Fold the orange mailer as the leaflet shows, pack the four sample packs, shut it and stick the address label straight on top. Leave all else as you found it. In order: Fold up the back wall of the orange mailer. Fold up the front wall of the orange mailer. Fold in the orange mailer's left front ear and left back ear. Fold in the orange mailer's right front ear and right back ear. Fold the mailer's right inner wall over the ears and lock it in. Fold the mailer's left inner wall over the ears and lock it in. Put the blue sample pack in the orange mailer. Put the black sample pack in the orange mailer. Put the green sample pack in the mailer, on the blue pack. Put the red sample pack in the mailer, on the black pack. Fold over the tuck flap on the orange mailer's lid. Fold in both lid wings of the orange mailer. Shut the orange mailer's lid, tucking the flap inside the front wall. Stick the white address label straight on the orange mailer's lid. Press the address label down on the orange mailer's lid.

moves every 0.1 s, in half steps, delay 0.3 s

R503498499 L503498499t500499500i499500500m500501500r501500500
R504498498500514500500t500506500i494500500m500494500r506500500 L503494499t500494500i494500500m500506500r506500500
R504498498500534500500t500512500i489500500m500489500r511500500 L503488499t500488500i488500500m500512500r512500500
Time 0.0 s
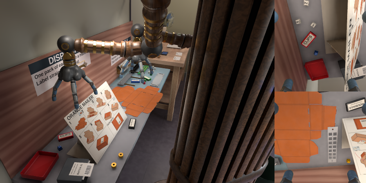C530 R504623523500600500406500466195t500390679i609500679m500609679r391500679e607562505 L419627457500600500594500534195t500610679i610500679m500390679r390500679e523561468

R502500497500556500500i489500500m500489500r511500500 L502482497t500489500i488500500m500512500r512500500
R501498498502578501500t500509500i489500500m500489500r511500500 L502478497t500491500i489500500m500511500r511500500
R504500498500588500500t500506500i489500500m500489500r511500500 L504476498t500494500i489500500m500511500r511500500
R503498499500590500500t500505500i489500500m500489500r511500500e488516472 L503476499t500495500i489500500m500511500r511500500
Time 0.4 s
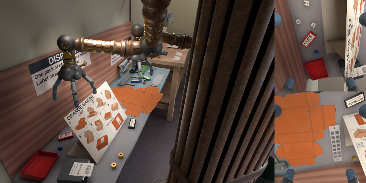C530 R504623523500600500400500491178t500401679i599500679m500599679r401500679e606564502 L419625457500600500594500534178t500599679i599500679m500401679r401500679e523561468

R503498499502590501500t500505500i489500500m500489500r511500500 L503476499t500495500i496500500m500504500r504500500
R504498498502590501500t500507500i489500500m500489500r511500500 L503474499t500493500i496500500m500504500r504500500
R503500499500590500500t500508500i489500500m500489500r511500500 L504474498t500499500i499500500m500501500r501500500
R501500498500590500500t500508500i489500500m500489500r511500500 L505476499t500496500i486500500m500514500r514500500
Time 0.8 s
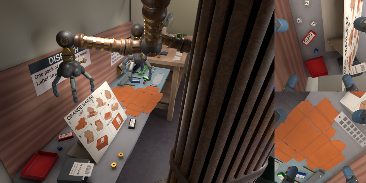C530 R504623522500600500417500556159t500408679i587500679m500587679r413500679e603569495 L419620457500600500594500534159t500592679i587500679m500413679r413500679e522560470

R502500497501590498500t500508500i489500500m500489500r511500500e486508480 L504476500t500501500i498500500m500502500r502500500e499488513
R503498499503590499500t500509500i489500500m500489500r511500500 L506476501t500498500i498500500m500502500r502500500e499480522
R504498500502590501500t500509500i488500500m500488500r512500500 L508476502t500497500i505500500m500495500r495500500e501474526
R504498498500590500500t500509500i488500500m500488500r512500500 L511476502e504472525
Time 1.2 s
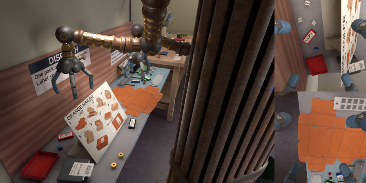C530 R504623522500600499473501596136t500418679i574500679m500574679r426500679e600572488 L420615457500600500594500534147t500588679i580500679m500420679r420500679e522558471

R504498498500578500500t500509500i488500500m500488500r512500500 L512476503e504472525
R504498498502562501500t500511500i487500500m500487500r513500500 L513478501e507472525
R510490510498542503500t500512500i487500500m500487500r513500500 L514478504e507472525
R522480526493522505500t500512500i487500500m500487500r513500500 L514478504e508472523
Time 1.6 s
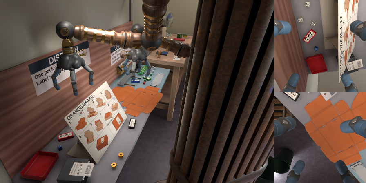C530 R504623522501600499538500592111t500429679i560500679m500560679r440500679e598574483 L421610458500600500594500534149t500585679i584500679m500416679r416500679e523553477

R538470547484516507500t500513500i487500500m500487500r513500500 L516480505e510478519
R549460563480516511500t500513500i487500500m500487500r513500500 L519480504e512484511
R556454571477518512500t500513499i487500499m500487499r513500499 L520480505e513484510
R558454572476520514500t500513499i494500499m500494499r506500499 L519482507e514476515
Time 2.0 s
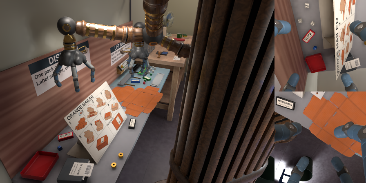C530 R508619528497600494559507580082t500444679i545500679m500545679r455500679e600574484 L424606459500600500594500534149t500585679i584500679m500416679r416500679e525547481

R558454572476520514500t500513500i494500500m500494500r506500500 L519484504e512472519
R556454571477520512500t500512500i497500500m500497500r503500500 L519482504e513470521
R554454570477520512500t500501499i495500498m500495498r505500498 L518482506e513474517
R556456571475520511500t500509496i482500493m500482493r518500493e523466557 L518484506e516484509
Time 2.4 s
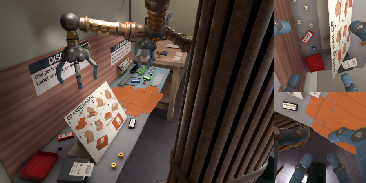C530 R520610544484596477568527568055t500460679i535500679m500535679r465500679e604572491 L428602460500600500594500534149t500585679i584500679m500416679r416500679e528543484

R556454571477520512500t500501499i498500499m500498499r502500499e532458565 L519484504
R556454571477520512500t500510497i490500496m500490496r510500496e535456564 L519484504
R557454570477520512500t500515494i484500491m500484491r516500491e533454563 L519482504
R557454570477522512500t500499502i507500503m500507503r493500503e531452559 L517482503
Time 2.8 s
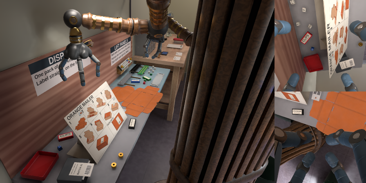C530 R531600559471589464574545550034t500469676i523500675m500523675r477500675e610565502 L431599462500600500594500534149t500585679i584500679m500416679r416500679e532539486

R554454570477522512500t500498501i502500501m500502501r498500501e527450557 L516484505
R552456569477520512500t500490506i517500508m500517508r483500508e525446556 L516484505e515474513
R553456568478520515500e531438559 L516484505e514462520
R553454568478520515500t500497502e541428561 L516484505e515462518
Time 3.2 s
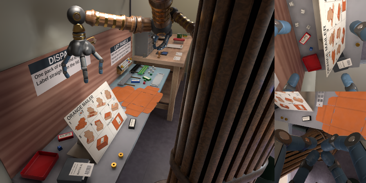C530 R543589575456578454576559528030t500473676i523500675m500523675r477500675e617556514 L435595463500600500594500534149t500585679i584500679m500416679r416500679e535537487

R553456568477520512500i503500501m500503501r497500501e545420563 L517484503e516472512
R556456567478522510500e532414560 L517484503e517484507
R549460558481520510500e512418551 L513486501e515490502
R537466544485514510500 L509490501
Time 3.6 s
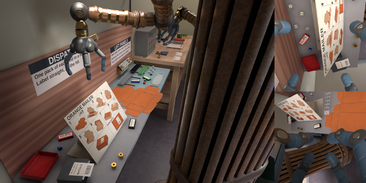C530 R554580591442563449571570505043t500468679i532500679m500531679r468500679e626542526 L439592465500600500594500534149t500585679i584500679m500416679r416500679e539530490

R518478524493508505500 L505494499
R504490505497504501500
hold
hold
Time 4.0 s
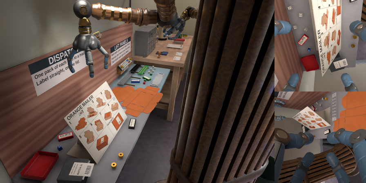C530 R562572602432553449566574489043t500469679i532500679m500532679r468500679e628528534 L442590466500600500594500534149t500585679i584500679m500416679r416500679e541528490

hold
hold
hold
R497496489
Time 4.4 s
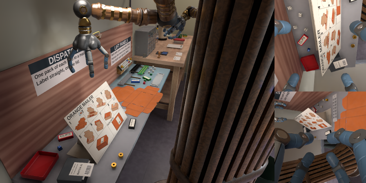C530 R562572602432553449566574488043t500469679i532500679m500532679r468500679e629529534 L441590465500600500594500534149t500585679i584500679m500416679r416500679e541528490

hold
L497498494
hold
hold
R500496493
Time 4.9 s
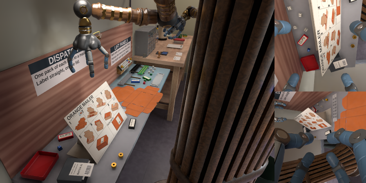C530 R562572602432553449566574488043t500469679i532500679m500532679r468500679e629530534 L441590465500600500594500534149t500585679i584500679m500416679r416500679e541528490

B500498502
L499500497 B500493506
B500486513
B501478520
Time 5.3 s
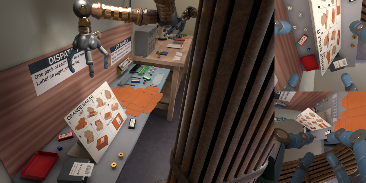C530 R562572601432553449566574488043t500469679i532500679m500532679r468500679e629530534 L441589465500600500594500534149t500585679i584500679m500416679r416500679e541528490

B501470526
B501463532
B501458537
B502453542
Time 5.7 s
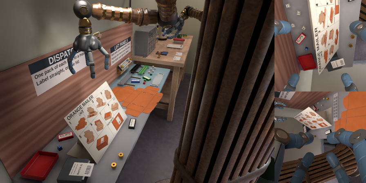C530 R558572603435553445567574492043t500469679i532500679m500532679r468500679e629530540 L445590460500600500592500539149t500585679i584500679m500416679r416500679e544528492

B503449546
B503446549
B503444550
B503443551
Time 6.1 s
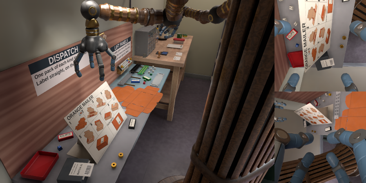C530 R553572607441553438567574499043t500469679i532500679m500532679r468500679e629530554 L456589453500600500587500549149t500585679i584500679m500416679r416500679e551528495

B503442552
B503443551
B503445549
B503449546
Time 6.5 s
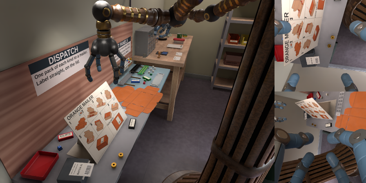C530 R541572611453553429566574511043t500469679i532500679m500532679r468500679e627530570 L473589442500600500577500563149t500585679i584500679m500416679r416500679e559528500

B502452543
B502457539
B501463534
B501469528
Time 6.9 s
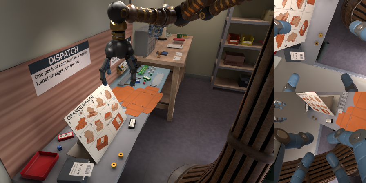C530 R533572614463552424564574520043t500469679i532500679m500532679r468500679e622530585 L487589437500600500569500573149t500585679i584500679m500416679r416500679e565528506

B501476522
B501483515
B500491508
hold
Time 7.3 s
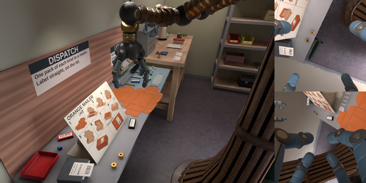C530 R526572614470553420562574526043t500469679i532500679m500532679r468500679e618530594 L498589434500600500561500579149t500585679i584500679m500416679r416500679e568528509

B500500501
B500499501
B500497503
B500496503
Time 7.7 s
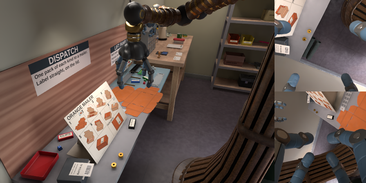C530 R524572614472553420562574527043t500469679i532500679m500532679r468500679e618530595 L500589434500600500559500580149t500585679i584500679m500416679r416500679e568528510

B500495504
B500494504
B500493505
B500493506
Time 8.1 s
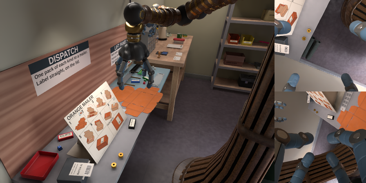C530 R524572614473553419561574528043t500469679i532500679m500532679r468500679e617530596 L501589433500600500559500581149t500585679i584500679m500416679r416500679e569528511

B500493507
B500492508
B500492508
B500491508
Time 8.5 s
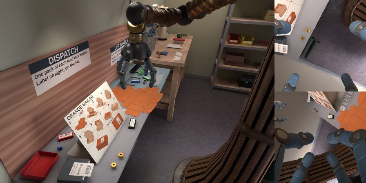C530 R523572614474553419561574529043t500469679i532500679m500532679r468500679e616530598 L503589433500600500557500582149t500585679i584500679m500416679r416500679e570528512

B500490508
B500490509
B500490509
B500489509
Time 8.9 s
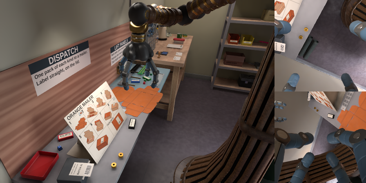C530 R521572614476553418560574530043t500469679i532500679m500532679r468500679e615530600 L505589432500600500555500583149t500585679i584500679m500416679r416500679e571528513

B500489510
B501490510
B501490510
B500489509
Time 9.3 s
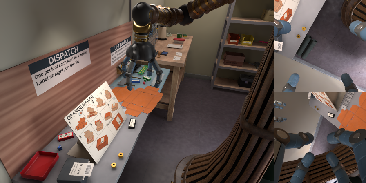C530 R519572614478553418559574532043t500469679i532500679m500532679r468500679e613530603 L509589432500600500553500585149t500585679i584500679m500416679r416500679e572528514

B500489509
B500490509
B500491509
B500491508
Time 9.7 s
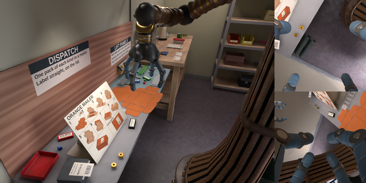C530 R517572614481553417558574534043t500469679i532500679m500532679r468500679e612530605 L512590432500600500550500586149t500585679i584500679m500416679r416500679e573528516

B500491508
B500492507
B500493506
B500493506
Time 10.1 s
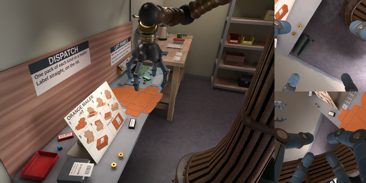C530 R515572614483553417557574535043t500469679i532500679m500532679r468500679e610530608 L515589432500600500548500588149t500585679i584500679m500416679r416500679e573528517

B500494506
B500495505
B500496504
B500496503
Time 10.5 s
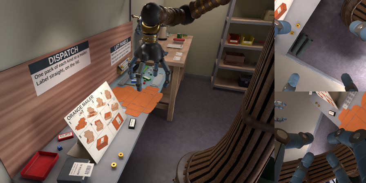C530 R514572614485553416557574536043t500469679i532500679m500532679r468500679e609530609 L517589431500600500546500589149t500585679i584500679m500416679r416500679e574528518

B500497502
hold
hold
hold
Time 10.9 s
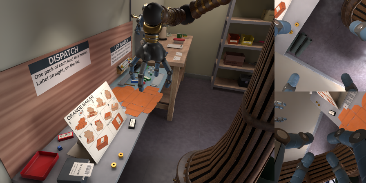C530 R513572613486553416556574537043t500469679i532500679m500532679r468500679e608530610 L519589431500600500545500589149t500585679i584500679m500416679r416500679e574528518

hold
hold
hold
hold
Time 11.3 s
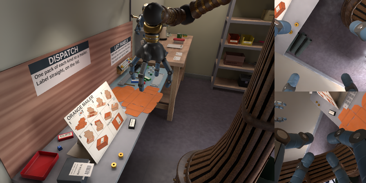C530 R513572614486553416556574537043t500469679i532500679m500532679r468500679e608530610 L519589431500600500545500589149t500585679i584500679m500416679r416500679e574528518

hold
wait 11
B502498503
B508491513
B516482525
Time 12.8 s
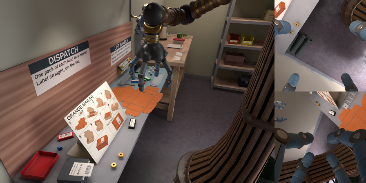C530 R513572614486553416556574537043t500469679i532500679m500532679r468500679e608530610 L519589431500600500545500589149t500585679i584500679m500416679r416500679e574528518

B520478532
B518481527
B510490514
hold
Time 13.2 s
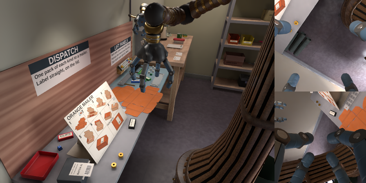C530 R505571611490553416554574540043t500469679i532500679m500532679r468500679e596529614 L520589429500600500540500591149t500585679i584500679m500416679r416500679e569528520

hold
hold
hold
hold
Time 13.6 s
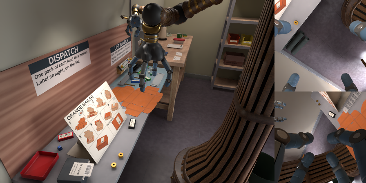C530 R497573613494552415553574542043t500469679i532500679m500532679r468500679e594532616 L519590432501600499537500593149t500585679i584500679m500416679r416500679e566528521

hold
hold
hold
hold
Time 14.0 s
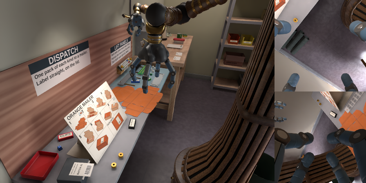C530 R498572610493553415552574542043t500469679i532500679m500532679r468500679e592529616 L520589429500600500537500593149t500585679i584500679m500416679r416500679e567528521

hold
L501500494
L492500498501502503500
L482498503501504503500
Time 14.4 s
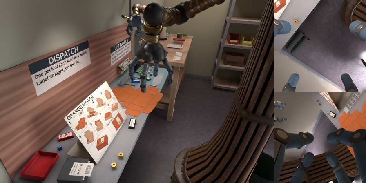C530 R498572611493553415553574542043t500469679i532500679m500532679r468500679e593530616 L520589430500600500537500593149t500585679i584500679m500416679r416500679e567528521

L474496506501506505500
L466496506502506508500e499508495
L461494508501508510500e500510493
L452492511503510511500e497508494
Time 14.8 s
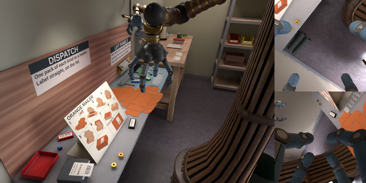C530 R498572611493553415553574542043t500469679i532500679m500532679r468500679e592530616 L517589431499600500539500592149t500585679i584500679m500416679r416500679e566528521

L443488515504512514500e495508493
L436488519503516515500e496510491
L429486524504518516500e494510490
L422482531505518519500e494510490
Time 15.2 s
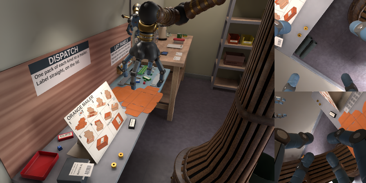C530 R498572611493553415553574542043t500469679i532500679m500532679r468500679e593530616 L506588434491600502545502589149t500585679i584500679m500416679r416500679e566530520

L419478536505520519500e495512488
L417476544504524521500e496514486
L414474552506526522500e495514485
L415472564508528523500e495516485
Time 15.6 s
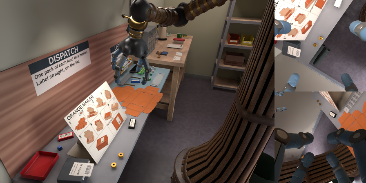C530 R498572611493553415553574542043t500469679i532500679m500532679r468500679e593530616 L489584441480598507556506582149t500585679i584500679m500416679r416500679e565532517

L417470572508530523500e493516484
L419468580508532523500e492518482
L424466588509536521500e491518479
L429468595509538521500e492520477
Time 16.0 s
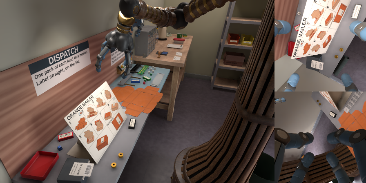C530 R498572611493553415553574542043t500469679i532500679m500532679r468500679e593530616 L470578454468593516571512570149t500585679i584500679m500416679r416500679e564535514

L438470600509538521500e492520477
L447470601509538521500e492522474
L454470600510540522500e490524469
L462474594509540521500e486526464
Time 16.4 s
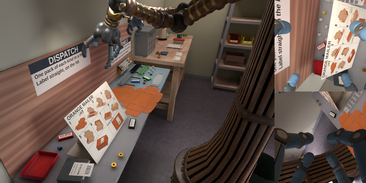C530 R498572611493553415553574542043t500469679i532500679m500532679r468500679e593530616 L453571476462587530585520549149t500585679i584500679m500416679r416500679e563540510

L467474581507536520500e484526460
L471476566507534520500e482526455
L475478548506532522500e481526450
L479482532504528521500e479528444
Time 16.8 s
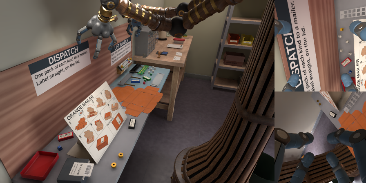C530 R498572611493553415553574542043t500469679i532500679m500532679r468500679e593531616 L443565498461580545592531524149t500585679i584500679m500416679r416500679e561545503

L482486520504526521500e479530440
L486490513504524521500e481530436
L491494508502524520500e484530435
L498502508503524518500e487528435
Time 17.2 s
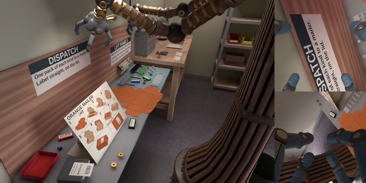C530 R498572611493553415553574542043t500469679i532500679m500532679r468500679e593530616 L438561510462574555590543504149t500585679i584500679m500416679r416500679e557552492

L504512509504526516500e491528432
L511520513505526512500e494528434
L521524516506524510500e496526438
L525522521507524508500e501522443
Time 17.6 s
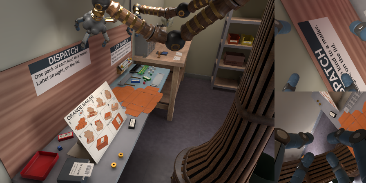C530 R498572611493553415553574542043t500469679i532500679m500532679r468500679e593530616 L436561513464569563583555488149t500585679i584500679m500416679r416500679e555558478

L525514528507522508500e497514450
L524502535505520507500e492508458
L519484543505518507500e484498468
L515466550502516508500e475486476
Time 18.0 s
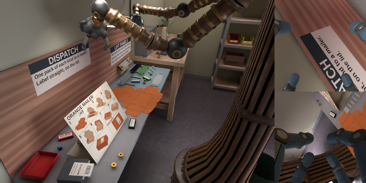C530 R498572611493553415553574542043t500469679i532500679m500532679r468500679e593530616 L440566518471565571575561475149t500585679i584500679m500416679r416500679e556564465

L509448556499514509500e466476483
L506436561497512512500e460470489
L504428562496510514500e457466491
L506426561495508513500e454460492
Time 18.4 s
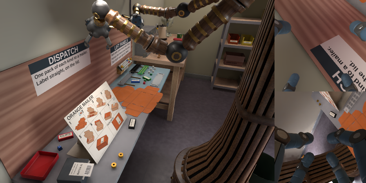C530 R498572611493553415553574542043t500469679i532500679m500532679r468500679e593530616 L444561529477562575568565466149t500585679i584500679m500416679r416500679e552563460

L509430556495508513500e454458492
L513436554495508513500e457458491
L503494499502500501500
hold
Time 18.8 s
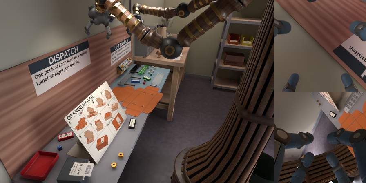C530 R498572611493553415553574542043t500469679i532500679m500532679r468500679e593530616 L444546544476563574559570459149t500585679i584500679m500416679r416500679e544556457

hold
hold
hold
hold
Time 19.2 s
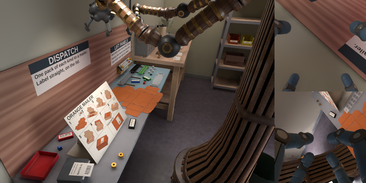C530 R497572611493553415553574542043t500469679i532500679m500532679r468500679e593531616 L444546544476564573559570459149t500585679i584500679m500416679r416500679e544556458

R506498497 L505500499
R506504497e484486500 L505506499e493502500
R506512494e485496498 L505514496e493510500
R503520495e483504497 L502522497e494516503
R500526496e483508497 L499528497e494520503
R502532497e487516499 L499536497e494528503
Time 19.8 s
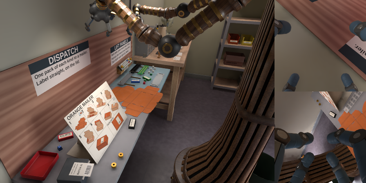C530 R498573611493553415553574542043t500469679i532500679m500532679r468500679e593533616 L445547544476563573558570459149t500585679i584500679m500416679r416500679e544558457

R504536498e487522499 L501538498e494534503
R505542496e487524499 L504542498e496538502
R506546494e485524498 L504546498e499538502
R505546496e485522498 L504548498e499538502
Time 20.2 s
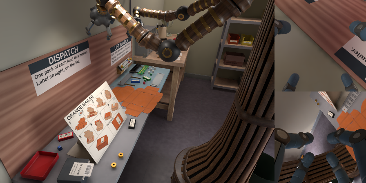C530 R498580611493553415553574542043t500469679i532500679m500532679r468500679e593539616 L444555544476563573558570459149t500585679i584500679m500416679r416500679e544566457

R505542496e485522498 L504544498e496536502
R505538496e485522498 L502538497e494534503
R503536495e487522499 L502536497e494532503
R502536497e487522499 L502538497e494534503
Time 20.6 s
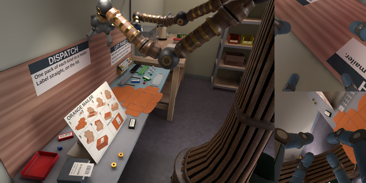C530 R498591611493553415553574542043t500469679i532500679m500532679r468500679e593549616 L445565544476563574558570459149t500585679i584500679m500416679r416500679e545575457

R504536498e487524499 L502540497e494536503
R505538496e487526499 L502540497e494536503
R505540496e488526497 L503540499e495536501
R505538496e487524499 L503538499e495534501
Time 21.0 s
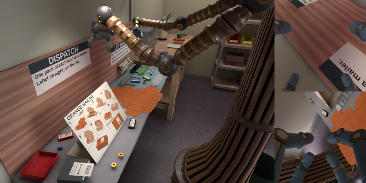C530 R498600611493553415553574542043t500469679i532500679m500532679r468500679e593557616 L445574544476563574558570459149t500585679i584500679m500416679r416500679e545584457

R505536496e487522499 L502536497e494532503
R504534498e487522499 L502534497e494532503
R503538495e487524499 L502540497e495534501
R503538495e487524499 L502540497e495536501
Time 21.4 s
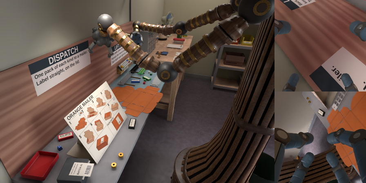C530 R498609611493553415553574542043t500469679i532500679m500532679r468500679e593567616 L445583544476563574558570459149t500585679i584500679m500416679r416500679e545593457

R505540496e487524499 L502542497e496536502
R504536498e488524497 L503536499e494534503
R505538496e488526497 L503538499e494534503
R503538495e488524497 L502538497e495534501
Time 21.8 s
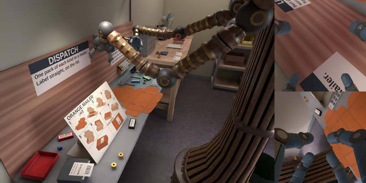C530 R498618611493553415553574542043t500469679i532500679m500532679r468500679e593575616 L444592544476563574558570459149t500585679i584500679m500416679r416500679e545603457

R503536495e487522499 L502538497e495534501
R504534498e487522499 L502536497e494534503
R504538498e487524499 L501540498e495536504
R505538496e489526498 L503540499e494536503
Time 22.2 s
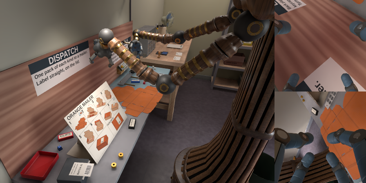C530 R498627611493553415553574542043t500469679i532500679m500532679r468500679e592584616 L445601544476563574558570459149t500585679i584500679m500416679r416500679e545611457

R505540496e489526498 L503540499e495536501
R504538498e488526497 L502538497e495534501
R502538497e488524497 L502538497e496536502
R503538495e488524500 L502538497e496536502
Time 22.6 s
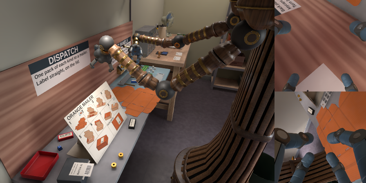C530 R498636611493553415553574542043t500469679i532500679m500532679r468500679e592593616 L445610544476563574558570459149t500585679i584500679m500416679r416500679e545620457

R505536496e489526498 L503538499e495534501
R504534498e489526498 L503536499e495534501
R503538495e488526497 L502538497e496536502
R504538498e489526498 L502538497e496536502
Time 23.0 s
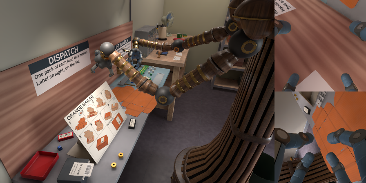C530 R498645611493553415553574542043t500469679i532500679m500532679r468500679e592602616 L445620544476563574558570459149t500585679i584500679m500416679r416500679e545629457

R504538498e489526498 L501540498e496536502
R504536498e488526500 L501538498e495536501
R503540495e489526498 L501540498e496536502
R503538495e489526498 L504538498e496534502
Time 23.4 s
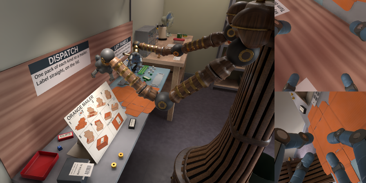C530 R498654611493553415553574542043t500469679i532500679m500532679r468500679e592611616 L445628544476563574558570459149t500585679i584500679m500416679r416500679e544638457

R504536498e489524498 L504536498e496534502
R504534498e489526498 L501536498e495534501
R502532497e491528499 L501534498e494534503
R503528495e491530499 L501528498e491532504
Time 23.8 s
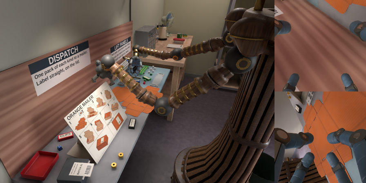C530 R498663611493553415553574542043t500469679i532500679m500532679r468500679e592620616 L445637544476563574558570459149t500585679i584500679m500416679r416500679e545647457

R504520498e491518499 L501520498e492524502
R504514498e491504499 L504516498e496514502
R502508497e489496498 L501516498e502510501
hold
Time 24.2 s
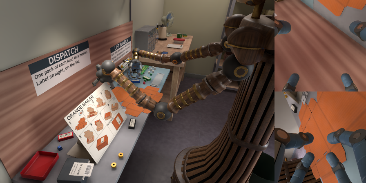C530 R498670610493553415553574542043t500469679i532500679m500532679r468500679e593629616 L444644544476564573558570458149t500585679i584500679m500416679r416500679e543654458

hold
hold
L501510498506502501500
R506500497 L505518499501504503500
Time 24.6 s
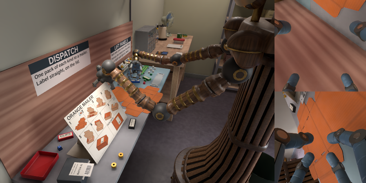C530 R498672611493553415553574542043t500469679i532500679m500532679r468500679e592630616 L445645544476566571559568457149t500585679i584500679m500416679r416500679e542655458

R511502497 L509528501493506508500
R514504499500498500500 L513538501487506511500
R517502498 L518544501480508514500
R518502497500496500500 L519544499475508516500
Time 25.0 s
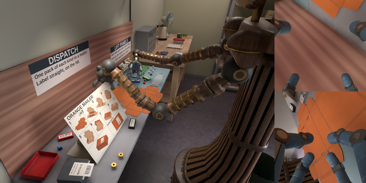C530 R498672611493553415553574542043t500469679i532500679m500532679r468500679e593631616 L445647544476569569558567453149t500585679i584500679m500416679r416500679e543655458

R520502498 L520542502471506514500
R519502499502498501500 L520542502470506513500
R519504499502498501500e505500507 L520542502469506514500
R517504498500496500500e506492510 L520542502469506514500
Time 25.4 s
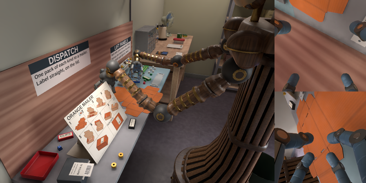C530 R501673611495553415552574543043t500469679i532500679m500532679r468500679e595633616 L448657544471577557548563439149t500585679i584500679m500416679r416500679e545657458

R517504498e504492509 L519540504471506514500
R514502499e502494508 L517534503475504511500
R511500497500498500500e499492506 L513524501482502508500
R509500496e494490503 L507512500491502504500
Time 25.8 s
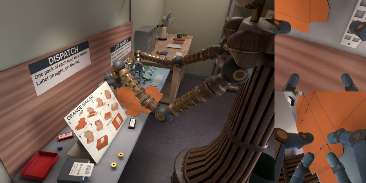C530 R505675611497553415551574545043t500469679i532500679m500532679r468500679e599635618 L452667544465585539539551423149t500585679i584500679m500416679r416500679e548659460

L502504497
R502498497
L502500497500500500500
L501498498
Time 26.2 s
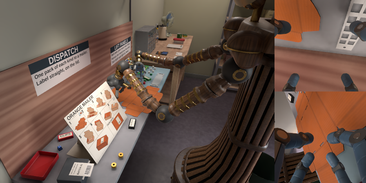C530 R507675611497553415550574545043t500469679i532500679m500532679r468500679e600636619 L454672544461587530534544417149t500585679i584500679m500416679r416500679e549660460

R502498497 Le484490488
Le473484471
L500498496e468480463
Le467476465
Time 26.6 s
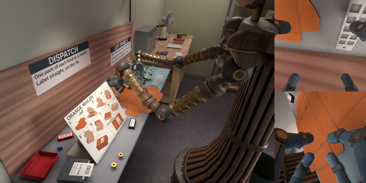C530 R507675611497553415550574545043t500469679i532500679m500532679r468500679e600636619 L454672544461587530534544417149t500585679i584500679m500416679r416500679e548659459

Le469474466
Le467472465
Le467470465
Le466468467
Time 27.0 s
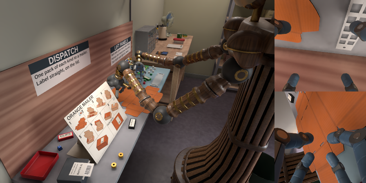C530 R507675611497553415550574545043t500469679i532500679m500532679r468500679e600636619 L454672545461587530535544417149t500585679i584500679m500416679r416500679e542655450

Le466464467
Le466462467
Le467458469
Le466456471
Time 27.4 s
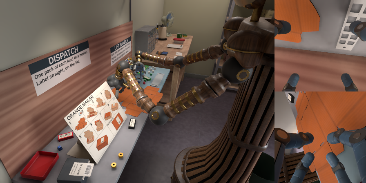C530 R507675611497553415550574545043t500469679i532500679m500532679r468500679e600636619 L454672544461587529535544417149t500585679i584500679m500416679r416500679e535649442

Le466452471
Le467450474
L501496498e467446477
Le469444478
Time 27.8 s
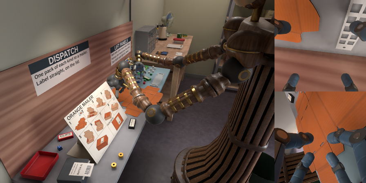C530 R507675611497553415550574545043t500469679i532500679m500532679r468500679e600636619 L454672544461587530535544417149t500585679i584500679m500416679r416500679e528640434

Le470440480
Le472440484
Le473438487
Le474436489
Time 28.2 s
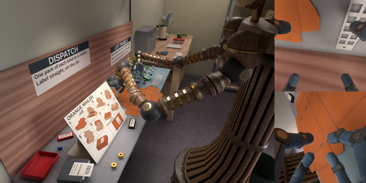C530 R507675611497553415550574545043t500469679i532500679m500532679r468500679e600636619 L454672545461587530535544417149t500585679i584500679m500416679r416500679e521628428

Le474432492
Le480444498
hold
hold
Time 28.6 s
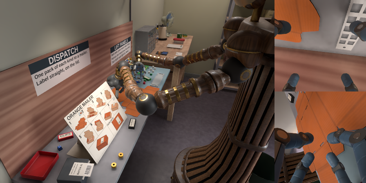C530 R507675611497553415550574545043t500469679i532500679m500532679r468500679e600636619 L454672545461587530534544417149t500585679i584500679m500416679r416500679e516614424

hold
L501508498
L500520500
L499530502
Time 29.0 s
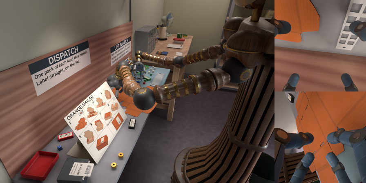C530 R507675611497553415550574545043t500469679i532500679m500532679r468500679e600636619 L454672544461587530535544417149t500585679i584500679m500416679r416500679e515610424

L499538502
L498540503
L498538503
L500532500e504514514
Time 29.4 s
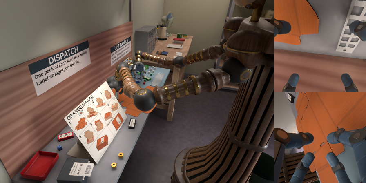C530 R507675611497553415550574545043t500469679i532500679m500532679r468500679e600636619 L453677545461587530534544417149t500585679i584500679m500416679r416500679e516614425

L501524498e501506510
L496520500t500504500
L489518503
L480516502t500507500
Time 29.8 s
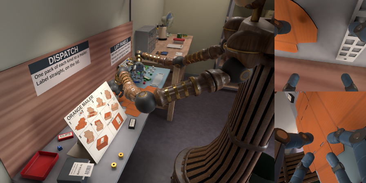C530 R507675611497553415550574545043t500469679i532500679m500532679r468500679e600635619 L453684545461588529535543417146t500581679i584500679m500416679r416500679e516616427

L477516500t500508501
L475514499t500509501
L477514500t500510501
L479512500
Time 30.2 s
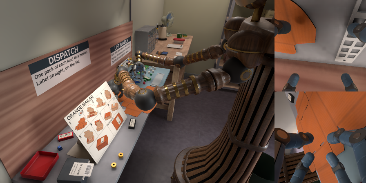C530 R507675611497553415550574545043t500469679i532500679m500532679r468500679e600635619 L450684546462589527535541416145t500580678i584500679m500416679r416500679e515614430

L487510499t500507500
L494490499
L507466500
L542448508504500505500t500499500e496486486
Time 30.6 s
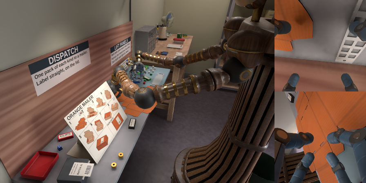C530 R507675611497553415550574545043t500469679i532500679m500532679r468500679e600635619 L446684546462589526536540416148t500584679i584500679m500416679r416500679e515614432

L580446521500500504500t500496500e494482499
L598458531498498503500e495488513
L601470533496498502500t500497500
L604482528494500503500
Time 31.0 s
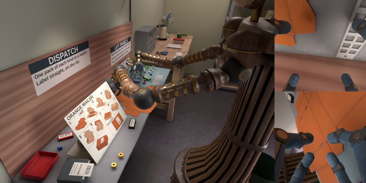C530 R506675611498553415550574545043t500469679i532500679m500532679r468500679e600636619 L451677548461588528535542416153t500589679i584500679m500416679r416500679e514611429

L606492520495502501500e500502521
L608502509496504502500e502508513
L608510500496506502500e505514507
L609514498496506500500e506518510
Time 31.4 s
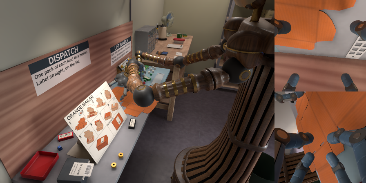C530 R507675611497553415550574545043t500469679i532500679m500532679r468500679e600636619 L474672554458587525534541415150t500585679i584500679m500416679r416500679e514611432

L608514497496506500500e505518515
L607514499496506500500e507522520
L608516500496506500500e507520525
L609516498497506501500e506518529
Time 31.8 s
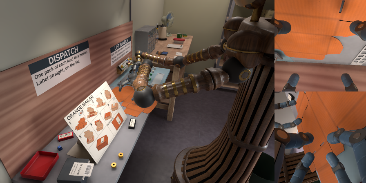C530 R507675611498553415550574545043t500469679i532500679m500532679r468500679e600636619 L497674554458587525530540413149t500585679i584500679m500416679r416500679e515615434

L603514497496506502500
L586510499
L564508497498502499500
L536504498498502499500
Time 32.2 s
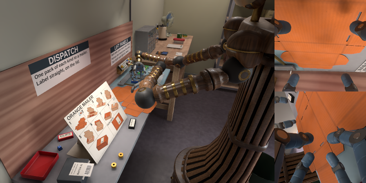C530 R507675611498553415550574545043t500469679i532500679m500532679r468500679e600636619 L521677554458587525526538411149t500585679i584500679m500416679r416500679e517619439

hold
hold
hold
hold
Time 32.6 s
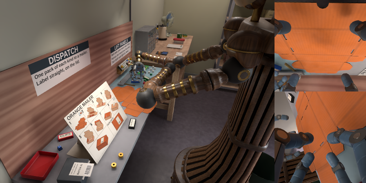C530 R507675611497553415550574545043t500469679i532500679m500532679r468500679e600636619 L532679554458587525524537410149t500585679i584500679m500416679r416500679e518621443

hold
L501508498
L501518498e503504499
L503526499e503506499
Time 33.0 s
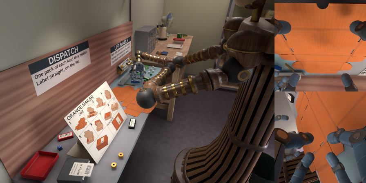C530 R507675611497553415550574545043t500469679i532500679m500532679r468500679e600636619 L532679554458587524524537410149t500585679i584500679m500416679r416500679e518621443

L503530499
L504528498
L502520497
L501518498503494499500t500502500
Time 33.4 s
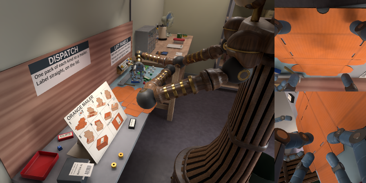C530 R507675611497553415550574545043t500469679i532500679m500532679r468500679e600636619 L532685555458587524524537410149t500585679i584500679m500416679r416500679e519623443

L499516497504488500500t500504500
L500516496506484501500t500505500
L502516492506482501500t500507501
L517518491506486501500t500508501
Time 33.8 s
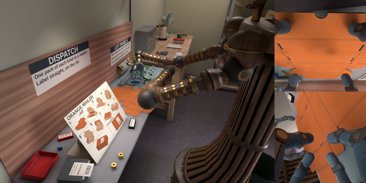C530 R507675611497553415550574545043t500469679i532500679m500532679r468500679e600635619 L532686554458588520527534410145t500580679i585500679m500416679r416500679e520624445

L530520487508494502500t500508501e509522492
L533516487t500505500e507516488
L526510487e506512490
L516504493t500501499
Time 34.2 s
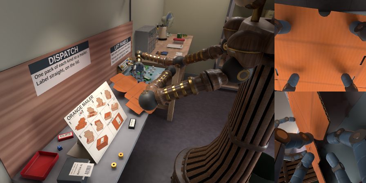C530 R507675611497553415550574545043t500469679i532500679m500532679r468500679e600636619 L535689552456588517535534413151t500586679i585500679m500416679r416500679e521628446

L506502497t500500499
Lt500499500
Lt500498500
R503498495 Lt500497500
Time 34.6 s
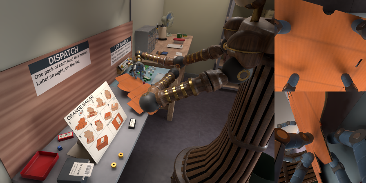C530 R507675611497553415550574545043t500469679i532500679m500532679r468500679e600635619 L539690551456588518535536413153t500589679i585500679m500416679r416500679e522630446

R511502485498504503500e520520502 Lt500496500
R520508473493508508500e549546503 Lt500496500
R532516461491512511500e574568499 Lt500496500
R538518450489516515500e585582484
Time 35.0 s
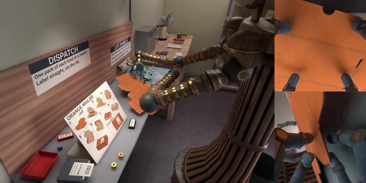C530 R507675610496553415550575544043t500468679i532500679m500532679r468500679e602638619 L539690551456588518535536414152t500588678i585500679m500416679r416500679e522630446

R541518445487518515500 Lt500496501
R540518447487516515500
R533516454489512512500
R523512467491510508500 Lt500498500
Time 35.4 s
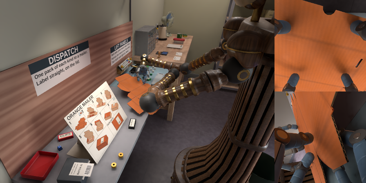C530 R514679600481546413547582533043t500468679i532500679m500532679r468500679e621656615 L539690551456588518535536414149t500585678i585500679m500416679r416500679e522630445

R513506482
Lt500499500
R501498498499500502500
Rt500503500i497500500m500497500r503500500
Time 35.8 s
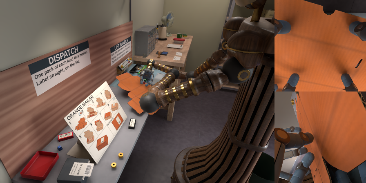C530 R519682593472539412543587524043t500468679i532500679m500532679r468500679e631667606 L539690551456588518535536414148t500583679i585500679m500416679r416500679e522630445

R502498497t500505500i495500500m500495500r505500500 Lt500501500
Rt500505500m500495500r505500500
Rt500505500i495500500m500495500r505500500
Rt500505500i495500500m500495500r505500500
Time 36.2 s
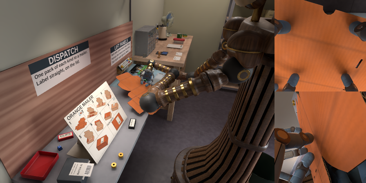C530 R519682593471538412542587524039t500471679i530500679m500530679r470500679e631668606 L539690551456588518535536414148t500584679i585500679m500416679r416500679e522630446

Rt500505500i495500500m500495500r505500500
Rt500505500i495500500m500494500r506500500
Rt500505500i494500500m500494500r506500500
Rt500501500i499500500m500494500r506500500 Lt500501500
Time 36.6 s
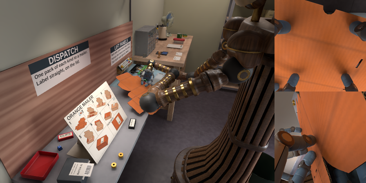C530 R519682593471538412542587524027t500477679i524500679m500524679r476500679e631668606 L539690551456588518535536414149t500584679i585500679m500416679r416500679e522630446

Rt500499500m500494500r506500500
Rm500494499r501500499
Rm500494500
Rm500494500 Lt500501500
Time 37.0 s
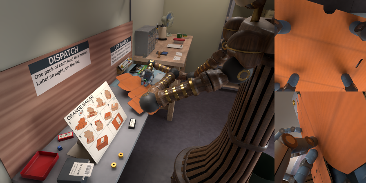C530 R519682593471538412542587524018t500480679i521500679m500518679r481500680e631667606 L539690551456588518535536414149t500584679i585500679m500416679r416500679e522630446

Rm500495500
Rm500493499
Rt500505498i493500497m500493496r507501497
Rt500513493i481500490m500482488r519501490 Lt500502500
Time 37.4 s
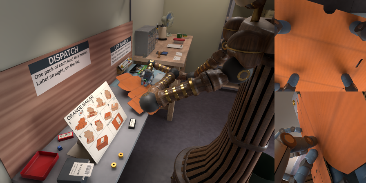C530 R519682593471538412542587524013t500479679i522500679m500512680r481499679e631667606 L539690551456588518535536414149t500584679i585500679m500416679r416500679e522630446

Rt500520488i471500482m500472478r529501481
Rt500518488i475500483m498470476r531502479
Rt500515491i479501486m497469476r526504482
Rm497471478r523506484
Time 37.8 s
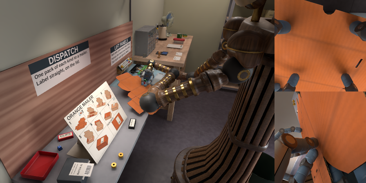C530 R519682593471538412542587524003t500485676i513499675m502508678r486497677e631668606 L539690551456588518535536414149t500584679i585500679m500416679r416500679e522630446

Rr523507484
hold
hold
Rm496470477r523508484
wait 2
Rt500513492r523510484
hold
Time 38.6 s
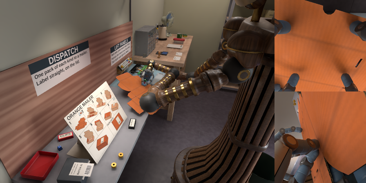C530 R519682593472537412542588523002t500486676i513500675m502509678r487496676e631668606 L539690551456588518535536414149t500585679i585500679m500416679r416500679e522630446

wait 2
Ri480501486m495469475r524511483 L502498497t500498501i498500500m500502500r502500500
L507488492t500495500i496500500m500504500r504500500
R500500500t500512492i478500484r523512483 L515476486i496500500
R497514501503498506500 L526464476504506500500i496500500m500504500r504500500
R494526499503494515500 L532458468508512502500t500498500i495500500m500504500r504500500
R498520496504494525500t500511493i478500485r524514483 L532470465513520505500m500504500r504500500e492484447
R507508492509494533500 L528488463517526507500t500498500i495500500m500504500r504500500e491482423
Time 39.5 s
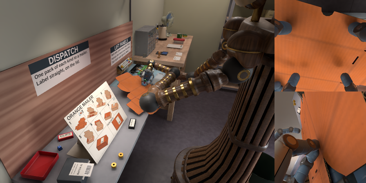C530 R519682593472537412542588524001t500487675i512500675m501508678r487496676e630667606 L541687549456588519535536414141t500580679i581500679m500419679r419500679e522629443

R518500489512496535500t500510494r524515483 L524500463519530507500t500498500i495500500m500504500r504500500e498484404
R523498488514498536500t500513491i480497486m497469476r523516483 L523506465519532507500t500497500i495500500m500504500r504500500e503482398
R529500486517498535500r523517483 L520510465519532507500t500497500i495500500m500505500r505500500e507478396
R528500484519498534500i479495486 L519512467519532507500t500496500i495500500m500505500r505500500
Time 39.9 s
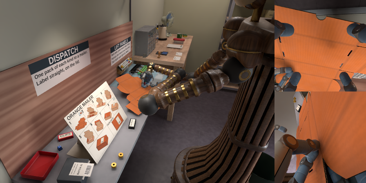C530 R519686593469534411522593528001t500487675i512501675m500508678r487495676e633670603 L547682542457583536519547414135t500578679i577500679m500423679r423500679e520626428

R525498484523502532500m498470476r523519483 L516512468519532507500t500495500i495500500m500505500r505500500
R525494484524506530500t500512492m499470476 L518512469519532504500t500495500i495500500m500505500r505500500
R526492483525506528500r523519484 L516512468519532504500t500495500i495500500m500505500r505500500
R526492483527506529500i479498485m500470476r523517483 L516512468520532505500t500495500i495500500m500505500r505500500
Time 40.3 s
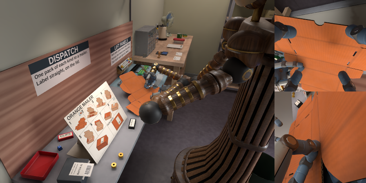C530 R525686590461536415498592539000t500488674i512502674m499508677r487495676e641677595 L552684536464574557495560420126t500574679i571500679m500428679r428500679e523621405

R524494482527506529500r523517484 L515512470519532507500t500495500i495500500m500505500r505500500e532470412
R524496482525506528500 L517514471519532507500t500495500i495500500m500505500r505500500e536474421
R523498483525506528500i479498486 L515514470519532507500t500495500i495500500m500505500r505500500e541480424
R524500482528506528500 L515514470520532505500t500495500i495500500m500505500r505500500e547490430
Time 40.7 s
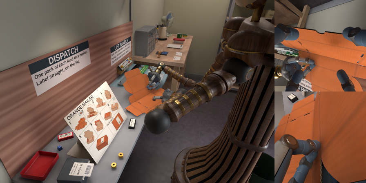C530 R529685587449541424481581556000t500488674i512502674m499508677r487495676e650684582 L556686530476563574474570433115t500568679i565500679m500434679r434500679e530616385

R522502482528504528500m501470476 L514514471520532505500t500495500i495500500m500505500r505500500
R518502485526500527500 L512514472518530506500t500495500i495500500m500506500r506500500
R517504487526496527500r522517485 L510512475515526506500t500495500i494500500m500506500r506500500
R514506487527490525500 L507508483511520504500t500495500i494500500m500506500r506500500
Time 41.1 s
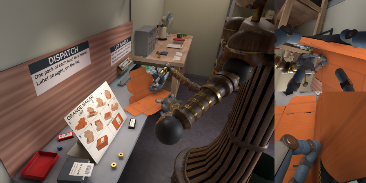C530 R534684584437542435469563571000t500488674i512502674m499508677r487495676e656688566 L560688524493550586457577452103t500562679i560500679m500439679r439500679e540614369

R514512487528488523500 L504504493506510501500t500495500i494500500m500506500r506500500
R513516489527486520500m501470477 L502502501t500495500i494500500m500506500r506500500
R513520489528486519500m500473479r524505483 Lt500495500i494500500m500506500r506500500
R512522491531486518500 Lt500495500i494500500m500506500r506500500
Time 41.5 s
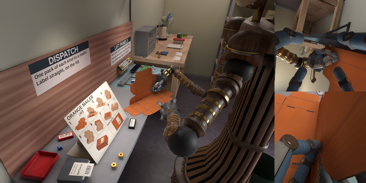C530 R537684581431542440455541580000t500488674i512502674m500507677r488495676e658689556 L563690519506541591447579469090t500556679i553500679m500446679r446500679e548617362

R512526491532488516500m499473480 Lt500495500i494500500m500506500r506500500
R509528492532488516500 Lt500495500i494500500m500506500r506500500
R508530493532486512500 Lt500495500i494500500m500506500r506500500
R506528494532486509500t500493504i507500504m499504502r495506503 Lt500495500i494500500m500506500r506500500
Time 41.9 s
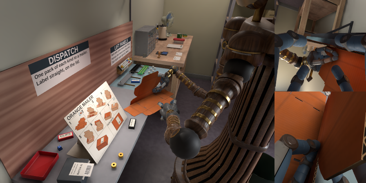C530 R540685578430543443443515581000t500487674i512501674m500506676r489494675e660689550 L563690519507540591447579469077t500550679i547500679m500453679r453500679e548617362

R506522494527488506500t500501500i495501498m498491495r506506497 L502498501t500495500i494500500m500506500r506500500
R504522498520492502500t500510494i483501490m498480486r517506488 Lt500495500i494500500m500506500r506500500
R499516502503498499500t500516490i474500483m497472479r525506482 Lt500495500i494500500m500506500r506500500
R498510503486502496500r524505482 Lt500495500i494500500m500506500r506500500
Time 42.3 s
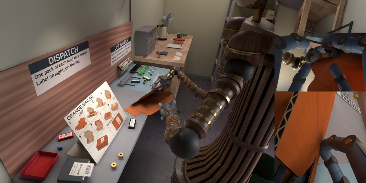C530 R542688576431549448436490576003t500485676i515499676m502508677r488494676e661690546 L563690519507540591447579469064t500544679i540500679m500459679r460500679e548617362

R494504506474508492500 Lt500495500i494500500m500506500r506500500
R493500508467512490500 Lt500495500i494500500m500506500r506500500
R491498511466512487500 Lt500495500i494500499m500506499r506500499
R491494511468512484500 Lt500495500i494500499m500506499r506500499
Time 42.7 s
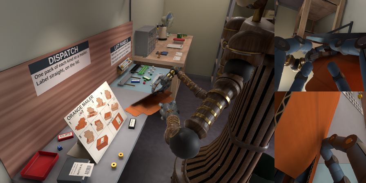C530 R541689577431551448436491576001t500487675i516500676m504507677r489495676e660690547 L563690519507540591447579469051t500537679i533500679m500466679r466500679e548617362

R491492511469512482500 Lt500495500i494500500m500506500r506500500
R490492513469512482500 Lt500495500i495500500m500505500r505500500
R490492513470514480500 Lt500495500i495500500m500505500r505500500
R490492513471514479500m498473480 Lt500495500i494500500m500506500r506500500
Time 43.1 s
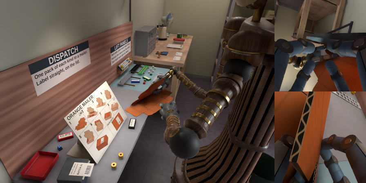C530 R539687579431545443444516581000t500487675i514499676m503507676r489496675e659690552 L563690519507540591447579469038t500531679i526500679m500473679r473500679e548617362

R490492513473512480500 Lt500495500i495500500m500505500r505500500
R490494513473512480500t500512492 Lt500495500i495500500m500505500r505500500
R489494512475508476500 Lt500495500i494500500m500506500r506500500
R489496512476502477500 Lt500495500i494500500m500506500r506500500
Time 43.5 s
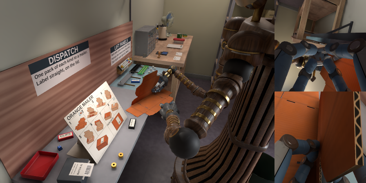C530 R537685581432543440457542580000t500488674i514499676m502507676r489496675e658689558 L563690519507540591447579469026t500525679i520500679m500479679r479500679e548617362

R495498509485500487500 Lt500495500i494500500m500506500r506500500
Lt500495500i494500499m500506499r506500499
R503498499m499473480e505500507 Lt500495500i494500499m500506499r506500499
Lt500495500i494500499m500507499r506500499
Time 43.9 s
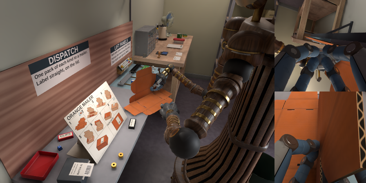C530 R534684584437543435469562572000t500488674i514499676m502507676r489496675e655688567 L563690519507540591447579469014t500519679i514500680m500485680r485500680e548617362

Lt500495500r506500499
R502500501500500500500 Lt500494500
Lt500493499i495499498
Lt500496498m500506497
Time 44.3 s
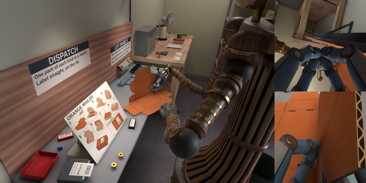C530 R534684583437543435469563571000t500488674i514499676m502507676r489496675e656688568 L563690519507540591447579469006t500514680i511501680m500488681r489500680e548617362

Lt500493496i490500495m500511495r510500495
R501498503
R500500504 L502498504
hold
hold
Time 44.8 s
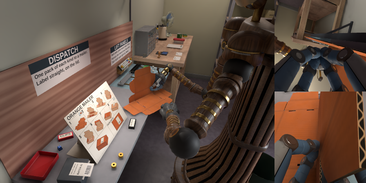C530 R534684584437543435470563571000t500488674i514499676m502507676r489496675e656688568 L563690519507540591447579469003t500512680i510500681m500489681r490500681e548617362

Li491500495m499509494
Rm500473480 Lr509501495
R501500503497500498500 Li491501495
R495500509486500488500 Lt500494496i492501495m499509495r508501495
R490500513478500478500
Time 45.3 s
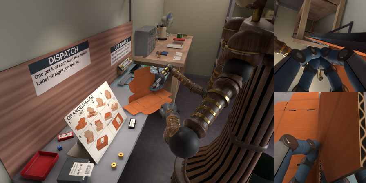C530 R534685584437543435470563571000t500488674i514499676m502507676r489496675e655688568 L563690519507540591447579469003t500512680i510500681m500489681r490500681e548617362

R489500515476500474500 Li492501496m500509496
R490502513476500474500 Lt500494497
R492502509479500481500 Lr508501496
R494500506486500488500t500508495i484501490m500482488r516502490 Lt500495497i492501496m500508495
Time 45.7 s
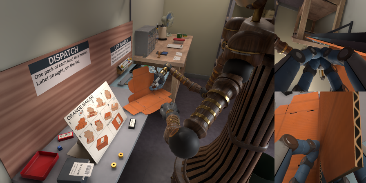C530 R532685586442542430478574563000t500488674i514499676m502507676r489496675e653685577 L563690519507540591447579469004t500512680i510501680m500489681r490501680e548617362

R499498502494502494500t500502499i496500498m500495498r504501498
Rt500499500i501500500m500501500r499500500 Li493501496r508501496
R503498499500500500500t500499500i501500500m500501500r499500500
Rt500498499i501500499m500501499r499500499 Lr507501496
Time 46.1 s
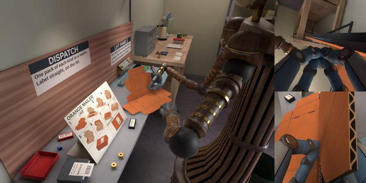C530 R530685588448540425489584553000t500487674i514499676m502507677r489496675e650684583 L563690519507540591447579469004t500513680i510501681m500489681r490501680e548617362

R502500501t500496500i503499499m500504499r496501499 Li493501496
Rt500488502i510500501m499516500r488502501 Lm499507496r507502496
Rt500487503i512500502m499518501r484504502
Rt500490503i512500503m498516502r487503503 Lt500495497
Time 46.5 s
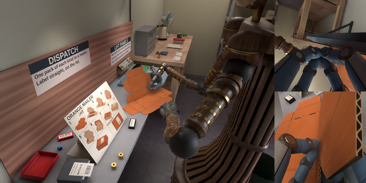C530 R531685587448540425489584553005t500485675i517500676m502510678r486496676e650683583 L563690519507540591447579469004t500513680i510501680m500489680r490501680e548617362

Ri506500502r493502502 Li494501496r507501496
R506498506t500498501
R522496522t500499501
R541492542m500501500 Lm500506496r506501496
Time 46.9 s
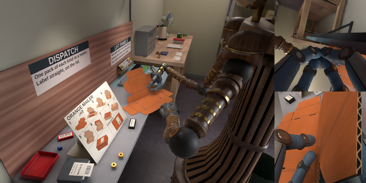C530 R531685588448540425489584553035t500472678i529500678m501527678r472499678e650683583 L563690519507540591447579469004t500513680i510501680m500489680r490502680e548617362

R559488562 Lt500495497
R569488568502496501500
R571488553508488502500 Li494500497r506500497
R561490530516480505500
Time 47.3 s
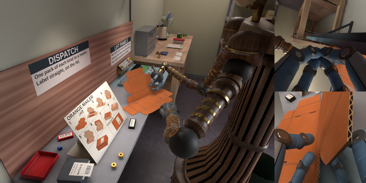C530 R537684594447540425489584553039t500471679i530500679m500529679r471500678e652683584 L563690519507540591447579469004t500513680i510501680m500489680r489502680e548617362

R545492505520474505500e504488530
R532494481522470506500e507488532
R526494471524470507500e514488536
R522494469524470507500e516486540
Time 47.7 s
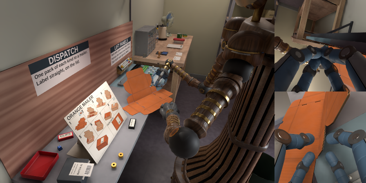C530 R551682603453545424481579558039t500471679i530500679m500529679r471500678e654682588 L563690519507540591447579469004t500513679i510501680m500489679r489501680e548617362

R522494469522470506500e517482542 Lt500496498i495500497
R522494469522470506500e520480546
R520494470522472506500e521476551 Lm501506497
R517494471522472506500e520470558 Lr506501497
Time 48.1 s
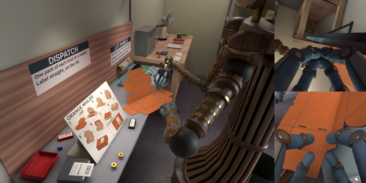C530 R556682597468557424464566565039t500471679i530500679m500530679r471500678e658679595 L563690519507540591447579469004t500513679i510501680m500489679r489501680e548617362

R512494472522470506500e517462567
R504496472522470506500e509452577 Lt500500499i500500499m500500499r500501499
R496496475521472508500e501444582 Lt500498499m500501499
R491496476521472508500e492436586
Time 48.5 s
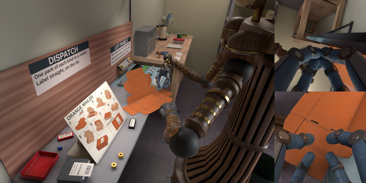C530 R561681591481569430446553566039t500471679i530500679m500530679r471500678e663673607 L563690519507540591447579469005t500513679i511501680m500489680r489501680e548617362

R484496475521472508500e481426586 Lt500498499
R480496475521472508500e468418583 Lt500498499
R476496477523472509500e455426566 Li498500500
R474496478523472509500e444446541 Li503500499m501498499r497501499
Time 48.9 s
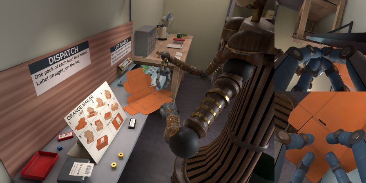C530 R560681586493579440430539560039t500471679i530500679m500530679r471500678e662659626 L563690519507540591447579469006t500514679i512501679m500488680r488501679e548617362

R473494475521472508500 Li503500499
R475496476521472508500 Lm501498499
R475496476523472509500 Lt500498499i504500500m500497500r496501500
R475498476523472509500 Lt500498497i496500497m500505497r503501497
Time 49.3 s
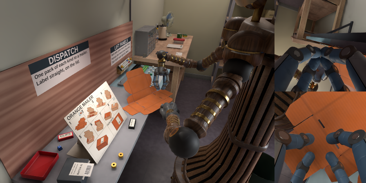C530 R554681581500589454416525549039t500471679i530500679m500530679r471500678e650646636 L563690520507540591447579469007t500514679i513501679m500487679r487501679e548617362

R476498477523472509500e437448517 Lt500490492i483500489m500517489r516501489
R476498477523472509500e435426525 Lt500483487i472500481m500528480r527501481
R476496477523474509500e434436515 Lt500486490i478499485m500521485r522501485
R476496477521472508500e436456500 Lt500493496i488499493m500511493r512501493
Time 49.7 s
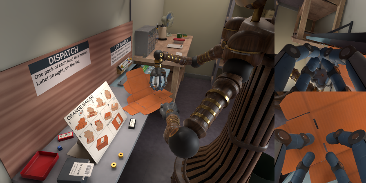C530 R549681576504595470406514532039t500471679i530500679m500530679r471500678e637637640 L563690519507540591447579469004t500512677i514501677m501487677r486502677e548617362

R476498477521472508500 Lt500500499i497499499m500502499r503500499
R478498478521474508500 Lt500503502i502499502m500497502r497500502
R483498481518478506500 Lt500503501i502498501r498500501
R489498487514484504500
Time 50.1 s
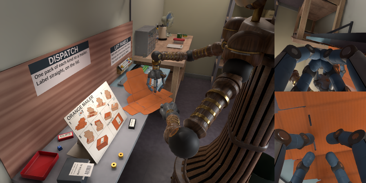C530 R543681572503599488401505513039t500471679i530500679m500530679r471500678e623626641 L563690519507540591447579469000t500510676i511501676m500491675r488501675e548617362

Lt500500499i499499499m500501499r501500499
Lt500490495i487499492m500513492r514500492
Lt500482489i476499483m500523483r525499483
R502500501 Lt500482489i475499482m500524482r526499482
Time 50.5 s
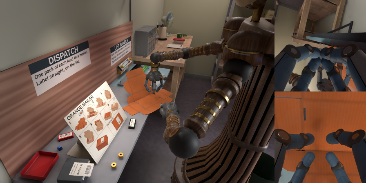C530 R539681569501600501400501498039t500471679i530500679m500530679r471500678e615622639 L563690519507540591447579469005t500513677i514500677m500488677r486501677e548617362

Lt500490494i485499490m500515490r516500490
Lt500497498i494500496m500506496r507500496
R502502501t500502500i498500500m500498500r502500500 L502502501t500503501i503500501m500497501r498499501
R499512502499502502500t500504498i494500497m500495498r505500498 L505508507502500501500t500503501i503500501m500497501r498499501
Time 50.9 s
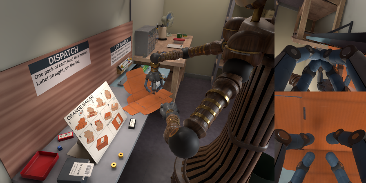C530 R539681569500600500400500498039t500471679i530500679m500530679r471500678e615622639 L563690519507540591447579469000t500509675i511499675m499491675r489501675e548617362

R495526504500506500500t500501500i498500500m500498500r502500500 L509518512502500504500m500498501
R492540507500508500500t500504499i494500498m500494498r505500498 L513528517504500505500
R490548506500508500500t500507497i489500495m500489495r510500495 L515534522504500505500t500491495i486500492m500513492r513499492
R495542504t500499501i502500501m500501501r499500501e504516493 L515536522504500505500t500482489i474500482m499525482r525499482
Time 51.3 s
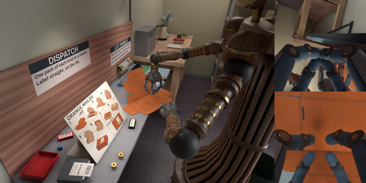C530 R538684570500600500400500501033t500473678i526500677m500527678r474500678e616623638 L564692521506540592446579470005t500512676i514499676m499488676r486500677e549620363

R500532500m500505502e502508497 L515536522504502505500t500479486i470500478m499529478r529499478
R503522499 L513534526504502505500t500487492i480501487m500519487r520499487
R503522499m500505502r496500502 L508530530504500505500t500494496i489501493m500511493r511500493
Rt500494503i505500503m500506503r495500503 L496524535502498504500t500501500i498500499m501502499r502500499
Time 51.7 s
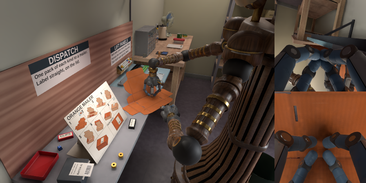C530 R537693571501600500400501504027t500476677i523500677m500523677r476500677e616627637 L566700526506536593443578473000t500508675i510499674m499491674r489500675e555633365

R500522500i506500503m500506503r494500503 L487518539501500503500t500504502i504500502m501496502r496501502
Rt500492503i507500503m500507503r493500503 L480510539
Rt500492504i508500504m500508504 L478504538
Rt500491504i509500504m500509504r492500504 L475498539t500496498i493500497m500506497r504500498
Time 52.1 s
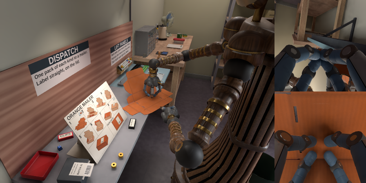C530 R537693571501600500400501504027t500476677i524500677m500524677r476500677e616627637 L566706533505534594441577475002t500511676i512499676m499489675r487500676e557642372

Rt500491505i510499505r492500504 L477496540t500501500i499500500m500500501r497500501
R508524493t500490504i510499504m504508504 L488488525496498502500t500501500m499500500
Rt500490505i511498505 L502478508495498504500m500499500r496500501
Rt500489505m506509505 L511466497495498509500i500499500
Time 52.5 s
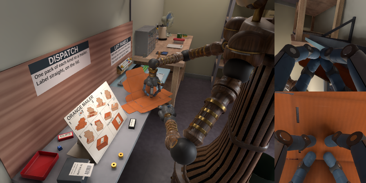C530 R536693571500600501400500504031t500475677i524501677m496526677r473501678e616627637 L561706540503533594441577475005t500512676i513499676m500488676r489501676e553644378

Rt500489505i512498505r493499504 L512456495493496512500t500499500i499500500m501501500r498498501
Rt500488505i512498505m506510505 L509452496492492514500t500489494i486500492m501515492r512498493
Rt500488505i513499505 L506452501491490516500t500481488i474500482m500527482r523499483e451458520
Rt500487505m507511505r492498504 L499454506490488517500t500482488i474500482m500526482r523499483e447462532
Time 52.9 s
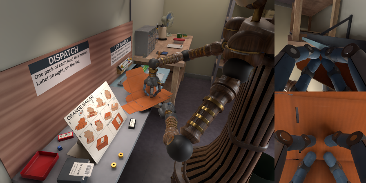C530 R536693571500600501400500504031t500475678i525500678m497525678r473501678e616627637 L562699540497536593437572470007t500514677i513499677m500487676r487502676e548640378

Rt500487505i513499505m507511505 L495456513491488520500t500489493i484500490m500516490r513499491e449468540
Rt500487505i513499505r491498504 L490458517492490518500t500495497i493500496m501507496r504499497e454476547
Rt500487505m507512505 L485462522490488517500t500502500i502500501m501499501r495499502e456482553
Rt500487505r491498504 L481468526488488516500t500503501i503500501m502497501r494498503e459488559
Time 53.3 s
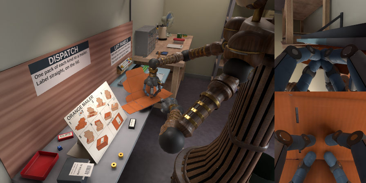C530 R536693571500600501400500504032t500474678i527500678m499526678r473501678e616627637 L561692541486540590433563461001t500511676i509500675m499491675r490501674e539633384

Rt500487505i512499505 L479474529489488515500e464490562
Ri512499505r491498504 L475480532489490515500m501499500e469494563
Rm505512504 L474486533490492513500e475498559
L474496533495494509500t500490495i486500492m500514492r508499495e482502547
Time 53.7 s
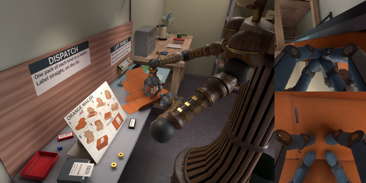C530 R536693571500600500400500504034t500473678i528500679m501527679r473500679e616627637 L557685546473545585430551451007t500514677i513500677m500487677r489501674e531630396

Rr491498504 L472502532500496504500t500482488i474500482m500526482r520500485
L472510532500496504500t500479486i471500478m500530478r526500480
Rt500488505i511500505m503510504 L474516529i472500479r525500481
L480516523501498503500t500481488i473500480r525500482
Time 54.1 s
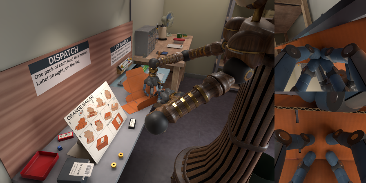C530 R536693571500600500400500504037t500472679i528500679m502529679r473500679e616627637 L551684553467546582429545446001t500511675i510500675m500490675r489500674e527630406

Rm502509504 L486514517501498503500t500482489i472500480r526500482
Rt500490504 L487514515m500529480r526501483
R508528493500498500500m501508504r492498503 Lm500529479r527501482
R508528493t500491504i513496504 Lm500530479
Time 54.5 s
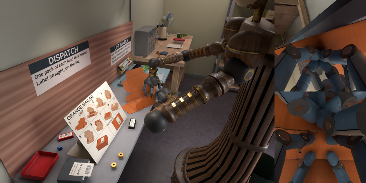C530 R536692571500600500400500505039t500471680i527502679m502529679r472500679e616627637 L548687557465546582429543445000t500508674i510499675m500490675r490499673e527632409

Rt500492503i514494504m500508503 Lt500482489
Rm499508503 Lr528502481
Rt500493503i515492504m498508503 L498500503m500531478
Ri515491503r492498502 L507490492501502498500
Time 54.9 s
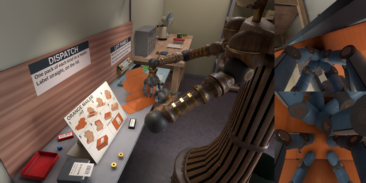C530 R536692571500600500400500506039t500470680i526504679m503529680r472500680e616627637 L548687557464546581429543445000t500508674i510499675m500489676r490498674e527632409

Rt500494502i515491503m497507503 L521486475503504495500t500481488i471501479
Rt500495502i513492503 L537486456504506493500t500480487
Rm497506503 L532486445501506491500r528501479
Rt500496502i509496502m497505502r494499502 L514484439494506490500e488438449
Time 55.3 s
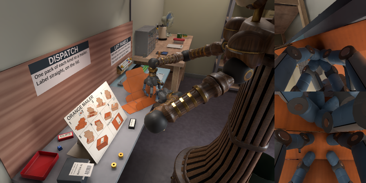C530 R536693571500600499400500505039t500471679i531499680m502529679r471500679e617627637 L550686555466546582429545446000t500509676i510500676m500490676r491499675e528631406

Rt500503499i497500498m498496498r504500498 L491480439487508490500
Rt500507497i490501496m499489495r511500496 L475478447484506491500t500480486i471501478m499530477r528500479
Rt500511495i483502493m499483493r516500493 L483486469t500485490i477501484m499524483r522500485
Rt500514494i478501490m499479490r521500490 L496496491497502498500t500491493i485502490m498516489r514500491
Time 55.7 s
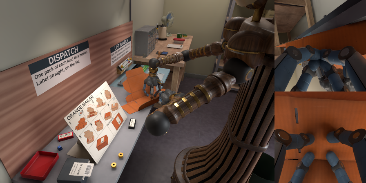C530 R536693571499600500400499504039t500471679i532498679m501530679r469500679e617627637 L553682542473551582429547447000t500509677i510500676m500490676r491499675e526620396

Rt500512495i482500491m500483491r517500491 Lt500497497i494501496m499507495r505499497
Rt500504499i492500496m500492496r508500496 Lt500502500i502501500m499499500r497499501
Rt500482510i515500509m500517509r484500509 Li502500500r497499501
Rt500478512
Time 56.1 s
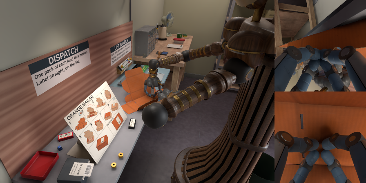C530 R537695570501600500400501504003t500487670i513500670m500511670r489500670e617628636 L551681538476555580430547447001t500511677i511500676m500489677r490500676e523611393

R503500499500500500500t500476512i515500508m500517508r484500508
Rt500476511i514500507m500516507r484501507 Lr501500500
Rt500480508i511500505m500513505r487501505 Li499501500
Rt500481507i510501504m500512504r489501504 Lr501499500
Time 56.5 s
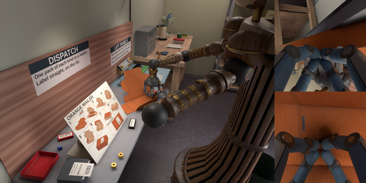C530 R536693570501600500400501504022t500479676i521500676m500521676r479500676e616627637 L551681538476555580430547447005t500512677i513500677m500487677r487499677e523611393

Rt500482506i510501503r490501503
Rt500483505m500509503r492500503 L497498501498500499500t500497498i494501497m499506497r505499497
R509518496t500484505i508500503 L472496496487504495500t500520507i517501506m499483506r482499506e481448510
R511520493i506500503 L445492491474506489500t500561511i564501511m499436511r436499511e467402518
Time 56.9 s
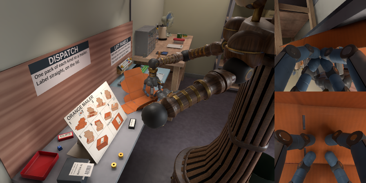C530 R536693570501600500400501504037t500472679i528500679m500528679r472500679e616627637 L551681538476555580430547447005t500512677i513500677m500487677r487499677e523611393

R513520489t500487505m500506503 L435490493468508488500t500590504i587500505m499414505r416499506e460376530
R516522488t500488504m500505502 L435488493468510488500t500574496i581500496m500419496r420500496e464368542
R517524487t500489504i505498502m501504502r497497502e506514497 L438488492469508489500t500543491m500451490r451501490e471368550
R515526486t500490504m501503502e506516494 L439488493472506488500t500518494e478372559
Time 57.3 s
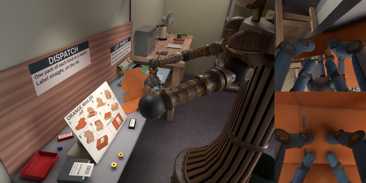C530 R537693570501600500400501504042t500469680i529501679m499531679r470502679e616627637 L541680536483569571430542442108t500566689i562501689m499439689r438498689e518594397

R514526487t500491504m502502502 L444488493474506489500t500510496i507499497e487382566
R514528487t500492504i504497502r499496501 L446490494474508492500t500507496m501497499e493396565
R515528486m504501502r500496501 L448492493474508492500m501500500r500501500e497416561
R516530484t500493504m504500502 L450492494475506490500m501500500e499440550
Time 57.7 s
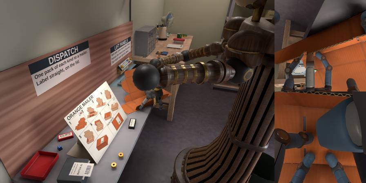C530 R538692569500600501400500505042t500469680i529501679m498531679r469502680e616627636 L528678534493583555431535437195t500611679i609501680m499391679r390499679e513567408

R516532484t500494504i503497502m505499502r501496501 L448494493477506491500t500499499e498472536
R519532483t500495502m506499501r501497500 L440494491474504492500t500496502m495507503e493512519
R522534482i502497501m506499501r501497500 L431492488469502489500t500495503m490514506e490530525
R524536482t500497501i501497501m506499501r501498500 L423490486469500486500m484522510e491522536
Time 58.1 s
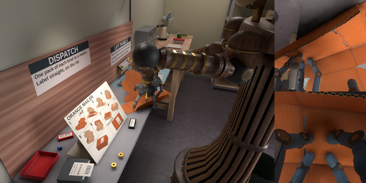C530 R539692568501600501400501506042t500469680i530501680m497531680r470500680e616628636 L518677533501592540428528436195t500615676i610500679m509379674r390500679e513554418

R528538479499492506500i501498501m507499501r502498500 L416490489469498486500t500498501m478529513e490520550
R525538480t500500501m507498501r503498499 L441498494473496487500m484516506e490520557
Rt500498501i502496501 L474500497485496494500m499500500e495512532
Rr501498500 L495502497494496499500m503494499
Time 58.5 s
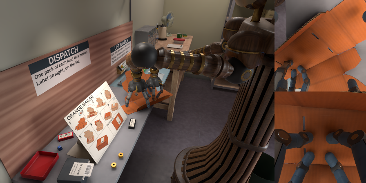C530 R541693565501600500400501507038t500470680i528501679m500528679r471499679e617629636 L504675530510598518426520436195t500610679i610500679m500393680r390500679e511558425

Rt500496502i503495501 Lm504493498
Rr500500501
Ri503495502m502502502
Rm501503502 L499500497
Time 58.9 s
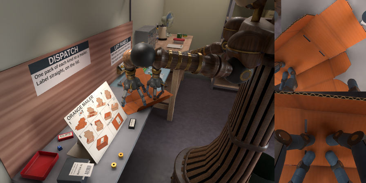C530 R542693565499600500400499505033t500473678i527501678m503526679r473499679e617629636 L501675529513598512427518434195t500610679i610500679m499392680r390500679e511559429

Rm500504502 L498502496
Ri504496502m499504502
Rm499505502r499500501
Rm498505502
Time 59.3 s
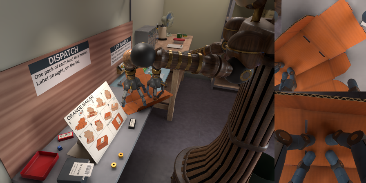C530 R542693565499600501400499505032t500473678i527499678m503526678r473499679e617629636 L500675529513598512427517433195t500610679i610500679m500391679r390500679e511560429

Rt500494503i505498503
Rm497505502r499500501
L492514498500504500500
Ri506499503m497506502 L482530499499508502500
Rt500493504m496506503 L482548503498512503500e494532527
Ri507500504 L485556510497512505500
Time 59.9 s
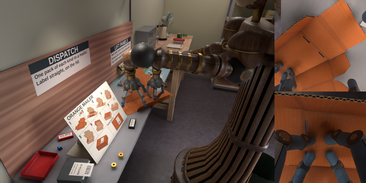C530 R542693565500600501400500504033t500474678i526498678m502526678r472500678e617629636 L500675529513598512427517434195t500610679i610500679m500391679r390500679e510561429

Rt500492504i508500504m496506503 L503548515497508505500
Rr500500502 L520532518t500497500i497500500m500502500r503500500
Ri509500504m495506503 L516516512499500502500t500495501i493500502m500507502r507500502
Rt500491504i509501504 Lt500498500i499500500m500501500r501500500
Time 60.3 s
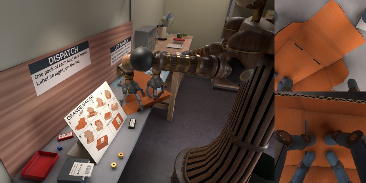C530 R542693565500600501400500504033t500474678i526499678m502527678r472500678e617629636 L497686530512599509422515440195t500610679i610500679m500391679r390500679e509568435

Rm495507503 L498500499501500498500t500496499i497500499m500503499r503500499
Ri510501504m495507503 Lt500495502i493500502m500508502r508500502
L501498498501500498500t500486504i479500505m500522505r522500505
Rt500490504i511502505m495507504r501500502 L501498498t500480504i471500505m500529505r529500505
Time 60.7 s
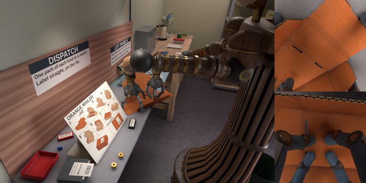C530 R542693565500600501400500504033t500474678i526499678m501527678r472500679e617629636 L499689532511599508421513440192t500606679i606500680m500394680r393500680e509569437

L500500500502500497500t500476503i466500503m500533503r534500503
L500502500t500483501i473500501m500525500r528500501
Rt500490504i512503504 L501500498502500497500t500486500i477500499m500521499r523500499
Lt500491500
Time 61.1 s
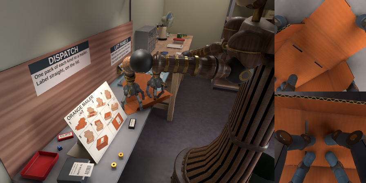C530 R542693565500600501400500504033t500474678i526499678m500527679r472500679e617629636 L499688532512599509421515440153t500590683i585500684m500417684r414500684e509569436

Rt500490504m495508503 L498500499504500498500t500483496i474500489m500522490r526500490
Ri511503505 Lt500473492i476500489m500521489r525500489
Ri511503505 L498498499501500498500t500485495i490500494m500507494r510500494
Ri511504505 L500496500501500498500t500493498i502499500m500495501r498499500
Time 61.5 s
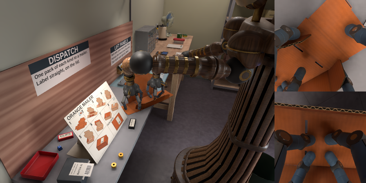C530 R542693565499600501400499504033t500473678i527499678m500527679r472500679e617629636 L499689532514599510421517441112t500573683i562500684m500442683r438500683e509571435

L500498500502500497500t500510502i517499504m500480505r482499504
Rt500490504m496508503 Lt500503501i510499503m500489503r490499503
L501500498501500498500t500507501i514499502m500488502r486499502
Rr501500501 L500498500501500498500t500501500m500496500r493499500
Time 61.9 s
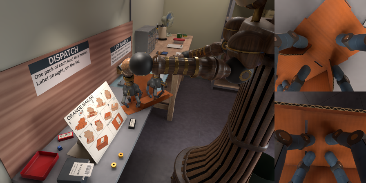C530 R542693565499600501400499504034t500473678i528499679m499527679r472500679e617629636 L499688532515598511422519441082t500554678i549501677m500452676r451501677e509571433

Lt500507500i513499500m500492500r488499500
Ri511504505 L500500500503500499500t500502500i507499500m500497500r494499500
Rm497508503 L500498500504500498500t500507500i510499499m500493500r490499499e500502496
Ri511505505 Lt500503500i506499499m500496500r494499499
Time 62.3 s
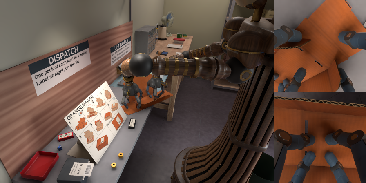C530 R542693565499600501400499504035t500473678i528499679m499528679r472500679e617629636 L498688532517598512422520441102t500561679i564501679m500439679r436501679e509572433

Rm498507503 L500498500501500498500t500509500i510499499m500491500r492499499
Ri512505505 L501500498502500497500t500504500i499500500m500496500r501500500
L501500498502500497500i496500500m500497500r503500500
Rm499507503 L500498500502500497500t500497500i497500500m500502500r503500500
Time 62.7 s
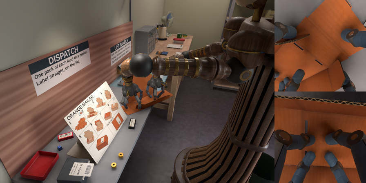C530 R542693565499600501400499504036t500473679i528499679m499528679r472500679e617629636 L498688532518597514422522441114t500567679i574500679m500433679r426500678e509572432

Rr501500500 L500498500502500497500t500499500m500501500r501500500
Rt500491504 L498498499503500495500t500494500i492500500m500509499r508500500
L500498500505500496500t500487498i480500498m500520497r520500498
Ri512505505m500506503 L500500500504500498500t500483497i474500496m500525495r526500496
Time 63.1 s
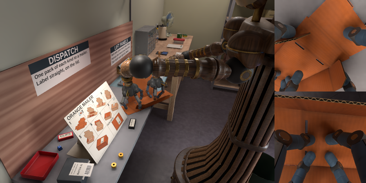C530 R542693565499600501400499504036t500473679i528500679m499528679r472500679e617629636 L499687532520597515423525442119t500570679i574500679m500430679r427500678e509574431

L500500500502500497500t500482496i472500494m500526493r529500494
L500498500503500495500t500490498i483500497m500515497r518500497
L502498501t500506503i508500504m500487505r492500504
Ri512506505m501506503 L503500502502500497500t500507504i513500506m500484506
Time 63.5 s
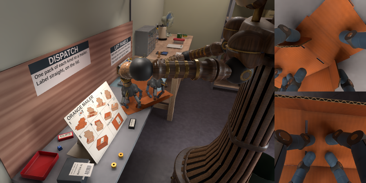C530 R542693565499600500400499504036t500473679i528500679m499528679r472500679e618629636 L499687532523596518424529442085t500555677i555500676m500451676r445500676e509576429

L505500503503500495500i514499505r484499505
Lt500499501i504499502m500499501r496499502
L503500502504500498500t500498500i494499499m500504500r505499499
Rm502505503 L503502502504500498500t500491497i482499495m500515496r519499495
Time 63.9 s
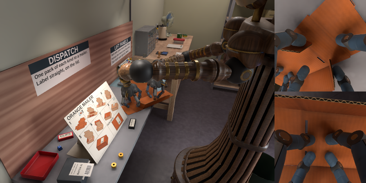C530 R542693565499600500400499504036t500473679i528500679m499528679r472500679e618629636 L499687532526595519425532443090t500556679i557501679m500446678r444501679e509578428

Rt500491503 Lt500483495i471499491m500525492r529499491
L500500500501498498500t500500501i498499500m500497501r502499500
Ri513506505 Lt500506502i508499502
L500500500500500500500i516499505r484499505
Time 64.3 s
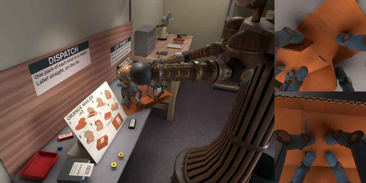C530 R542693565499600500400499504036t500473678i528500679m499528679r472500679e618629636 L500687533528594521425535444069t500547677i545501677m500458676r454501677e509580427

Rt500492504i513507505m503505503 Li511499502r489499502
L502500501t500498500i499499500m500503500r502499500
Rt500493504 L503500502501500498500t500492498i486499496m500513497r514499496
L507500504502500497500t500485496i475499493m500522493r525499493
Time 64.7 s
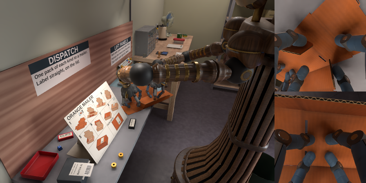C530 R542693565499600500400499504036t500472678i528499679m499528679r472500679e618629636 L500687533528593522426536443084t500552679i553501679m500448679r447501679e509580426

Rm504505503 L512500507503500495500t500479493i467499488m500530488r533499488
L518500513m500523491
Rm504504503 L521502516500500500500t500484494i477499490m500521491r523499490e499494513
Rt500493503 L524502518498500503500t500491498i488499496m500510497r512499496
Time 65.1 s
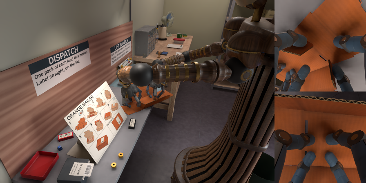C530 R542693565499600500400499504036t500473679i528501679m499528679r472500679e618629636 L501687533530593523426537444059t500542676i540501676m500463675r460501676e510581426

Ri511505505m505504503 L524502518497500505500t500502503i504500504m500495504r496499504
L526502519497500505500t500516507i523500511m500477511r477499511
Ri511504505 L524502518497500505500t500520508i530500512m500471512r470500512
Rm505504502 L524504518494500506500i527499509r473500509
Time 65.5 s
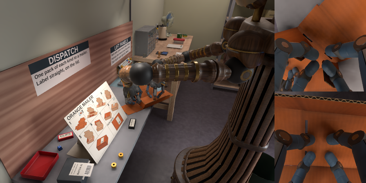C530 R542693565499600500400499505036t500472679i529501679m499528679r472500679e618629636 L505687537529593522426537444018t500524670i514500666m500486666r486500666e509579430

Ri510504505 L522506517494500506500i521499505r479499505
Rt500494503m506504502 L521508516496500507500i515499504r485499504e500482532
L520508514497500505500r490499502
Ri510503505 L518504513498500503500i504498501
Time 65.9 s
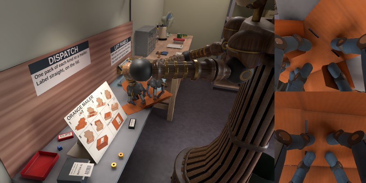C530 R542693565499600500400499505036t500472679i529501679m499528679r472500679e618629636 L510688541525595519425532442066t500544679i543501678m500458678r458501678e509577435

Li500498500r498499500
L502494501t500495500i492499499m500504500r506499499
Ri509503505m507504502 L498480496i491500498r508500499
Rt500494502i509502504 L496462495i491500498r508500499
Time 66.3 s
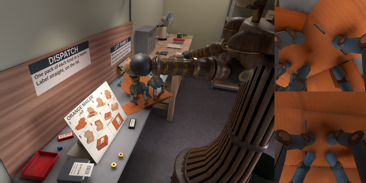C530 R542693565499600499400499505036t500472679i529501679m499528679r472500679e618630636 L514689544522596517424528442069t500545679i553500681m500456679r447500680e509574439

L492448493i492500499r507500499e502470489
R505526491 L491440492r506500499e503464488
R505506491499504502500 L487436490t500497499i496500499m500505499r505500499e503468488
R504476493496506502500t500495502i508502504 L491448492497494501500t500490497i489500496m500513496r512500496e503472495
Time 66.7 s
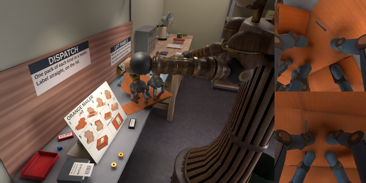C530 R542693565499600499400499505036t500472679i529501679m501528679r472500679e618629636 L513682543522596517424528442060t500540679i543500679m500460679r455500679e509569437

R505440496495508504500t500497502m502503501 L502474497494480503500t500482492i478500490m500525489r523500490e504468509
R511420502496500507500t500503500i497498499m496498499 L513494501490470506500t500476488i468500483m500533482r533500483e504468525
R523430513498486508500t500505498i493498496m495497498r499500500 L514500504489466507500t500503503i504500504m500495504r496500504e505468535
R529450521500474507500i492498496m495497498 L512500507490466506500t500509507i511500508m500488509r489500508e506470538
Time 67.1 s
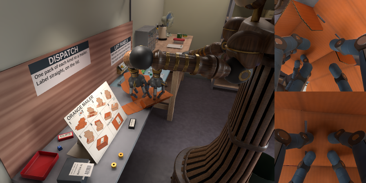C530 R542689564498600498400498508044t500467681i536503683m506531681r473500679e619628637 L511672542520596517426526438047t500534677i535500677m500467677r464500677e510561435

R531468522500470504500 L511502504490466506500t500511508i514500511m500485512r486500511
R529478521501470503500 L511502504489468507500t500500503i503500504r498500504
R530484520502470504500 L510502503487468506500t500497501i498500501
R530484520502468504500 L509500505490466506500t500492497i490500495m500511495r510500495
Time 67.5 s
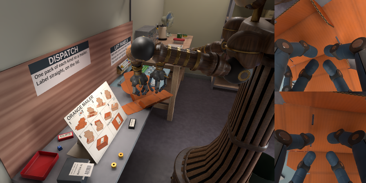C530 R547675567493600496400493495037t500472679i529501679m500529679r472500679e625622643 L513672543512598513443518419037t500530678i529500677m500473677r471500677e512552442

R530484520501468503500 L511500504490466506500t500499500i498500500m501500500r502500500e504500530
R527486518501472503500t500495500i505499500m500505500r495500500 L512500503489466507500e501512531
R518494513501482503500t500489500i511499500m500510500r489500500 L511502504489468507500m500495502e501510531
R512500507501488503500t500484500i516500500m500516500r484500500 L508504502493474505500e499516522
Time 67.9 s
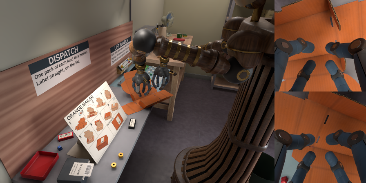C530 R553671572491599495405490472036t500472679i528501679m500528679r472500679e633618648 L515672544505600507466508406029t500525678i525500677m500476677r475500677e514548450

R509502505499490502500t500483500i518500500m500518500r482500500 L506512501496486502500e494530510
R509500505499490502500t500482500i519500500m500519500r481500500 L503516499e492536502
R509498505499488502500t500482500i519500500m500519500r481500500 L504518498e495524504
R510500506501488503500t500482500i519500500m500519500r481500500 L503516499
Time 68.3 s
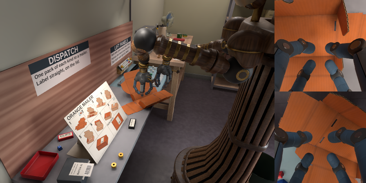C530 R557670575489599493410487458065t500457679i542500679m500542679r458500679e639617650 L517673545500600500487500401035t500527679i527500679m500473678r472500679e513551454

R509500508501490503500t500482500i519500500m500519500r481500500 L504516500
R509500508499490502500t500482500i519500500m500519500r481500500 L503518499
R509502505499490502500t500482500i519500500m500519500r481500500 L503518499
R509504505499490502500t500482500i519500500m500519500r481500500 L503516499
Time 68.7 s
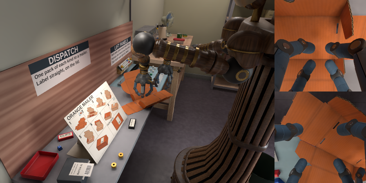C530 R558670577488599492414486451104t500437679i561500679m500561679r439500679e643617652 L517677545500600500487500401035t500527679i527500679m500473678r472500679e513554454

R510506506498488503500t500482500i519500500m500519500r481500500 L504516498
R509510505500490504500t500486500i519500500m500519500r481500500 L505516499
R508518502501492503500t500483500i519500500m500519500r481500500 L504516500
R506524501t500485500i517500499m500517499r483500499e510506499 L503514499
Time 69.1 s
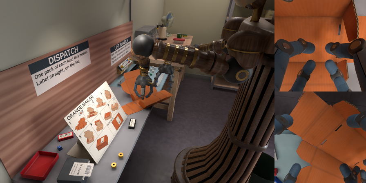C530 R560671579487599490418484445149t500415679i584500679m500584679r416500680e648617653 L517681545500600500487500401035t500527679i527500679m500473678r472500679e512557455

R503522499e504504498 L503512499
R501514498500500500500t500494500m500505500 L503508499
Rt500496499i501500500
Rt500499499
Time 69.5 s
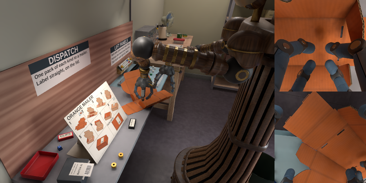C530 R561676580486598489422483440193t500394679i607500679m500607679r393500679e651618652 L518684546500600500487500401035t500527679i527500679m500473678r472500679e512560456

R501498498
Rt500501500
hold
hold
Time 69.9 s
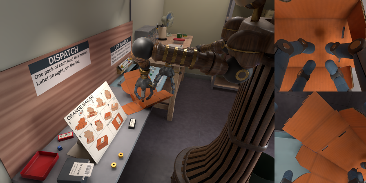C530 R561677580486598489422482440195t500390678i610500679m500610679r390500679e651619652 L518685546500600500487500401035t500527679i527500679m500473678r472500679e512560457

R500498496 L502496497
hold
R500498496
hold
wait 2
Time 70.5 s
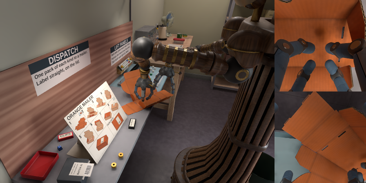C530 R561677579486598489422483440195t500390679i610500679m500610679r390500679e651619652 L518685546500600500487500401035t500527679i527500679m500473678r472500679e512560456

R500498500
R497498501 L498498499 B499502499
R496500502 L497498501 B497503498
R496500502500498500500 L496500502 B496504497
R495498504 L495498504500498500500 B496505497
R492498509 L494498506e502504513 B495507496
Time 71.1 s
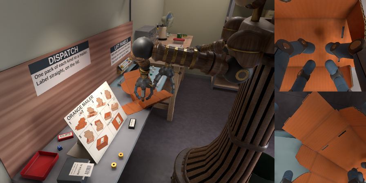C530 R561677580486598489421483441195t500390679i610500679m500610679r390500679e651619651 L518685546500600500486500401035t500527679i527500679m500473678r472500679e512560456

R490498510500498500500 L492500507500498500500 B495508495
R488498509 L492498507500498500500 B494509495
R486498513502498501500 L489498507500498500500 B493509495
R485498514502496501500 L488500509500496500500 B492510494
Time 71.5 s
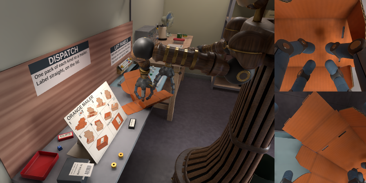C530 R561677580486598489422482440195t500390679i610500679m500610679r390500679e654618648 L518685546500600500486500401035t500527679i527500679m500473678r472500679e513560456

R487496515 L490498513 B492511493
R484498516500498500500 L488498514502498501500 B491512492
R482498515500498500500 L487498511502498501500 B491512492
R484498516500496500500 L486498513500496500500 B491512492
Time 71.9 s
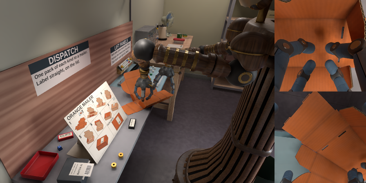C530 R561677580486598489422483440195t500390679i610500679m500610679r390500679e658617644 L518685546500600499487499401035t500527679i527500679m500473678r472500679e514562455

R483498518 L486498513500496500500e503510518 B491513492
R482500520502498501500 L485498514e504506516 B490513492
R481498517502498501500 L486498513502498501500 B490513492
R481498517500496500500 L486498513502496501500 B490513492
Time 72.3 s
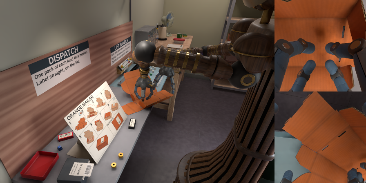C530 R561677580487598489422483440195t500390679i610500679m500610679r390500679e662616637 L518685546501600499487500401035t500527679i527500679m500473678r472500679e515564455

R483498518500496500500 L488498514500496500500 B490513492
R483498518e487490502 L486498513500496500500 B491513492
R483498518502498501500 L486498513 B491512493
R483498518502496501500 L486498513502498501500 B491512493
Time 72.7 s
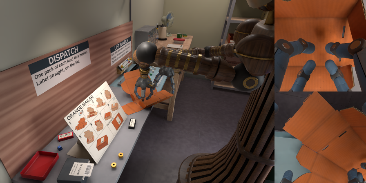C530 R561677580487599489422483440195t500390679i610500679m500610679r390500679e665615630 L518685546500600500486500401035t500527679i527500679m500473678r472500679e517565454

R485498514 L490500510500496500500 B492511493
R486498513500498500500 L490498510 B493510493
R486498513 L490498510 B493509494
R489498512500498500500 L491498508502498501500 B493509495
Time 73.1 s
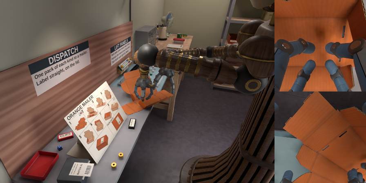C530 R561677580486599490422483440195t500390679i610500679m500610679r390500679e668613624 L518685546501600500487500401035t500527679i527500679m500473678r472500679e519567453

R491498508 L493498505 B494508496
R492498507 L494498503500498500500 B495507496
R493498505 L495500504500498500500 B496505496
R494498506500498500500 L498500503e505502515 B497504497
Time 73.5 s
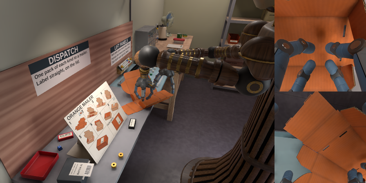C530 R561677580487599489422483440195t500390679i610500679m500610679r390500679e670613620 L518685547500600500486500401035t500527679i527500679m500473678r472500679e520568452

L497498501e505498512 B498503498
R500498500 L497496501e501508505
Le501510503
hold
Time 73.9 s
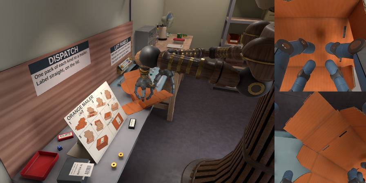C530 R561677580487599489422483440195t500390679i610500679m500610679r390500679e671612617 L518685547500600500486500401035t500527679i527500679m500473678r472500679e521568452

hold
R501498498 L502498497
hold
hold
hold
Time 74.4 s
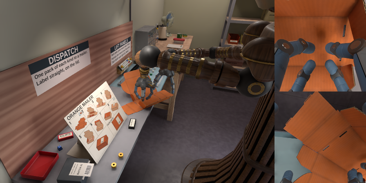C530 R561677580487599489422483440195t500390679i610500679m500610679r390500679e671612617 L518685547500600500486500401035t500527679i527500679m500473678r472500679e521568452

L500506496
R501500498 L501514494
R505512499501500498500 L502520489
R510528499504500498500 L500524488
R513544501505500496500 L501528491
R511552497505500496500 L500528496
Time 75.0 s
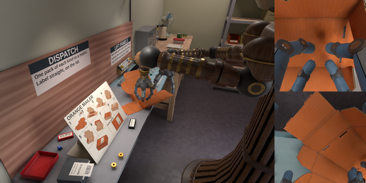C530 R561677581487599489422483440195t500390679i610500679m500610679r390500679e671613617 L518687546500600500486500401035t500527679i527500679m500473678r472500679e521570452

R491542483506500494500 L502524497e505516512
R470526469507500492500 L502518497e505512512
R463516467506500494500 L502520497t500501500e503516506
R468508475505500496500t500503500i497500500m500497500r503500500 Lr499500500e501522503
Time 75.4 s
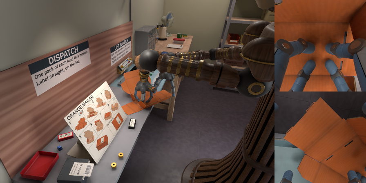C530 R563688581490599492421487440195t500390679i610500679m500610679r390500679e669617615 L518693545500600500486500401035t500527679i527500679m500473678r473500679e521573452

R482502487t500506502i492500503m500492503r509500503
R494498494499500502500t500512504i481501506m500482505r520502506 Lt500501501m500499501
R501498498498500503500t500519505i469501507m500470506r532502508 Li501500501r499499501
R502498497498500503500t500520504i467501506m500469505r535502507 Lt500499499i498500499m500502499r502499499
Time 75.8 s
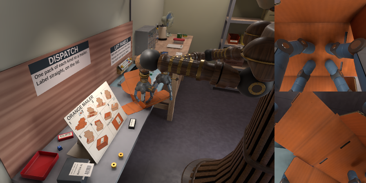C530 R557691575495600496421493440195t500392679i610499678m500608679r389498678e658616613 L518693545500600500486500401035t500527678i527500678m500473678r473501678e521573453

R502498497t500519503i468500503m500471503r534501504 Lt500496498i493500497m500506497r507499497
R501496498496498502500t500516502i476500501m500478501r525501501 Lt500493497i489500495m500510495r510499495
Ri484500500r517500500 Lt500492497i488500495m500511495r512500495
R499496497498500503500t500514501 Lt500490496i486500493m500514493r513500493
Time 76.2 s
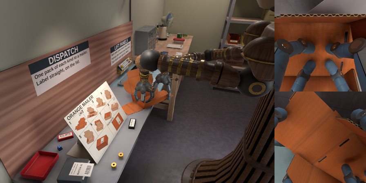C530 R557690575492600495420491440149t500409683i580500685m500578686r419499685e660617614 L518693545500600500486500401034t500527678i527500678m500473678r473500678e521574453

R499494497497500505500t500506500i504500500m500508500r496500500 Li491500496m500509496r509500496
Rt500501500i512500500m500516500r488500500 Lt500510506i513500506m500488506r487500506
R500494496497500505500t500497499i516500498m500519498r484500498 Lt500515509
R500494496497500505500t500500497i514500495m500515495r486500495 Lt500518510m500486507r486500507
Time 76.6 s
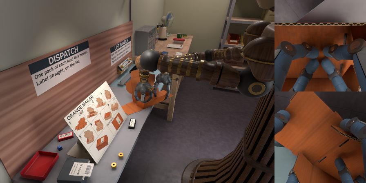C530 R557690576491599494421489440128t500413684i564500686m500561686r436500686e662618614 L518694545500600499486499401011t500517673i513500671m500487671r487500671e521574453

R501496498t500499495i528500493m500525493r472500493 Lt500518508i512500505m500488505r489500505
R502496501496500502500m500515494 Lt500518508i510499505m500490505r490500505
Rm500504496 L501516491500498500500t500518507i510499504m500490504r490500504
R503496499498500503500t500509499i498500499m500500499r502500499 L501516491t500518507i509499504m500490504r490499504
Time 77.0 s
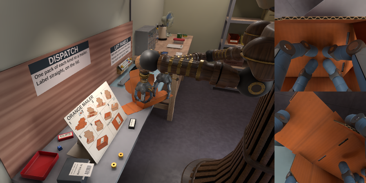C530 R557689575488599492421486440148t500412682i580500683m500580684r420500683e664618614 L518693546500600500486500401023t500520676i522500676m500478676r478500676e521574453

R501496498498500503500t500518500i480500502m500487502r520500502 Lt500518507i509499504r491500504
R501496498498500503500t500506500i497500500m500498500r503500500 Lt500517506i509499504m500491504r492500504
Rt500496500i498500499m500493499 Lt500517506r492500504
R501498498499500502500t500496500i498500498m500493498
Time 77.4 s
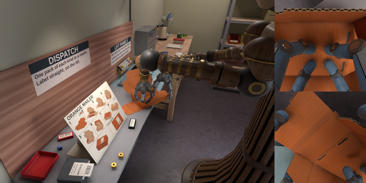C530 R557689576486599490422483440155t500416679i598500679m500590679r402500679e666619614 L518693546500600500487500401033t500526678i526500678m500473678r473500678e521573453

R500496500498500503500i492500499m500492499
R502496501498500503500t500506500i490500499m500495500r498500499 Li507500503m501494503
R503496499498500503500t500507500i488500500m500495500
R501496498498500503500i488500500m500495500 Lt500513505
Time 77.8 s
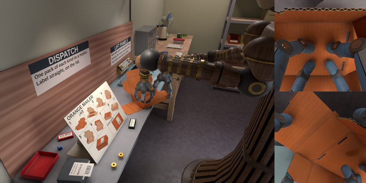C530 R557689576485598489422481441142t500418679i589500679m500581679r403500680e668620614 L518692546500600500487500401038t500529679i528500679m500471679r472500679e521573453

R500496500496500502500i500501500m500495500
R500496500495500504500t500502500i503500500m500495500 Lt500512504m501495502r494499502
R500496500497500505500t500503500m500495500 Lt500511504i506500502
R503496499497500505500t500504500m500495500e511502502 Lt500510504
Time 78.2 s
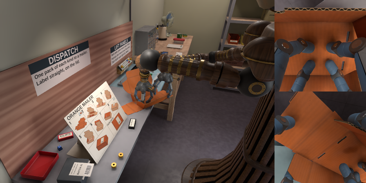C530 R558688576482597487423478441129t500426679i578500679m500575679r402500679e671621614 L518692546500600500487500401039t500530679i529500679m500471679r471500679e521573453

R501496498497500505500t500504500m500495500 Li505500502
R501496498497500505500t500507500m500495500 Lt500509504r495499502
R501496498495500504500t500509500m500495500 Lt500508504m501496502
R501496498496500502500t500505500m500495500
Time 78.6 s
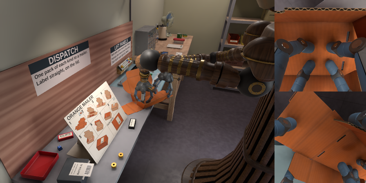C530 R558687576478596484423473442120t500429679i582500679m500569679r402500679e674622614 L518692546500600500487500401039t500530679i529500679m500471679r471500679e521573453

R498498499498500503500t500504500m500495500 Lt500508503i504501502r496500502
R498498496498500503500t500504500m500495500 Lt500507503
Rt500502500i496501500m500497500r504500501 Li503501502m500497502
Rt500509498i483501500m500486497r518500503 Lm500497501r497500501
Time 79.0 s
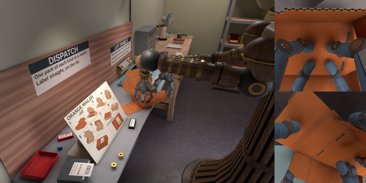C530 R558687576475595482424469442107t500437679i582499679m500564679r402500679e676624613 L518692546500600500487500401038t500529680i529499679m500471679r471499679e521573453

Rt500518495i469501497m500474493r533500502 Lt500506502
Rt500524492i460500494m500466488r543500500 Lt500505502m501498501r498500501
Rt500518494m500475491 Li502501501
Rt500491504i505500502m500516506r495500498 Li502502501
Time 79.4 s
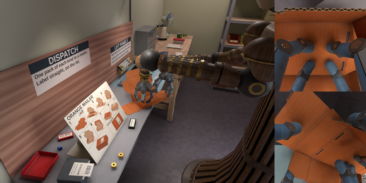C530 R558687576474595481425468443092t500443678i575500679m500555678r410500680e677624613 L518692546500600500487500401038t500529679i529500679m500471679r471500679e521573453

Rt500479507i513500505m500529510r504501498 Lt500504502m501499501
Ri517501505r502501498 Lr499501501
Ri509501502r511501498 Li501502501
Rr508501498 Lt500503502
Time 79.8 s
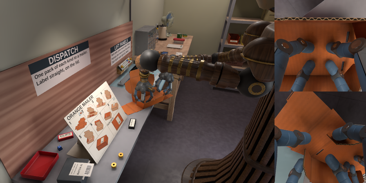C530 R558687576474595481425468443062t500456675i551499677m500538674r436499680e677624613 L518692546500600500487500401038t500529679i529500679m500471679r471500679e521573453

Ri502501500r507501498 Lm501500501r500501501
Ri499501500 Lt500502501r500501500
Ri497501499 Li500502500m501500500
Ri496501499r503500500 Lr501501500
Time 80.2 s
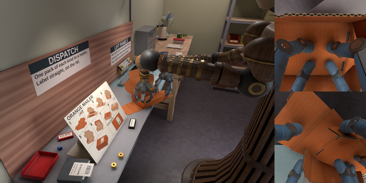C530 R558687576474595481425468443097t500441679i564500680m500558679r441500678e677624613 L518692546500600500487500401038t500529679i529500679m500471679r471500679e521573453

Ri496501499
Ri496501499r501500501 Lt500501501m500501500
Ri495501499 Li499502500
hold
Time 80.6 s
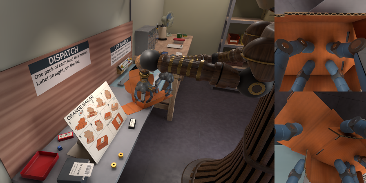C530 R558687576474595481425468443097t500441679i563500680m500558679r443500678e677624613 L518692546500600500487500401038t500529679i529500679m500471679r471500679e521573453

Ri495500499r501500500 Lt500501501r502501500
Lm500502500
Rr500500501
Ri497500500 Lt500500501
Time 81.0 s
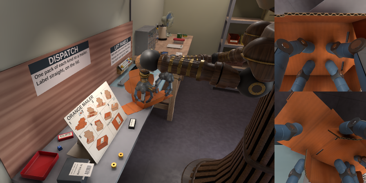C530 R558687576474595481425468443097t500441679i560501679m500558679r443500679e677624613 L518692546500600500487500401038t500529679i528501679m500471679r471500679e521573453

Rr500501500 Lr501502499
Rr500501500
Rt500501500m500499500r502501499 Li500500501m500502499
R498500499499500502500t500502499i497500499m500497499r504501499 Lt500501500r499499500
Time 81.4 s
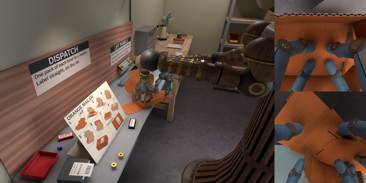C530 R558687576474595481425468443097t500441679i558500679m500558679r442499679e677624613 L518692545500600500487500401036t500528679i528501679m500472679r472500679e521573453

R498500496498500503500t500509498i488500497m500487497r514501497
R498500496498500503500t500515496i478500494m500478494r522501494 Li500501500
R498500496498500503500t500522494i468500490m500469490r532500489 Lt500502501r499499501
R498498496496500502500t500514496i478500493m500480493r522500492 Li501500501m500500501
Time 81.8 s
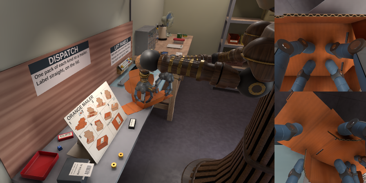C530 R557687576473594480425467443094t500443678i557500678m500557679r443499679e678625613 L518693545500600500487500401034t500527679i527500679m500473678r473501678e521574453

R498498496495500504500t500508497i487500495m500488496r514500495 Lm500499501
R498500496t500488505i522500509m500520508r477501509 Lr499498501
Rt500487506i529501511m500522509r471501511
Rt500491505i529501510m500517507r471501510 Lm500498501
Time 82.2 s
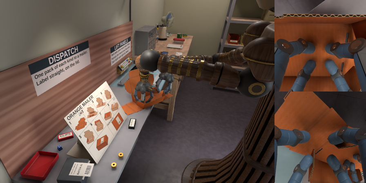C530 R557687575471593478426464444045t500463673i529500670m500528670r471499670e679627612 L518693545500600500487500401034t500527678i527500678m500474678r473501678e521574453

Ri517501504m500506502r482501504
Rt500500501 Lt500502502i502500502r498497502
R498498496t500502500i492501498m500497500r508501498 Lm500497502
R492498493499500502500t500510497i475501493m500485496r526501493
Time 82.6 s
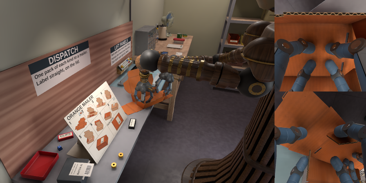C530 R557687575470593477426463444075t500452679i556499681m500547678r444499681e679627612 L518693545500600500487500401034t500527678i527500678m500474678r473501678e521574453

R491500492t500517493i465501488m500477491r535501488
R492500491499500502500t500520491i463500485m500471487r537501485 Lt500503501m500497501
R490500490t500511496i481500493m500485494r519500493 Lm500496501r497497501
R490500490t500489506i515501508m500516508r486501508 Lt500504501
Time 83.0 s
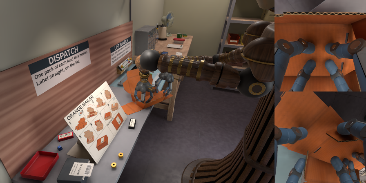C530 R556687574470592477426462444062t500458677i547500678m500540677r453499678e679627612 L518693545500600500487500401033t500527679i527500679m500473679r473501679e521573453

R489500491501500498500i523501512r477501512 Li503500501
R487500490t500489506i524501511m500518509r476501511 Lt500504502
R485500487504500498500t500494502i518501505m500510503r481501505 Lr497497502
R480502482504500498500i513502502r487501502 Lm500496502r496497502
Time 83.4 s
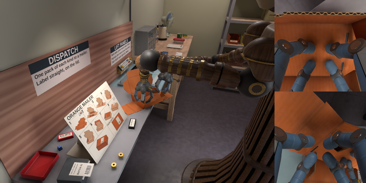C530 R554687573469592477426461444044t500465675i531499674m500529674r470499674e676628611 L518693545500600500487500401034t500527678i527500679m500473678r473501678e521574453

R475502479505500496500t500497500 Li503500502
R474502478506500494500i504503500r496502500
R474504481506500494500i501503499r499503499e452484500
R478506483504500493500i498503499r502503499
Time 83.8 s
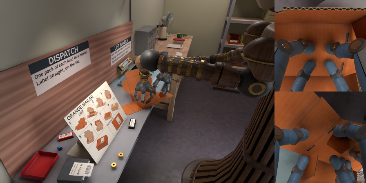C530 R550687570472594479425465443069t500456679i552499681m500544679r448499681e670627611 L518693545500600500487500401034t500527678i527500678m500473678r473500678e521574453

R483506486504500493500i497503499r503503499
R486506485505500496500i496502499r504502499 Li504500502r495497502
R488504489i496501499r504502499
Rt500501500i498500499m500498500r502501499 Lt500505502m500495502
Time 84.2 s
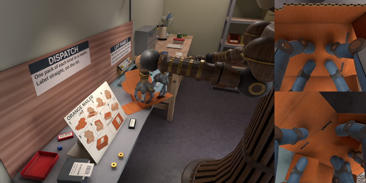C530 R546688567477596482424471442069t500455679i552500680m500545679r448500680e660624611 L518693545500600500487500401034t500527678i527500678m500473678r473500678e521573453

R500490500t500505500i494499499m500495499r506500499 Lm500495503r495497503
R502476501i494499500r506499500
R503458502
R507444504i496500500r504499500 Lr494497503
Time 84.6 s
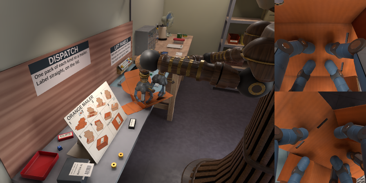C530 R544689565478596483424472442068t500456679i547501679m500544679r453501679e658623611 L518693545500600500487500401034t500527678i527500678m500473678r473500678e521573453

R510438506t500505498i494500498m500494498r505500498e501466514
R514436508t500501500i498500500m500499500r502500500 Lm500494503
R517454510495502501500t500499500 Lt500505503i505499503
R524478514489506503500m500503501
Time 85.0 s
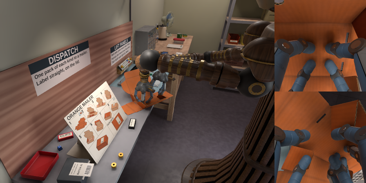C530 R545679566478596484424472442060t500460679i541500679m500540678r459500679e659618613 L518693545500600500487500401034t500527678i527500679m500473679r473500679e521573453

R536494521480510507500 Lr493498503
R547496527473514510500 Lm500494503
R554496531471518511500 Lt500505502
R554496531469518510500e601552477
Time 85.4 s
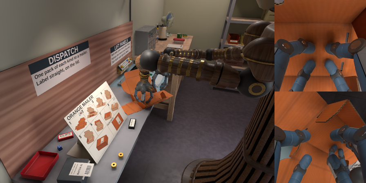C530 R551671570474594477422465448059t500460679i540500679m500539678r460500679e669619614 L518693545500600500487500401034t500527679i527500679m500473679r473499679e521573453

R552498530468516512500e596552470 Lm500493502
R552502530468516512500
R550512529471518511500 Li506499502
R548524530471518511500 Lt500505502
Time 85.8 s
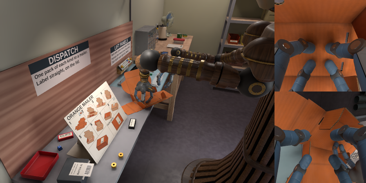C530 R561669576463585463420451466060t500460679i540500679m500540679r460500679e691631609 L518693545500600500487500401034t500527679i527500679m500473679r473500679e521573453

R544538528469516510500
R541552528469516510500 Lr493499502
R539560529471518511500e545562426 Lm499494503
R539564529471518511500e537556427
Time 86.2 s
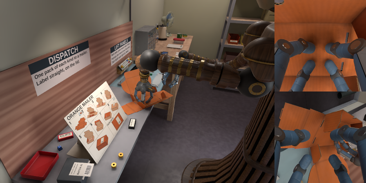C530 R572673582450571450422438490060t500460679i540500679m500540679r460500679e709646596 L518693545500600500487500401036t500527679i527500679m500472679r473499679e521573453

R528546519479512509500
R512520507 Lm499495503
Lt500505502
R499498497501500498500 Li506498503r495500503
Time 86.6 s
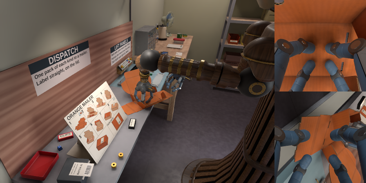C530 R580685588437553443429432515060t500460679i540500679m500540679r460500679e717659580 L518693545500600500487500401036t500527679i527500679m500472679r471499679e521573453

R499498497
hold
R510516506492504502500
R527542518480512507500
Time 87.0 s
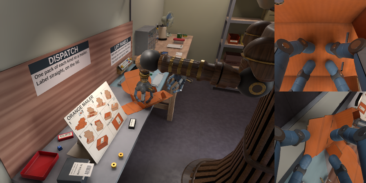C530 R581686589436552443429431516060t500460679i540500679m500540679r460500679e717659580 L518693545500600500487500401036t500528679i528500679m500472679r471500679e521573453

R534562524471516511500 Lr495500502
R534570524470516513500e498544439 Lr496500502
R517578510472512516500e480542447
R494588494475508520500e454542455 Lt500504502
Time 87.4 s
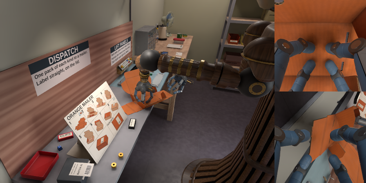C530 R584692591431544442433431528060t500460679i540500679m500540679r460500679e718665571 L518693545500600500487500401036t500528679i528500679m500472679r471500679e521573453

R463574472482504515500 Lm499494502
R437542450491500508500
R444498454499500502500 Li506497502
R474456478506500494500e509496505 Lr497500502
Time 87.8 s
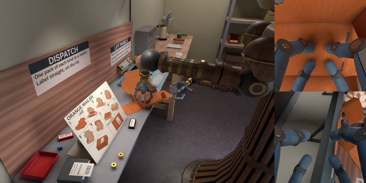C530 R585709593422521441446431547060t500460679i540500679m500540679r460500679e710674560 L518693545500600500487500401036t500528679i528500679m500472679r471500679e521574453

R494430494509500489500e532482521
R496426495510500487500e532478528 Lr497501502
R488428489511500488500e523476532
R479432481512500486500e514474536 Lm498495502
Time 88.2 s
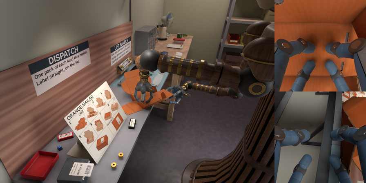C530 R576706585422521441445431547060t500460679i540500679m500540679r460500679e710675560 L518693545500600500487500401036t500528679i528500679m500472679r472499679e521573453

R469442473510500487500m501500501e503476539 Lt500503501
R459454467509500489500
R451470460507500492500
R446484457505500496500m501500500 Li505498502
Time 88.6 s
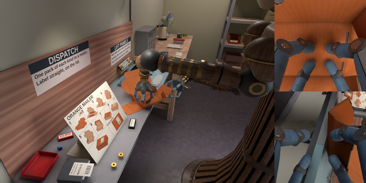C530 R573691583425534443438433542060t500460679i540500679m499540679r460500679e713669568 L518693545500600500487500401036t500528679i528500679m500472679r472499679e521574453

R455484462 Lt500503502r498501502
R472474477498502503500m501501500 Li504498503
R481468485496502507500 Lm498496503
R479468484496500507500e485500505
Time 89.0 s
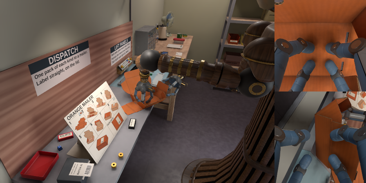C530 R562686575428541444434435538059t500460679i539500679m500539679r460500679e708668573 L518693545500600500487500401036t500528679i529500679m500472679r472500679e521573453

R475474479i501501500 Lm499497502
R473480475m501502500 Lt500502501i504498502r498501501
R473486475501500498500
R474490478506500494500m501502501
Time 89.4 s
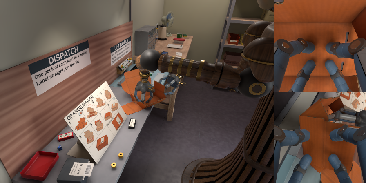C530 R557679571426537444437434540059t500460679i539499679m500539679r460500679e705668574 L518692545500600500487500401037t500528679i528500679m500472679r472500679e521573453

R476494482508500491500 Li503498502
R478500483509502489500i501500500 Lm499497501
R481502485507502492500m500503501
R486500488505500496500 Lt500502500i503498501
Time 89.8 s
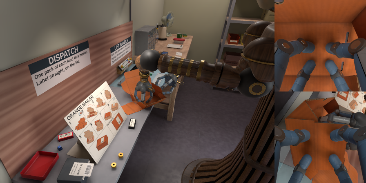C530 R552677567427540444434435539059t500460679i539500679m501539679r460500679e701666578 L518692545500600500487500401037t500528679i528500679m500472679r472500679e521574453

R499500495 L501522494500500500500
R511502504495498504500
R525504517492500509500r500501500e522514478 Lt500501501r498501501
R535508527491500511500e529516470
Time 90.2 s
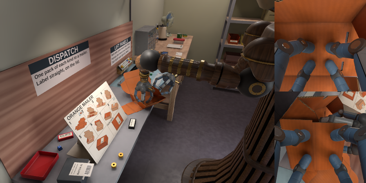C530 R549677565429547447431437536061t500460679i540500679m501540679r460499679e699664581 L518692545500600500487500401037t500528679i528500679m500472679r472500679e521574453

R539514529492500509500m499499500e528514472 Li502497502
R538522526r501500500e524508479 L501520494t500501501
R545510535503498495500t500506500i494500500m499493500r506500500 L501506494m499498501r499501501
R555482548511498485500t500510500i490500500m500489500r510500500 L502482492
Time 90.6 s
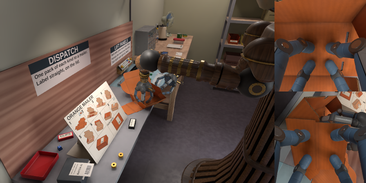C530 R555678569426539445436435540062t500460679i540500679m501542679r460500679e705667575 L518693545500600501487501401037t500528679i529500679m500471679r472500679e521574452

R555454545516500479500t500506498i490500497m500490496r510500497 L502444489i502498501m500499500e496464486
R546436533518500476500t500515493i478500490m500477489r523500490 L503406488503496499500t500499499i499501499m501501499r501500499e494440474
R530428520519498474500t500522488i468500482m500467481r533500481 L503404479511490497500i498502498m501502499e487442451
R514428508519498474500t500498502i504500503m500504503r497500503 L501426466518482492500r501499499e479456421
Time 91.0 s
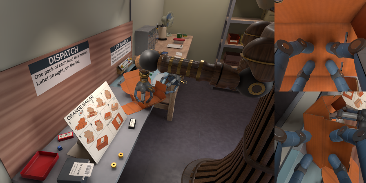C530 R565678578429545446432437537048t500467679i534500679m500534679r466500679e713661580 L518690545500600500487500401039t500529680i530498681m499470680r471501680e520570451

R502442501519500474500i513500508m500513508r488500508 L498446460523478488500e476474410
R495466497519500474500t500495504i504500505m500505505r495501505 L498462460526476487500i500501500m500501500e479482405
R493486496519500474500t500497503i507500504m500507504r491500504 L500468463526476487500
R491494495521500475500t500503499i495500498m500495498r504500498 L501470462525476489500
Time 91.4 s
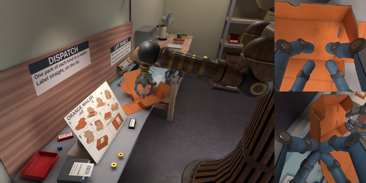C530 R571664583440565454420446529019t500478674i517500672m500517672r484499672e712642598 L518672540503599510496510401036t500528679i528499679m500471679r472500679e516558434

R492498493519500479500t500496502i507500503m500507503r492500503 L501474466522480490500
R494498494514500483500t500498501e455448534 L503480471518484492500
R497498498509500489500 L503488483513490494500
L502494492
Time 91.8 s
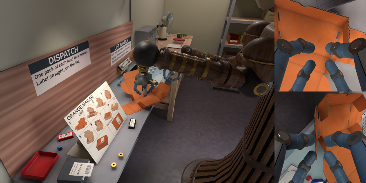C530 R570661583454582466411459521032t500473677i524500677m500524676r476500677e702628609 L518664533507595530516528405036t500528679i528500679m500472679r472500679e513554414

hold
hold
R502500497i499500500r501500500 Lt500501500i501500500m500499500r499500500
R498510496t500502499i497500499m500497499r503500499 L503498495502498501500t500507500i506500500m500494500r494500500
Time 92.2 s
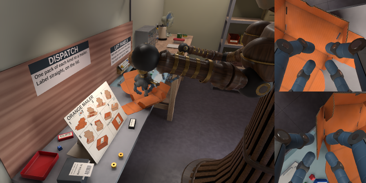C530 R569661583460587470409464519039t500470679i529500679m500529679r471500679e699623612 L518662530508593537523534409036t500528679i528500679m500472679r472500679e513555408

R495520497t500507497i490500496m500490496r510500496 L505500491503496499500t500512500i512500500m500488500r488500500
R491532495t500502499i497500499m500497499r503500499 L507500488505496499500t500516500i516500500m500483500r484500500
R488538493t500506498i491500496m500492496r509500496 L508502486508496498500t500517500i519500500m500481500r481500500
R484540488t500498502i505500502m500504502r496500502 L509502484508496498500t500518500i519500500m500481500r481500500
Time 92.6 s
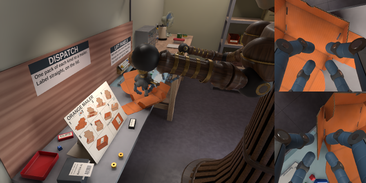C530 R569663583460586470409464519037t500471678i528500678m500528678r472500678e699624612 L519662530508592538523535409042t500531679i531500679m500470679r469500679e513554408

R481536485t500500501i499500500m500499500r501500500 L511500485508496498500t500518500i519500500m500481500r481500500
R484530484t500496502i506500503m500506503r494500503 L511500485508494498500t500518500i519500500m500481500r481500500e501500482
R488520489t500501501i501500502m500502502r499500502 L511500485508494498500t500518500i519500500m500481500r481500500
R494508494t500503501i498500502m500499502r501500502 L513500485508496498500t500518500i519500500m500481500r481500500
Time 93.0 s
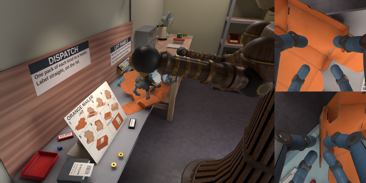C530 R566672581460586470409464519028t500475677i523500677m500523676r477500677e696629610 L521663528508590543527539412084t500553679i552500679m500448679r448500679e513555402

Rm500497501r504500501 L512502484508496498500t500518500i519500500m500481500r481500500
R502498497t500505500i495500500m500495500r505500500 L511502485508496498500t500518500i519500500m500481500r481500500
Rt500505500i494500500m500494500r506500500 L511502485506494497500t500519500i519500500m500481500r481500500
Rt500505500i494500500m500495500r506500500 L511502485506494497500t500516500i519500500m500481500r481500500
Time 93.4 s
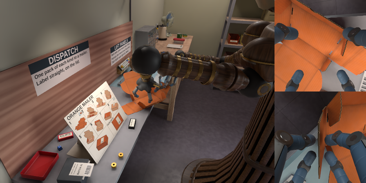C530 R563675580460586470409464519030t500476679i524500679m500526679r475500679e694631609 L523663525508587548531544416129t500575679i574500679m500426679r426500679e513554397

Rt500505500i494500500m500495500r506500500 L510500487507496500500t500515500i519500499m500481499r481500499e501504487
Rt500505499i493500499m500494499r506500499 L508498491504498500500t500514500i515500499m500485499r484500499e501500491
Rt500505499i493500499m500494499r506500499 Le500502500
Rt500505500i494500500m500494500r506500500 Li504500500m500496500r496500500
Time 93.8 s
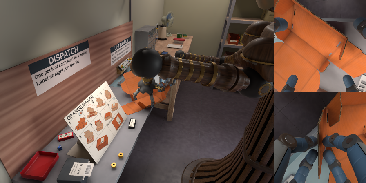C530 R563675580460586470409464519018t500481679i518500680m500520679r482500680e695631609 L525663523507584553535548419175t500597679i597500679m500403680r403500679e514555393

Rt500499500i499500499m500495500r501500499 Lt500502500
Rt500503498i493500496m500495497r507500496
Rt500511493i482499488m500484489r517501488 L503500495503500499500
Rt500518489i473499482m500476483r527501482 L508502491505498499500
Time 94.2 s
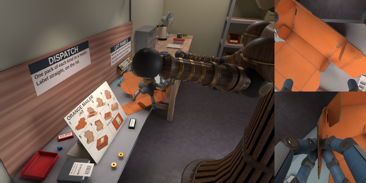C530 R563675580460586470409464519009t500486679i514500680m500515680r486500680e695631609 L525663522507584554535549420195t500609679i610500678m500390679r390500678e514554392

Rt500519488i471499480m500474482r528501481 L511502485507496500500t500499500
Ri472499481m500475483 L512500486508494498500
R500498507501498498500t500517489r526502482 L511500485508494498500
R498498524501490498500e487482511 L512500486508496498500e500516479
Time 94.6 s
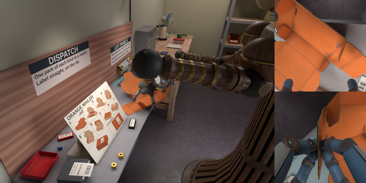C530 R563675580460586470409464519004t500488677i511501678m500512677r489499678e695631609 L526664521507582556537550422195t500610679i610500679m500390679r390500679e514556389

R491500539500482500500i473498481e478476515 L512502486508496498500e501518478
R483500546500476500500 L512502486508494498500
R475498543500472500500 L510502487508494498500
R466496536500468500500 L511502485508496498500
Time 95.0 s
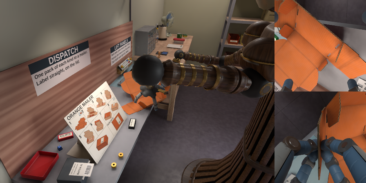C530 R563675583462587468408465514004t500488677i511501678m500512677r489499677e693628611 L528664519506579562540555427195t500609679i610500679m500390679r390500679e514559383

R462498529502468501500 L511500485508496498500
R460498525502470501500 L512500486508496498500
R458498524503470499500e420470507 L512500486508494498500
R458498522503470499500e415468504 L511500488508494498500
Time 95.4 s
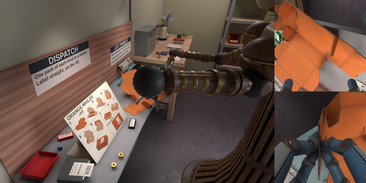C530 R557675592470586459407465494004t500488677i511501678m500511677r489499677e680623614 L530664516505575566544558431195t500609679i610500679m500390679r390500679e515568375

R455498518500470500500e414472497 L512502486506496497500
R454498515500470500500i473497482m499476483r525503483e410472492 L511502488508496498500
R455500513502470501500 L509500489507496500500
R455498511502470501500 L511500488507496500500
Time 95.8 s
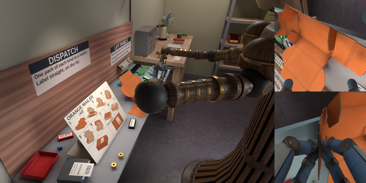C530 R548675598480587454411465472003t500488677i511501678m500511677r489499677e663617614 L533664514503571571548561437195t500609679i610500679m500390679r390500679e517577367

R452498507503470499500 L510500490508494498500
R451498504503470499500 L510500490508494498500
R451498502502470501500 L510500490508496498500
R453500498502470501500 L509500492508496498500
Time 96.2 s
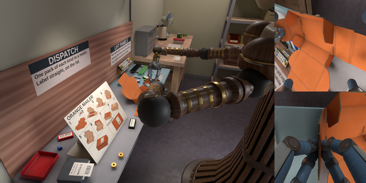C530 R538675601492586450420464452003t500488677i511501678m500511677r489499677e643611611 L534665512501567574550564442195t500609679i610500679m500390679r390500679e521588360

R456498496503472502500i473496481 L508500493508494498500
R466498494504478500500 L508500493508494498500
R480498495503486499500t500510494i484497490m500486491r515502491 L510498494508496498500
R492498498t500501499i498500499m500499499r502500499 L510498494507496500500e515528486
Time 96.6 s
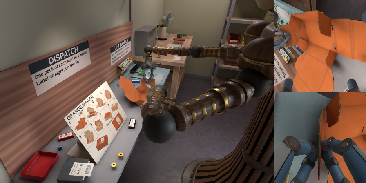C530 R527675601503586449433464435003t500488677i511501678m500511677r489499678e622606602 L536665510500562578554566448195t500609679i610500679m500390679r390500679e525597354

R501494503t500499500i501500500m500501500r499500500 L509500496507494500500
R503484511502500501500t500499500i501500500m500501500r499500500 L510500499506494497500
R501472519t500498499i501500499m500501499r498500499 L510498499506496497500
R498462524t500498499i502499499m500502499r498501499 L505498499508496498500
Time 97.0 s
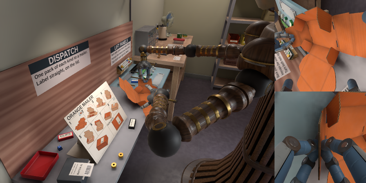C530 R523675601508586450439465429006t500487678i512501679m500513678r488499678e614603597 L537664509497557582557568454195t500609679i610500679m500390679r390500679e530606349

R497456529t500491500i511499500m500508500r490501500 L506498501508496498500
R497454529t500487501i517499500m500512501r484502500 L506498501507494500500
R500454521502500501500t500490501i516499500m500511501r483502500 L505498503507494500500
R506456494506500501500t500495501i508499501m500508501r492501501e512476516 L503498502507496500500
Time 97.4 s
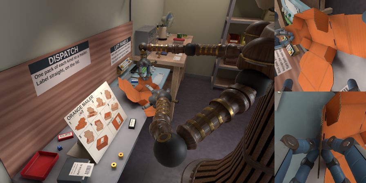C530 R522669606508587451440465429011t500484677i514501678m500515677r485498678e611598596 L538664509495553585560569460195t500609679i610500679m500390679r390500679e535614346

R510458478511500502500i501500501r498500501 L503496502505498499500
R513462470511500502500r502500501 L504496505505498499500
R511474460515500502500 L501498505504496500500
R511486449519500504500i499500500 L501498505503496499500
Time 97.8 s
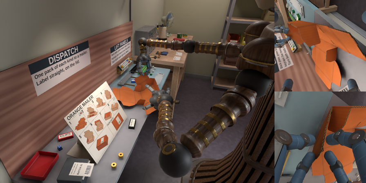C530 R522659608507588454440467427034t500473678i530500678m500526678r470500678e614593600 L539664510493548587562571466195t500609679i610500679m500390679r390500679e539621345

R513490441520500505500 L501496505505496499500
R518492432525500505500e534492522 L502496508507496500500
R521492420529500505500e527482518 L500496512508496498500
R521490415532500505500e511478509 L499494513506496497500
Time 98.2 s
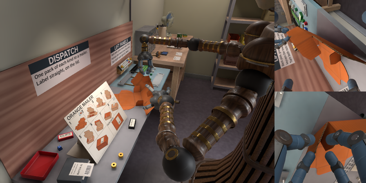C530 R524655599505594466440476424035t500473679i528500679m500528678r472500679e625592606 L539663511491546588563571469195t500609679i610500679m500390679r390500679e542627345

R519494414530500504500e496480500 L498494515507494500500
R518506413523500504500e485488494 L499496518507494500500
R515524410517498503500e479502488 L499496518508494498500
R512540415509498501500i501502500e475520483 L499494518508496498500
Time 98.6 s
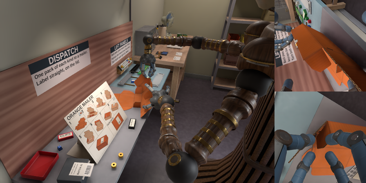C530 R527654583502599489441492420035t500473679i527500679m500528678r472500679e629587610 L538662514489541591565572475195t500609679i610500679m500390679r390500679e546634347

R510554423i501504500e474534481 L499494518508496498500
R506570434e479544481 L499494518508494498500
R505582452i501505501e483550481 L499496518508494498500
R504570472i500501500e490546485 L499496513507496500500
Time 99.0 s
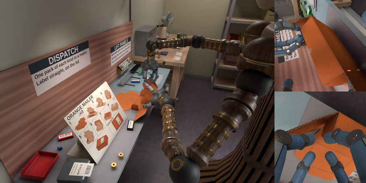C530 R530660565500600501441501419035t500473679i526494678m500528678r472500679e625590607 L538661518486536592567572481195t500609679i610500679m500390679r389500678e550642350

R504552486e494532490 L501494510505496499500
R503528495i500499500
R504508498 L502498501
hold
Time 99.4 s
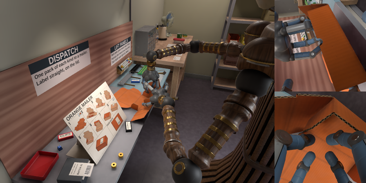C530 R531676555501600500442501419035t500473679i528501679m500528678r472500679e622599604 L537660522484531594568572488195t500609679i610500679m500390679r390500679e554649353

hold
hold
hold
R502498501 L503498502
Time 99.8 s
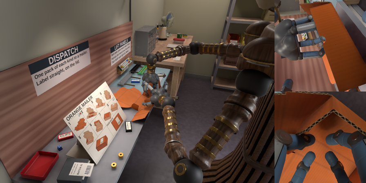C530 R531678555500600500441500419035t500473679i528500679m500528678r472500679e622599604 L537660522483531594569572489195t500609679i610500679m500390679r390500679e555649353

R502498504
hold
hold
hold
Lt500502499i502500499m500498499r499500499
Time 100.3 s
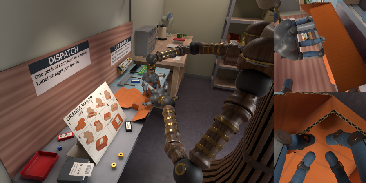C530 R531678555500600500441500419035t500473679i528500679m500528678r472500679e623599604 L537660522483531594569572489195t500609679i610500679m500390679r390500679e555649353

Lt500509495i509500496m500491496r492500496
Lt500519488i519500490m500481490r481500490
Lt500524483i524500485m500476485r476500485
Lt500519484i521500486m500479486r479500486
hold
Lt500503496r494500496
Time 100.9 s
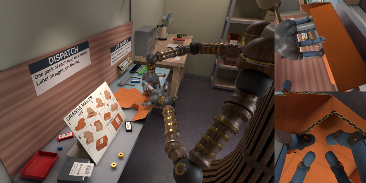C530 R531678555500600500441500419035t500473679i528500679m500528678r472500679e623599604 L537660522483531594569572489195t500627668i625500671m500375671r374500671e555649353

hold
hold
R505504491502506501500
R507512483502512501500
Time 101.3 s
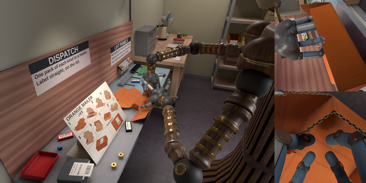C530 R531678555500600500441500419035t500473679i528500679m500528678r472500679e623599604 L537660522483531594569572489195t500637659i638500662m500362662r362500662e555649353

R511520474500516500500
R513524470499520502500
R511528469499522502500
R509532473500526500500
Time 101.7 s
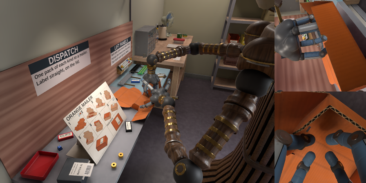C530 R532680553500600501437501423035t500473679i528500679m500528678r472500679e622602603 L537660522483531594569572489195t500637659i638500662m500362662r362500662e555649353

R507536476500528500500e490526485
R505536480500526500500e492524486
R504530486500520500500e493520489
R502522492500512500500
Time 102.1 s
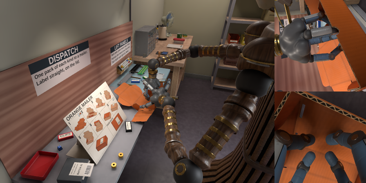C530 R533687547500600500423500436035t500473679i528500679m500528678r472500679e621607601 L537660522483531594569572489195t500637659i638500662m500362662r362500662e555649353

R499512502500502500500
R497506510500492500500t500499500
R494506518499486502500m499501501 L502500501
R491506523499484502500t500499501
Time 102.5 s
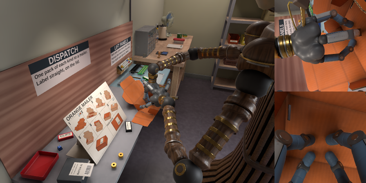C530 R533693544500600500416501446034t500473679i527500678m500527678r472500678e621610599 L537660522483531594569572489195t500637659i638500662m500362662r362500662e554649353

R492506526500482500500i500499501r499501501
R493506524502482501500
R495506520502486501500t500498501
R497506517500490500500t500497501
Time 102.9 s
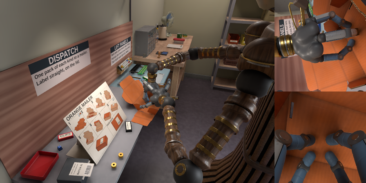C530 R532693547500600500422500438034t500474678i528501678m500527678r473500678e621609600 L537660522483531594569572489195t500637659i638500662m500362662r362500662e554650353

R498506511500494500500i501499501
Rt500497501r498500501
R503506502502498501500t500497501i502499501m499502501
R503506502
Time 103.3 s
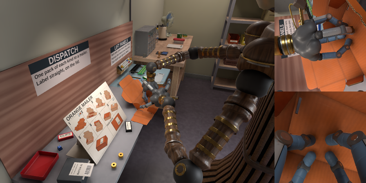C530 R530693551500600500428500431034t500474678i527500679m500527678r473500678e621608600 L537660522483531594569572489195t500637659i638500662m500362662r362500662e554650353

Rt500497502r497500502 L499498497
R503498502t500497502 L491492479500502500500
R503492502500500500500m500502502 L483490462500506500500
R502492497500504500500t500497501m500501501r497499501 L481494466500514500500
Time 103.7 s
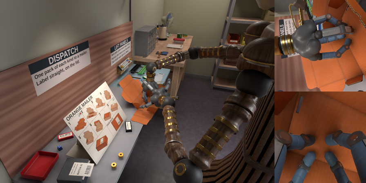C530 R530693551500600500428500430034t500473678i526500678m500527678r473500678e621608600 L537660522483531594569572489195t500637659i638500662m500362662r362500662e554649353

R502494489500508500500t500500499m501499500r500499500 L481498477500518500500
R503496488500510500500t500502499i500501500r501500499 L479500484500520500500
R503498488500510500500m500499499r502500499e491496495 L478500485500520500500
R502498485500514500500 L480498486499520502500
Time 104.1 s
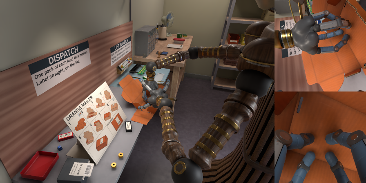C530 R530692550500600500427500432039t500470680i528499679m499529680r470500680e621608600 L533659516489531595568572484195t500637659i638500662m500362662r362500662e545632345

R502498480500516500500 L483500490499518502500
R503498479499518502500 L482500492500518500500
R502498476499520502500 L480500491502522501500
R503498471500524500500 L475500490501526503500
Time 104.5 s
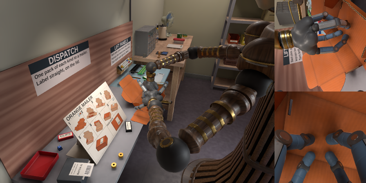C530 R530692547501600500420501440036t500472679i528500679m500528679r472500679e619608599 L529659513503531595565572475195t500637659i638500662m500362662r362500662e530603347

R504500470500526500500 L472502488499530502500e452378595
R503500474500524500500 L469502486498534499500e462404603
R503500479500520500500 L470504487499534497500e470434596
R503508488 L481512496504522493500
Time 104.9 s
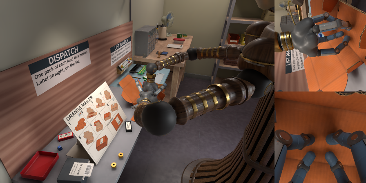C530 R530691541500600500411500454036t500472679i528500679m500528679r472500679e617611597 L524660510519530593559573464195t500637659i638500662m500362662r362500662e519574363

R502514497 L491522508508508486500e487552530
R503512499e498506496 L494536518512500479500e493598512
R503510499500500500500 L496542528514500476500e494610522
Rm501500500 L507536543510500483500
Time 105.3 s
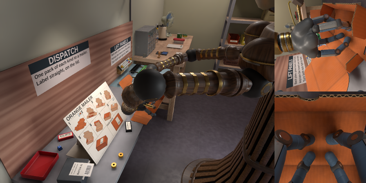C530 R530693537500600500407500465036t500472679i528500679m500528679r472500679e616612595 L518662508539527588554571454195t500637659i638500662m500362662r362500662e515571376

L521526556505498491500
L525510553
Rr500501500 L519500539
L513498521
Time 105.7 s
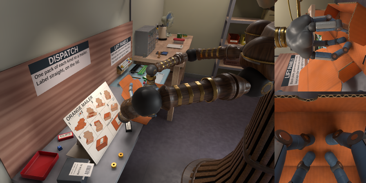C530 R530693537500600500406500465035t500472679i528500679m500527679r472499679e616611595 L519669516542514589564566460195t500637659i638500662m500362662r362500662e514589382

Lr499501499
hold
Lt500497503i497500502m500503502r503501501
Lt500497502i496500503m500504503r503500502
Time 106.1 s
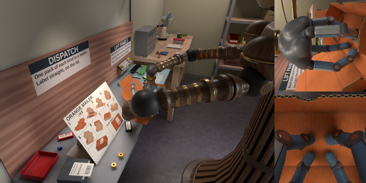C530 R530693537500600500406500465035t500472679i528500679m500528679r472500679e616611595 L522670523542514590564566460195t500637659i638500662m500362662r362499662e513591384

Lt500492505i487500508m500512508r512500508
Rr501501500 Lt500487507i478500512m500522512r521500512
Lt500485508i475500512m500525512r525500512
Lt500489507i483500506m500517506r517500507
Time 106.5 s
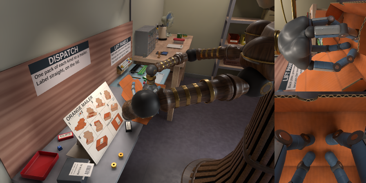C530 R530693537500600500406500465035t500472679i528500679m500527679r472500679e616611595 L522670523541514590564565460195t500634661i635500664m500364664r365500663e513591384

Lt500494504i494500501m500506501r507500502
L504496500502500501500t500502499i506500497m500494497r494500497
Rm501501501r500501500 L505498499502500504500t500497503i503500502m500497502r498500502
L506498497503500506500t500498502i503500502m500497502r498500502
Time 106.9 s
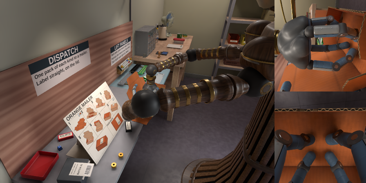C530 R530693537500600500406501465035t500472679i528500679m500527679r473500679e616611595 L522670523541514590564565460195t500623668i610500675m500389675r385500674e513590384

Rt500500499 L507496495503500506500t500503500i506500498m500495498r498500499
Rr499500500 L508496498503500506500t500502500i500500499m500501499r505500501
L508496498504500509500t500501500i498500500m500503500
Rt500500501i500501500 L507496495504500509500t500498501i497500502m500502502r502500502
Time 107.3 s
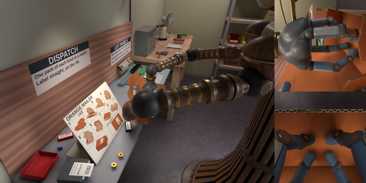C530 R530693537500600500406500465035t500472679i528500679m500527679r473501679e616611595 L523669522541514590562568461195t500623669i616500676m500384675r378500673e514591382

Rt500500501m502502501 L507492495502500508500t500495503i499500500m500500501r503500501
Rm502503501 L509490496503500506500t500488506i487500504m500512504r515500505
L506490497503500506500t500481508i474500507m500526507r530500509
L506488497503500506500t500480508i471500507m500530507r532500509
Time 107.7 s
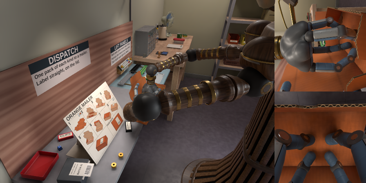C530 R530693537500600500406500465034t500472678i527499679m500527679r473500678e616611595 L524669521540514591559572463195t500624669i615500675m500385675r380500673e515592379

L505488499503500506500t500489504i485500503m500515503r517500505
Ri501501501 L507494500t500503499i508500498m500492498r496501499
Rt500499501r499499501 L504498500t500510495i521500495m500479495r487501495
L503502502t500510495m500480496r487501495
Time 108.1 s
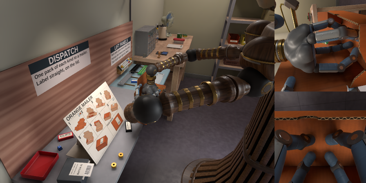C530 R530693537500600500406500465034t500473678i527500678m500527678r473501678e616611595 L525667520539514591555576465180t500609676i590500682m500409682r398499679e515592377

L502506501t500506497i511500497
Rt500498501
hold
Lt500501500r500501500
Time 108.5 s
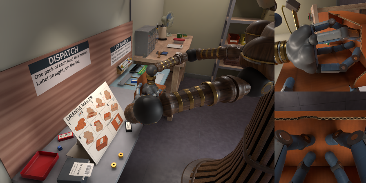C530 R530693537500600500406500465035t500473679i527500679m500528679r473501679e616611595 L525667520539513591554577465195t500619671i607500678m500392678r386499674e515592377

Rm502503502 Lr500502500
Lt500500499
Rm501503502r499498501
Rt500498501
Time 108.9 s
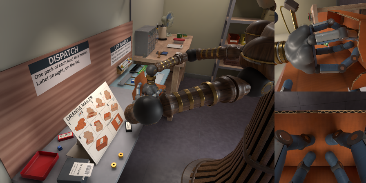C530 R530693537500600500406500465035t500473679i527500679m500528679r473500679e616611595 L525668520539513591554577465195t500621671i609500677m500389678r384499673e515593377

R503502502i502501501
R503494502 Lr501501500
R502494504500496500500 L505500503499496502500
R502496508500490500500t500500499i499500500m500501500r500501500 L510498506499492502500t500499501
R502496513500484500500t500501499m499499499r500501499 L514498508500486500500t500498502
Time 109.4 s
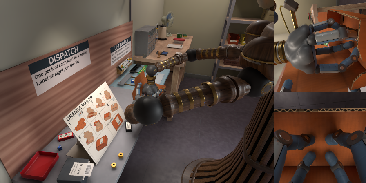C530 R530692537500600500406500465036t500472679i528500679m501528679r472499679e616611595 L525668520539513591554577465195t500621670i609500677m500389678r384500673e515593377

R502496517500480500500m499498498 L515498513500480500500t500497502
R501498519500480500500m499498499 L515500513500478500500t500496502
R501500519500480500500 L517498514500478500500
R500500516500478500500 L516498516500478500500t500496502
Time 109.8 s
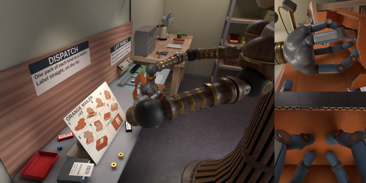C530 R530692539500600500410500456038t500472679i528501679m501529680r472499679e617610596 L526668522532514594557577470195t500621671i609500677m500389678r384500673e518598371

R500498516499478502500 L516498516500478500500r502501501
R501498519499480502500 L518498517500478500500
R501498519500480500500 L517500519500478500500
R501500519500478500500 L517500519500478500500
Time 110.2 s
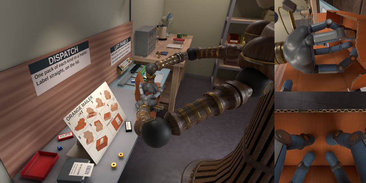C530 R529692543500600500418500442036t500472679i528501679m500528679r472500679e618609598 L529668526516514598561577479195t500619672i609500677m500389678r383500673e527615362

R501500519500478500500 L517498519500478500500r503502502
R501498519500480500500 L518498522502478501500
R500498516502480501500e497486505 L518498522502480501500
R501498514502482501500e498492503 L513498517500482500500
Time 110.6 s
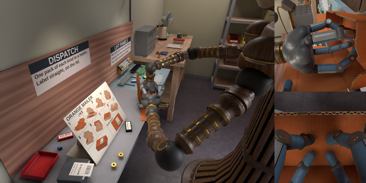C530 R529692547500600500429500430036t500472679i528501679m500528679r472500679e619608599 L531668530500514599563577489195t500618672i609500677m500389678r383499673e544640358

R500498512500488500500e499496502 L509498512500486500500r503501501
R500504507500494500500 L507498508500492500500
R501512503
R501510498
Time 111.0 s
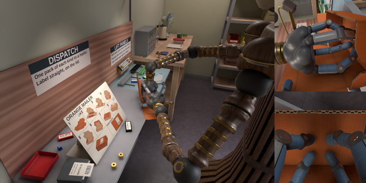C530 R529692551500600500440500420036t500472679i528501679m500528679r472500679e620606600 L534668534486514598564577499195t500617672i609500677m500389678r384500674e562661362

R503506499i501500500
hold
Lt500498501r502501500
hold
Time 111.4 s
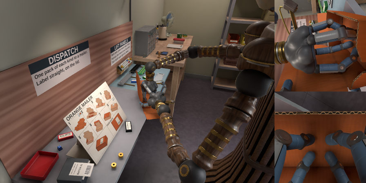C530 R529693551500600500441500419035t500472679i527500678m500527679r472500679e619606600 L534668534484514598564577500195t500618672i609500677m500389678r385500674e564663363

Rm500501500 Lt500497501
R502504501t500498501i504500501m500503501r498500501
R503486502t500491501i511500501m500510501r492500501 Lr502500501
R504462505498500499500t500485500i517500500m500516500r486500500 Lr501500501
R504436521491500499500t500489500i511500500m500512500r489500500
R507422543483500497500t500495500i505500500m500505500r494500500e527472525
R507424564479500497500e531472527 L503498499
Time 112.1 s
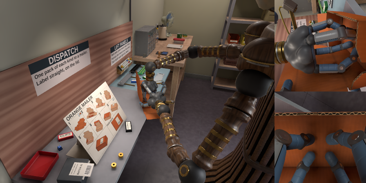C530 R529691552500600500441500419045t500467679i533500679m500532679r468500679e620605601 L534668534484514598564577500195t500617673i609500677m500389678r385500673e563663363

R503436575479500497500t500501500i499500500
R495456585483500497500 Lr502501501
R487472591486500496500 Lt500498501
R485480598486500496500
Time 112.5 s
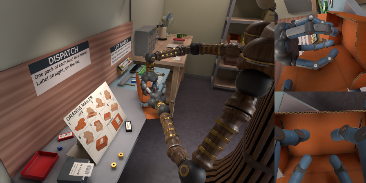C530 R530675562502599488441491420061t500459679i541500679m500540679r460500679e627599607 L534668534484514598564577500195t500616673i609500677m500389678r384499673e563663363

R485480598488500497500e489488496
R486480596489500498500e482484492
R485480595489500498500e472486484 Lr503502501
R486486593489500498500e458490476
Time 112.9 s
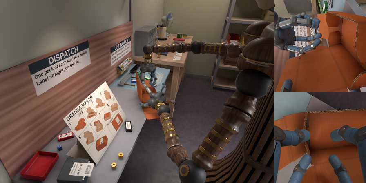C530 R527669582504597476441483421060t500460679i540500679m500540679r460500679e628598608 L534668534484514598564577500195t500616673i609500677m500389678r384499673e563663363

R487494591494500499500e448486470
R488508581497500501500e446488466
R490518566500500500500
R490526557
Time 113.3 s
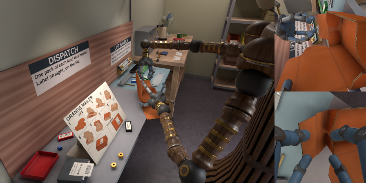C530 R524666603506594466441476423060t500460679i540500679m500540679r460500679e621595604 L534668534483514598564577500195t500616673i609500677m500389678r384500673e564663363

R495536536502500501500
R499546513500500500500
R502554501498502499500
R501548494
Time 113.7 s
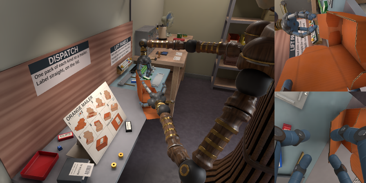C530 R521670618506593464441474423060t500460679i540500679m500540679r460500679e610595595 L534668534483514598564577500195t500616673i609500677m500389678r385500673e564662363

R504528481501500498500
R508504470
R513494466500500500500 Lr501501501
R514488460495500501500
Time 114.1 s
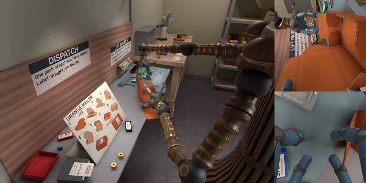C530 R521681618506592462440473424060t500460679i540500679m500540679r460500679e604599589 L534668534484514598564577500195t500616673i609500677m500389678r385500673e564662363

R510478455489500498500
R510472455485500498500
R507470456483500497500e498496496 Lt500499500r502501500
R511472458485500498500e496496502 Lr503501500
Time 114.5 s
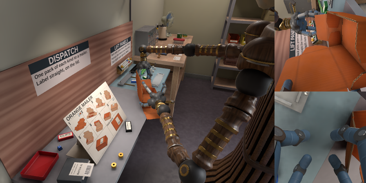C530 R522679611506591460440471425060t500460679i540500679m500540679r460500679e613601597 L534668534484514598564577500195t500616673i609500677m500389678r384500673e564662363

R511472458488500497500
R511478453489500498500
R511484449
R511492449496500500500 Lt500498501
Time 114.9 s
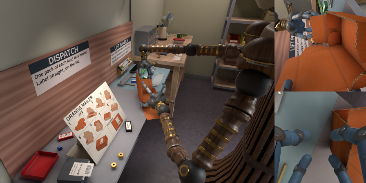C530 R524674601508587451440465428060t500460679i540500679m500540679r460500679e616602599 L534668534484514598564577500195t500616673i609500677m500389678r384500673e563663363

R511500449494500499500
R510508450492500498500
R510510450 Lr501501502
R508516458508500502500e510508506 Lt500498501
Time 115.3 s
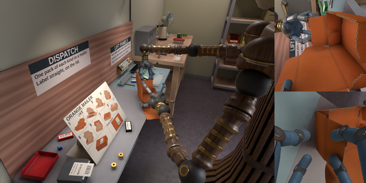C530 R526671590508584447440462430060t500460679i540500679m500540679r460500679e622605602 L534668534484514598564577500195t500616673i609500677m500389678r385500673e563663363

R507520467523500504500
R507518476529500505500 Lt500498501r504500502
R506520482529500505500
R502528492519500504500m500501500
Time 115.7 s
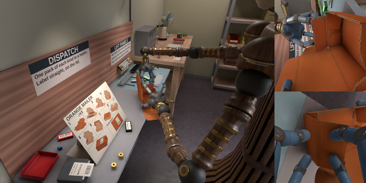C530 R527674581508586450440464429059t500460679i539500678m500539679r460500679e626607604 L534668534484514598564577500195t500616673i609500677m500389678r382500673e563662363

R501538498
R502528501 Lr504500501
R502512501
R502504501500500500500i500499501
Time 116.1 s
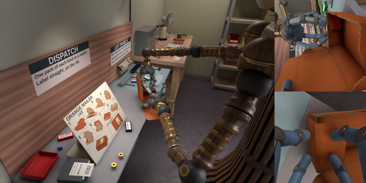C530 R527680579506593465441475424060t500460679i540501679m501540679r460500679e628608605 L534668534483514598564577500195t500615673i609500677m500389678r384500674e564663363

Rm498500501
Lt500501500
R501502498504500500500t500502499i497499499m499499499r503500499 Lr501500501
R499504497512500503500t500505498i493499497m499495498r507500498
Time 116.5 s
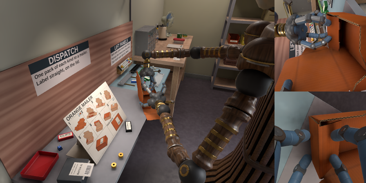C530 R527682579506593464441474424060t500460679i540501679m501540679r460500679e628609604 L534668534483514598564577500195t500614674i609500677m500389678r385500674e564663363

R499508495521500503500m499495498
R498514492529500505500i494500498e492480502 Lt500500499r501500500
R498518492534500506500
R501522494535500507500 Lt500501499
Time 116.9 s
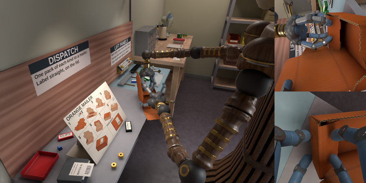C530 R527683579505595470441478422055t500463678i538500678m501538678r464500678e628608605 L534668534483514598564577500195t500616674i609500677m500389678r385500674e564663363

R503522495525500505500 Lt500494506i500500502m500502501r498500501
R502516501 Lr502500504
R501510503 Lr504500504
Lt500499501i495500502m500504502r498501499
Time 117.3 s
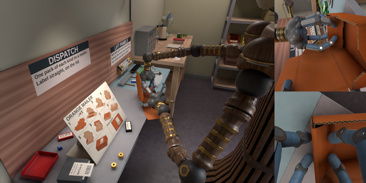C530 R527687578501600493442495419051t500465677i534501677m501536677r467500677e627605605 L534668534484514598564577500195t500616673i609500677m500389678r386500674e563663363

R503502499 Lt500497501i490500503m500509503r502501500
Li491500502
Lt500496501i493500501m500507501r504501501
R503498499498500499500t500504499i495499498m500494498r505501498 Lt500496501i496500500m500504500r504501501
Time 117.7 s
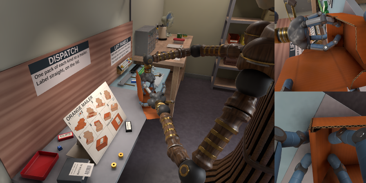C530 R526689579501600495442496419051t500465677i534501677m501535677r467499677e627605605 L534668534484514598564577500195t500612678i608500679m500392679r384499675e563662363

R501496503494500499500t500507497i490499496m500489496r510501495 Lr504501502
R500494504489500498500t500509497i488499495m500487495r513501495 Lt500496502i499500500m500501500
R500494507488500497500t500509497i489499496m499489496r513500495 Lt500498501i501500499m500499499r501501501
R501494505488500497500t500508498i492499497r511500496 Li502500499m500498499
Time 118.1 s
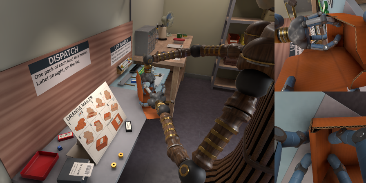C530 R526689579501600494442496419048t500466677i533501676m501534677r467500677e627606605 L534668534484514598564577500189t500610678i599500681m500401681r386499675e563662363

R501496505489500498500t500507498i492499498m498494499r511500496 Lt500499501i503500499m500497499r500501500
R501498505t500507497i490498496m498491497r511501495 Li503500499m500497499
R500498504t500508496i488498495m498489495r512502495 Lr499501499
R500498504t500509496i487497494m498487494r512503495 Lt500499500i502500499m500498499
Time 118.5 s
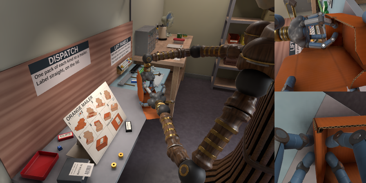C530 R526689580503599485441489420033t500473675i525501674m501525674r475499674e628607605 L534668534484514598564577500189t500610679i599500680m500400680r386499676e563662363

R501500503502500501500i486497493m498486493r513503494 Lr499501500
R502502501506500501500t500509496i485496493m497486493r513504494
R501502498511500502500t500510495i484496491m497485492r514504492 Li501500500m500499500
R502504497512500503500t500511494i484495491m496486492r515505491e491488499 Lt500498500i499500500m500501500r501501501
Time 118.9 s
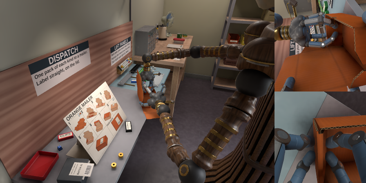C530 R526689581503599483441488420030t500475675i524502674m502524674r477497674e628607605 L534668534484514598564577500192t500609679i602500680m500398679r384499675e563663363

R503506495517500503500t500512494i485493492m494486493r516505491
R503508495519500504500t500513493i484497490m497484491r518503489 Li499500500m500501500
R502512497517500503500i484497491r519503489
R502512497513500501500t500513492r519503488
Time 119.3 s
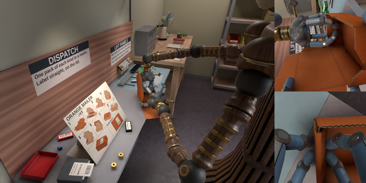C530 R526689581501600491442493419027t500475675i521503673m503521673r478497674e627605605 L534668534484514598564577500191t500609679i602500679m500397679r383500675e563663363

R503508495r517502490 Lt500500501
Rt500510495i487499494m498489495r516502491 Lr502500501
Rt500511495i486499493m498488494r517502491
Lt500499500
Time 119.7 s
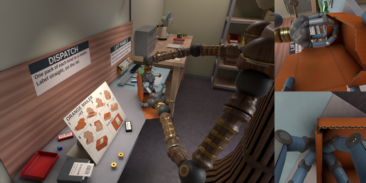C530 R526691581500600501442501419012t500481672i514502669m502513669r484497670e626604605 L534668534483514598564577500190t500608678i601500679m500398679r383500675e563663363

Rm498487493
Rt500509495i488499493m499489494r513503492
Rt500503498i495499497m499495497r506501497
Rt500499500i501500500m500501500r499500500
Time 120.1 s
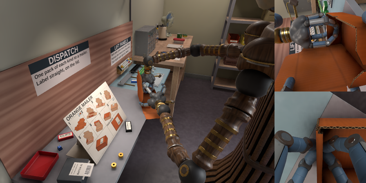C530 R526691581500600502442501419011t500482672i513502670m502514670r486496671e626604605 L534668534483514598564577500191t500609679i601500679m500398679r383499675e563663363

Rt500499500
Rt500498500i502500500m500502500r498501500
Rt500498500i502500500m500502500r497501500
Rt500495501i506500501m500505501r494501501
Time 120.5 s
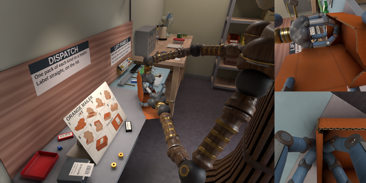C530 R526691581500600502442501419013t500481673i514502671m503514670r485495671e626604605 L534668534483514598564577500190t500609679i601500679m500398679r383499675e564663363

Rt500484504i519499505m498518505r481503505
Rt500479505i521498506m498520506r479504506
Rt500486504i517498506m498517506r483503506
Rt500495502i509498504m499510504
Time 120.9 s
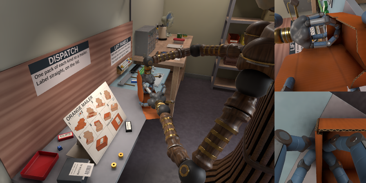C530 R526692581500600502442501419021t500477673i518503671m503518671r481496672e626604605 L534668534483514598564577500190t500609679i601500679m500398679r383499675e563663363

Rt500500501i506499503 Lr501501500
hold
R499488502494500499500m500502501
R497474505485500498500r499501500
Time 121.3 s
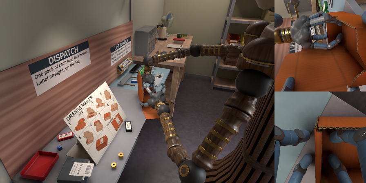C530 R526692581500600501442501419057t500460678i538500678m500537678r462499678e626604605 L534668534484514598564577500191t500609679i601500679m500398679r384499676e563663363

R495460509476502498500
R493450512468502495500i500500499
R491448516465500493500
R489452519465498493500i499500500
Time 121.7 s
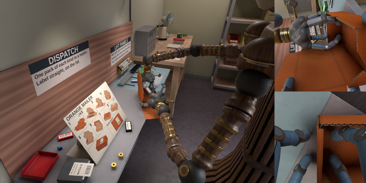C530 R525688581501600494442496419059t500460679i540500679m500539679r461500678e627604605 L534668534484514598564577500191t500609679i601500679m500398679r384500675e563663363

R490470525468500495500e475498483
R494490527476500498500
R499504518488500497500
R502514504
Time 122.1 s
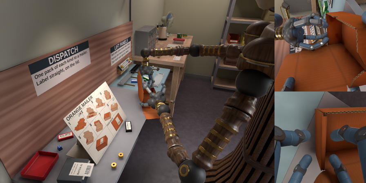C530 R523677585505595468441477423059t500460679i540500679m500539679r461500678e624604603 L534668534484514598564577500191t500609679i601500679m500398679r384500675e563663363

R502518497
R501518498
R502520501
R503526499
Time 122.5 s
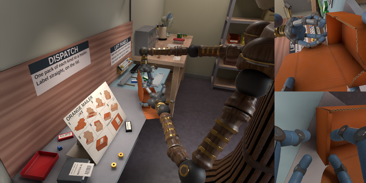C530 R523679587507591460441471425059t500460679i540500679m500539679r461500678e621606602 L534668534484514598564577500191t500609679i601500679m500398679r384500675e563663363

R500526500i499497500m499499499
Rm498498499
Ri497495501
hold
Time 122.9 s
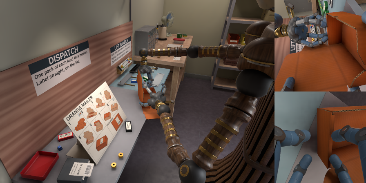C530 R523680588507591459440471425061t500460679i541503678m501541679r461500678e620606600 L534668534484514598564577500190t500609679i601500679m500398679r384500675e563663363

R504518498i496494502m496497500
R504498498i495494502
R502470497t500501500i499495501m497498500r501500500 Lr499500500
R508458470509502505500t500507500i496498500m499500500r506500500e520480521 L506498482t500501500i501500500m500499500r499500499
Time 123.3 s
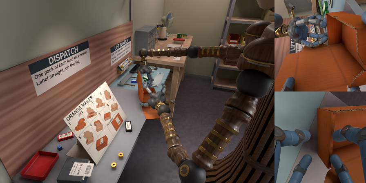C530 R523681588508590458440471425061t500460679i542503678m502541678r461500678e620607600 L534668534484514598564577500190t500609679i601500679m500398679r384500675e563663363

R518458437511502504500t500511500i492502499m501502500r511500500e530482524 L510496459t500499500i500500499m500501500r502500501
R524470415512500503500t500512500i488502500r511500500e523492516 L517492431i494500500m500507500r508500504
R523478412512500503500t500512500i488501500r512500500e514498508 L523488412i489500500m500511500r512500504
R517508427508500502500t500510500i488500500r511500500e501510498 L517492427501500498500i488500500m500511500r511500503
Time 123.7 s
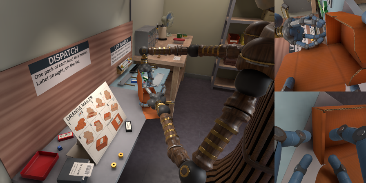C530 R524674581506593463440474424054t500466679i537499679m499540679r465500679e625603604 L534668530483514598564577500191t500609679i602500679m500398679r384500675e565661359

R512544442t500505500i494500500r505500500e496524491 L509498457499500497500i489500500m500511500r510500501
R506562466500500500500t500503500i494500500r505500500e494532487 L507502476498502496500i489500500m500511500r511500500
R504556486t500502499i496500498m500496499r503500498 L505500480498502496500i488500500m500511500r511500500
R504550493t500501500i498500500m500499500r501500500 L505498475498500496500i489500500m500511500r511500500
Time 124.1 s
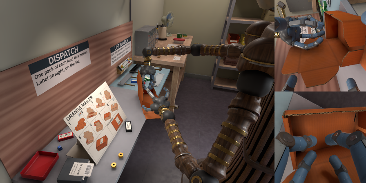C530 R528676565505595470440478423042t500479679i524500679m500541679r477500679e627605605 L538666515483514598565576500177t500608679i589500679m500410679r396500679e570656345

R505546491i498500500m500494500r501500500 L506498473i488500500m500511500r511500500
R504538493m500490501 L508498474499500497500i488500500m500511500r512500500
R503528499m500489500 L505500475499500495500i488500500m500512500r511500500
R502522501m500488500r501500500 L504500477i488500500m500512500r512500500
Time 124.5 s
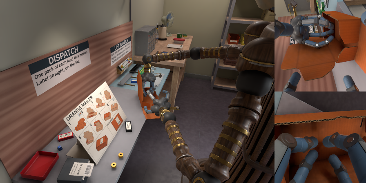C530 R528688562505595470440478423039t500480679i521500679m500539678r479500679e627612603 L538667510483516597567575499164t500607679i576500679m500424679r410500679e570651339

R502518501m500487500 L505500475499502497500i488500500m500512500r512500500
R503518499t500502499i493500496m500495497r506499497 L505502475498502496500i488500500m500512500r512500500
Rt500506498i487500493m500491494r511498495 L504502477i488500500m500512500r512500500
Rt500507497i485500491m500491492r513498493 L503504479498500496500i488500500m500513500r512500500
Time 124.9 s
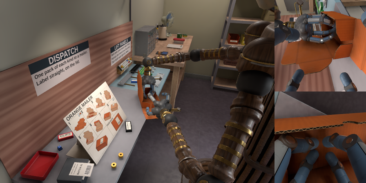C530 R528692563504595470440478423020t500484677i520500679m500524679r482502677e627614602 L540667504485518597569572498149t500608679i560500679m500439679r426500679e571647334

Ri489500494m500492495r510499495 L504506477i487500500m500513500r512500500
Ri492499496m500496498r507498496 L507506476498500499500i488500500m500512500r512500500
Rt500499501i494498497m500499500r506498497 L508506479497500498500i494500500m500506500r512500500
Rr505498497 L505510480i496500500m500505500r512500500
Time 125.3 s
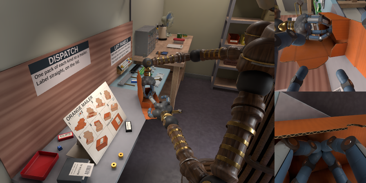C530 R528693563505595470440479423005t500491673i511502674m500516673r490502674e627615602 L540668500485520597571571497136t500608679i548500679m500452679r438500679e571642330

Rt500488507i509498505m500503506r491498505 L505512480498500499500r512500500
Rt500486508 L505514480497500498500t500498501
Rt500484508 L506516482t500480501i492500497m500508497r505500498
Rt500483508i504500501r491498504 L504518486498500499500t500486500i499500500m500500499r502500500
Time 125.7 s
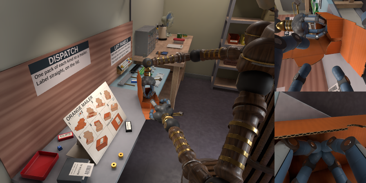C530 R528693563505595470440478423007t500490673i512501675m500517674r489502674e627615602 L541670495485521596572570496129t500608679i541500679m500459679r452500679e573639326

Rt500482508i501500500r490498504 L505518487497500498500t500484499m500499500r504500500
Rt500481509r489499505 L507518488t500489499
Rt500480509r489499505 L504512493t500485500
Rt500479509r489499506 Lt500483500i501500500
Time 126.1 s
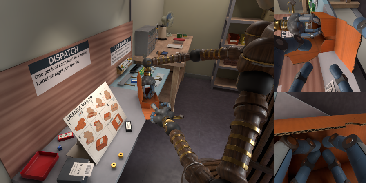C530 R527693562504595470441478423013t500487675i520500679m500520679r486500676e627615602 L542674491485524596573569495110t500591679i538500679m500462678r457500679e573636324

Rt500478509r488499506 Lt500485500
R502500501500500500500t500477509r487500506 Lt500488500
Rt500477509r487500506 Lt500488500
Rr489500505 Lt500488500
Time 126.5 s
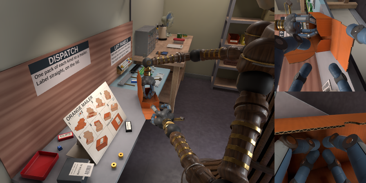C530 R527692562504595470441478423015t500485676i520500679m500520679r484499677e627614602 L542676490485524596573568494092t500572679i539500679m500460679r460500679e574636323

Rt500483507 Lt500488500
Rr492501503 Lt500487500
Rt500485506r493501503 Lt500487500
R506514506t500486506 L503510495t500487500
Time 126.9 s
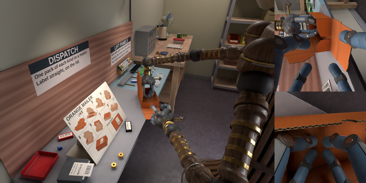C530 R527691561504595470441478423022t500478679i520500679m500520679r478499680e627614602 L542676490485524596573568494077t500558679i540500679m500460679r460500679e574636323

R508518507t500487506r495501502 L507534481496500500500t500497499i496500499m500504499r504500499
R509524508t500487506 L509556468491500499500t500495497i489500496m500511496r511500496
R512530507499500497500t500487506r496499502 L509562464491500499500t500496500i501500500m500499500r500501500
R510534506t500486506 L508552470491502499500t500494499i497500499m500503499r503500499
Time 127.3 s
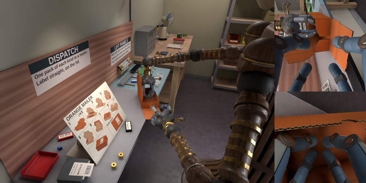C530 R527691562504595470441478423021t500479679i520500679m500520679r478501680e627614602 L542680488485525596573568493063t500543679i539500679m500461679r460500679e574635322

Rt500485506r496496502 L505528484t500492498i493500497m500507497r507500497
Rr495495503 Lt500500501i504500501m500496501r496500501
Rt500482507r495494503 L502500504m500494502r494500502
Rr495493503
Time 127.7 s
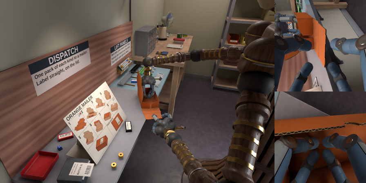C530 R528692563504595470440478423016t500484677i520500679m500520679r480504678e627615602 L544690481486530594573568489052t500538677i534500677m500466677r466500677e575632320

Rr495492504
Rt500481508r495491504
Rr494491504 L498498503
Rr492491504
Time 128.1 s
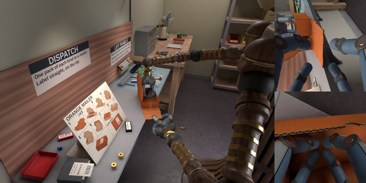C530 R528692563504595470440478423016t500483677i520500679m500520679r481504678e627615602 L544690481486531594573567489059t500540679i539500678m500461679r461500679e575632320

Rt500480508
Rr491491504
Rr491490505
Rt500480509r490490505 L501500503
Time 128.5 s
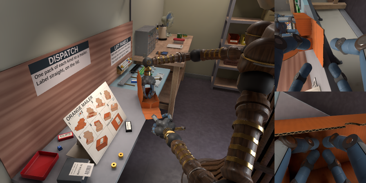C530 R528692562504595470440479423017t500483677i520500679m500520679r482502678e627615602 L544690481486531594573567489059t500540679i539500679m500461679r461500679e574632320

L498516503
Rt500480509r489490505 L495536504
L494558510504500500500
Rr488490505 L491574516509500501500
Rr488490505 L493578528515500502500
Rt500479508 L493572540519500504500
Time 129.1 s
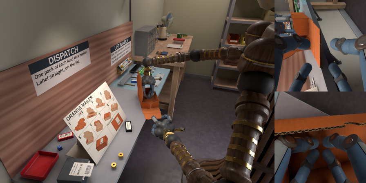C530 R528692562504595470440478423017t500482677i520500679m500520679r482501678e627615602 L543696482486530594573568489059t500540679i539500679m500461679r461500679e573635323

Rr487490505 L494548559512500503500
L492516574
Rt500479509r486490505 L493478556
L498446524493498500500
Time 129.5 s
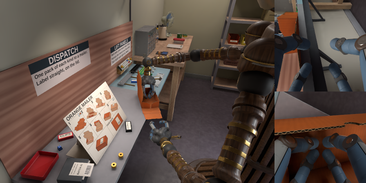C530 R528692562504595470441479423017t500482677i520500679m500520679r482501678e627614602 L541712489486518597572569497059t500540679i539500679m500461679r460500679e572648335

Rr485490506 L499430506487498499500
Rr485490506 L500426507483500497500
L499428518481500496500
Rr485491506 L496434530481500496500
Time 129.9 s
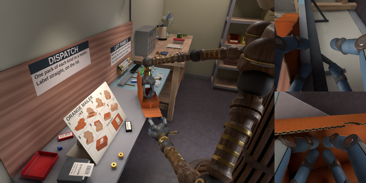C530 R528692562504595470441479423017t500482677i520500679m500520679r482500678e627614602 L540705499485521597572569496059t500540679i539500679m500461679r460500679e571650337

Rr484491506 L496444544483500497500
L493458556485500498500
L493474565488500500500e459520559
Rr483492507 L492488569m501499501e466526563
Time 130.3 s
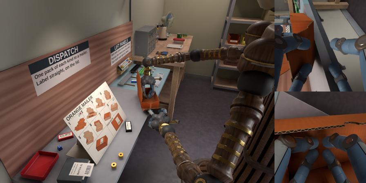C530 R528692562504595470441479422018t500482678i520500679m500520679r482499678e627614602 L539691503486534593574566487059t500540679i539501679m500461679r460500679e566647339

L492484553500500500500i501499501e484524548
L497472533504500500500e495514525
Rr482492507 L498468524506500501500e497510517
L497470529506500501500m501498500e495512520
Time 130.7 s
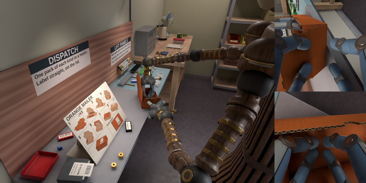C530 R528692562504595470441479422017t500482677i520500679m500520679r482499678e627614602 L537686517487540591574565482059t500540679i539500679m500461679r460500679e559652351

Rr481493507 L496476535e493514528
L495482536502498501500i500500499e490512533
L497488526e491508523
Li501500500e497506510
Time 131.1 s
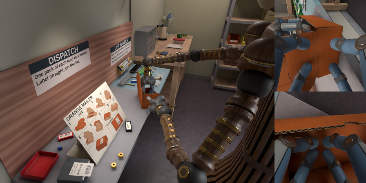C530 R528692562504595470441479422018t500482678i520500679m500520679r482499678e627614602 L536679522487537592574566484059t500540679i540500679m500461679r460500679e557654356

Rr480493508
hold
Rr479494508 Li502500501m501497501
L500500507494502499500
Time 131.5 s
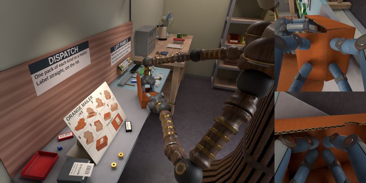C530 R528692562504595470441479422017t500482678i520500679m500520679r482499678e627614602 L535677526486536592574566485059t500540679i539500678m500461678r460500679e557655358

L499498509487502499500
Rr478494508 L497496512479500497500
L495496516471500495500i502500501r500498501
Rr478495508 L497496517468500495500
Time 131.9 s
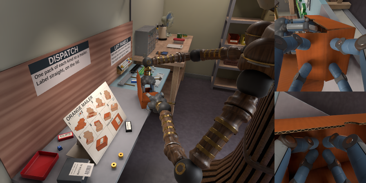C530 R528692562504595470441479422017t500482678i520500679m500520679r482499678e627614602 L535677526487539591574565483060t500540679i539500678m500461678r460501679e554653360

Rr477495508 L497496517467500497500m499498502r500497501
L497498517466500494500
L497500517466500494500i502499501m499499501
L498500515467502497500i500499500r500496500
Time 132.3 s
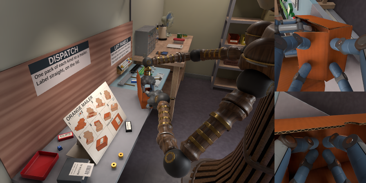C530 R528692562504595470441479422017t500482678i520500679m500520679r482499678e627614602 L535676528488558581576558470061t500540679i540501679m501459679r461502679e541645370

Rr476495509 L498502515468502495500r500495500
L498502515466500494500m499499500r500495500
Rr475496509 L499504513466500494500r500495500
L499504513466502494500i499500500e461440579
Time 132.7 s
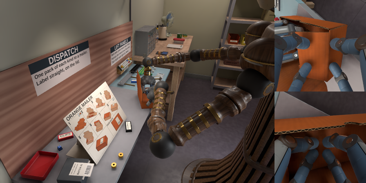C530 R528692562504595470441479422017t500482677i520500679m500520679r482499678e627614602 L534676530490576564578546457060t500540679i541500679m500460679r460502679e528633384

Rt500478509 L497506512468502495500e468444579
Rr474496509 L498518511476500498500e483470557
L499534506t500497500i498500500m500501500r501498500e497496529
L495532504489502498500t500495498i493501498m500507498r507500498e499498522
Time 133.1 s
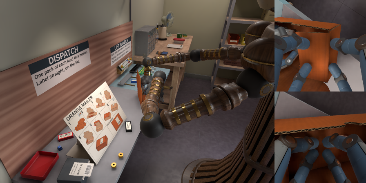C530 R528692563504595470441478422017t500482677i520500679m500520679r482499678e627614602 L534677531494590544579531448060t500540679i540500679m499460679r459500679e519621401

Rr473496509 L491520504485502498500t500493498i491500497m500509497r510501497e494488534
L490516506477500496500t500493498i490500497m500509497r510501497e491476555
L489520507468500495500t500493498i492500497r510499497
Rr472496510 L492524509465500496500t500493498i493501498m499506499
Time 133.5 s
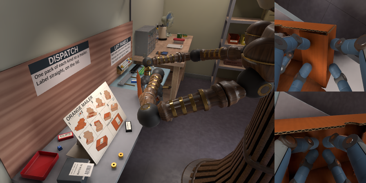C530 R528692563504595470441478422017t500482677i520500679m500520679r482499678e627614602 L534682532495594533580523444056t500538679i538500679m500462678r461500679e518619408

R508528502 L496528511465500496500t500494497i495502498m499503499r506496498
R503508502r472497510 L498526508479500497500t500494497i496502499m499503499r506496498
R499482502498502499500 L498522503496500500500t500493497i497502499m499503499r506495498
R493450500498504499500e493474505 L491514492502502501500t500493498i495502498m499505498r507497497
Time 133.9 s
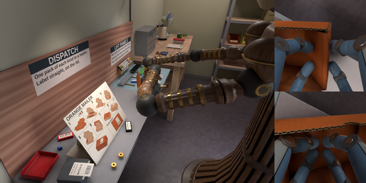C530 R528692563504595470441478422017t500482678i520500679m500520679r482499678e627615602 L532686532498599511580508441044t500534678i530499676m500470676r468502676e518613424

R488422505498506499500t500492502r484500504e489456507 L479504481502508501500i493502498m499507498r507498498
R489426503498506499500t500512496r511502496 L465500473502512501500t500495499i491502497m499508498r508499498
R493458500500504500500t500518493r522503492 L453500469500514500500t500494498i489500495m499511496r510500496e493488473
R494476499500504500500t500516494r522503492 L447502467500516500500t500492497i489500495m499511495r511500495e492486474
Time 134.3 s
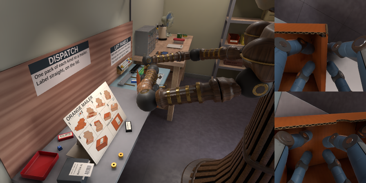C530 R526684564504595470439479424038t500461686i520500679m500520679r457497688e626609604 L530689532500600505579503439037t500528675i528500675m501472675r472500675e518613424

R493480500500504500500r514502495 L445502468499518502500i489500495m498511495r511500495
R493480500500504500500 L445500471499518502500t500492496i489502495m497511494r511499495
R495480501500504500500t500501499r503500499 L447500472500516500500
R495482501500504500500 L454500476500514500500t500495498i493503497m497507497r507498497
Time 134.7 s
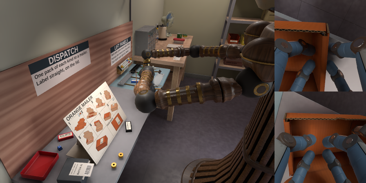C530 R524675564503595469436478426021t500478680i520500679m500520679r476500680e625605604 L520689526500600506571504430032t500527676i524498674m503475675r475501675e516611417

R492482502500504500500 L464500479499510502500m497507497
R491482504499506502500 L481498485507506500500t500490495i486503492m497514493r515498492
R492484507497506501500 L494494487519502499500t500489494i485503492m497515492r516498491e504514454
R493486508498506499500 L500494488519500499500t500486493i482503490m497517490r519498490
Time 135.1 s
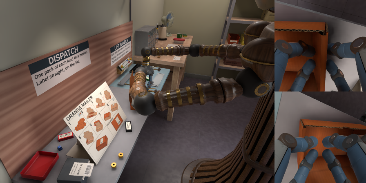C530 R522671565502595469434478428020t500480679i520500679m500520679r480500679e624604604 L509689521501600506563504422031t500527676i523497674m503476674r476502675e515610412

R492490507500508500500 L502496489510498499500i483505491m496516491
R491496511500508500500 L501500494t500487494i483506491m495516491r517495491
R492498514499508502500 L502502497i484506491m496516491
R492500514499506502500 L502502497t500489494i484506491r516494491
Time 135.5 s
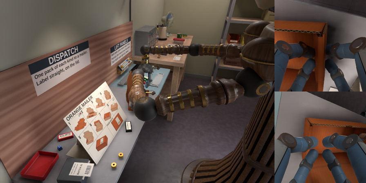C530 R520668567501595468430478432020t500480679i520500679m500520679r480500679e624602604 L507688518502599517561512422023t500523674i519496673m504480673r480504673e516612402

R495500513498506499500 L502502497497500501500t500489494i485505491r517494490
R496502511498508499500 L501502498493500500500t500488493i484504490m498514492r517494489
R495502513499508502500 L502504501488500500500i483504489m498515491r518494488
R494504515499506502500e493498496 L502506504486500501500t500494496i490503494m498508496r512496493
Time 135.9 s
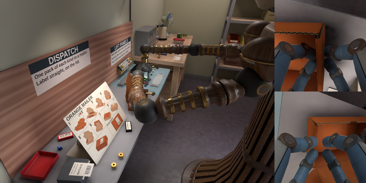C530 R518668570499595467427477436020t500480679i520500679m500520679r480500679e623602603 L507689518502599516562512422017t500521674i516498672m502483671r482503672e516612402

R495504513498506499500 L502508504485500503500t500498498i495503497m497502499r507496496
R494502510500506500500 L502510501485500503500t500497498i493503496m497504498r508496496
R495500509499506502500 L502512501485500503500t500494497i489503494m497507496r511496494
L502512501490500501500t500492496i486503492m497511494r513496492
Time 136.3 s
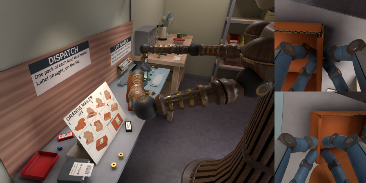C530 R516669573497594466423476440020t500480679i520500679m500520679r480500679e623602603 L507690518501600507562505422012t500518672i515499671m503486670r484502671e515609410

Lt500491495i485503491m497512494r515496491
R501500498 Lm497511494
hold
hold
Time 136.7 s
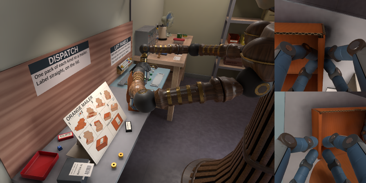C530 R515669574496594465422475443020t500480679i520500679m500520679r480500679e623603603 L507690518499600498562499421012t500518672i515499671m503486670r485502671e515608415

hold
hold
R499500497
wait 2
R501498498
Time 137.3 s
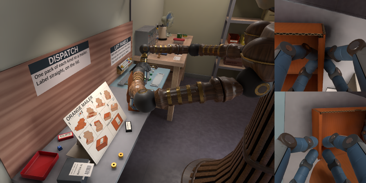C530 R515669574496594466422475443020t500480679i520500679m500520679r480500679e623603603 L507690518499600498562499421011t500518672i515499671m503486670r485502671e515608415

hold
R501500498t500495500i505500500m500505500r495500500 Lt500494497i491502495m498506497r509497495
R500506500t500490500i511500500m500511500r490500500 Lt500499499i498500499m500501499r502500499
R501512503498502499500t500485500i516500500m500516500r485500500 L501504498503502499500t500501500i501500500m500499500r499500500
R500516504496502500500t500485500i517500500m500517500r483500500 L499494497510502499500t500502500i502500500m500498500r498500500
R499518506t500489500r488500500 L497476494520502498500t500502500i502501500r498499500e499506453
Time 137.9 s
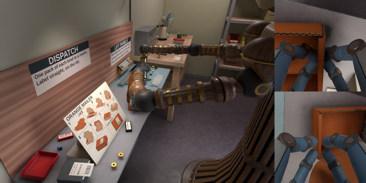C530 R515670574496594466422475443027t500476679i523500679m500523679r477500679e623603603 L507690518499600498562499421012t500518672i515498671m503486670r485502671e515608415

R501520505496500502500 L494456490530502496500t500503500i502501500m499498500r497499500e501508427
R502518504496502502500 L494444487535502495500t500512503i512501503m498487504r487498504e506516413
R501518505496502500500 L492446482538502494500t500519505i520502506m497478506r482498506e514528407
R499518506496502500500 L491458476535502495500t500517505i521502506m497476507r482498506e521534411
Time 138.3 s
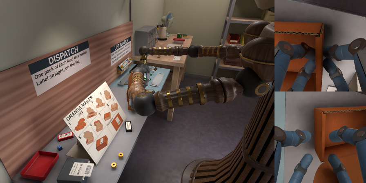C530 R514674576495593463421473444058t500461679i539500679m500539679r461500679e623606602 L506686518501599512560509421017t500521672i518498671m504484671r483503671e515609405

R498516503 L491480472528500495500t500509504i513501505m498486505e526538423
R501514503 L496500475521500496500r493499503
R503514499499500502500 L501512487
R501516498 L502518497
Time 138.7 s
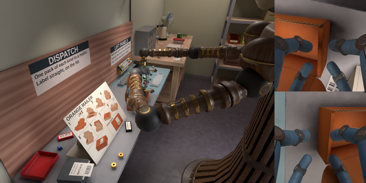C530 R514678577495591460421472446060t500460679i540500679m500540679r461500679e623609601 L504677514505593536560526425058t500539678i538500678m500461678r464501677e519615385

R502518501 L502520501
R503524499 L502520501r499500500
R503532499 L501520498
R504536498m497499501 L499518497
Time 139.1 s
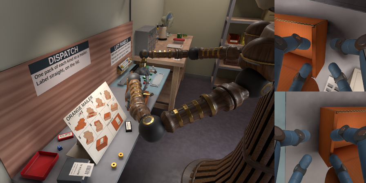C530 R514680577493591459421470447060t500460679i541501678m502540678r461500679e623611601 L504680512506591540560529426059t500539679i539500679m500460679r461500679e521619382

Ri497498501m495498502 Li500501500
Ri496496501m494496502 Lm497503500
R503532495
Ri495495501m492495502 Li498502499m496504499
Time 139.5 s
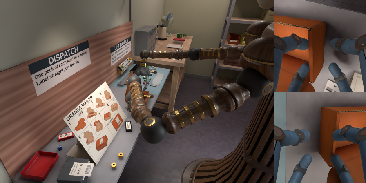C530 R514681578492590457421468447063t500460679i542503678m504543678r461500679e623612600 L504683512506591541560529426062t500539679i541498679m503458679r460500679e522621382

L496496500500502500500m495504499
Rm491495501 L489488503500506500500i498503499m495505498
Ri496495500m490495501 L486478504500508500500m495505498
Rm489495501 L491472499500506500500i498502499e489476507
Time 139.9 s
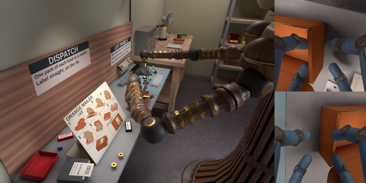C530 R514681578492589456422467448062t500460679i541501679m504542679r461500679e623612600 L504683513506591541560529425061t500539679i541499679m502458680r460500679e522621382

Rm488494501 L497476494i499500500
Ri497496501m487495501 L499488490i500499501m501499501
Rm487495501 L499498490m503498501
Rm486495501 L499504495
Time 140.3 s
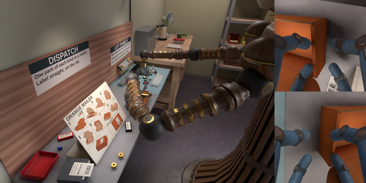C530 R513681578491589456422467447061t500460679i539500679m504541678r461500679e623612600 L502679512508591540556529423057t500539679i539502678m497463678r460500679e520617383

Rm486495501 L500510500i500499500
Rm485495501 L499516502
Ri499497500 L500518500m500499500
Rm484495500 L500526500
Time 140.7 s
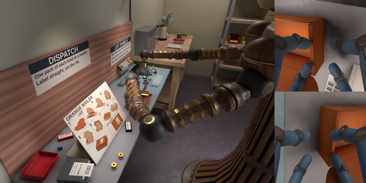C530 R514681577491589456422466447060t500460679i538500679m503540679r461500679e623612600 L502679511508591540556529423058t500539679i540500679m500461679r460500679e521618381

Ri500497500 L501530503497500501500
Rm484495500
Ri502498501 L501526503i497502501m498501501
Rm484496500
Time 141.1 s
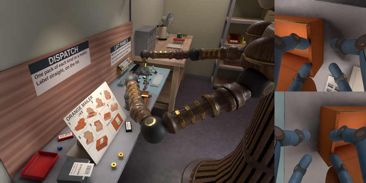C530 R514680577491589456422466447060t500460679i537499679m502540679r461500679e624612600 L502680511508590542556531423060t500539679i542499678m501459678r460500679e522620381

Ri503499501 Li496503501m497501501
Rm483496500 L500524504
R504528498i504499501e484488491 L500518504m496502502e494488515
R504516498e484476491 L502506504i495503501e494476515
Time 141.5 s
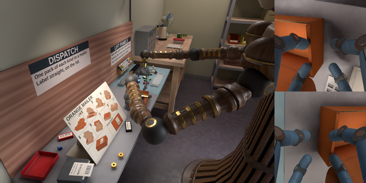C530 R514680577491589456422466447060t500460679i537499678m502540679r461500679e624613600 L502680511509590543556531423060t500539679i542499678m502459678r460500679e522620380

R502500497m486497500e483466490 L502490504e495468513
R501476494i503497502m498501500e486458492 L503474502m496499501e496460511
R503452495m502502500e491452495 L503454499i498500499e495450509
R506438497i500501500m508503500e492448498 L506440497i501499499m501499499e496448507
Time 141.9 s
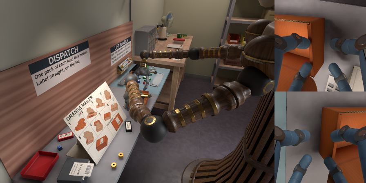C530 R514681578493590457421469447056t500460679i539500678m486536679r461500679e623609600 L502679511509591541556530423057t500539679i539502680m499462679r460500679e522617381

R506446497i499502499m511503500e491452495 L506444497i502498499m502499499e498454508
R503458499i498502499m511502500e489456491 L503456499e498458508
R500462500m507502500e487460490 L500462500i502499500e499460509
R500460500m504501500e489460491 L500460500m501500500e499460509
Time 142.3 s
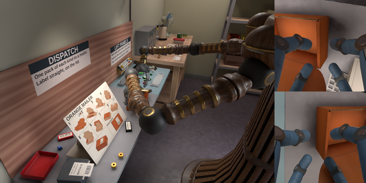C530 R514670577494591459421471446058t500460679i541499679m492538679r461500679e623598601 L502668511508591540556529423059t500539679i538501679m499461679r460500679e521606381

R503458499e491458492 L500458500e499458506
R505454499e491456495 L503454499e499456506
R504452498e490456494 L504454498e499458506
R503456499e488458493 L503456499e499460506
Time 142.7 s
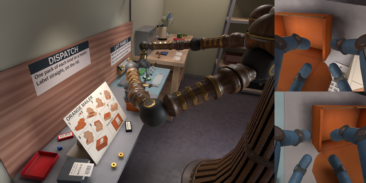C530 R514661577494591459421471446060t500460679i540500679m500540679r461500679e623589600 L501659511508591540556529423059t500539679i540500679m500460679r460500679e521596381

R503460499e489460491 L503460499e499462509
R502458501e489458491 L502458501e499460509
R503456499e489456491 L501456498e498458508
R503454499e488456493 L503456499e499456506
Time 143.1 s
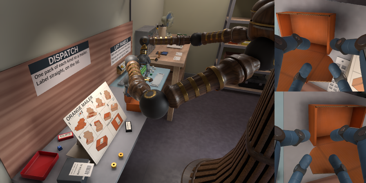C530 R514651577494591460421471446060t500460679i540500679m500540679r461500679e623579601 L502650511508591540556529423059t500539679i540500679m500460679r460500679e521587381

R503456499e489458491 L503458499e498458508
R503458499e489458491 L503458499e499460509
R504464498e489460491 L503462499e500462507
R503472499e487466490 L503470499e500466507
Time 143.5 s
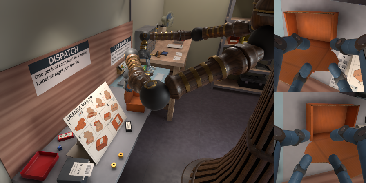C530 R514641577494591459421471446060t500460679i540500679m500540679r461500679e623569601 L502640511508591540556529423059t500539679i540500679m500460679r460500679e521577381

R501482498e487478490 L501482498e499480509
hold
L503498499
hold
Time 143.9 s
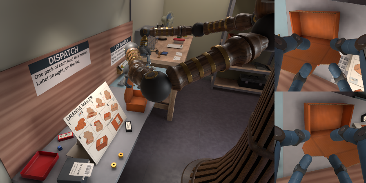C530 R514635577494591459421471446060t500460679i540500679m500540679r461500679e623562600 L502634511508591540556529423059t500539679i540500679m500460679r460500679e522570381

hold
hold
R524498511504502500500t500496500i504500500m500504500r496500500 L517502482495498501500t500503500i503500500m500497500r497500500
R544502528508502498500t500491500i509500500m500509500r490500500 L533508466490498501500t500509500i509500500m500491500r491500500
R566510542511502497500t500490500i510500500m500510500r489500500 L549518452485498503500t500511500i511500500m500489500r489500500
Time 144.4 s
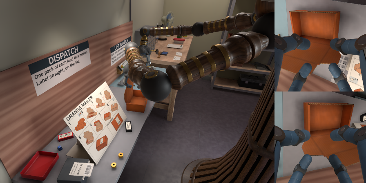C530 R514635577494591459421471446060t500460679i540500679m500540679r461500679e623562600 L502634511508591540556529423059t500539679i540500679m500460679r460500679e522570381

R578516549513502498500i508500500m500508500e558504531 L557530441482496503500e504496477
R583522552513502498500e564504530 L559540437483496502500e506500473
R581528551511502497500e561506526 L557546441484498500500e511510476
R579534550511502497500e558508520 L555552441484498500500e513514482
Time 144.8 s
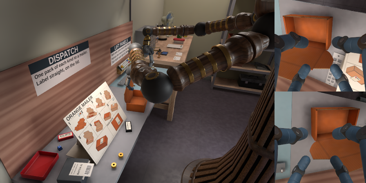C530 R526638586494594467419476446079t500450679i549500679m500549679r451500679e635563607 L511638501505595531558522421079t500550679i549500679m500451679r451500679e523570376

R577536551511502497500e557510517 L552556442485496503500e514514483
R577536551511502497500e557510514 L553556445485498503500e514516483
R578538549511502497500e556512511 L553556445486498501500e513518485
R576540548511502497500e555512509 L551558444486498501500
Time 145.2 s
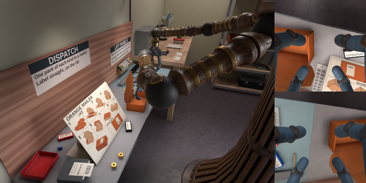C530 R542644596495597475418482445081t500449679i551500679m500551679r449500679e652565613 L521648489504598521559515421082t500551679i551500679m500449679r449500679e527572369

R576544548509502496500e550512506 L550562446486496501500
R574544547511502497500e551510504 L548564449486496501500
R573544546511502497500e550512501 L545562450486498501500
R573546546511502497500e547512499 L537552459487498502500
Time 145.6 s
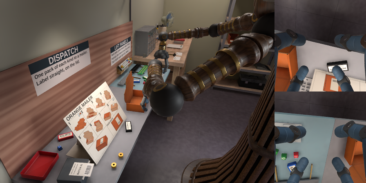C530 R558653608496598483417487446081t500449679i551500679m500551679r449500679e666567615 L532661476501599511561508421082t500551679i551500679m500449679r449500679e530577365

R573548546511502497500e547510499 L528538472490498501500
R571550545513504498500 L514520483
R569550544514504496500 L504506493497500501500
R558542536511502497500
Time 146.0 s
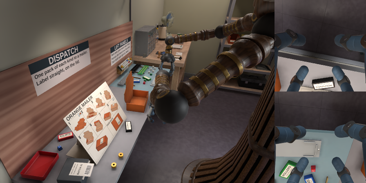C530 R575664619498599490416493446081t500449679i551500679m500551679r449500679e679569615 L541674467500600502562502422082t500551679i551500679m500449679r449500679e533581364

R542530524508502498500
R521514512
R506502501503500499500
R501498498
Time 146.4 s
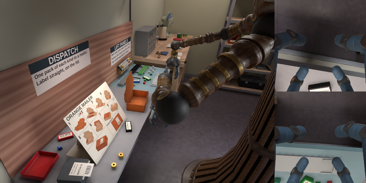C530 R588675628500600498415499447081t500449679i551500679m500551679r449500679e688573614 L542676466500600500562500422082t500551679i551500679m500449679r449500679e533581364

hold
hold
hold
L503500495
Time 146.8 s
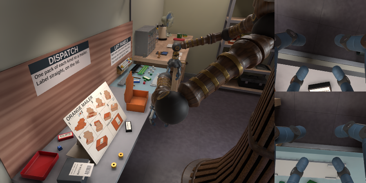C530 R590676629500600500415500448081t500449679i551500679m500551679r449500679e688573614 L542676466500600500562500422082t500551679i551500679m500449679r449500679e533581364

R500496496
hold
R501496498
hold
hold
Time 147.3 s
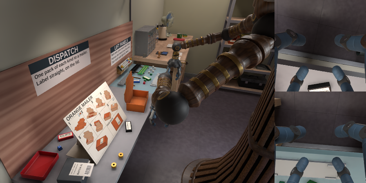C530 R590676629500600500415500448081t500449679i551500679m500551679r449500679e688573614 L542676465500600500562500422082t500551679i551500679m500449679r449500679e533581364

B502500501
B507499504
B515497509
L498500499 B523496513
B530495517
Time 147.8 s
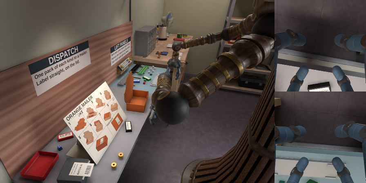C530 R588675629500600500415500447081t500449679i551500679m500551679r449500679e686573614 L541676465499600500563500422082t500551679i551500679m500449679r449500679e533581364

B536494520
B540492522
B543492524
B545492526
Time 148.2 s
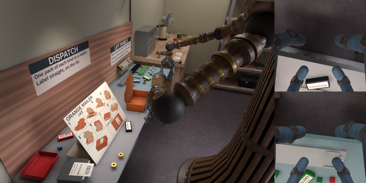C530 R569676633500600500418500443081t500449679i551500679m500551679r449500679e667573623 L530676467500600500567500425082t500551679i551500679m500449679r449500679e527581365

B546493527
B545493526
B543493525
B540493523
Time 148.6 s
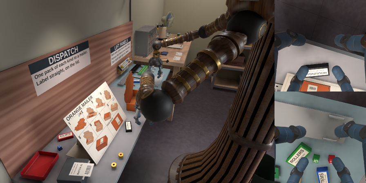C530 R539676637500600500423500437081t500449679i551500679m500551679r449500679e639573635 L514676468500600500572500431082t500551679i551500679m500449679r449500679e519581367

B536493520
B530494516
B523496513
B515498509
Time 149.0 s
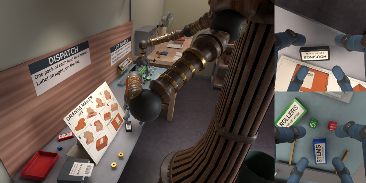C530 R512676639500600500427500431081t500449679i551500679m500551679r449500679e612572643 L498676468500600500577500436082t500551679i551500679m500449679r449500679e511581367

B508499505
hold
hold
hold
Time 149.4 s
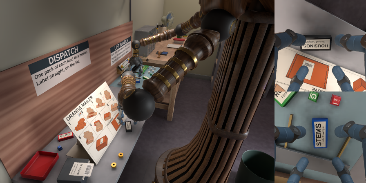C530 R500676639500600500429500429081t500449679i551500679m500551679r449500679e600572646 L492676468500600500579500438082t500551679i551500679m500449679r449500679e507581367

hold
hold
hold
hold
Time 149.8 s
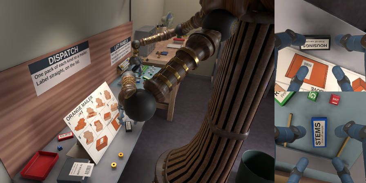C530 R501675639500600500429500429081t500449679i551500679m500551679r449500679e600573646 L492676468500600500579500438082t500551679i551500679m500449679r449500679e507581367

hold
R504500498m500499500
R504514498t500501500i498500500m500497500r502500500
R504534500500498500500t500504499i493500498m500493498r507500498
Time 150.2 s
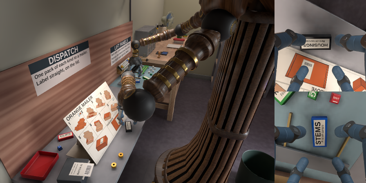C530 R501676639500600500429500429081t500449679i551500679m500551679r449500679e600573646 L492676468500600500579500438082t500551679i551500679m500449679r449500679e507581368

R506552501t500501500i499500500m500499500r501500500
R507562500500498500500t500504500i495500499m500495499r505500499
R504556498t500500501i500500501m500500501r500500501
R503542499t500506501i494500501m500494501r506500501e486518488
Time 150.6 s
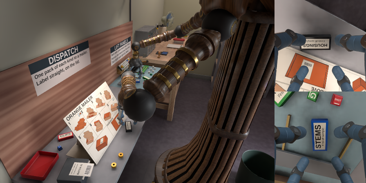C530 R501683639500600500430500429074t500452678i547500678m500546678r453500678e599576644 L492676468500600500579500438082t500551679i551500679m500449679r449500679e507581368

R501522498t500510501i490500501m500490501r510500501
Rt500512500i489500500m500488500r512500500
Rt500506499i495500499m500496499r505500499
Rt500503497i496500497m499495497r504500497
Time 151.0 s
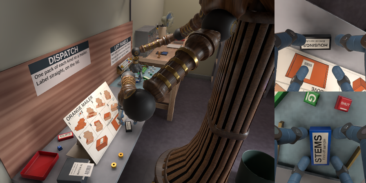C530 R502693639501600500430500428065t500457679i543500679m500542679r457500679e598581642 L492676468500600500579500438082t500551679i551500679m500449679r449500679e507581368

Rt500505496i491499495m499491495r508501495
Rt500507496i489498495m499488495r511501495
Rm499490496
R503494499t500506498i491498497r509502497
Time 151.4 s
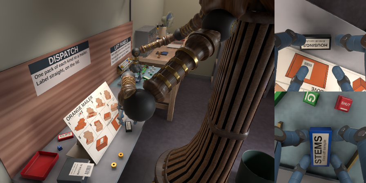C530 R502693639500600500430500428058t500461678i539501678m501538678r461499678e598581642 L492676468500600500579500438082t500551679i551500679m500449679r449500679e507581368

R503482499
R501470498
R501464498m498491497
R505460491
R526456467500502500500
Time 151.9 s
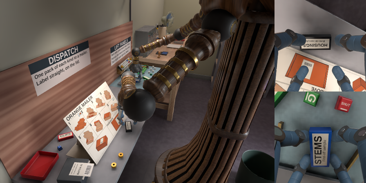C530 R502691639500600500430500428056t500461678i538501678m501538678r462499678e598580643 L492676468500600500579500438082t500551679i551500679m500449679r449500679e507581367

R548456440500504500500e543486513
R555456425500506500500e544488512
R551460419500506500500i491497497m497491497r509503497
R546468411500506500500
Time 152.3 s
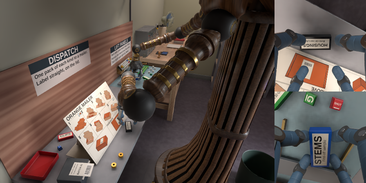C530 R505683634500600500429500429056t500461678i538501678m501538678r462499678e605576645 L492676468500600500579500438082t500551679i551500679m500449679r449500679e507581368

R540472407498506499500
R533478403498506499500
R525484401498506499500
R518488397499506497500e476524486
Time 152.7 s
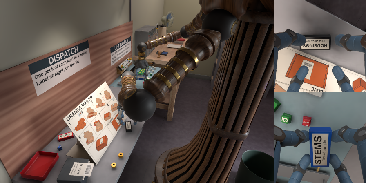C530 R516675616499600501426500433056t500461678i538501678m501538678r462499678e613577646 L492676468500600500579500438082t500551679i551500679m500449679r449500679e507581368

R512492396499506497500i491496497r509504497e463526483
R503496398498506499500e457532478
R497498397498506499500
R489498399500508500500
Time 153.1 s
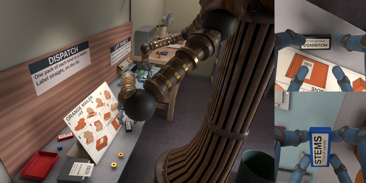C530 R520672595500600500423500436056t500461678i538501678m501538678r462499678e610582643 L492676468500600500579500438082t500551679i551500679m500449679r449500679e507581368

R482500399500508500500
R474500402500506500500
R469500406499506502500
R472500424i491495497m496491496r509504497
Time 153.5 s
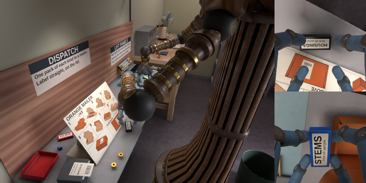C530 R518672570500600500419500441056t500461678i538500678m501538678r462499678e598591635 L492676468500600500579500438082t500551679i551500679m500449679r449500679e507581368

R479498444500504500500
R489496471
R498496492499500502500
hold
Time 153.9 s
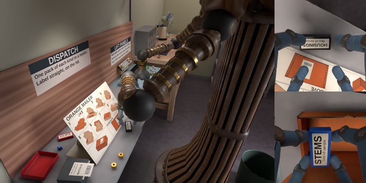C530 R512672554500600500417500444056t500461678i538500678m501538678r462499678e585598626 L492676468500600500579500438082t500551679i551500679m500449679r449500679e507581368

hold
hold
hold
R502500501
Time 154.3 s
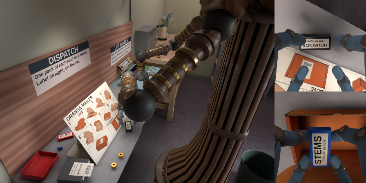C530 R511672552500600500417500445056t500461678i538500678m501537678r462499678e585599625 L492676468500600500579500438082t500551679i551500679m500449679r449500679e507581368

R501500503
Rm495491497r509505497
hold
hold
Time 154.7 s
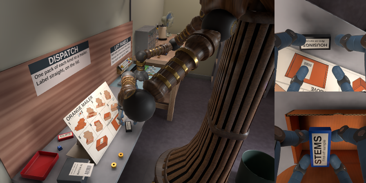C530 R511672552500600500417500444056t500461678i538500678m501537678r462499678e585599626 L492676468500600500579500438082t500551679i551500679m500449679r449500679e507581368

R502510501 L501516503t500499500i499500500m500502500r502500500
R500526500 L501536505500498500500t500495499i494500499m500506499r506500499
R498542499 L503554506t500498500i498500500m500502500r502500500
R497550501 L504562505500498500500t500498499i497500499m500503499r503500499
R497554501e497510489 L503556502t500495498i494500498m500507498r507500498
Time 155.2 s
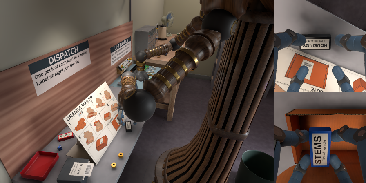C530 R511675552500600500417500445057t500461678i538500678m501538678r462500678e585599625 L492680468500600500579500439079t500549679i550500679m500451679r451500679e508583369

R497550501 L503542499t500495500i496500500m500504500r504500500
R500536500 L503520499t500491501i492500501m500508501r508500501
R503520499 Lt500492502i492500502r509500502
R502512501m494491497 L500500500t500489501i490500501m500495501r511500501
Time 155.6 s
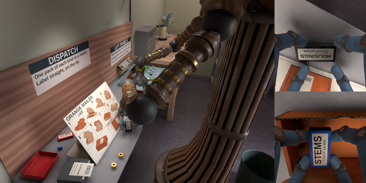C530 R510686552500600500417500444057t500461678i538500678m501538678r462500678e585602622 L492691469500600500580499439069t500545677i545500677m500456677r456500677e510589372

R502512501t500505499i494496498m496493498r507504498 Lt500500499i499500499m500502499r501500499
Rt500502499i498499499m498498499r502501499 Lt500498497i496499497m500508497r505501496
Rt500499500i501500500m500501500r499500500 Lt500495496i493499495m500514495r509503494
R500498500t500499500i501500500m500501500r499500500 Li492498496m500512496r510502495
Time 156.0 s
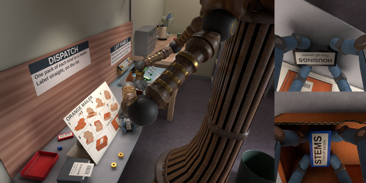C530 R510691552500600500417500444057t500461678i538500678m501538678r462500678e586603621 L492693469500600500580500439059t500538680i539501680m500459679r461499680e510589372

Rt500498500i502499500m500502500r498501500 Li492497497m501509497
R503498499t500497500i502499500m500502500r498501500 L504498500m502507498
Rt500497500i503499500m499503500r497501500 Lr508503497
Rr497501500
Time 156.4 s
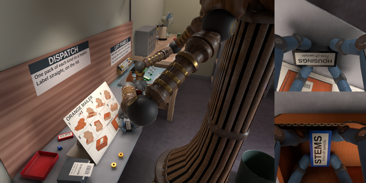C530 R509692553500600500417500445060t500459679i540501678m501539678r460499678e586604621 L492693469500600500580500439055t500538678i538501678m499463677r462499678e510589372

hold
hold
R502498501 Li493496497m503508497r508504497
R502492501
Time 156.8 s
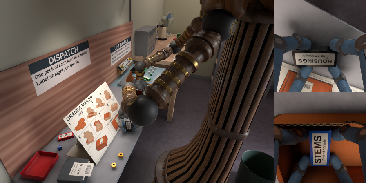C530 R509692552500600500417500444066t500456679i543500678m500542679r457500678e586604621 L492693469500600500580500439055t500538678i538501678m499463678r462499678e510590372

R503484499r499500499 L502496501
R505460499 L502484501
R507436500i501500500m500502500r499500500 L501472498
R507426500t500499500r499500501 L501466498e490482494
R511432504t500497500i504500500m500505500r497500501 L502466504500498500500m504508497r508505497
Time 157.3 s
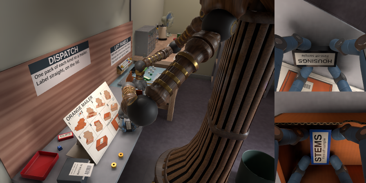C530 R510688552500600500417500444066t500456679i543500678m500542679r456500678e586602622 L492692469500600500580500439055t500538678i538501677m499463677r462499678e510589372

R525454537500508500500t500496500i504500500r497500500 L511466525500486500500
R538480570500516500500m500504500r497500500 L521468547500472500500
R543492589499518497500 L526470559500466500500
R540494595499518497500e573474537 L528472560500466500500
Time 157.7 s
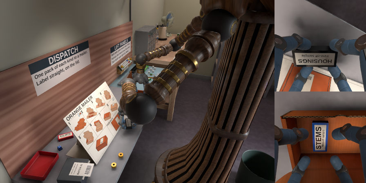C530 R511674554499600500416499445071t500455679i545500678m500545679r454500678e589598627 L492685470500600500581500441055t500538678i538501677m499463677r462499678e509588372

R533496595500518500500e569472533 L530474556500466500500
R528498595500518500500i501500500 L528476555500468500500i493495497m505507497r508506497
R525498593501518498500 L529480554499468502500
R524498595501516498500 L529482554499466502500e504536553
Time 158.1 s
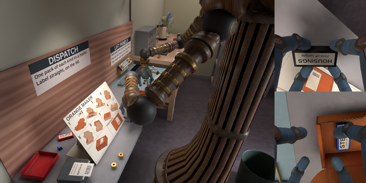C530 R520673573500600500410500457076t500452679i547500678m500548679r452500678e607593635 L498679482500600500593500463055t500538678i539501677m499463677r462499678e510596381

R521500595500516500500 L528482555502466501500e506534554
R519502596502516501500 L526484554502468501500
R517502595502518501500 L524486555500468500500
R512502595500518500500 L521488556500466500500
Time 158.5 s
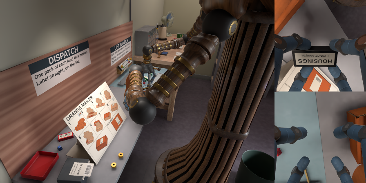C530 R526673594500600499405500469076t500452679i548500678m500548679r452500678e621589639 L504675495500600500599500489055t500538678i539501677m499463677r462500678e511605392

R511502597501518498500 L517490558502466501500
R511504597503518499500 L514494559502468501500e510526566
R508504595502518501500 L509496561500468500500i493494498m506507498r508507497e507520568
R508504595502518501500 L503496564501466503500e507518571
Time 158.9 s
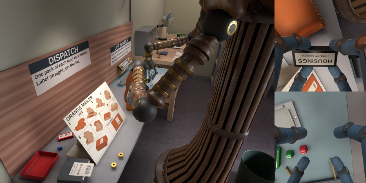C530 R529674616500600499402500482076t500452679i548500678m500548679r452500678e630585640 L509672508500600500599500515055t500538678i539501677m499463677r462500678e515613406

R508506595502520501500 L498500568502466501500e506514570
R504504593502520501500 L493502565502468501500e502508568
R504502576500518500500 L489502556502474501500e499502557
R505502556502514501500 L488500541503482502500
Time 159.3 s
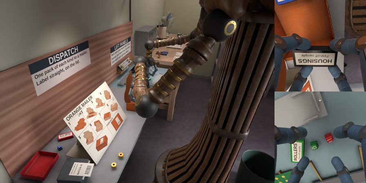C530 R530675638500600500400500496076t500452679i548500678m500548679r452500678e633583641 L510671522500600499592500539055t500538678i539500678m499463677r462500678e517617422

R503500527 L492500521503490502500
R501496505
L502498497
hold
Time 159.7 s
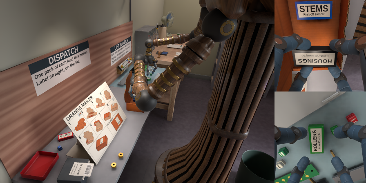C530 R531677654500600499400500509076t500452679i548500678m500548679r452500678e633583642 L507672534501600500583500555055t500538678i539500678m499463678r462500678e517617431

Lt500494497i492494497m507508497
hold
hold
R500498496
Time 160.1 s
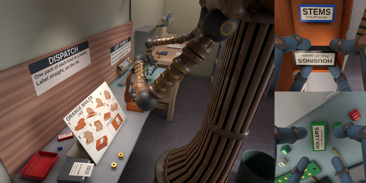C530 R531676654499600500400499509076t500452679i548500678m500548679r452500678e633583642 L508672534500600500583500556055t500538678i539500678m499463678r462500678e517617431

hold
hold
hold
R504514500500498500500 L499512497
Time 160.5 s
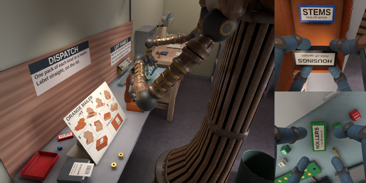C530 R531676654499600500400499509076t500452679i548500678m500548679r452500678e633583642 L508672534500600500583500556055t500538677i539500678m500463678r462500678e517617431

R505534503500496500500e488506497 L498526499
R505552503500496500500 L497540498
R503560502500496500500t500502500i498500500m500498500r502500500 L496550500
R503556499t500508500i493500500m500492500r507500500 L496556500e507506504
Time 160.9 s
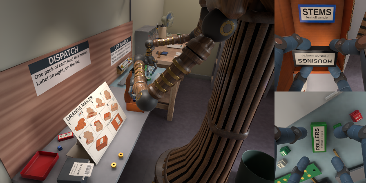C530 R531680654500600500400500507076t500452679i548500678m500548679r452500678e632583641 L507675534500600500583500556055t500538677i539500678m500463678r462500678e518618431

R503538499t500511500i489500500m500489500r511500500 L497552498e504504505
R502518497t500511500i489500500m500488500r511500500 L498536496e505504503
R502504497i489500500m500489500r511500500 L501520498e502502504
Rt500501499i498499499m499498499r501500499 L502512497
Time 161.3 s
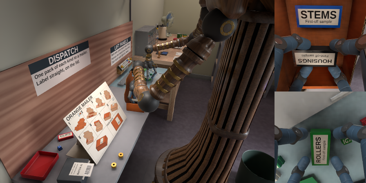C530 R532692655500600500400500505064t500459679i543500679m500543679r457500678e630588639 L506687534500600500583500556055t500538677i539500678m500463678r462500678e520620431

Rt500504498i494499497m499494497r505501497 L502512497t500496499i494496498m504506498r506504498
Rt500507496i490498495m498490494r509501495 L501508498500498500500t500499499i498498499m502502499r502502499
Rr509502496 Lt500501500i501500500m500499500r499500500
Ri491497496m498491496 Lt500501500r499500500
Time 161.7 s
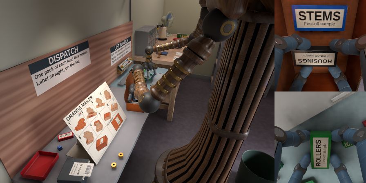C530 R532693655500600500400500505057t500462679i540501679m501539679r461499679e630589638 L506691534500600500583500556055t500538678i539501678m500463678r462500678e521620430

Rm498492497 Lt500502500i502499500m501498500r498501500
Lt500503500i503499500m501497500r498501500
Li503499500r497501500
Lt500502500m501498500r498501500
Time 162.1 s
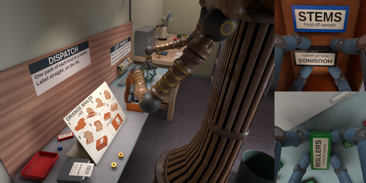C530 R532693655500600500400500505055t500462678i539501678m501538678r462499678e630589638 L506692534500600500583500556059t500540678i540501678m499461678r460498678e521620431

Lt500500499
L501492498t500499500
R501494498i492496497r508503497 L501482498t500499500
R501482498 L504460498
R502470497 L506438497e483488502
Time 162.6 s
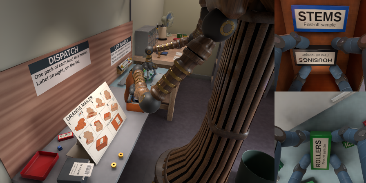C530 R532693655500600500400500505055t500462678i539501678m501538678r462499678e630589638 L506692534500600500583500556064t500542677i543501678m500459678r457500678e521620431

R502466497 L509426496t500502500i501500500m500498500r499500500e479484504
R501466491500498500500i491495497m497492497r508503497 L510424494t500500501i499499501m500501501r501500501e480486507
R497464457500492500500 L513416485500502500500t500495501i493499501m500506501r506500501e481486501
R498466420500484500500 L514408476t500491501i489500501m500510501r510500501e463472492
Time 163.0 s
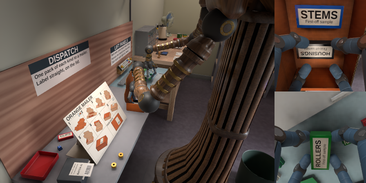C530 R532689655500600500400500505055t500462678i539501678m501538678r462499678e631587639 L506681534500600500583500556063t500542677i543501678m500458678r457500678e519619430

R497468401500482500500 L512402472498502499500t500489501i488500500m500512500r512500500e431442488
R493472399500482500500 L504400472498502499500t500489501i487500500m500512500r513500500e408416488
R491476400501482498500 L494400478498502499500t500488500i487500500m500513500r513500500e401396491
R491480400498482499500 L487402483498502499500t500490500m500509500e402384494
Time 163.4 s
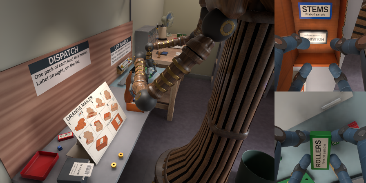C530 R531682643499600500400499497055t500462678i539500678m501538678r462499678e633585640 L509662531499600501583500555052t500536679i537500679m500464679r463500679e510612428

R490482404498484499500 L474408489499504497500t500495498i494500497m500506497r506500497e419392500
R491484407498486499500i491494496m496493497r508504497 L462416494t500498499i497500499m500503499r503500499e448422502
R488482405500486500500 L442428501499504497500t500498499i497500499m500502499r502500499e466444506
R485484401500484500500 L424444507t500496498i494500498m500505498r506500498e472450509
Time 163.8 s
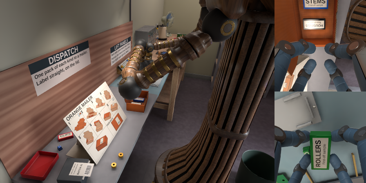C530 R529677622500600500401500484055t500462678i539500678m501538678r462499678e629586640 L507641527498600500584501554026t500523679i523500680m500477679r476500679e490589426

R484488399498482499500 L411468514500504500500t500493497i490500495m500510495r510500495e462428506
R482488399498484499500 L404488519500504500500t500499501i499500501m500501501r501500501e454402504
R481488401500484500500 L402506518500504500500t500502501i501500501m500498501r498500501e467422509
R479490400500484500500 L405520517t500504503i506500504m500494504r494500504e487464515
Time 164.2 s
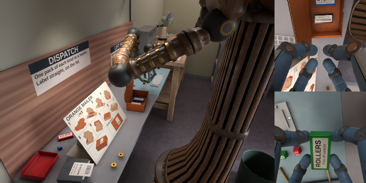C530 R526674601500600500404500472055t500462678i539500678m501538678r462500678e620589639 L493627528500600500586500551019t500520677i518500677m500481677r481500677e483576427

R477492399499482502500 L410534513502502501500t500501500i501500500m500499500r499500500e497492517
R474494402499482502500 L413544510502504501500t500496499i495500498m500505498r505500498e502506520
R471496402500482500500 L417554508t500499500i500500501m500499500r499500500e504510521
R467498405500482500500 L420562502502502504500t500498499i497500499m500503499r503500499e509524521
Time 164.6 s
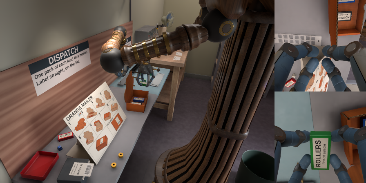C530 R521672579500600500408500460055t500462678i539500678m501538678r462500678e606594635 L472630533501600499587500549020t500520678i519500678m500481678r481500678e478565430

R468500419499484502500 L426568497502504504500t500502501i503500502m500497502r497500502e513532521
R476502438497486501500 L432574493t500501501
R486500464 L440578488501502503500i503500501r498500502
R496498486499498502500 L446582481501502503500m500499501
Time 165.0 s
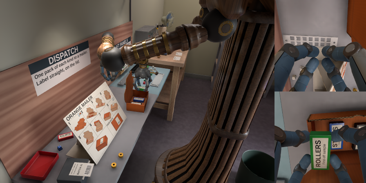C530 R514672558500600500414500448055t500462678i539500678m501538678r462500678e589598628 L453642535501600499588500547015t500518678i517500678m500483677r482500677e480569435

L455586474501502503500e514528512
Ri492493497m495493498 L460588470501504503500e514526512
L470576469e514526508
L482560471e513524505
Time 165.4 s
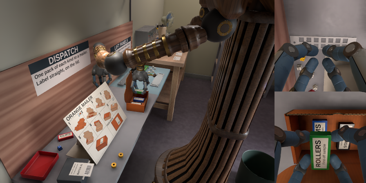C530 R511672552500600500417500444055t500462678i539500678m501538678r462500678e585599626 L439659532501600500589499545019t500519679i519500679m500481679r480500679e482574438

L492534482
L501512491
hold
hold
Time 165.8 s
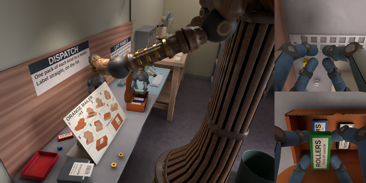C530 R511672552500600499417499444056t500462678i539500678m501538678r462500678e585599626 L433674527501600500590500544019t500519679i519500679m500480679r480500679e485578439

hold
hold
R500520500 L501510498
R498544499 L500524496
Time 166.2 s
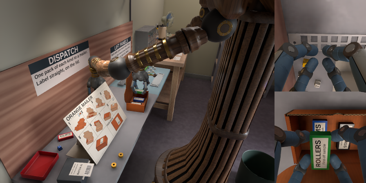C530 R511672552500600499417499444056t500462678i539500678m501538678r462500678e585599626 L433675526500600500590500544019t500519679i519500679m500480679r480500679e485579439

R498552499 L498540492
R500548500 L496548491
R500534500 L498552492
R501520498i492494497m494493497 L499550495e512514528
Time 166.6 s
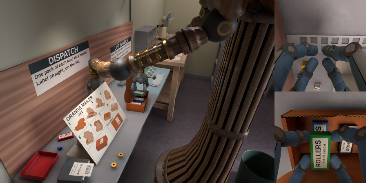C530 R510680552500600499417499444056t500462678i539500678m501538678r462500678e586601624 L432680526500600500590500544019t500519679i519500679m500480679r480500679e486581440

R504514498e490500497 L499540495e508510526
R501512498t500505498i494496498m496495498r506503498e490500497 L502528497e509510521
R501506498t500502499i498498499m499498499r502501499 L510516503e509506517
Rt500499500i501500500m500501500r499500500 L517504510
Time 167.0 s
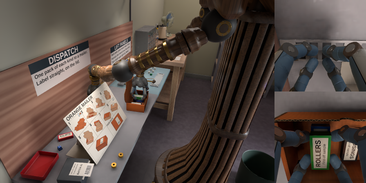C530 R510686552500600499417500444056t500462678i539500678m501538678r462499678e586602623 L431691525500600500590500544019t500519679i519500679m500480679r480500679e489584445

R501492498t500498500m500501500r499500500 L526498515
R501480498t500498500i502499500m500502500r498501500 L531498518
R504444498t500498500i502499500m499503500r497501500 L526498515r500501500
R509414501t500500501i500499500m498500500r500501500 L522494510t500497500i497500500m500503500r503501500
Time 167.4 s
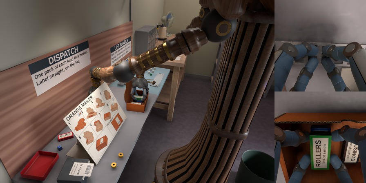C530 R510687552500600499417499444058t500461678i540501678m502539678r461499678e586602623 L435693527500600500590500544019t500519679i519500679m500480679r481500679e490586446

R521416524t500504499i495500499m498495499r505501499 L510474503t500495500i495500500m500505500r505500500
R530434547501500498500t500507498i490500497m499490497r511500497 L496450495
R537448563t500507497i489500497m500489497r511500497 L476438470t500498499i497500498m500504498r504500498e480472470
R540456567t500500501i500500502m500501502r499500502 L460444442t500495497i493500496m500508496r508500496e479472456
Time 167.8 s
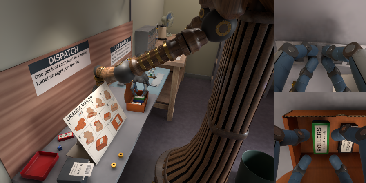C530 R512672555499600499417499444060t500460679i541500678m500540678r460500678e588598627 L439691530500600500590500544015t500517679i518500679m500482679r483500679e490586445

R541462570i503500502m500503502r497500502 L447462419t500499499i498500499m500502499r502500499e485480450
R542470571i505500503m500506503r494500503 L445480408t500496499i495500498m500505498r505500498e491486451
R544476572 L449492401t500494497i492500496m500508495r509500495e497492450
R545482574 L455496398i490500495m500510495r510500495e500496447
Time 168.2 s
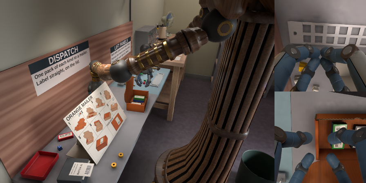C530 R520662569499600499417499444051t500464678i535500678m500535678r465500678e601590637 L430680519499600500590501544005t500513677i513500677m500488677r488500677e486581434

R546488577 L460498396t500500499i499500499m500502499r502500499e503498446
R543494573 L460498396i499500500m500501500e504496449
R537500560 L460498396e501492454
R528502544 L459500395t500499500
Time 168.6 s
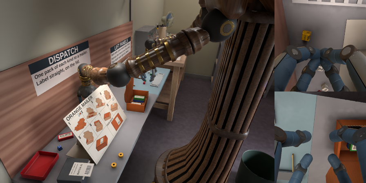C530 R530658586500600499417499444055t500463679i538500679m500537679r463500679e618582643 L420679497500600500590500544004t500512677i511500677m500489677r489500677e485580420

R513500521 L460500394t500498500
R504498505 L461500395
R501498498 L460500396e504490470
L463500400t500501501i501500501m500499501r498500501e500486477
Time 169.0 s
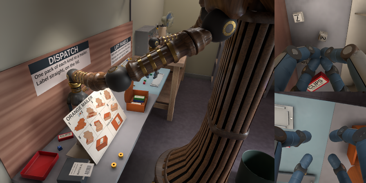C530 R536659596500600499417499444055t500463679i538500679m500537679r463500679e628578645 L410679475500600500590500544006t500513678i512500677m500488678r488500678e487579409

L470498416e499490486
L479498440i501500501m500499501e499494495
L488498468
L497498489
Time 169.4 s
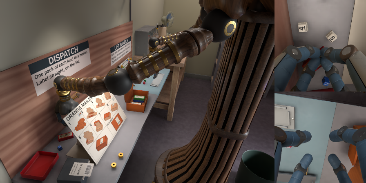C530 R536659596500600500417500444055t500463679i538500679m500537679r463500679e628577645 L402680454500600500590500544007t500514679i513500678m500487679r487500678e487577402

hold
hold
hold
hold
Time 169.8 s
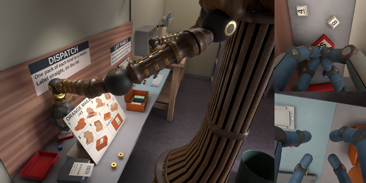C530 R536659596500600500417500444055t500463679i538500679m500537679r463500679e628577645 L400680450500600500590500544008t500514679i514500679m500486679r487500678e487577401

L503496499
hold
hold
hold
L500508496
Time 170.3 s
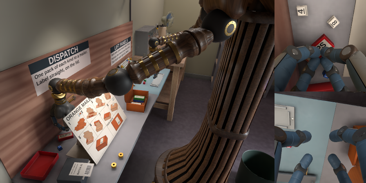C530 R536659596500600500417500444055t500463679i538500679m500537679r463500679e628577645 L400679450500600500590500544008t500514679i514500679m500486679r487500678e487577401

L497520489
L495532485
L493538484
L497536489
L501526494
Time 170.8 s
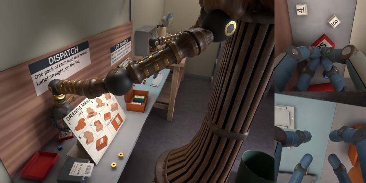C530 R536659596500600500417500444055t500463679i538500679m500537679r463500679e628577645 L399683448500600500590500544008t500514679i514500679m500486679r487500678e487578403

L508512493
L516510493
L522510490
L529510486
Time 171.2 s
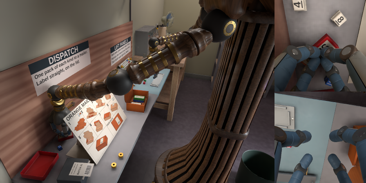C530 R536659597500600500417500444055t500463679i538500679m500537679r463500679e628577645 L398688447500600500590500544007t500513679i513500679m500487679r487500678e488580406

L532510484m499499501
L534510485t500502501i501500501r499500501e513506473
L529508489m499498501
L521506491
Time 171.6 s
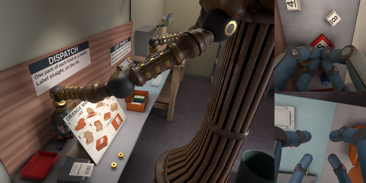C530 R536659597500600500417500444055t500463679i538500679m500537679r463500679e628578645 L402689445499600500590501544005t500512678i513500678m501487678r487500678e491582399

L512496495t500503501m499498501
L504480498t500506502i505501501m499495501r498500500
L496458502t500510500i511501500m500490500r492500499
L494444506t500513500i514500500m500487500r487500500
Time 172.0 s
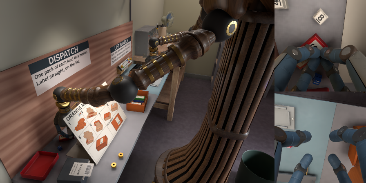C530 R536659596500600500417500444055t500463679i538500679m500537679r463500679e628578645 L407688443500600500590500544008t500514679i513500679m500486679r486500679e493582394

L494450506t500515499i517500500m501484500r483500500
L495462504t500516500i518500500m501482500r481500501e489478503
L499480502t500517500i519500500m500481500r480500500
Lt500514500i516500500m500484500r484500500
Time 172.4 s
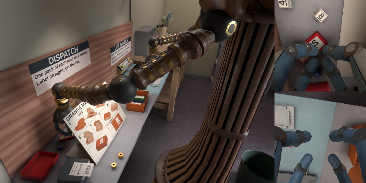C530 R536659596500600500417500444055t500463679i538500679m500537679r463500679e628577645 L405680444500600500590500544028t500525679i524500679m499477679r478500678e491579392

Lt500509500
hold
Lr498500500
L498504499502502501500t500506500i506500500m500493500r493500500
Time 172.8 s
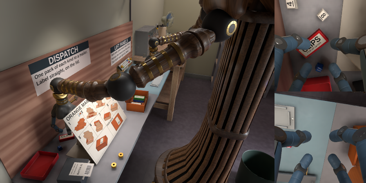C530 R536659596500600500417500444055t500463679i538500679m500537679r463500679e628577645 L405676445500600500590500544068t500544679i544500679m500457679r457500679e491577391

L494510499t500512500i511500500m500488500r488500500
L488516500501502503500i511500500r488500500
L485520498500504504500
L485522498501504505500m500497500
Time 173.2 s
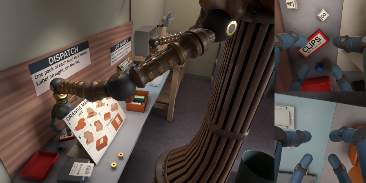C530 R536659596500600500417500444055t500463679i538500679m500537679r463500679e628577645 L404677444500600500590500543078t500549679i549500679m500451679r451500679e491577392

L487522499r499500500
L494526499501502503500m500499500
L498530499
L501532498
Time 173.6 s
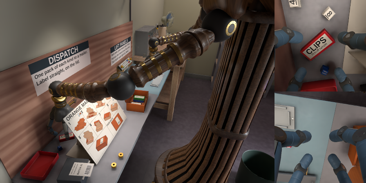C530 R536659596500600500417500444055t500463679i538500679m500537679r463500679e628577645 L400682445497600501591502541096t500558679i558500679m500442679r441500679e490579397

L503530499t500497500i497500500m500503500r503500500
L503526499t500491500i492500500m500509500r508500500
L504518498t500488500i488500500m500512500r512500500
L504508498t500488500i488500500m500512500r512500500
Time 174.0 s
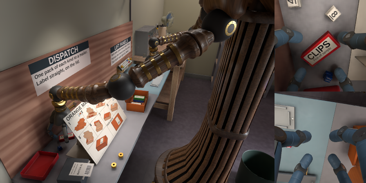C530 R536659596500600500417500444055t500463679i538500679m500537679r463500679e628577645 L400689445497600501591502540097t500558679i558500679m500441679r441500679e490582401

Lt500498500i488500500m500500499r512500500
L501500498t500501499i488500500m500499499r512500500
Li488500500r512500500
Li488500500r512500500
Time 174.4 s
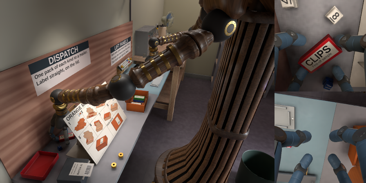C530 R536659596500600500417500444055t500463679i538500679m500537679r463500679e628577645 L400692445497600501591503541081t500549680i547500679m500448680r453500679e491583402

Li487500500r512500500
Li487500500r513500500
Lt500497499i498500498m500504499r502500498
Lt500493498i498500496m500508498r503500496
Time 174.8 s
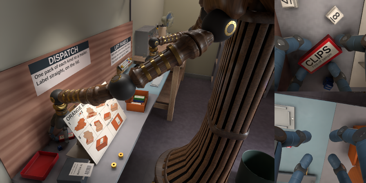C530 R536659596500600500417500444055t500463679i538500679m500537679r463500679e628577645 L400693445497600501591503541084t500551679i533500679m500447679r466500679e491583402

Lt500490498i493500494m500513497r507500494
Lm500511498r507500496
Lt500493498i493500497
hold
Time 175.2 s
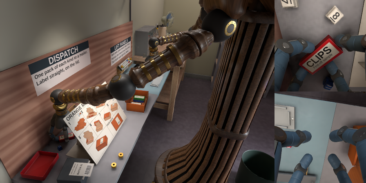C530 R536659596500600500417500444055t500463679i538500679m500537679r463500679e628577645 L400693444496600501591503541082t500550678i529500678m500448678r472500677e491583402

Li494501497m500511497
Lt500493498
L503498499
hold
L503496499
L505484499r505501498e494488499
L508468498e495484485
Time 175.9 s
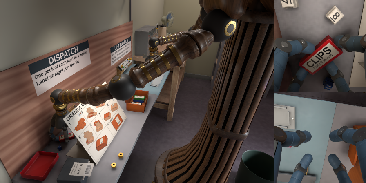C530 R536659596500600500417500444055t500463679i538500679m500537679r463500679e628577645 L400693445496600501591503541080t500549678i528500677m500449678r472500677e491584402

L511454502e494482478
L517448507499498497500
L520446518500496496500
L518450524500496496500i495501498
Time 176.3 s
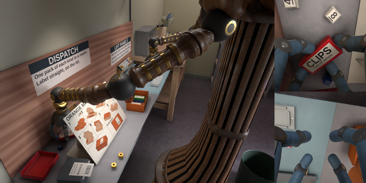C530 R536659596500600500417500444055t500463679i538500679m500537679r463500679e628577645 L401687445496600501591503541080t500549678i528500677m500449678r472500677e491581397

L518460524499496495500
L514470520
L508484509
hold
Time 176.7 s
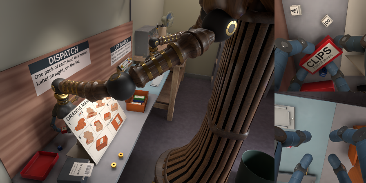C530 R536659596500600500417500444055t500463679i538500679m500537679r463500679e628577645 L405677449499600500590501543080t500549678i528501677m500449678r472500677e490577394

L501498498
hold
L502494501
L507476508
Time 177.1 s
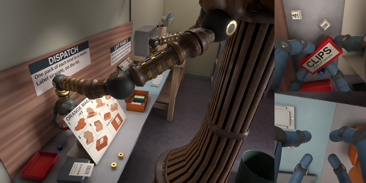C530 R536659596500600500417500444055t500463679i538500679m500537679r463500679e628577645 L405675451500600500590500544080t500549678i528501677m500449678r472500677e490577394

L510454519
L512428532500498500500e485468498
L516412540e479458500
L519406543t500492497i496501498r504501498
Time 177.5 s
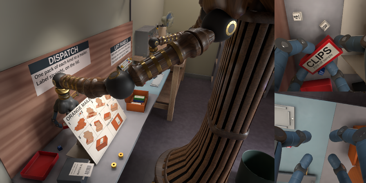C530 R536659596500600500417500444055t500463679i538500679m500537679r463500679e628577645 L406670453499600500590501544080t500549678i528501677m500449678r472500677e489575393

L522408545
L527410545501498498500
L531410546e484464507
L537412544e483458506
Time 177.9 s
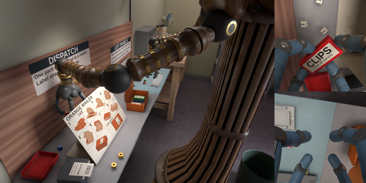C530 R536659596500600500417500444055t500463679i538500679m500537679r463500679e628577645 L410650463499600500590501544080t500549678i528501677m500449678r472500677e486567391

L541414545501498498500
L547418546
L552422546
L559428546498498499500e487472515
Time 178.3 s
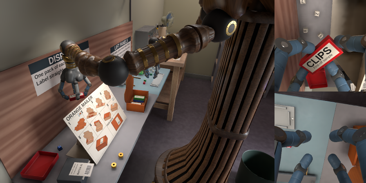C530 R536659596500600500417500444055t500463679i538500679m500537679r463500679e628577645 L418631473499600500589501546080t500549678i528501677m500449678r472500677e484559391

L566434545e488472514
L573442546501498498500e489480515
L580450546t500491498i497502499m499511497
L586460543501498498500
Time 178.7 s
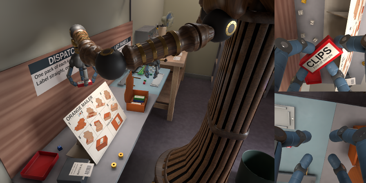C530 R536659597500600500417500444055t500463679i538500679m500537679r463500679e628577645 L430615483499600500588501547080t500549678i528501677m500449678r472500677e481554392

L590472540e491480516
L594486541499498497500e489466512
L598496538499496497500e491484516
L597508535e495512520
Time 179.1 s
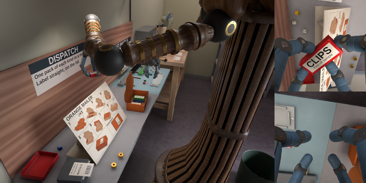C530 R536659597500600500417500444055t500463679i538500679m500537679r463500679e628577645 L449606493499600500588501548080t500549678i528501677m499450678r472501677e480551394

L596520534501498498500e497524526
L594532533501498498500e497528529
L590540531501498498500
L587548529501498498500
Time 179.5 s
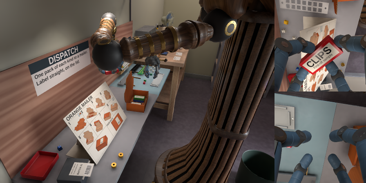C530 R536659597500600500417500444055t500463679i538500679m500537679r463500679e628578645 L470608502499600500587501550080t500549678i528501677m499450678r472501677e479550398

L583556529501498498500
L575564530
L571568529500498500500e505540540
L564572530
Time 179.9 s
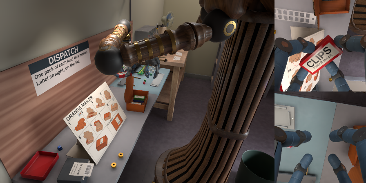C530 R536659597500600500417500444055t500463679i538500679m500537679r463500679e628577645 L489618509499600500586501552080t500549678i528501677m499450678r472501677e479559406

L557578533501498498500
L547584534501498498500e515552541
L539586536502498501500e515546541
L529586538502498501500i496500499m500511497e518546541
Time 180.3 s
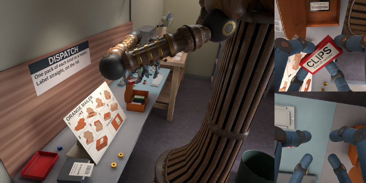C530 R536659597500600500417500444055t500463679i538500679m500537679r463500679e628577645 L503635516500600499585500553080t500549678i528501677m499450678r472501677e481570415

L521588540503498499500e524552539
L508590542e531560539
L500586544502498501500e528552539
L494570538e520534537
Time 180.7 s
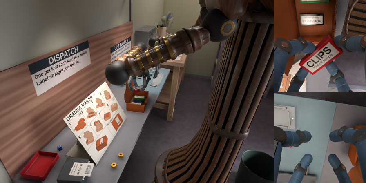C530 R536659597500600500417500444055t500463679i538500679m500537679r463500679e628577645 L509655525500600499584500554080t500549678i528501678m500450678r472501677e485580424

L491550527502498501500e513520526
L492526514
hold
hold
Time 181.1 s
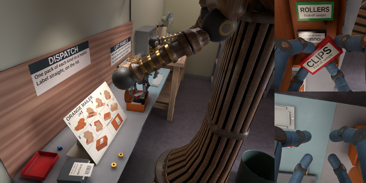C530 R536659597500600500417500444055t500463679i538500679m500537679r463500679e628577645 L508671534500600499583500556080t500549678i528501678m499450678r472501677e490589432

hold
L501498498502500501500
hold
L499510497
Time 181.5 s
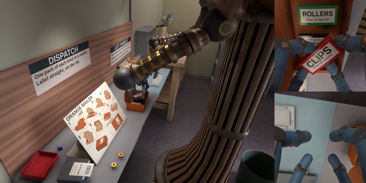C530 R536659596500600500417500444055t500463679i538500679m500537679r463500679e628577645 L508672534500600500583500556080t500549678i528501678m499450678r472501677e490589433

L499532495
L497546494
L497550494e510514503
L496542495e506508506
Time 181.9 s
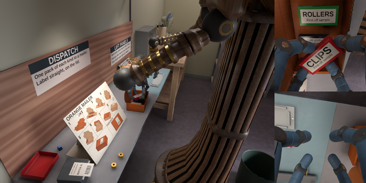C530 R536659597500600500417500444055t500463679i538500679m500537679r463500679e628577645 L508676534500600500583500556080t500549678i528501678m499450678r472501677e491591432

L499528497
L501518498
L501516498
L499512497t500496498i498500499m500506498r502500499
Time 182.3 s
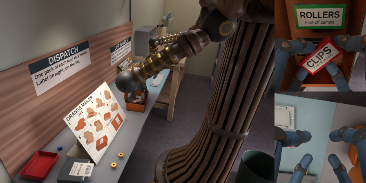C530 R536659597500600500417500444055t500463679i538500679m500537679r463500679e628577645 L507685534500600500583500556080t500549678i528501678m499450678r472501677e493593432

Lt500499500i499500500m500501500r501500500
Lt500501500i501500500m500499500r499500500
Lt500501500i502500500m500498500r498500500
Lt500502500i503500500m500498500r498500500
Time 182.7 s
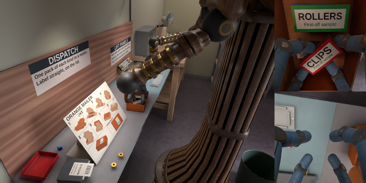C530 R536659597500600500417500444055t500463679i538500679m500537679r463500679e628577645 L506687534500600500583500556081t500550678i528501678m499449678r471501677e494594433

Lt500502500i504500500m500497500r497500500
Lt500509500i514499501m500490501r486500501
Lt500510500i521499501m501486501r478499501
Lt500506500i522499501m501485501r478499501
Lm501487500r485499501
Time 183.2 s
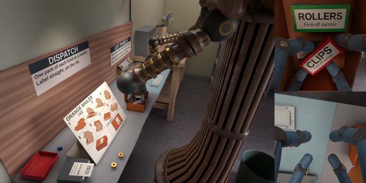C530 R536659597500600500417500444055t500463679i538500679m500537679r463500679e628577645 L506687534500600500583500556086t500553679i532501678m499447678r469501677e494594433

Li508500500m500489500r491500500
Lt500498500i504500500m500498500
Lt500496500m500506500
Lt500499500i499500500m500501500r498502501
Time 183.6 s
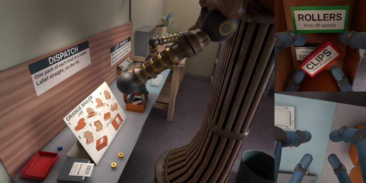C530 R536659597500600500417500444055t500463679i538500679m500537679r463500679e628577645 L506688534500600500583500556106t500560679i554500679m500434679r449498678e494595432

Lt500497499i494500498m500506499r503502499
Lt500494498i489500497m500509498r509501498
Lt500492498i488500497m500512498r511501497
Lt500493499
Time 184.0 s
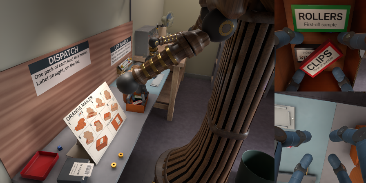C530 R536659597500600500417500444055t500463679i538500679m500537679r463500679e628577645 L506687534500600500583500556102t500558679i556500679m500436679r446499679e494594432

L501496498t500504502i509500502m500501501r491500502
L501492498
L502474497
L505446496e485480498
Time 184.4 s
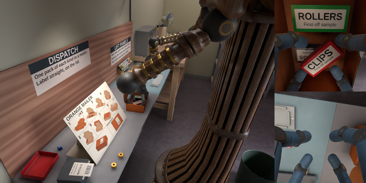C530 R536659597500600500417500444055t500463679i538500679m500537679r463500679e628577645 L506687534500600500583500556084t500550677i544500676m500446677r456500676e494594432

L507426495e479470500
L508422498e481472501
L506432497e485476503
L506446497e488480505
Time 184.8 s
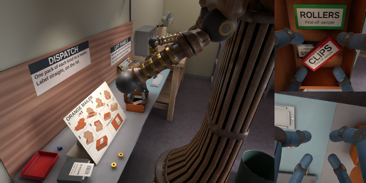C530 R536659597500600500417500444055t500463679i538500679m500537679r463500679e628577645 L507679534500600500583500556092t500556679i556500678m500444678r445500679e491591431

L504464498
hold
L501498498
L501498498
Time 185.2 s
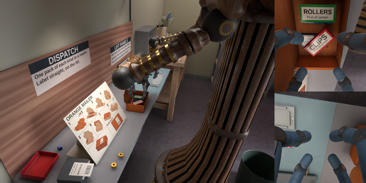C530 R536659597500600500417500444055t500463679i538500679m500537679r463500679e628577645 L508665534499600501583500556092t500556679i556500678m500444678r444500679e489586431

hold
R496492495498504499500t500505500i494500500m500495500r506500500 L505490496501504503500t500494500i495500500m500505500r505500500
R487478490495512497500t500511500i489500500m500489500r511500500 L508478493501512505500t500489500i490500500m500510500r511500500
R477462484491520495500t500511500i488500500m500488500r512500500 L514464492502520508500t500488500i489500500m500511500r511500500
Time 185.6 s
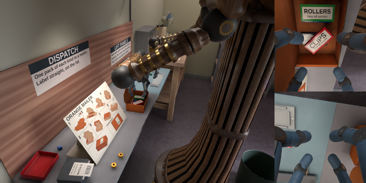C530 R536659597500600500417500444055t500463679i538500679m500537679r463500679e628577645 L508665534500600500583500556092t500556679i556500678m500444678r444500679e489586431

R464448479486524492500t500502499i496500498m500496498r504500498 L516452488503528511500t500488500i489500500m500511500r512500500e478464501
R457440475483528490500t500505498i491500496m500491496r509500496 L516446488502532513500t500488500i489500500m500511500r512500500e476456502
R453436473483530490500t500500501i499500500m500499500r501500500 L511446488502532513500t500488500i489500500m500511500r512500500e478458501
R451436472484532491500t500504499i495500499m500495499r505500499 L508450491502532513500t500488500i489500500m500511500r512500500e479458497
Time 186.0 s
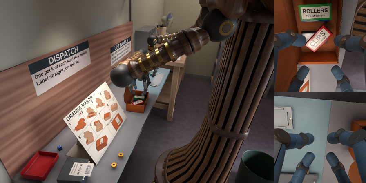C530 R532653594503600494411500454035t500473679i528500679m500528679r473500679e622579645 L510659533495600502589504546072t500545679i547500678m500453678r454500679e486581431

R450438471483532493500t500505498i493500498m500493498r507500498e442500497 L505454491502534513500t500489500i488500500m500511500r512500500e481458496
R448438470482530492500t500501500i500500501m500501501r499500501e442496497 L501456491504534514500t500494500i489500500m500511500r505500500e482458492
R448436470482530492500t500500501i501500501m500501501r499500501 L497460489505532512500t500496500i495500500m500505500r505500500e483456490
R446436469483530490500t500502500i498500499m500498499r502500499 L494462490503532511500i496500500m500505500r504500500
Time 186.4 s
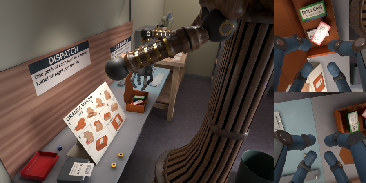C530 R521639589507598480403502475029t500475678i524500677m500524677r477500677e610580644 L512648531486599507597513522045t500531679i534500679m500466679r467500679e481572430

R445438468483530490500t500499501i501500501m500501501r499500501 L491462492502532513500t500496498i497500498m500503498r505500498
R445438468483530493500t500499501i502500501m500502501r498500501 L488464493504534514500t500499500i498500500m500502500r502500500
R446438469483532493500i504500502r496500502 L487468495504534514500
R446438466482532492500m500502501e451488493 L485470494504532514500e490454478
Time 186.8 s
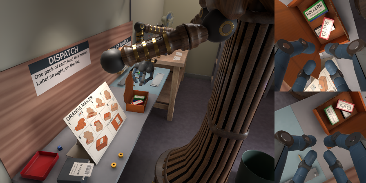C530 R509625582508594466400507498025t500477678i521500677m500522677r479500677e598579643 L510639530479597514598522498032t500525679i527500679m500473679r474500679e477563427

R446438466482530492500 L482470494504532514500
R445440468483530493500 L481470493504534514500
R446442466483530493500 L478472494503532511500
R447442467482532492500 L476474493505532512500e497458461
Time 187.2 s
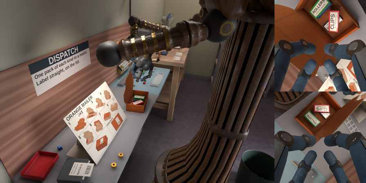C530 R497611575504588452403515520029t500475679i524500678m500524678r476500678e587576641 L506632529473594522591532474030t500524679i525500679m500475679r475500679e475553422

R449442468482532492500 L475474495504532514500e496454463
R449444468483530493500 L477474496504534514500e499454462
R451444469483530493500 L477474496504534514500
R452446470482532492500 L475474495505532512500
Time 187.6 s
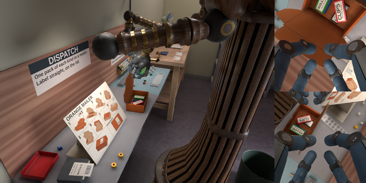C530 R484598568498581441412526539029t500475679i525500679m500525679r476500678e579575639 L501626529471590532578542453030t500524679i525500679m500475679r475500679e474543415

R455448470482532492500e476492493 L475474495505532512500
R456450472483530493500 L479476497505530512500
R459450474483530493500 L483482497504524509500
R466456476484528495500 L490488497501514505500
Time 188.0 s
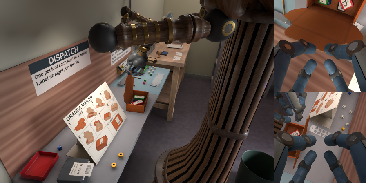C530 R472586562489573433425538554029t500475679i525500679m500525679r476500679e573572638 L495620529472586542559550437030t500524679i525500679m500475679r475500679e475534406

R474466481486522496500 L497494498501506503500
R486480488490514497500
R496490495
hold
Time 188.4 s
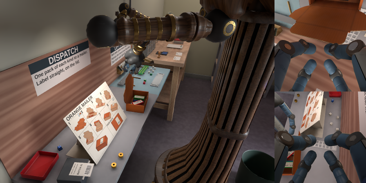C530 R463576556478566428440549564029t500475679i525500679m500525679r476500679e569572636 L492617529473584547546554430030t500524679i525500679m500475679r475500679e475530402

L502498497
Le499490502
hold
hold
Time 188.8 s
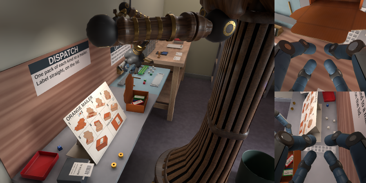C530 R461574556475564427444552565029t500475679i525500679m500525679r476500679e569572636 L492617529473584548545555430030t500524679i525500679m500475679r475500679e475530402

B497498500
B489491501
B477481501
B467472502
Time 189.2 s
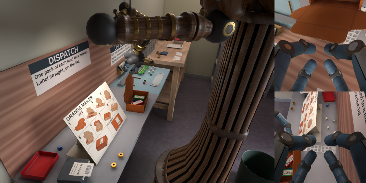C530 R461574556475564427444551565029t500475679i525500679m500525679r476500679e570572636 L492617529473584548546555430030t500524679i525500679m500475679r475500679e476529402

B460466502
R512496507499502502500 B456463502
R501500503 B457464502
B462468502
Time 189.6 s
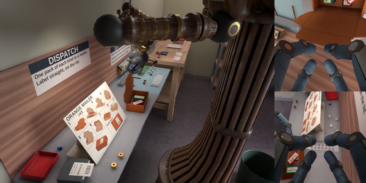C530 R473574560476564427443551564029t500475679i525500679m500525679r476500679e585573643 L504617533473584548546555430030t500524679i525500679m500475679r475500679e492529409

B470475502
B480484501
B492493500
hold
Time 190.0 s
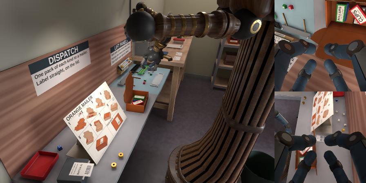C530 R498574571475564427443551564029t500475679i525500679m500525679r476500679e604573652 L529617544472584547546555430030t500524679i525500679m500475679r475500679e513529417

hold
hold
hold
hold
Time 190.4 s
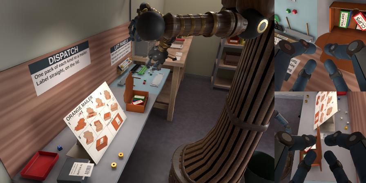C530 R499575571475564427443551564029t500475679i525500679m500525679r476500679e606573653 L530617545473584547546555430030t500524679i525500679m500475679r475500679e515529417

hold
hold
hold
hold
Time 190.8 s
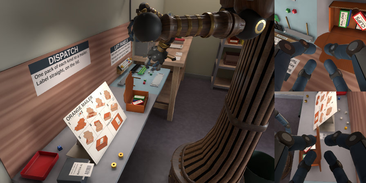C530 R499574572475564427443551564029t500475679i525500679m500525679r476500679e607573653 L530617545473584547546555430030t500524679i525500679m500475679r475500679e515529418

hold
R504502498 L504502498
R505512499e497514498 L504512498e500514500
R504524498e494526499 L503524499e500526500
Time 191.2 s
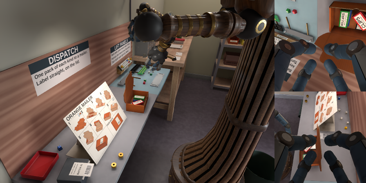C530 R499575571476564427443551564029t500475679i525500679m500525679r476500679e606573653 L530617545473584547546554430030t500524679i525500679m500475679r475500679e515529418

R501534498e492536498 L501534498e500536500
R499540497e495542497 L501542498e500544500
R501550498e498548496 L501552498e500552500
R504552498e498550496 L502552497e500552500
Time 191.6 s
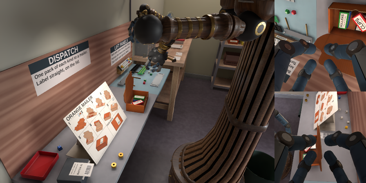C530 R499580572475564427443551564029t500475679i525500679m500525679r476500679e607578653 L530622545473584547546555430030t500524679i525500679m500475679r475500679e515534418

R504546498e498548496 L502546497e500548500
R502540497e495542497 L504542498e500544500
R501536498e494538499 L503538499e500540500
R501540498e495542497 L501540498e500542500
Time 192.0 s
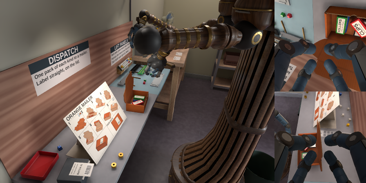C530 R499590572476564427443551564029t500475679i525500679m500525679r476500679e607589653 L530632545473584547546555430030t500524679i525500679m500475679r475500679e515545418

R502538497e495540497 L501538498e500540500
R502536497e494538499 L501536498e500538500
R504540498e497540498 L502540497e500542500
R503538499e497540498 L504540498e500542500
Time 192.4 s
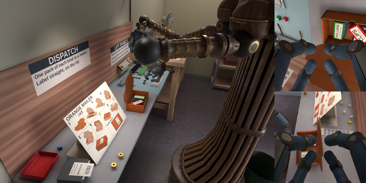C530 R499599572475564427443551564029t500475679i525500679m500525679r476500679e607598653 L530642545473584547546555430030t500524679i525500679m500475679r475500679e515554418

R501536498e495538497 L503536499e500540500
R502536497e495538497 L501536498e500538500
R502536497e495538497 L501536498e500536500
R501536498e496538500 L501536498e500538500
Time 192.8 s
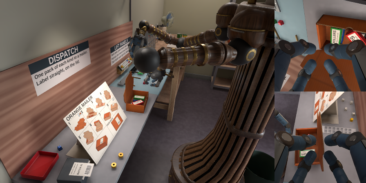C530 R499608572475564427443551564029t500475679i525500679m500525679r476500679e607607653 L530651545473584547546555430030t500524679i525500679m500475679r475500679e515563418

R501536498e496538500 L501538498e500540500
R503538499e497540498 L502540497e500542500
R504536498e495538497 L502536497e500538500
R502528497e494534499 L503528499e500530500
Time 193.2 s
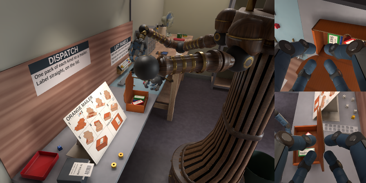C530 R499617571475564427443551564029t500475679i525500679m500525679r476500679e607615653 L530659545473584547546555430030t500524679i525500679m500475679r475500679e515572418

R502516497e493522500 L503518499e499520502
R501506498
hold
hold
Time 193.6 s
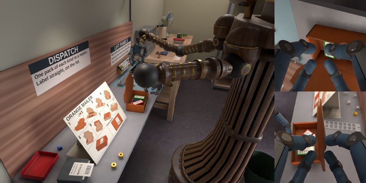C530 R499624571475564427443551564029t500475679i525500679m500525679r476500679e606622653 L530666545473584547546555430030t500524679i525500679m500475679r475500679e515578418

hold
L501500498
R499502497 L498504499
R480518491501500498500 L485526510
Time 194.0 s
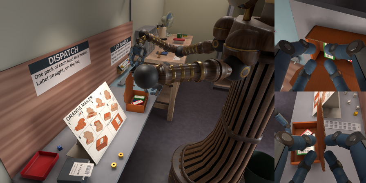C530 R499624571475564427443551564029t500475679i525500679m500525679r476500679e606622653 L530667545473584547546555430030t500524679i525500679m500475679r475500679e515578418

R462536482499498497500 L474546517500498500500
R468536475499498497500 L481544512
R486526471 L494530503e499518506
R498524464 L502528497
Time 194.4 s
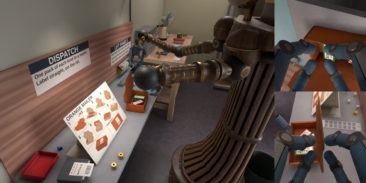C530 R495628570477564427443552564029t500475679i525500679m500525679r476500679e603623651 L527672547472584547547554430030t500524679i525500679m500475679r475500679e515583420

R499530458 L506534497
R497530461 L504534498
R495522472 L501526498
R499510486 L500514500
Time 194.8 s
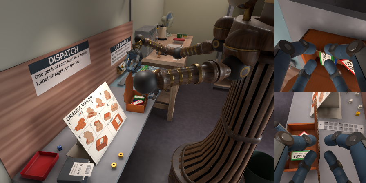C530 R492635563478564427443553564029t500475679i525500679m500525679r476500679e600627647 L526680548472584547547554430030t500524679i525500679m500475679r475500679e515588421

R503502495
Lr500501500
Rt500503500i498500500m500498500r502500500 Lt500497500i497500500m500503500r502501500
Rt500505500i496500500m500496500r504500500 Lt500494500i495500500m500505500r505501500
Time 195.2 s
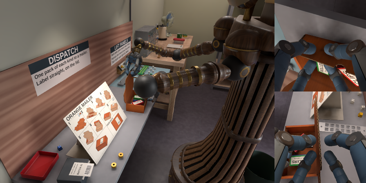C530 R491638559477564427443552564029t500475679i525500679m500525679r476500679e599629645 L526684548472584547547555431030t500524679i525500679m500475679r476499679e515592421

Rt500505500i495500500m500496500 Li495500500
Rt500505500i495500500m500495500r505500500 Lt500494500i495500500m500505500r505500500
Rt500505500i495500500m500495500r505500500 Lt500494500i495500500m500505500r505500500
Rt500505500i495500500m500495500r505500500 Lt500499499i495500500m500505500r505500500
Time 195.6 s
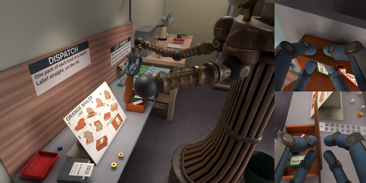C530 R491638559477564427443552564022t500479679i522500679m500522679r478500679e599629645 L526684548472584547547554431021t500520679i521500679m500478679r479500679e515592421

Rt500505500i495500500m500495500r505500500 L501498498t500501499i494500500m500506500r505500500
Rt500505500i495500500m500495500r505500500 Li494500500m500506500r506500500
Rt500506500i495500500m500495500r505500500 Li494500500m501501500r506500500
Rt500500499i497500500m500497500r505500500 Li498500499m501502499r502500499
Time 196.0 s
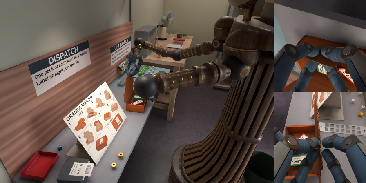C530 R492638559477564427443552564012t500485679i516500679m500517679r483500679e599629645 L526684548472584547547554431014t500517679i516500679m499483680r484500679e515592421

Ri499500499m500500499r506500499 Lt500491495i486500491m501515491r514500491
Rt500511494i485499492m500485492r513500492 Lt500482490i473500481m501528482r526500481
Rt500521488i473499482m499473482r525501482 Lt500477485i464499473m501536473r535500473
Rt500527483i464499472m499464473r534501472 Lt500480487i466497474
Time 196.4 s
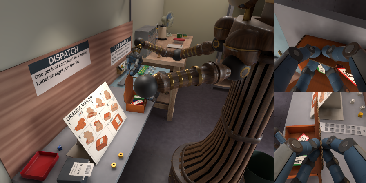C530 R492638559477564427443552564009t500486679i515501680m500515680r487499680e599629645 L526684548472584547547554431012t500517678i513501680m499485679r487500679e515592421

Ri465499473m499466474 Lm502533475
Ri466498474r533500474 Lt500487492i474496482m503526482r527501481
Rt500523484r532499475 Lt500489493i477496484m503523484r525501483
Li476496484
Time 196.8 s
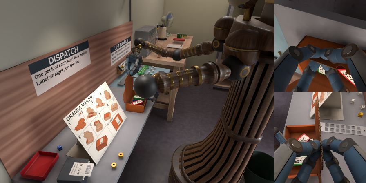C530 R491638559477564427443553564002t500490678i512502678m501512678r490500678e599629645 L526684548473584547547554430004t500512676i511502678m498489678r488500678e515591421

Li476495484
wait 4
Li476494483
R504496500
hold
R503498499 Lt500487492i473493480m504527481r528501479
Lt500485490i470493477m504530478r531501476
Lt500483489i467493474m504533475r534501473
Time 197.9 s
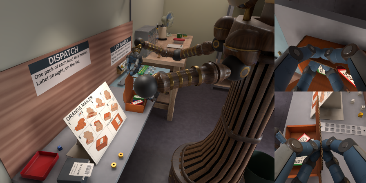C530 R492638559477564427443552564002t500490678i512502678m501512678r490500678e600629646 L526684548473584547547554430004t500512676i511503678m498488678r488500678e515591421

Rt500524484i467498475m498466475r531500476 Li467493475
Re498494503 Lr533501474
R505498499502500508500 Li467492475
R508498498503500518500
R513500498506498526500 L502496501
R516500500507496532500 L503496502
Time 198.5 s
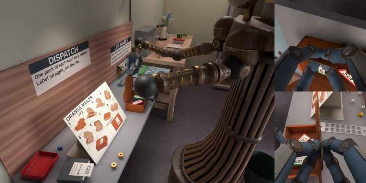C530 R492638559477564427443552564002t500490678i512502678m501512678r490500678e600629646 L526684548473584547547554430004t500512676i511502678m498489678r488499678e515591421

R516500500508496535500 L503498502
R516502500508496535500e542536499 L505498503501496503500
R516504500508496535500e543538497 L505498503t499484490i467491475
R516504500507496536500e546542492 L504498505
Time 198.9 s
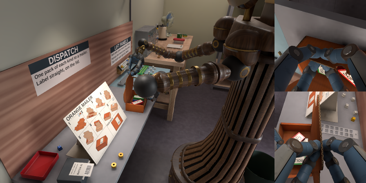C530 R494638559465561429432536564001t500491678i512502678m501512678r489500678e609636647 L526684548473584547547554430004t500512676i511502678m498489678r489499678e515592421

R514506499507496536500t500524483r533501475 L502498504
R516508500507496536500 L503496502
R516510500508494535500t500523484i467496475m499467475 L503496502502496501500
R516512500508492535500 L505498503
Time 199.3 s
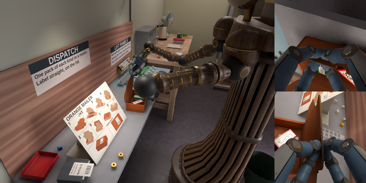C530 R497639559452554431424513563001t500491678i512503678m500511678r489498678e619645645 L527684549472584547548554431003t500512676i511502678m498488678r489499678e515592423

R513514501508492535500 L503498502
R512516503510494536500e547542474 L503496502501498503500e498498511
R512516503510494536500e547540474 L502496504t499485490i467490474m505533475r533502474
R511518504511494534500e543540469 L504498505
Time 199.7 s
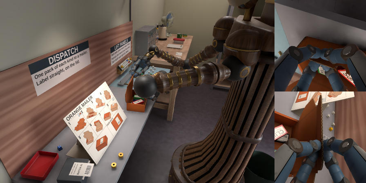C530 R500640559443544431420489559001t500490678i512502678m500511678r489498678e629655640 L527684550472584546549554431003t500511676i511502678m498488678r489499678e515593424

R512520503512492532500i467495476e539536469 L502498504500496500500
R510522503512492532500e535530472 L503498502t499486490
R507522504513492533500 L503498502501498503500
R507522504514492531500m499468476 L503498502t499486491m505533474
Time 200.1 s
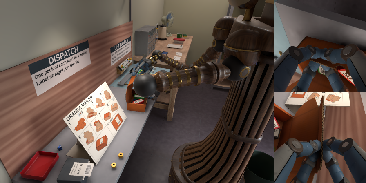C530 R502643560436533431424464554001t500490678i512502678m500511678r489499678e639664634 L528684551472584546549554432003t500511676i511501678m498488678r489499678e514593426

R507524504515492530500r533501474 L503498502501498503500
R506524506517494531500t500524483 L503498502
R503524506517496531500 L502498504
R500524507515494530500e516516477 L502498504501496503500
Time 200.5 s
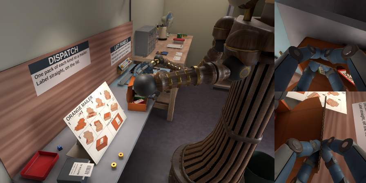C530 R504646560433523429432441545001t500490678i512502678m500511678r489499678e646670627 L528684552471584546550554432003t500512676i511501678m498488678r489499678e514594427

R499524509514494531500e512514479 L503496502t499486491i468489474m506533474r534503474
R498524508514494531500i467494476 L503496502t499486491
R498524508515496530500 L503496502t499486491
R496524507515496530500 L503496502499498502500t499486491
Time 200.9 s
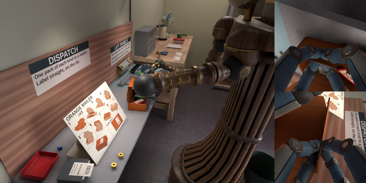C530 R504650560431514429448422535001t500490678i512502678m501511678r489499678e651674620 L528684553470584545551554433003t500512676i511501678m498488678r489499678e514595429

R495524509515496530500 L503496502t499486491i467488474
R495524509515496530500i467492476m498468477 L503498502501496503500t499486491
R495520509514498524500 L503498502t499487491
R497516510510498515500 L503496502t498487492
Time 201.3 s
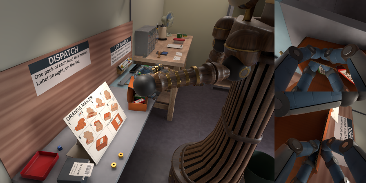C530 R503653561431503428469408526002t500490678i512503679m501511678r489499678e652680611 L529684554470584545552554433003t500512676i511501678m498488678r489499678e514595430

R499510509505498499500t500525482i467490476r534502473 L503496502t498487492
R505504507500498484500e500482539 L503496502t498487492
R509500508495500472500e505476551 L503496502t498487492
R510496506492502465500e504472558 L504496500502498501500t498487492m507534474
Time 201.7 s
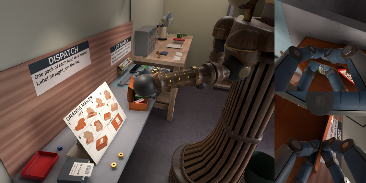C530 R502655562433495426485403520002t500490678i512503679m501512678r489498678e651681606 L529684555469584545552554434003t500512676i511501678m498488678r489499678e514596431

R510494503493502464500 L503496499t498487492i467487474r534503473
R508492502491502463500i468489476m498469477r534502473 Lt498487492
R508490502491504463500 Lt498487492
R506488501491504463500 Lt498487492
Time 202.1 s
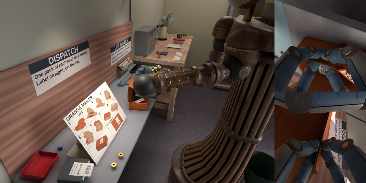C530 R503653562433503426468409526002t500490678i512503679m501512678r489499678e652677616 L529684556470584545553554434003t500512676i511501678m498488678r489499678e514597431

R505488503491504463500m498467475 Lt498487492
R503486502490504464500 Lt498487492
R502484501489504466500e477462549 Lt498488492
R500484500489504466500t500520487i473498482m499474482r526501481 Lt498488492i467486473
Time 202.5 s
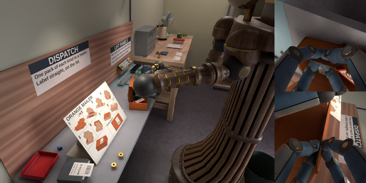C530 R505650562433514427447422534001t500490678i512502678m502511678r490499678e650671626 L529684556470584545553554434003t500512676i511502678m498488678r489499678e514597431

R500486500490504469500t500507496i490500495m500491495r509501495 Lt498488492m507534473
R500486500492504474500t500499500i501500500m500501500r499500500 Lt498488492
R501492498495502485500t500498500i501500500m500501500r499500500 Lt498488492
R501496498i502500499m500501499r498500499 Lt498488492
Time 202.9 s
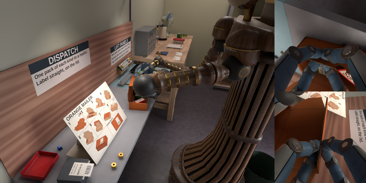C530 R505647563436525427430443542001t500490678i512502678m501511678r489499678e646664634 L529684556470584545553554434003t500512676i511502678m498488678r489499678e514596431

Rt500494499i505499499m499506499r494500499 Lt498488493
Rt500488500i510498500m499514500r488501500 Lt498490494i470485476m508531476r531504476
Rt500484500i514498500m498521500r485501501 L502496497501498503500t498494497i477487483m508525482r525503482
Ri512498500m499514501 Lt498494497
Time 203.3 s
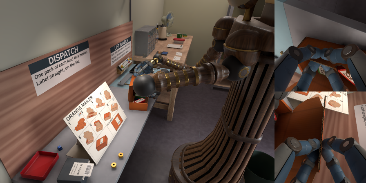C530 R504646563437527427426449544007t500487679i515502679m502514678r486499678e644662636 L529684556470584545553554434004t500512676i511501678m498488678r489499678e514596431

Ri508499500m499506501 Lt498493496i475488481m508527481r528502480
R502500497r497500500 Lt498490494i471488478m508532476r531502477
Ri501500500m500498500 Lt498488493i469488476m508534473r534502474
Rr499500500 Lt498487492i467488474r535502472
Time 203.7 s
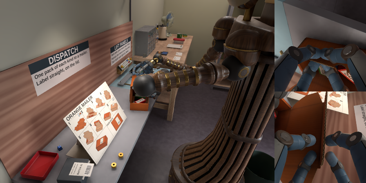C530 R504646563437527427426449544040t500472679i528500678m500531678r473500679e644662636 L529684556469584544553554435004t500512676i511501678m498488678r489500678e514597431

Rm500499500 Lt498487492
Lt498487492r534502473
R501496498499502495500 Lt499493496i482496488m504519488r519501488
R499490497495504488500 Lt500500501i500501500m500501500r501500500
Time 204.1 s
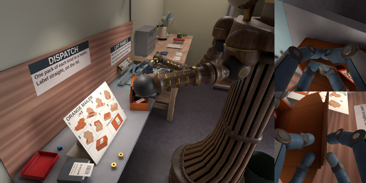C530 R504646563437527427426449544039t500471679i530500679m500530679r471500679e644663636 L529684556469584544553554435004t500512676i511501678m498488678r489500678e514597431

R503488502496504486500 Lt500501500i501500500m500499500r499500500
R512490511498502492500 Lt500502500i502500500m501499500r499500500
R521488524499500497500 Lt500502500i502500500m501499499r499500499
R530484531e524490514 Lt500503500i503500500m501498499r499500499
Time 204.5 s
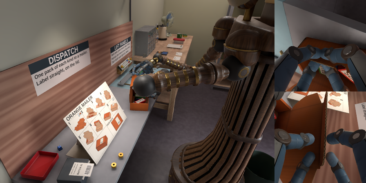C530 R504645563438529427424454547039t500471679i530500679m500530679r471500679e643661638 L529684556469584544553554435006t500513677i511501678m497487679r487500679e514597431

R535482536499500497500 L503478495t500511501i511500500m502489499r489501499
R536482537 L504440489t500519501i517499500m503481499r481501499e495452493
R527488529504496505500t500499500i501500500m500501500r499500500 L500426477501506505500t500508501i507499500m503491500r492501500
R510496519509488517500 L491444463504518514500t500506501i507499501m501493501r493500501
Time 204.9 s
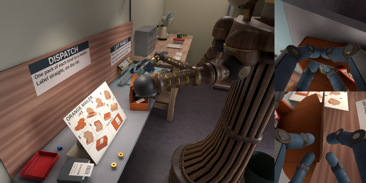C530 R509643569438530428424457548039t500471679i530500679m500530679r471500679e649659640 L529683556469584545553554435012t500516677i514501678m497484678r485499678e514596431

R495502509514484524500 L482460451506526517500t500502501i505500501m500497501r497500501
R492504507517482526500r499500500 L476466445505528519500t500502501
R494506506517482526500 L474466446507528520500i504500500e526450415
R494504510517484526500 L471466446507528520500
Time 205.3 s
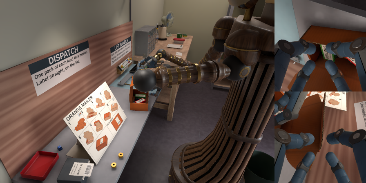C530 R513641575440529426425449542041t500470679i531500679m500530679r470500679e651659640 L528670550467581549543559432037t500529678i526500678m500472678r473500678e515584420

R494506510517484526500 L469468445507528520500
R494506510517482526500e479494504 L467470444507526520500
R493506512516482525500e478492506 L465472445507526520500
R492506514516484525500e477492503 L462474446507528520500
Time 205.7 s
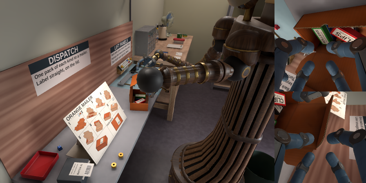C530 R512642577444527422433430524041t500470679i531500679m500531679r469500679e648660639 L522662539467573560518567428041t500530679i530500679m500469679r470500679e521574400

R493506512516484528500e476494502 L459478447505528519500
R492508514516482528500 L459480447505528519500
R492508514517482526500 L457482450507528520500
R490506513516484525500 L457486450507528520500
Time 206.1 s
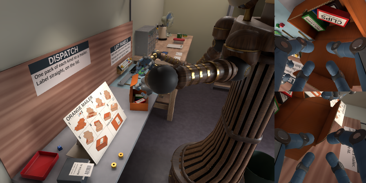C530 R510644580449526418446416506041t500470679i531500679m500531679r469500679e644658640 L513656527470565570492571430041t500530679i531500679m500469679r469500679e532563383

R490506513516484525500 L456490452507528520500
R492508514517484526500 L457494454507526520500
R492508514517484526500 L458496460507526520500
R492508514517482526500e473482510 L461500464507528520500
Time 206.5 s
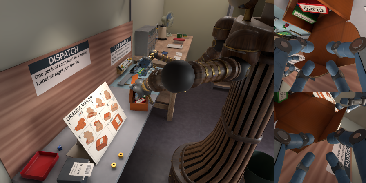C530 R508646583455527415465407489041t500470679i531500679m500531679r469500679e639657641 L504653517476558578467571438041t500530679i531500679m500469679r469500679e540557374

R491508516517482526500e472480512 L460506465507528520500t500501500
R491508516516484525500e473484507 L460512470507526520500
R492508514516484525500e474486506 L468514475506524517500
R492508514517484526500e472484505 L476514482504520514500
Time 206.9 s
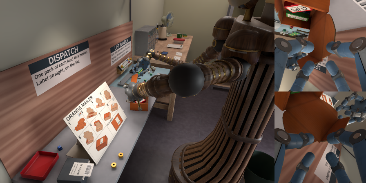C530 R506648587462530413490405472041t500470679i531500679m500531679r469500679e633654642 L493653507487549586442566453041t500530679i531500679m500469679r469500679e544561369

R491508516516484528500e472484505 L485510489502512508500
R492508514517482526500
R492508514517482526500 L502498501501500503500
R492506514516484525500
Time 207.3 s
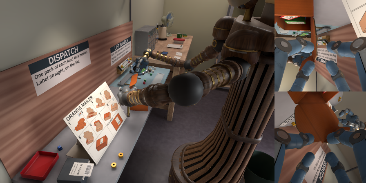C530 R504650590466533412510408461041t500470679i531500679m500531679r469500679e628651643 L488655503494546589429561464042t500531679i531500679m500469679r469500679e543567369

R493508512516484525500
R491508511517484526500
R491508511517484526500e478482506
R493506512516484528500e480482507
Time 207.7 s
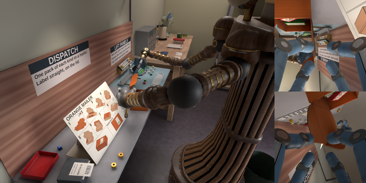C530 R502653593471538412533418454041t500470679i531500679m500531679r469500679e623648644 L488656503495545589428560465042t500531679i531500679m500469679r469500679e543568368

R494506510514486524500
R496504507512488519500
R498502503507492511500
hold
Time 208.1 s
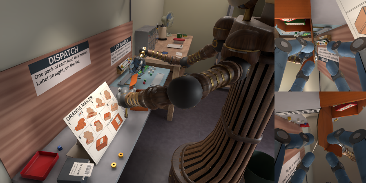C530 R499655596474543414555433450041t500470679i531500679m500531679r469500679e620645645 L488656503495545589428560465042t500531679i531500679m500469679r469500679e543568368

R502500501502500501500
hold
R503498499
hold
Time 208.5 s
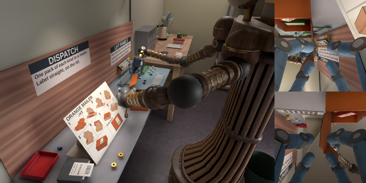C530 R499656596475545414562439450041t500470679i531500679m500531679r469500679e618644645 L488656503495545589428560465042t500531679i531500679m500469679r469500679e543568368

hold
R502498501 L502498501
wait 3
L517502503499494502500
L529506505501490503500
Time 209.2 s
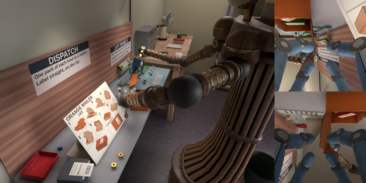C530 R499656596475546415562440449041t500470679i531500679m500531679r469500679e619644645 L488656503495545589428560465042t500531679i531500679m500469679r469500679e543568368

R503504488500498500500 L524508511
R500510472 L511510520
R496518459499496502500 L505516531
R493522452501494503500t500502500i498500500m500497500r503500500e484510484 L504520537t500497500i498500500m500502500r502500500
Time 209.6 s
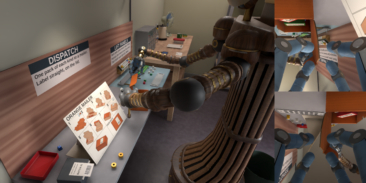C530 R499656596475546415562440450041t500470679i531500679m500531679r469500679e618645645 L491657505490545589429559462042t500531679i531500679m500469679r469500679e545571366

R495520456501496503500t500504500i496500500m500495500r505500500e486506488 L504516533t500495500i496500500m500505500r505500500
R500514468499498502500t500504500i496500500 L506510526t500495500i496500500
R503506483t500504500i495500500m500495500r505500500 Lt500495500i495500500m500505500r505500500
R503500495500498500500t500504500i495500500m500495500r505500500 L502500504t500495500i495500500m500505500r505500500
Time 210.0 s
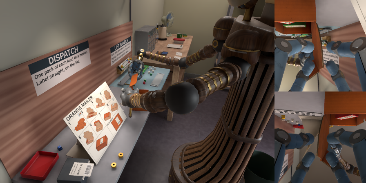C530 R497661586477545414564441452037t500471679i530500679m500529679r471500679e616647642 L492661512490545589429560462038t500529679i529500679m500470679r471500679e541575370

Rt500504500i495500500m500495500r505500500 Lt500495500i495500500m500505500r505500500
Rt500504500i495500500m500495500r505500500 Lt500495500i495500500m500505500r505500500
Rt500504500i495500500m500494500r505500500 Lt500495500i495500500m500505500r505500500
Rt500504500i495500500m500494500r505500500 Lt500495500i495500500m500505500r505500500
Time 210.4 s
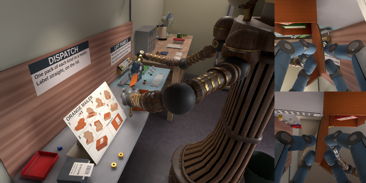C530 R497661584478545413565441453027t500476679i524500679m500523679r477500679e616648641 L492662514490545589429559462026t500522679i524500679m500476679r477500679e540576371

Rt500505500i495500500m500494500r506500500 Lt500495500i495500500m500505500r505500500
Rt500505500i495500500m500494500r506500500 Lt500495500i495500500m500506500r506500500
Rt500505500i495500500m500494499r506500499 Lt500494500i494500500m500506500r506500500
Rt500505500i494500500m500494499r507500499 Lt500494500i494500500m500506500r506500500
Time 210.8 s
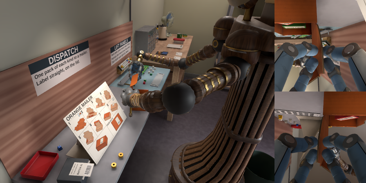C530 R497661584478545413565441453016t500481679i519500679m500517679r482500679e616648641 L492662514490545589429560462015t500517679i518500679m500482679r482500679e540576371

Rt500500499i494500500m500498499r502500499 Lt500500499i496500499m500500499r506500499
Rt500499499i494500499m500499499 Lt500497498m500504498r503500498
R503500499500502500500t500507496i491500494m500489494r510501494 L503498502500498500500t500488493i484500490m500517490r515500490
R505498499501508498500t500517491i479500485m500476485r524501485 L507498500498492499500t500478487i472500481m499530481r527499481
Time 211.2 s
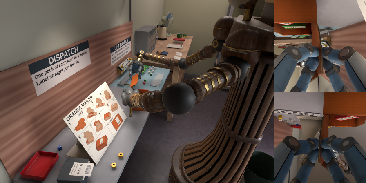C530 R497661584478545413565441453008t500485679i514500680m500513680r486500680e616648641 L492662513490545589429559462009t500513680i515500680m500485681r487500680e540576371

R513498498499516497500t500525485i469499476m500465475r535501475 L512498500499484497500t500473482i464501473m499536473r535499473
R520498498500526496500t500524484i467499474m499464473r535501474 L518496501500474496500t500475483m498534475r534500474
R523498497500532493500t500522485r533501475 L522496501500468493500i467502475r533500475
R522498494499534495500e560536488 L524496502500466493500
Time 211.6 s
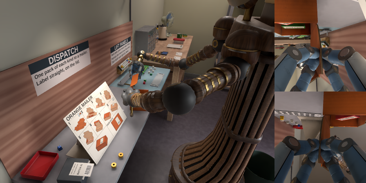C530 R498662584474545415561440449003t500488678i512501678m501511678r489499678e619650641 L493662514485545588432560458003t500511679i512499678m501488678r489500678e541577370

R520498493497534494500m498466474 L522498506501466494500
R519498490497534494500 L520498509503466495500
R519498488497534494500 L519498511503464495500
R519500483496534495500 L521498512503464495500e508578507
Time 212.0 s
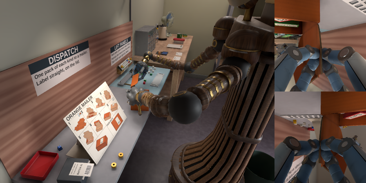C530 R502661583455546423544437436003t500488677i511500678m501511678r490499678e633659638 L497661514467547582448563443002t500511679i512499678m502488678r490500678e546585365

R517500482496534495500 L522498515503466495500i467502475m496532476
R515500481496534495500 L519498520505466496500
R512500479495534497500e533540447 L516498521506466497500
R511500476495532497500 L515498522506466497500
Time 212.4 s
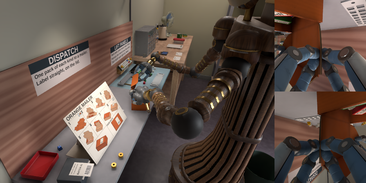C530 R505661581439547436523434429002t500488677i511500678m501511678r490499678e644668629 L500661516448547571467566432002t500511679i512500678m502489678r490500678e548601366

R511500476495532497500 L515498522506466497500
R510502475492534498500 L514498524508466498500
R507502472490532497500t500516490i474499482m497473481r525502483 L512498528510466499500t500481488i474502482m496525483r525500483
R506502466489532498500t500506497i491500495m499490495r509501495 L510498531512466500500t500494497i491501495m499509495r509500495e497594589
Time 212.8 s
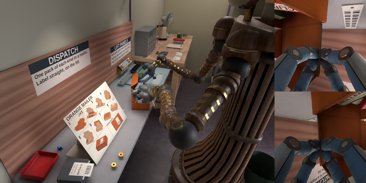C530 R506661578425547453503431428002t500489677i511500678m501511678r490499678e651677616 L502661519433547557488569429002t500510678i512500678m502488678r490500678e549622374

R503502463488532500500t500499500i501500500m500501500r500501500e509536392 L508500535513466498500t500501500i501500500m500499500r499500500
R500502463488534500500t500499500r499501500e512520435 L507500536513466501500t500501500
R498502467488532500500t500498500i501499499m499501499r499502500e513504485 L503500534512466503500t500502500i501501499m499499499r499499500
R496504470489532503500t500499499i501499499m499501499r499502499e511498502 L500500532511466504500t500502499i501501499m499499499r499498499
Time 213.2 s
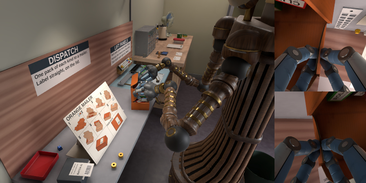C530 R507661573415544471484425435005t500488678i513501679m502513680r489498678e655686593 L503661523421545541508574433005t500512679i514499679m502487679r489501678e549642391

R495504472490532506500t500495499i505499499m499506499r494503499e503500502 L498502531511466504500t500506499i504501499m499496499r495498499
R496504475491526504500t500493500i506498499m498508499r491505500e497502501 L498502524510472506500t500509499i507501499m498492499r491497499
R497502482494516503500t500492501i507498499m498508499r491506500e493498505 L499500518506480506500t500509500i508502499m497491499r490496500
R500502493500502500500t500493501i504499500m499505500r493505500e495488536 L500500507501496503500t500507500i504501500m498495500r491497500
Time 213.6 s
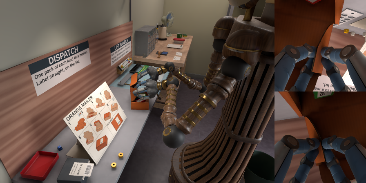C530 R505661569409540491470420448013t500484678i517501679m502516679r485496678e657687591 L502661528412541522523580444012t500516679i517499679m502484679r485503678e551657412

R505504503504488498500t500495501i501500501m500501501r495503500e495476573 L505500496497514501500m499499501r497499501
R509500512507474495500t500502499i496500499m500496499r504500499 L505496487494526499500i499500501r501501501
R509498517509466496500t500507498i493500497m500492497r509499497 L504496481491532495500t500500501
R507498520509464496500r510499497 L503496479490534497500t500498500
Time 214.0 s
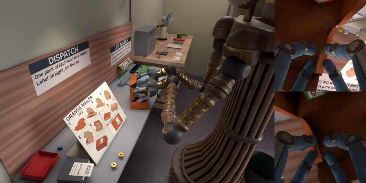C530 R505661567408539493469419450029t500475679i522500678m500523679r475501678e657684599 L502661529410539519524581446029t500525678i523500678m500477678r476499678e552659416

R508498523511466497500r508500497 L504498477489534498500t500499499i496500498m500504498r504500498
R505498524513466498500t500502499 L501498475489536498500t500490495i484500492m500516492r515500492
R503498523512464500500t500502499i498500499m499497498r505501497 L499498474488536500500t500483491i475500485m500525485r525500485e490410409
R500498523509464501500t500497502i506500503m499506503r496501502e487406606 L497498473490534501500t500483491i477500485m500523485r524500485e491404416
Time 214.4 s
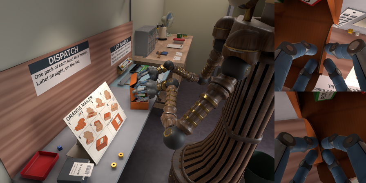C530 R507661571414544474480424438015t500481677i516500676m501517676r481499677e657672624 L503661525418543537511576436027t500525679i522500679m500478679r478500679e550648397

R498498524509466501500t500492503i510500504m499512504r490502504 L493498475490534501500t500490493i485500489m500516489r518499488e496404424
R494498522508466502500t500490502i512500503m499515504r486502504 L491500479492536502500t500496497i492499495m500508495r509498494e500404431
R495498520505468503500t500493501m500508501r491501502 L494498478495532501500t500505502i506499502m500494502r495498501
R511490520502480501500r497500500 L507490476497520501500t500511505i516499506m500484506r485498505
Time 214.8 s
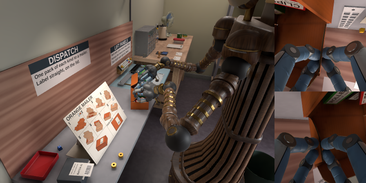C530 R507661576423547457498430429021t500479678i520500677m500520678r479499678e654653647 L502661521429546553492570429007t500516674i510501673m500489673r488502673e549628379

R527480520 L524480475501508498500t500512505i517500506m499483506r483498506
R538472526494500494500m500499500 L533472466504502493500m499486505r486499505
R536470537489500487500e524462523 L529470457508498486500t500503501i506500502m499494502r494500502
R518478541486500480500e504456525 L512478456512498479500m500499500
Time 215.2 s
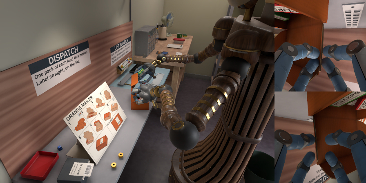C530 R509659580430547446510432428036t500472679i528500679m500528679r471500679e654638657 L504659516438547563481569430028t500525678i522500677m501477677r478500677e551615368

R501486538484502475500 L494486462513498473500
R495492529485502478500 L487490470512498475500r501500500
R494492522488502484500 L491492476510500483500
R498494511493500492500 L498494487505500491500
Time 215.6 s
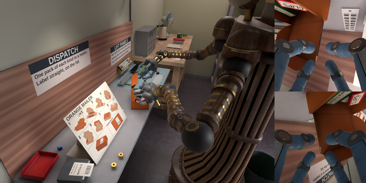C530 R513655588436551442499424435035t500472679i528500679m500528679r472500679e657630662 L508655507444551566493576435036t500528679i528500679m500472679r472500679e559605358

R502496504
hold
hold
hold
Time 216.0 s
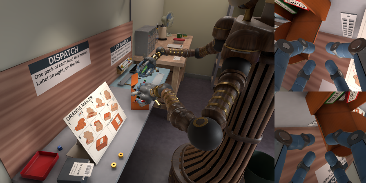C530 R513654591440552440493421439035t500472679i528500679m500528679r472500679e655628663 L506654504448552568499579439036t500528679i528500679m500472679r472500679e561600355

hold
R494496499497500494500t500495500i505500500m500506500r495500500 L498496499506500494500t500505500i506500500m500494500r494500500
R486494501490500485500t500489500i511500500m500511500r490500500 L491494499511498485500t500511500i511500500m500489500r489500500
R477494503485500478500t500484500i516500500m500516500r484500500 L485494498513496477500t500516500i516500500m500484500r484500500
R470494504483500474500t500482500i518500500m500518500r482500500e437476505 L481494501516496472500t500517500i518500500m500482500r481500500
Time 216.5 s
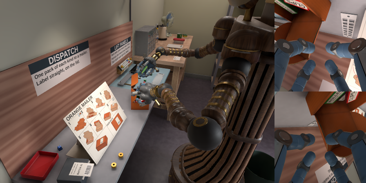C530 R512654592440552439491420440037t500471679i528500679m500528679r471500679e654628663 L506654504449552568501580440037t500529679i529500679m500472679r472500679e561600355

R468492503480500470500t500486500i515500500m500515500r485500500e431474504 L479492500518496469500t500514500i515500500m500485500r485500500
R468490503480500470500m500510500e431480500 L482492499520496470500t500508500r490500500
R468490503480498470500e431484495 L482492499520494470500
R470490504480498470500e433484492 L482492499520494470500
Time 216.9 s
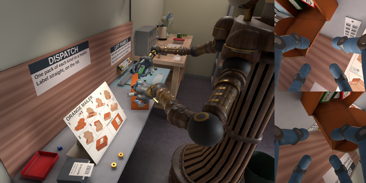C530 R506653592451555432475417451075t500452679i547500679m500547679r453500679e642623664 L502653505458554573520584450075t500548679i547500679m500453679r453500679e559592355

R469492505482500471500e435488488 L481492501519496472500
R467494504481500473500e434486487 L481492501517496471500
R468492503479500472500 L481492501518496469500
R469492501480500470500 L481492505520496470500
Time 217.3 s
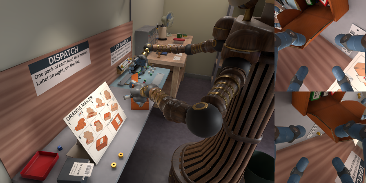C530 R499651593464553423456418463083t500448679i551500679m500551679r449500679e628620663 L498651505467551579541584464083t500552679i551500679m500449679r448500679e556583356

R474492492482500471500 L482492511519496472500
R479492481482500471500 L483492518519496472500
R483492469482500471500e443496474 L484490528519496472500
R486494460481500473500e449498476 L486492536516496472500
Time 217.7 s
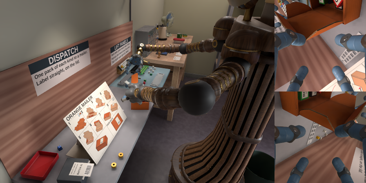C530 R493649593476548415438425475083t500448679i551500679m500552679r449500679e614618659 L494650507475546585561575477083t500552679i552500679m500449679r448500679e548564364

R496496459488500484500 L496496539510498483500
R508498463 L507498536
R515496462 L512498535
R515500467 L514502531
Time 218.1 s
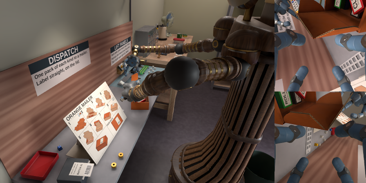C530 R490648585485540410425436484083t500448679i551500679m500552679r449500679e605617655 L491648514482540590576564487083t500552679i552500679m500449679r448500679e539556376

R508502479 L509502521
hold
hold
hold
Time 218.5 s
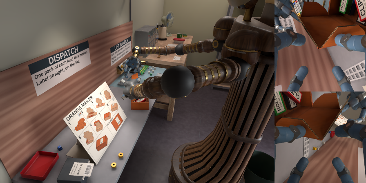C530 R492648578485541410425436484083t500448679i551500679m500552679r449500679e607619655 L493648521482540590575564487083t500551679i552500679m500449679r448500679e538564375

Lt500501500
R505500496 L504500505
R507504488 L505504512
R511506485500500504500 L511508513500500504500
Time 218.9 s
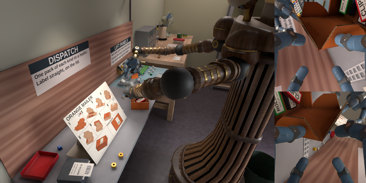C530 R492649578485541410425436484083t500448679i551500679m500552679r449500679e607619655 L492649521482540590575564487083t500551679i552500679m500449679r448500679e538564375

R518504492499500513500t500499500e520516502 L520506509499500513500
R524504498498500520500e532522505 L526504503501500519500
R526502499500500521500e534530501 L526500499501498522500
R525502501500500521500e531532499 L523502500501500522500e543610477
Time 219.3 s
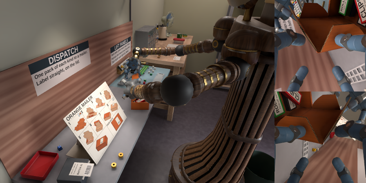C530 R494650576483540410428432484083t500449679i551500679m500552679r449500679e609621655 L495650523480540589572568486083t500552679i552500679m500449679r448500679e540577371

R522502501498500520500 L522502501501500519500e534580489
R525506501498498520500 L524504502500500521500
R532508500500498528500 L533508503500500528500
R538510499500500537500 L538512501501500535500
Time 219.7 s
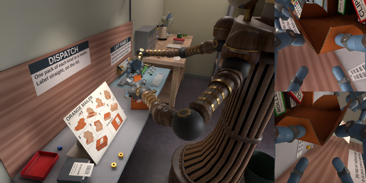C530 R498650576477536410440422484083t500448679i551500679m500552679r449500679e618628656 L499650523474536590561578486083t500552679i552499679m500449679r448500679e551602364

R542512499499500538500e560562479 L543514502499500538500
R541518501499498538500e556560475 L540518502499500538500
R537522500499498538500 L537520503499500538500i501502500
R535524499500498537500 L536524502499502538500
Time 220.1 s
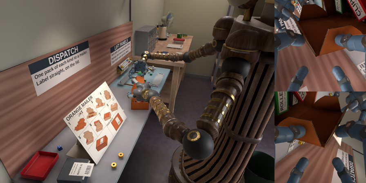C530 R506652576469529409461409484083t500448679i551500679m500552679r449500679e631639653 L506653523466529589539591485084t500552679i552499679m500449679r448500679e565625362

R535524499500498537500i501499501 L534526501500502537500
R532526500500498537500e541558452 L532528500500500537500i500501500
R528526500498498536500e534552453 L530528501498500536500i499500500
R523526500500500532500i499500500e529546454 L525526501498502531500
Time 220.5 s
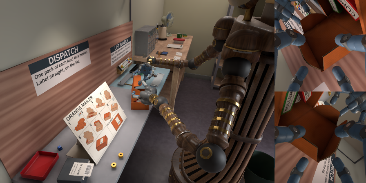C530 R513657576463519409490402484084t500448679i552500679m500552679r449500679e643654644 L514657523460519590511598484084t500552679i552501679m500448679r448500679e581642364

R519522499499500525500e520536461 L520522502499502525500i500499500
R513516501499498518500 L514516499499502518500t500497500i497499500m501500500
R507508504501498510500 L509500496491504511500t500495500i495499500m501500500
R503500506 L505484491484506504500t500495500i495500500
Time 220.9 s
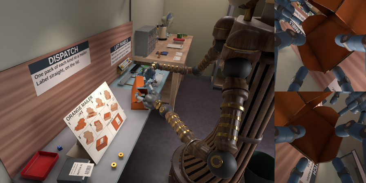C530 R518663576460509409514402484084t500448679i552500679m500552679r449500679e650665634 L519663524456509590487598484085t500552679i552501679m500447679r447500679e594652367

L506472490476510502500t500495500i495500500r501500500
L507468488468512503500t500496498i493500498m499508498r509500498
L505464487467512504500
L506464490467514504500t500496499i494500498m500510498r510499498
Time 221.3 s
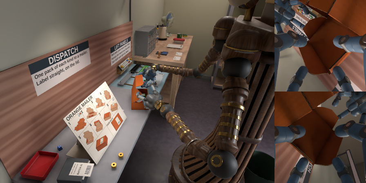C530 R519664578460508409518403484084t500448679i552500679m500552679r448500679e651666633 L520661522460517590480594474080t500547679i547500679m501447679r447500679e586642362

L506470497467514504500t500497500i495500499r506499499e393356501
L507478504468514503500t500496500i495500499m500506499r505500499e399362523
L506484513468512503500t500503502i505500502m500498502r498500502e399364539
Rr500499499 L505488519467512504500m500497502e400362558
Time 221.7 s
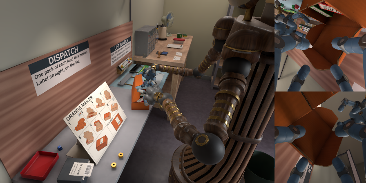C530 R519664577460508409518403484084t500448679i552500679m500552679r448500679e651666633 L521655520468538587474584453066t500542677i540500677m500457677r457500677e563611358

L507494525467514504500t500504501e406368575
L507496527467514504500e414366589
L505496528467512504500
L505496528467512504500
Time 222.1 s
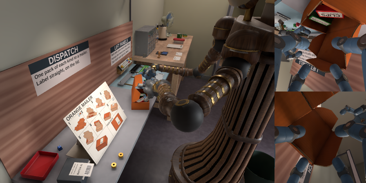C530 R519664577460508409518403484084t500448679i552500679m500552679r448500679e651666633 L523653523475558578466570437069t500545679i544500679m500456678r456500679e542582369

Rr501501501 L506498529467514504500
L506498529466514503500
L506498529466514503500r500498500e475382631
L505496528467512504500e485412618
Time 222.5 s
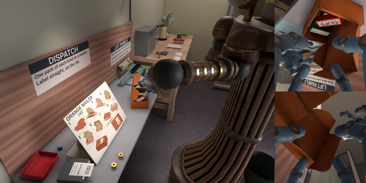C530 R519664578460508409518403484084t500448679i552500679m500552679r447500679e651666633 L524654530480576562456549425070t500545679i545500679m500455678r455501679e528554392

L506498526467512504500r499499500e489436611
Rr502500500 L504498525466514503500r499500500e489458602
L503502527466514503500r500501500e487480591
Rr502501499 L503506527467512504500e483502585
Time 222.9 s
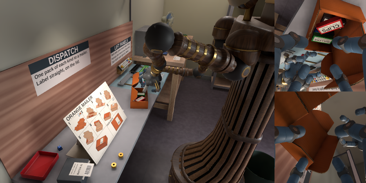C530 R519664578460508409518403484084t500448679i552500679m500552679r448500679e651666633 L525654535482587545449531420070t500545679i545500679m500455678r455499679e525534418

L500510523467512504500e479524580
L499514522468512503500e477538577
L496520523468512503500e477544579
L497522521469512505500e478554578
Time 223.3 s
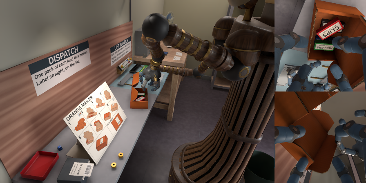C530 R519664578460508409518403484084t500448679i552500679m500552679r449500679e651666633 L525655540483596524440509421070t500545679i545500679m500455678r455500679e521533436

Rr499500500 L497518517475510504500e481558561
L497512512482506503500e485552542
L498506503489504503500e491530523
L501500498
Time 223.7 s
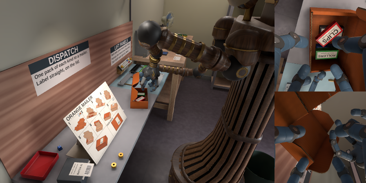C530 R519664578460508409518403484084t500448679i552500679m500552679r449501679e651666633 L524660545482598504433490426070t500545679i545500679m500455678r455500679e517543451

hold
hold
hold
Rr500500501
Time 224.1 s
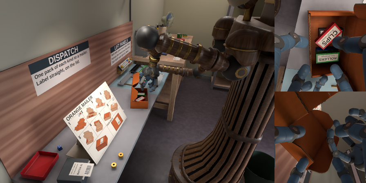C530 R519664578460508409518403484084t500448679i552500679m500552679r449500678e651666633 L523661545481598499432486428070t500545679i545500679m500455678r455500679e516546454

R500498496 L500500496
hold
R500498496500500500500
hold
Rr499499500
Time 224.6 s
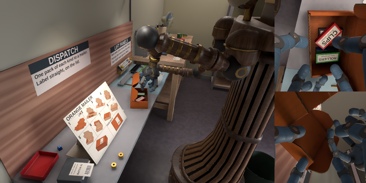C530 R519664578460508409518403484084t500448679i552500679m500552679r449500679e651666633 L523661545481598499432486428070t500545679i545500679m500455678r455500679e516547454

Lt500501500i501500500m500499500r499500500
R501498505 L516496493503498499500t500506500i507500500m500493500r493500500
R501496522 L537492484504496498500t500507500
R501494535499500497500 L539486472507490495500
R497492545500502493500r500501500e490478525 L529484457513480489500t500502500
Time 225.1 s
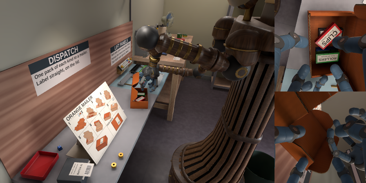C530 R519664578460507409518403484084t500448679i552500679m500552679r448500679e651666633 L525661545481598500432487428073t500547679i546500679m500454679r454500679e516546453

R493490540502504489500e491472532 L518484448516474484500
R489488526500504484500 L509484448519472483500e506504406
R488488514499506481500 L506484450518472485500
R486488508499506481500 L507484451518472485500
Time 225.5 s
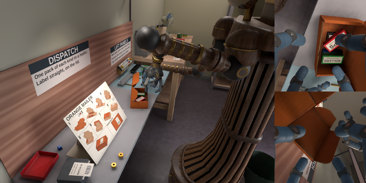C530 R518663587459509409513402484084t500448679i552500679m500552679r448500679e650662637 L531658537488599506442498419084t500552679i552500679m500448679r448500679e516546440

R488488505499506481500 L504488454519472483500
R487486502500506479500 L496488459519472483500
R487486502500506479500 L489490463518472485500e522524414
R487488502499506481500 L481494468518474485500e524528419
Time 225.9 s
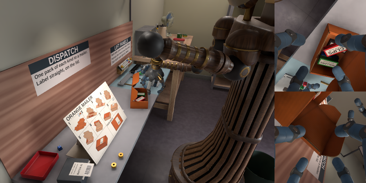C530 R515660590457515411498401485084t500448679i552500679m500552679r448500679e649657642 L532654527496598519462516409084t500552679i552500679m500448679r448500679e519548418

R487488502499506481500 L477498473518474485500e523536423
R487488502500506479500 L472498477518472485500e524540426
R487488502500504479500 L469498478518472485500e526542432
R487488502499504481500 L472498477518472485500e527544437
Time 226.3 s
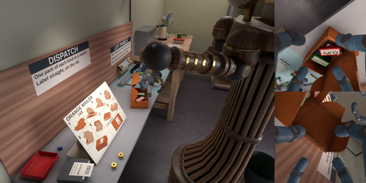C530 R511658591456521413482403486084t500448679i552500679m500552679r448500679e646651647 L529653521503595532484532407084t500552679i552500679m500448679r448500679e524553400

R486486504499506481500 L472498477520472486500e529544441
R487488502499506481500 L471498479520472486500
R487488502499506481500e480462523 L471498479520472486500
R486488504499506481500 L471498479518474485500
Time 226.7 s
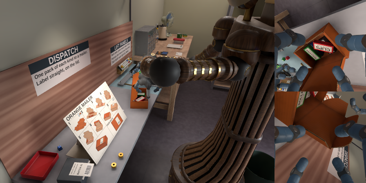C530 R508656592457528414464407487084t500448679i552500679m500552679r448500679e643644653 L521653516505588547512546412084t500552679i552500679m500448679r448500679e531562385

R486488504500506479500 L472498477518474485500
R486490501500504479500 L474500478518472485500
R486490501499504481500 L473500480520472486500e536540458
R484490500499504481500 L473498480520472486500e535542463
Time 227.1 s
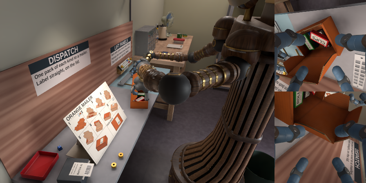C530 R505654593458534416451413490084t500448679i552500679m500552679r448500679e639636657 L515652513504581558532554422084t500552679i552500679m500448679r448500679e538572373

R484492500500502479500 L473498480517472487500e533542466
R482492499500502479500e457460510 L472500481517472487500e532542472
R481492501500502479500 L469498489520472486500e526540478
R480492498500500479500 L470498496520472486500e520536486
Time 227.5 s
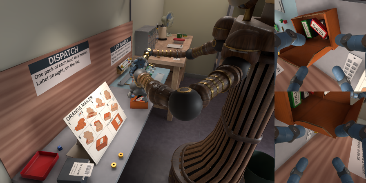C530 R501653593462540417438422491084t500448679i552500679m500552679r448500679e632628661 L508652509499572569554559440084t500552679i552500679m500448679r448500679e546581365

R479498497500500479500 L469502505518472485500
R479496497500502479500 L465500512518472485500
R480494498500502479500 L465500517518472485500
R480494498500500479500 L466500519517472487500
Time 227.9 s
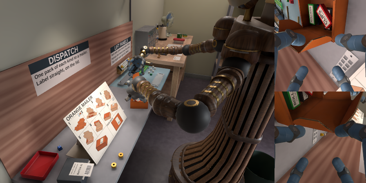C530 R496652593468546417426433491084t500448679i552500679m500552679r448500679e623620662 L500651508491562578571559462084t500552679i552500679m500448679r448500679e551588361

R482494499501500482500 L471500518516476488500
R488496497501500487500 L477498512514480492500e492512509
R494496499500500493500 L487498506509488496500e493506508
L498498503e494504506
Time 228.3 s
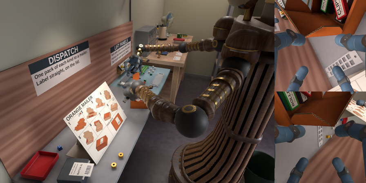C530 R492651593475550417417445492084t500448679i552500679m500552679r448500679e614613660 L492652513481554582583553484084t500552679i552500679m500448679r448500679e550594362

L502498501500498500500e495504504
Le495502504
hold
R501498498
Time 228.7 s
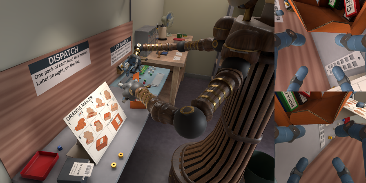C530 R491651593477551417415448492084t500448679i552500679m500552679r448500679e611612660 L490651514478551583585552491084t500552679i552500679m500448679r448500679e550594363

hold
hold
R504500500 L503500502
hold
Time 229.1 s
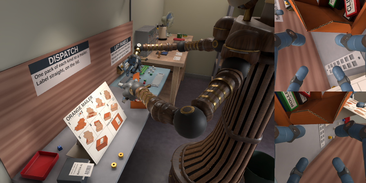C530 R491651592477551417415448492084t500448679i552500679m500552679r448500679e611612660 L490651514478551583585552491084t500552679i552500679m500448679r448500679e550594363

hold
R501498498501500498500 L503498502
R505500487500502496500e491490499 L504498514499502497500
R508500474501502494500 L503500527500502493500
R509498468500502496500 L503500534
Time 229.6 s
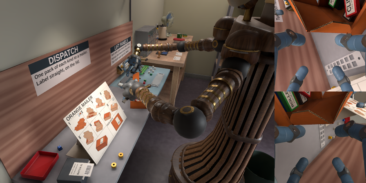C530 R491651593477551417415448492084t500448679i552500679m500552679r448500679e611612660 L490652514478551583585552491084t500552679i552500679m500448679r448500679e550594363

R510500467 L510498536
R510502467 L512500532
R510502471 L511502529
R507504476 L508504523
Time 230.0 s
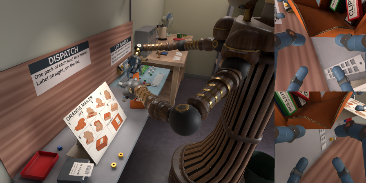C530 R492652587478552417413451493084t500448679i552500679m500552679r448500679e612611660 L491652520480552583587549490084t500552679i552500679m500448679r448500679e545595368

R506506485501500503500t500501500e498504496 L508508514501500503500e490510513
R517506491499500513500e521518503 L517508507500502512500
R528506495499500525500e545536505 L529506503500502523500
R535506499499500530500e558550503 L535506499501500531500
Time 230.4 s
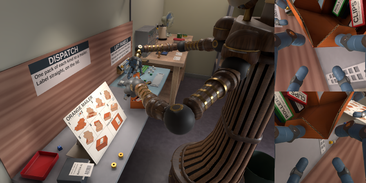C530 R493653582478552417413451493084t500448679i552500679m500552679r448500679e612612660 L492653526480552583587549490083t500552679i552500679m500448679r448500679e543598371

R535504499500500532500e560552500 L535504499502498533500t500501501
R534506497500500532500e561556494 L535506499502498533500
R533508498500500532500t500499501e560558488 L532508500502500533500i500501500
R533512498500500532500e558562483 L532512500502500533500
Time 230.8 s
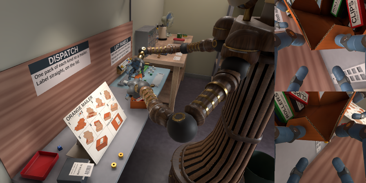C530 R499654581469547417423436492083t500449679i552500679m500552679r448500679e625621662 L498654526472547584576564489083t500551679i552499679m500448679r448500679e552615368

R531514499500500532500t500499500i500499499e555564476 L532514500500500532500
R529514498499498530500e551562472 L530514501501500531500
R524512498498498527500i500498499e542556471 L525514501501500526500
R515508497500500516500t500499500e523534481 L514508499501500514500
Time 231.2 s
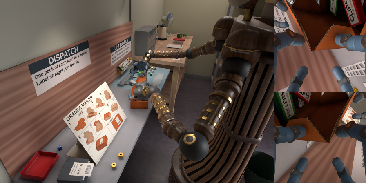C530 R505656581458538418442419492083t500449679i552501679m500552679r448500679e639634658 L504656526461538584558581490084t500552679i552499679m500448679r448500679e566634368

Lt500501500i499502500
L502500501500500500500i499502500
Li499502500
hold
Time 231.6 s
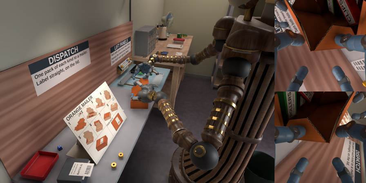C530 R509658581453531418456411492083t500448679i552501678m500552679r448500679e646642654 L508658526456531584544589490084t500552679i552499679m500448679r448500679e573642368

Ri500498501 L503500499t500500499
R510504499500500512500 L509506501500500512500i499502500
R520512498500498523500 L519514499500502523500i499503500
R524518498501498531500 L524518498501502531500
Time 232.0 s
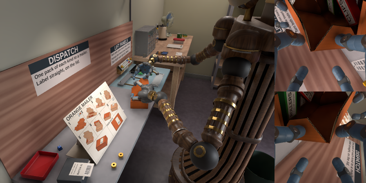C530 R509658581453531417455411492084t500448679i552500678m500552679r448500679e645642654 L508658526456531584544589490084t500552679i552499679m500448679r448500679e573642368

R526520499502498533500i499499500 L525520501500500532500
R522520499501500531500e534554453 L523522500499500530500t500502501
R517518498499500525500t500501500e527544458 L519520499499500525500t500498500i494501499m500505499r505500499
R513516498501500519500 L513516501500500521500t500495499i490500497m500509498r510500497
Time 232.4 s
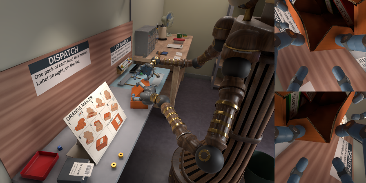C530 R513661581449523417472404491084t500448679i552499679m500552679r448500679e654654645 L512661526452523585528596490084t500552678i552500679m500448679r448500679e586651370

R511512497501500514500 L509514501500500516500t500493498i488500497m500511497r511500497
R506506497499500509500 L505508499501500510500t500496499i492501498m500505499r505500499
Ri499500500 Lt500499500i497502499m500500501r500500501
Lt500502501i501503500m500496501r496500501
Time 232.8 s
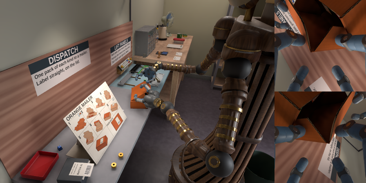C530 R517665580445513417491401490083t500449679i552500679m500552679r448500679e659662637 L515665526449513585509599490073t500549678i547498678m500456677r456500677e596658372

Lt500503501i502503500m500495501r496500501
Lt500503501i502503501m500496501r496500501
R504498500504504500500i499500499 L502492497495502501500t500503501i503502501m500496501r496500501
R506494501512508500500 L502484492487506502500t500504501i505502501m500495501r494500501
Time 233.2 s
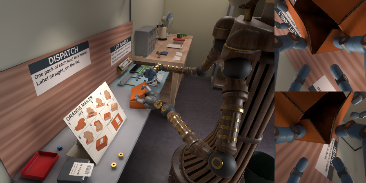C530 R517665580445512417492401491083t500449679i552500679m500552679r448500679e659663636 L516665526448512585507599490073t500548678i546498677m500455677r456500677e597659372

R504494500512508500500 L504474486479512504500t500505501i507501501m500493501r493500501
R503498499 L503466483473516507500r494500501e400392454
L505464484470518508500r496500500e399384463
L505466487469518505500t500498500i498500500m500502500r502500500e405380473
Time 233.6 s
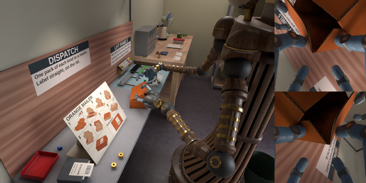C530 R517664581442517420491401486083t500449679i552501679m500552679r448500679e662662637 L516663525451517585506598483082t500552679i549500678m500450678r451500678e587649367

Ri500497500 L507472495469518505500t500494500i495500500m500505500r505500500e402376490
L509478505471516506500e400376505
L505488507481510505500t500495500i495500500m500505500r505500500e430414510
Ri500496501 L502494504492504502500t500495500i495500500m500505500r505500500e471464506
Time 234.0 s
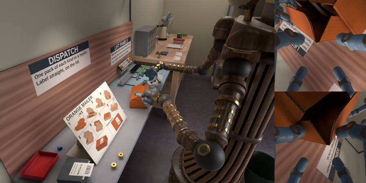C530 R517665581442517421491402485083t500449679i552502678m500552679r448500679e662661637 L517657522461535585498592461087t500553679i553500679m500447679r447500679e566623361

Lt500495498i493500498m500507498r507500498
Lt500499500i499500500m500501500r501500500
Ri499496500 Lt500496499i495500499m500505499r505500499
L502498504495504501500t500501501i501500501m500499501r499500501
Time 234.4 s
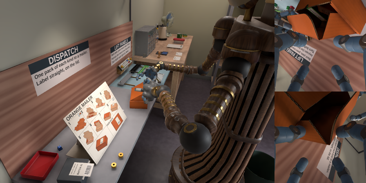C530 R517665581442517421491402485083t500449679i552501679m500552679r448500679e662661637 L518655523466544583492587450073t500546679i547500679m500453679r453500679e557611362

L502496508488510500500t500496499i494500499m500506499r506500499
L501496514481514501500t500501501i502500501m500499501r498500501
L502496520476518502500
Ri500496500 L503494523474520501500t500502501m500497501e417362563
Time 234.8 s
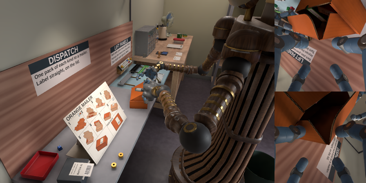C530 R517664581442517421491402485083t500449679i552500679m500552679r448500679e662661637 L518655523467546582491585448067t500544678i543500678m500456678r457500678e552605364

Re496502502 L501494522472522500500e429364572
L501494522472522500500e439368582
L501492522473522503500e449374588
Ri499497500 L504494521473520503500e458380596
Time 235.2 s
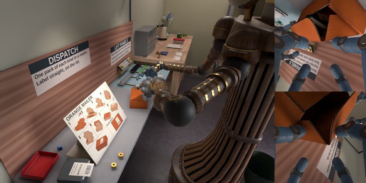C530 R517665581442517421491402485083t500449679i552500679m500552679r448500679e662662638 L518655528479563575481573434069t500544679i545500679m500456679r455500679e536578376

L504494521471520502500e468386599
Ri499498500 L503494523472520500500e475400599
L501494522472520500500e481424593
L501494522471520502500e481458577
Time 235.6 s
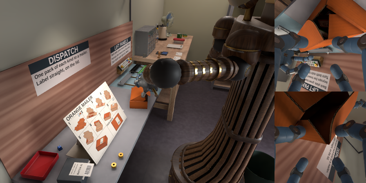C530 R517665581442517421491402485083t500449679i552499679m500552679r448500679e662662637 L519654532488575565470560426069t500544679i545500679m500456679r455500679e527552395

L504496521474522501500e479492564
L504496521474522501500e476514558
Ri498499499 L504498521472520500500e473528558
L503500523471520502500e474522568
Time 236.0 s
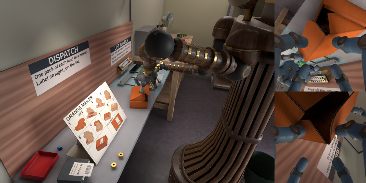C530 R517665581442517421491402485083t500449679i552499679m500552679r448500679e662661637 L519654536496587549457543420069t500544679i545500679m500456679r455500679e523541412

L503504523471520502500e480506579
L502508524473520503500e484502588
L499514525474520501500e486506589
L498520524474520501500
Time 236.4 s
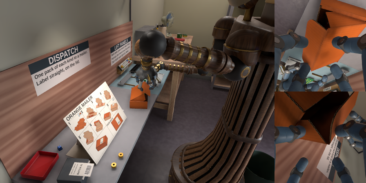C530 R517665581442517421491402485083t500449679i552499679m500552679r448500679e662661637 L520654541502595530444526421069t500544679i545500679m500456679r455500679e518544427

Ri498499500 L496526523473520503500
L497532517477516503500
L500536512487510502500
L501526503495504501500e496518530
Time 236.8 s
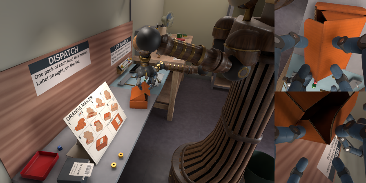C530 R517665581442517421491402485083t500449679i552500679m500552679r448500679e662661637 L520658546504599509432510428069t500544679i545500679m500456679r455500679e516547446

L501508498e500504516
hold
hold
hold
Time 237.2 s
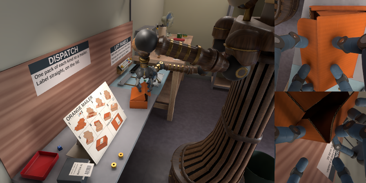C530 R517665581442517421491402485083t500449679i552499679m500552679r448500679e662661638 L519664548504600500427503432069t500544679i545500679m500455679r455500679e515549453

R500488521t500503500i496500500m500497500r504500500
R499480541502498501500t500505500i495500500m500495500r506500500 Lr500499500
R489482540506488506500t500505500i495501500m500495500e462474529
R472486525512478511500t500505500i495501500m500495500r506500500
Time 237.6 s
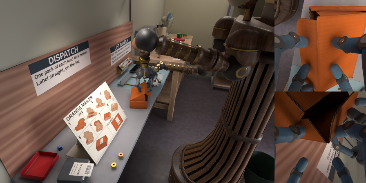C530 R517664581442517421491402485083t500449679i551499679m500552679r448500679e662661638 L519664548503600500427503432069t500544679i545500679m500455679r455501679e515549453

R462494506515472513500t500505500i495501500m500495500r506500500
R460502489518472513500t500505500i495500500m500495500r506500500 Lr501499500
R462504482517472514500t500505500i495500500m500495500r506500500 Lm499500500
R462504482517472514500t500505500i495500500m500495500r506500500
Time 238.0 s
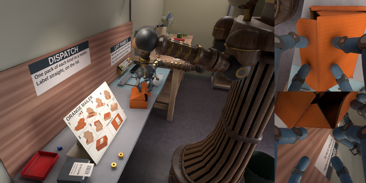C530 R513661589450519415499402478071t500455679i545500679m500546679r454500679e650655644 L519664548503600500427503431069t500544679i545500679m501455679r455500679e515549453

R462504482517472514500t500505500i495500500m500495500r506500500e406458511
R462504482517472514500t500505500i495500500m500495500r506500500e405454508
R462506482518474513500t500505500i495500500m500495500r506500500e405454501
R462504482518474513500t500505500i495500500m500494500r506500500e406456492
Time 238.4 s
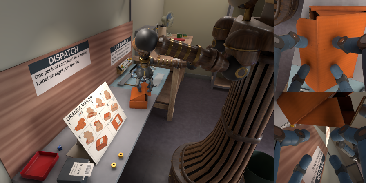C530 R505663586468526409515407467059t500461679i539500679m500540679r461500679e630647647 L519664548503600500427503432070t500544679i545499679m501455679r455500679e515549453

R462504482518472513500t500505500i495500500m500494500r506500500e404452486 Lm498500500r501499500
R462504482517472514500t500505500i495500500m500494500r506500500e403450481 Lm498500499r501499499
R463504481517472514500t500505500i495500500m500494500r506500500e406450476
R463504481518472513500t500505500i495500500m500494500r506500500e406450467
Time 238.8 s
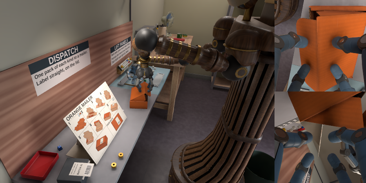C530 R497665583485536408532414461047t500467679i534500679m500534679r468500679e610637647 L519664548503600500427503432070t500544679i545500679m501455679r455500679e515549453

R463504481518472513500t500505500i495500500m500494500r506500499e407448460
R463504481517472514500t500505500i495500500m500494500r507500499e410448455 Lr500499500
R464506479517472514500t500505500i494500500m500494500r506500500e413450447
R467508474518472513500t500505500i494500500m500494500r505500500
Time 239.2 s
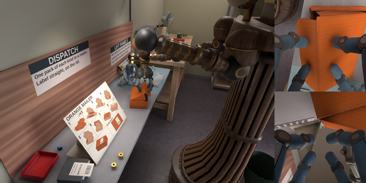C530 R488667580501546411550423460034t500473679i528500679m500528679r475500680e590626640 L519664548504600500427503432070t500544679i545500679m499455678r456500678e515549453

R476512465520472514500t500505500i494500500m500494500r505500500 Li499501500m500501501
R487516455519472515500t500505500i494500499m500494499r506500499
R496524442517472514500t500505500i494500499m500493499r506500499
R503528435517472514500t500505500i494500500m500494500r506500500 Lr500501501
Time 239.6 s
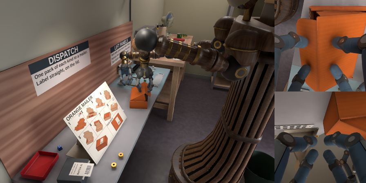C530 R481669575515558419566434464021t500480679i522500679m500521680r481500679e574617630 L519664548504600500427503432070t500544679i545500679m499455678r456499678e515549453

R507532432517472514500t500505500i495500500m500495500r505500500e466486455
R507532435517472514500t500505500i495500500m500494500r505500500 Lm501501500
R508530433517472514500t500505500i494500500m500493500r506500500
R512528435518474513500t500506499i494500499m500493499r506500499
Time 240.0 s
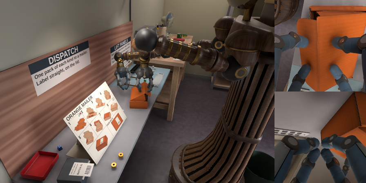C530 R480676563524569432580446473009t500486679i515500679m500514679r488500679e566614621 L519664548504600500427503432069t500544679i545500679m499455679r456499679e515549453

R527520453513482510500t500507499i493500499 Lr499500500
R538508474506490506500t500505498i494500497m500491496r508500496e508502514 Li501500500m500499500
R527502493502496504500t500507497i491500496m500489495r510500495e506502513
R510498499t500507496r509499495
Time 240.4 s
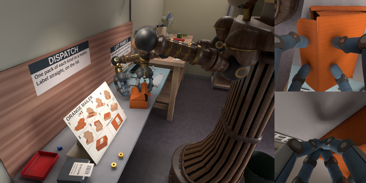C530 R482683550529579447589457484004t500488681i512500680m500512682r489500681e563614615 L519664548504600500427503432069t500544679i544500679m500456679r455500679e515549453

Rm500490495r510500495
Rt500507496m501491495r509500495
Li499501500r501500500
hold
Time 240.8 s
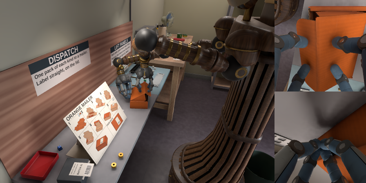C530 R486684548529581449590459486002t500489681i511500681m500511681r489500681e564614618 L519664548504600500427503432070t500544679i545499679m501455679r455500679e515549453

Rt500506496r509499495 L501500498500500504500m499501500
Rm501492495 L504500498500500512500m499501499
Rr508499495 L505502499501502519500i499502499
R503498499500500500500i493500495m502492495 L504504498500500528500m499501499e503492518
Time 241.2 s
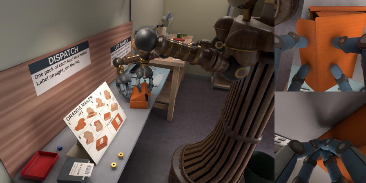C530 R486684548529581449590459486002t500489681i511500681m500510681r489500681e564614618 L519664548503600500427502431070t500544679i545499679m501455679r455500679e516549454

L501506498501500531500e500506516
Ri493500496 L494506499501500519500
Rt500506497m502493496 L488508500m500500501
Rr507500496 L487508499500500500500
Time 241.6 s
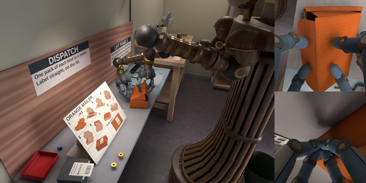C530 R486684548529581449590459486002t500488680i511499680m500510680r489499680e564614618 L519665548485599500428489432069t500544679i545500678m500455678r456500679e517546456

Ri493500496 L492506498i499502501
Rt500505497m502493496 L497502498501500498500m498501500
L498502499
Rm503494496 Li498503500m498502500
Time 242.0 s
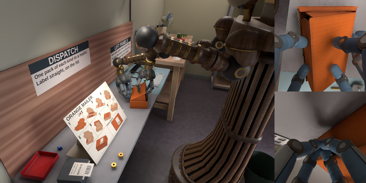C530 R486684548529581449590458486002t500488680i512499680m500510680r489499680e564614618 L517666548483599500428488432070t500544679i546499678m501454679r456500679e516547457

Li497503500
L497500498m497502500
Ri494500496r506500496 L492500498
L492504498499500506500i497503499
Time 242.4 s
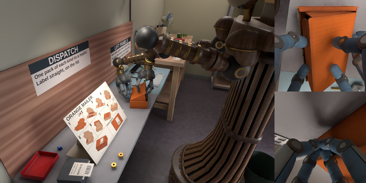C530 R486684548529581449590459486002t500488680i512499680m500510680r489499680e564614618 L517667548484599501428489432070t500544679i546499679m501454679r456500679e516548456

Ri494499496 L501514498500500516500
R505500499t500504497i494499497m503495497 L510520499500500523500i497503499m497503499
L513524498501500526500e497522529
Rm504496497 L513520498500500523500e492538518
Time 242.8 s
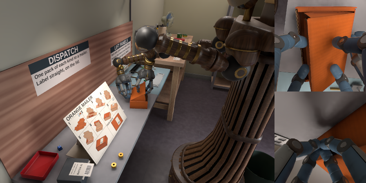C530 R486684548529581449590459486001t500488680i512499679m501510679r489499680e564614618 L516668548479598501429485432070t500544679i545500679m500454679r456500679e516547458

Rr506500497
Rt500505497 L501504498500500504500
hold
Rr505500497 Lm499501500
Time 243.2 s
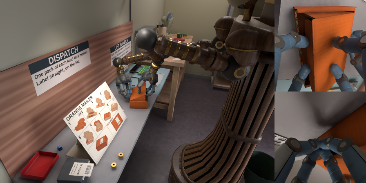C530 R486684548529581449590458486002t500487680i512498679m501509679r489499680e564614618 L518671548465594501431475431069t500544679i544501679m499456679r455501679e516551462

Ri494500497 L501502498i499501500
Rm504497498 L506504501i499500500m500501500
Ri495499497 L510510506499500497500
Rr505499497 L516514509500500493500r501498499
Rt500504497 L516516509498500487500r501496499
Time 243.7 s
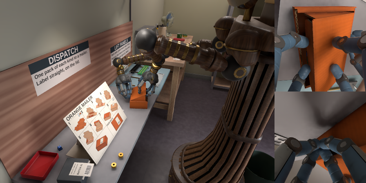C530 R486684548529581449590458486002t500487679i512498680m501509678r489499680e564614618 L518671548464593501432475431069t500544679i544501679m499456679r455501679e516551463

Rr505499497 L509516508499500478500r501495499
R499496502t500498499i502499499m503505500r496499500 L503516502500500472500i498500499r501494499
R487484511t500501499i498499499m502502500r500499500 L500516500500502468500t500499499m500499500r501494500e489536471
R483468522t500500499i498499499 L498516499501502470500e491538476
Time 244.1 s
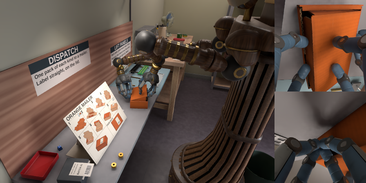C530 R487684548529581449590458486002t500487679i512498679m502509679r489499679e564614618 L521674550470596500431479431070t500545679i545501679m500456679r455503678e515555463

R490454538i499499500m501501500r500499500 L498514499500500477500r500496501e492536482
R499446550i498499500r501499500 L501514498500500484500i501500500e495530485
R505442556t500500499m501500500 L503512499501500491500r500498501
R507446548t500495500m501505501 Lm502498501r500499501
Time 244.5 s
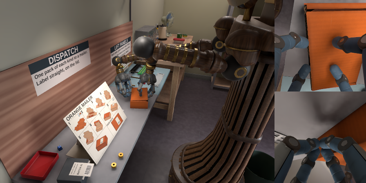C530 R484679552529581449590459486007t500485679i513497679m503512679r488499679e563610618 L521677550491600500427493432068t500544678i543500678m499456678r456499678e513561457

R506456538i497499499m500504500r502499499 Li502499501r499500501
R504470525t500499498i497500496m499498497r503500496 Lr499501501
R503486511t500512493i483501488m498482489r516501488 Lt500500501i503498502m502496502
R502496501t500521487i472501478m498470479r527501479 Lr498502501
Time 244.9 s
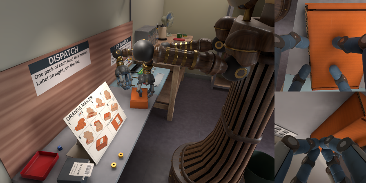C530 R484668563529581449590459486012t500483678i512496680m504515679r488498680e566605625 L521677550496600501427497431068t500545678i543501678m499457678r456497678e513562456

Rt500521487i471501478m499470479r528501479
Rt500513492i480501486m499480487r519500487 Lt500501500i504497502m502495502r498502501
Rt500507496i489501493m499489493r510500494 Lr498502501
Rt500500499i497502498m498498498r501500499
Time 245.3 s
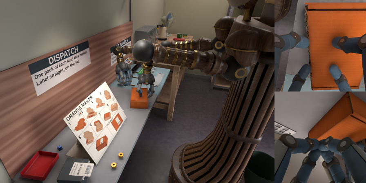C530 R485665566529581449590459486005t500485676i508497676m503510675r493499675e566605625 L521677550496600500427498431067t500544679i543501678m499457678r456498679e513562456

Rt500498501i502502501m498502501r497499502 Li504497502m502494502r498503500
Rt500498500r498499501 Li505497503
Rt500499500
Rt500501499i498502499m499498499r501500499 Lm503494503
Rt500512494i485502490m500484490r515500490 Lr500499500
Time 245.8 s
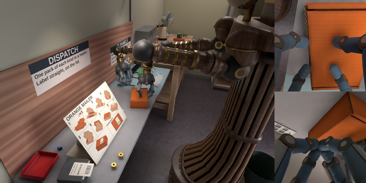C530 R485665566529581449590459486010t500483677i510498677m502513677r491498676e566605625 L521677550496600500427498431069t500545679i544501678m500457678r455500679e513563456

Rt500520488i473502480m500473480r526501481 Li506497503r501499500
Rt500521487i472501478m500471478r528500479 Li506497502m502493502
Rt500513492i480501486m500480486r519500487
Rt500506496i489501493m500488493r511500493
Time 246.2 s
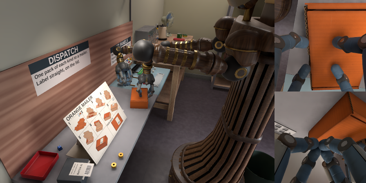C530 R485665566529581449590459486006t500485676i508498676m501511676r492498675e566605625 L521677550497600500427498431069t500545679i544500679m500456679r454501679e513563456

Rt500500499i498500499m499497498r502501499
Rt500497501i503500501m499502501r497501502
Rt500497501 Li506498502
Rt500499501m499501500
Rt500506498i492500496m499492495r507501496
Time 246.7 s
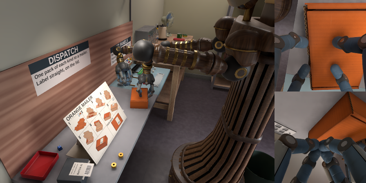C530 R485665566529581449590459486009t500484676i509498676m501513676r492499676e566605625 L521677550497600500427498431070t500545679i544500679m500456679r455500679e513563456

Rt500516491i479500486m499479485r520501485 Lm501493502
Rt500522486i470500477m499470477r529501476
Rt500516490i477500483m499476483r523501483
Rt500509494i485500490m500485490r514501490 Li507498502
Rt500503498i494501496m500494496r506500496
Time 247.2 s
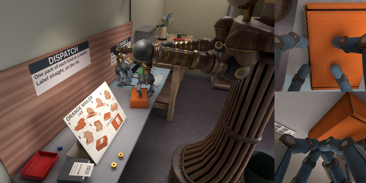C530 R485665566529581449590459486005t500487675i508499675m500511675r493499675e566605625 L521677550497600500427498431070t500545679i544500679m501456679r455500679e513563456

Rt500497502i503501502m500503502r497500502
Rt500497501i503501502r497500502 Lm501492502
Rm501502501 Li507499502m500492502
hold
Rt500510495i486501492m500486492r513500492
Rt500519489i474501481m500473481r526500481
Rt500521487i470501477m500469478r529500477 Li507499503
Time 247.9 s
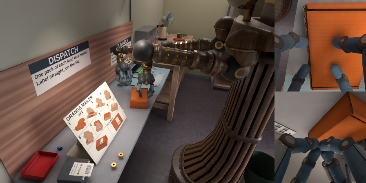C530 R485665566529581449590459486012t500483677i511499677m501515677r490499677e566605625 L521677550497600500427498431070t500545679i545499678m501455679r455500679e513563456

Rt500514492i480501486m500479486r521500486
Rt500507496i488500493m500488493r512500493
Rt500501499i497500498m499496498r503501498
Rt500497501i503499501m499502501r497501501 Lm499493502
Rt500497501m499502501
Li508499503m499500500
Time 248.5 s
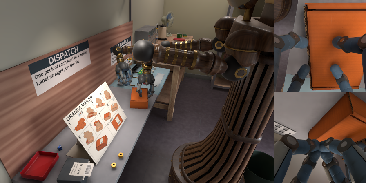C530 R485665566529581449590459486006t500486676i508499676m500512676r492499676e566605625 L521677550497600500427498431070t500545679i544500679m501455679r455500679e513563456

Li508499503m500505499r500499500
Rt500510495i486500492m500486492r514501492 Lm500506499
Rt500519489i474500482m499474482r526501482 Lm500505499
Rt500522487i470500478m499471478r529501478
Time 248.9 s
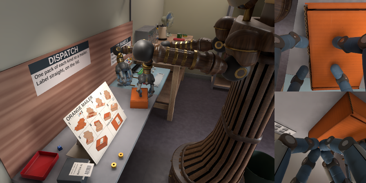C530 R485665566529581449590459486011t500483677i511499676m500514677r489500676e566605625 L521677550496600500427497431075t500545679i544500679m500450680r455501679e513563457

Rt500514492i479500486m499480486r520501486
Rt500507496i488500493m500489493r511500493 Li509499503
Rt500500499i497500498m500497498r503500498 Lr500498500
Rt500496501i503501501m500503501r497500501 Li509498503
Ri502501501r497499501
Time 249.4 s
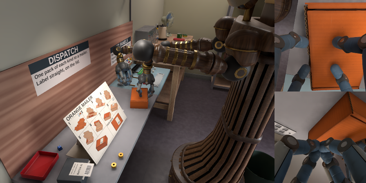C530 R485665566529581449590459486006t500486676i508499675m500513676r492500675e566605625 L521677550496600500427497431071t500545679i544500678m500455679r455500679e513562457

hold
Rt500504499i496501499m500496498r504500499
Rt500513493i483501489m501483489r518500489
Rt500521487i472501479m501472479r530501479 L505492496i510498504
Rt500517489i476501482m501476482r525500482 L505468496t500499500i507498503m500502500r501500500
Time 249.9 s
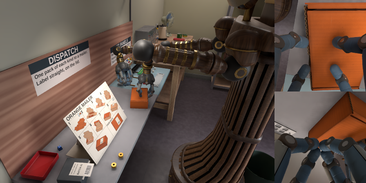C530 R485665566529581449590459486011t500484677i510500676m500515676r489499676e566605625 L521677550496600499427497431070t500545679i544500678m500455679r455499679e513562457

Rt500510495i485500490m500485491r516500490 L500454468502500497500t500495500i492500499m500506500r505501500e501474462
Rt500504498i492500495m500492496r509500495 L499454426502500492500i487501497e501474418
R506494490498506499500t500501498i497500497m500497497r504501497 L498460400504500489500t500495500i488501497m500506499r505501500e505478387
R510490475496514500500t500492501i510499501m500508501r491501501e509506512 L498462395505500487500t500495500i491501499m500506500r505500500e511484381
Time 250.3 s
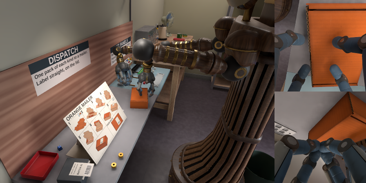C530 R484665566529581449590459486005t500488675i507500675m500512675r493500675e566604625 L521672548497600500427498431067t500544679i550499681m500457679r456499679e513559453

R513486466493522500500t500485502i521499503m500519503r480501503 L497462397504500489500t500495500i494501500m500506500r505500500e518486385
R518480460490528501500t500484503i523500504m499520504r478501504 L496462399503500488500t500495500i495501500r505500500e524488387
R519478455487532502500t500490502i516500503m500514503 L495464400503500488500t500495500i494500500m500506500r505500500e530492392
R520476454487534502500m500505502r493500502 L493466399503500488500t500495500i494500500m500506500r505500500e535494395
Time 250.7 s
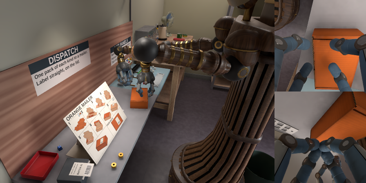C530 R486663561524579444588458479019t500480677i515499676m500519676r486500676e570606630 L520663526505600504427506431053t500537679i537500679m500464679r463500679e516553427

R519478451487534502500i501500500r498500500 L485472397503502488500t500495500i494500500m500506500r505500500e537502399
R519478451487534502500t500501500i499500500m500498500 L479480396503502488500t500495500i494500500m500506500r505500500e540508407
R517482450487532499500r501500499 L475486395503500488500t500495500i494500500m500506500r505500500e542514411
R517484450487532499500m500497499r501500500 L474488397503500488500t500495500i494500500m500506500r505500500e543512421
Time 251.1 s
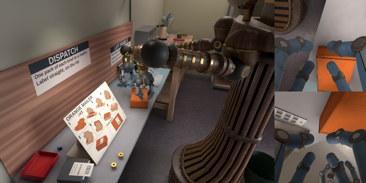C530 R489658551508575434581457461043t500470679i531500679m500533679r470501679e580612638 L518656504513599506428514432041t500531679i531500679m500470679r468500679e524550402

R517488447487534502500t500501500i499500500 L471488398502500489500t500495500i494500499m500506499r505500500
R515490446487534502500m500498500 L473488399502500489500t500495500i494500499m500506499r505500500
R513490445486532501500 L473488399502500489500t500495500i494500500m500506500r505500500e539514444
R510494446487532502500i499500500r501499500 L473488399502500489500t500495500i495500500m500505500r506500500e535510455
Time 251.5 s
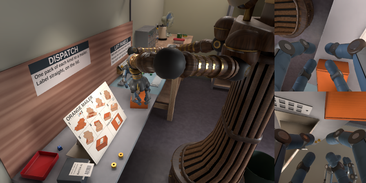C530 R491655539490569428569453445039t500471679i529500678m500530679r471501679e588619643 L512653481522597509429522433028t500525679i524500679m500477679r474500679e535552383

R511496444487532502500m500499500 L472488401502500489500t500495500i495500500m500505500r506500500e536508458
R511496444487534502500 L473488399502500489500t500495500i494500500m500506500r506500500e533514463
R511496444487534502500t500501500m500499500 L471488398502500489500t500495500i495500500m500506500r506500500e526514471
R512496442487532502500 L472488401502500489500t500495500i494500500m500506500r506500500e519512479
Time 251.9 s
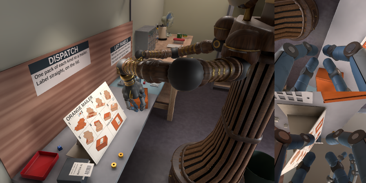C530 R493654526471562427555448434038t500471679i529500678m500529679r471500679e593625644 L506650458530595511431530434016t500519679i518500679m500483679r480500679e545555370

R512496442488532500500 L474488402502500489500t500495499i494500499m500506499r506500499e517510482
R509496440488534500500 L474488402502500489500t500495499i494500499m500506499r507500499e512514486
R503496442487534502500 L476490413501502491500t500495500i493500499m500506499r507500499e504514493
R500496440487534502500 L482492434500502493500t500495500r507500499e498510499
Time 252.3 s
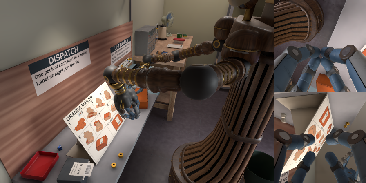C530 R494653514453555431538442428036t500472679i528500678m500528679r472500679e595633640 L500648436538591514434537434005t500513679i513500680m500488680r486500680e552557362

R494496439487534502500 L491494463t500494499r507500498
R489498438487534502500 L498496487t500494497i490500495m500510495r510500495
R489498436489534503500 Lt500494497i489500495r510500495
R487500435490536501500 Lr510500495
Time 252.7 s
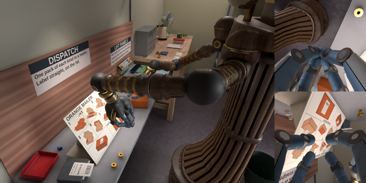C530 R493652500436549440519435426036t500472679i528500678m500528679r472500679e595651623 L495646420543589515436542435002t500511681i512500681m500489681r488500681e554559360

R487500435490536501500 Lt500494497r510500495
R487500435489534503500
R488500445489530503500 Li490501495m500509495
R493500457492524502500 Lr509501495
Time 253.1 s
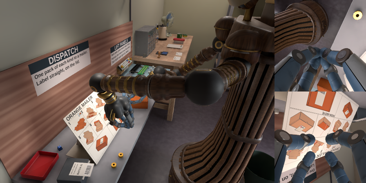C530 R489651486423544454501429429036t500472679i528500678m500528679r472500679e592663599 L495646420543589514436541435001t500511681i511500682m500489681r488500681e554559360

R496500475495516501500 Li491501495m499509495
Lt500495496
hold
Li491500495m499508495
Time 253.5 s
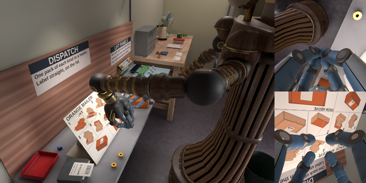C530 R486651476415541466490425435036t500472679i528500678m500528679r472500679e590667584 L495646420543589514436541435001t500511681i511500681m499490681r488500681e554559361

Li492500495
hold
Lr508501495
R502498504 Lt500495497i492499495
Li492499496m499507496
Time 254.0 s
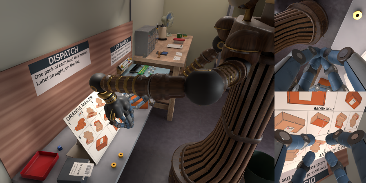C530 R486651476415540467490425435036t500472679i528500678m500528679r472500679e590667583 L495646420543589514436541435002t500511680i511500681m499490680r488501681e554559361

hold
R502498501 Lr508501496
hold
Li493500496
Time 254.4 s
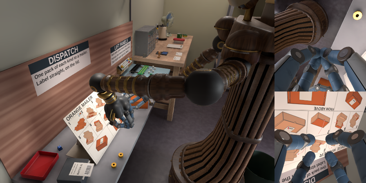C530 R486651477415540466490425435036t500472679i528500678m500528679r472500679e590667583 L495646420543589514436541435002t500511679i511500681m499490680r488501680e554559361

B499505500
B497512500
Lt500496497 B495520499
Lm499506496r507501496 B494527500
B493534500
Lr507501496 B491539500
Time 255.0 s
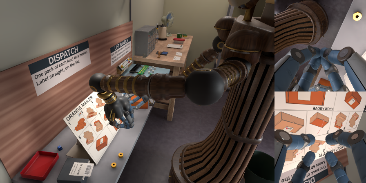C530 R486651474415540466490424435036t500472679i528500678m500528679r472500679e590667579 L495646418543589514436541435002t500511679i511500680m499490680r488501680e554559356

B490544499
Li494499496 B489548500
B489552500
B488554500
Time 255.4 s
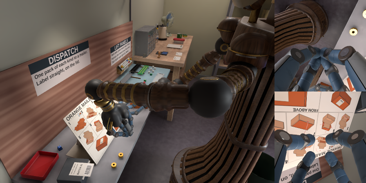C530 R485651457415541467490425435036t500472679i528500678m500528679r472500679e589667561 L494646401543589514436541435002t500512679i511500680m499490680r488501680e553559339

B488556499
B487556500
Lt500496498 B487555500
Lm500506497 B488553500
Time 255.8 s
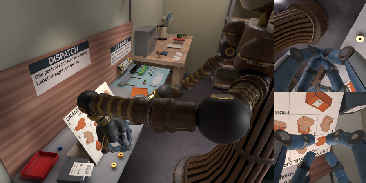C530 R484651434415541467490425435036t500472679i528500678m500528679r472500679e588667537 L493646377543589514436541435002t500512679i511500680m499490680r488501680e551559314

Lr506501497 B489551499
B490547500
B491543500
Li494499497 B492538500
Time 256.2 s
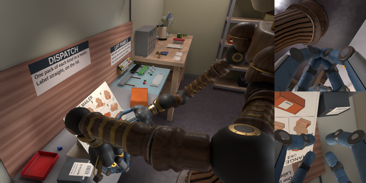C530 R483651409415540467490425435036t500472679i528500678m500528679r472500679e587667513 L492646353543589514436541435002t500512679i511500680m499490680r488501680e550558290

Lt500497498m500505497 B493532499
Lr506500497 B494525500
Lr506500496 B496517500
B498510500
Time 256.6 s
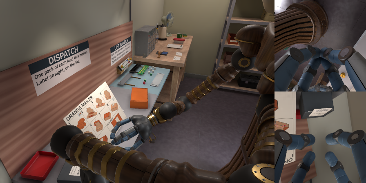C530 R481651391415541467489425435036t500472679i528500678m500528679r472500679e586667496 L490646334543589514436541435002t500512679i511500680m499490680r488501680e549558273

Lt500497498m499505497
Lt500502499i501499499m499498499r498500499
Lt500500499i499500500m499500500r501500500
Lm500501500
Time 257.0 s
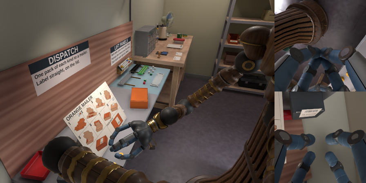C530 R481651384415540467489425435036t500472679i528500678m500528679r472500679e586667491 L490646328543589514436541435003t500512679i511500680m499489679r488501680e548558268

Lt500501500i498499500m500501500r501500500
Lt500501500i498500499m500502499r503500499
Lt500499500m499502499
Lt500503499i499499498m499502498
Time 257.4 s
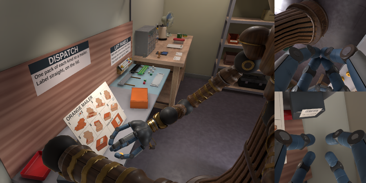C530 R481651384415540467489425435036t500472679i528500678m500528679r472500679e586667491 L490646328543589514436541435006t500513678i512500680m499488680r487501680e548559268

Lt500494494i486499490m499513490r513499490
Lt500492493i483499488m500516488r516499488
Lt500484489i473499480m500526480r526499479
Lt500488493i479499485m500521485r521499485
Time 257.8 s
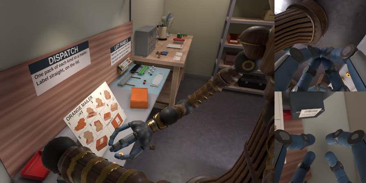C530 R481651384415540467489425435036t500472679i528500678m500528679r472500679e586667491 L490646328543589514436541435007t500515678i511500679m498488679r488502680e548559268

R495506501 Lt500495497i488499492m501512492r512499492
R483516502 Lt500501500i498500498m501503498r502499498
R469530501 Lt500504501i501500500m501499500r499500500
R456542500 Lt500503501
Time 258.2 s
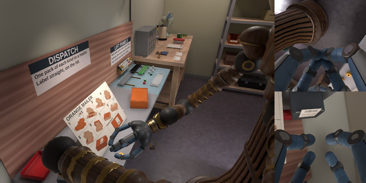C530 R481652384415541467489425435036t500472679i528500678m500528679r472500679e586667490 L490646328543589514436541435002t500513675i508500676m498491676r490502677e548559268

R458540501
R466532503 Lt500496498i492500495m501508495r508499495
R480520502 Lt500487492i479500486m501521486r521499486
Lt500479487i469500476m501531476r531499476
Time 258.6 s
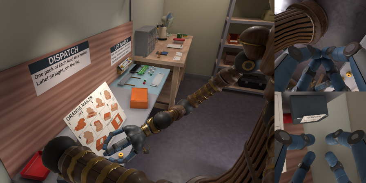C530 R472660384415541467489425435036t500472679i528500678m500528679r472500679e585667490 L490646328543589514436541435008t500516676i510501677m498488677r488503677e548559268

Lt500486491i478499484m501522484r522499484
R503498502 Lt500493496i488500492m501513492r513499492
Lt500500499i497500498m500504498r504500498
Lt500504502i503501501m500498501r498500501
Lm500498501r498500501
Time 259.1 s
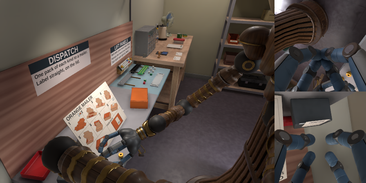C530 R469663384415540467489425435036t500472679i528500678m500528679r472500679e585667489 L490646328543589514436541435002t500513675i508501676m498491675r490503676e548558268

Lr499500500
Lt500497498i496500497m500504497r504500497
Lt500487493i481500488m500517488r517500488
Lt500479487i470499478m500528478r528500478
Lt500484491i477500484m500522484r522500484
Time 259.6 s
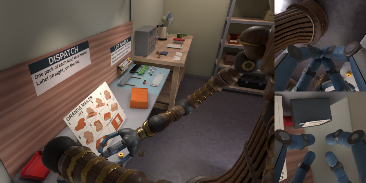C530 R469663384415540467489425435036t500472679i528500678m500528679r472500679e585667489 L490646328543589514436541435008t500517676i511502676m498489677r488503677e548559268

Lt500492495i486500492m500513492r513500492
Lt500498499i495500498m500504498r505499498
Lt500504501i503499502m500497502r497499502
Lt500503501
hold
Lt500496499i496500498m500504498r503499498
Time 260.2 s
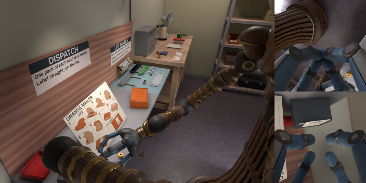C530 R469663384415540467489425435036t500472679i528500678m500528679r472500679e585667489 L490646328543589514436541435008t500516676i509501676m497488676r488503676e548559268

Lt500487493i483500488m499517488r517499489
Lt500478487i472499478m499528478r528499479
Lt500481489i475500480r525499481
Lt500488493i484500488m500517488r517500488
Lt500495497i492500495m501509495r508500495
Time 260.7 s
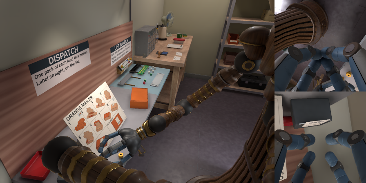C530 R469663384415540467489425435036t500472679i528500678m500528679r472500679e585667489 L490646328543589514436541435004t500514675i507500675m497490675r490503675e548559268

Lt500501500i501500500m501500500r500501500
Lt500503501i504500502m501497501r497500502
Lm501498501
hold
Lt500495497i492500496m501510496r508500496
R502500501 Lt500485492i478500486m501524486r521500486
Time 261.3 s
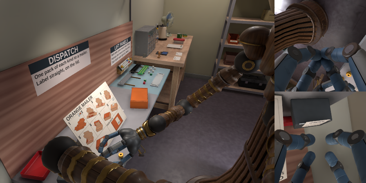C530 R469663384415540467489425435036t500472679i528500678m500528679r472500679e585667489 L490646328543589514436541435009t500515676i510500676m497487676r488503676e548559268

R498508499 Lt500479486i469500477m501532477r530500477
R492520498 Lt500485491i477500484m501524484r522500484
R489534496e496498495 Lt500491495i486500491m501515491r514500491
R485544494 Lt500498499i495500498m501506497r505499498
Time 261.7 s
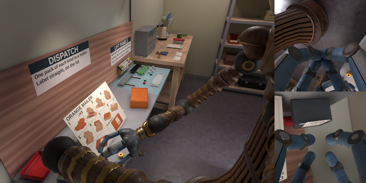C530 R468664384415541467489425435036t500472679i528500678m500528679r472500679e585667489 L490646328543589514436541435002t500513675i507500675m497491675r490503675e548559268

R482546492 Lt500503501i503501502m501498501r497499502
R475542490
R467530490 Lm500499500
R459518488
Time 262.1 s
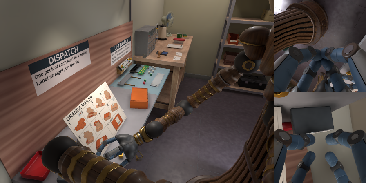C530 R464674382415541467489425435036t500472679i528500678m500528679r472500679e585668487 L490646328543589514436541435007t500516677i509501676m497489677r488503676e548559268

R462508490 Lt500492496i489500493m500512493r511499493
R470500492 Lt500483490i477500483m500524483r523499484
R486498496 Lt500480487i473501479m500528479r527499479
Lt500488492i483501487m500518487r517499488
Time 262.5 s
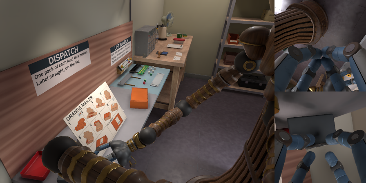C530 R456678379415540467489425435036t500472679i528500678m500528679r472500679e580665484 L490646328543589514436541435008t500516676i509501676m497488676r488503676e548558268

Lt500495497i492501495m500509494r508500495
R501496503 Lt500501501i501500501m501500500r500500501
Lt500503501i504500502m501497501r497500502
Rt500501500i499500500m500498500r502500500
Rt500507500i494500500m500493500r507500500
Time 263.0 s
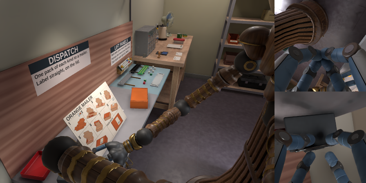C530 R454678379415540467489425435036t500472679i528500678m500528679r472500679e579663483 L490646328543589514436541435007t500515676i508501676m497489676r489503676e548558268

Rt500511500i489500500m500488500r512500500 Lt500493496i490500494m501511494r510499494
Rt500512500i489500500m500488500r512500500 Lt500483491i476500485m501524485r524499485
Rt500505500i489500500m500494499r506500499 Lt500479487i470499478m501530479r530499479
Rt500505500i495500500m500494499r502500499 Lt500487492i480499486m501520487r520499487
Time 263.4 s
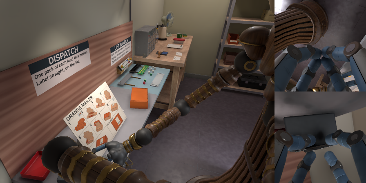C530 R454678379415540467489425435025t500478679i524500679m500523679r477500679e579663483 L490646328543589514436541435008t500516676i510501676m498488676r488503676e548558268

Rt500501500i499500499m500498499r504500498 Lt500493496i489500493m501512493r511499493
Rt500503498i497500497m500495498r507499497 Lt500499500i498500499m500503499r502499499
Lt500502501i502501501m500498501r498498501
Rt500501499 Lt500502501i502501501r499499501
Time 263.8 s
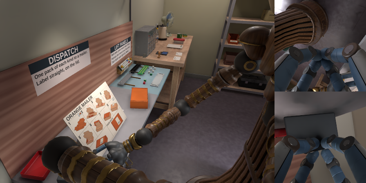C530 R453678379415540467489425435009t500486679i515500679m500515679r482501679e579663483 L490646328543589514436541435003t500514676i507501675m497491675r490503675e548558268

Rr505499498 Lt500501500
Li500501500
Lt500493496i490501494m500511494r510499494
Lt500484490i478501484m500523484r522499484
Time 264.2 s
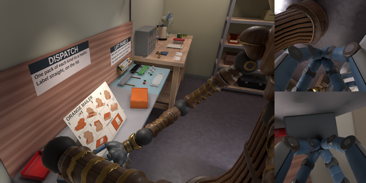C530 R453678379415540467490425435005t500487677i515499678m500512677r484501679e579663483 L490646328543589514436541435009t500517677i510501677m497488677r488503677e548558268

Lt500480486i472501478m500529478r528499478
Lt500487492i481501487m500520487r519499487
Lt500494496i490500494m500510494r510499494
Lt500501500i499500500m501501500r501499500
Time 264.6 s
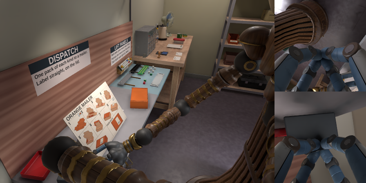C530 R453678379415540467489425435005t500487677i515499678m500512677r484502679e579663483 L490646328543589514436541435004t500514675i507502675m497490675r491503675e548559268

Lt500503501i503500502m501497501r497500502
Lm501498501
hold
Lt500497499i498500498m501503498r503499498
Lt500487494i483499490m501518490r518499490
Lt500479487i472499479m501529479r530498479
Lt500482490i476499483m501525483r525499483
Lt500490494i485500490m500516490r516498490
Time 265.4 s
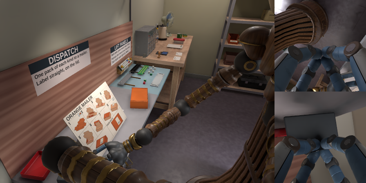C530 R453678379415540467489425435005t500487677i515499678m500512677r484502679e579663483 L490646328543589514436541435005t500515676i508501675m498490675r491503675e548559268

R504498500 Lt500496498i494500496m500507496r507498496
R510494499 Lt500502501i503501501m500498501r498498501
R517486498i498501499 Lt500502501
R528476495
R535468495501498498500t500501500
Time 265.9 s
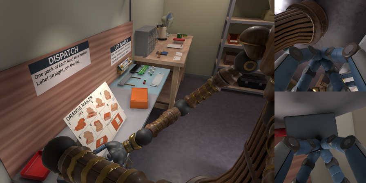C530 R454678379415540467489425435005t500487677i515499678m500512677r485502679e579663483 L490646328543589514436541435006t500515676i508501676m498489676r490502676e548559268

R527464497500500496500e487488506 Lt500493496i490501494m500511494r510499494
R523462497500500493500 Lt500484490i478501485m500523484r523499485
R519460495501500491500i498500499m500498499 Lt500480486i472501478m500529477r529499478
R518458497500500488500 Lt500487492i481501487m500520486r519499487
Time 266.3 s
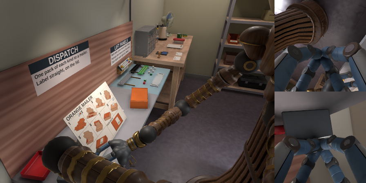C530 R460672378415542467488425435005t500487678i514500677m500512677r487500678e579663484 L490646328543589514436541435008t500516677i509502676m498488677r489502676e549558268

R518456497498500487500 Lt500494496i490501494m500510493r510499494
R515458497498500487500 Lt500501500i499500500m500501499r501499499
R513472498501500491500 Lt500503501i503500502m500497501r497500501
Lm501498501r498500501
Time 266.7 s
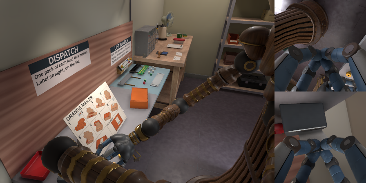C530 R463664377419548467482426435005t500487678i514500677m500512677r487500678e575659484 L490646328543589514436541435005t500514676i507502675m499490675r491502675e548559268

Li502500501
Lt500498499i498500499m500503499r502500499
Lt500488494i484500490m500518490r517499490
Lt500479487i471499479m500530479r529499479
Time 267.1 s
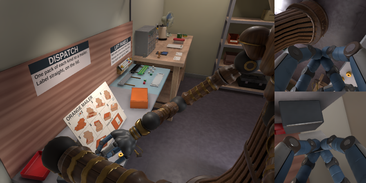C530 R465661376421552467479427435005t500487678i514500677m500512677r487500678e572657484 L490646328543589514436541435011t500517677i510502676m499486677r489502676e548559268

R504498505 L503498502t500479487i472499478m500529478r528499479
R515494534 L504498521t500487492i481500486m501520486r519499487
R528492572e531518550 L504498546t500493496i489500493m500512493r511500493
R536490594498498499500t500501499 L504496576t500500499i498501499m500503499r502500499e464504530
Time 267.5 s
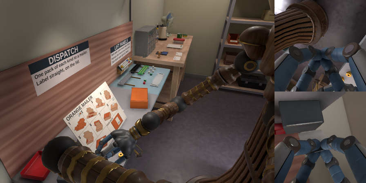C530 R465661376421552467479427435005t500487678i514500677m500512677r487500678e573657484 L490646328543589514436541435004t500514675i507501675m499490675r492502675e548558268

R538490598 L506496598t500502501i502501501m500499501r498501501e457504538
R537490595 L506500605i502501501e451506545
R539492592501500498500i499500500r503500499 L506502605r499500501e452508546
R538490594 L506502605e449512552
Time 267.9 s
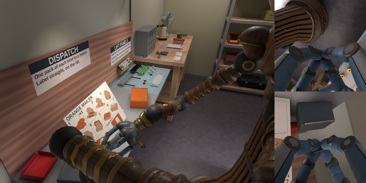C530 R472659394421552466480426436005t500487678i514500677m500512677r487500678e583663497 L491646343543589513436541435008t500516676i509502676m499489676r490503676e542559273

R538490594501500498500 L506502605i499501500m499501499e450512554
R538492594 L506502605t500497498i496501498m499504498r504500498e450512559
R537492595501498498500 L506502605t500488493i483501489m499517489r517500489e453510561
R539496596 L506502605t500489494i486501491m499515491r514500491e453514565
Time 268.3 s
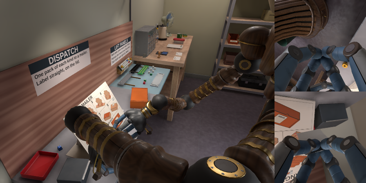C530 R481657417422552466479427435005t500487677i514500678m500512677r487500678e596668508 L492647369543589513436541435010t500517677i510502677m499488677r489503677e532559284

R539498596499500497500i498500499 L505504604t500497499i496501498m499504498r504499498e453516570
R538500594 L506504605t500501500i502501501m500499501r499500501e456514572
R538502594 L506504605t500501500i502500501m500499501r499500501e459514576
R539504596 L506506605e461516579
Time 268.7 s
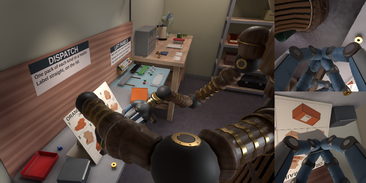C530 R488656435422552465479427435005t500487677i514500678m500512677r487500678e612672517 L492648389543589513436541435006t500516676i508502675m499490676r491503676e522561298

R539502596 L505506604e465514581
R540504595 L505506604t500498500i499501500e467516585
R540504595 L506506605t500492496i490501494m499511494r510499494e471516587
R539504596 L506508605t500486492i481501487m499519487r518499487e474520589
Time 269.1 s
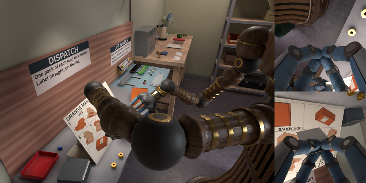C530 R497657458422553465479426436005t500487677i514500678m500512677r487500678e629674523 L493650415544589513436541435010t500518677i510502677m499488677r489503677e514564315

R537502595 L506508602t500493496i491501494m499510494r509499494e479520589
R538502594 L506508602t500500501i501501501m499499500r499499501e482520596
R539504592 L506510602502498501500t500501500m500498501e487518594
R534502577t500501500 L506508586i501500501r499500501e492516583
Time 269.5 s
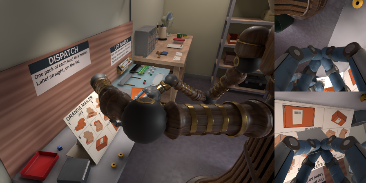C530 R505658476422553465479426436005t500487677i514500678m500512677r487500678e645672531 L494651436544589513436541435005t500515676i507503675m498490676r491503675e509567334

R526500559 L504506565t500499499
R514500531 L502502533i500501500
R504500509i498499499 L502500508r501499500
Lm499502500
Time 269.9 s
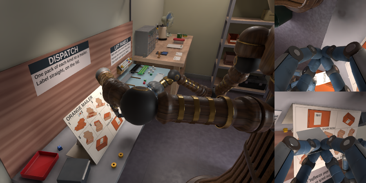C530 R512659493423553465479426436005t500487678i514500678m500512677r487500678e658668536 L495654455544589513436541435010t500518677i509502677m498487677r489503677e507570352

Lm499502499r501499499
L501498498t500498499r501499499
Ri498500499 Li499501500
hold
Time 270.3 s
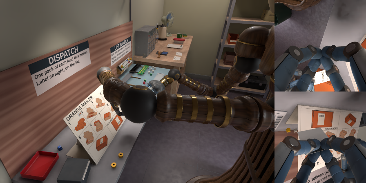C530 R512659494423553465479427435005t500487678i514500678m500512677r487500678e659668537 L495654457543589514436541435010t500518677i509503677m498488677r489503677e507570353

R500498496 L500498496
Lt500497499m499502499
hold
hold
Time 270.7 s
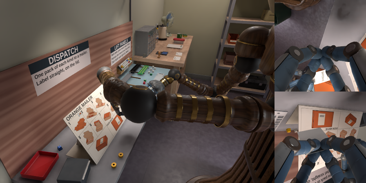C530 R512659495423553465479427435005t500487678i514500678m500512677r487500678e658668537 L495654457543589514436541435010t500517677i509503677m498488677r489503677e507570353

L501498498r502499499
Lm499503499 B500498500
Lt500498499 B501490500
B503479500
Lr502498499 B504468501
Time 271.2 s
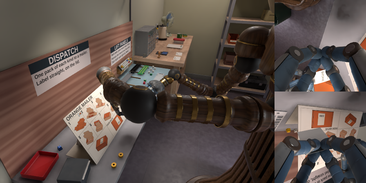C530 R512659495423553465479427435005t500487678i514500678m500512677r487500678e658668537 L495654457543589514436541435009t500517677i509503677m498488677r489502677e507570353

Lt500497499 B505458501
B507450500
B508445500
B507442500
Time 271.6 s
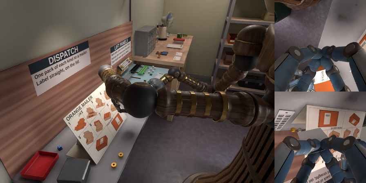C530 R514659507423553465479427435005t500487678i514500678m500512677r487500678e660668550 L496654469543589515436542435009t500517678i509503677m498488677r489502677e509571366

B507442501
B507444501
B507447500
B506453500
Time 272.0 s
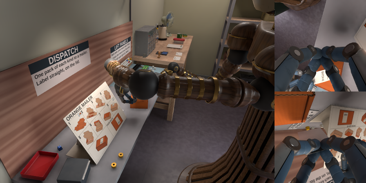C530 R517659533423553465479427435005t500487678i514500678m500512677r487500678e664668575 L500654495543589514436541435009t500516678i509502677m498488677r489502677e512570391

B505462500
B504472500
B503483500
hold
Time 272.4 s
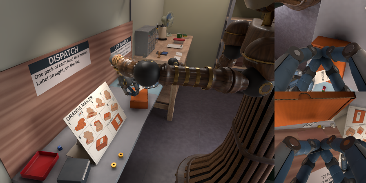C530 R520659554423553465479426436005t500487678i514500678m500512677r487500678e666668596 L503654516543589514436541435009t500516678i509502677m498488677r489502677e515570411

hold
hold
hold
hold
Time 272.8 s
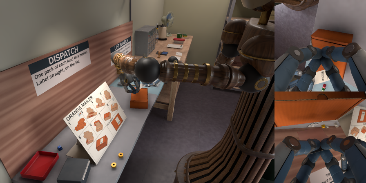C530 R521659557423553465479427435005t500487678i514500678m500512677r487500678e666668600 L503654519543589514436541435009t500516678i509502677m498488677r489502677e516570415

Lt500497499
hold
hold
Lm499503499
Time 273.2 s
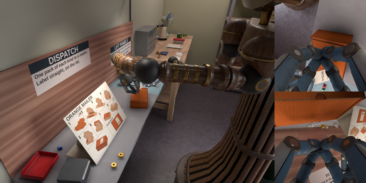C530 R521659557423553465479427435005t500487678i514500678m500512677r487500678e667668600 L503654520543589514436541435008t500516678i509502677m498488677r489502677e516570416

hold
hold
hold
hold
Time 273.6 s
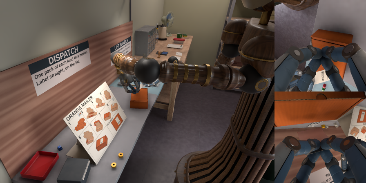C530 R521659557423553465479427435005t500487678i514500678m500512677r487500678e667668600 L503654520543589514436541435008t500516678i509502677m498488678r489502677e516570416

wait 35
Ri499500499
hold
hold
hold
hold
R501500498 L502500501
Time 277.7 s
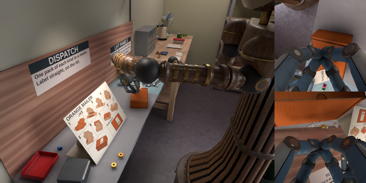C530 R521659557423553465479427435005t500487678i514500677m500512677r487500678e667668600 L503654520543589514436541435008t500516678i509502677m498488678r489502677e516570416

R500506500 L501504514
R498514503501500503500 L498510531
R496524507500498504500 L496518551
R495532509500498504500 L495522564e504522576
R497534510501500505500e507502492 L497526570e508522583
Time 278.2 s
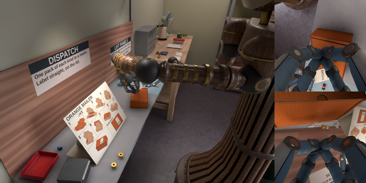C530 R520660558422552465480427435005t500487678i514500677m500512677r487500678e668668599 L503655523543589514437541435008t500516678i509502677m498488678r489502677e516572420

R500534504e514508487 L497524570e512528583
R504534500500500504500e518512480 L495524569e516530585
R506532497500498504500e520510481 L495524569501498503500e521530588
R508526498501500503500e517506487 L495524569e527532589
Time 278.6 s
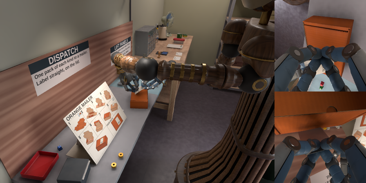C530 R519668560421550464482426435005t500487678i514500677m500512677r487500678e672670597 L502661539544589514437541435008t500516678i509502677m498488678r489502677e517577437

R506520497501500503500e511504493 L496522563502498501500e530530589
R504512498 L500514537
hold
hold
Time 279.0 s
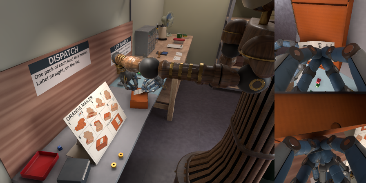C530 R520674560420548464485426435005t500487678i514500677m500512677r487500678e676671593 L500666554544589514437542434008t500516678i509502677m498488678r489502677e523583455

L500496496
hold
hold
Rt500502499
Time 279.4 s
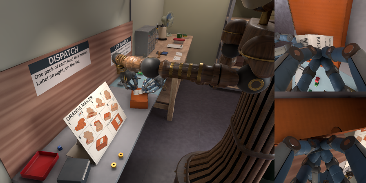C530 R520675560420548464485426435005t500487678i514500677m500512677r487500678e676671593 L500667555543589515437542434008t500516678i509502677m498488678r489502677e523584457

hold
R502498497
L502498497
hold
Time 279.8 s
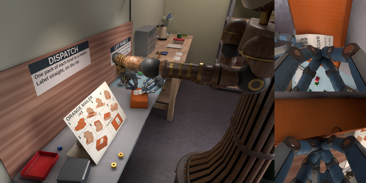C530 R520675560420548464485426435004t500487678i514500677m500512677r487500678e676671593 L500667556543589515437541434008t500516678i509502677m498488678r489502677e523584457

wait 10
Ri499501500
hold
hold
hold
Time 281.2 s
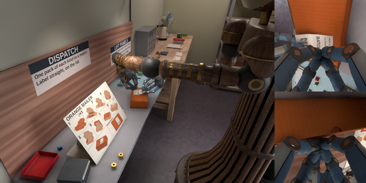C530 R520675560420548464485426435004t500488678i514500677m500512677r487500678e676671593 L500667556543589515437541434008t500516678i509502677m498488678r489502677e523584457

hold
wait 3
R501498494500504500500e497502498 L513510505498500508500
R501498491500508500500i499500499e499502495 L524522514495500513500
R502498492502506501500e499502497 L528526516494500515500
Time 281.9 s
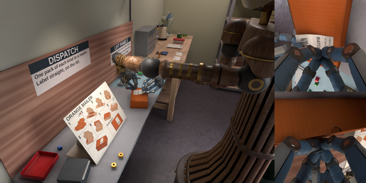C530 R520675560420548464485426435004t500488678i514500678m500512677r487501678e676671593 L500667556543589515437541434008t500516678i509502677m498488678r489502677e523584457

Re497500501 L523526513496500514500
L517532507498500508500
L511536502
L508532498
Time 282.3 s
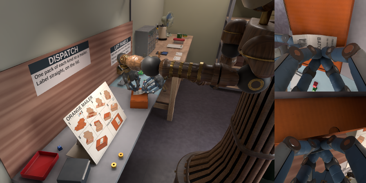C530 R520675559418547467483426435004t500488678i514500677m500512677r487501678e677672593 L504673559534593511433532433008t500516678i509502677m498488678r489502677e524582458

L506528497502500501500t500496498i494503496m499508495r507499496
Lt500489494i481503487m499521485r520500487
L507524500t500482488i470503476m500534474r531501477
Lt500482489i469503476m500534474r531501477
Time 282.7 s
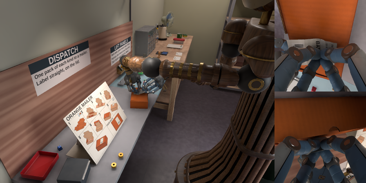C530 R520675559418548467483426435005t500487678i514500677m500512677r487500678e677671593 L505677559532594511433531432005t500511675i509500677m498487678r490500677e524585459

Li469503477m500534475
Rt500501499r502500499 Lm500534475r531501478
R498496499m500499500r501500500e496494511 Lt500483490i469503477m501535475
R500494500t500499500i501500500m500501500r499500500e496486523
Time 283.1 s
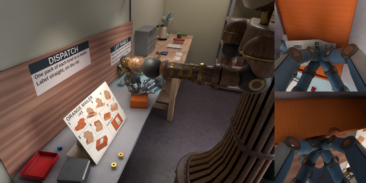C530 R520675559418547467483426435005t500487678i514500677m500512677r487500678e677671593 L505678559532594511433531432001t500509674i507499675m498488677r491500675e524585459

R501494498i502500500m500502500r498500500e497484526 Lt500482489i468502476
R501494498t500498500i503500500m500503500r498500500e496484523 Lm501536474r531501477
R501494498t500497500i504500500m500503500r497500500e496488514
R503492499t500492500i508501501m500506500r493500500e496496507 Lr532501477
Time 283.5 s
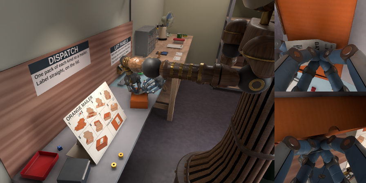C530 R520674559418548467483426435006t500486678i514500677m500513677r486500678e677669596 L505677559532594511433531432001t500509674i507498676m498488678r492500676e524585459

R502492501t500485500i514500501m500512501r488500500e496498502 Li467502476m502537474
R501492503t500483500i513500502m500513502r487500501e496498502
Rt500484501m500511502e496498502 Lm501537473
R502496501t500489501i504500501 Lr532501476
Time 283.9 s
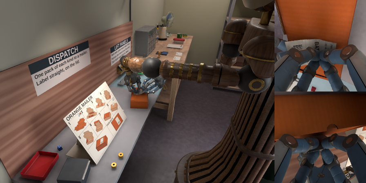C530 R520673559418548467483426435019t500479678i521500677m500518677r480500678e676668598 L505677559532594512433531433001t500509675i507498677m499488679r492499676e524585459

R509498501 Li467502474
R516500500t500499500i496500498m500495498r505500498
R526502499t500509497i488500495m500486494r513500494e523484516
R533502496t500517493i478500489m500478488r522500488e530468531
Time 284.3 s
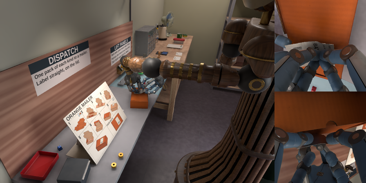C530 R520672558418547467483426435043t500465678i530500679m500529679r471500679e677667599 L506677560532594512433531433001t500509675i507498677m499488679r492499677e524585459

R532498493t500522490i473500484m500474483r526500483e528462539
R531498490t500513494i483500490m500485490r515500490e525460540
R531500490t500489507i518501509m500519509r481501509e524458539
R528500491e521458535
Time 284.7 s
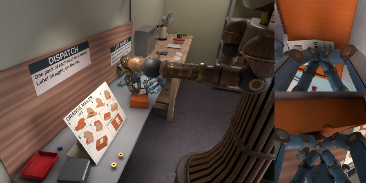C530 R527672558418547467483426435010t500481672i511499670m500511669r489499669e683662604 L506677560532594512433531433001t500509675i507498677m499488679r492499677e524585459

R525498493e516464528
R519498495e511474520
R509500496e504486514
Rr499500501e499494506
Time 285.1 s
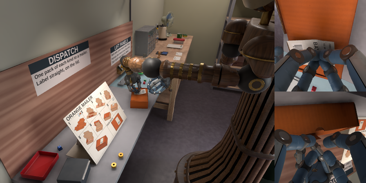C530 R533672556418547467483426435036t500471678i527500678m500527677r473500677e688654611 L506677560532594512433531433001t500509675i507498677m499488679r492499677e524585459

hold
hold
L505514496
L505508496
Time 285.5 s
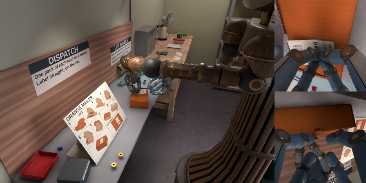C530 R534672556418547467483426435039t500470679i529500678m500529678r470500679e689652612 L506677560532594512433531433001t500509675i507498677m499488679r492499677e524585459

L503508495498504499500
L500508493500506500500
L499508490500508500500
L497508489500508500500
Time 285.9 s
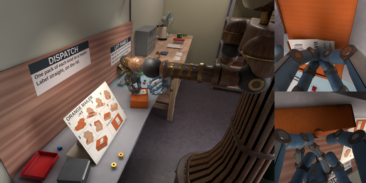C530 R534672556418548467483426435039t500470679i529500679m500529678r470500679e689652612 L506677560532594511432531433001t500509675i507498677m498488679r492499677e524585459

L495508488498508499500
L496508486498506499500
L499508490500504500500
hold
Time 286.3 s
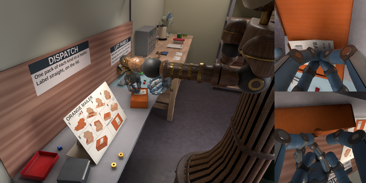C530 R534672556418547467483426435039t500470679i529500679m500529678r470500679e689652612 L505677559533594509428531438001t500509675i507498677m498488679r492499677e525586460

hold
R498498508e494484518 L500504496
R492498521e490466533 L502500497
R488496532e485450547 L501500498
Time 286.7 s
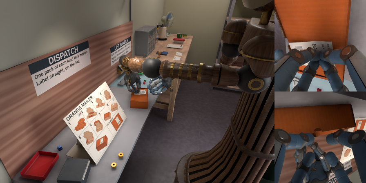C530 R534672556418548467483426435039t500470679i529500679m500529678r470500679e689652612 L505677559533594509427532439001t500509675i507498677m498488679r492499677e525586460

R484494539e483448546
R480492539e479458536
R476494537e475470527
R467498525e465484521
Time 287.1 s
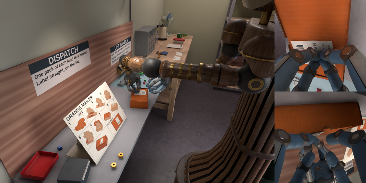C530 R531672563418548467483426435039t500470679i529500679m500529678r470500679e687643620 L505677559533594509427531439002t500510676i507499677m498489679r491500677e525586460

R460500514500502500500e455496513 Le504500509
R466504499e461508503
R478508490e473516494
R493506489e486514492
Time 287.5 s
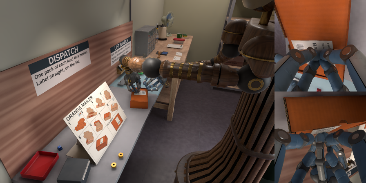C530 R524671569419548467483426435039t500470679i529500679m500529678r470500679e680638625 L505677559533594508427531439001t500510676i507499677m498489679r491500677e525585461

R501500491e494508494 Lt500483489i470501477m502534475r530500478
R502498492e496508495 Lt500489493i478500485m502525483r521499486
R502498489 Lt500495497i487500492m503517490r513499492
R501498487 Lt500502500i496499498m503507496r504498498
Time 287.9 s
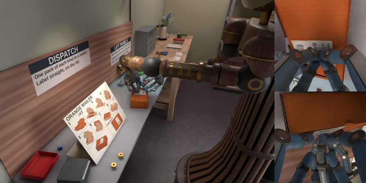C530 R521672568418548467482426435039t500470679i529500679m500529678r470500679e677641624 L505677559533594508427531439002t500510676i507499677m498489679r491500677e525585461

R500500488 Lt500503501i498500499m503505497r501498499
R501500491 Lt500503501r501498499
R501498491 Lt500494496i485500490m502519488r514499491
R501498494 Lt500485491i472501480m502532478r527499481
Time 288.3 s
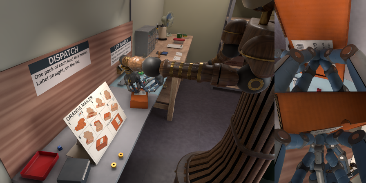C530 R521672566418548468482426435039t500470679i529500679m500529678r470500679e677643623 L505677559533594508427531439005t500512676i509499678m499486680r490499678e525585461

Lt500481487i466501473m502538471r533500475
Lt500481488i467501474m501537472
L502500497
Lm501536473
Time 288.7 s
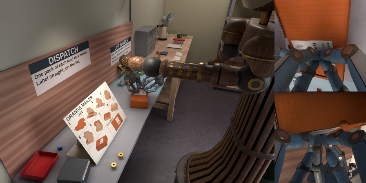C530 R521672565418548468482426435039t500470679i529500679m500529678r470500679e676644622 L505677559533594508427531439002t500510675i507499678m499488679r492500677e525585461

hold
Lt500481488i467501475m501537473r532501476
Lt500486491i473501481m501530479r526500482
Lt500492495i481501488m500522486r517499489
Lt500498499i490500494m500513492r509499495
Lt500504502i498500499m500505497r501498500
Lm501505497r501499500
R501498498 L500500496t500495497i486500491m501517489r513499492
R502496501 L499494495t500486491i473501481m501531479r525500482
R502494504 L498490496t500480487i466501473m501538471r533500474
R502496508 L497484498i467500474m501537472r532500475
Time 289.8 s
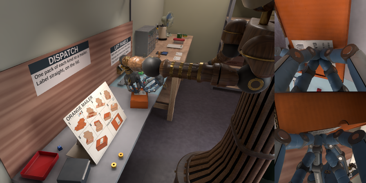C530 R521672565418548468482426435039t500470679i529500679m500529678r470500679e676644622 L505677559533594508427531439005t500512676i509499678m499486680r490499678e525585461

R501498510 L499484497m501536473
R500502507
hold
R501502494 Lt500480488i467501475m501537473r532500476
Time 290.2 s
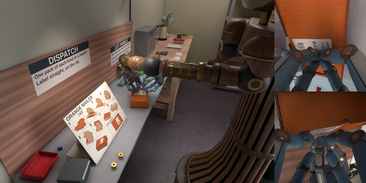C530 R521672567418548468482426435039t500470679i529500679m500529678r470500679e677642624 L504675559533594509427531439002t500511676i507499677m499488679r492500677e525584460

R502500492 Lt500482488i469501476m500534474r530500477
R502498489 Lt500488493i477501484m500527482r522500485
R502498489 L501498498t500494496i485501490m500518489r514500491
R502498489 Lt500501499i494501496m500509495r505500497
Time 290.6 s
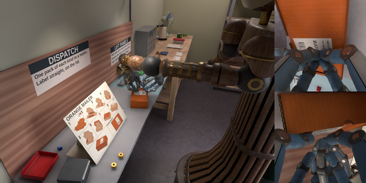C530 R521673567418548468482426435039t500470679i529500679m500529678r470500679e677642624 L504674559533594508427531439002t500510676i507499678m499489679r492500677e525584460

R502500489 Lt500503500i498500498m500504497r501500499
R502500489 Lt500502500i498500498r501500499
hold
R501498494 L502498497m501505497
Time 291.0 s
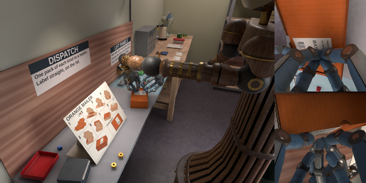C530 R521673565418548468482426435039t500470679i529500679m500529678r470500679e677643622 L504674559533594508427531439006t500514677i509500678m499488679r490501678e525584461

hold
hold
hold
hold
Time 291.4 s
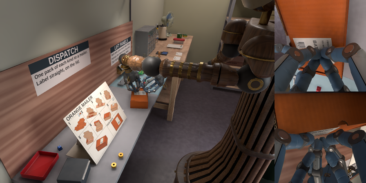C530 R521673564418548468482426435039t500470679i529500679m500529678r470500679e676644622 L504674559533594508427531439008t500515677i509500678m499487679r490501678e525584461

Lt500499500
hold
Li497499499
hold
Lt500499500
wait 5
R500498500 Lt500498500r503499499
R501498510
R502498520
R502502517
R500506507
R502506497
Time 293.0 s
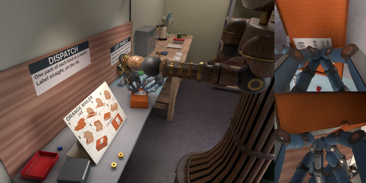C530 R521673567418548468482426435039t500470679i529500679m500529678r470500679e677642623 L504674559533594508427531439007t500514678i510500678m499487679r490500678e525584460

R501504494
R502502489t500496502 Lr503499498
R501502487t500495502
R500502484t500495502
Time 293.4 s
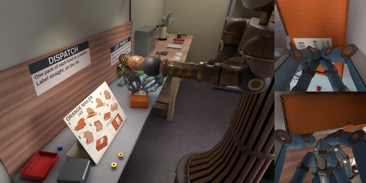C530 R521673568418548468482426435036t500473678i529500679m500529678r470500679e677641624 L504674559533594508427531439007t500514678i510500678m500487679r490500678e525584461

R501502482t500495502
R500504484
R500504488
Rt500496501
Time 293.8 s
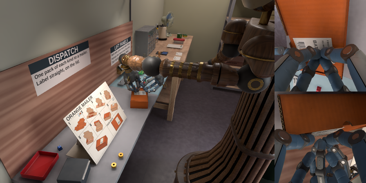C530 R521673566418548468482427435038t500471679i529500679m500529678r470500679e677643623 L504674559533594508427531439007t500514678i510500678m500487679r490500678e525584461

R501504491 Lt500498499
hold
hold
hold
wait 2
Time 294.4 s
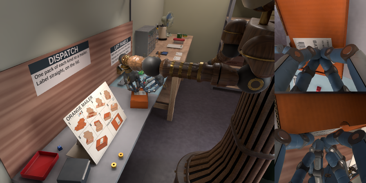C530 R521673565419548468482427434039t500470679i529500679m500529678r470500679e676643623 L504674559533594508427531439007t500513678i510500678m500487679r490500678e525584461

Li497500498
hold
Rt500497501
hold
R501504494 L500498496
R502498497 L498496492
R500492500497500498500 L495492485
R498492503498500492500t500498501 L490488478
R495494504497500485500t500501500 L488488477
R493496505498500476500t500503499 L490490481
R490496506499500469500 L493492484
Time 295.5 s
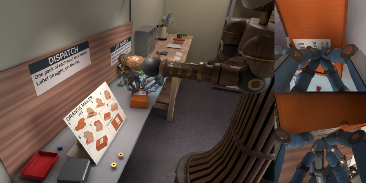C530 R520672565420550468481427435042t500467680i529500679m500529678r470500679e675641625 L503674557533594508427531439007t500513678i510500678m500487679r490500678e524583458

R491496504500500472500 L497494489
R495498501502500480500
R499504502502500489500
R500506500
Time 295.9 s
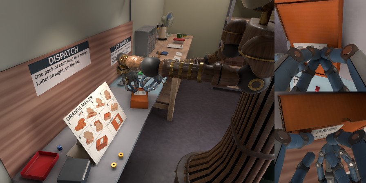C530 R519672567430563467467431436039t500470679i529500679m500529678r470500679e663631632 L500672553533594508427531439007t500513678i510500678m500487679r490500678e522582455

R502506497
R502502492
R502500489
R501500487
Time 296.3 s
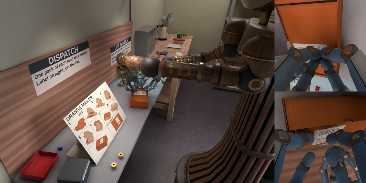C530 R518674568435568467462433436038t500471679i529500679m500529678r470500679e660629633 L500672553533594508427531439007t500513678i510500678m500487679r490500678e522582455

R501498487t500498501
R501498487
R500500488
R502500489t500498501
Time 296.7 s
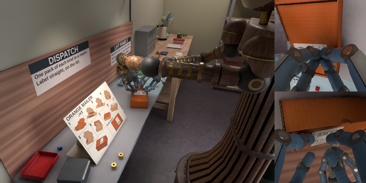C530 R518674566435568467462433436037t500472678i529500679m500529678r470500679e659630633 L500672553533594508427531439007t500513678i510500678m500487679r490500678e522582455

Rt500497501
hold
hold
Rt500497501
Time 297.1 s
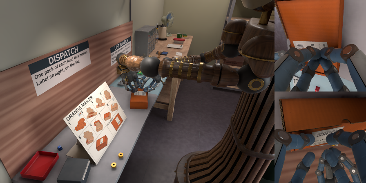C530 R518674565435568467462434435038t500471678i529500679m500529678r470500679e659630632 L500672553533594508427531439007t500513678i510500678m500487679r490500678e522582455

hold
hold
Rt500496502
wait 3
L503500490e501498503
L507502481
L508504470
L509506464
Rt500495502 L508508466
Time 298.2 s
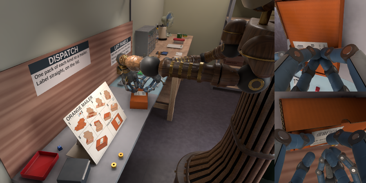C530 R518674565435568467463433435038t500471679i529500679m500529678r470500679e659630632 L501672552533594508427531439007t500513678i510500678m500487679r490500678e522581453

L510512471
L509516480
L504516489
L501510498
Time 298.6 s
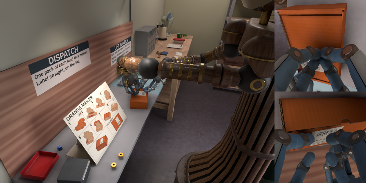C530 R518674564435568467463434435039t500471679i529500679m500529678r470500679e659630632 L503675545533594509427531439007t500513678i510500678m500487679r490500678e519581445

L502504504t500495498i491500495m500511494r509499495e505500515
L503502506t500487493i478500485m500524484r521499486e505500519
L502502508t500479486i468500474m500535473r532500475
L502502508t500482488i471500478m500532476r529500478
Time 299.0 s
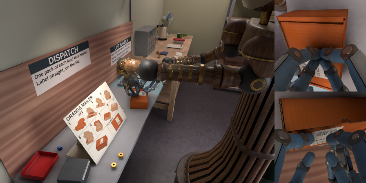C530 R518674564435568467463434435039t500470679i529500679m500529678r470500679e659630632 L503677544533594509427531439006t500512677i509499678m500486679r490499678e519582445

L502500508t500489492i480500486m500523484r520500486
Rt500495502 L502500508t500495497i489500493m500514491r511501493
L501500505t500501500i498500498m499505497r502501498
Lt500503501i500501500m499503499r500501500
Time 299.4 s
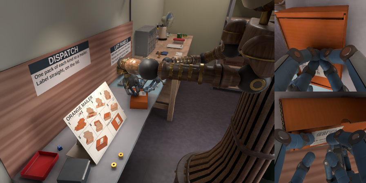C530 R518674565435568467463433435039t500471679i529500679m500529678r470500679e659630632 L503677546533594508427531439002t500510676i508499677m499488678r492499677e520582448

Li500500499m499503498
Lt500494496i487500492m499516490r513501492
Lt500485490i475500481m499528479r526501481
Lt500481486i469500475m499533473r531501475
Lt500485490i475500481m500527480r525501481
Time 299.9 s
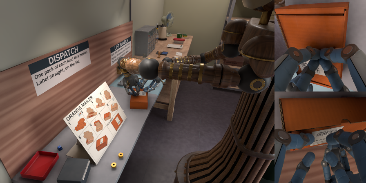C530 R518674564435568467463433435039t500471679i529500679m500529678r470500679e659630632 L503677547533594508427531439006t500512676i510499677m499486679r489500678e520583449

Rt500494502 Lt500491495i484501489m500518488r517501489
Lt500498498i493501495m501510494r508501495
Lt500504502i502501501m501500500r499500501
Li502501501r498500501
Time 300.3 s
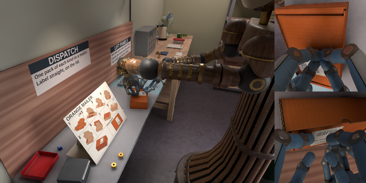C530 R518674564435568467463433435039t500470679i529500679m500529678r470500679e659630632 L503677547533594508427531439004t500512675i508499676m499488677r491500676e520583449

Lt500503501m501501499r499500500
L500500496496500500500t500496498i491501494m501511493r509500494
L501500494483500502500t500488492i478501484m501524483r522500484
L501498494477500500500t500482487i471501476m501531475r529500476
L502496497486500501500t500486491i477501483m500525482r523500483
Rt500495503 Lt500493496i486501491m500516490r514500491
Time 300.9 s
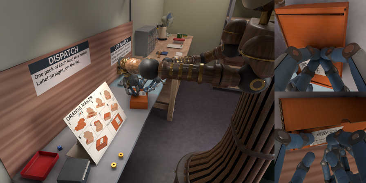C530 R518674564435568467463433435039t500470679i529500679m500529678r470500679e659630632 L503677547533594506427530438006t500513675i509500676m499487677r490500676e521582452

Rt500494503 L502498497t500499499i495502497m500507496r505501497
L502498501t500505502i503501502m500498501r497501502
L502498504i503501502
L501498505r498501501
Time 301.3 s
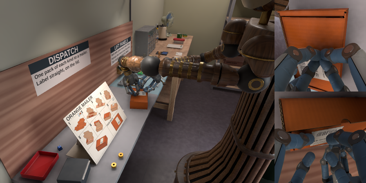C530 R518674564435568467463433435039t500470679i529500679m500529678r470500679e659630632 L503677546533594497427523435004t500512675i508500675m499488676r491501675e523582456

L501500505t500495497i492500494m500510494r508501494
L502500504t500485491i477500484m500524484r522500484
L503500502t500479487i470500477m501531477r530500477
L502498501500500500500t500485491i477500484m500523484r523500484
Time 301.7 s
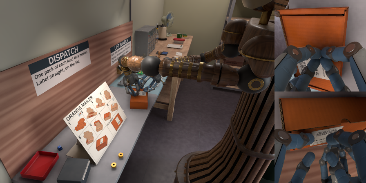C530 R519674564435568467463433435039t500470679i529500679m500529678r470500679e659630632 L503677548533594497427523435010t500516676i511501677m499486677r489502677e524583458

Lt500492495i486500491m500515491r514499491
Lt500498498i495500497m500506497r505499497
Lt500504502i503501502m500497502r497499502
Rt500494502 Li503501502r497499502
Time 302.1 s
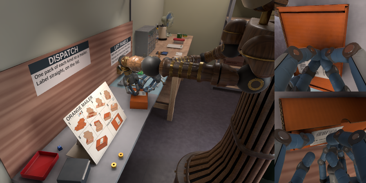C530 R519674564435568467463433435039t500470679i529500679m500529678r470500679e659630632 L503677549533594497427523435003t500513675i508501675m499490675r492502674e524583459

hold
Lt500497498i494501496m500507496r506499496
Lt500488492i481501486m500520486r519499486
Lt500480486i471501476m499530476r529499477
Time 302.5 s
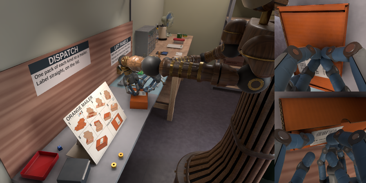C530 R518674564435568467463433435039t500470679i529500679m500529678r470500679e659630632 L503677549533594497427523435009t500516676i510501677m499487677r488501677e524583459

Rt500494502 Lt500487492i480501486m499521485r520499486
Lt500494497i490500494m500511493r510499494
Lt500512504i514500506m500487505r486500506
L506492490t500512502i512500503m500488503r489500503
L509486480m500490501
L508488474t500499498i496500496m500505496r505500496
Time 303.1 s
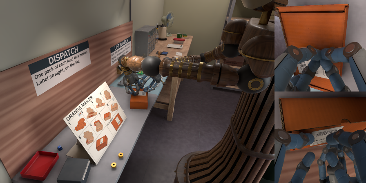C530 R518674564435568467463433435039t500470679i529500679m500529678r470500679e659630632 L503677548533594497427523435005t500514675i508502674m499489675r491502674e524583459

L506496478t500485492i479499486m501521487r521499486e495494488
Rt500495502m498501501 L502500485t500477487i469499478m501531479r531499478
Rm499501501 L501502491t500482490i475499483m500524483r524499483
L503504495t500490495i484499490m500516490r516499490
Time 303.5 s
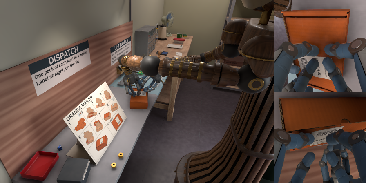C530 R518674564435568467463433435039t500470679i529500679m501529678r470500679e659630632 L504675545533594497427523435020t500522675i516502675m499483675r485502675e522580454

L502504497t500496499i492499496m501508496r508499496
Rt500495502 L501502498t500502502i500500501m501500501r500500501
L502500501t500507504i508500505m501492505r492500505
L502498504t500507503i508500504m501492504r492500504
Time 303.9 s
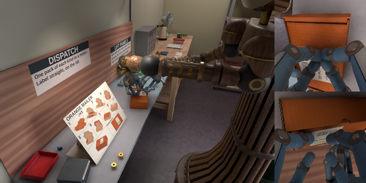C530 R518674564435568467463433435040t500470679i529500679m500530679r470500679e659630632 L504676543533594497427523435005t500515672i508502671m499490672r492502671e522580453

L501498505t500504502i505500503m501495503r494500503
L500500507t500491496i488500493m500512493r511499493
Rt500496502 L502500508t500482490i474499483m500526483r526499483
L503498506t500480488i472499480m500529480r528499480
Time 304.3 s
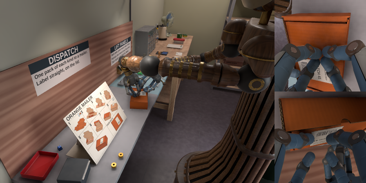C530 R518674564435568467463433435040t500470679i529500679m500530679r470500679e659630632 L504676544533594497427523435018t500521676i514502676m500483676r485502676e522581454

Lt500488493i482499487m500519487r518499488
L503498499t500495497i490499494m500510494r509499495
Lt500501500i499500499m499501499r501500500
Rm501501500 Lt500507503i507500504m499493504r493500504
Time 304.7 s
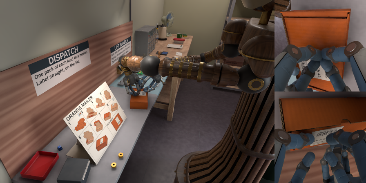C530 R519674565435568467463433435039t500471679i529500679m500530679r470500679e659630632 L504676546533594497427523435004t500514673i508502672m500490672r492502672e523582456

Li507500504m499493504r493500504
hold
Rt500495502 Lt500498499i499499499m500501499r501499499
Rm499502500 Lt500489495i483499490m500516490r517499490
Lt500480489i472499480m500528480r528499480
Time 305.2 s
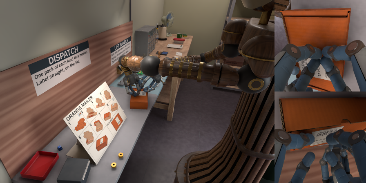C530 R519674565435568467463433435038t500471679i529500679m501529678r470500679e659630632 L504676546533594497427524435015t500520676i513502676m499485676r486502676e523582456

Lt500482489i474499481m500526481r526499481
Rm499502501 Lt500489494i483499489m500517489r517499489
Lt500496498i491500495m501509495r509499495
L504496489503500499500t500498499i495500497m501505497r505500497
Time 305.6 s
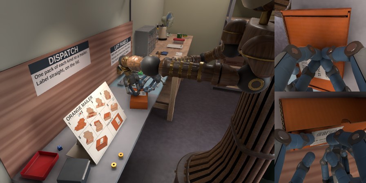C530 R519674565435568467463433435039t500471679i529500679m501530678r470500679e659630632 L504676547533594497427524435004t500514674i507502673m499490673r492502672e523582456

Rm499501501 L511488465507500500500t500505500i505500500m501496500r495500500
L514482455509500501500t500514503i519500504m501482504r481500504e479478432
Rm500499500 L509486468506500501500t500517503i525500505m501476505r475500505
L503494490503500499500t500514503i521500505m501480505
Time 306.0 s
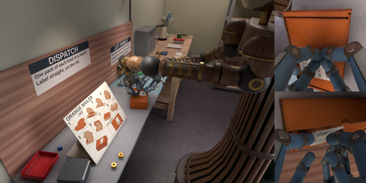C530 R519674565435568467463433436040t500471679i529500679m500531679r470500679e659630632 L505676544533594499427525436008t500516675i509502673m500489674r490503673e521581450

Lt500506502r489499503
Li504499501m500497501
Lr500499501
Lt500499500i500499500m499501500r501499500
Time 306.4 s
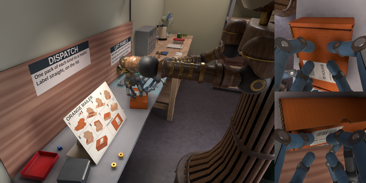C530 R519674564435568467463433435040t500471679i529500679m500530679r470500679e659630632 L506674540533594502427527437046t500533678i532502678m501467679r467502678e519578445

Li499499500
Lr501499500
Lm500501500
Lt500499500i499499500m500501500r501499500
L503500499496500500500m500501500
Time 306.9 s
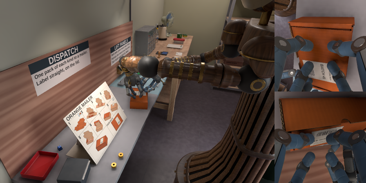C530 R519674564435568467463433435040t500471679i529500679m500530679r470500679e659630632 L506674540533594502428527437046t500532679i533501679m500467679r467501679e519578445

L503500502483500502500
L504500505477500500500
L502500504486500501500
L502502501
Rt500494502 L503502499
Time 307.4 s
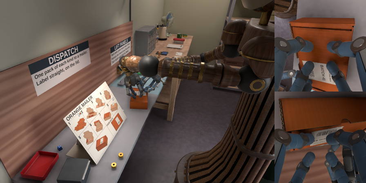C530 R519674564435569467462434435039t500471679i529500679m500529679r470500679e659630632 L506674541533594495427522435043t500532679i532500679m500468679r468500679e521579453

Rm501504501 L503500502m498499501
Rm501505501 L503500506
Rm502506501 L502500508m498498501
Rt500494502m503508502 L504498509
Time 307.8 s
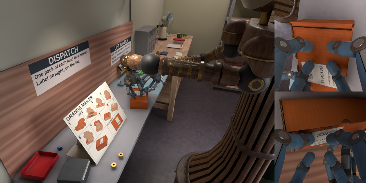C530 R519674565435568467462433436035t500471678i529500679m499526678r470500679e659630632 L506675541533594491428519434042t500532679i532500679m501469678r468500679e522579454

L504498509497500501500m497497500
Rm504511503 L505498507m496495501
Rm505512504 L505498507
Rm505513504 Lm495493501
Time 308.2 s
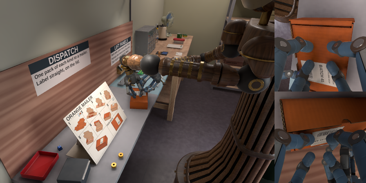C530 R519674565435568467462433436033t500471678i529500679m498524677r470500679e659630632 L506675543533594491427520434040t500532679i532500679m503471678r468500679e523580456

Rt500494503m506514505 Lm494493501
Rm506515505 Lm493492501
Rm507516505 Lm493491502
Rm507517505 L503500502496502502500m493490502
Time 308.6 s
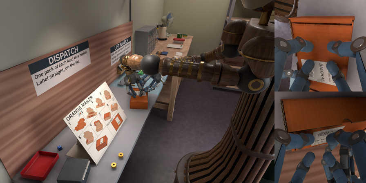C530 R519674565434568467462432437034t500471678i529500679m498524677r470500679e660631632 L506675543533594492427520435040t500532679i532500679m502472678r468500679e523580456

Rm508518505 L502500501496510502500m493490502
Rm507518505 L502498501496518502500e513504538
Rm506517505 L500498500496526502500m494491502
Rm504517504 L499498497496532502500
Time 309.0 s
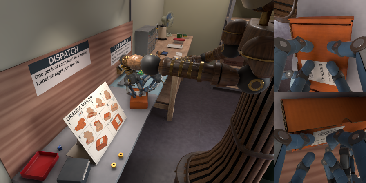C530 R519674565434568467462432437036t500471679i529500679m500527678r470500679e660631632 L506675542533594491424520438042t500532679i532500679m500469678r468500679e523580456

L500500496495534501500e521500544
Rm500512503 L500500493495536504500
Rt500494502m499508502 L497498494497536505500m499497501
Rm499502501 L496500491496534502500m500499500
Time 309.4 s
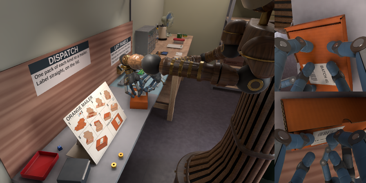C530 R519674565434568467463433436045t500471679i529500679m506535681r470500679e660630632 L504675541531594484413521456047t500532679i532500679m497465680r468500679e525580461

Rm496492498 L494498490497528501500m503504499
Rm495488497 L497498494499518502500m504506499
Rt500495502m496489497 L499500497499508502500m504506499
Rm498493498 L502500501
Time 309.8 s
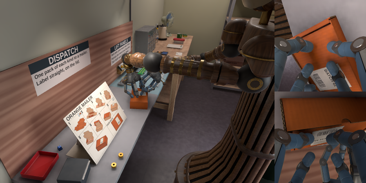C530 R519674565435568467463433435051t500470679i529500679m504541682r470500679e659630632 L503675540524594475404520479050t500532679i532500679m496462680r468500679e526580465

R500502496 L501500503
L501498503
Rt500496502 L502498504
L502498504
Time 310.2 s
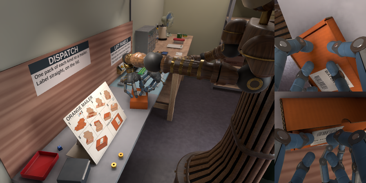C530 R519674565435569468462434435041t500470679i529500679m500531679r470500679e659630632 L503675541523594474403519482044t500532679i532500679m500468679r469500678e527580466

L502498504
hold
L502500501
Rt500496502
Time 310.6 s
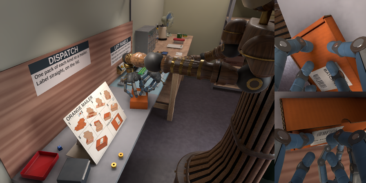C530 R519674565435569468462434435040t500470679i529500679m500530679r470500679e659630632 L503675542523594474403519482044t500532679i532500679m500468679r469500679e528581468

L502498497
hold
hold
R500504496 L501498491
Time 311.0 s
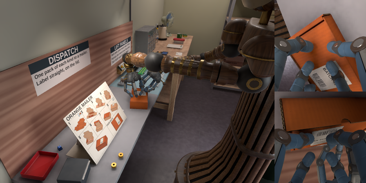C530 R519674565435569468462434435040t500470679i529500679m500530679r470500679e658630632 L503675542523594474403519482044t500532679i532500679m500468679r469500679e528581468

R500506496 L500498484
L501500487
L501504494
Rt500495502 L501504498
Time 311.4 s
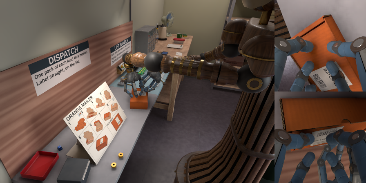C530 R519674565435569468462434435039t500471679i529500679m500530679r470500679e659630632 L503675541523594474403519482044t500532679i532500679m500468679r469500679e527581466

L502502501
L502502504r498501501
L502502504
Rt500494502 L501500505t500501501
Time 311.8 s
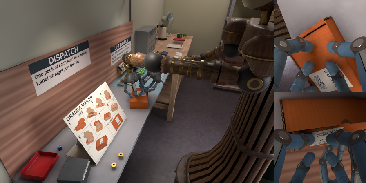C530 R519674565435569468462434435039t500472678i529500679m500530679r470500679e659630632 L502675541523594474403519482043t500531679i532500679m500468679r470499678e527581466

L503500506t500502501r496501502
L504502505
L503502502
Lr495501502
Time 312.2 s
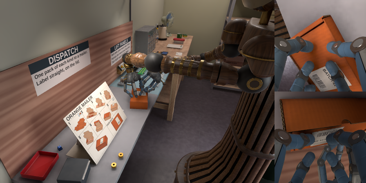C530 R519674565435569468462434435039t500472678i529500679m500530679r470500679e658630632 L502675542523594474403519482043t500531679i532500679m500468679r470500678e528582468

Rt500494503
Lr495500502
Lt500502500r494500502
R500502496t500493503 L503500499e507502508
R500494496 L503494499e506498510
R504484500t500490502i503500500m500502499r497500500 L503486499502500501500r494500503e501494505
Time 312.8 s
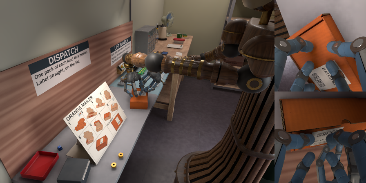C530 R519674565435568468462434435039t500471678i529500679m500530679r470500679e659630632 L502675543523594474403518482044t500531679i532500679m500468679r470500678e528582469

R528470523t500485501i509500500m500508499r492500500 L505486503504494505500t500499500r495500502e497492498
R554456547t500483500i514500500m500513500r486500500 L507492508505488507500r498500500e496490495
R566448554t500492499i513500500m500513500r487500500 L513498514507482511500r503500499
R567446552499500497500t500499498 L516498521510478515500r504500498
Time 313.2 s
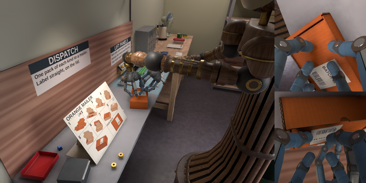C530 R521671567435569467462434435050t500462680i532500678m500532678r468500679e661628633 L502674544522595476403517481045t500533679i532500679m500468679r465500681e528579467

R566444545500500493500t500503499 L513496521512474516500
R568442539499498490500 L511500520512474516500
R568442539499498490500 L513500521512476516500
R569440540501500491500 L513500521511476518500
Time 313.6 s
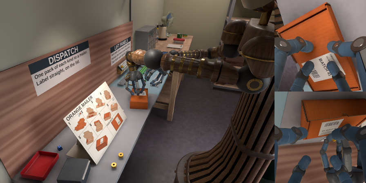C530 R535659578436570468461434436070t500454679i544500678m500544678r456500679e678616637 L505674549515598485406509466044t500532679i532500679m500468679r467500679e526575463

R572440539501500491500 L515500522511474518500e501478498
R569442537499498490500 L515500522512476516500e503476499
R555452532498498492500 L512498519511480513500
R541466521500498493500 L509502512508486509500
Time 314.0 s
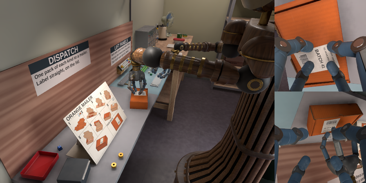C530 R551647587441574468456437436069t500455679i545500679m500545678r455500679e693603637 L507674554504600494414501449044t500532679i532500679m500468679r468500679e525570461

R522480510 L504508505504492505500
L501514498
L501516498
L501514498
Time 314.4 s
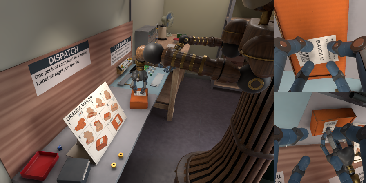C530 R560639593445577467454439436069t500455679i545500679m500545678r455500679e701596635 L509675558497600500421497439044t500532679i532500679m500468679r468500679e525567461

L504508498
R501498498
L504500498
L506494497
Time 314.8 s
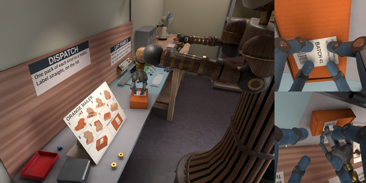C530 R560639592445577467454439436069t500455679i545500679m500545678r455500679e701596635 L509677558496600500421497439044t500532679i532500679m500468679r468500679e525569461

L514488496500500500500
L523486497
L526494499e504496509
L524506498e505500512
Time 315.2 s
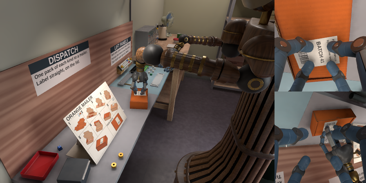C530 R560640593445577467454439436069t500455679i545500679m500545678r455500679e701596636 L510676558497600500421497439044t500532679i532500679m500468679r468500679e525568460

L514512499
L505514499
hold
L502508497
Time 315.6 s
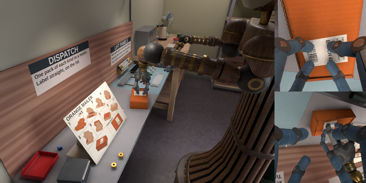C530 R560639593445577467454439436069t500455679i545500679m500545678r455500679e701596636 L514677558496600500421497439044t500532679i532500679m500468679r468500679e525567461

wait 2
L502492497
L500472496t500504501i504500501m499496501r496500501
L501440491t500509500i509500500m500491500r491500500e501466491
L503418483t500514500i514500500m500486500r486500500e500450484
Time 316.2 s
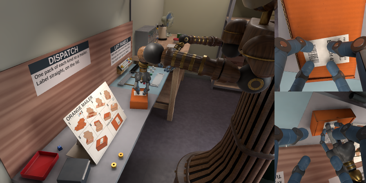C530 R560639593445577467454439436069t500455679i545500679m500545678r455500679e701596636 L514677558496600500421497439043t500532679i532500679m500468679r468500679e525567461

L503414467t500514500i515500500m500485500r485500500e496450467
L501422450m500489500e494448455
L501426443t500505500
L501426443
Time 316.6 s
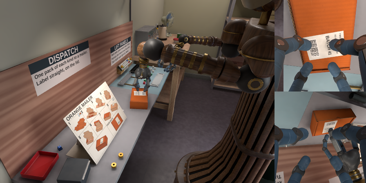C530 R560639593445577467454439436069t500455679i545500679m500545678r455500679e701596636 L514664556496600500421497439064t500543679i541500679m500459679r459500679e525557455

L502426444e499454449
L502426444e497468445
L502426444e491492439
L501430445e487512439
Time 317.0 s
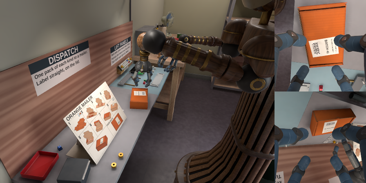C530 R560639593445577467454439436069t500455679i545500679m500545678r455500679e701596635 L514648544496600501421497439079t500550679i549500679m500450679r450500679e524545442

L499442453e490508453
L499458465e498494471
L502476480
hold
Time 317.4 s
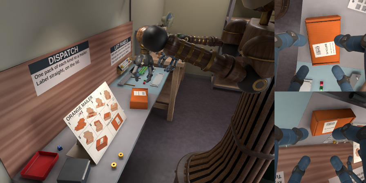C530 R560639593445577467454439436069t500455679i545500679m500545678r455500679e701596636 L515632533496600501421497439080t500550679i549500679m500450679r450500679e522543428

hold
hold
hold
hold
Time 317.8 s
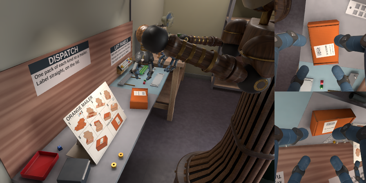C530 R560639593445577467454439436069t500455679i545500679m500545678r455500679e701596635 L515628529496600500421497439080t500550679i549500679m500450679r450500679e522541426

L500498496
hold
L502498497
hold
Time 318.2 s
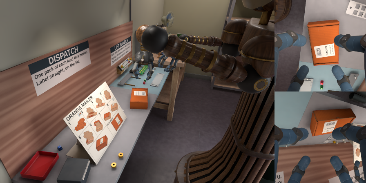C530 R560639593445577467454439436069t500455679i545500679m500545678r455500679e701596636 L514628529497600500421497439080t500550679i549500679m500450679r450500679e522541426

hold
hold
hold
hold
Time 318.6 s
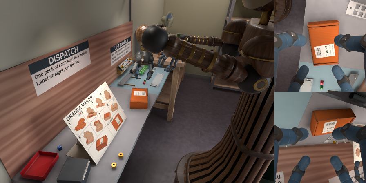C530 R560639593445577467454439436069t500455679i545500679m500545678r455500679e701596636 L514628529497600500421497439080t500550679i549500679m500450679r450500679e522541426

hold
hold
hold
hold
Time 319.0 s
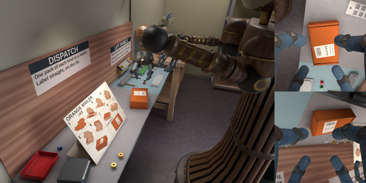C530 R560639593445577467454439436069t500455679i545500679m500545678r455500679e701596636 L514628529497600500421497439080t500550679i549500679m500450679r450500679e522541426

done
